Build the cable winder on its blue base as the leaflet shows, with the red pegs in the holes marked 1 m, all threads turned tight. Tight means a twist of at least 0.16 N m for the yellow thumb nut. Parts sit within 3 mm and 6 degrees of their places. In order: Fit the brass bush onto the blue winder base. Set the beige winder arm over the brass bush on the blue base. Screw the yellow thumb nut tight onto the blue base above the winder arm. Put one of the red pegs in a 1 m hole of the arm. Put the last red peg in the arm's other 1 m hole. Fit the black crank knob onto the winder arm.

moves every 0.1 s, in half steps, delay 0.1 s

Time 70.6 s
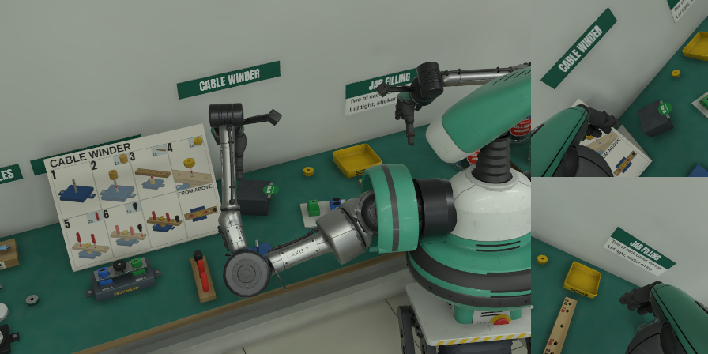C538 R578741604500600500492500600096t515488623i521606624m504606625r487607622l472604602e665701586 L474738573500600499508499400096t515512623i521394624m504394625r487393622l472396602e480746488

hold
R501492497e496516506 L499492498e499508513
R501476497e490534513 L500476496e500510530
R499462498502500499500e483536512 L501460497e502500539
R499456498e480530504 L502454499e503488536
R499464498e478532501 L499462498e505488535
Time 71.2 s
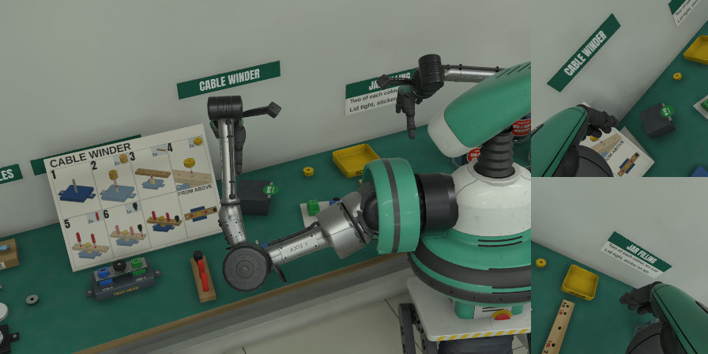C538 R578733604500600501493499600096t515488623i521606624m504606625r487607622l472604602e662707588 L474731572500600500508500400096t515512623i521394624m504394625r487393622l472396602e481746495

R500478500e478542499 L498474501e506498534
R500494504e478550501 L499492503e507510530
R500502504497498499500e485534500 Le504510518
hold
R499496498500500500500
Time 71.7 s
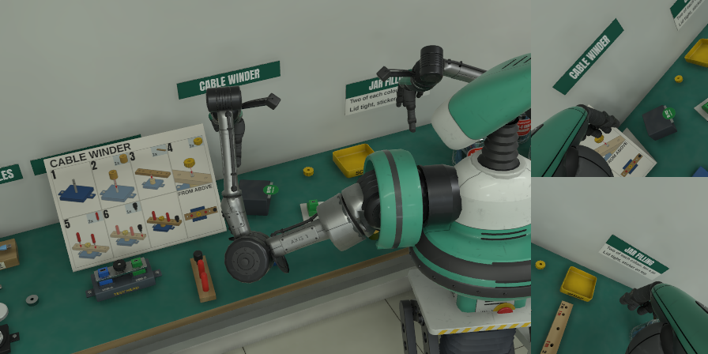C538 R578730605501600499492501600096t515488623i521606624m504606625r487607622l472604602e658716588 L474728573500600499508499400096t515512623i521394624m504394625r487393622l472396602e482747501

hold
B500500501
B500502507
R500500500 B501505517
L498500501 B502508528
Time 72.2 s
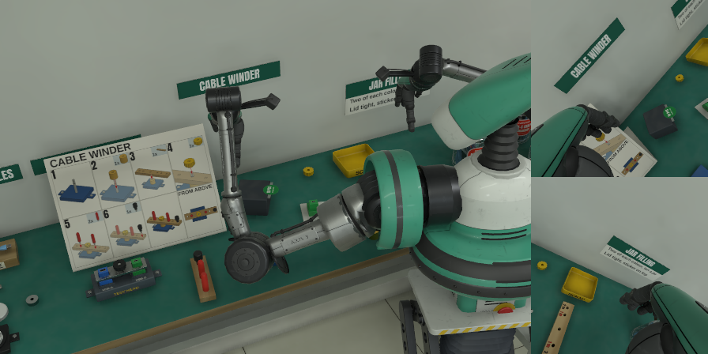C538 R574730604500600500489500599096t515488623i521606624m504606625r487607622l472604602e655716589 L471728568500600499511500401096t515512623i521394624m504394625r487393622l472396602e481747498

B503511539
B503513549
B504516558
B504518566
B504519572
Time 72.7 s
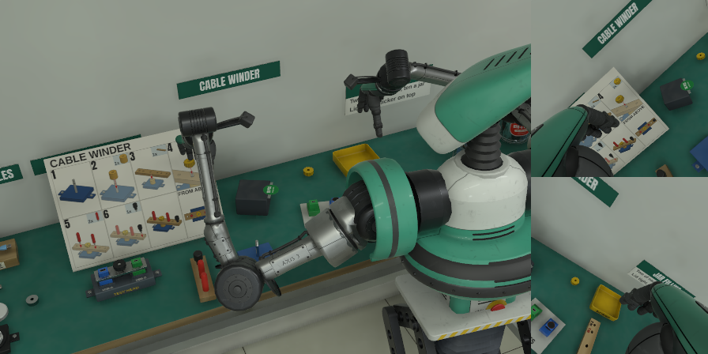C538 R548730598500600500471500596096t515488623i521606624m504606625r487607622l472604602e630716598 L453728544500600499529499404096t515512623i521394624m504394625r487393622l472396602e476746476

B504520576
B505522578
B505522580
B504521579
B504521576
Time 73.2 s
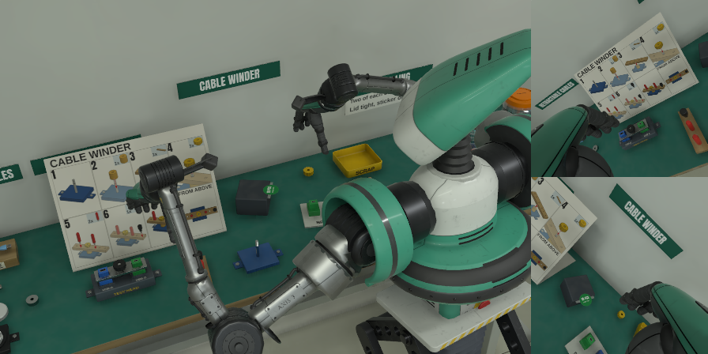C538 R508730576501600500443501582096t515488623i521606624m504606625r487607622l472604602e589716602 L434728495500600500557499418096t515512623i521394624m504394625r487393622l472396602e477747441

B504520571
B504518566
B504515559
B504513550
B503511540
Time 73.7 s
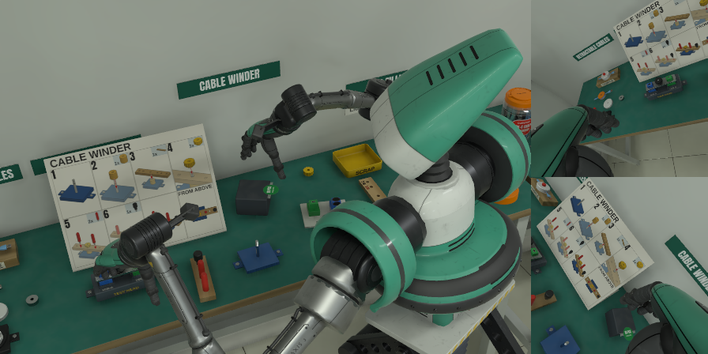C538 R485730553501600500426500567096t515488623i521606624m504606625r487607622l472604602e556716596 L431728458500600500574500433096t515512623i521394624m504394625r487393622l472396602e485747414

B502508529
B501505518
hold
hold
hold
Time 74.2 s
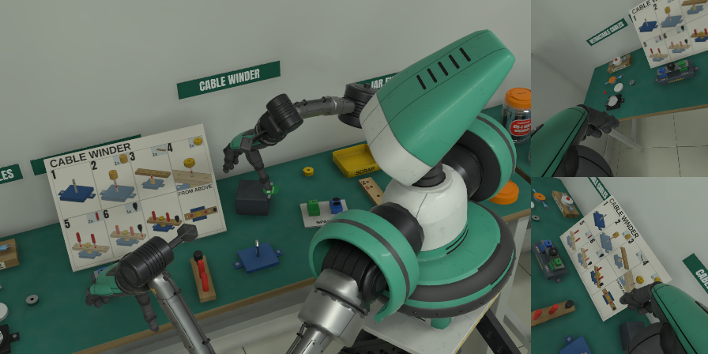C538 R481730548501600500423500564096t515488623i521606624m504606625r487607622l472604602e548716594 L431728451500600500577500436096t515512623i521394624m504394625r487393622l472396602e488747407

hold
hold
hold
hold
hold
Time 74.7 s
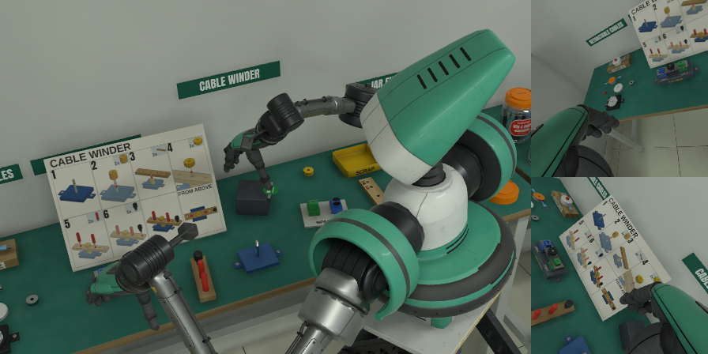C538 R481730548501600500423500564096t515488623i521606624m504606625r487607622l472604602e548716594 L431728451500600500577500436096t515512623i521394624m504394625r487393622l472396602e488746407

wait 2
Ri501500500r500489501l500498501
Ri502500500m501500500r500458494l502476507
Rm502500500r502436467l506446496
Ri502500500m502500500r503447447l507438468
Rr502475452l504460454
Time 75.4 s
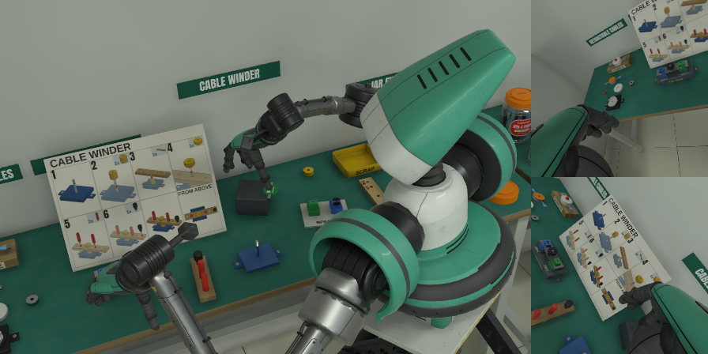C538 R481730548501600500423500564096t515488623i523605624m506606625r489544593l477552599e548716594 L431728451500600500577500436096t515512623i521394624m504394625r487393622l472396602e488746407

Rl502487464
hold
Ri500498501r500500498l501501493
R497510508498492501500t500506501i500491501m500494500e512502512
R492528521498480501500t500511501i500486501m500488500e531502530
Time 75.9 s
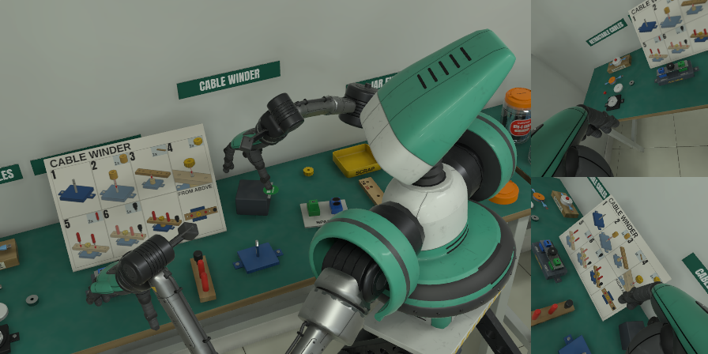C538 R480732549500600500420501561096t515491624i524599626m506603625r490540567l479539560e549716595 L431728451500600500577500436096t515512623i521394624m504394625r487393622l472396602e488746407

R488548536497466503500t500511501i500488500m500488500e551518545
R484562548493456505500t500512500i500490499m500488500e564542551
R488572551493448503500t500513500i500489500m500488500e570566545
R496576550493444503500t500513500i500495500m500488500e573570538
R511572545495444504500t500506500i500494500m500495500
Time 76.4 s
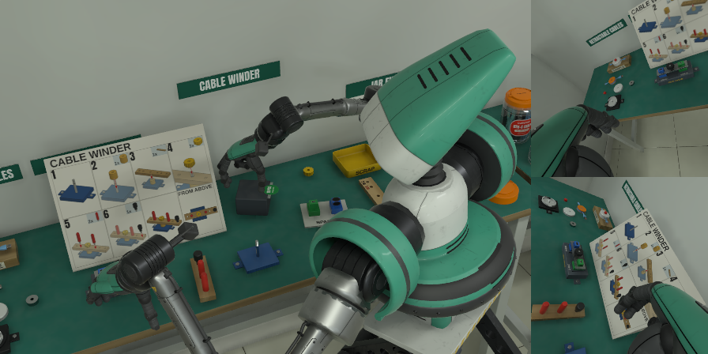C538 R477748560499600495403501525061t515508624i524584625m506585625r490540567l479539559e565727606 L431728451500600500577500436096t515512623i521394624m504394625r487393622l472396602e488746407

R529570540497446503500t500505500m500495500
R545566533497446503500m500499500r500500499
R561562525497444503500t500510499i500495500m500495499r500500498l500500498
R576556519499446503500t500501500i500499500m500499500r500501500l500499500
R587552514503448501500t500506500i500496500m500495500r500501499l500500499
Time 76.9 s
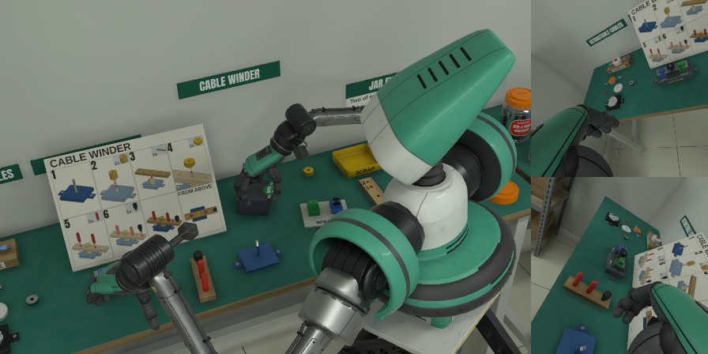C538 R491765567500600493403498475047t515517624i524579625m506580625r490540565l478539558e589737612 L431728451500600500577500436096t515512623i521394624m504394625r487393622l472396602e488746407

R594548511503450501500t500496500i500502500m500501500r500500501l500500501
R597546512503450501500t500497500
R599542516502452499500
R598540520502452499500
R600538524503452501500
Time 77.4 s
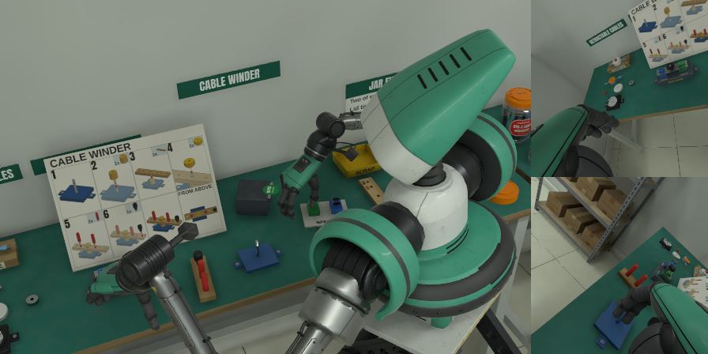C538 R517777571501600496424498435052t515514624i524580625m506581625r490540566l478539559e613737612 L431728451500600500577500436096t515512623i521394624m504394625r487393622l472396602e488746407

R599536526503454501500
R599534531504456498500
R600534533504456498500
R599532535503456501500
R599530537503456501500
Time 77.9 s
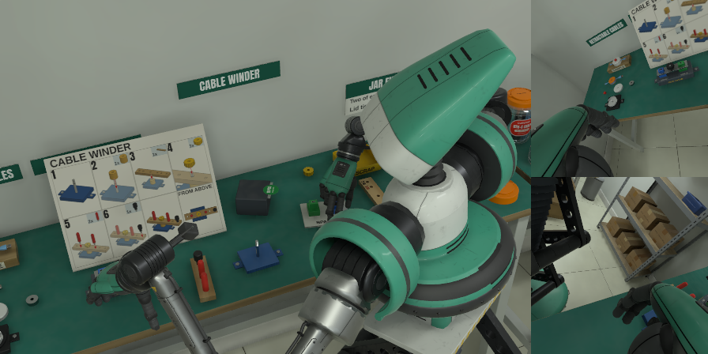C538 R543786579500600499457499410052t515514624i524580625m506581625r490540566l478539559e633729608 L431728451500600500577500436096t515512623i521394624m504394625r487393622l472396602e488746407

R591538534502460499500
R576550528502466499500
R550554519502476499500
R524552509
R505536502
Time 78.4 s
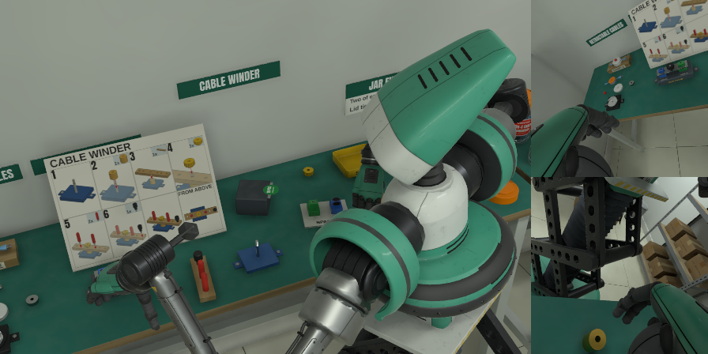C538 R560800585500600500481500402052t515514624i524580625m506581625r490540566l478539559e639725606 L431728451500600500577500436096t515512623i521394624m504394625r487393622l472396602e488746407

R500516500
hold
hold
R500502500
R502514495500498500500
R502528490
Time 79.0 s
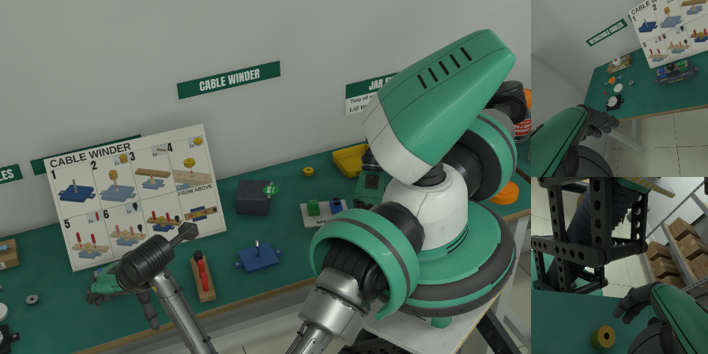C538 R559801585500600500481500402052t515514624i524580625m506581625r490540566l478539559e638726606 L431728451500600500577500436096t515512623i521394624m504394625r487393622l472396602e488746407

R501536493
R501534497502500499500
R502522499
hold
hold
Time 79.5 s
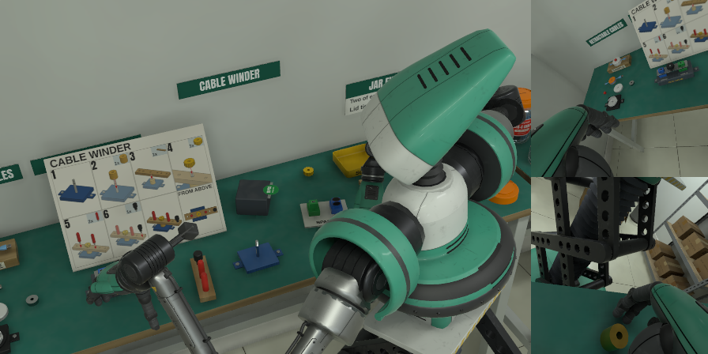C538 R560809584500600500482500402052t515514624i524580625m506581625r490540566l478539559e637729606 L431728451500600500577500436096t515512623i521394624m504394625r487393622l472396602e488746407

hold
Rt500506500i500494500m500495500
Rt500511500i500489500m500489500
Rt500512500i500488500m500489500
Rt500511500i500488500m500489500
Rt500509500i500495500m500496500
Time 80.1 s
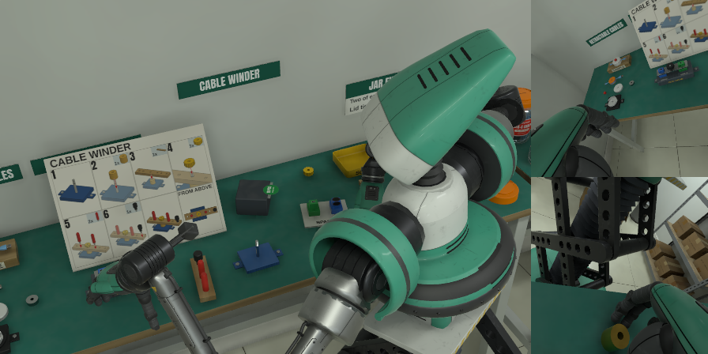C538 R560809584500600501482501402029t515525624i524568625m506569625r490540566l478539559e637729606 L431728451500600500577500436096t515512623i521394624m504394625r487393622l472396602e488746407

Rt500502500i500495500m500496500
Ri500501500m500496500
Rt501507498i499495499m500496499r500500499
Rt502517495i499491497m500493497r500500497l501500497
Rt501515495
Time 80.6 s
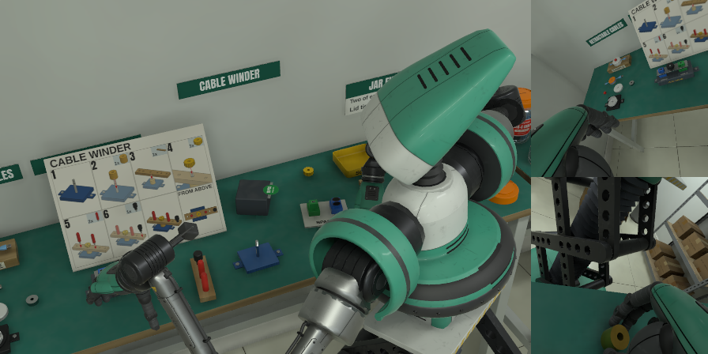C538 R560809584500600501482501402022t515528624i524565625m506565625r490540566l478539559e637729606 L431728451500600500577500436096t515512623i521394624m504394625r487393622l472396602e488746407

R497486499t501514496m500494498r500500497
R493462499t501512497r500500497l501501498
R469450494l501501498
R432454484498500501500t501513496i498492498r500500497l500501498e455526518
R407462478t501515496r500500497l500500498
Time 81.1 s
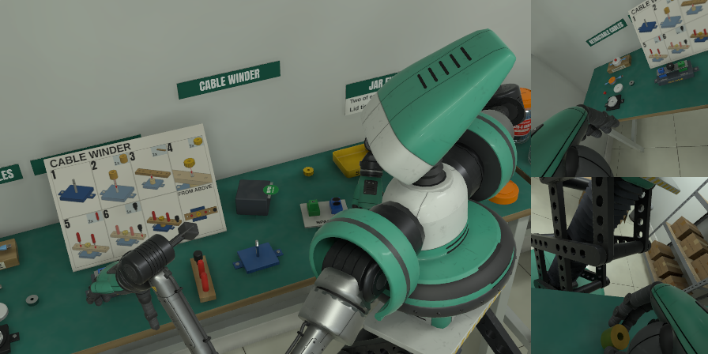C538 R553800582500600500482500402020t515529624i524564625m506564625r490540561l479540555e633730608 L431728451500600500577500436096t515512623i521394624m504394625r487393622l472396602e488746407

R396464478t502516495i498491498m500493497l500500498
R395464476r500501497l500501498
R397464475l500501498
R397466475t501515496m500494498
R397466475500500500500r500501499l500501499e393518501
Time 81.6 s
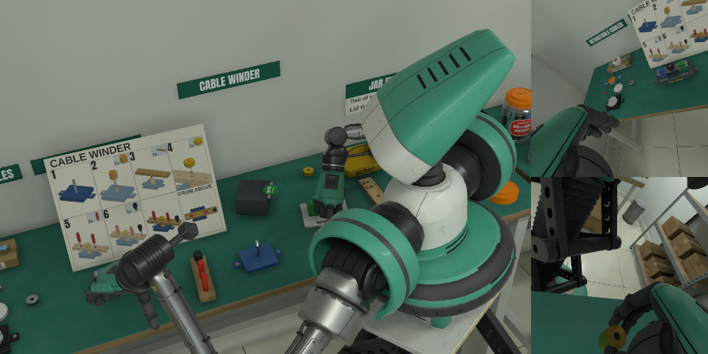C538 R528792577500600500482500402003t516540621i523558624m506559622r490541557l478541552e608742611 L431728451500600500577500436096t515512623i521394624m504394625r487393622l472396602e488746407

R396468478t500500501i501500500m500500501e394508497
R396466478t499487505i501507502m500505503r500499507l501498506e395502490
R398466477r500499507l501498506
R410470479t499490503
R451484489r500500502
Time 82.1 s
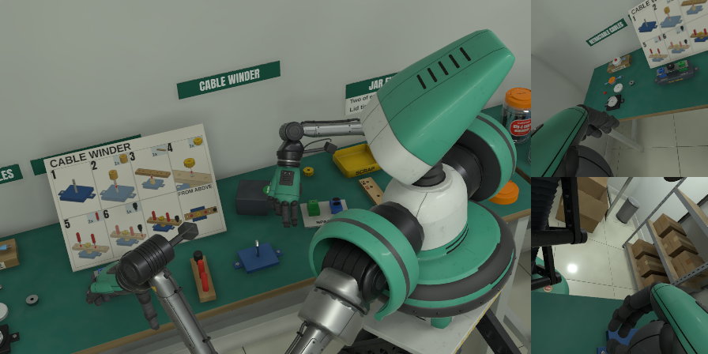C538 R500783571501600500482500402014t515533624i523562625m506562625r490540563l479540556e580743608 L431728451500600500577500436096t515512623i521394624m504394625r487393622l472396602e488746407

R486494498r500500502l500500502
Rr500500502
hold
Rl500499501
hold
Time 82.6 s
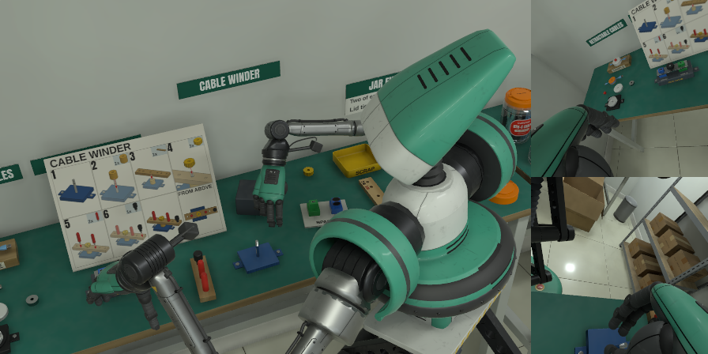C538 R496782570500600500481500402017t515531624i523563625m506563625r490540566l479540559e578743607 L431728451500600500577500436096t515512623i521394624m504394625r487393622l472396602e488746407

Rt500498500i501502501m500499500
Rt500490502i500513503m499492494
Rt499475502i496526502m499482476
Rt500467501i493536499m500481459
Rt501468497i494530496m501491461
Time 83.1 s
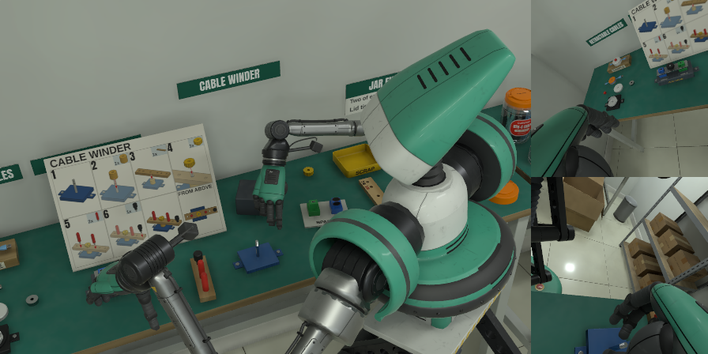C538 R496782570500600500481500402034t515516627i522581628m505549610r490540566l479539559e578743607 L431728451500600500577500436096t515512623i521394624m504394625r487393622l472396602e488747407

Rt501478496i495518496m501497476
Rt500488497m501499491
Rm500500495
Rm500501496
hold
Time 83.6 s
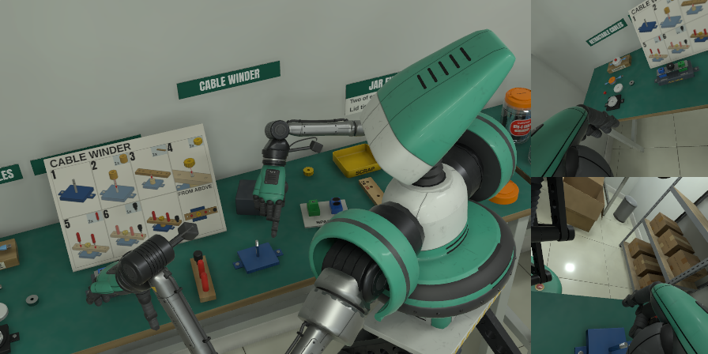C538 R496782570500600500481500402072t515488623i516605624m506543576r490540566l479539559e578743607 L431728451500600500577500436096t515512623i521394624m504394625r487393622l472396602e488747407

hold
R513502514500494511500t500510501i499495501
R526508528500488524500t500516501i499489501
R539516540500482535500t500515501i500489501
R546522545499478542500t500513500i500488500
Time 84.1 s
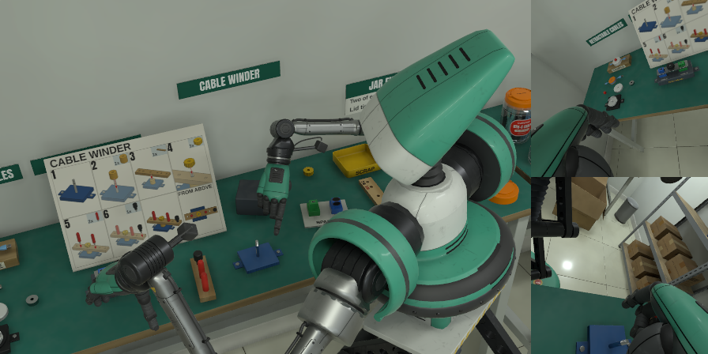C538 R499783574488599500487498401056t515499624i515597625m506544575r490540566l479539559e588744609 L431728451500600500577500436096t515512623i521394624m504394625r487393622l472396602e488747407

R546532541500472546500t500512500i500487500
R546540530500470546500t500507500i500488500
R554540518500470546500t500505500i500494500
R566536506500472546500
R585522495498482545500t500508500i500494500m500500498r500500499l500500499
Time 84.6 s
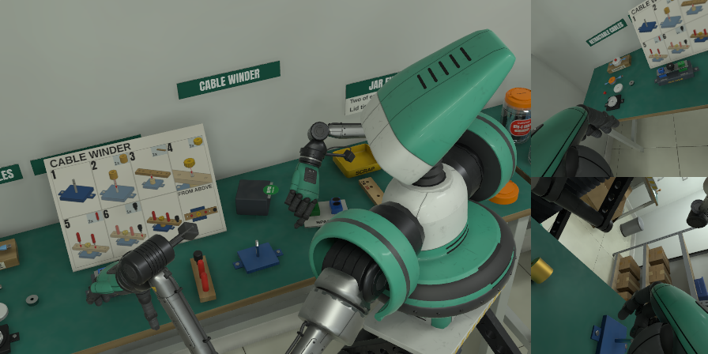C538 R511792581450586491514498401036t515512624i515582625m506544575r490540566l479539559e614747609 L431728451500600500577500436096t515512623i521394624m504394625r487393622l472396602e488747407

R600508484497492543500t500499500i500499500m500500499r500500501l501500500e632438483
R600508480495498537500t500505500i500493500m500500499r500500499l500500499
R589516483496500530500t500497500i500502500m500500501r500500501l500500501
R554532489497500519500t500499500
R520540496499500507500
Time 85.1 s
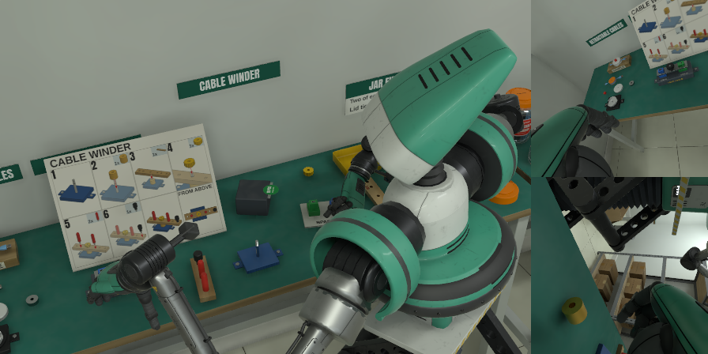C538 R535795577425564486519501402031t515515624i515578625m506544574r490540566l479539559e640730604 L431728451500600500577500436096t515512623i521394624m504394625r487393622l472396602e488746407

R502528499
hold
hold
hold
R500500500
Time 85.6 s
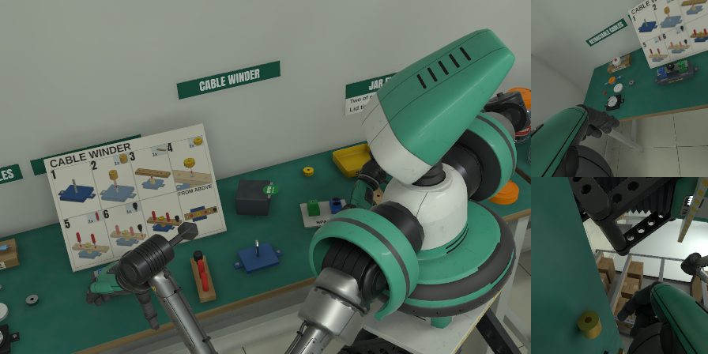C538 R535799576424563485520500402033t515514624i515580625m506544574r490540566l478539560e640732604 L431728451500600500577500436096t515512623i521394624m504394625r487393622l472396602e488746407

R500504500
R502516495500494500500
R506530489500490500500
R505536491500492500500
R503534497
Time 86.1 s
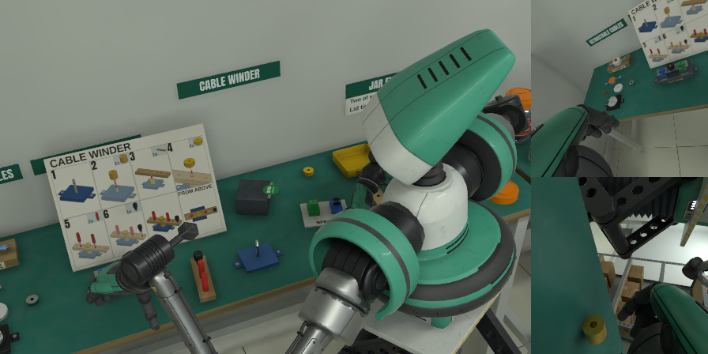C538 R536804575424563481524500403033t515514624i515580625m506544574r490540566l478539560e638736603 L431728451500600500577500436096t515512623i521394624m504394625r487393622l472396602e488746407

R501520497
hold
hold
hold
R501502502
R501506502
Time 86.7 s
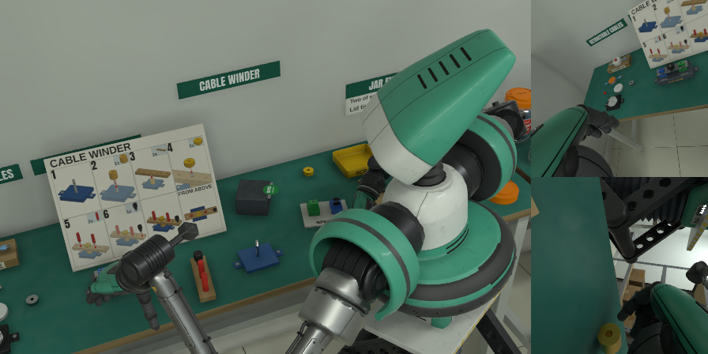C538 R536807574425563481525500403033t515514624i515580625m506544574r490540566l478539560e638738603 L431728451500600500577500436096t515512623i521394624m504394625r487393622l472396602e488746407

hold
hold
hold
Rt500506500i500494500
Rt500511500i500489500
Rt500512500i500488500
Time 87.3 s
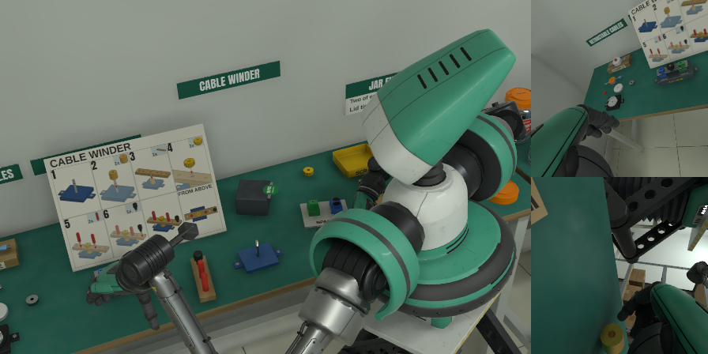C538 R536808575425563481525500403027t515518624i515575625m506544574r490540566l478539560e638738603 L431728451500600500577500436096t515512623i521394624m504394625r487393622l472396602e488746407

Rt500511500i500488500
Rt500500499i500498500
Rt500507498i501492498m500500499r500500499l500500499
Rt501513496i502487496m500500497r500500497l501500497
Rt502520495i503481494
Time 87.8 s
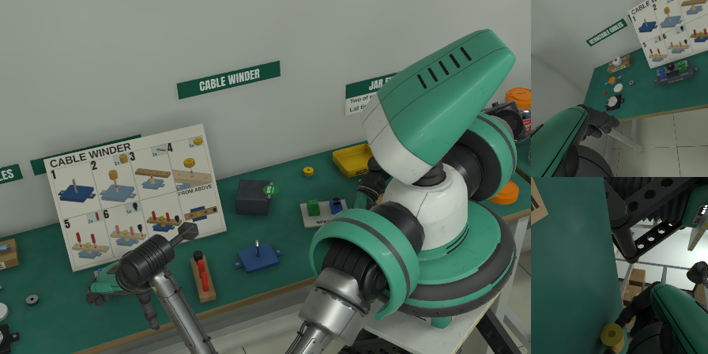C538 R536808575425563481525500403013t515527623i516565625m506544574r490540566l478539559e638738603 L431728451500600500577500436096t515512623i521394624m504394625r487393622l472396602e488746407

Rm500500497r500500497
Rm500500497r500500497l501501497
R500486500501502497500m500500497r500500497
R500464500501506493500m500500497r500500497
R496434502501512488500m500500497r500500497l500500498
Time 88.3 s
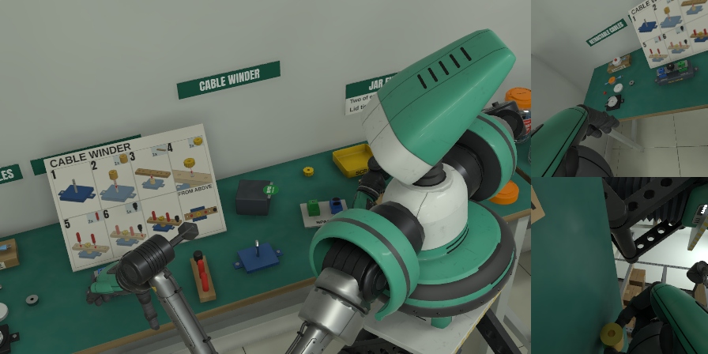C538 R536805575426565483523500403010t515529624i516564625m506544568r491540561l480540555e639736603 L431728451500600500577500436096t515512623i521394624m504394625r487393622l472396602e488746407

R493410505501516482500
R487402519497520477500m500500497r500501497l500500498
R475408542492524473500
R465420564489526470500m500500497l500501499
R459432575488526468500
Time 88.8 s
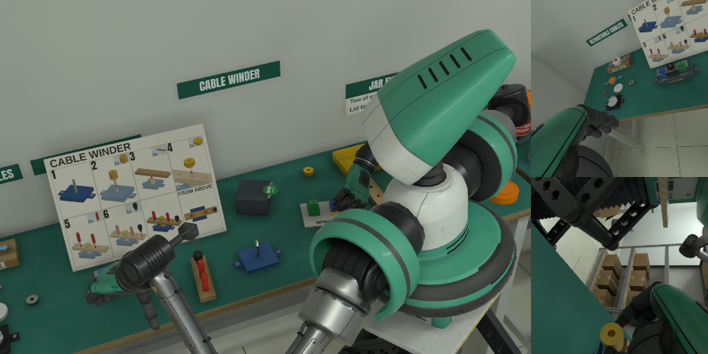C538 R533784582438578493505496400010t515529624i516564625m506544565r491541557l479540552e638728606 L431728451500600500577500436096t515512623i521394624m504394625r487393622l472396602e488746407

R452444574485528465500m500501498r499501499l500501499e440538522
R448452565484532463500
R441462546485536461500
R440476522487536460500
R437492497487536460500r500502499l500501499
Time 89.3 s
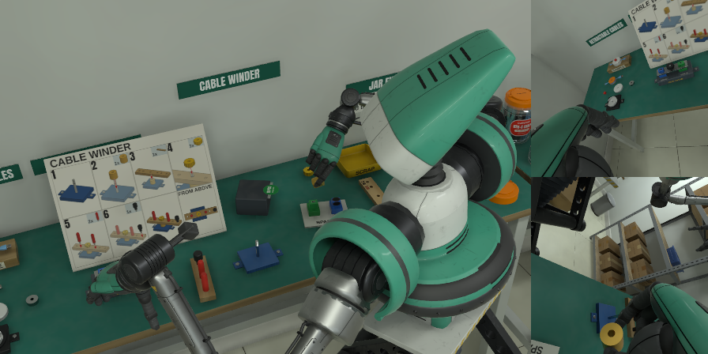C538 R520772598466594496473486405011t515529624i516564625m506545563r490541556l479541551e618738611 L431728451500600500577500436096t515512623i521394624m504394625r487393622l472396602e488746407

R436506478489538461500
R435514465489538461500
R436518458488538462500
R436518454484538463500
R438516453480538465500e429506492
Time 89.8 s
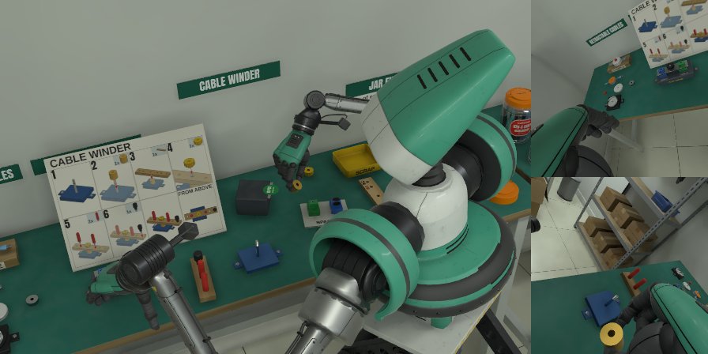C538 R503776590504599488436493423011t515529624i516564625m506545563r490543556l478542550e596742612 L431728451500600500577500436096t515512623i521394624m504394625r487393622l472396602e488746407

R440510452476538469500e436504489
R443506451472538471500
R445502450469538474500
R449502448467536475500
R452508451466534478500
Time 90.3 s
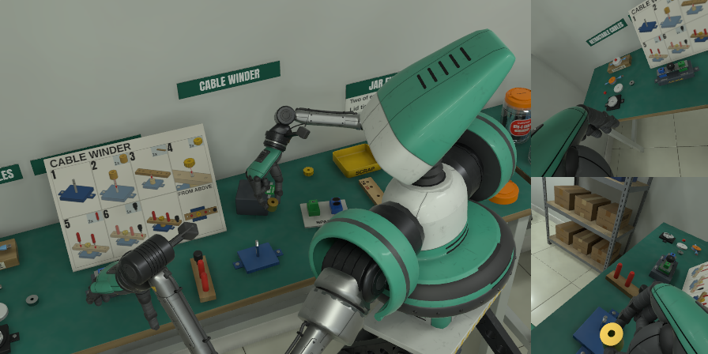C538 R489777577520590462415498448011t515529624i516564625m506545563r490543556l478542550e580744607 L431728451500600500577500436096t515512623i521394624m504394625r487393622l472396602e488746407

R456520454468532481500
R468532468476524486500
R486540484490512493500
R498534496
R500518500
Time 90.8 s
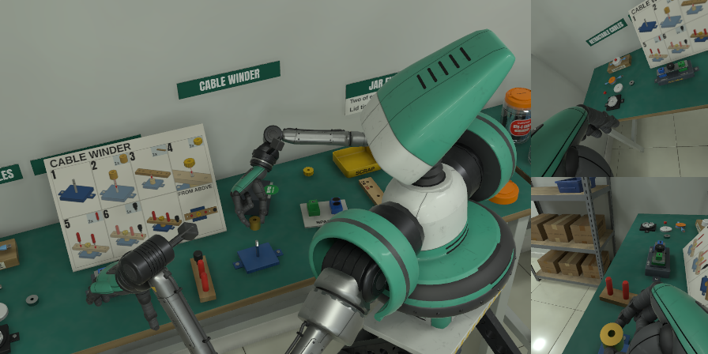C538 R481784568522577441406501467011t515529624i516564625m506545563r490543556l478542550e576750603 L431728451500600500577500436096t515512623i521394624m504394625r487393622l472396602e488746407

hold
hold
hold
R504508500t503517495
R507518501
R509522500499500498500
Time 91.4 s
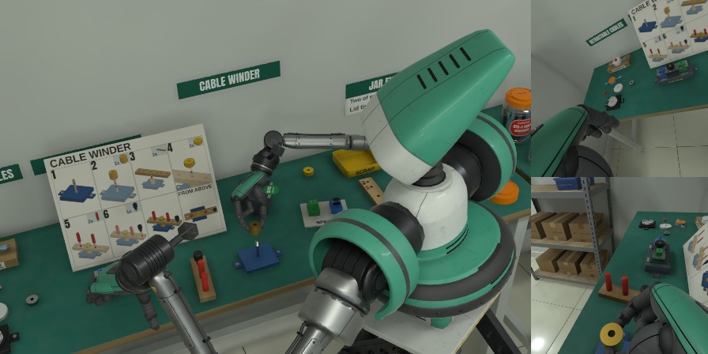C538 R482787568522578441406501467011t515529624i516564625m506545563r490543556l478542550e577751602 L431728451500600500577500436096t515512623i521394624m504394625r487393622l472396602e488746407

R506520499
R503518497
R498518495e499502498
R496516495e497500497
R496514495e497502497
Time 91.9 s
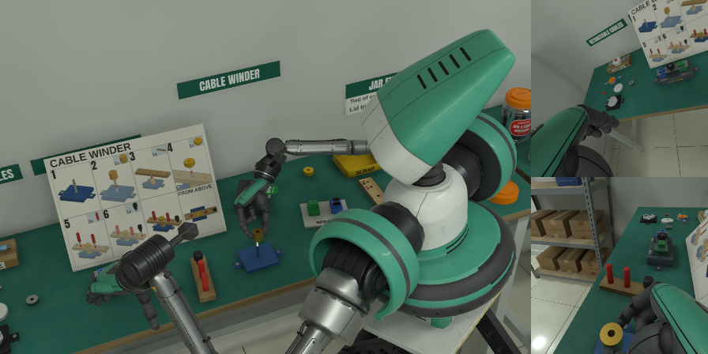C538 R482792567522577441406502467011t516529624i516564625m506545563r490543556l478542550e577753602 L431728451500600500577500436096t515512623i521394624m504394625r487393622l472396602e488746407

R498514496
R500514500
hold
R502502499
hold
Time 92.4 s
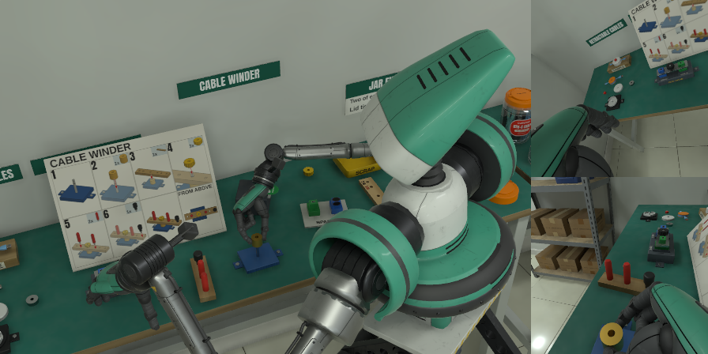C538 R482795567522577441406501467011t516529624i516564625m506545563r490543556l478542550e576753601 L431728451500600500577500436096t515512623i521394624m504394625r487393622l472396602e488747407

hold
R500518500
R500538500
R502548499
R502546499
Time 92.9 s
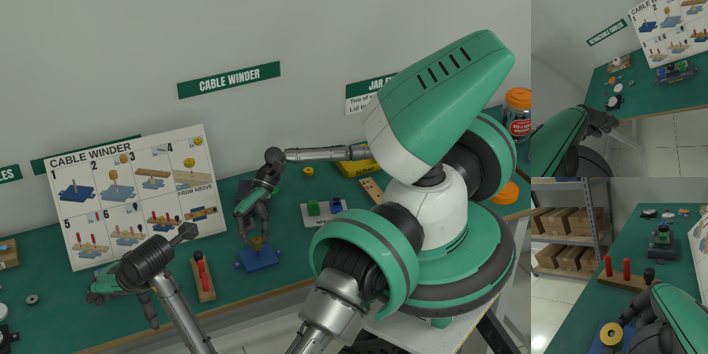C538 R482801567522577441406501467011t516529624i516564625m506545563r490543556l478542550e576756599 L431728451500600500577500436096t515512623i521394624m504394625r487393622l472396602e488747407

R502534499
R502522499
R502510499
hold
R502506499
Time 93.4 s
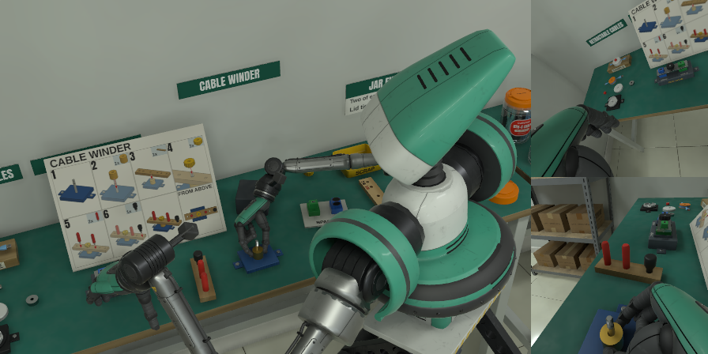C538 R482807567522577440406501467011t516529624i516564625m506545563r490543556l478542550e575757598 L431728451500600500577500436096t515512623i521394624m504394625r487393622l472396602e488747407

hold
Rt501513496i501488496
Rt500505499i500496499
Rt500499500i500501500
Rt500499500i500501500
Rt500498500i500502500
Rt500497500i500502500
Rt499493500i500506500m500500502r500499501l500499501
Rt499491501i500510501m500499506r500499502l501497503
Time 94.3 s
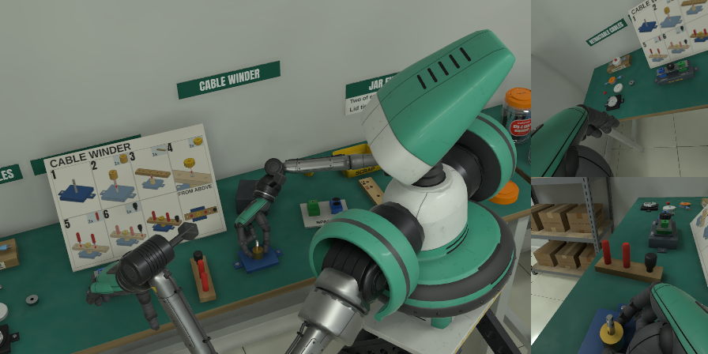C538 R482807567522577440406501467015t517526624i516566625m506545563r490543556l478542550e575758597 L431728451500600500577500436096t515512623i521394624m504394625r487393622l472396602e488747407

Rt498490501i499512501m500498507r500498506l500499504
Rt498492501i499510501m500499507r500499504l501498504
Rt497494500i498508500m500500506r500497504l500499505
Rr500499505
R501500502i498504500l500500503
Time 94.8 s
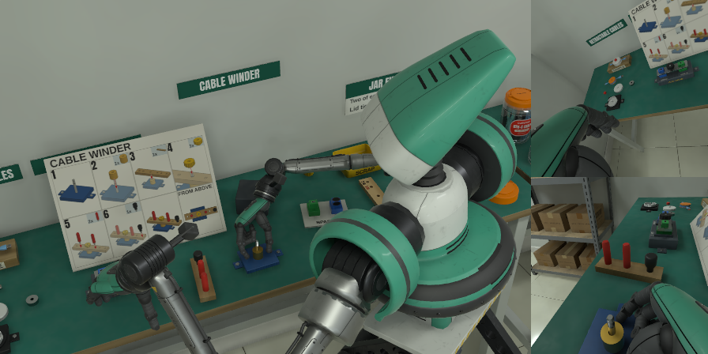C538 R482807566522577440406501467030t516516625i516578625m506543573r490539562l478539557e575758598 L431728451500600500577500436096t515512623i521394624m504394625r487393622l472396602e488747407

R500482500t499502500i499501500m500500501r500501504l501500502
R500458500504500500500t500509499i500494500r500501501
R502430499508500503500t502516498i502485499m500500497r500501498l501501498
R507416501511500506500t502522495i503479496r500500497l501500497e521462532
R522426510524500509500t500498500i500499500m500500501r500500501l500500501e537458538
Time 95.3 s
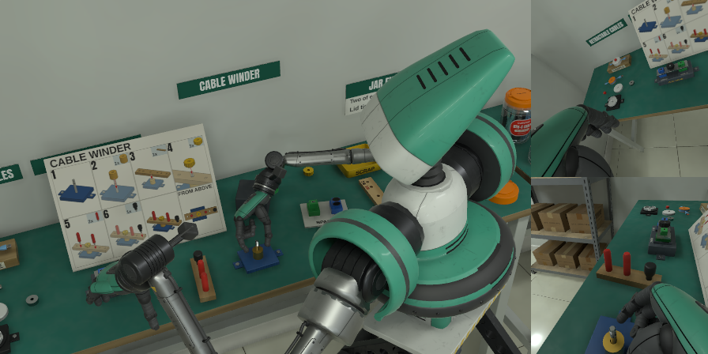C538 R482797567521580444406501467017t516526623i516570625m506543572r490541564l479539558e578753602 L431728451500600500577500436096t515512623i521394624m504394625r487393622l472396602e488746407

R539448518539500514500t499489502i499509501m500500502l500500502
R544468520545500517500i498512502l500500502
R543478518547498518500m500500501l500500501
R540484517545498517500
R535486515541498515500
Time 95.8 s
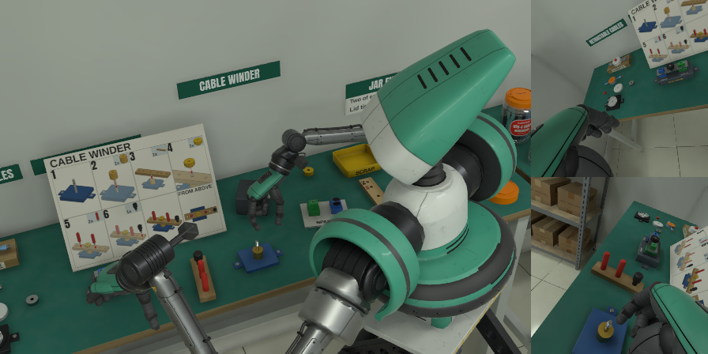C538 R492786573508597478406500467026t515519625i515575625m506543574r490541566l479539559e593744611 L431728451500600500577500436096t515512623i521394624m504394625r487393622l472396602e488746407

R529492511533498511500
R521494508523500507500
R511496504511500504500
R503498501
hold
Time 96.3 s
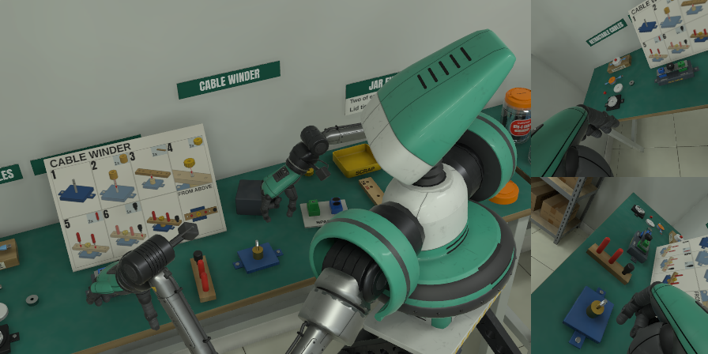C538 R497785576499600499406499467026t515518625i515575625m506543574r490541566l479539560e599741612 L431728451500600500577500436096t515512623i521394624m504394625r487393622l472396602e488746407

hold
Rt500499500i500502501m500500501
Rt500493501i502510502m499501512
Rt500482501i504518502m498510532
Rt500477500i507525499m499538547
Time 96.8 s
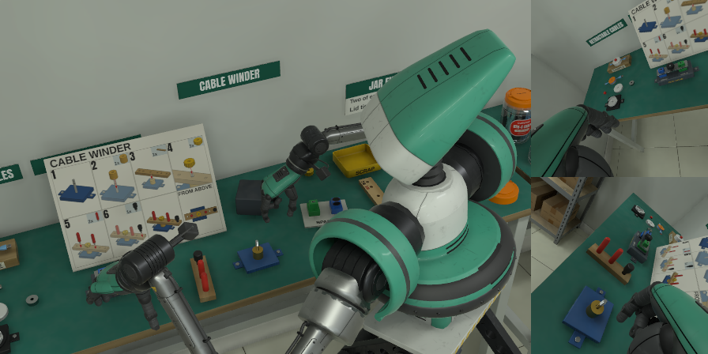C538 R497785576500600499406499467046t515507626i517589627m505546596r490541566l479539560e599741612 L431728451500600500577500436096t515512623i521394624m504394625r487393622l472396602e488746407

Rt500478498i506518498m501560538
Rt500485497i505513497m502546520
Rm502527502
Rm500512499
hold
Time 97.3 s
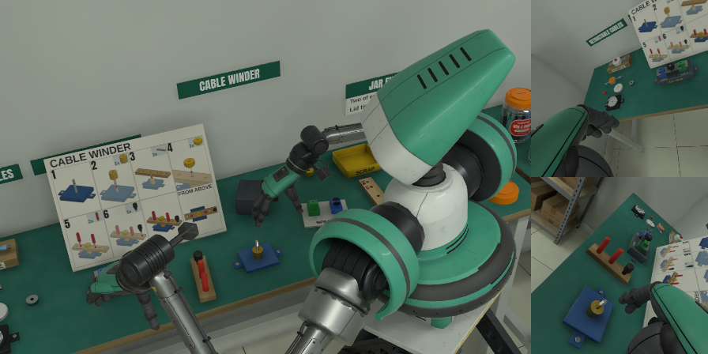C538 R497785576500600499406499467096t515488623i523606624m506602625r490541566l479539560e599741612 L431728451500600500577500436096t515512623i521394624m504394625r487393622l472396602e488746407

R512502508t500505501i500495501m500492500
R531504521t500511501i500489501m500487500
R554504538t500513501i500488501m500487500
R573506551t500513500i500488500
R583506560t500505500i500496500m500495500
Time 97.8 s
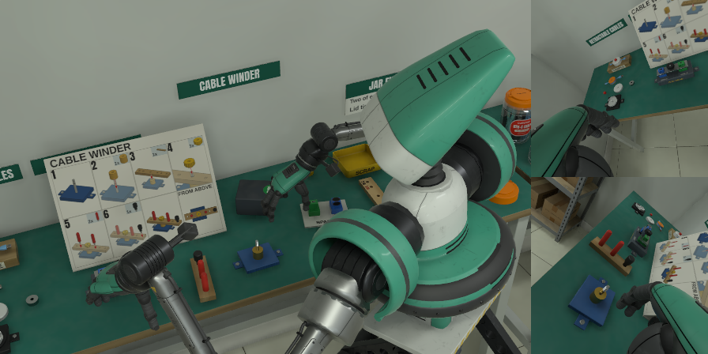C538 R507786583500600499406499467076t515501624i523593626m506592625r490541566l479539560e611738612 L431728451500600500577500436096t515512623i521394624m504394625r487393622l472396602e488746407

R589508563t500506500i500496500m500495500
R590508565t500503500i501500500m500499500
R589508563t500508500i500497500m500499500r500500499l500500499
R587508564t500502500i500499500m500498500r500499500l501500500
R589508563t500503500l501500500
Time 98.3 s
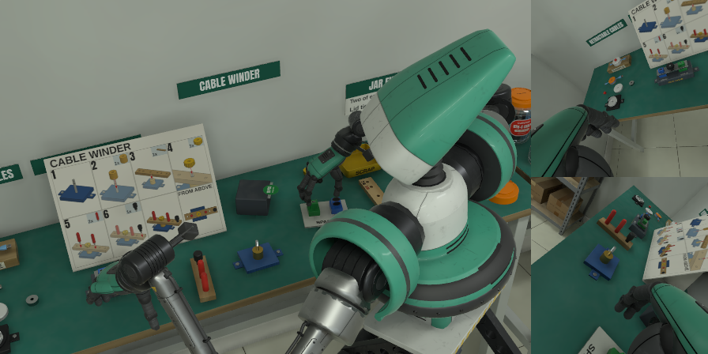C538 R533788601500600499406499466064t515509624i524589626m506587625r490540566l479539559e635725608 L431728451500600500577500436096t515512623i521394624m504394625r487393622l472396602e488746407

R591510563502500499500t500498500i500498500l500500501
R591514563
R592518560
R591520558
R589528553502502499500e528474474
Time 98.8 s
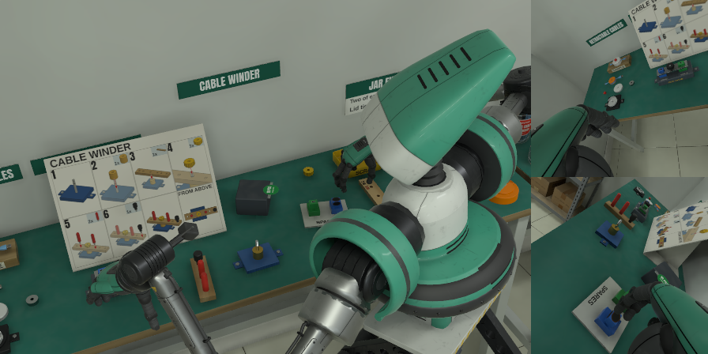C538 R555792616500600499406499466064t515508624i524587626m506586625r490540566l479539560e649711599 L431728451500600500577500436096t515512623i521394624m504394625r487393622l472396602e488746407

R583536549
R562542536
R531548517
R506538504
R498518501
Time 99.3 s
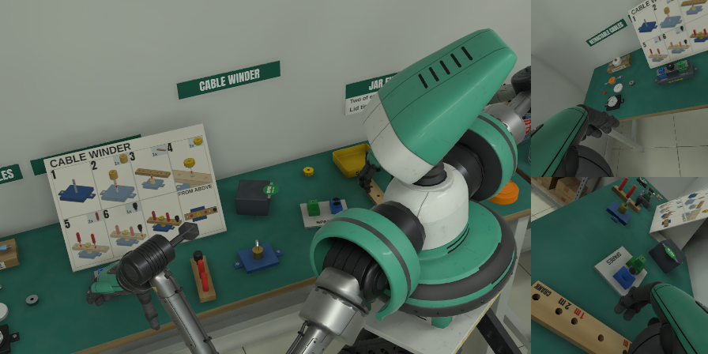C538 R568803623499600500406499467064t515507624i524587626m506586625r490540566l479539560e651711598 L431728451500600500577500436096t515512623i521394624m504394625r487393622l472396602e488746407

hold
hold
hold
hold
R497512493
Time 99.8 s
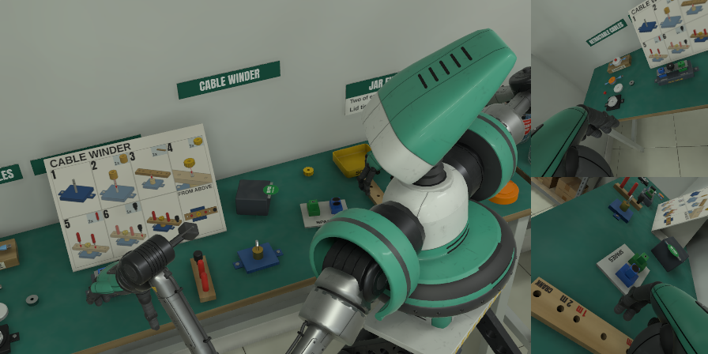C538 R568803623500600500406500467064t515507624i524587626m506586625r490540566l479539560e650711598 L431728451500600500577500436096t515512623i521394624m504394625r487393622l472396602e488746407

R494524487500498500500
R496530491
R500526496
R502516499501500497500
R500506500
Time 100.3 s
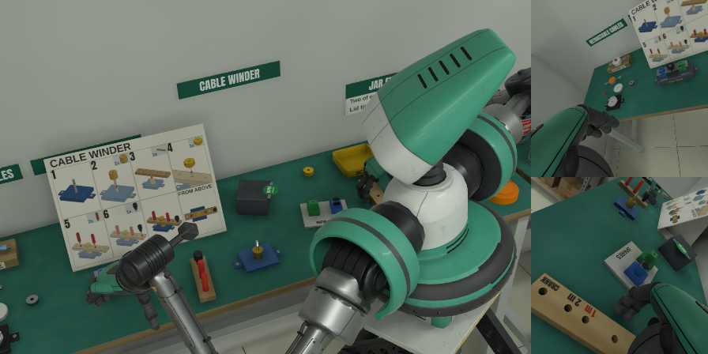C538 R567809621500600500406500466064t515507624i524587626m506586625r490540566l479539560e649714599 L431728451500600500577500436096t515512623i521394624m504394625r487393622l472396602e488746407

R500500500500500500500
R500498500
hold
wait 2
Rt500506500i500495500m500495500
Rt500511500i500489500m500489500
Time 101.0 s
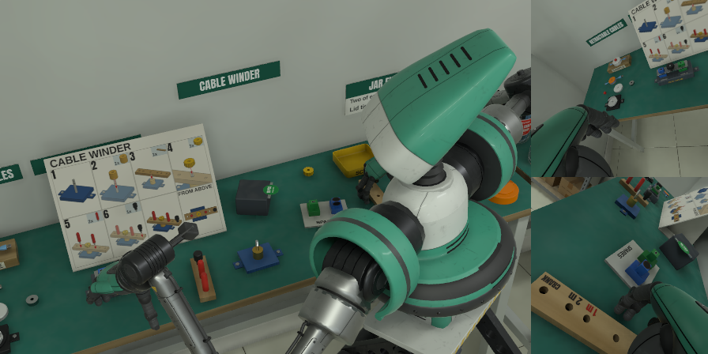C538 R567809621500600500406500466059t515510624i524584626m506584625r490540566l479539560e649714599 L431728451500600500577500436096t515512623i521394624m504394625r487393622l472396602e488746407

Rt500512500i500489500m500488500
Rt500511500i500488500m500488500
Rt500502500i500499500m501500500
Rt500506499i500496499m500497499r500501499l500500499
Rt501517496i499492498m500492497r500500497l501500497
Rt502527492i499486497m499486496
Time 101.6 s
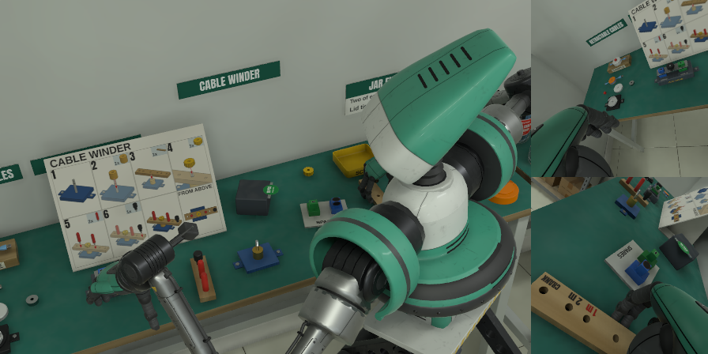C538 R567809621500600500406500466038t515521624i524573625m506574625r490540566l478539559e649714599 L431728451500600500577500436096t515512623i521394624m504394625r487393622l472396602e488746407

Rt503526492i499486497r500500497
Rt503527492i499485497m499485496r500500497l501500497
R500486500500494500500r500500497
R500464500500486500500t502526492r500500497
R487444490500478500500t502525493i498487497m500488496r500500497l500500498
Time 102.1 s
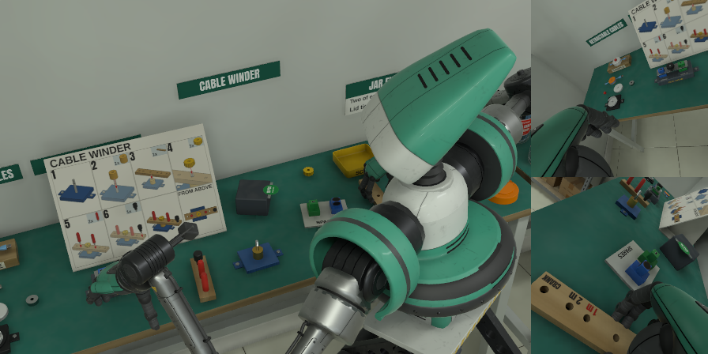C538 R567806621500600500408500461034t515522624i524571625m506571625r491540561l480539555e649713599 L431728451500600500577500436096t515512623i521394624m504394625r487393622l472396602e488746407

R467432475500472500500t502523494i498488497m500489496l500500498
R448432462500466500500t501521495i499489498m500490497r500501497l500501498
R434440450498466501500t501519495i499490498m500491497
R427446445498466501500t501518496i499491498l500501499
R424450442498466501500t501517496m500492498r499501499l500501499
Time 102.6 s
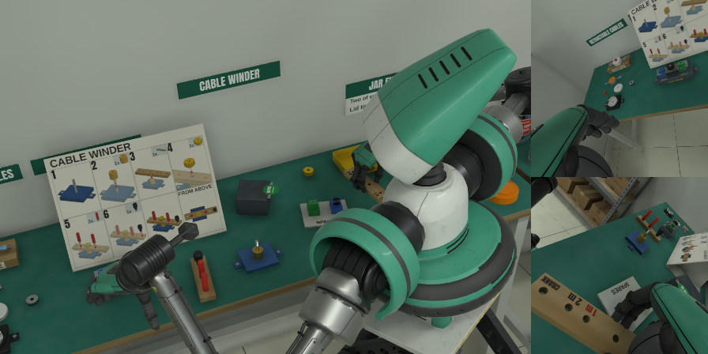C538 R554790611500600500423500436035t515522624i524571625m507572625r491540557l479540552e645716602 L431728451500600500577500436096t515512623i521394624m504394625r487393622l472396602e488746407

R421456441498466501500
R421464439500464500500t501518496i499492498r499501499l500501499
R418474438500460500500r500502499l500501499
R415486437500458500500i499491498m499491497
R415496437499458498500
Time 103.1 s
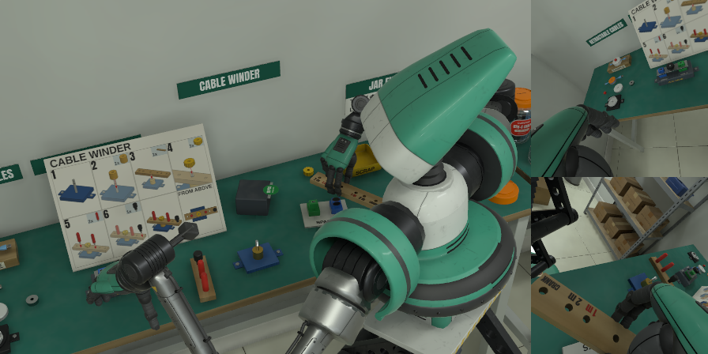C538 R532782595500600500450500413035t515522624i523571625m507572625r490542556l478542551e624730612 L431728451500600500577500436096t515512623i521394624m504394625r487393622l472396602e488746407

R415502437501458497500t502519495e378540516
R415504437502456499500e374530507
R415500437502456499500e371524496
R415496437500456500500t501520495i499490498e371516485
R415492437501454502500t501521495m500490497
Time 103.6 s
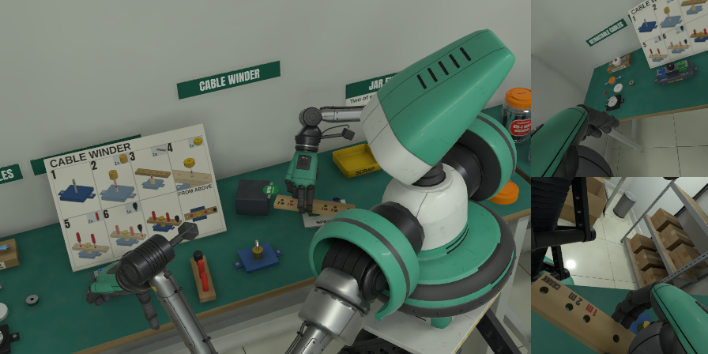C538 R512782581501600501484501401035t515522624i523571625m506572625r490543556l478542551e590738612 L431728451500600500577500436096t515512623i521394624m504394625r487393622l472396602e488746407

R415488437501454502500
R414482439501454502500
R418488442500456500500
R424500446498458501500
R445516461499468503500
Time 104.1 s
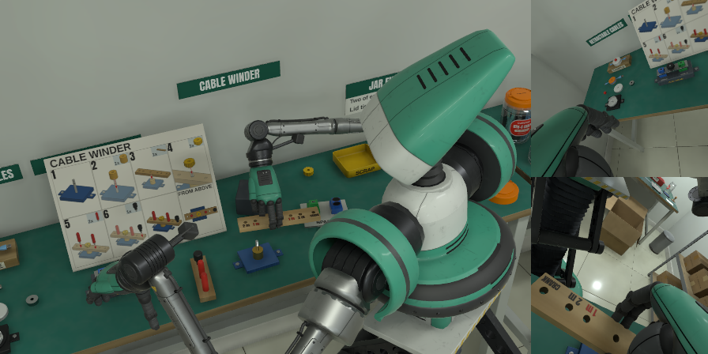C538 R489780565501600501526500404035t515522624i523572625m506572625r490543556l478542551e557736598 L431728451500600500577500436096t515512623i521394624m504394625r487393622l472396602e488746407

R474532481e467500471
R496532495501496502500e494504492
R503516501
hold
hold
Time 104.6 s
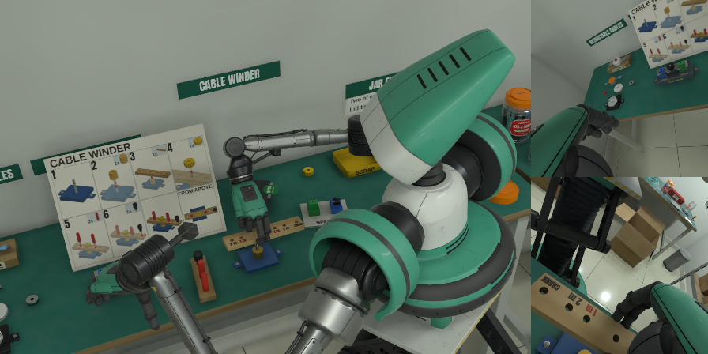C538 R484785561500600500537500407035t515522624i523571625m506572625r490543556l478542551e553737594 L431728451500600500577500436096t515512623i521394624m504394625r487393622l472396602e488746407

hold
R499508513
R498516525501502497500
R498520529
R496518526
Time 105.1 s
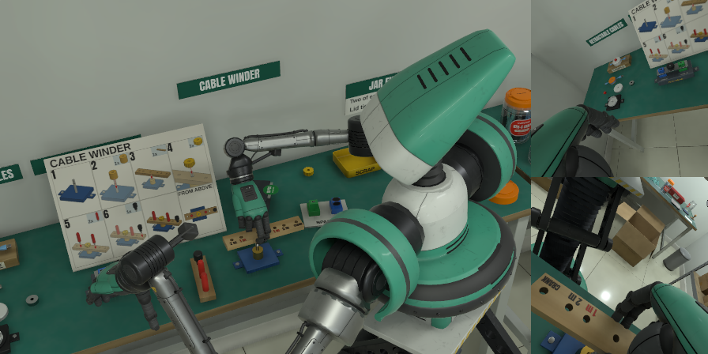C538 R484788564501600500536500407035t515522624i523571625m506572625r490543556l478542551e552737593 L431728451500600500577500436096t515512623i521394624m504394625r487393622l472396602e488746407

R497518512
R497516497502500499500
R497516493t501520495
R497514493
R498514496
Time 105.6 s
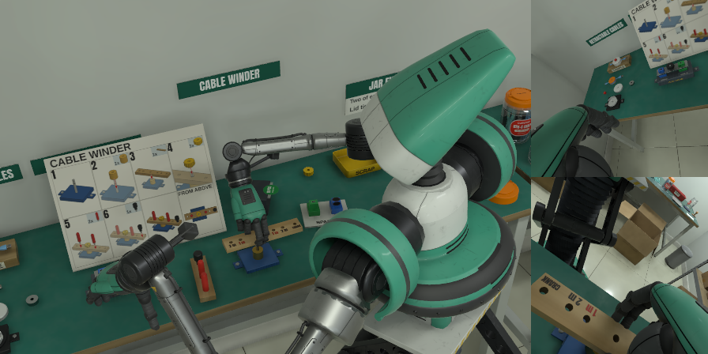C538 R483792566502600501536500407035t515522624i523571625m506572625r490543556l478542551e551738591 L431728451500600500577500436096t515512623i521394624m504394625r487393622l472396602e488746407

R500512500
R501508502
hold
hold
hold
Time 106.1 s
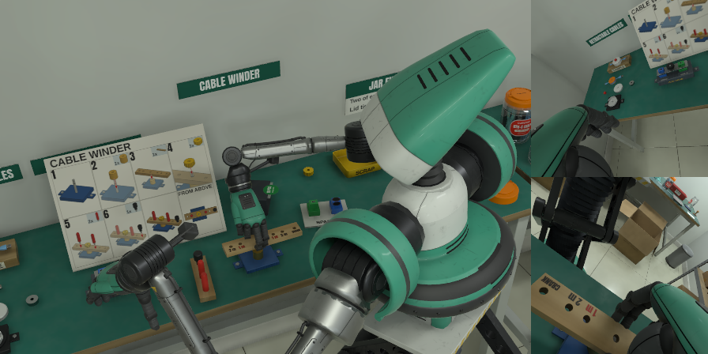C538 R482795566501600501536501407035t515522624i523571625m506572625r490543556l478542551e551739591 L431728451500600500577500436096t515512623i521394624m504394625r487393622l472396602e488746407

R500514500
R500528500
R501530502
R501522502
hold
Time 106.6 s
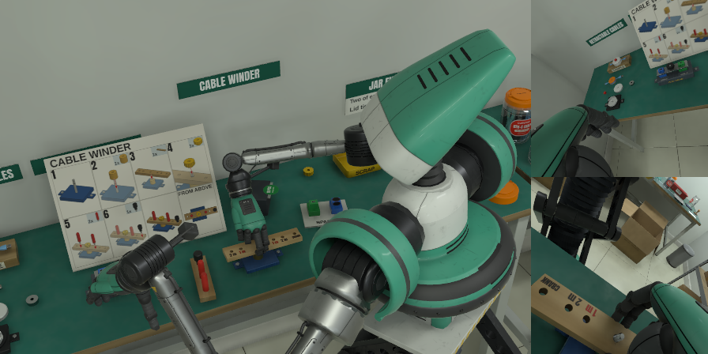C538 R482800565501600501536500407035t515522624i523572625m506572625r490543556l478542551e551741589 L431728451500600500577500436096t515512623i521394624m504394625r487393622l472396602e488746407

hold
hold
R500502500t501515497i500492499m500493498
Rt500505499i500497499m500497499
Rt500499500i500501500m500501500
Rt500499500m500501500
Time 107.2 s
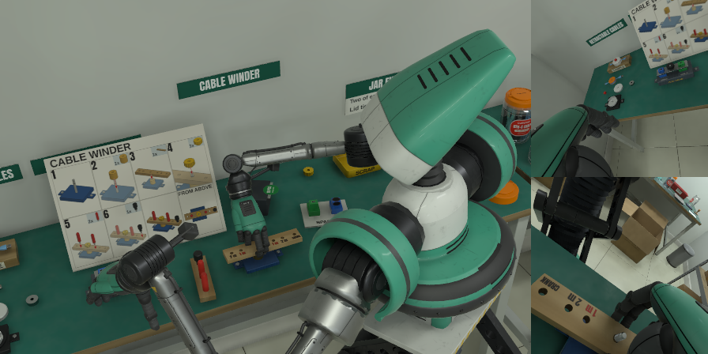C538 R482800565501600501536500407037t514521624i524572625m506572625r490543556l478542551e551741589 L431728451500600500577500436096t515512623i521394624m504394625r487393622l472396602e488746407

Rt500499500i500502500m500502500
Rt500498500i500503500m500502500
Rt500494500i500506500m500506500r500499501l500499501
Rt500493500i500507500m500507500r500497503
Rr500498506l500498505
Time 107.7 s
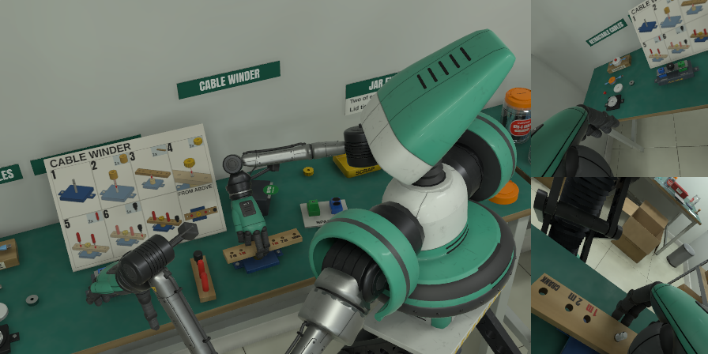C538 R482801566501600501536500407051t514514624i524579625m507580625r490541558l478541552e551742589 L431728451500600500577500436096t515512623i521394624m504394625r487393622l472396602e488746407

Rt501497500r500499504
Rr500500503
Rr500500502l501499503
R500496500l501499503
R500474500500506500500r500500502
R502452504500516500500r500500502
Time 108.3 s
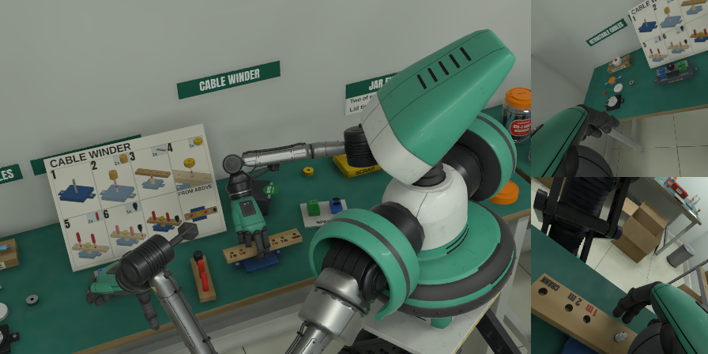C538 R482799565501600501534501406054t515512624i524581625m507581625r490540563l479538558e551741590 L431728451500600500577500436096t515512623i521394624m504394625r487393622l472396602e488746407

R513442525498528501500r500500502l500500501e538482547
R528444549498536501500r500500502
R539462574498540501500l500501501
R548486590498540501500
R551498596500540500500
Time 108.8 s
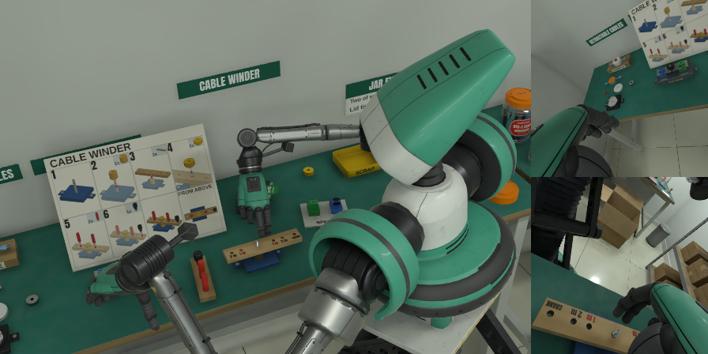C538 R489788577501600500507500400054t515512624i524581625m507581625r490540565l479539559e567739604 L431728451500600500577500436096t515512623i521394624m504394625r487393622l472396602e488746407

R549500596500542500500
R547500597500544500500e583492534
R548502599501546502500e578490529
R546504600501546502500e575492522
R544506599500548500500e567494514
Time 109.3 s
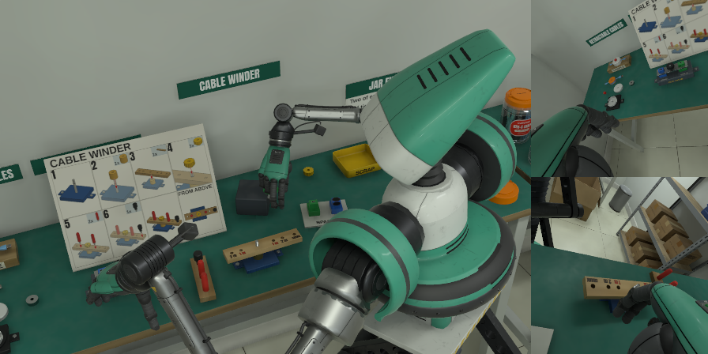C538 R503788606500600501463501407054t515512624i524581625m507581625r490540566l479539560e589738612 L431728451500600500577500436096t515512623i521394624m504394625r487393622l472396602e488747407

R542506600500550500500e559494511
R540508600500550500500e553492507
R536510602500550500500
R534510603501550502500
R534514603500550500500
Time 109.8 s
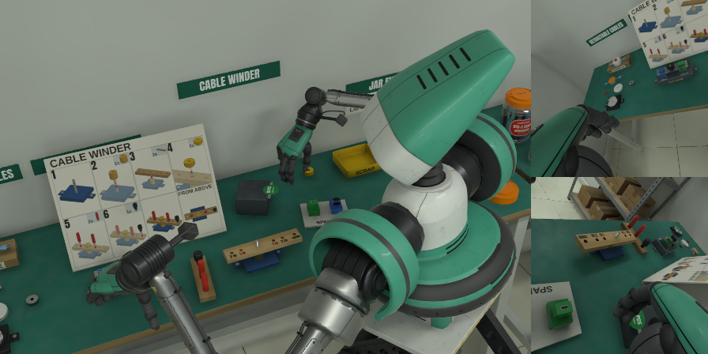C538 R512790630500600500428500431054t515512624i524581625m507581625r490540566l479539560e602736614 L431728451500600500577500436096t515512623i521394624m504394625r487393622l472396602e488747407

R531514600500550500500
R528522593501548502500
R525532581503540501500
R515540550502524499500
R504542518
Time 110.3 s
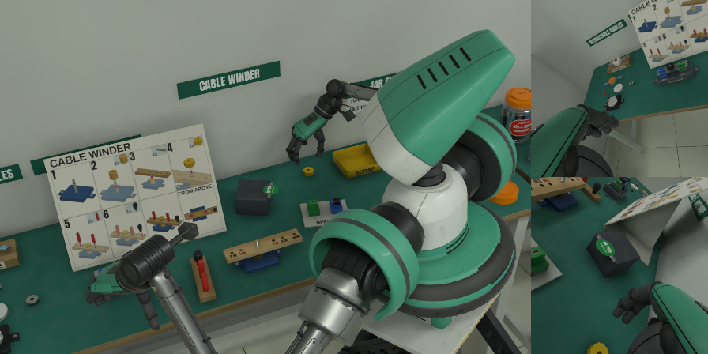C538 R520798655500600500406500467054t515512624i524581625m507581625r490540566l479539560e604738613 L431728451500600500577500436096t515512623i521394624m504394625r487393622l472396602e488747407

R498528501
R499510498
hold
hold
R500514496e502498499
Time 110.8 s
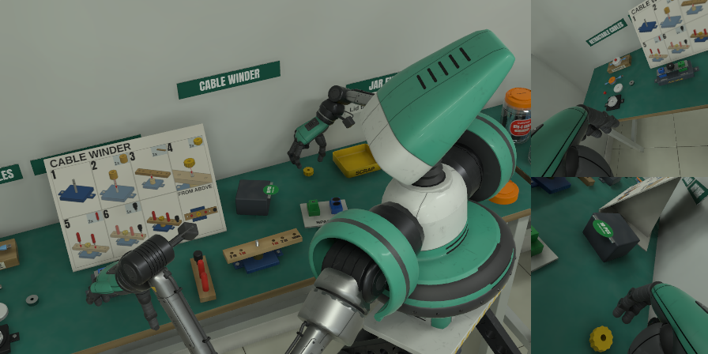C538 R520802655500600500406500467054t515512624i524581625m507581625r490540566l479539560e603739613 L431728451500600500577500436096t515512623i521394624m504394625r487393622l472396602e488747407

R498528490
R499534492
R498532496
R500518500
hold
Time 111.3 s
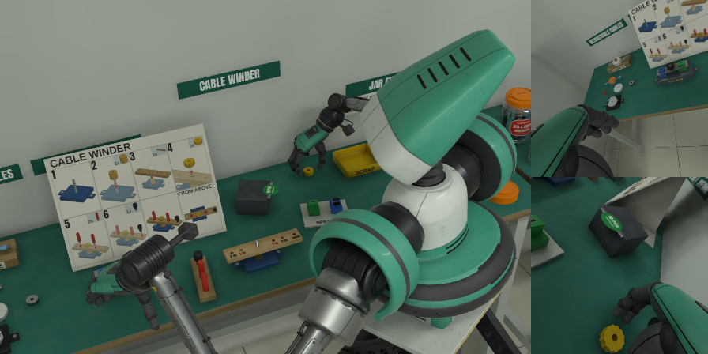C538 R519809654500600500406500467054t515512624i524581625m507581625r490540566l479539560e602741612 L431728451500600500577500436096t515512623i521394624m504394625r487393622l472396602e488747407

hold
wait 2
R500500500t500503500i500497500m500497500
Rt500509500i500492500m500492500
Rt500512500i500488500m500488500
Rt500511500i500488500m500488500
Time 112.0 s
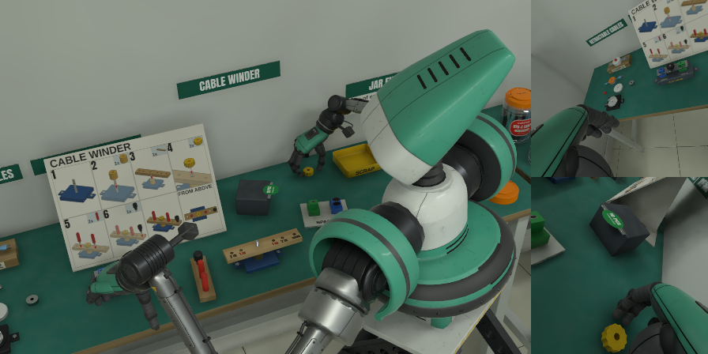C538 R519809654500600500406500467036t515521624i524572625m507572625r490540566l479539560e602741612 L431728451500600500577500436096t515512623i521394624m504394625r487393622l472396602e488747407

Rt500510500i500489500m500489500
Rt500508500i500495500m500495500
Rt500499500i500499500m500499500
Rt501510497i499496498m499496498r500500499l500500499
Rt502520494i498490497m499490496r500500497l500500497
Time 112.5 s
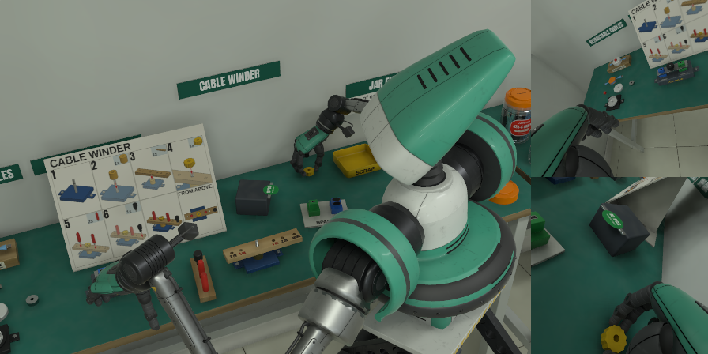C538 R519809654500600500406500467027t515525625i524566625m506567626r490540565l479539559e602741612 L431728451500600500577500436096t515512623i521394624m504394625r487393622l472396602e488747407

Rt502525492i498488496m499488495l501500497
R500496500t502525491i498487496m500488495r500500497
R499478498500488500500t502526491i499486496m500486495r500500497l501501498
R499458494500474500500l501500498
R490448472502462499500r500500497l500500498
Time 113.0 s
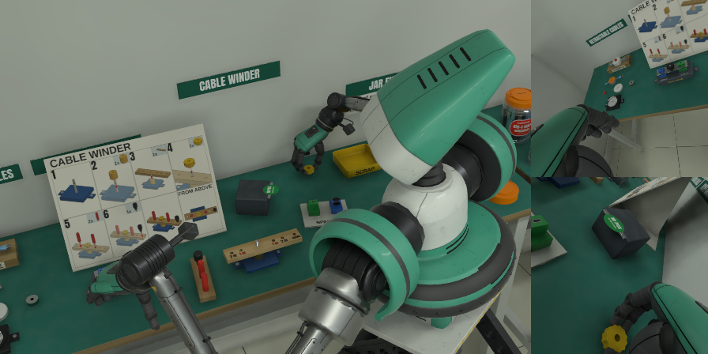C538 R519805654500600500409500459024t515527624i524565625m506566625r490540561l479540555e600740613 L431728451500600500577500436096t515512623i521394624m504394625r487393622l472396602e488747407

R480448445502454499500t502524492r500500497l500500498
R472454421502450499500t503523493i498488497m499488495l500500498
R469458409501450497500t503521494i498490497r500501498l500501498e484486503
R467462405501448497500t502520494m500489496l500501498e475486502
R465462406499446498500t502518495i498491497m500490496r499501499
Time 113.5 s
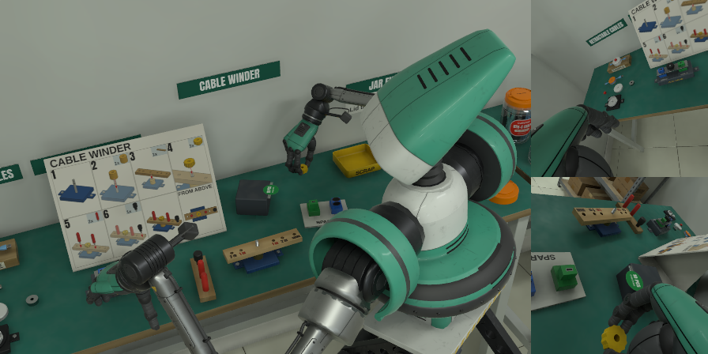C538 R512792631500600503440503420024t515526624i524565625m506566625r491541558l479541552e596736613 L431728451500600500577500436096t515512623i521394624m504394625r487393622l472396602e488746407

R466464408499446498500t502517495m500491496r499501499l500501499
R466462412499446498500i498492498m500491497l500501499
R466462417497444497500r500501499
R467464421495444498500t502519494i498491497r500501499
R466468423496446500500t502520494i498490497m499490496
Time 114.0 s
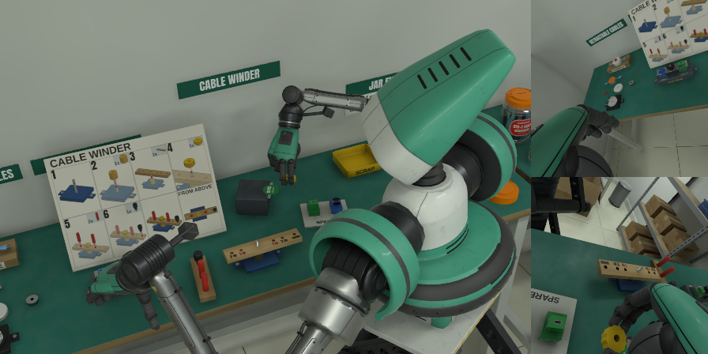C538 R503783611501600501483501402025t515526624i524565625m507566625r490542556l478542551e582735611 L431728451500600500577500436096t515512623i521394624m504394625r487393622l472396602e488746407

R465472421497446499500r500501499e429486479
R463476420497446499500t502521494i499489497m499489496e424484472
R462480418497446499500e424486466
R460486415500446500500
R459492413500446500500
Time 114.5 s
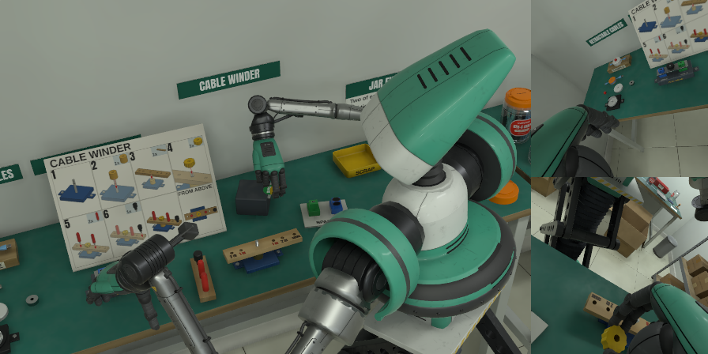C538 R493777589501600500533499406024t515526624i524565625m506566625r490543556l478542551e563732603 L431728451500600500577499436096t515512623i521394624m504394625r487393622l472396602e488747407

R459494413500446500500e423480444
R459500413501446502500e427464443
R461510421502450504500e431466438
R466522432503456501500e442486432
R480532459503472501500e464506453
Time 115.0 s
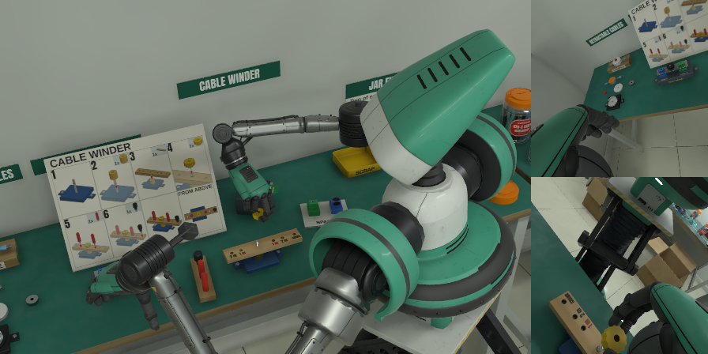C538 R483779568500600500573500431024t515526624i524565625m506566625r490543556l478542551e543726587 L431728451500600500577500436096t515512623i521394624m504394625r487393622l472396602e488746407

R493538484e488514479
R500528500t502520494i498490497m500490496
hold
hold
hold
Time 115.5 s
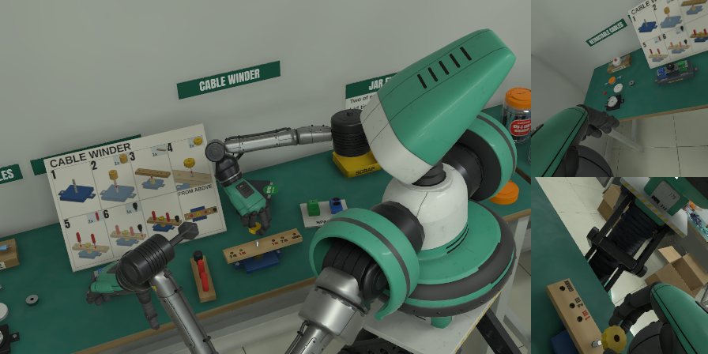C538 R482784566500600501576501434024t515526624i524565625m506566625r490543556l478542551e542728584 L431728451500600500577500436096t515512623i521394624m504394625r487393622l472396602e488746407

hold
hold
R502510504498500501500
R502520505497500499500
R502524505497500499500
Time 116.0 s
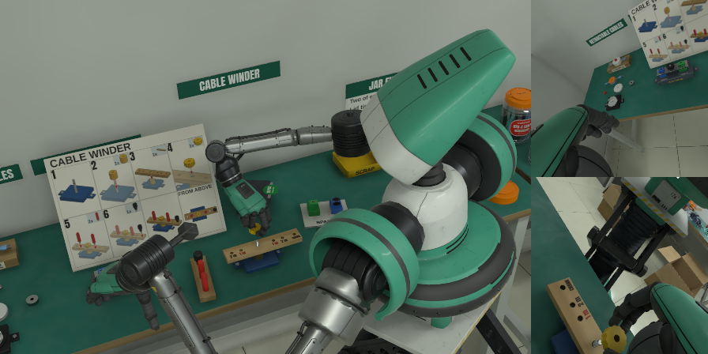C538 R482786566500600500575500434024t515526624i524565625m506566625r490543556l478542551e542729583 L431728451500600500577500436096t515512623i521394624m504394625r487393622l472396602e488746407

R503522503497500499500
R502520499
R502518495
R502516490
R500516491
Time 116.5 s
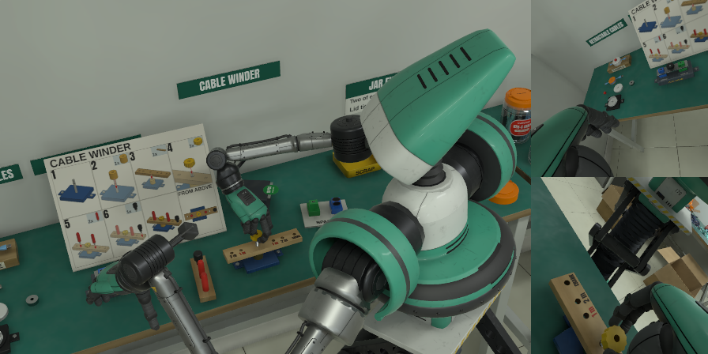C538 R483792565500600498575499434024t515526624i524565625m506566625r490543556l478542551e542732582 L431728451500600500577500436096t515512623i521394624m504394625r487393622l472396602e488746407

R500514496
R502512499
R502508499
hold
hold
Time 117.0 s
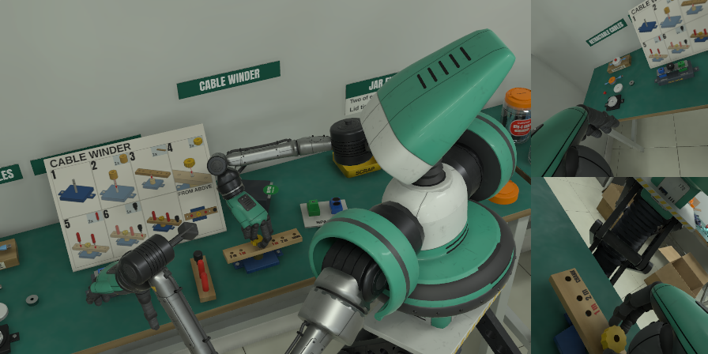C538 R483795565500600499575499434024t516526624i524564625m506565625r490543556l478542551e542733582 L431728451500600500577500436096t515512623i521394624m504394625r487393622l472396602e488746407

hold
R500502500
R500508500
hold
hold
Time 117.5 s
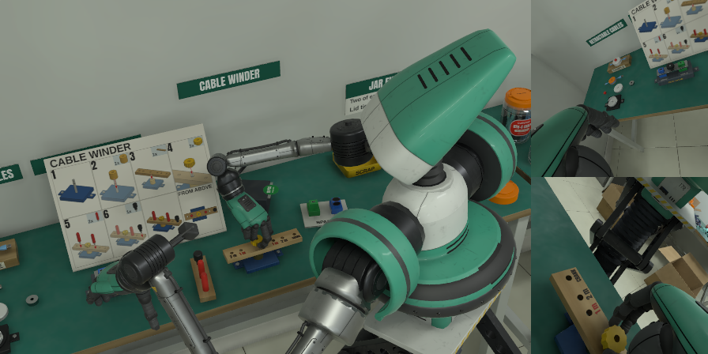C538 R483795565500600498575499434024t516526624i524564625m506565625r490543556l478542551e541733581 L431728451500600500577500436096t515512623i521394624m504394625r487393622l472396602e488746407

hold
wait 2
Rt501522494i498490497e503522497
R502508499e506534493
Re504532489
Re502528486
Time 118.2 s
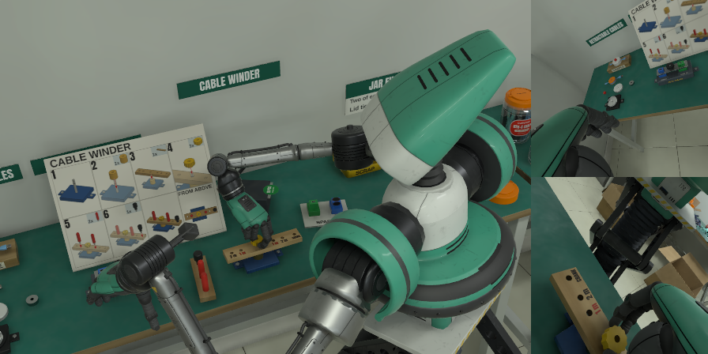C538 R482795565500600498575499434024t515525624i523564625m506565625r490543556l478542551e542738580 L431728451500600500577500436096t515512623i521394624m504394625r487393622l472396602e488746407

hold
hold
hold
R498502501500530500500t501521494i499491497
R497498503500562500500t501519495i499492498m500492498e536510547
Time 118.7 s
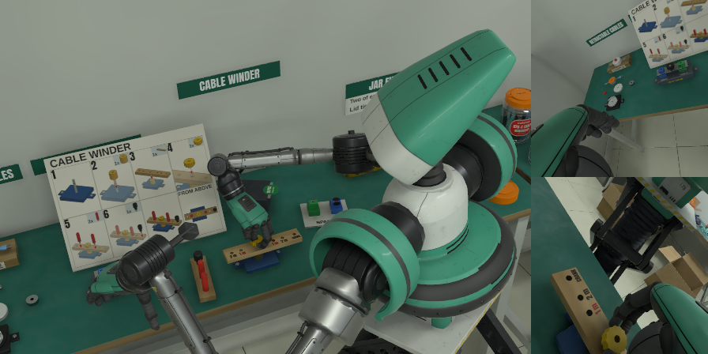C538 R482795565500600499565499424024t515526624i524564625m506565625r490543556l478542551e544741581 L431728451500600500577500436096t515512623i521394624m504394625r487393622l472396602e488747407

R497500503498588501500t501517496m500493498
R499500503498604501500t501516496i498492498e582536573
R501502502497612499500t501515496m500492497
R501502502497614499500t502514496
R501502502498614501500i499492498
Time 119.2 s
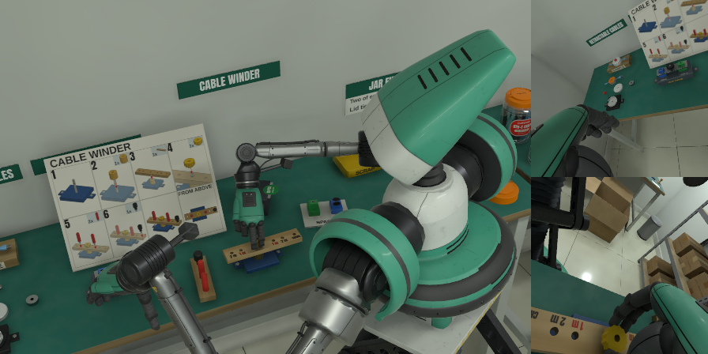C538 R482795565500600499486499401025t514526624i524565625m507566625r490543556l478542551e564749597 L431728451500600500577500436096t515512623i521394624m504394625r487393622l472396602e488747407

R501502502499614503500e599536531
R502502504498612501500i499493498
R503502501498610501500
R504504500500608500500t503513497
R504504498500608500500
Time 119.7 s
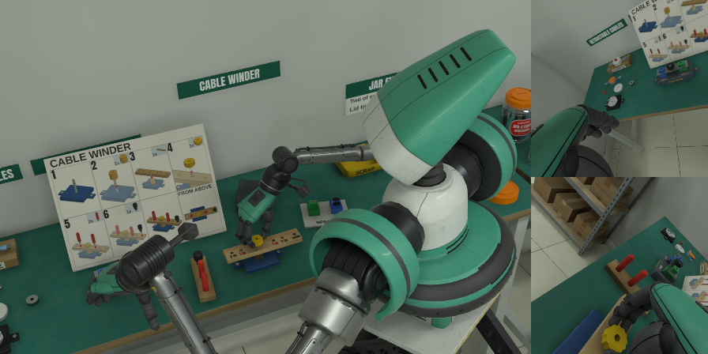C538 R482795566499600500405499469025t514527624i524565625m507567625r490543556l478542551e584756602 L431728451500600500577500436096t515512623i521394624m504394625r487393622l472396602e488746407

R504504498500608500500
R503504497500612500500
R503504497500614500500
R503504497499612498500e438536440
R502504495501600497500e434520444
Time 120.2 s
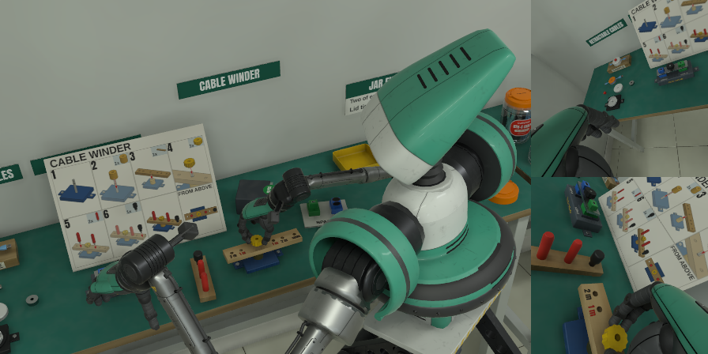C538 R482795566499600500418499557025t514527624i524566625m507567625r490543556l478542551e577766591 L431728451500600500577500436096t515512623i521394624m504394625r487393622l472396602e488746407

R502504495502584499500
R502502495502552499500
R503502497501522497500
hold
Rt504512497i498491497
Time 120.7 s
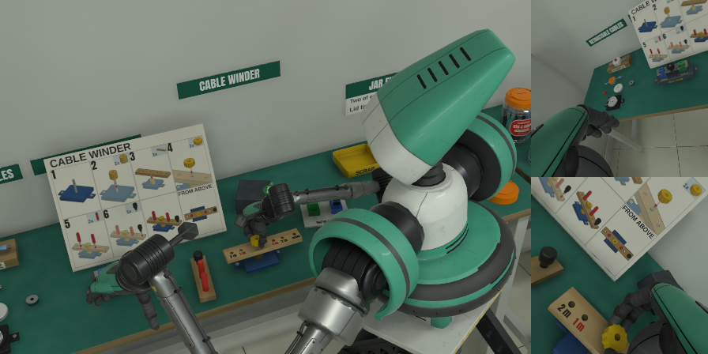C538 R482795566500600501448499585025t515527624i524566625m507567625r490543556l478542551e568768583 L431728451500600500577500436096t515512623i521394624m504394625r487393622l472396602e488746407

Rt503510498i498492498m500492497
Rt501504499i499497499m500497499
R502502499t499500500i501500500m500501500
R500502500t499499500i500501500m500501500
R501502502500496500500t500498500i500501500m500501500
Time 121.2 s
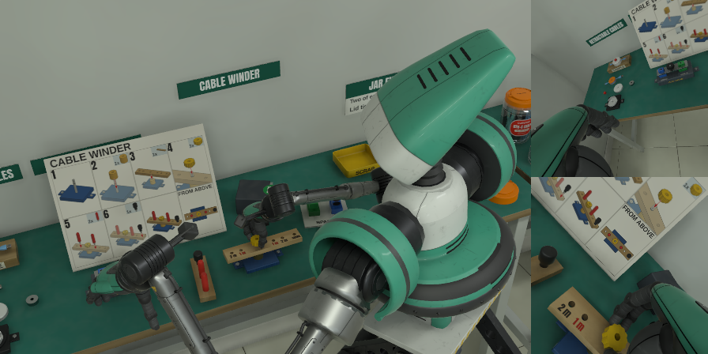C538 R482795566500600501447499585027t515526624i525567626m507569626r490543556l478542551e568767583 L431728451500600500577500436096t515512623i521394624m504394625r487393622l472396602e488746407

R501502502500474500500t500498500i500502500m500502500
R501500502498444501500t500495500i500505500m500505500r500500501
R503500501498414501500t500495500i500506500r500499502l500499501e557478560
R503498503498394501500t500497500i499504500r500498506l501498505
R503498503498386501500r500499504l500498504
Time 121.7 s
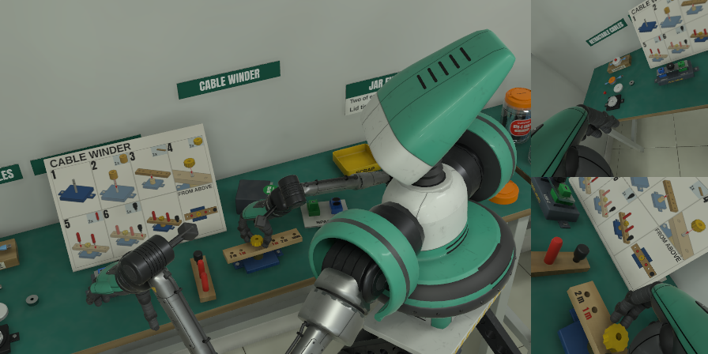C538 R482795566500600501409500542038t514521624i524573626m507574626r490542558l478541552e579764594 L431728451500600500577500436096t515512623i521394624m504394625r487393622l472396602e488747407

R501496502498384501500r500499506l501498504
R499496503498388501500m500499500r500499505l501498503
R498496505496392502500r500499505l501499503
R498496505496394502500r500500502e473460518
R497496503499394503500r500500501
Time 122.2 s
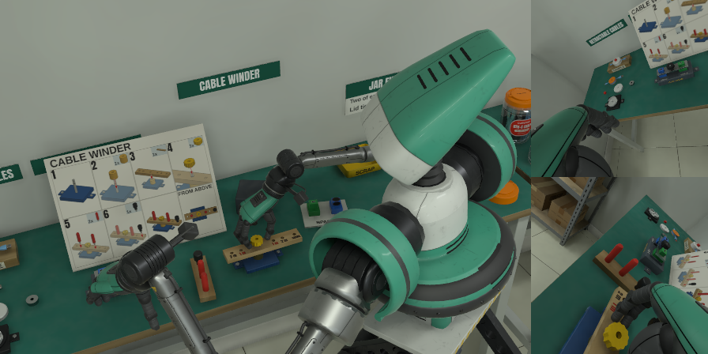C538 R483795566500600500423500436038t514521624i524574626m507573626r490540565l479538558e582753603 L431728451500600500577500436096t515512623i521394624m504394625r487393622l472396602e488747407

R496496502499392503500l500501501
R497498499498388501500
R497498497500384500500
R498498496502382499500l500500501e392454447
R499496498502390499500
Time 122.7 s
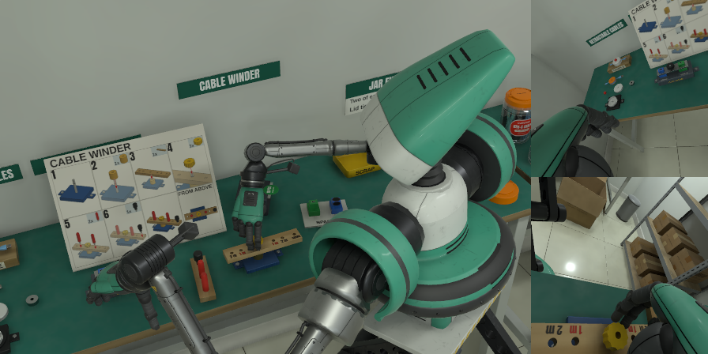C538 R482795566499600499507499400038t514521624i524574626m507573626r490540566l479539559e559746595 L431728451500600500577500436096t515512623i521394624m504394625r487393622l472396602e488746407

R498496501502406499500
R500500500502432499500
R500498500502466499500
hold
hold
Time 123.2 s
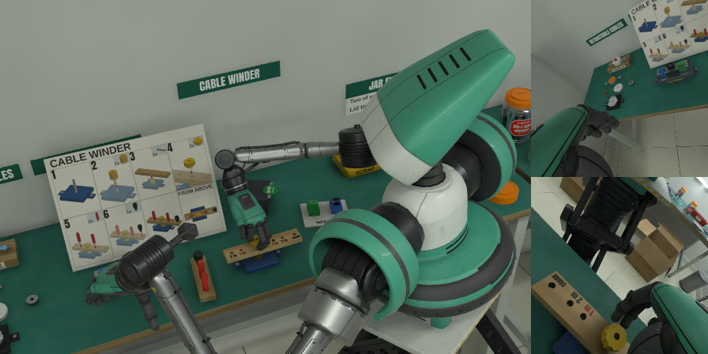C538 R482795566500600499555499416038t514521624i524574626m507573626r490540566l479539560e547740585 L431728451500600500577500436096t515512623i521394624m504394625r487393622l472396602e488746407

hold
hold
R501500497e502514495
Re501526488
Re501530482
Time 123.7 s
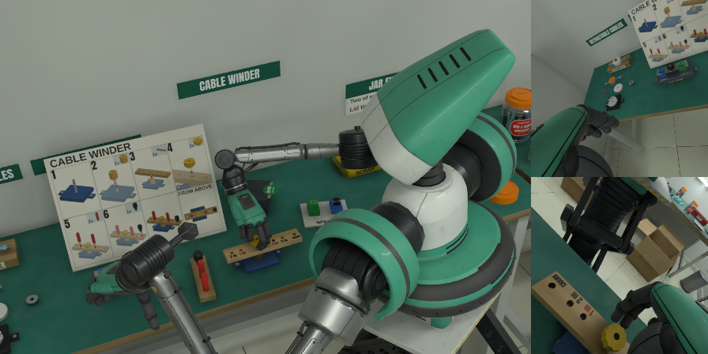C538 R482795566500600499554500416038t514521624i524574626m507573626r490540566l479539560e547742584 L431728451500600500577500436096t515512623i521394624m504394625r487393622l472396602e488747407

Re499528478
R500500500500498500500e498526477
Re497522479
R501500497
hold
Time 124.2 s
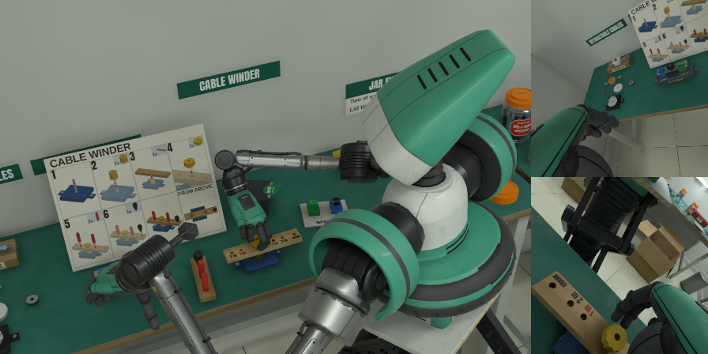C538 R482795566500600499555499417038t514521624i524574626m507573626r490540566l479539560e547748579 L431728451500600500577500436096t515512623i521394624m504394625r487393622l472396602e488747407

hold
R501498502i500498500m500498500
R500498504500502500500t501506501i500492500m500494500
Rt501510501e501492506
Rt500509500m500494500
R500498500500502500500i500499500m499499500
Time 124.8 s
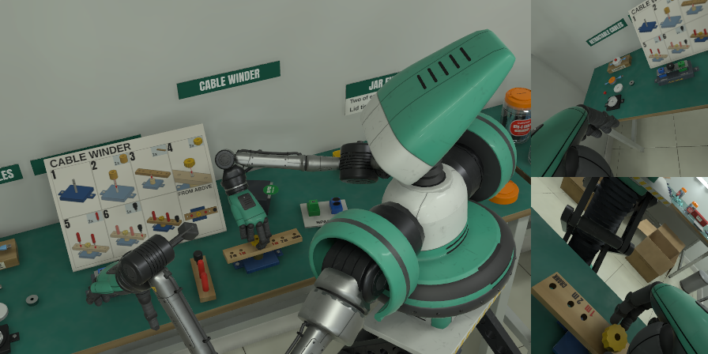C538 R482795566500600499554500416027t515526625i524568626m507569626r490540566l479539560e547747580 L431728451500600500577500436096t515512623i521394624m504394625r487393622l472396602e488746407

R500500500500506500500i500496499m499496499e506494513
R501500502500530500500t501509497i499493498m499494497r500501498l500501498e522498534
R499500503500558500500t502515496i499491498m500491497r500500497l501500497e546506554
R501500502500582500500m500492497e569522562
R503500501498598501500r500500497l501501497
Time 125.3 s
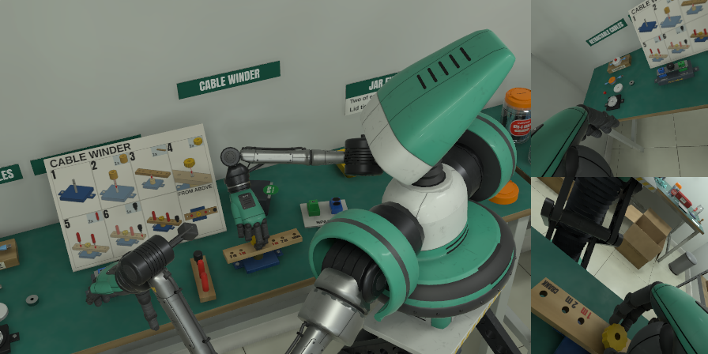C538 R482795566500600500528500404025t515528624i524567626m506568625r490540564l479539557e555749590 L431728451500600500577500436096t515512623i521394624m504394625r487393622l472396602e488747407

R503500501498606501500i498491497r500500497l501500498
R501500502498608501500l500500498
R500500500498608501500r500500497l500500498e589544518
R502500499498608501500
R502500499498608501500r500501497l500501498
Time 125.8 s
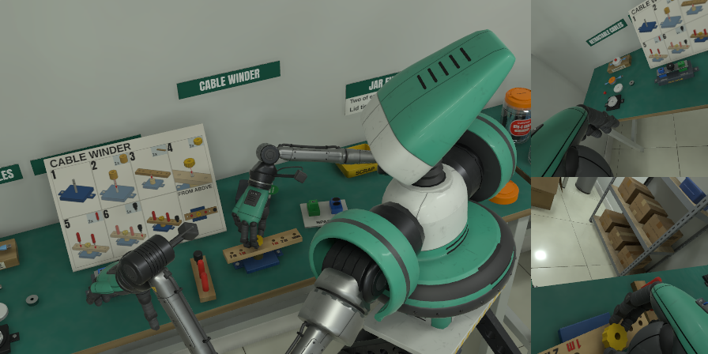C538 R482795566501600500436500423024t515528624i524567625m506568625r491540560l479540554e578760597 L431728451500600500577500436096t515512623i521394624m504394625r487393622l472396602e488747407

R502500499500608500500
R501500497500606500500
R501502497500606500500r499501498l500501498
R501502497500606500500
R501502497500608500500
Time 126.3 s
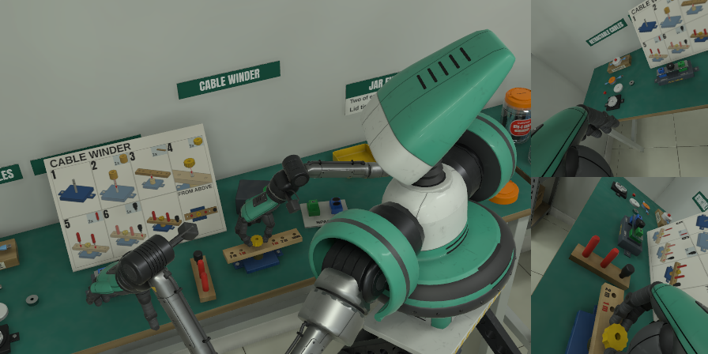C538 R482795566500600499401500511024t514528624i524567625m506568625r490541557l479541552e583768591 L431728451500600500577500436096t515512623i521394624m504394625r487393622l472396602e488747407

R499502498501608497500r500502499
R499502498501606497500e436520434
R501500497501592497500
R501500497501574497500
R501500497501544497500
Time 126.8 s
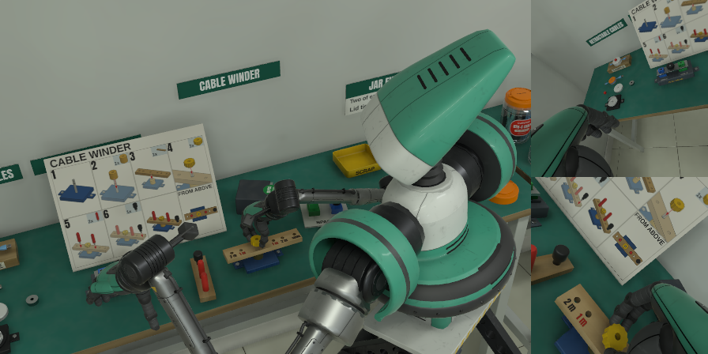C538 R482795566499600499453500588024t514528624i524567625m506567625r490543556l478541551e570773576 L431728451500600500577500436096t515512623i521394624m504394625r487393622l472396602e488746407

hold
hold
R502500499t502510497i499493498m500494498
R500500500t501503499i500498499m500498499
Rt500499500i500501500m500501500
R500500500500494500500t500499500i500502500m500502500e503496512
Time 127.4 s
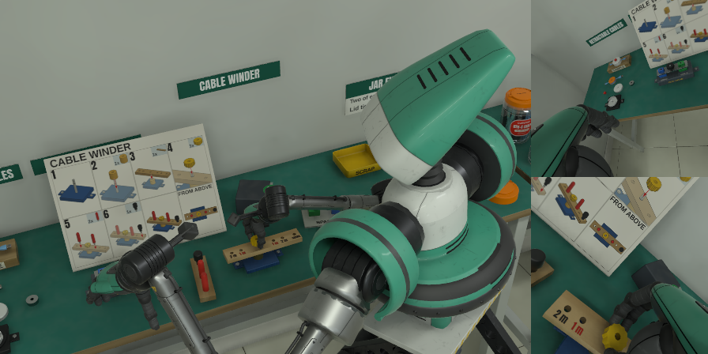C538 R482795566500600499459500591026t514527624i524567625m506568625r490543556l478541551e568773574 L431728451500600500577500436096t515512623i521394624m504394625r487393622l472396602e488747407

R502500499500468500500t500498500i500502500m500502500
R503500501500436500500t500498500i500502500m500502500
R503500501500410500500t500494500i500505500m500505500r500499501l500499501
R503500501498392501500m500504500r500499502l501498503e565476572
R502500504498384501500i499503500m500502500r500498506l500498505
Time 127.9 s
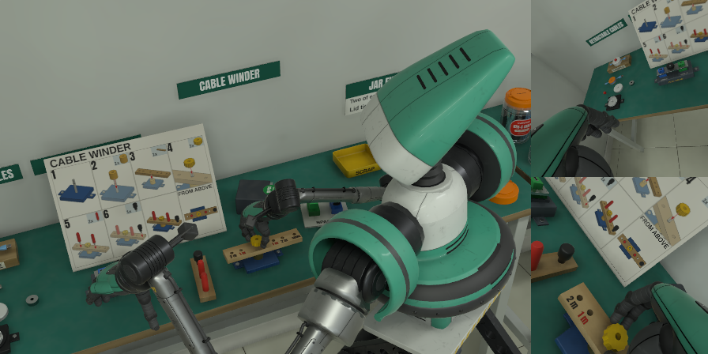C538 R482795566500600500419500559035t514523624i524572625m506573625r490543556l478541551e579770587 L431728451500600500577500436096t515512623i521394624m504394625r487393622l472396602e488747407

R502498504498384501500r500499504
R500496504498384501500t501500500r500497504
R500496504497384503500r500498504l500501503
R498496505497384503500
R497498503498384501500l500500503
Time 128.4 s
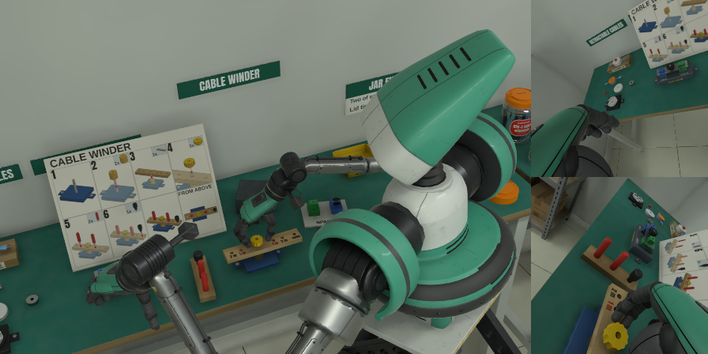C538 R483795566501600501410501457038t515520624i523574625m506573625r490539563l478540557e582760599 L431728451500600500577500436096t515512623i521394624m504394625r487393622l472396602e488747407

R496498502498382501500r500501501
R496498500498382501500r500501502l501499502
R497496499498384501500
R499496498500386500500
R499498498500400500500e411448456
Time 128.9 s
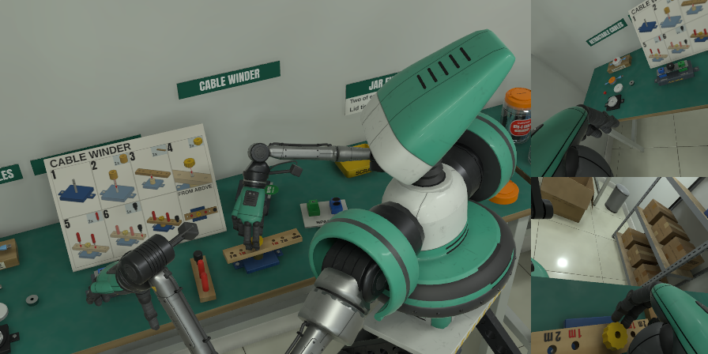C538 R482795566500600500496500400038t515520624i523574625m506573625r490540566l479539560e559750592 L431728451500600500577500436096t515512623i521394624m504394625r487393622l472396602e488747407

R499498498502420499500e429446463
R501498502502454499500
R501498502
R501498502500498500500
hold
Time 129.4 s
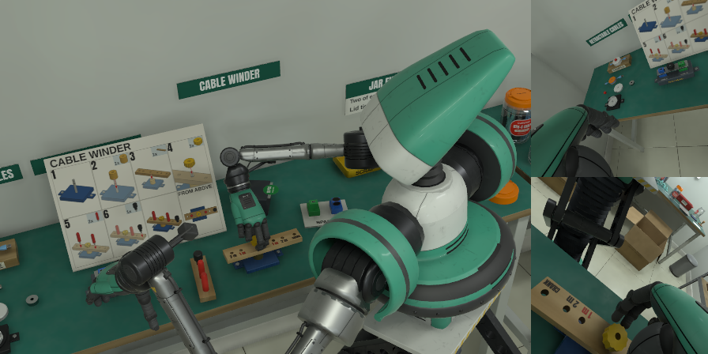C538 R482795566500600499543499410038t515520624i523574625m506573625r490540566l479539560e550743587 L431728451500600500577500436096t515512623i521394624m504394625r487393622l472396602e488747407

R500500500t500503500i500498500m500497500
Rt500508500i500492500m500491500
R501500497t500502500i500497500m500498500
Rt500505499m500498499r500500499l500500499
Rt501508498i500499499m500497498r500500497l500500497
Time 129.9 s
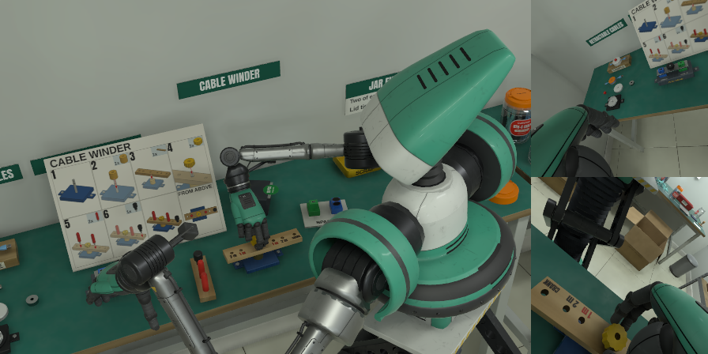C538 R482795566500600499543499410029t515525624i523569625m506569626r490540566l479539560e550743587 L431728451500600500577500436096t515512623i521394624m504394625r487393622l472396602e488747407

R500500500500502500500t501513497i500494499m500493498l501500497
R500500500500506500500t500507499i500496500m500496499r500500497
R502498499500532500500m500495499r500500497l501501497
R502500499500560500500t500507499
R503500501500586500500t501509498i499496499m500495499r500500497
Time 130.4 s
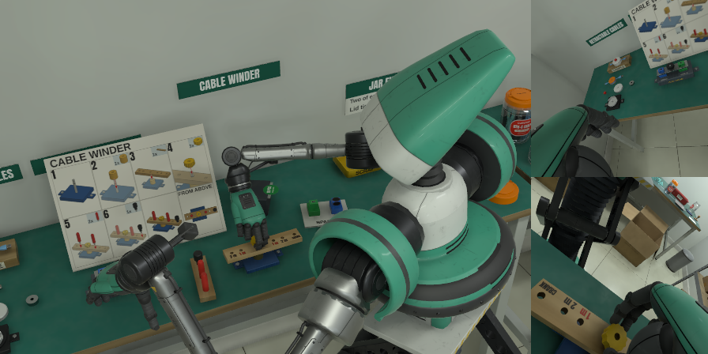C538 R482795566500600500527500404026t515527624i524568625m506568625r491540562l479540556e555746591 L431728451500600500577500436096t515512623i521394624m504394625r487393622l472396602e488747407

R501500502498604501500t502510498m500495499r500500497l500500498e592536551
R501500502498614501500i499496499l500500498
R503500501498614501500t502511497i499495499m500493498r499501497l500500498
R503502501498612501500t501512497i499493499l500501498
R502502499497608499500i499493498m500492497
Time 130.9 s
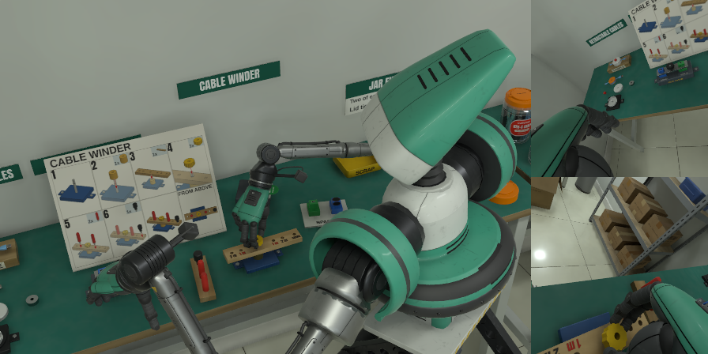C538 R483795566500600500436500423025t515529624i524568625m506568625r490540558l479540553e579754602 L431728451500600500577500436096t515512623i521394624m504394625r487393622l472396602e488747407

R502502499499606498500t501512497r500501499l500501499
R502502499500608500500r500502499l500501499
R501502497502610499500
R499502498502612499500
R499502498501614497500
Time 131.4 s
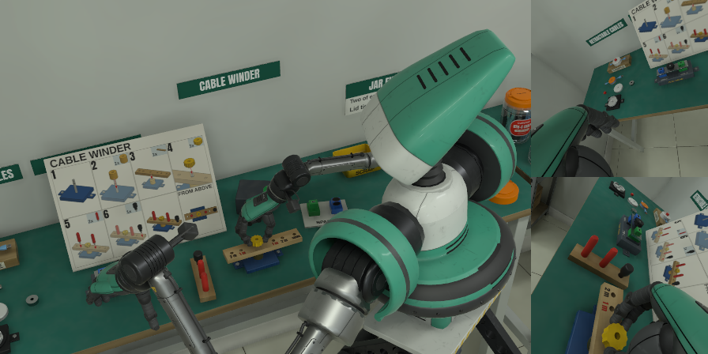C538 R483795566500600499401500512024t515529624i524568625m506568625r490542556l478542551e582761597 L431728451500600500577500436096t515512623i521394624m504394625r487393622l472396602e488746407

R500502500501614497500
R500502500502602499500
R500502500502584499500
R500502500501554497500
hold
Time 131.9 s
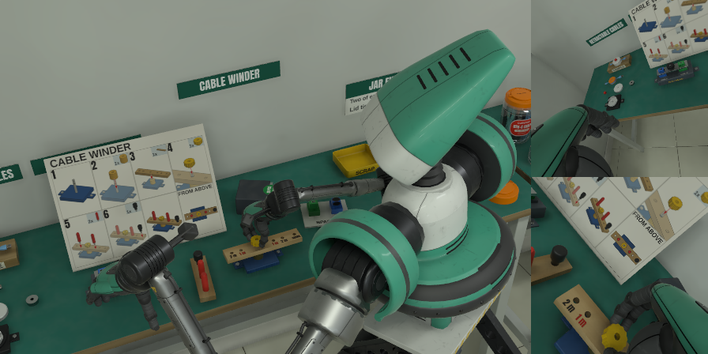C538 R482795566499600499450500587025t515528624i524567625m506567625r490542556l478542551e569768583 L431728451500600500577500436096t515512623i521394624m504394625r487393622l472396602e488746407

Rt502511497i499495499m500494498r500501500
Rt502509498i499496500m500495499
R500500500502500499500t502508498m500496499
Rt500504499i500498499m500498499
Rt499500500i500500499m500500499r500499500
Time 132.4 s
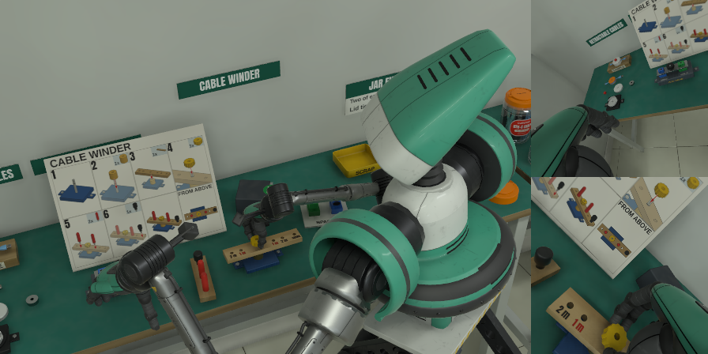C538 R482795566500600500452500587025t515527624i524568625m507568625r490543556l478542551e568768582 L431728451500600500577500436096t515512623i521394624m504394625r487393622l472396602e488747407

Rt500499500i500501500m500501500
R500500500500496500500t500499500i500502500m500502500
R500500500500476500500t500498500i500503500m500503500
R502500499500450500500t500496500i500504500m500505500e535488539
R503500501500424500500i500502500
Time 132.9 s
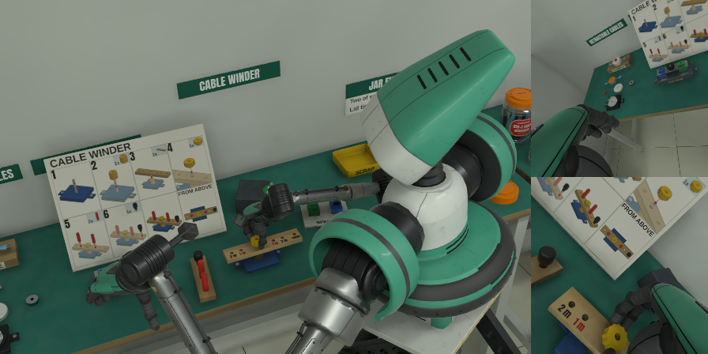C538 R482795566500600500441500581030t515525624i524570625m507571625r490542556l478542551e572767586 L431728451500600500577500436096t515512623i521394624m504394625r487393622l472396602e488746407

R503500501498406501500t500496500i500501500m500502500r500499502l500499501
R502498504498396501500i500501500r500499506l501498505
R502496504498394501500r500499506l500499504
R501496502498396501500r500499504l500499503
R499496503499396503500r500500502l500500502
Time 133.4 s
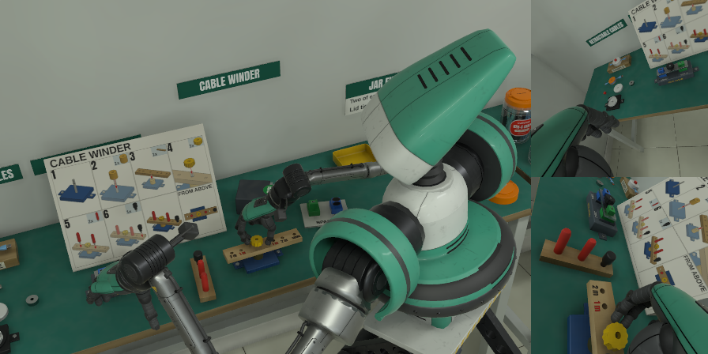C538 R483795566501600500400501505037t515521624i524573625m507574625r490541562l478540555e584759600 L431728451500600500577500436096t515512623i521394624m504394625r487393622l472396602e488746407

R497496503497396503500r500500502
R498496505496396502500l500500502
R497498503498396501500r500500502l500500502
R498498501499396503500r500500502
R497498499498396501500
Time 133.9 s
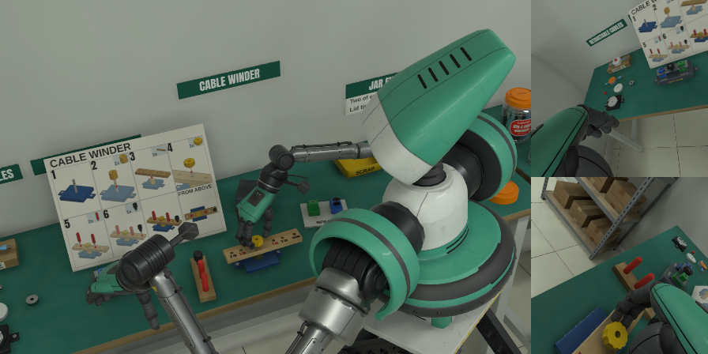C538 R483795566500600500447500415038t515521624i524573625m507574625r490541565l478540558e575752601 L431728451500600500577500436096t515512623i521394624m504394625r487393622l472396602e488746407

R497498499500394500500l501500501
R499498498501394502500
R499498498503396501500
R499498498503408501500l500499501
R499498498502424499500
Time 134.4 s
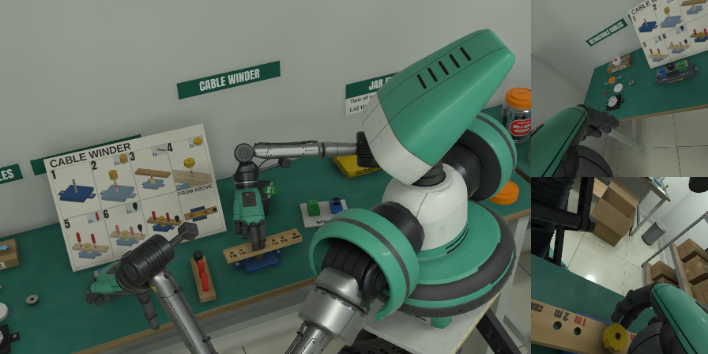C538 R482795566499600499537499407038t515521624i524573625m507574625r490541566l479540559e552744589 L431728451500600500577500436096t515512623i521394624m504394625r487393622l472396602e488746407

R500498500502452499500
R501498502502480499500
R501500502
hold
hold
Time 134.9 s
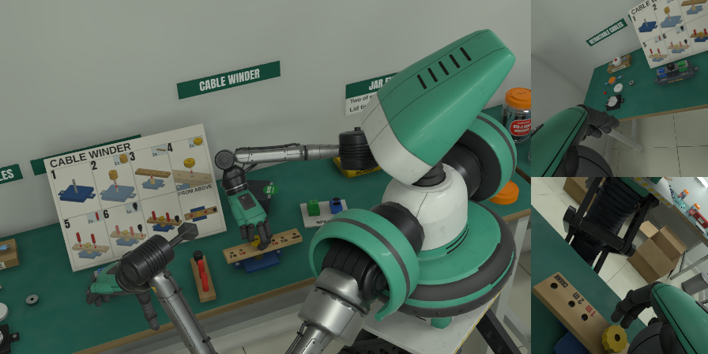C538 R482795566500600499556499417038t515521624i524573625m507574625r490541566l479539560e547741584 L431728451500600500577500436096t515512623i521394624m504394625r487393622l472396602e488746407

hold
Re501516493
R502500499e502528484
Re500530480
R501500497e499524478
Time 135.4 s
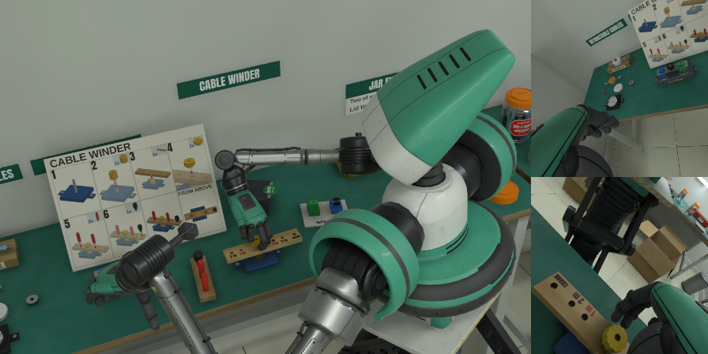C538 R482795566500600499556500417038t515521624i524573625m507574625r490541566l479539560e547745582 L431728451500600500577500436096t515512623i521394624m504394625r487393622l472396602e488746407

Re498522481
hold
hold
hold
Rt500504500i500496500m500496500
R499498503t500510500i500491500m500491500
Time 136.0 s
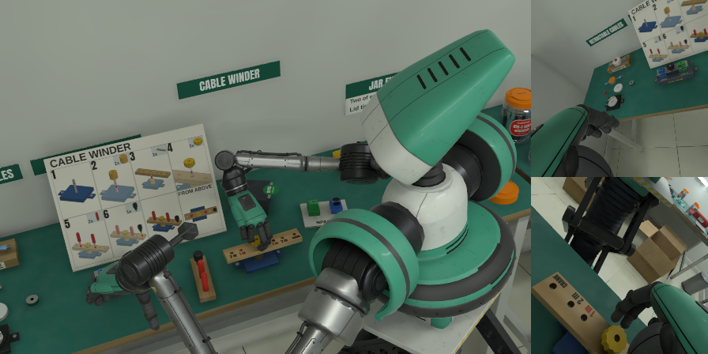C538 R482795566500600500555500417038t515521624i524573625m507573625r490541566l479539560e547748579 L431728451500600500577500436096t515512623i521394624m504394625r487393622l472396602e488747407

Rt500503500i499500500m500499500e501492506
Rt501507499i499498500m500498500r500500499l500500499
R500500500500502500500t501510497i499497499m499496498r500500497l501500497
R500500500500506500500t501512497i500494499m499494498e505494511
R501500502500530500500i500494499m500494498r500500497e523498533
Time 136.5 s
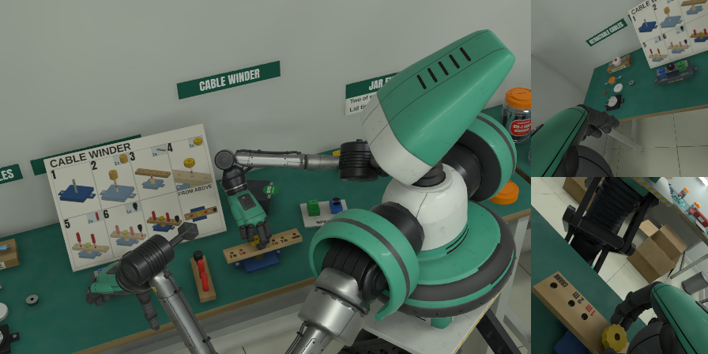C538 R482795566500600500555500416026t515528624i523568625m506569625r490541564l479539558e547747581 L431728451500600500577500436096t515512623i521394624m504394625r487393622l472396602e488747407

R501498502498560501500r500500497l501501497e548506555
R503500501498586501500t501511498i499494499e572522564
R502500499498602501500t502512497r499500497
R502500499498608501500i499493498m499494498r499500497l500500498e596556539
R502500499498610501500l500500498
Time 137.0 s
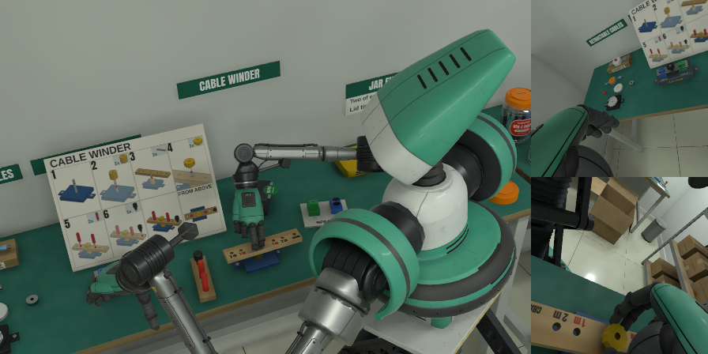C538 R482795566500600500480500402025t515528624i524568625m506568625r490541559l479540554e566754594 L431728451500600500577500436096t515512623i521394624m504394625r487393622l472396602e488747407

R502500499498610501500
R502500499498610501500r500501498l500501498
R502502499497610499500
R501502497497610499500
R501502497500608500500
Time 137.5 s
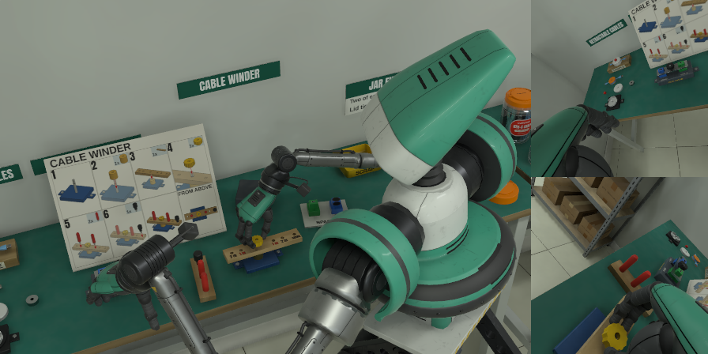C538 R483795566500600500410500457024t515529624i524568625m506568624r490541557l479541552e584763597 L431728451500600500577500436096t515512623i521394624m504394625r487393622l472396602e488747407

R501502497500608500500r500502499l500501499
R498502496499610498500
R498502496501612497500
R499502498501612497500
R499502498501608497500e433516431
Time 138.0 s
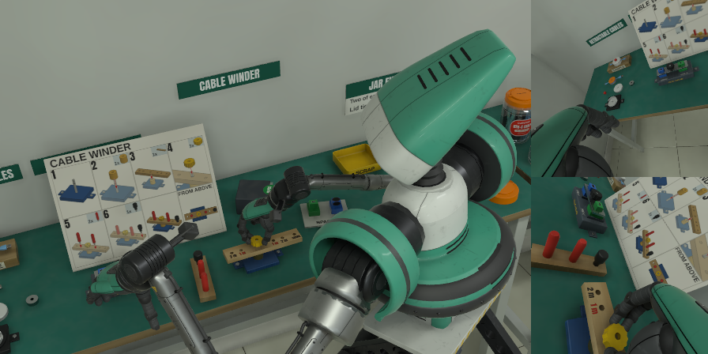C538 R482795566499600499421500562024t515529624i524567625m506568624r490543556l478542551e577772583 L431728451500600500577500436096t515512623i521394624m504394625r487393622l472396602e488747407

R499502498501594497500
R499502498503576497500
R502502499503546497500
hold
hold
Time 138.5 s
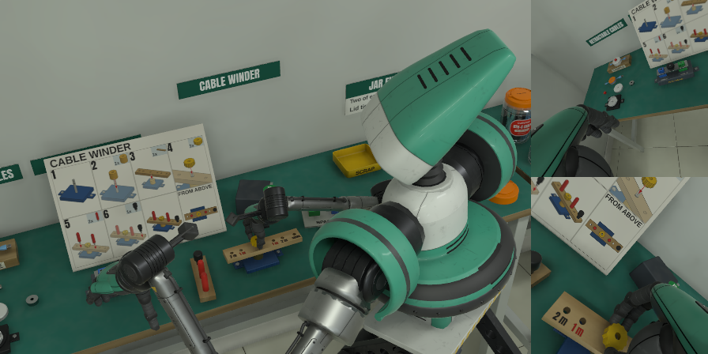C538 R482795566499600500466500594024t515529624i524567625m506568624r490543556l478542551e567773572 L431728451500600500577500436096t515512623i521394624m504394625r487393622l472396602e488746407

hold
R500500500t501506498i499497499m500497499
Rt499500500i500499500m500499500
Rt500499500i500501500m500501500
R501500502498494501500t500499500i500502500m500502500
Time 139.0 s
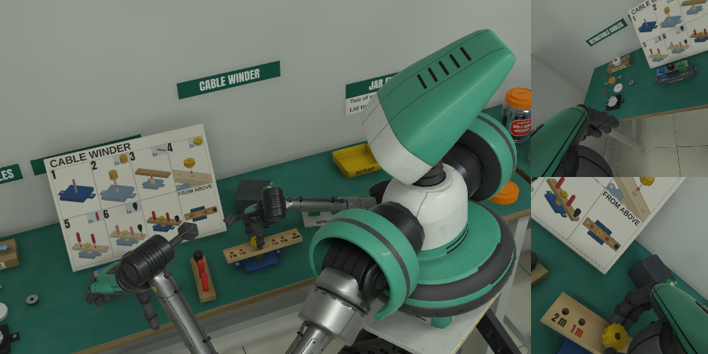C538 R482795566500600500466500594027t515527624i524568625m506569625r490543556l478542551e566773572 L431728451500600500577500436096t515512623i521394624m504394625r487393622l472396602e488746407

R501500502498468501500t500498500i500502500m500503500e522498530
R501502502500436500500t500497500i500503500m500503500
R501500502500410500500t500496500m500503500
R503500501498392501500m500501500
R503498501498384501500t500497500r500498502l500499502e566470576
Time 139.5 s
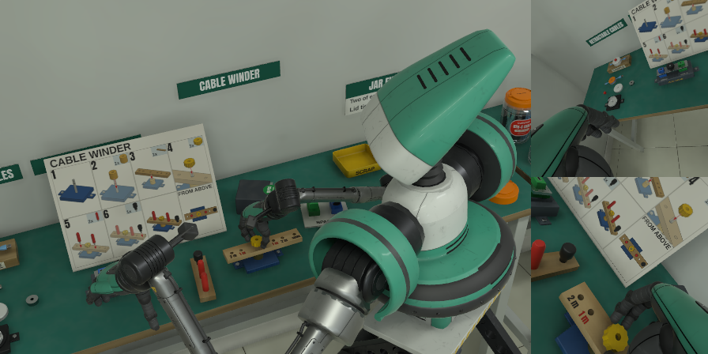C538 R483796566501600500412501547035t515523624i524572625m506573625r490543556l478542551e578771585 L431728451500600500577500436096t515512623i521394624m504394625r487393622l472396602e488746407

R503498501499382503500i500501500r500499504l500499503
R501496502499382503500t500498500i499501500r500497505l501498506
R500496504498384501500m501501500r500499506l500499504
R498496505498384501500
R497496503496382502500r500500504l500500502
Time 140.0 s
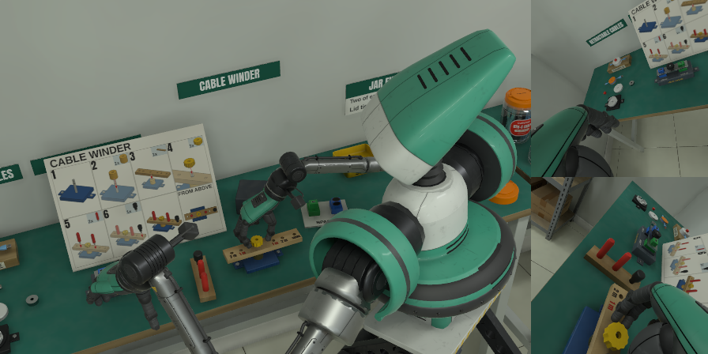C538 R483796566501600501412502453037t515521624i524573625m506573625r490540563l478540556e583760599 L431728451500600500577500436096t515512623i521394624m504394625r487393622l472396602e488747407

R496496502496382502500
R496496500499382503500r500500502
R497498499499382503500l500500502
R499498498498386501500r500500501
R499496498500400500500
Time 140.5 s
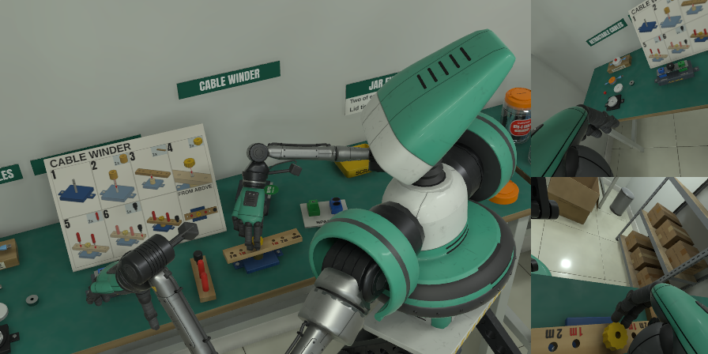C538 R482796566499600500499500400038t515521624i523573625m507573625r490540566l478540559e561751593 L431728451500600500577500436096t515512623i521394624m504394625r487393622l472396602e488747407

R499496498502420499500l501499501e427454462
R500498500502452499500
hold
hold
hold
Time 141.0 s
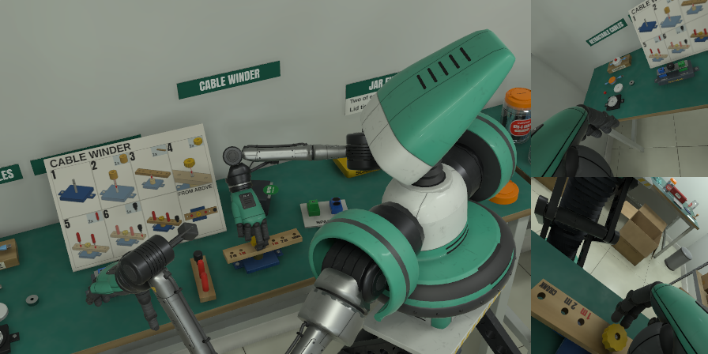C538 R482795566500600500537500407038t515521624i523573625m507573625r490540566l479539560e551745588 L431728451500600500577500436096t515512623i521394624m504394625r487393622l472396602e488746407

hold
R499500498e498512490
Re497526479
Re498532475
R502500499e497530473
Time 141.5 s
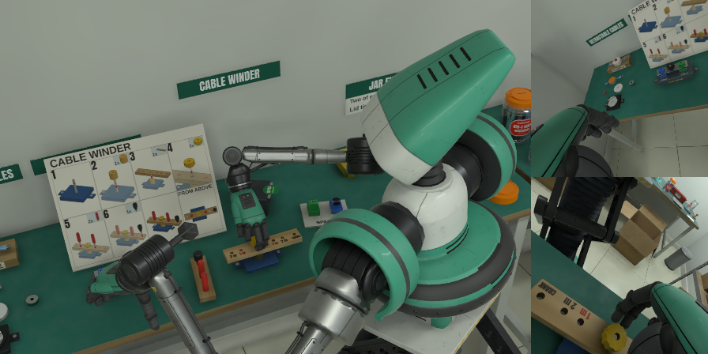C538 R482795566500600500537500407038t515521624i523573625m507573625r490540566l479539560e551749585 L431728451500600500577500436096t515512623i521394624m504394625r487393622l472396602e488747407

R501500497500498500500e495528469
Re493524468
Re494520472
hold
hold
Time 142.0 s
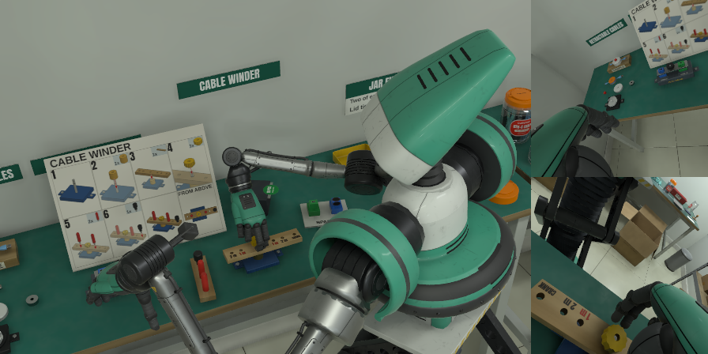C538 R482795566500600500537500407038t515521624i523573625m507573625r490540566l479539560e550755578 L431728451500600500577500436096t515512623i521394624m504394625r487393622l472396602e488746407

hold
Rt500504500i500496500m500496500
R501498502500502500500t500510500i500490500m500490500
Rt501502500i500499500m499500500e502496510
R501500502t501507499i500498500m500498500r500500498l500501498
Rt501510497i499497498m500497498r500500497l501500497
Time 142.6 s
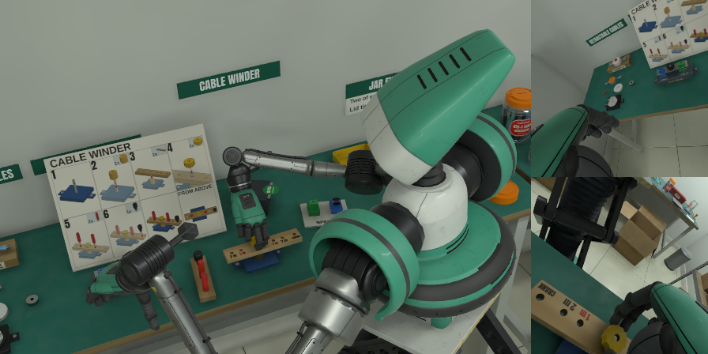C538 R482795567500600500536500407028t515527624i524569625m506570625r490540565l479539559e550754579 L431728451500600500577500436096t515512623i521394624m504394625r487393622l472396602e488747407

R500500500500506500500t501513497i499493498m500493498l501500497e506496513
R500500500500532500500r500500497l501500497e527504532
R501498502500560500500r500500497e552514549
R501500502498586501500l500500498e577526556
R502500499498604501500r500500497l500500498
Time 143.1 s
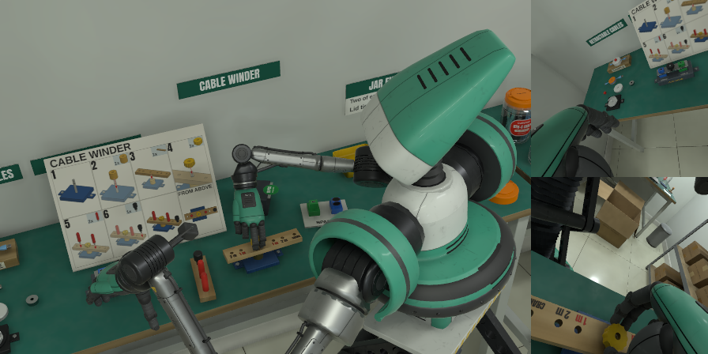C538 R482795566500600500498500400025t515529623i524568625m506569625r491540561l479539555e560757588 L431728451500600500577500436096t515512623i521394624m504394625r487393622l472396602e488747407

R502500499497610499500l500500498
R500500500498612501500
R500500500498612501500r500501498l500501498
R502500499498612501500
R502502499500610500500
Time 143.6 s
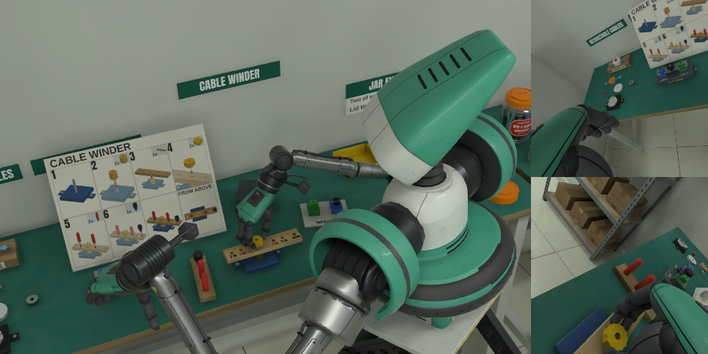C538 R483795566500600500409500459025t515529623i524568625m506569625r491541558l479540552e582768590 L431728451500600500577500436096t515512623i521394624m504394625r487393622l472396602e488747407

R499502498500610500500r499501498l500501499
R499502498499610498500
R499502498499608498500
R499502498502596499500r500502499l500501499
R500502500502578499500e465514456
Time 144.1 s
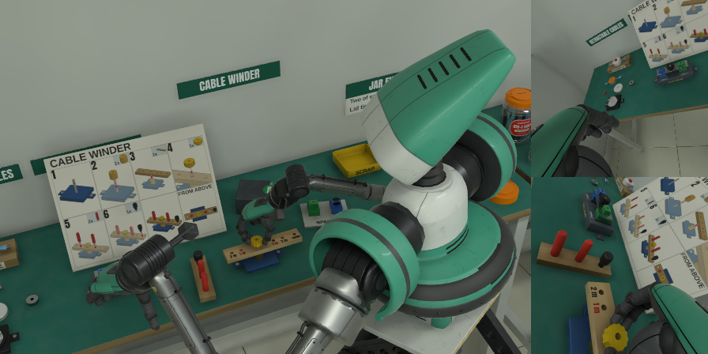C538 R483795566499600499410500544025t515529624i523568625m506569625r490542556l478541551e581777578 L431728451500600500577500436096t515512623i521394624m504394625r487393622l472396602e488746407

R500502500502546499500
hold
hold
hold
R501500502t501508498i500496499m500495499
Rt500503500i500499500m500498500
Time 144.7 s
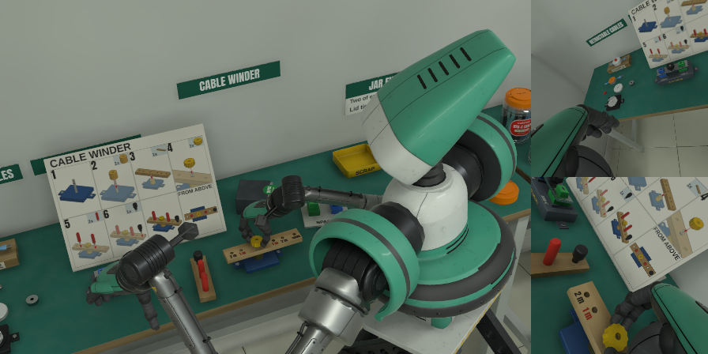C538 R483795566499600500421500561025t515528624i524568625m506569625r490543556l478542550e578778575 L431728451500600500577500436096t515512623i521394624m504394625r487393622l472396602e488747407

Rt500499500i500501500m500501500
R501500502499494498500t500499500
R501500502499470498500t500498500i500502500m500502500
R501500502500440500500t500498500i500503500m500503500
R501500502498414501500t500498500e537474558
R501500502498398501500i500501500m500501500
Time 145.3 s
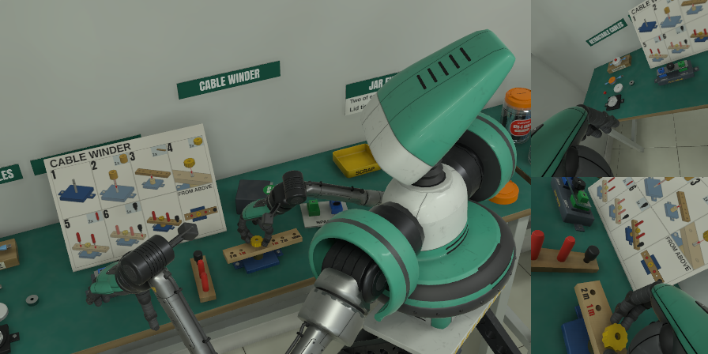C538 R483796566501600500403501525032t515525624i524571625m506572625r490543556l478542550e583775583 L431728451500600500577500436096t515512623i521394624m504394625r487393622l472396602e488746407

R502498504499390503500t500497500r500499502l500499501
R500498504499388503500t500496500i500501500r500498506l501498505
R497496503496388502500m500501500r500499505l500498504
R497496503496388502500r500499503
R498496501499388503500r500500502l501498503
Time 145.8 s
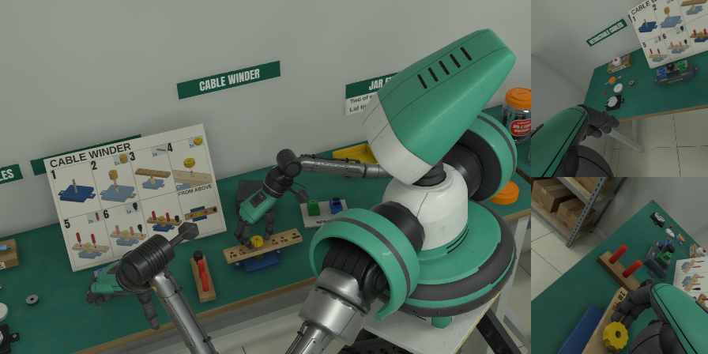C538 R483796566501600500421501438036t515521624i524572625m506573625r490541561l478540555e579764594 L431728451500600500577500436096t515512623i521394624m504394625r487393622l472396602e488746407

R497498499499388503500r500500502
R497498499500388500500r500500502l501499503
R499498498500392500500r500500502e404440477
R499496498500404500500r500500502e417432480
R498496501500424500500r500500502l500500501e434436483
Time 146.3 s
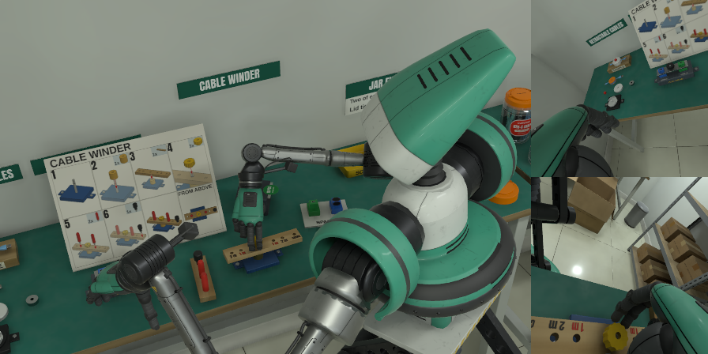C538 R482796566500600499519499402037t515521624i524573625m506573625r490541564l479538558e556749590 L431728451500600500577500436096t515512623i521394624m504394625r487393622l472396602e488746407

R499498503500456500500
Rr500499501l500501501
Rr500499501
Rl500501501
hold
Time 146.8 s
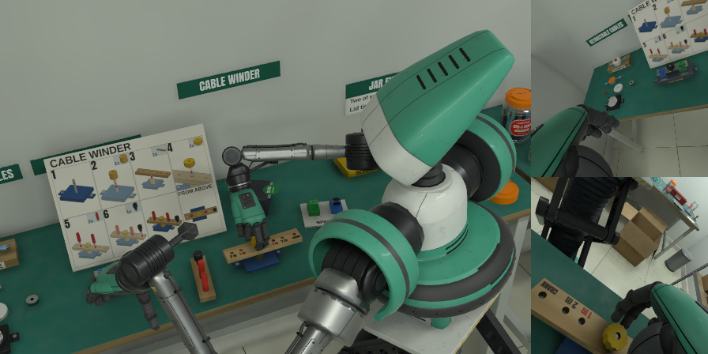C538 R482795566500600499538499407037t515521624i524573625m506573625r490540566l479539559e551745588 L431728451500600500577500436096t515512623i521394624m504394625r487393622l472396602e488747407

Re501510493
Re501524482
R502500499e499530474
Re499530472
R501500497e496528471
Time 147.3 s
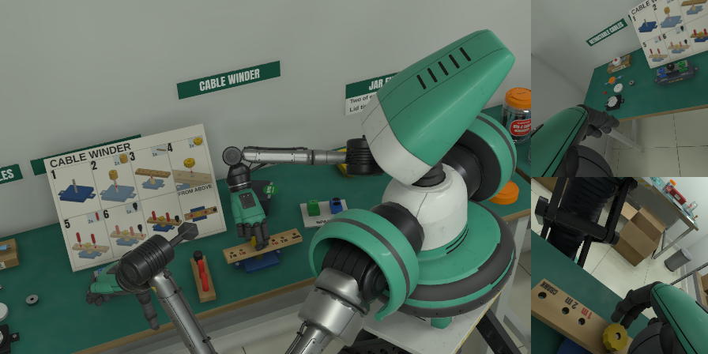C538 R482795566500600499537499407037t515521624i524573625m506573625r490540566l479539560e551750583 L431728451500600500577500436096t515512623i521394624m504394625r487393622l472396602e488746407

R499500498502498499500e494528467
R499500498e493520470
Re497510484
hold
hold
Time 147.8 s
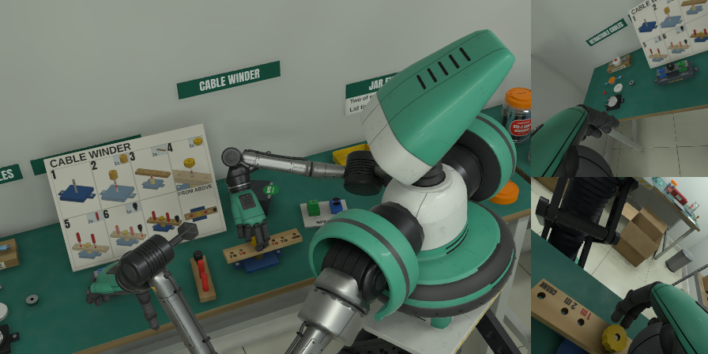C538 R482795566500600500538500407037t515521624i524573625m506573625r490540566l479539560e550754578 L431728451500600500577500436096t515512623i521394624m504394625r487393622l472396602e488747407

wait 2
Rt500504501i500497501m500496501
R500500500500502500500t500509501i500491501m500490501
Rt500502500i500499500m500499500e505496511
Rt501508498i499495499m500496498r500500498l500500498
R501498502t501512496i499495498m500495497r500500497
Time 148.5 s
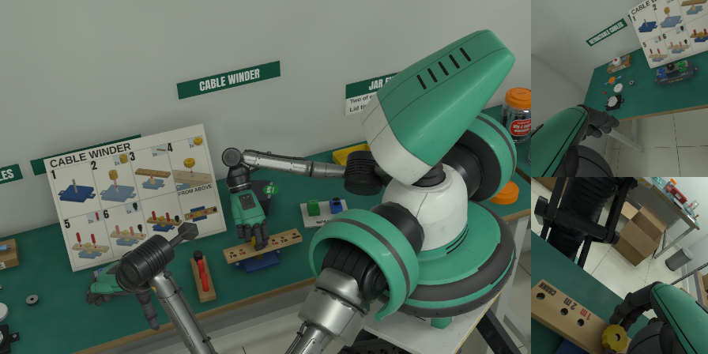C538 R482796566500600500537500407028t515526624i524569625m506569625r490540565l479539559e550754579 L431728451500600500577500436096t515512623i521394624m504394625r487393622l472396602e488747407

R501498502498506501500t501513497m500493498l501500497e507496512
R501498502500532500500i499494499r500500497e529504531
R501498502500560500500r500500497l501501498e555512550
R501498502498586501500t501512497i499493498m499493498l501500498e578524557
R503500501498604501500r500500497l500500498
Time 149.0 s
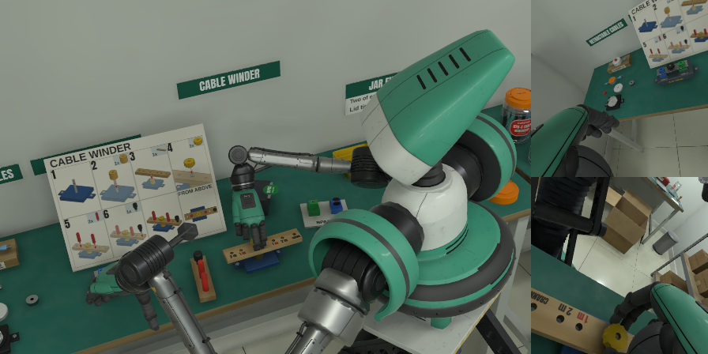C538 R482796566500600500508500400025t515528624i524568625m507569625r490540561l479540556e560756588 L431728451500600500577500436096t515512623i521394624m504394625r487393622l472396602e488746407

R502500499498610501500l500500498
R502500499498612501500r500500497l500500498
R502500499500612500500
R502500499500612500500r499501498l500501498
R502500499500610500500
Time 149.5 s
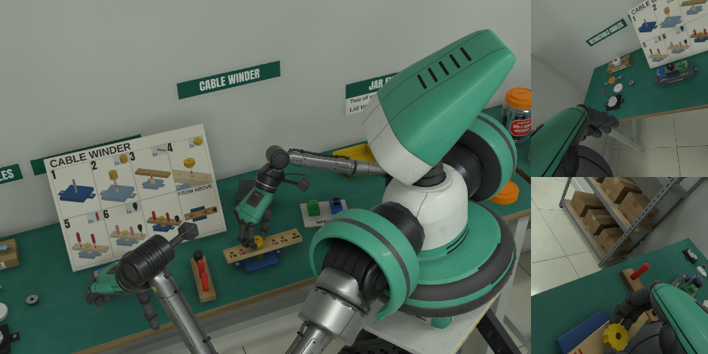C538 R483796566500600500414500450025t515528624i524567625m506568625r491540558l479540553e582768591 L431728451500600500577500436096t515512623i521394624m504394625r487393622l472396602e488746407

R501500497500610500500
R499500498500612500500t502511497r500502499l500501499
R499500498500610500500
R499500498500596500500
R499500498502576499500e465514456
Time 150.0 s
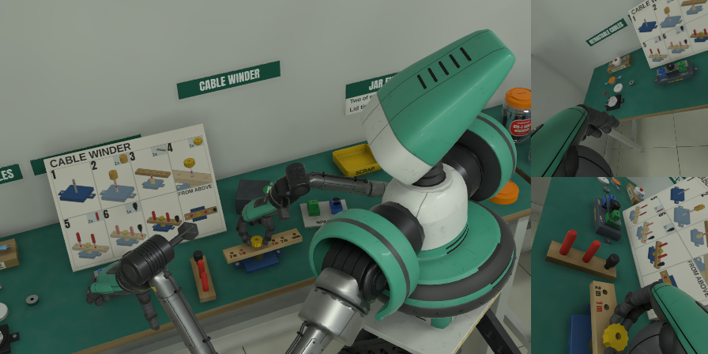C538 R483796566499600499410499544025t515528624i524567625m506568625r490542556l478542551e582777579 L431728451500600500577500436096t515512623i521394624m504394625r487393622l472396602e488746407

R502500499501544497500
hold
hold
hold
Rt500506499i499497500m500496499
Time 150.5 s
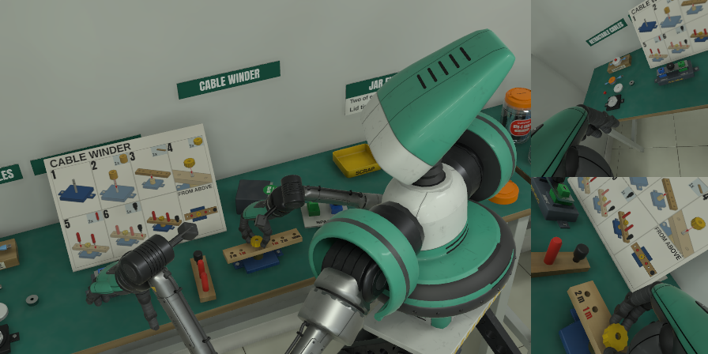C538 R482795566500600500420500560026t515527624i524568625m506568625r490542556l478542551e579777576 L431728451500600500577500436096t515512623i521394624m504394625r487393622l472396602e488746407

R500500500t499500500i500499500m500499500
Rt500499500i500501500m500501500
R501500502500494500500t500499500i500502500m500502500
R501500502500470500500t500498500i500503500m500503500
R501500502500440500500t500497500i500503500m500503500
R501500502500414500500t500496500m500503500e533474560
R502498504498398501500t500496500r500499502l500499501
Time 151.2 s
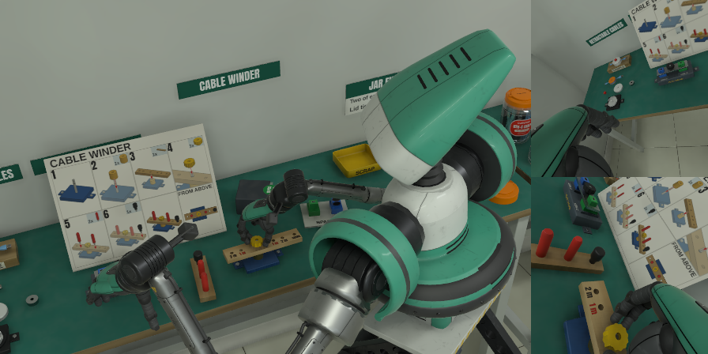C538 R483796566501600500403500525033t515524624i524572625m506572625r490542556l478542551e583774584 L431728451500600500577500436096t515512623i521394624m504394625r487393622l472396602e488747407

R502498504498390501500i500501500r500499504l501497503
R500496504498390501500t500498500l501498505
R499496503498390501500i500501500r500499506l500499503
R498496501496388502500l500500502
R498498501496388502500r500499505l500500502
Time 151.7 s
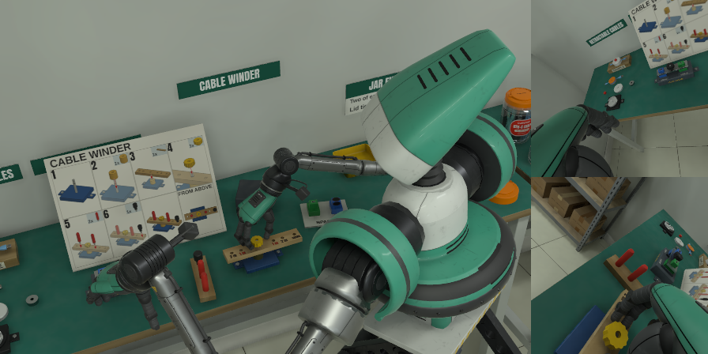C538 R483796566501600501428501430037t515521624i524573625m506573625r490540563l478539556e579763594 L431728451500600500577500436096t515512623i521394624m504394625r487393622l472396602e488747407

R498498501499388503500r500500502
R498498501501388502500r500500502
R497496499500390500500l500500502
R499496498500404500500e415432476
R500498500500424500500e435434483
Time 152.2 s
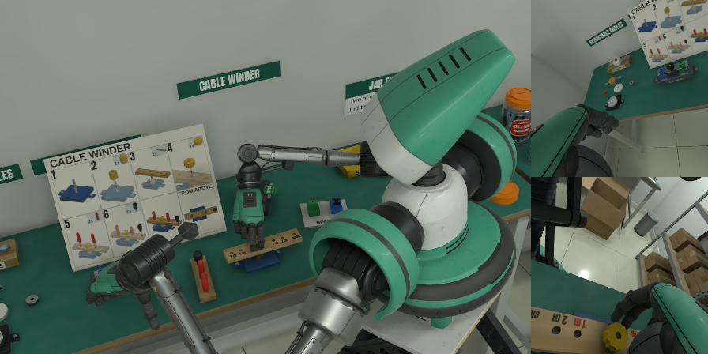C538 R482796566500600499519499402037t515521624i524573625m506573625r490540566l478539558e556750589 L431728451500600500577500436096t515512623i521394624m504394625r487393622l472396602e488746407

R500498504502456499500l501500501
hold
R500498500500498500500
hold
Rt500502500i500497500m500497500
R502500499t500508500i500492500m500492500
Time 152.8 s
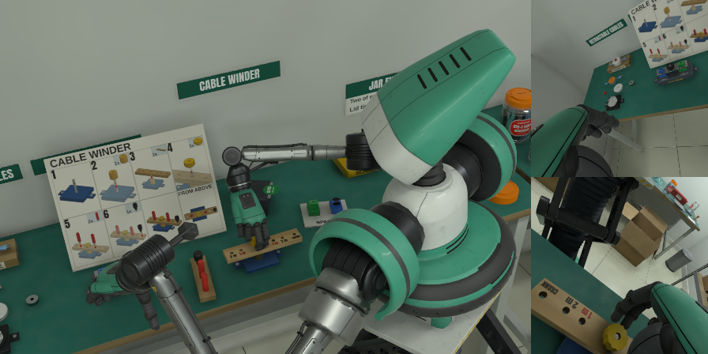C538 R482795566500600499538499408037t515521624i524573625m506573625r490540566l479539559e551745588 L431728451500600500577500436096t515512623i521394624m504394625r487393622l472396602e488746407

R501500497t500502500i500499500m500499500
R501500497500502500500t500506499i499498499m500498499r500500499l500500499
R500500500t501508498i499497499m500497498r500500497l500500497
Rt501513497i499493499m500493498
R500500500500506500500m500493498r500500497
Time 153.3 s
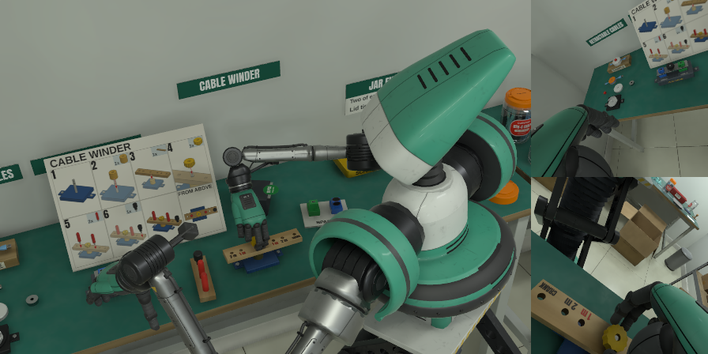C538 R482796566500600499537499407026t515527623i523568625m506569625r490540564l479539557e551745588 L431728451500600500577500436096t515512623i521394624m504394625r487393622l472396602e488746407

R500500500500532500500i499494499r500500497l501501498
R500500500500564500500t501512497l501501498
R503500501500592500500i499494498r500500497l501501498
R501500502500608500500r500500497l500500498
R501500502498616501500e599534542
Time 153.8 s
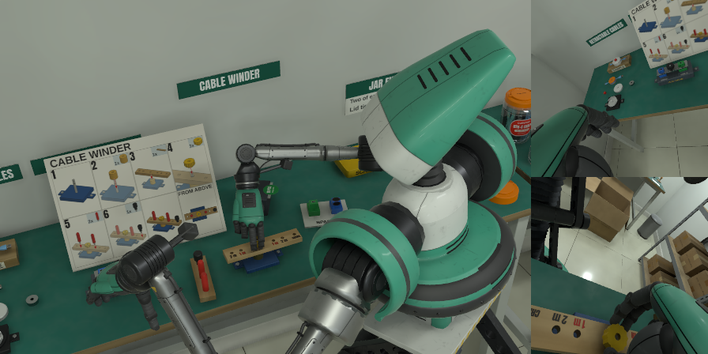C538 R483796566501600500475501403025t515528624i524568625m506568625r491540560l479540554e567753596 L431728451500600500577500436096t515512623i521394624m504394625r487393622l472396602e488746407

R501500502498616501500m500493498r500501497l500500498
R501502502498614501500
R501502502500614500500
R502502499500612500500r499501499l500501499
R502502499500612500500
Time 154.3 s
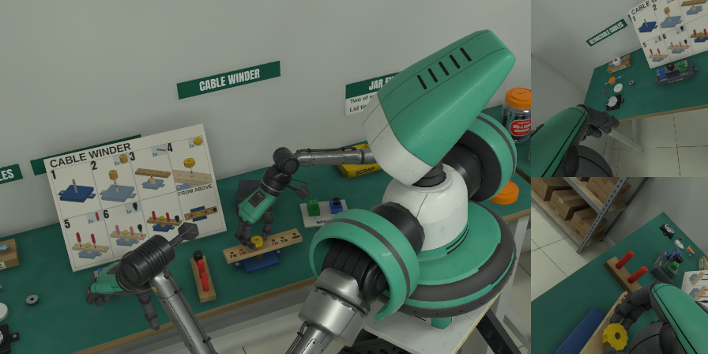C538 R483796566500600500404500474025t515529623i524568625m506568625r490541557l479540552e585759600 L431728451500600500577500436096t515512623i521394624m504394625r487393622l472396602e488747407

R500502500500614500500
R500502500499616498500r500501499l500501499
R500502500501604497500
R498502501502586499500
R501502502502554499500
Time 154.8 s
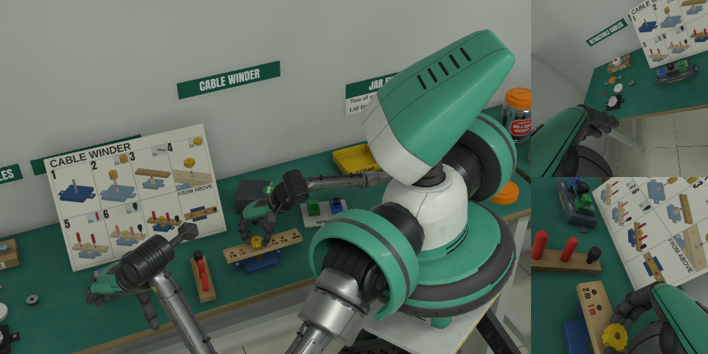C538 R482795566499600499423500564025t516528624i524568625m506568625r490542556l478542551e576769587 L431728451500600500577500436096t515512623i521394624m504394625r487393622l472396602e488747407

R501500502502522499500
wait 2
Rt500507498i499496499m500496499
R500500500t500501500i500499500m500499500
Rt500499500i500501500m500501500
R500500500500492500500t500499500i500502500m500502500
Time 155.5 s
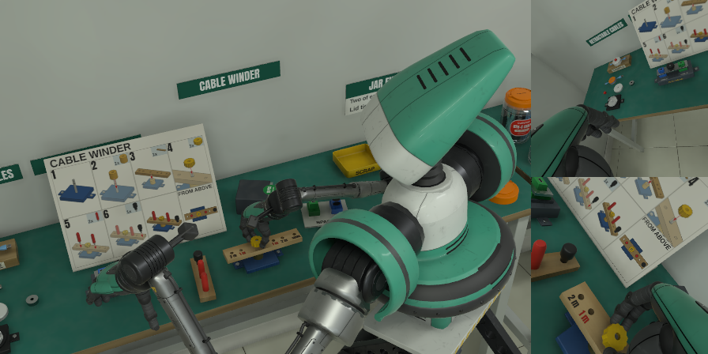C538 R482795566499600500430500572026t516527624i524568625m506568625r490542556l478542551e574770585 L431728451500600500577500436096t515512623i521394624m504394625r487393622l472396602e488747407

R500500500500470500500t500498500i500502500m500502500
R502500499500444500500t500498500i500503500m500503500
R503500501500420500500t500497500i500502500
R502500504498404501500t500498500i500501500
R502498504498398501500t500497500m500501500r500500503l500499503
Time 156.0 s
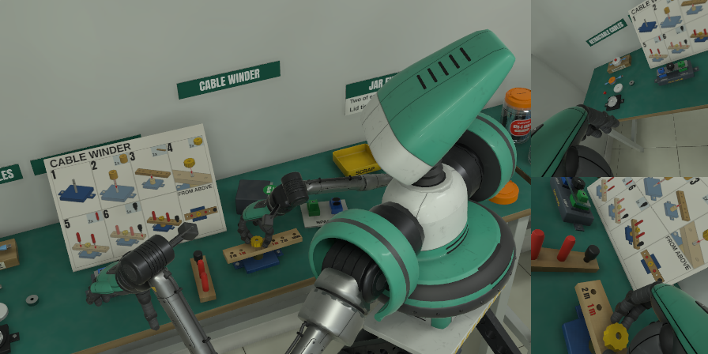C538 R483796566500600500405500532033t516524624i524572625m506572625r490542556l478542551e583765594 L431728451500600500577500436096t515512623i521394624m504394625r487393622l472396602e488747407

R499496503498396501500i500501500m500501500r500499503
R499496503498396501500t500497500r500498507l501498506
R499496503498398501500l500499504
R499498503496398502500r500500504l500500503
R498498501496396502500r500501503l500500502
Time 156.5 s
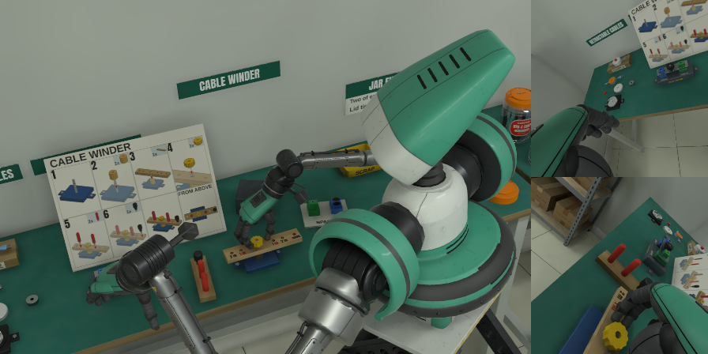C538 R483796566501600501419501442037t515521624i524572625m506573625r490540563l478540556e580756601 L431728451500600500577500436096t515512623i521394624m504394625r487393622l472396602e488747407

R497498499498396501500r500500502
R497498499501398502500i500501500r500500502
R497498499501410502500l500500501
R499498498500428500500r500500501
R500498500500460500500
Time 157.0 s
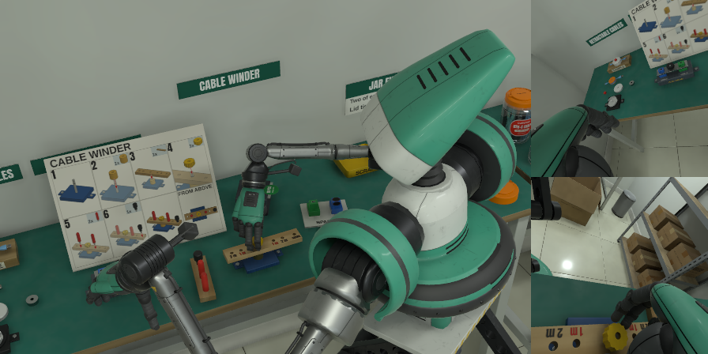C538 R482796566500600500494500400038t515521624i524573625m506573625r490541565l478540558e561750594 L431728451500600500577500436096t515512623i521394624m504394625r487393622l472396602e488747407

R500498500500486500500l501499501
hold
hold
Rt500501500i500498500m500498500
Rt500507500i500493500m500492500
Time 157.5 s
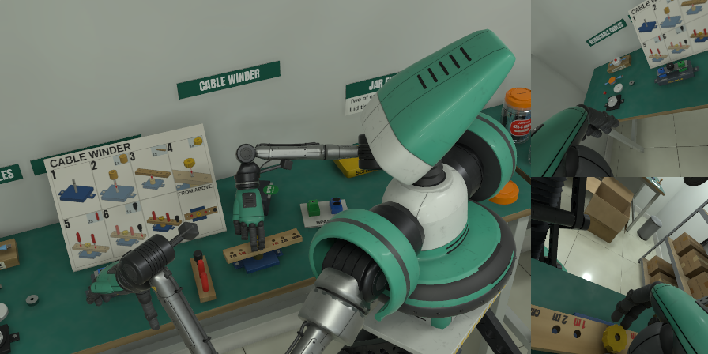C538 R482796566500600499506499400037t515521624i524573625m506573625r490540566l479539559e559749593 L431728451500600500577500436096t515512623i521394624m504394625r487393622l472396602e488747407

R502500499500502500500t500502500i500497500m500498500
Rt500504500m500499500r500500499l500500499
Rt500508499i499498500m500498499r500500497l500500498
R500500500500506500500t501514497i499494499m500494498l501500497
R500500500500532500500r500500497
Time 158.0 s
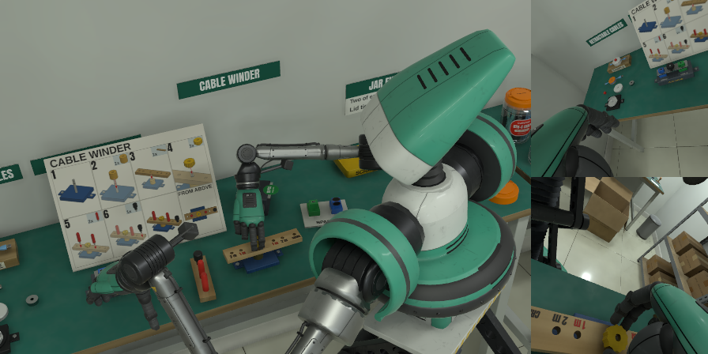C538 R483796566500600499504499400026t516527624i523568625m506569625r490540564l479539558e560749593 L431728451500600500577500436096t515512623i521394624m504394625r487393622l472396602e488747407

R500500500500564500500t501512497i500495499m500493498r500500497l501501497
R500500500500592500500e579524535
R501500502500608500500i499495499m500493498r500500497l500500498
R503500501498614501500r500500497l500500498
R502500499498612501500t500511497l500500498e566536501
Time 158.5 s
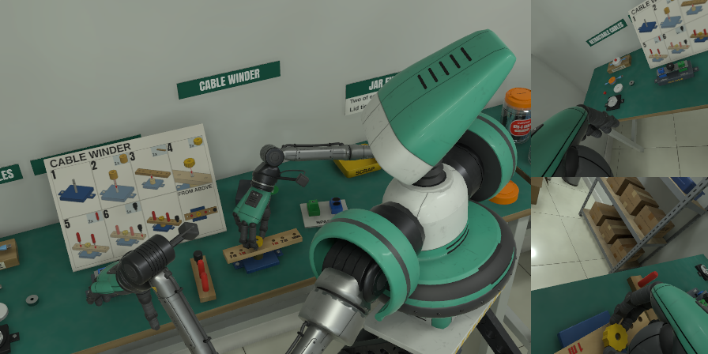C538 R483796566500600500422500437025t516528624i524568625m507569625r491540559l479540554e579755601 L431728451500600500577500436096t515512623i521394624m504394625r487393622l472396602e488747407

R501500497499612498500m499492498r500501497l500501498e545546482
R499502498499612498500
R499502498500614500500
R499502498502616499500r499501499l500501499
R500502500501606497500
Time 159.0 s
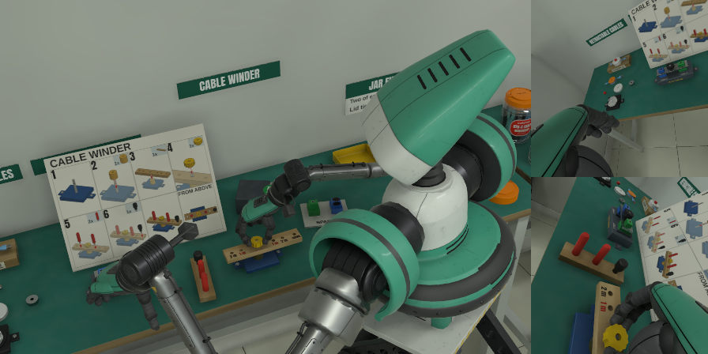C538 R482796565499600499403500526025t515528624i523567625m506568625r490541557l479541552e583767593 L431728451500600500577500436096t515512623i521394624m504394625r487393622l472396602e488747407

R500500500501588497500
R500500500502554499500r500501499
R502500499502522499500
hold
hold
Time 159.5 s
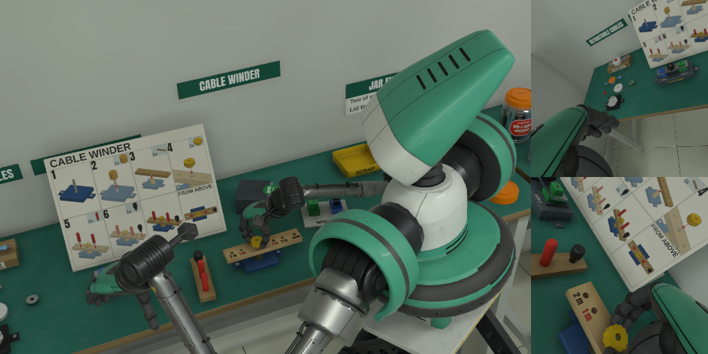C538 R482795566499600500423500564025t515528624i523567625m506568625r490542556l478541551e576771585 L431728451500600500577500436096t515512623i521394624m504394625r487393622l472396602e488747407

Rt501509498m500494498
R501500502t500504499i500498499m500497499
R501500502499498498500t500499500i500501500m500501500
R503500501499494498500t500499500
R503500501500470500500t500499500i500502500m500502500
R503500501500440500500t500498500i500502500m500502500
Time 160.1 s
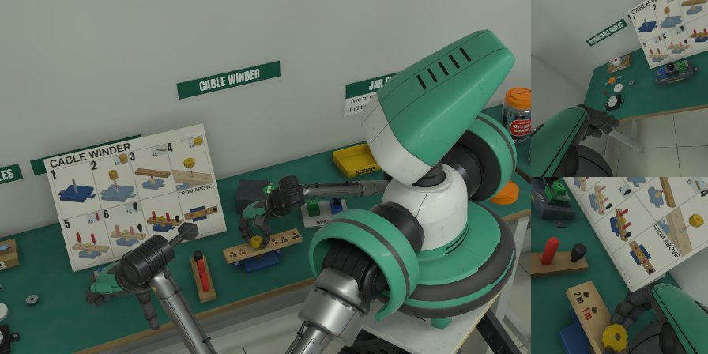C538 R482796566500600500418500557029t516526624i524569625m506570625r490542556l478541551e578770587 L431728451500600500577500436096t515512623i521394624m504394625r487393622l472396602e488747407

R503500501500414500500t499497500i500503500m500503500
R501498502498396501500
R502498504498390501500t500497500m500502500r500499502l500499502
R500496504499390503500t500497500i500501500r500497503l500499504
R499496503497388503500r500498506l500499503
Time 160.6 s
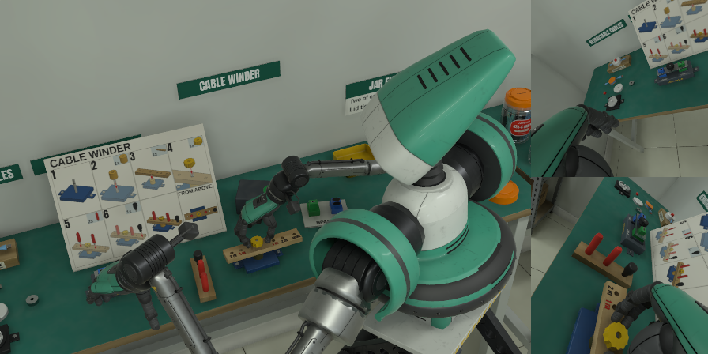C538 R483796566501600501405501470035t515523624i524572625m506573625r490541558l478541553e584761598 L431728451500600500577500436096t515512623i521394624m504394625r487393622l472396602e488747407

R498498501496388502500r500499504l501499505
R498498501498388501500t500499501r500500503
R497498499499388503500r500500502l501499504
R497496499498388501500r500500502l500500502
R497498499500392500500r500500502l500500502
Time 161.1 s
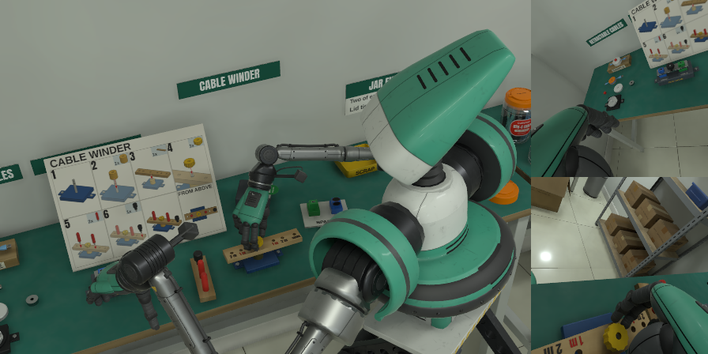C538 R483796566500600500488500401038t515521625i524573625m506573625r490540564l479539559e567753596 L431728451500600500577500436096t515512623i521394624m504394625r487393622l472396602e488747407

R499498498500404500500r500500502l500500501
R499498498500424500500r500500502
R500498500500456500500
R501498502502484499500
hold
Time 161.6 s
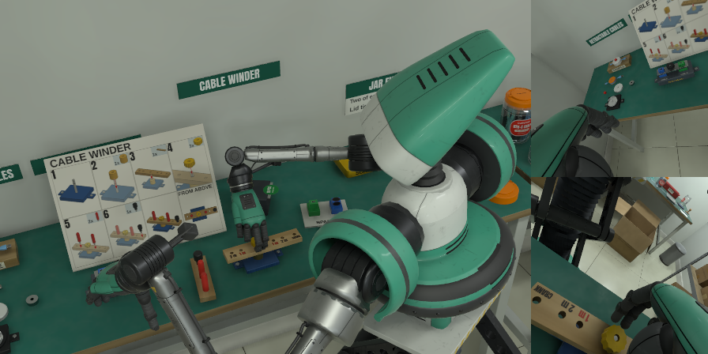C538 R482796566500600499533499406038t515521625i524573625m506573625r490540566l479539559e552746588 L431728451500600500577500436096t515512623i521394624m504394625r487393622l472396602e488747407

R500500500
Rt500504500i500498500m500497500
Rt500506500i500492500m500491500
R500500500t500506500i500490500m500493500
Rt500506500i500496500m500495500
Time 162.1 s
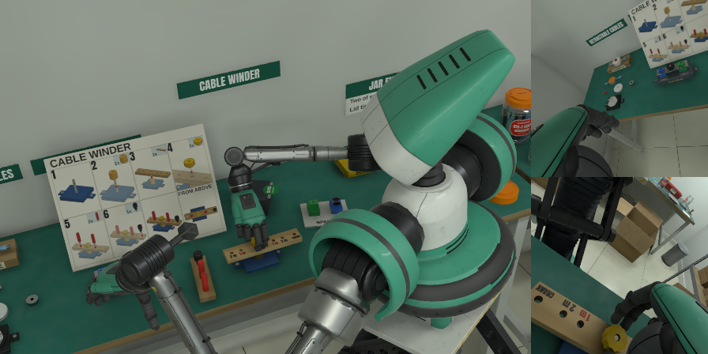C538 R482796566500600499533499406027t515525625i524567626m506568626r490540566l479539559e552746588 L431728451500600500577500436096t515512623i521394624m504394625r487393622l472396602e488747407

R501500502501502502500t500502499i500501500m500498499
Rt500507498i499498499m500496498r500500499l500500499
R501500502500506500500t501512496i499495498m500493497r500500497l501500497
R501500502499530498500t501514496i499493498m500492497
R501498502500558500500r500500497e549520533
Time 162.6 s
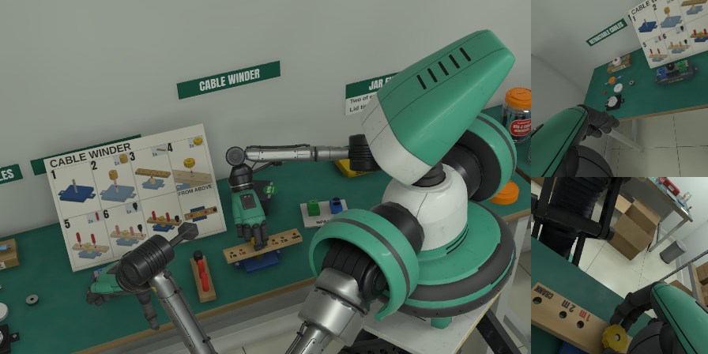C538 R482796566500600500524500403025t515527624i524567625m506568625r490540563l479539557e555748590 L431728451500600500577500436096t515512623i521394624m504394625r487393622l472396602e488747407

R501498502500584500500m500492497r500500497l501500498
R501500502498600501500l500500498
R501500502498608501500m500491497r500500497l500500498
R501498502498610501500r500500497l500500498
R501498502500608500500
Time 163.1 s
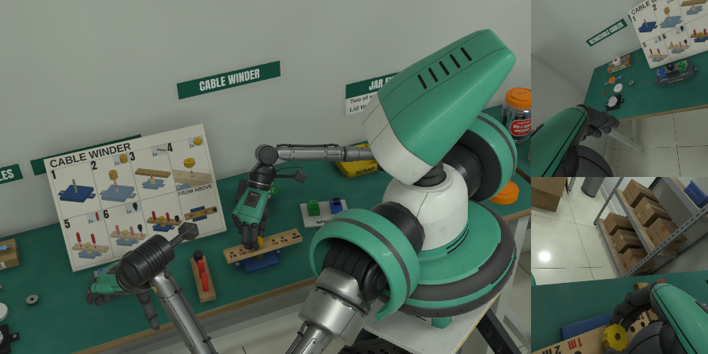C538 R483796566501600500439500420025t515528624i524567625m507568625r490540559l479539554e576756599 L431728451500600500577500436096t515512623i521394624m504394625r487393622l472396602e488746407

R501498502500606500500t502512497r500501498l500501498
R500498500499594503500
R500498500499574503500
R500498500500544500500r499501499l500501499
hold
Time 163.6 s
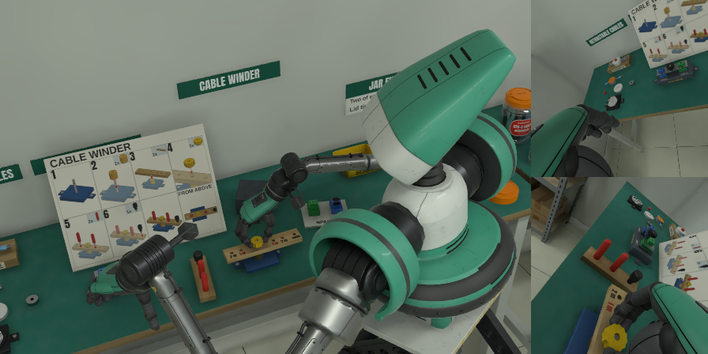C538 R482796566500600499401500483025t515528624i524567625m507568625r490541557l478541552e585761599 L431728451500600500577500436096t515512623i521394624m504394625r487393622l472396602e488746407

hold
Rr500501499l500501499
Rt502516496i499492498m499490497r500502499
Rt503525492i498487497m499486495
R501498502500504500500t503527490i498486496m499485494
R502498499500524500500t503528490i498485496m499484494
R501500497500550500500
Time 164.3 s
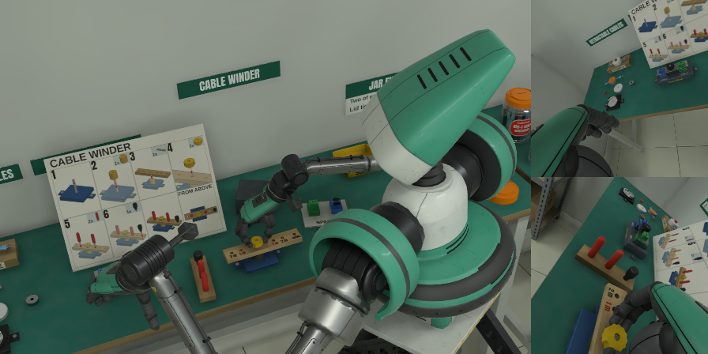C538 R482796566500600499400500495023t514528624i525565625m506567625r490543556l478542551e585761598 L431728451500600500577500436096t515512623i521394624m504394625r487393622l472396602e488746407

R501500497500572500500
R502500499502584499500t506526491i497488496m500485494e472526466
R500500500502578499500
R501500502501564497500t510523492i497490496m500485494
R501500502499540498500t512522493i498491497m499486494
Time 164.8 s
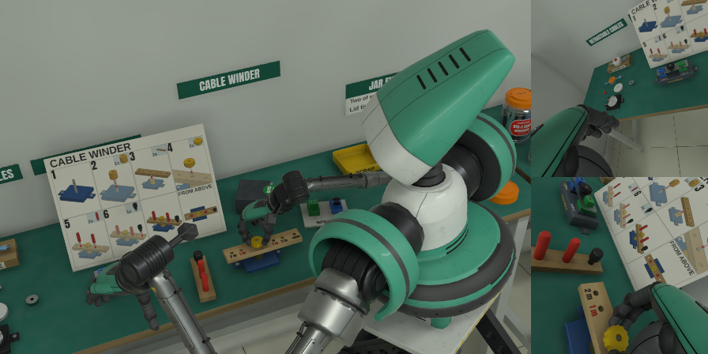C538 R482796565500600499417500556023t509529624i525564625m507568626r490543556l478542551e578768589 L431728451500600500577500436096t515512623i521394624m504394625r487393622l472396602e488747407

Rt513521493
Rt514521494m498486495
hold
Rt510516496i498493498m499489496
Rt503505499i499498499m500496499
Rt499500500i500501500m501501500
Rt500499500i500501500m501501500
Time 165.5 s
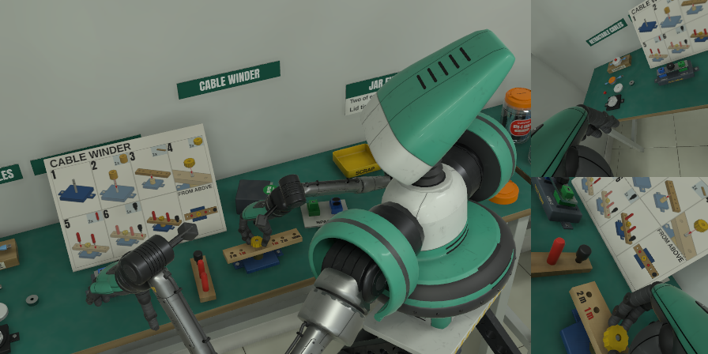C538 R482796565500600499419500558025t509527624i525565625m506568626r490543556l478542551e577768588 L431728451500600500577500436096t515512623i521394624m504394625r487393622l472396602e488747407

R503500501t500498500i500502500m501502500
Rt501498500i500502500m500502500
Rt502494500i499505500m500505500r500499501l500499501
Rt503491500i500510500m499508499r500497503l500500503
Rt504492500i498511500m499505499r500498506l500499504
Rt504496500i499505500l501497504
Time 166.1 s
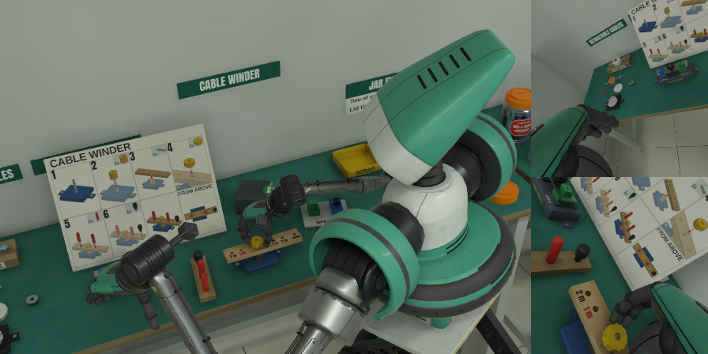C538 R482796566500600499419500559040t511520624i525574625m507576625r490541558l478541553e577768588 L431728451500600500577500436096t515512623i521394624m504394625r487393622l472396602e488747407

Rr500500503l501498505
Rr500500502
R500494500r500500502
R500476500500498500500r500500502l500500502
R497456499500492500500r500500502
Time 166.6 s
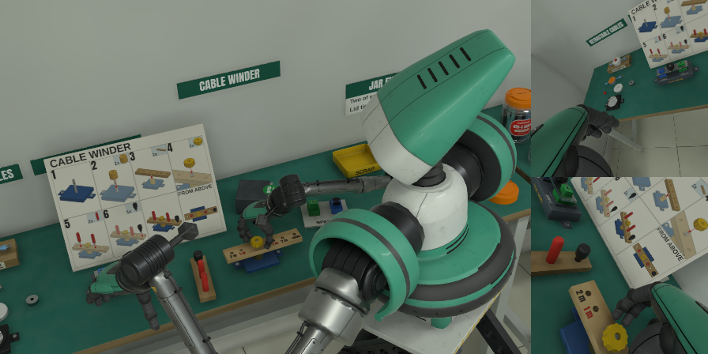C538 R482795566500600499419501559044t514517624i524577625m506577625r490540563l478539558e577768589 L431728451500600500577500436096t515512623i521394624m504394625r487393622l472396602e488747407

R485442487500478500500r500500502
R472436475500466500500r500500502
R465444470500458500500
R467458469500456500500
R473470475501464502500e479476507
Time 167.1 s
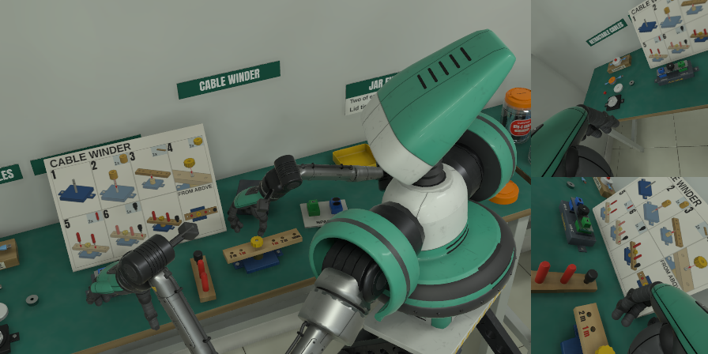C538 R476780560500600500405501531044t514517624i524577625m506577625r490540566l478539560e569762590 L431728451500600500577500436096t515512623i521394624m504394625r487393622l472396602e488747407

R482478484501474502500
R490488493498486501500
R497496497
hold
hold
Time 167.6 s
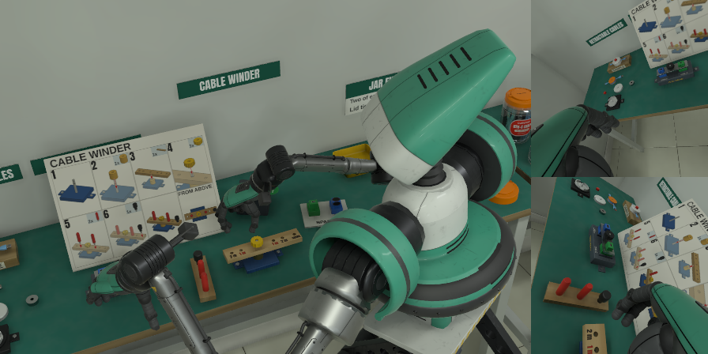C538 R473777557500600499402500519044t514517624i524577625m506577625r490540566l478539560e567759591 L431728451500600500577500436096t515512623i521394624m504394625r487393622l472396602e488746407

hold
Rt501497501i499504501m500495499
Rt500488502i496514502m499483489
Rt500478501i495521501m499471470
Rt500475499i494520499m500474460
Rt500481497i494516496m501485466
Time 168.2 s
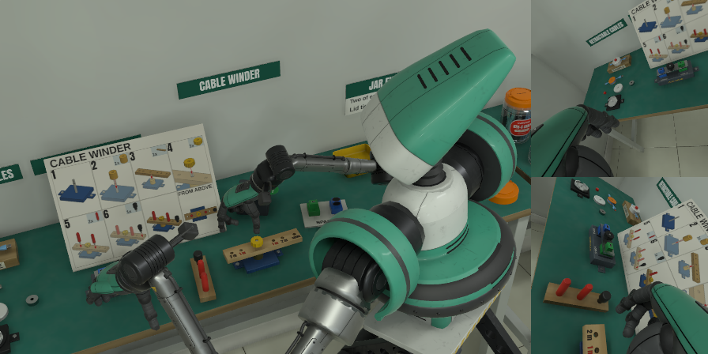C538 R473777557500600499402500519064t515494625i518600626m505546590r490540566l478539560e567759591 L431728451500600500577500436096t515512623i521394624m504394625r487393622l472396602e488746407

Rm501494481
Rt500496499
Rm500499494
R499500498t501503501i500498501
R488502488t500508501i500492500m500501497
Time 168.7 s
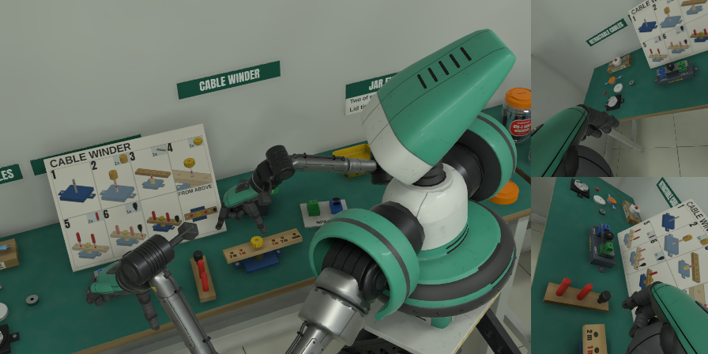C538 R473777557500600499402500519068t515489623i515601625m506543575r490540566l478539560e567759591 L431728451500600500577500436096t515512623i521394624m504394625r487393622l472396602e488746407

R472504475t500511501i500489500
R454508461t500512501i500489500
R442512449t500512500i500490500
R437512442t500512500i500488500
R437514441t500511500i500489500
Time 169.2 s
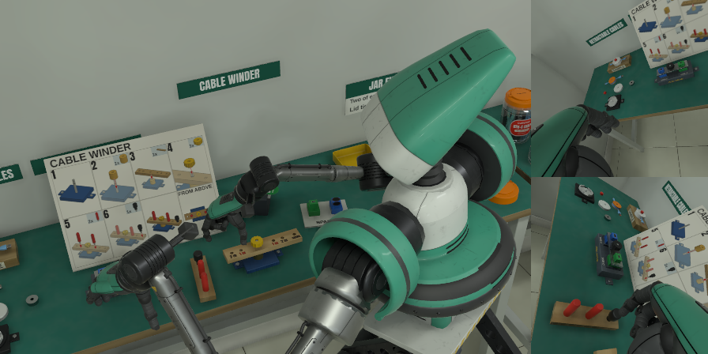C538 R460779546501600499402501519043t515506624i515584626m506544575r490540566l478539560e555758581 L431728451500600500577500436096t515512623i521394624m504394625r487393622l472396602e488746407

R443524451501500502500t500512500i500489500e454482459
R456534460t500511500i500495500e464476479
R476536480501500502500t500510500i500495500e482478499
R491534495t500501499i500495499m500500499e496484511
R499522503t501509498i501484497m500500497r500500498l501500498e502492510
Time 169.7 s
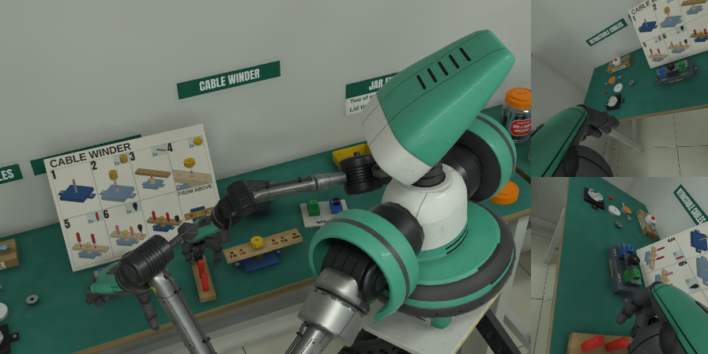C538 R451788538500600500402500519023t515520624i515572625m506544574r490540566l478539560e548753577 L431728451500600500577500436096t515512623i521394624m504394625r487393622l472396602e488746407

Rt500502500i500498500m501500500r500499500l501500500
Rt500506499i500496499m501500500r500500499l501500500
Rt499499501i499507501m500500502r500500501l500500501
R500502500t500499501
R497516497
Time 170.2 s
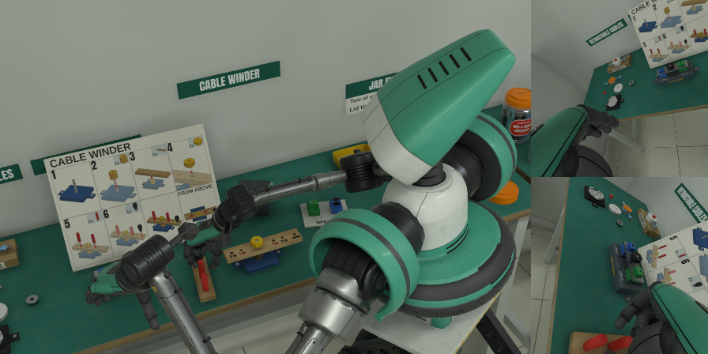C538 R451789538500600499402500519019t515523624i515570625m507544574r490540566l479539559e548752577 L431728451500600500577500436096t515512623i521394624m504394625r487393622l472396602e488746407

R496530495e497498497
R497536497e497492503
R498534501e499496503
R500522500e500502500
hold
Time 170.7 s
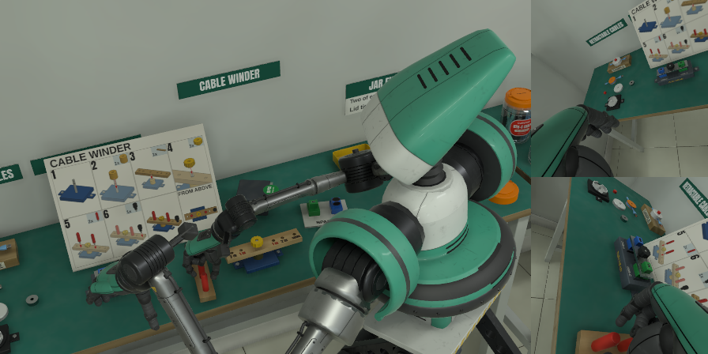C538 R450797537500600499402500519020t515523625i515571625m506544574r490540566l479539560e548752577 L431728451500600500577500436096t515512623i521394624m504394625r487393622l472396602e488746407

hold
hold
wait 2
R501496502
R501476502
R504458505500496500500
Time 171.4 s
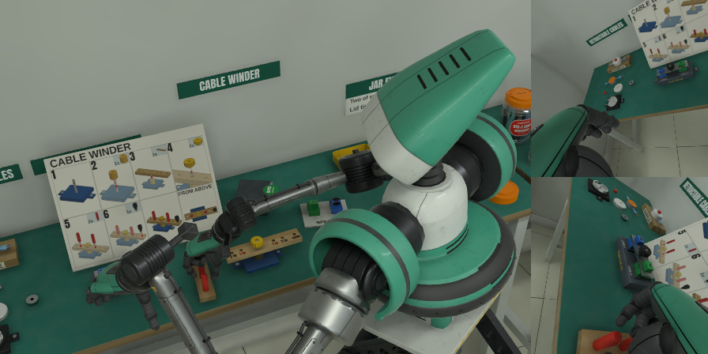C538 R450795537500600499402500519020t515523625i515571625m506544574r490540566l479539560e547752577 L431728451500600500577500436096t515512623i521394624m504394625r487393622l472396602e488746407

R526454519501490502500
R550460539501486502500
R569472557501484502500
R578486564500482500500
R580496567499480498500e582498571
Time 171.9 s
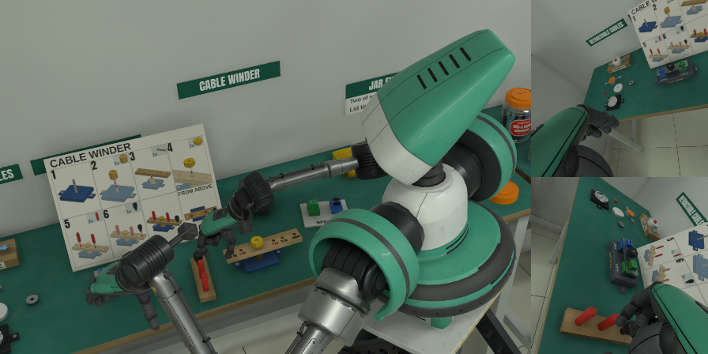C538 R463786548498600500400498506020t515523625i515571625m506544574r490540566l479539560e560752592 L431728451500600500577500436096t515512623i521394624m504394625r487393622l472396602e488747407

R577500566498478496500e583490564
R571500567500480496500
R566502565501482497500
R548510549499486498500
R528514529499490498500
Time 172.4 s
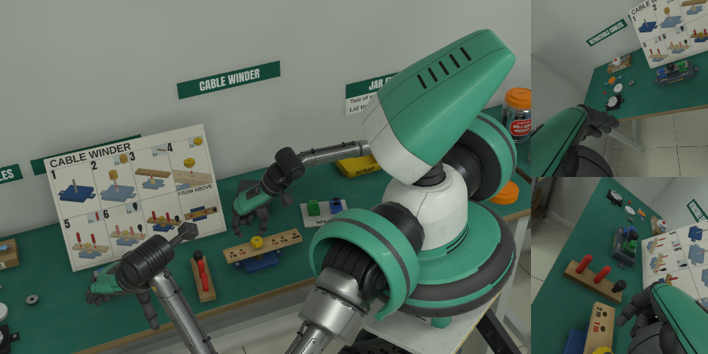C538 R482787565499600500401500488020t515523625i515571625m506544574r490540566l479539560e581749605 L431728451500600500577500436096t515512623i521394624m504394625r487393622l472396602e488746407

R512510512
hold
R500502500
hold
hold
Rt500496501i500505502m500500504
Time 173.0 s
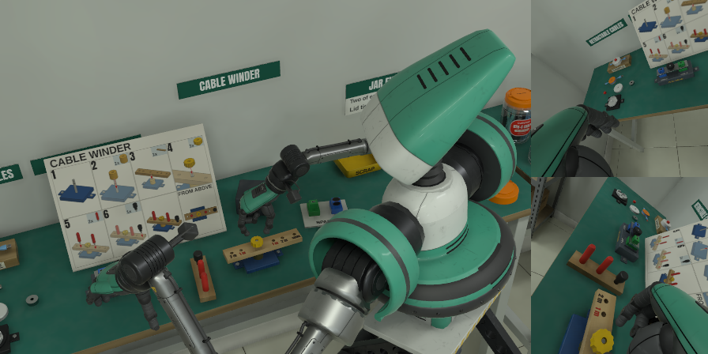C538 R482788566500600501401500487020t515523625i515571625m506544574r490540566l479539560e583749606 L431728451500600500577500436096t515512623i521394624m504394625r487393622l472396602e488746407

Rt500486501i502513502m499505522
Rt500475501i505525501m498528544
Rt500472498i505528498m498549544
Rt500478497i506520497m498556528
Rt500488497i505510498m502534509
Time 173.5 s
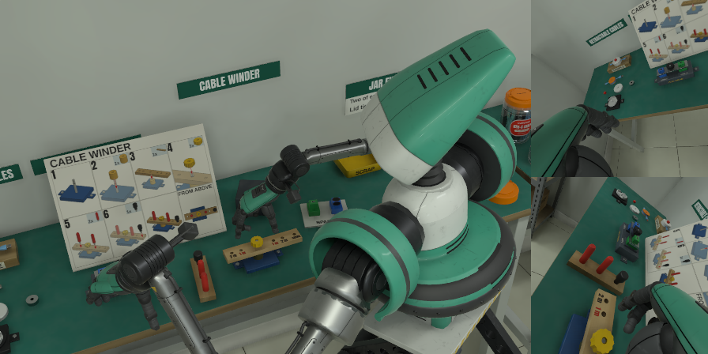C538 R482788566500600501401500487086t515493625i520602625m504587625r490540566l479539560e583749606 L431728451500600500577500436096t515512623i521394624m504394625r487393622l472396602e488746407

Ri503504499m502520501
hold
Rt500501500i500498500m501501499
R502508499t500507501i500490501m501492499
R502522499t500512501i500487501m500489500
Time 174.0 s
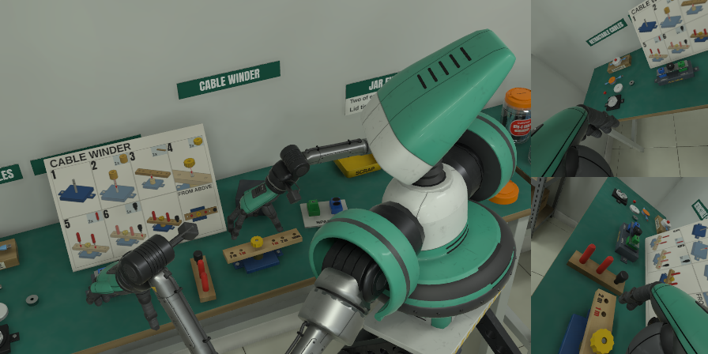C538 R483790566500600501401500487093t515492624i523599625m506600625r490540566l479539560e583750605 L431728451500600500577500436096t515512623i521394624m504394625r487393622l472396602e488746407

R502532499498498501500t500515501i500486500m500487500
R499532498t500513500i500488500m500487500
R499522498t500512500i500488500m500488500
Rt500514500i500487500m500488500
Rt500513500i500489500m500488500
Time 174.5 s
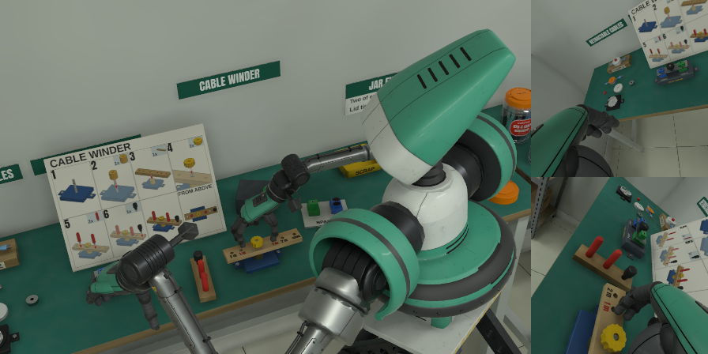C538 R482795566500600500401500486057t515510624i523581625m506583625r490540566l479539560e584752604 L431728451500600500577500436096t515512623i521394624m504394625r487393622l472396602e488746407

Rt500505500i500499500m500498500
Rt500498500i501500500m500499500
Rt500501500i500498500m500497500
Rt500506499m500495499r500500499l500500499
Rt500501500i500499500m500499500r500500501l501500500
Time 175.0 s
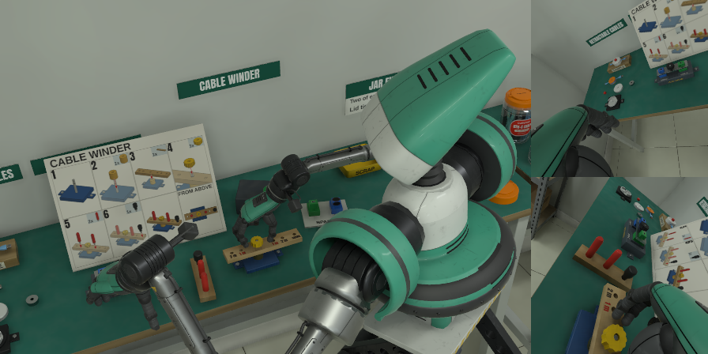C538 R482795566500600500401500486041t515519624i523575625m506575625r490540566l479539559e584752604 L431728451500600500577500436096t515512623i521394624m504394625r487393622l472396602e488746407

Rt500504500i500495500m500496500r500500501
Rt500503500l500500501
Rt500504500m500495500
Rt500504500i500495500m500495500r500500499
Rt500503500i500495500m500495500
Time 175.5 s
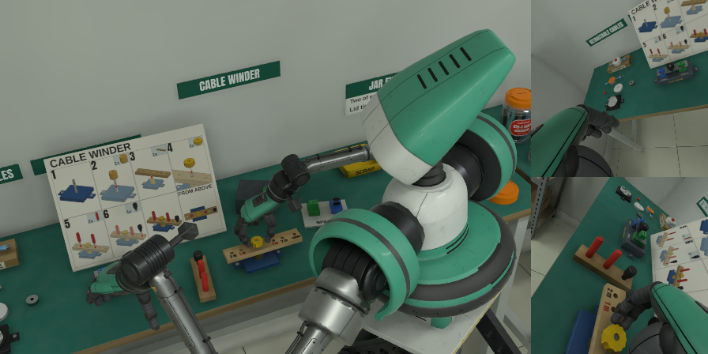C538 R482795566500600500401500486033t515522624i524570625m506570625r490540567l479539560e584752604 L431728451500600500577500436096t515512623i521394624m504394625r487393622l472396602e488746407

Rt500504500i500495500m500495500
Rt500504500i500501500m501500500
Rt500504500i500501500m500501500
Rt499500500i500498500m500499500
Rt501510498i499492499m499492498r500500499l500500498
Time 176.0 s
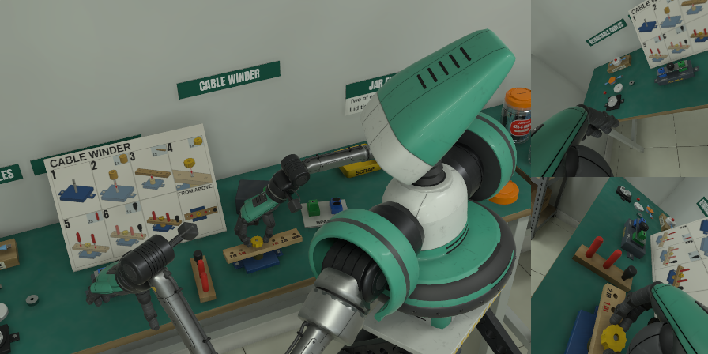C538 R482795566500600500401500486028t515526624i524569626m506569626r490540566l479539560e584752604 L431728451500600500577500436096t515512623i521394624m504394625r487393622l472396602e488746407

Rt502521493i498486496m499487495r500500497l501500497
Rt503528490i498484495m499485494
R503500501500502500500r500500497l501501497
R503500501500514500500t503528490i498485495m500486495r500500497
R501500502500526500500i498484495l500500498
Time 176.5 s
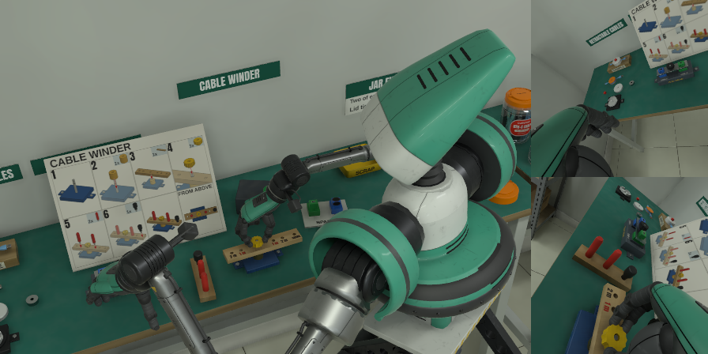C538 R482795565500600500400500490023t515528624i524566625m505566625r490540562l479540556e584753604 L431728451500600500577500436096t515512623i521394624m504394625r487393622l472396602e488746407

R501500502500534500500r500500497l500500498
R501500502500534500500m500485494l500500498
R501500502502522499500
R502500504502510499500t508527490r500501498l500501498
Rt510528490i496486496r500501498l500501498
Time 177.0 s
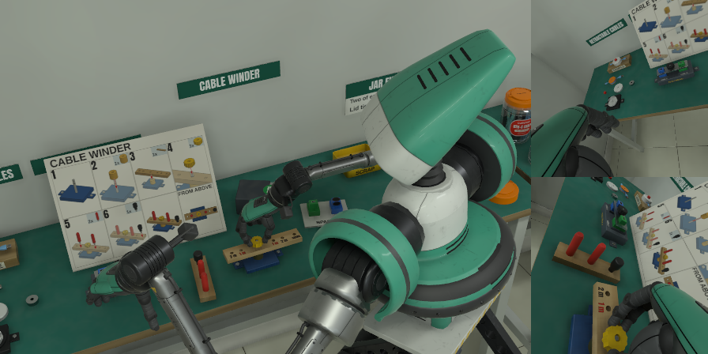C538 R482795565499600500401499512022t510528624i525564625m506567625r490540558l479540553e582755602 L431728451500600500577500436096t515512623i521394624m504394625r487393622l472396602e488746407

hold
Rt510509500i496495500m497495500
Rt514514499i497488496m497490498
Ri497488496l500500499
Rt513514498m500491497
Rt512514498m500492498
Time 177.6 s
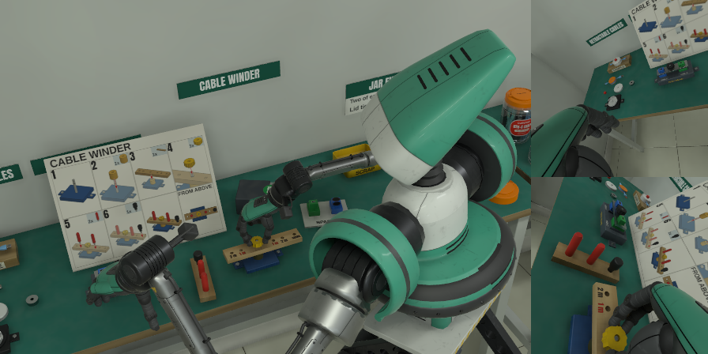C538 R482795565499600500401499512024t512527626i524565626m503567626r490541557l478541551e582755602 L431728451500600500577500436096t515512623i521394624m504394625r487393622l472396602e488746407

hold
Rt508513498m499493499
hold
hold
hold
R502502505500512500500
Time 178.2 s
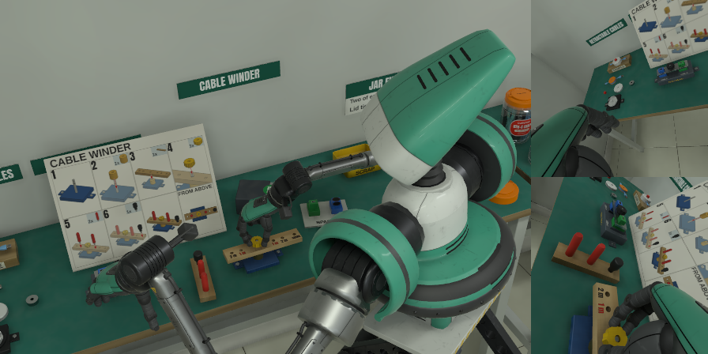C538 R482795565499600500401499513022t521529627i524565626m501566627r490541557l478541551e582755602 L431728451500600500577500436096t515512623i521394624m504394625r487393622l472396602e488746407

R502502505500524500500e492504497
R502502505500530500500
R505502507502528499500
R505502507501518497500t511509497m500493498
Rt511510497m500492498
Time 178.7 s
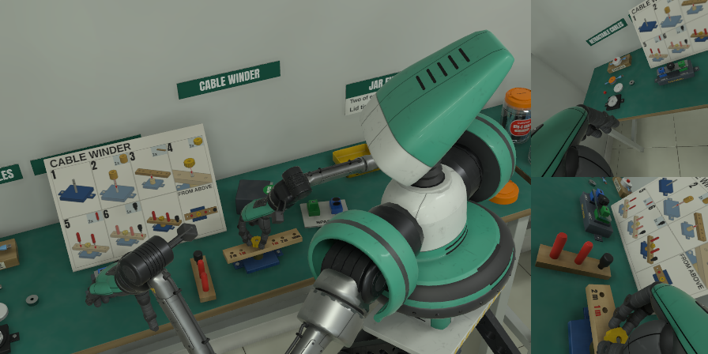C538 R482795564499600500405499531017t526533626i523563625m501567627r490541557l478541551e580757600 L431728451500600500577500436096t515512623i521394624m504394625r487393622l472396602e488747407

Rt510508498
Rt506505499m500493499
Rt502493500i500506500m499508500
Rt507491498m500507499
Rt506489499i499506500m501506499
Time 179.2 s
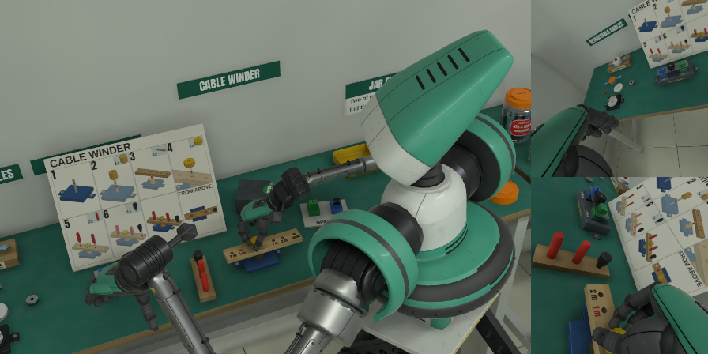C538 R482795565500600500405500532020t540535623i523568625m500571627r490541557l478541551e580757600 L431728451500600500577500436096t515512623i521394624m504394625r487393622l472396602e488747407

Rt505486499i498506499m500508500
Rt502483500i498506499m499508501
Rt500482500i499506499
Rt500487500i501509500m500503500
Ri501507501m502501499
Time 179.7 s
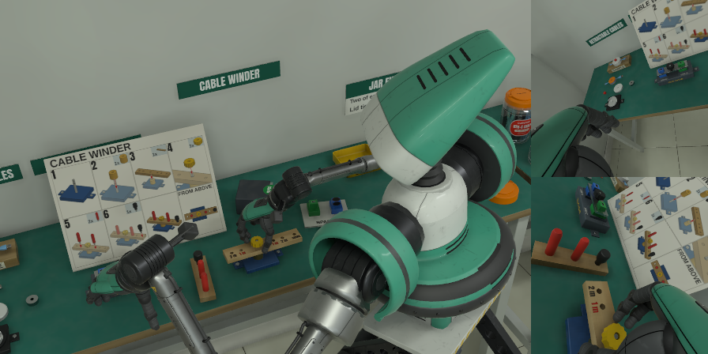C538 R483795566500600500405500532051t543513623i522578624m499579627r490541557l478541551e580757600 L431728451500600500577500436096t515512623i521394624m504394625r487393622l472396602e488747407

Ri500504501m504501499
Rm503501499
Ri499499500m502501499
Rm501501499
hold
R500494500
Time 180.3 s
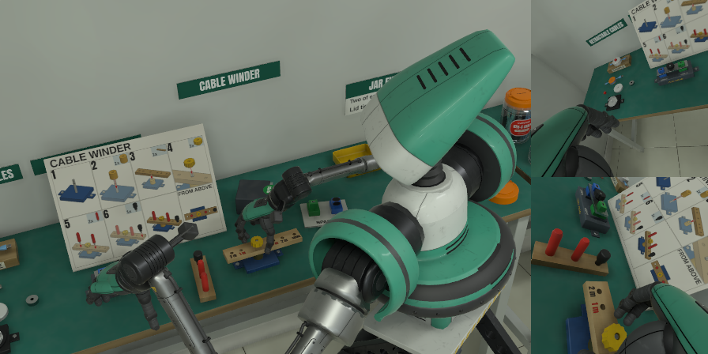C538 R482795565500600500405500532054t543511623i521580625m503580626r490541557l478541551e580757600 L431728451500600500577500436096t515512623i521394624m504394625r487393622l472396602e488747407

R500474500
R496450495
R478436479500490500500
R460436463500482500500
R454450461500480500500
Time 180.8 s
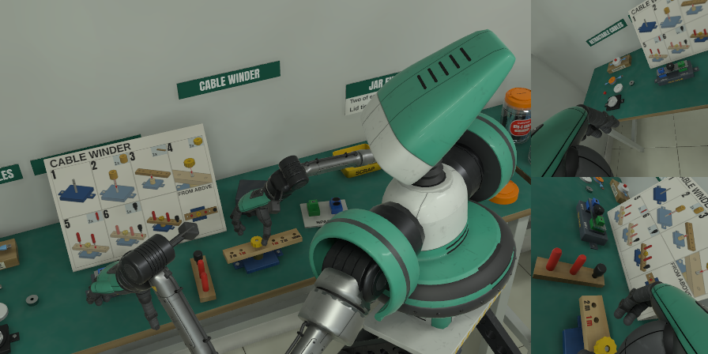C538 R478783562500600500403500526054t543511623i521580625m504580625r490541557l478541551e573753600 L431728451500600500577500436096t515512623i521394624m504394625r487393622l472396602e488747407

R464468468500484500500
R481484482500490500500
hold
hold
hold
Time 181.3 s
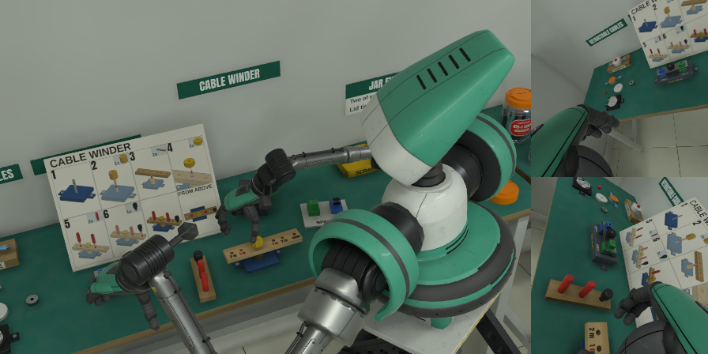C538 R473779557500600500402500518054t543511623i521580625m504580625r490541557l478541551e567751598 L431728451500600500577500436096t515512623i521394624m504394625r487393622l472396602e488747407

hold
Rt498497501i499504501m500495498
R500500500t490490502i497512501m501479488r500500501
Rt481485503i495517501m502466469r500499503l501499502
Rt482484501i495520498m502470460r500499506l500499503
Rt482486498m502483466r500500504l501498507
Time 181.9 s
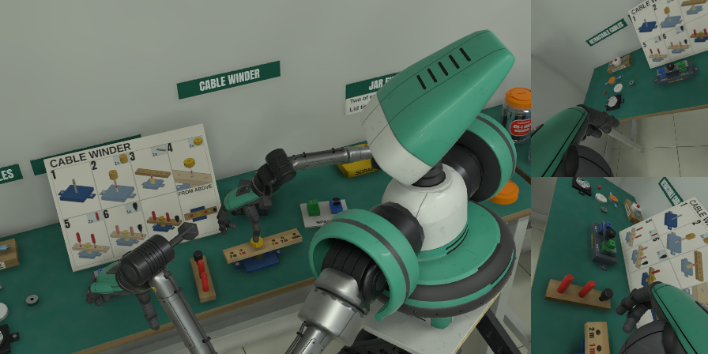C538 R473779557500600500402500518060t530499625i518595627m505552605r491540559l479540552e567751598 L431728451500600500577500436096t515512623i521394624m504394625r487393622l472396602e488747407

Rt488491498i498507498r500500503l500499504
Rm500498492r500500502
Rm500500495l500500502
Rm500501496r500500502
R497500499t500507501i500497501m500501497r499500502l500500503
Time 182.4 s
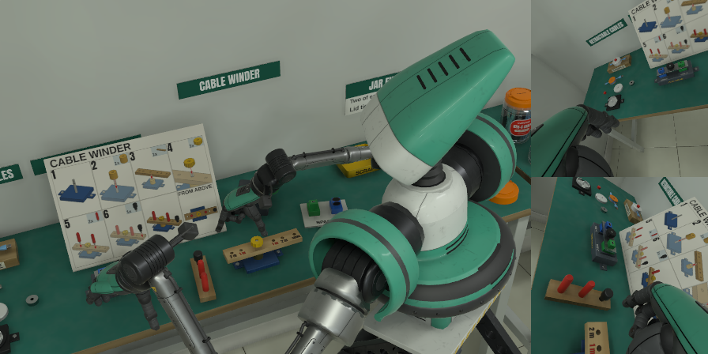C538 R473779557500600500402500518071t515488623i515604624m506543576r491540564l479539558e567751598 L431728451500600500577500436096t515512623i521394624m504394625r487393622l472396602e488747407

R485500487t500513501i500492501
R471500474t500516501i500488501e468492481
R454502459t500513500i500490500e451490469
R441502450t500513500e441490456
R435504441t500514500i500494499l501500500e436490445
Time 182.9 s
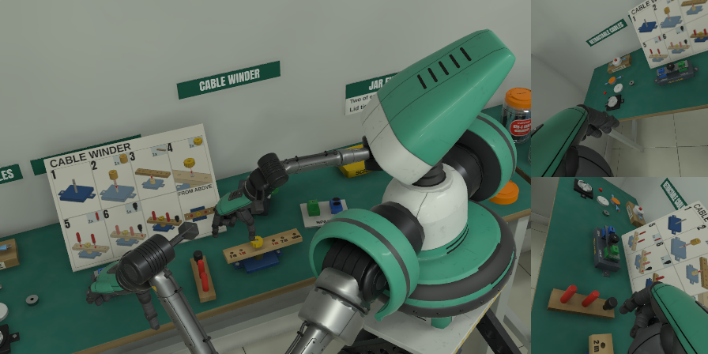C538 R466780551500600500402501518047t515505624i515590626m506543575r490540566l478539560e558750591 L431728451500600500577500436096t515512623i521394624m504394625r487393622l472396602e488747407

R432502440501500502500t500515500i500490500e437488442
R442514447t500511500i500489500e449492444
R453528457t500502500i500489500
R472532477t500501500i500490500
R492534492t500501500i500495500
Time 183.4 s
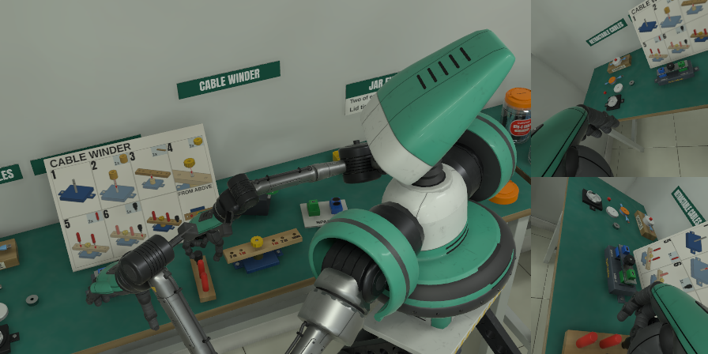C538 R450785537501600500402501518025t515520624i515576626m506543574r490540566l479539560e546748578 L431728451500600500577500436096t515512623i521394624m504394625r487393622l472396602e488746407

R500522500i500496500
Ri500496500
Rt501506499i501491498m500500498r500501499l500500498
Rt500501500i500497500m500501500r500501500l500500499
R500502500i500502500r500500501l501500500
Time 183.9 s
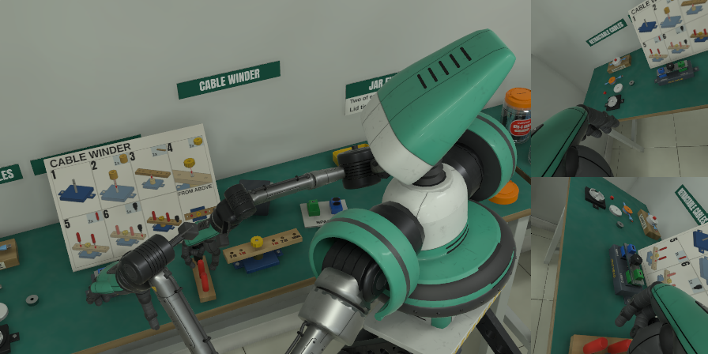C538 R450788537500600500402500518017t515524624i516568625m506543573r490540565l479539559e546750578 L431728451500600500577500436096t515512623i521394624m504394625r487393622l472396602e488746407

R501518502i499504501m500500501l500500501
R501534502
R503540501500502500500
R502536499
R500522500
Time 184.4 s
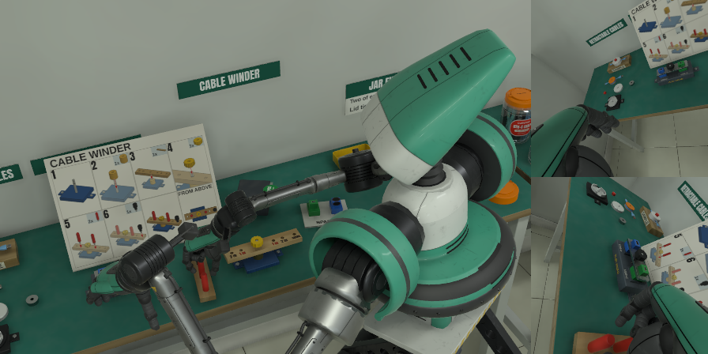C538 R450796537500600500402500519020t515522624i515571626m506544574r490540566l478539560e548753576 L431728451500600500577500436096t515512623i521394624m504394625r487393622l472396602e488746407

R500508500
hold
hold
Rt500503500i500496500
Rt500505500i500494500
Rt500505500i500494500
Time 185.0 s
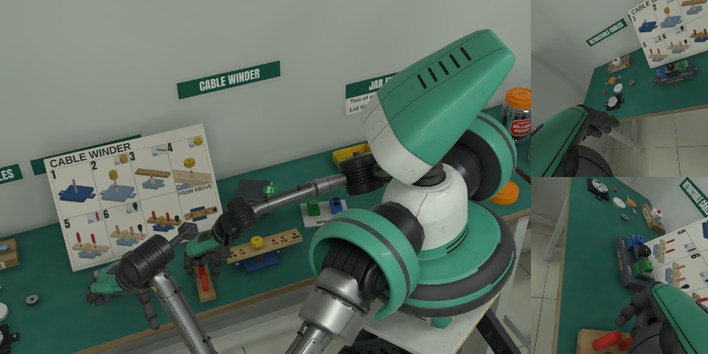C538 R450797537500600500402500519018t515524624i515570626m506543574r490540566l478539560e548753576 L431728451500600500577500436096t515512623i521394624m504394625r487393622l472396602e488746407

Rt500505500i500494500
Rt499504500i500494500
Rt500504500i501493500
Rt500504500i501493500
Rt500504500
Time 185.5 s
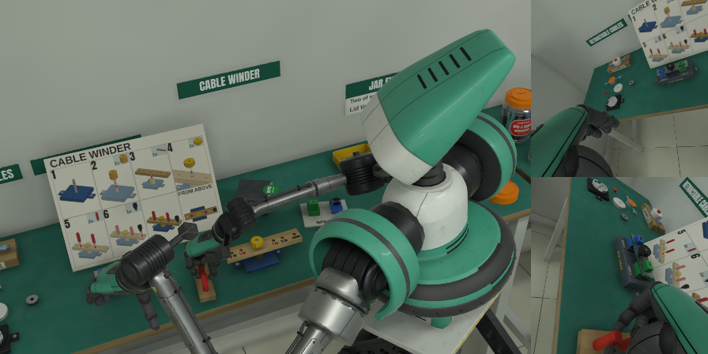C538 R450797537500600500402500519007t515530624i516560626m506543574r490540566l478539560e548753576 L431728451500600500577500436096t515512623i521394624m504394625r487393622l472396602e488746407

Rt500501500i500497499
Rt501506498i501493497m500500499r500500499l501500499
Rt501510497i502489496m500500497r500500497l501500497
Rt501512496i502489496
R500498500t501512496i502489496m500500497r500500497
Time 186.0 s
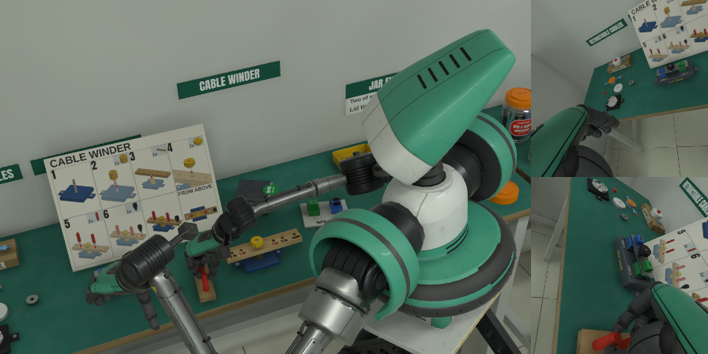C538 R450797537500600500402500519004t515531624i516557625m506544572r490540565l479539558e548753576 L431728451500600500577500436096t515512623i521394624m504394625r487393622l472396602e488746407

R500488500m500500497r500500497l501501497
R500474500m500500497
R502462499m500500497r500500497
R505454502m500500497r500501497l500500498
R525448511500498500500e507482530
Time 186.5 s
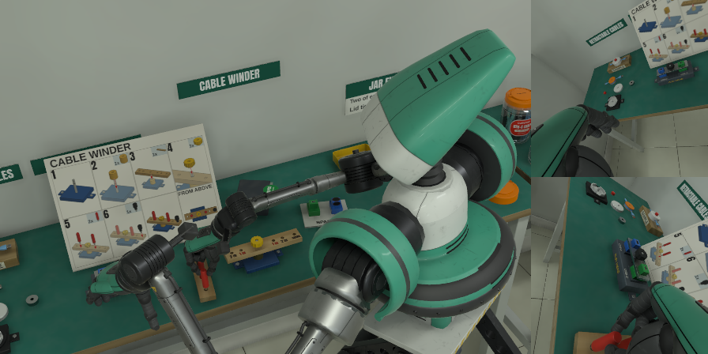C538 R450789537500600500402500519004t515532624i517557625m506544568r490540560l479540554e547751577 L431728451500600500577500436096t515512623i521394624m504394625r487393622l472396602e488746407

R546446526m500500497r500501497l500500498
R560448541
R563454553m500500497r500501498l500501498
R562460562
R558468566
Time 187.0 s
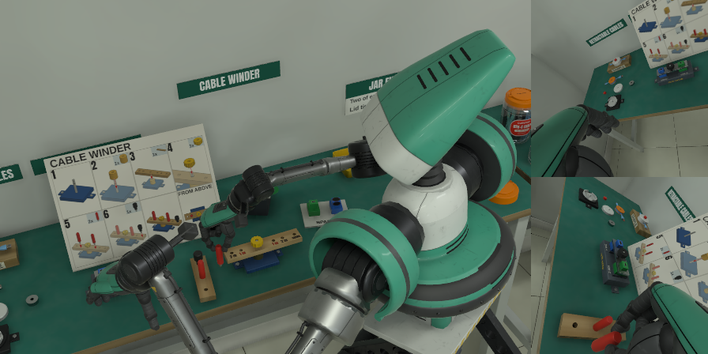C538 R463778547499600500402499518004t515532624i517557625m506544564r490541557l478540552e558749591 L431728451500600500577500436096t515512623i521394624m504394625r487393622l472396602e488747407

R550484563t502511497m500501499r500501499l500501499
R541504554
R525524533
R509532511e518506507
R501524502
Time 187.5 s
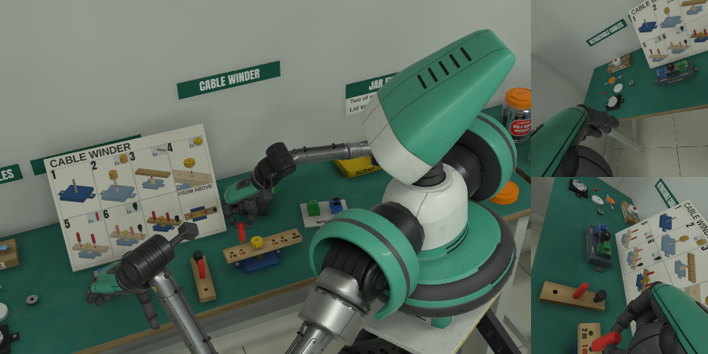C538 R474778560499600500402499518005t516532624i517557625m506545563r490542556l478542551e569751599 L431728451500600500577500436096t515512623i521394624m504394625r487393622l472396602e488746407

hold
hold
hold
R497506503
R493514510501500502500
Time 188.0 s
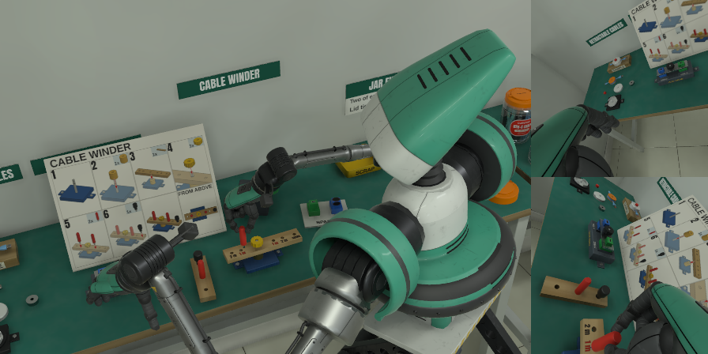C538 R473781560500600500402500518005t516532624i517557625m506545563r490542556l478542551e569751599 L431728451500600500577500436096t515512623i521394624m504394625r487393622l472396602e488746407

R492518512
R492518512
R496510506501502502500
hold
R500498500
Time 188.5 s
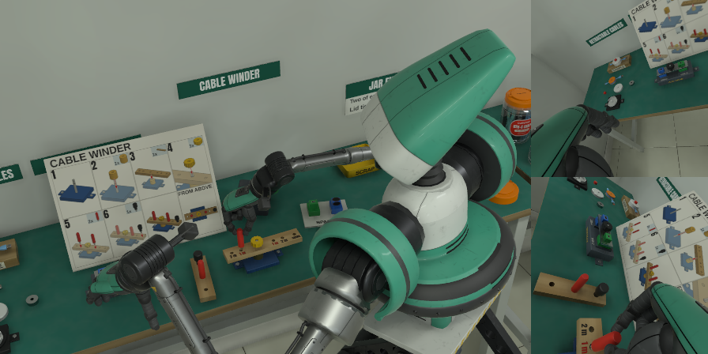C538 R472784562499600501402498519005t516532624i517557625m506545563r490542556l478542551e570752598 L431728451500600500577500436096t515512623i521394624m504394625r487393622l472396602e488746407

hold
hold
R499502503
R497504503
R497506503
R498506501
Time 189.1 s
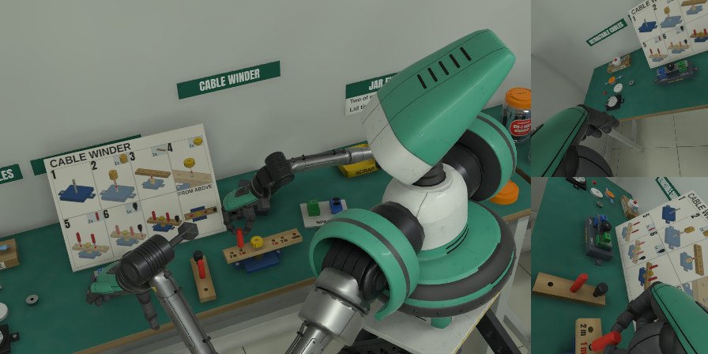C538 R471785563498600501402498519005t516532624i517557625m506545563r490542556l478542551e570752598 L431728451500600500577500436096t515512623i521394624m504394625r487393622l472396602e488746407

R500508500
R502510499
R502510499
R500508500
R500506500
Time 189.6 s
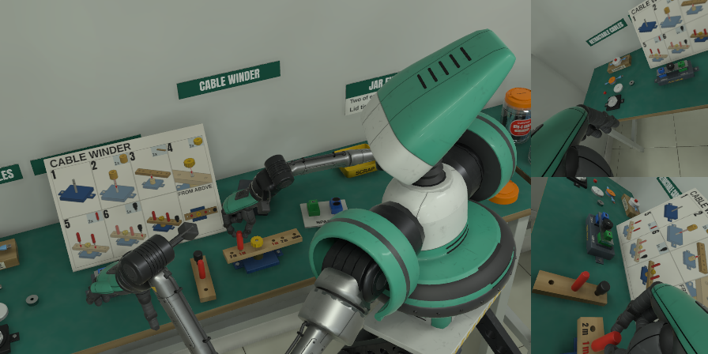C538 R471787563498600501402498519005t516532624i517557625m506545563r490542556l478542551e570753598 L431728451500600500577500436096t515512623i521394624m504394625r487393622l472396602e488746407

R500506500
R500506500
R500504500
R502502499
hold
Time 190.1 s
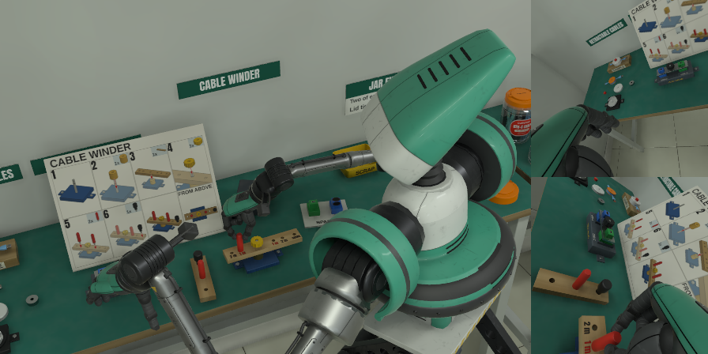C538 R471788563498600501402498519005t516532624i517557625m506545563r490542556l478542551e571754598 L431728451500600500577500436096t515512623i521394624m504394625r487393622l472396602e488746407

hold
hold
Rt501506499i500494499
Rt499500500i500499500
Rt500499500i500501500
Rt500498500i500501500
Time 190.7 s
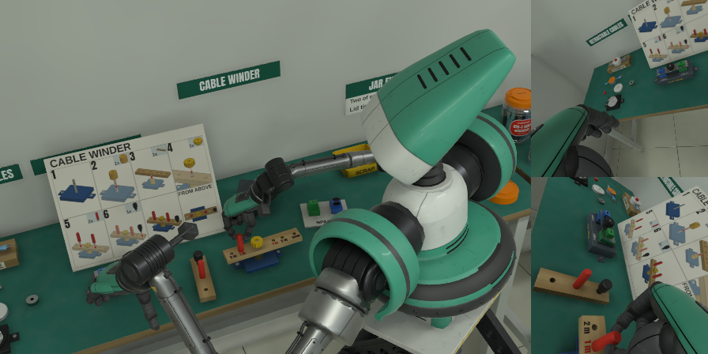C538 R471788563498600501402498519006t515531624i516559626m506545563r490542556l478542551e571754598 L431728451500600500577500436096t515512623i521394624m504394625r487393622l472396602e488746407

Rt500498500i500502500
Rt500497500i500503500
Rt500492500i499511499m500499504r500500503l500499503
Rr500499504
Rt500496500i499509500m500499508r500498508l501498506
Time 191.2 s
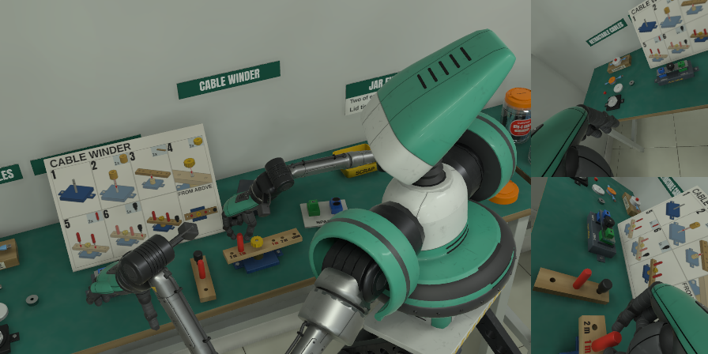C538 R471788563498600501402498519015t515525624i516565626m506544565r490542557l478541552e571754598 L431728451500600500577500436096t515512623i521394624m504394625r487393622l472396602e488746407

Rt500499500m500499507l501499503
Rm500500506
Rm500500502r500500502l500500502
R500488500m500501502r500500502l500500503
R500466500l500500502
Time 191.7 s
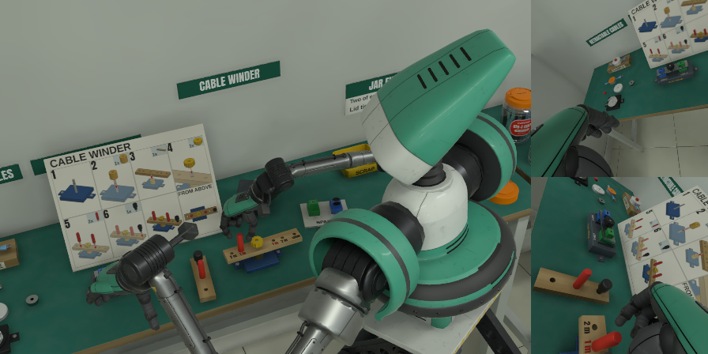C538 R471788563499600501402498519020t515522624i516572626m506543573r490540565l478539557e570753598 L431728451500600500577500436096t515512623i521394624m504394625r487393622l472396602e488746407

R485454491l500500502
R458456475
R434470459499498498500
R419490450e422478451
R418508449e427480445
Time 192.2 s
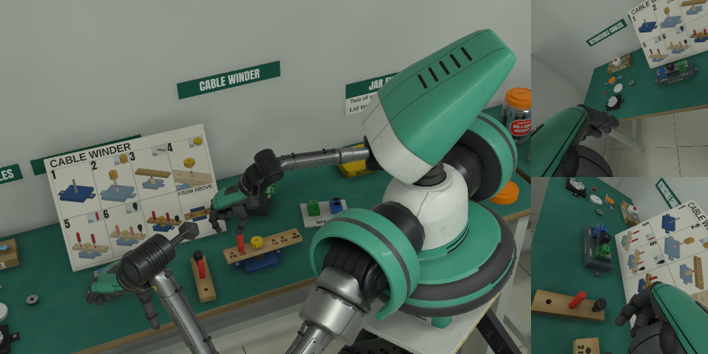C538 R459779555500600500402500518021t515522624i516572626m506544574r490540566l478539559e557749591 L431728451500600500577500436096t515512623i521394624m504394625r487393622l472396602e488746407

R425520454500500500500
R446530467
R473538483
R492534497
R501518502
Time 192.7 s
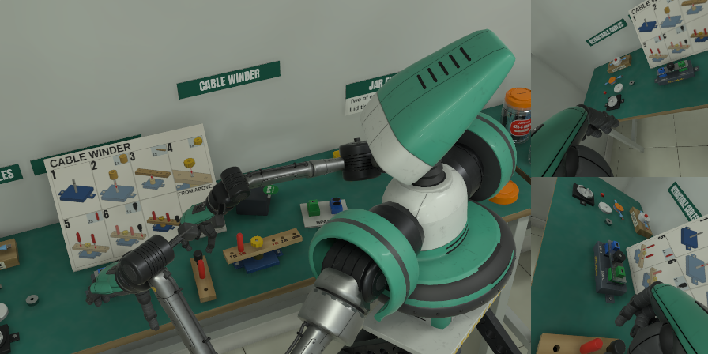C538 R447787548500600500402500518021t515522624i516572626m506544574r490540566l478539559e547748581 L431728451500600500577500436096t515512623i521394624m504394625r487393622l472396602e488746407

hold
hold
hold
R500518500500502500500
R500536500
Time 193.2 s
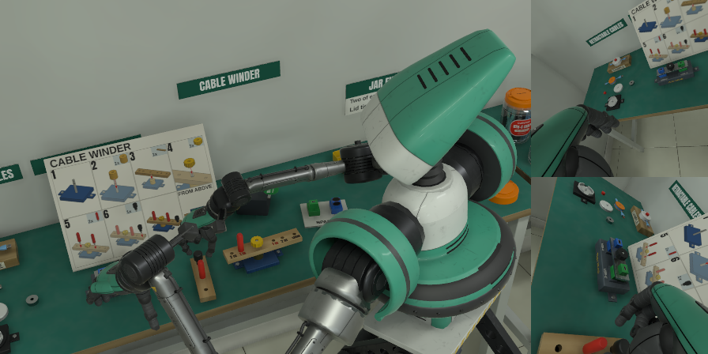C538 R447789548500600500402500518021t515522624i516572626m506544574r490540566l478539559e548749581 L431728451500600500577500436096t515512623i521394624m504394625r487393622l472396602e488746407

R500544500
R500536500
R502522499
hold
hold
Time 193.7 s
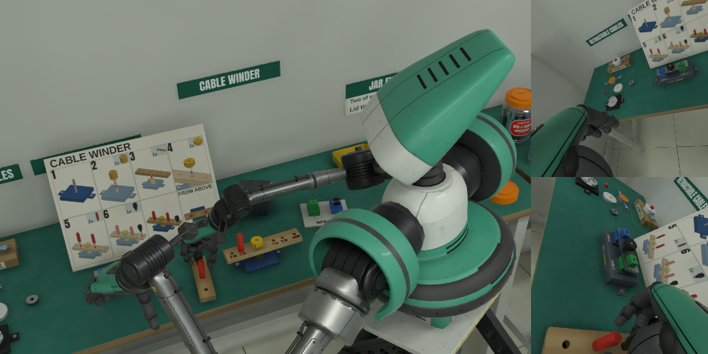C538 R447797548500600500402500519021t515522624i516572626m506544574r490540566l478539559e549752579 L431728451500600500577500436096t515512623i521394624m504394625r487393622l472396602e488746407

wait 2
Rt500502500i500496500
R500500500t500505500i500494500
Ri500494499
Rt500504500i500494499
Rt500504500i500494500
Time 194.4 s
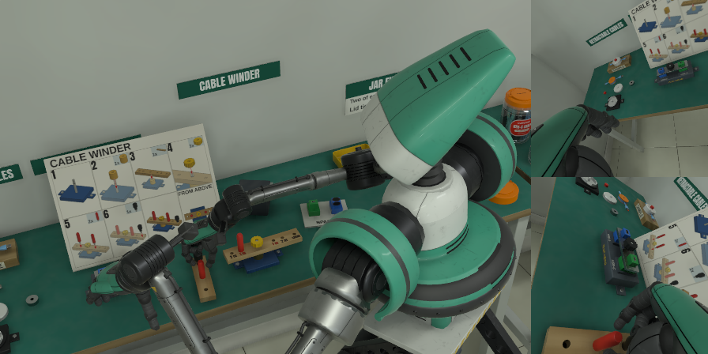C538 R447797548500600500402500519013t515527624i516565625m506544574r490540566l478539559e549752579 L431728451500600500577500436096t515512623i521394624m504394625r487393622l472396602e488746407

Rt500504500i500497500
Rt500504500i500496500
Rt499504500i500495500
Rt499504500
Rt499500500i500499500
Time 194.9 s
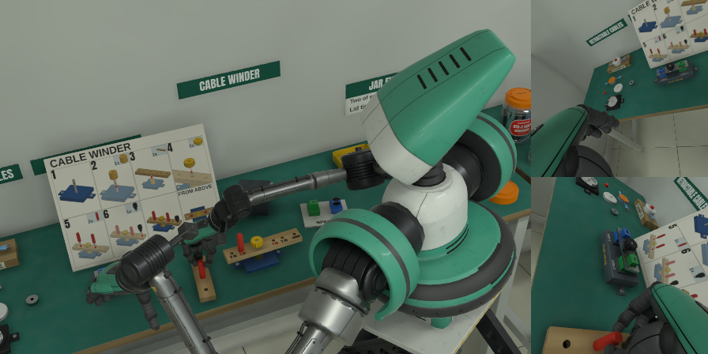C538 R447797548500600500402500519006t515531625i516560626m506544574r490540566l478539559e549752579 L431728451500600500577500436096t515512623i521394624m504394625r487393622l472396602e488746407

Rt501504498i501496498
Rt501509497i501492497m500500497r500500497l501500498
R500498500t502512496i502490496
R500488500m500500497l501500497
R500474500i502490497m500500497r500500497
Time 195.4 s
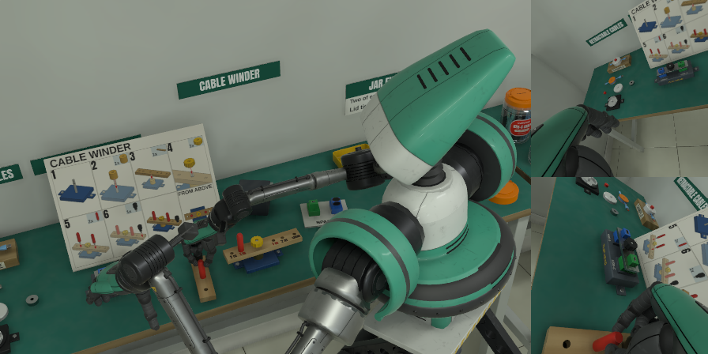C538 R447795548500600500402500519004t515533624i516559625m506544571r490540563l479540557e549752579 L431728451500600500577500436096t515512623i521394624m504394625r487393622l472396602e488746407

R502460499m500500497l500500498
R506450499m500500497r500500497l500500498
R527440497e508484527
R550436495498500501500t501510498m500500497r500500497l500501498e522488540
R572440495496498502500
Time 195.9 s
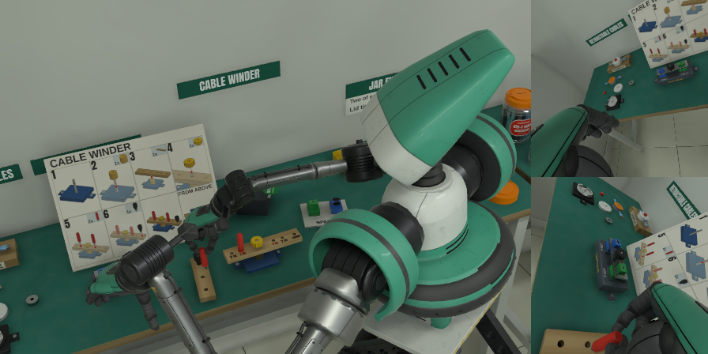C538 R454780547499600499402499519004t515533624i516559625m507544567r491540559l479540554e550749585 L431728451500600500577500436096t515512623i521394624m504394625r487393622l472396602e488747407

R584446498496498502500m500500497r500501497l500501498
R592458505
R594468515497500499500t502510497m500500497l500501498
R594478529m500501498r499501499
R592488540498500496500
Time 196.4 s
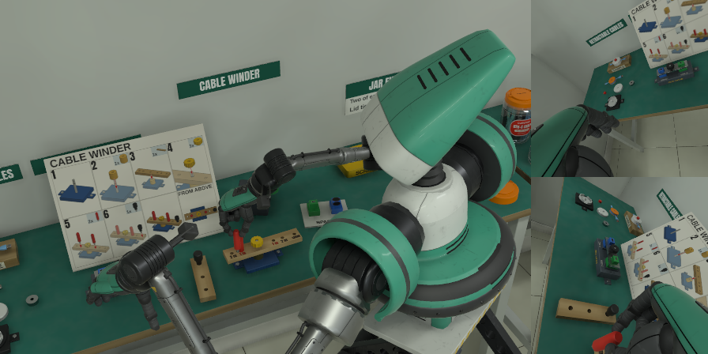C538 R476771550497600498402498518004t515533624i516559625m507545563r490541557l478541552e566751597 L431728451500600500577500436096t515512623i521394624m504394625r487393622l472396602e488747407

R581494556500500496500e577494547
R569502568502502495500r500502499
R552514573503502497500
R537530564503500497500
R521540539
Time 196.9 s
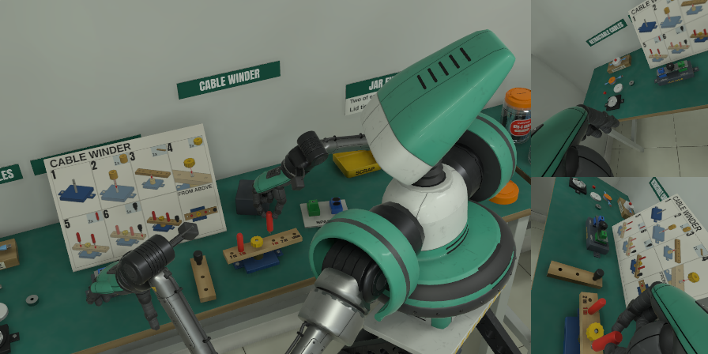C538 R493775568500600500402500519004t516533624i516559625m507545563r490543556l478542551e586750607 L431728451500600500577500436096t515512623i521394624m504394625r487393622l472396602e488747407

R508540514
R501524502
hold
R500500500
R500500500
hold
R497508503501500502500
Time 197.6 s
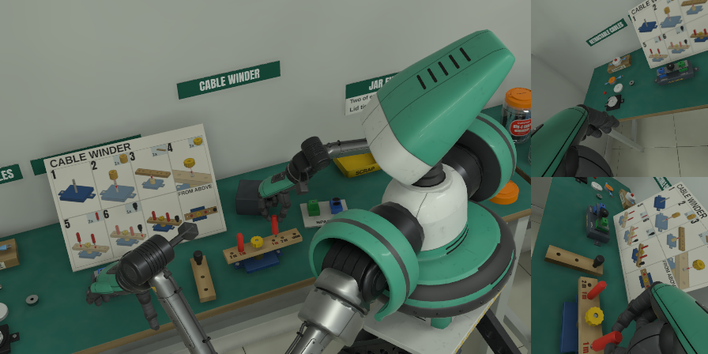C538 R494779568500600500402500519004t516533624i516559625m507545563r490543556l478542551e589751606 L431728451500600500577500436096t515512623i521394624m504394625r487393622l472396602e488747407

R496516506503500501500
R496520506503500501500
R496518506503500503500
R497512503
hold
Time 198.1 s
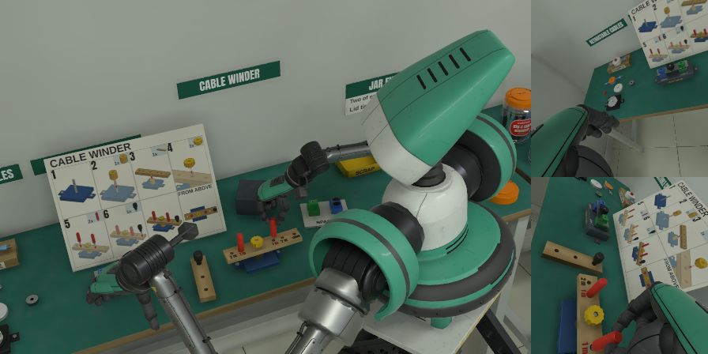C538 R493784570499600502402498519004t516533624i516559625m507545563r490543556l478542551e590753606 L431728451500600500577500436096t515512623i521394624m504394625r487393622l472396602e488747407

hold
hold
R501502502
R501504502
R499504503
R499506503
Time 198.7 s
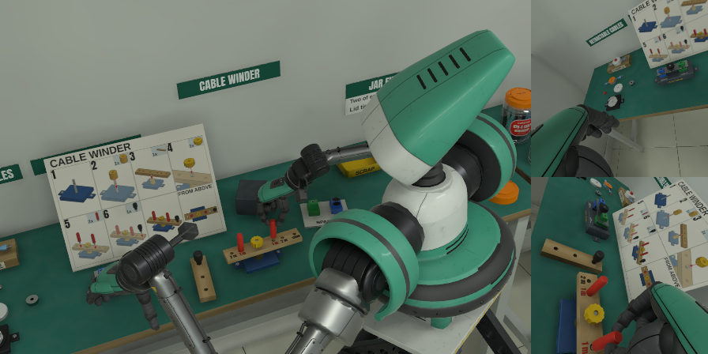C538 R492785570498600502402498519004t516533624i516559625m507545563r490543556l478542551e591753606 L431728451500600500577500436096t515512623i521394624m504394625r487393622l472396602e488747407

R501508502
R500508500
R500508500
R502508499
R502508499
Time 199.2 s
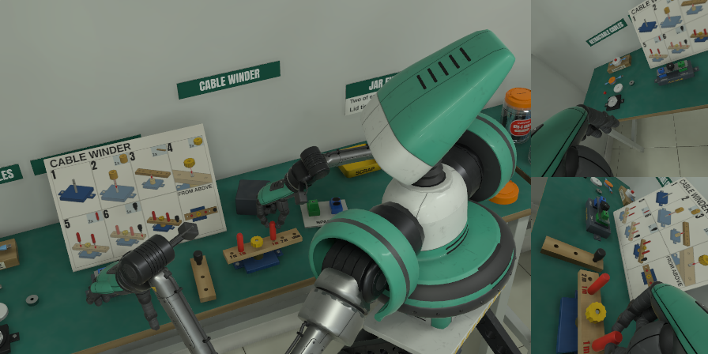C538 R493787570498600502402498519004t516533624i516559625m507545563r490543556l478542551e591754605 L431728451500600500577500436096t515512623i521394624m504394625r487393622l472396602e488747407

R500506500
R500506500
R500504500
R500502500
hold
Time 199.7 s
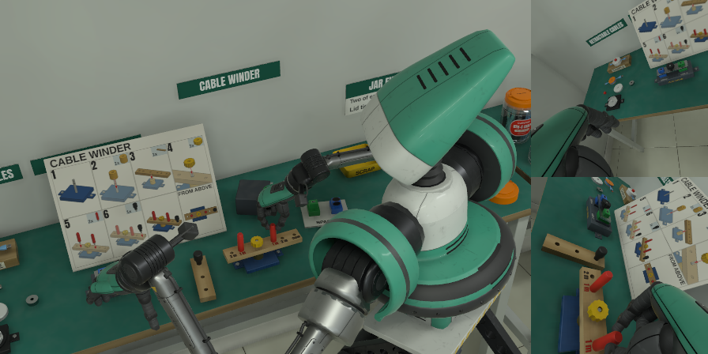C538 R493788571498600502402498519004t516533624i516559625m507545563r490543556l478542551e592754605 L431728451500600500577500436096t515512623i521394624m504394625r487393622l472396602e488747407

hold
Rt503510497
Rt502507498i501493498
Rt500502499i500498499
Rt499499500i500501500
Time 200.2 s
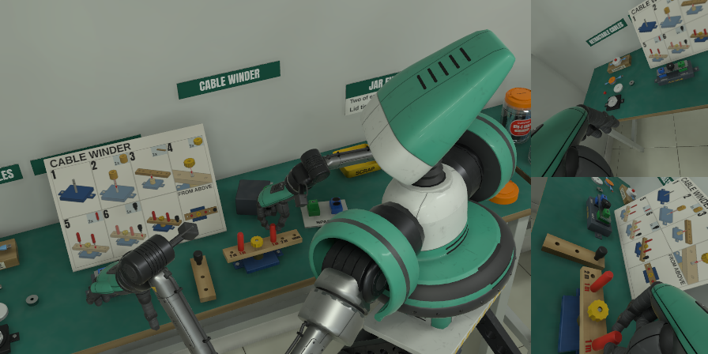C538 R493788571498600502402498519005t516533624i516559625m507545563r490543556l478542551e592754605 L431728451500600500577500436096t515512623i521394624m504394625r487393622l472396602e488747407

Rt499499500i500501500
Rt500498500i500502500
Rt500498500i500502500
Rt500494500i500507500m500500502r500499502l500499501
Rt499491500i499511500m500498504r500498504
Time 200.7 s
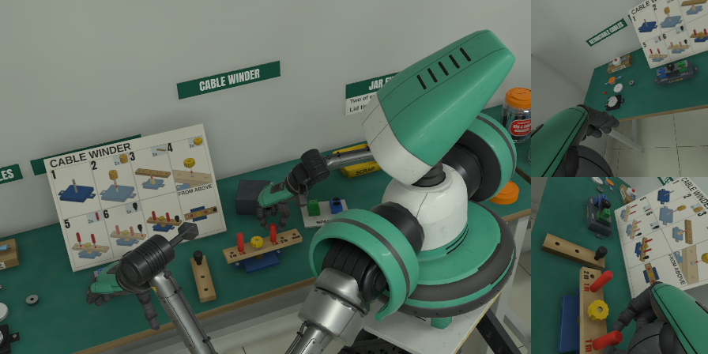C538 R493788571498600502402498519012t516528624i516565625m507545564r490542557l478541552e592754605 L431728451500600500577500436096t515512623i521394624m504394625r487393622l472396602e488747407

Ri499509500m500498508r500499503l501498505
Rm500498508r500499506l501499503
Rm500500506r500499505l501498504
Rm500501504r500500504l501499503
R500494500r500500502
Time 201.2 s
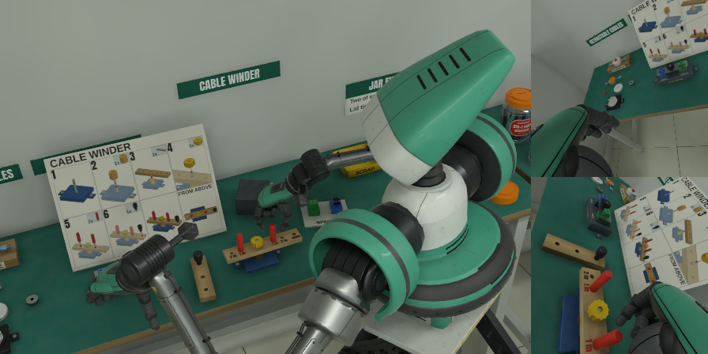C538 R493788571499600502402498519022t515521624i515572625m507543573r490541564l479539557e592754605 L431728451500600500577500436096t515512623i521394624m504394625r487393622l472396602e488747407

R500472500r500500502l500500502
R493450499
R464442494497500499500r500500502l500500501e452478501
R432446490l500500501
R408460486
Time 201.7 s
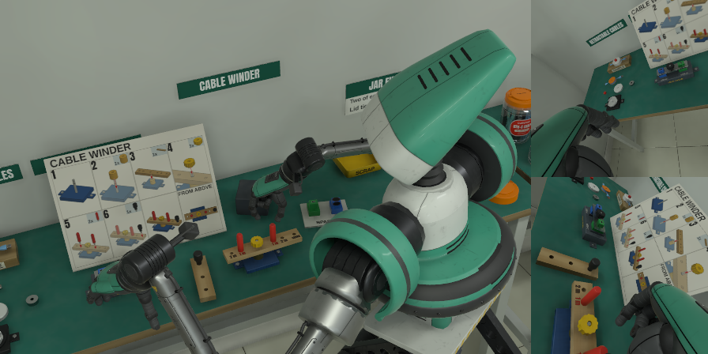C538 R483776569499600501402499519022t515521624i515572625m507544574r490541566l479539559e582750605 L431728451500600500577500436096t515512623i521394624m504394625r487393622l472396602e488746407

R399476483499500498500
R394490479
R395502476500502500500
R399520475
R404536477
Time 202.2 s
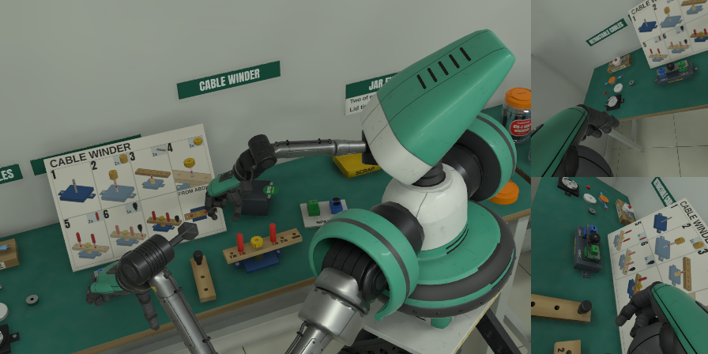C538 R458776564501600500402501519022t515521624i515572625m507544574r490541566l479539559e557747593 L431728451500600500577500436096t515512623i521394624m504394625r487393622l472396602e488746407

R419554479
R438566484e463504455
R466564491499500503500e483510472
R488550499
R501528502
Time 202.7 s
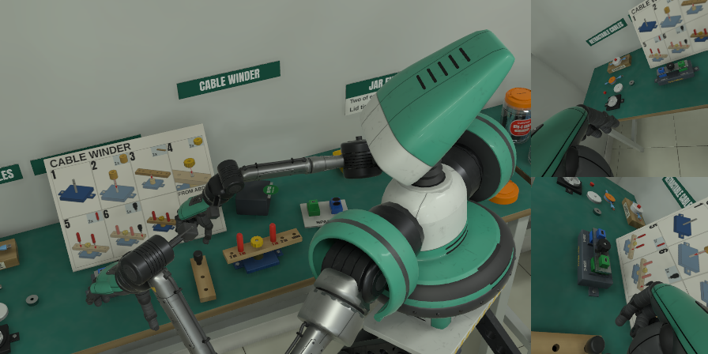C538 R444790560501600499402501519022t515521624i515572625m507544574r490541566l479539559e548748583 L431728451500600500577500436096t515512623i521394624m504394625r487393622l472396602e488747407

R503510501
hold
hold
R500518500t500497500i499503500
R500538500501498502500
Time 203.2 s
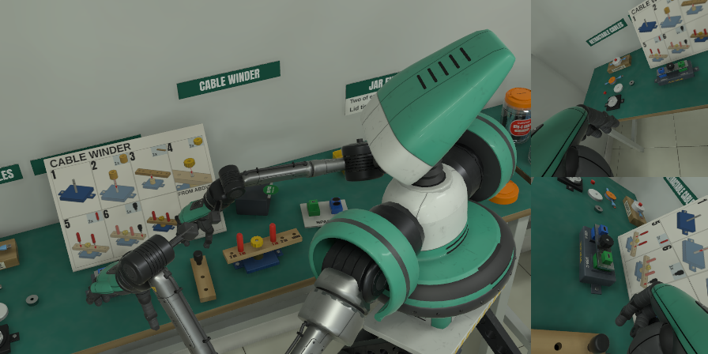C538 R444793560500600499402500519022t515521624i515573625m507544574r490541566l479539559e549749582 L431728451500600500577500436096t515512623i521394624m504394625r487393622l472396602e488747407

R500544500i500503500
R500538500
R499522498502500499500
R500508500
R500500500
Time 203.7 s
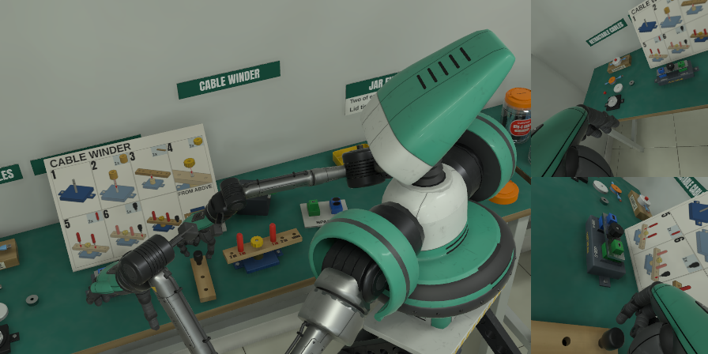C538 R444801560500600500402500519026t515519624i515575626m507544574r490541566l479539559e549752580 L431728451500600500577500436096t515512623i521394624m504394625r487393622l472396602e488747407

hold
Rt501503500i500497500
Rt501509500i500491500
Rt500512500i500488500
Rt500511500i500487500
Rt500501500i500497500
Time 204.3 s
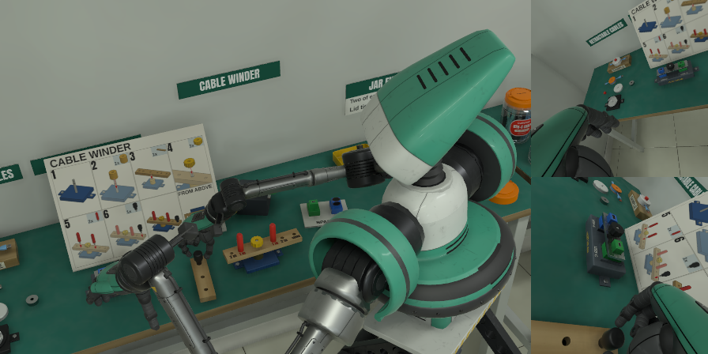C538 R444801560500600500402500519013t515528624i515566626m507544574r490541566l479539559e550752580 L431728451500600500577500436096t515512623i521394624m504394625r487393622l472396602e488747407

Rt501505499i501494498m500500499r500500498l500501499
Rt501509497i502490496m500500497r500500497l501500497
Rt501511497l501501497
R500496500t500512497i501490497m500500497r500500497
R500486500m500500497r500500497l501501497
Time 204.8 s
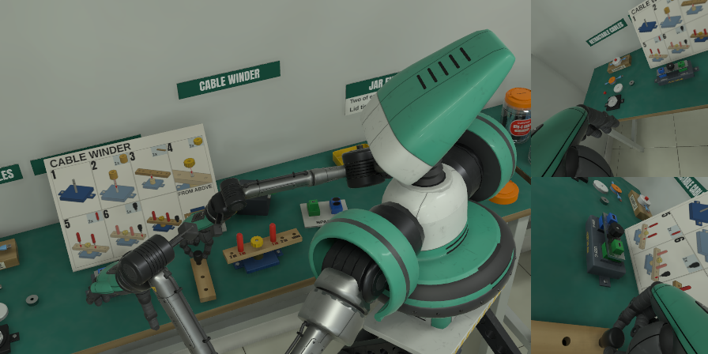C538 R444801560500600500402500519009t515529624i516563625m507544571r490541563l479539557e549752580 L431728451500600500577500436096t515512623i521394624m504394625r487393622l472396602e488747407

R500474500t501511497m500500497
R502462499m500500497r500500497l500500498
R505450502500504500500m500500497r500500497l500500498
R520438515498506501500
R539432533499508503500m500500497r499501497l500501498e529484546
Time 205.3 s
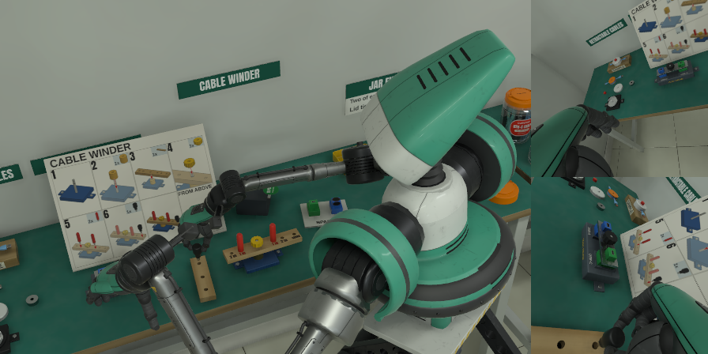C538 R445792560500600500402499520009t515530624i515563625m507544567r491541559l479540553e550749584 L431728451500600500577500436096t515512623i521394624m504394625r487393622l472396602e488747407

R555436546499510503500e545488557
R565442552497510503500m500500497e554494557
R571446552497510503500e559496555
R575444546498508501500m500501498r500501499l500501499
R581444530499506498500
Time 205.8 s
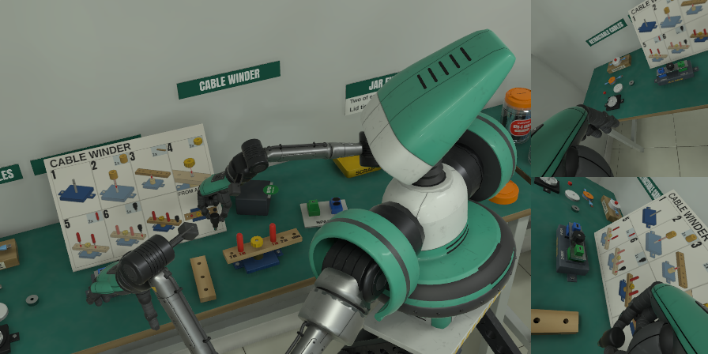C538 R462774574496600499404496529009t515530624i515563625m507544563r490542557l479541551e565747598 L431728451500600500577500436096t515512623i521394624m504394625r487393622l472396602e488747407

R583446516501504497500
R589450502500502496500
R592460495501502493500
R596482490501504493500
R597508492500508496500
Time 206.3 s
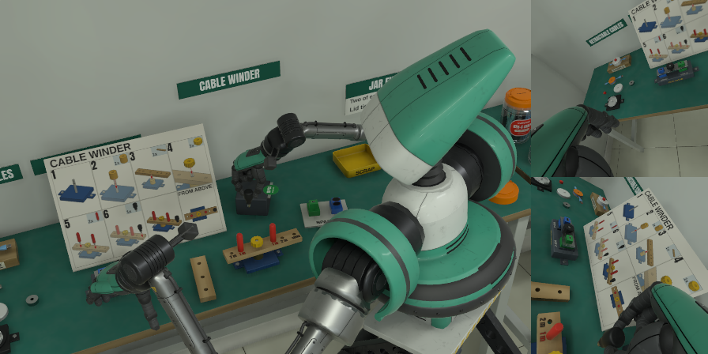C538 R484763575498600501405497532009t515530624i515563625m507545562r490542556l478542551e579745607 L431728451500600500577500436096t515512623i521394624m504394625r487393622l472396602e488746407

R592538495498512496500
R582560499498514496500
R565572500498512496500e571516503
R548574499499510498500e559512500
R528564499
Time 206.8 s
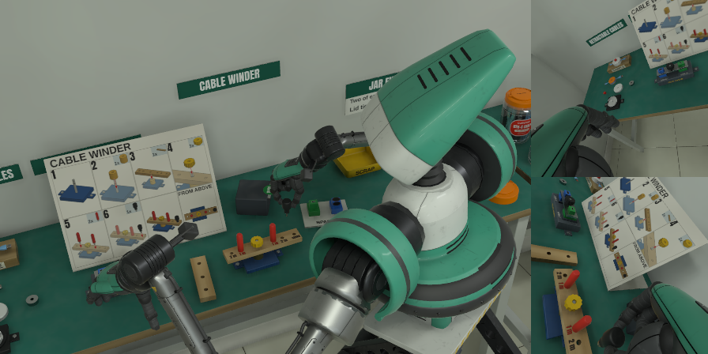C538 R505775574499600500409499542009t515530624i515563625m507545562r490542556l478542551e599750608 L431728451500600500577500436096t515512623i521394624m504394625r487393622l472396602e488747407

R511550500499502498500
R502526499
hold
hold
hold
hold
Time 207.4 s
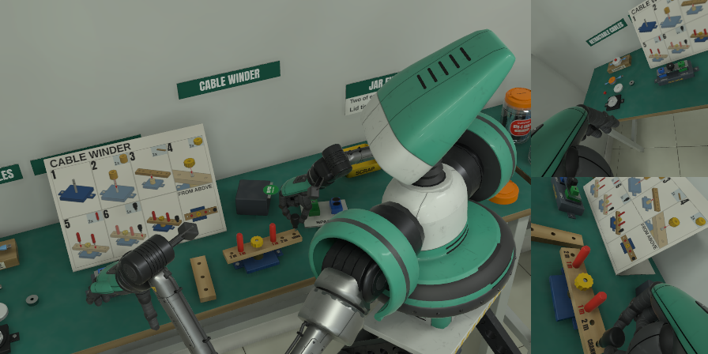C538 R507784574500600500410500543009t515530624i515563625m507545562r490542556l478542551e601752607 L431728451500600500577500436096t515512623i521394624m504394625r487393622l472396602e488746407

hold
hold
R498498501
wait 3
R501508502
R501516506503500501500
R501518506
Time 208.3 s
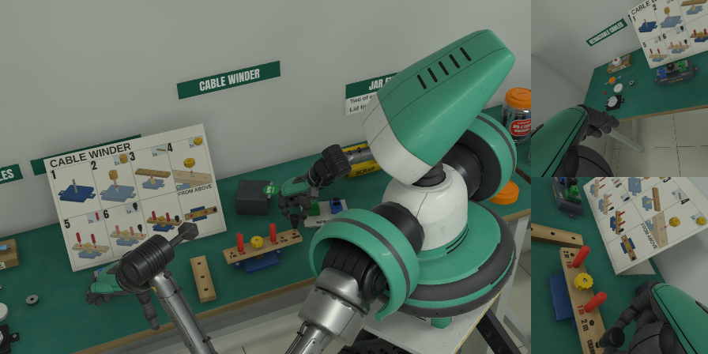C538 R507786574500600501410500543009t515530624i515563625m507545562r490542556l478542551e602752607 L431728451500600500577500436096t515512623i521394624m504394625r487393622l472396602e488747407

R501516506
R500510504
hold
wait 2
R498502501
R498504501
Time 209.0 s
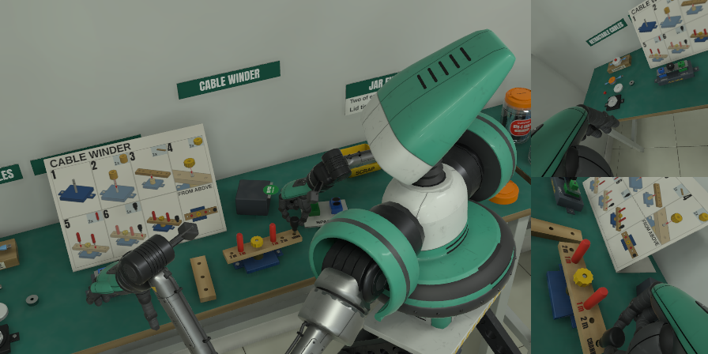C538 R507788575500600501410499543009t515530624i515563625m507545562r490542556l478542551e603752607 L431728451500600500577500436096t515512623i521394624m504394625r487393622l472396602e488747407

R498506501
R499506503
R499508503
R500510500
R502510499
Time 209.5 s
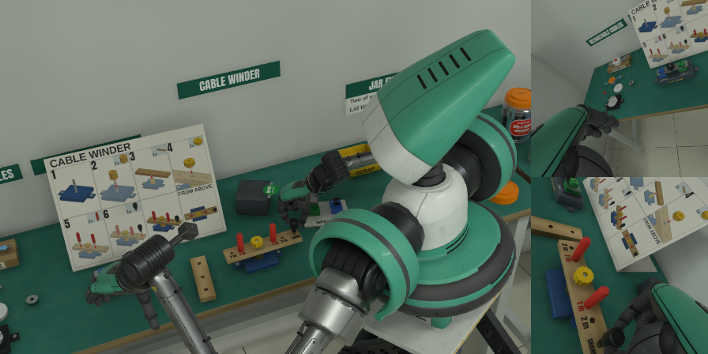C538 R506790576500600501410499543009t515530624i515563625m507545562r490542556l478542551e603753606 L431728451500600500577500436096t515512623i521394624m504394625r487393622l472396602e488747407

R502508499
R500508500
R500506500
R500506500
R500504500
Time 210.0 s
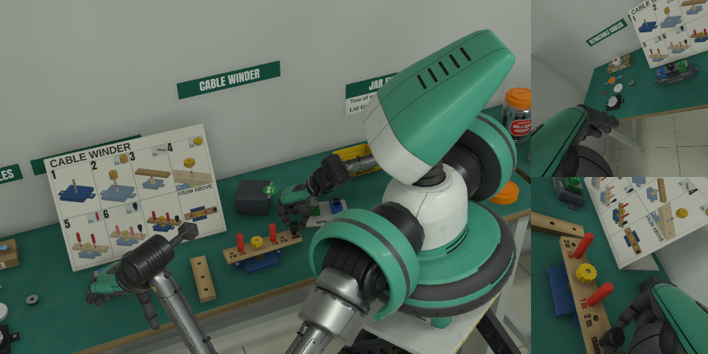C538 R506793576500600501410499543009t515530624i515563625m507545562r490542556l478542551e603754606 L431728451500600500577500436096t515512623i521394624m504394625r487393622l472396602e488747407

R500502500
hold
hold
R500500500t500505499i501495499
Rt499500500i500499500
Rt500499500i500501500
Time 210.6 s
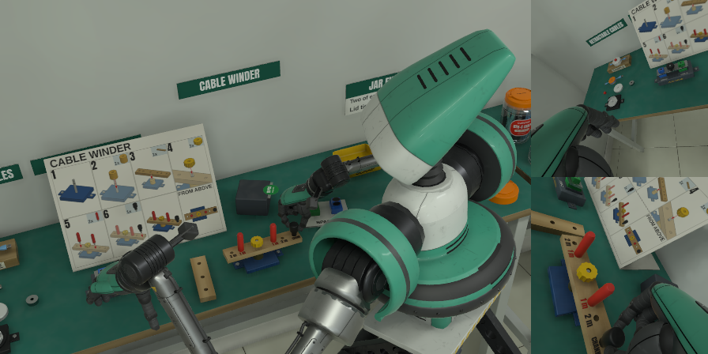C538 R506793576500600501410499543011t515529624i515564625m507545562r490542556l478542551e603754606 L431728451500600500577500436096t515512623i521394624m504394625r487393622l472396602e488747407

Rt500498500i500502500
Rt501498500i500502500
Rt500497500i500503500
Rt500494500i500506500m500499504r500500503l500499503
Rm500498507r500499504
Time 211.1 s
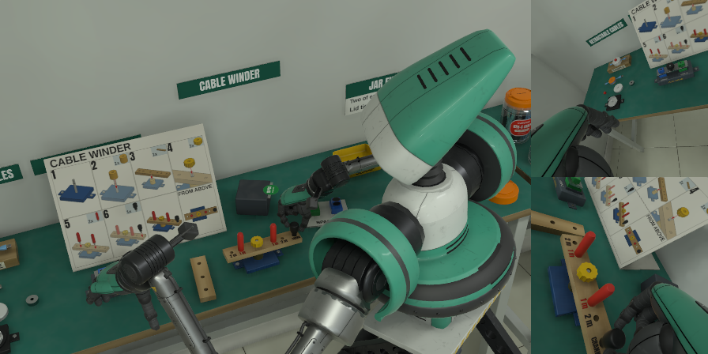C538 R506793576500600501410499543016t515525624i515568625m507545563r490542557l478542551e603754606 L431728451500600500577500436096t515512623i521394624m504394625r487393622l472396602e488747407

Ri500504500m499499508r500497505l501498506
Rm499499507r500499505l500499504
R500486500i500501500m499500505r500499504l500500503
R500464500500496500500m500500502r500501503l500500502
R504438509500488500500m500501502r500500502
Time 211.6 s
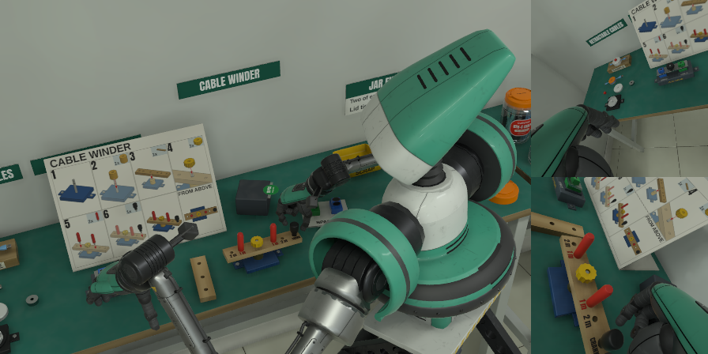C538 R506789576500600501409499542021t515522624i515572625m506543573r490540564l478540557e603753607 L431728451500600500577500436096t515512623i521394624m504394625r487393622l472396602e488747407

R513420525500476500500r500500502
R519414542500464500500m500500501l500500501
R523418551498456501500
R521432548498458501500
R516448537499466503500
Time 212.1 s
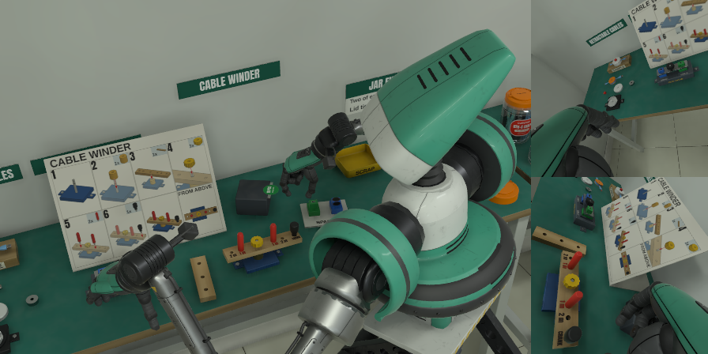C538 R511768587499600501400499508021t515522624i515573625m506543574r490540566l478540559e613739612 L431728451500600500577500436096t515512623i521394624m504394625r487393622l472396602e488747407

R510468522501478502500l501499501
R504486509500490500500
hold
hold
hold
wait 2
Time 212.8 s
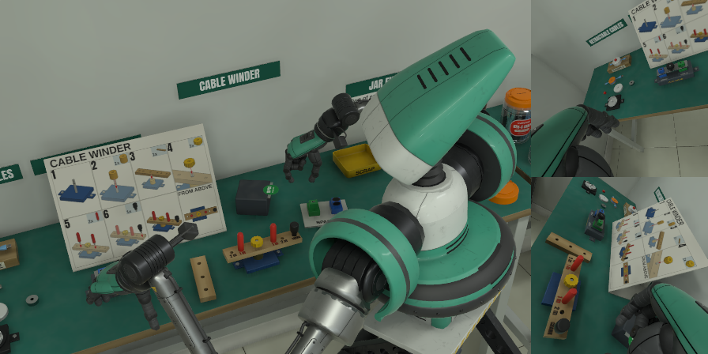C538 R512765588499600501400499501021t515522624i515573625m506543574r490540566l479539560e616736612 L431728451500600500577500436096t515512623i521394624m504394625r487393622l472396602e488747407

R500502500
hold
hold
hold
hold
hold
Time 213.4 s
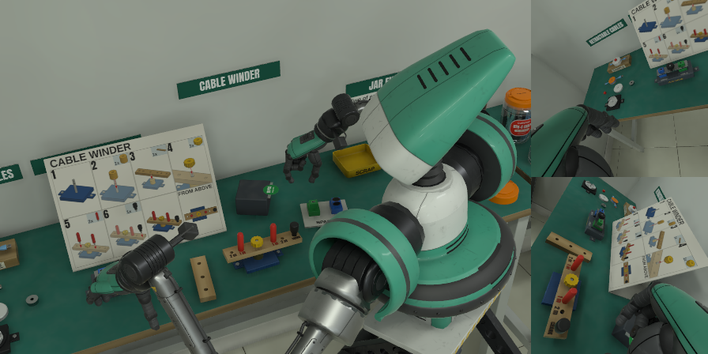C538 R512766588499600501400499501021t515522624i515573625m506543574r490540566l479539560e616736612 L431728451500600500577500436096t515512623i521394624m504394625r487393622l472396602e488747407

hold
hold
hold
hold
hold
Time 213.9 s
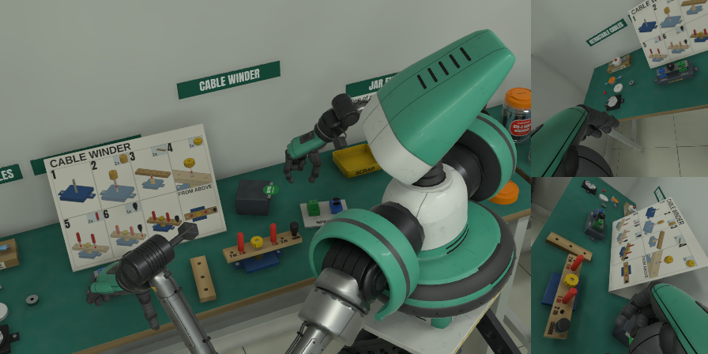C538 R512766588499600501400499501021t515522624i515573625m506543574r490540566l479539560e616736612 L431728451500600500577500436096t515512623i521394624m504394625r487393622l472396602e488747407

done
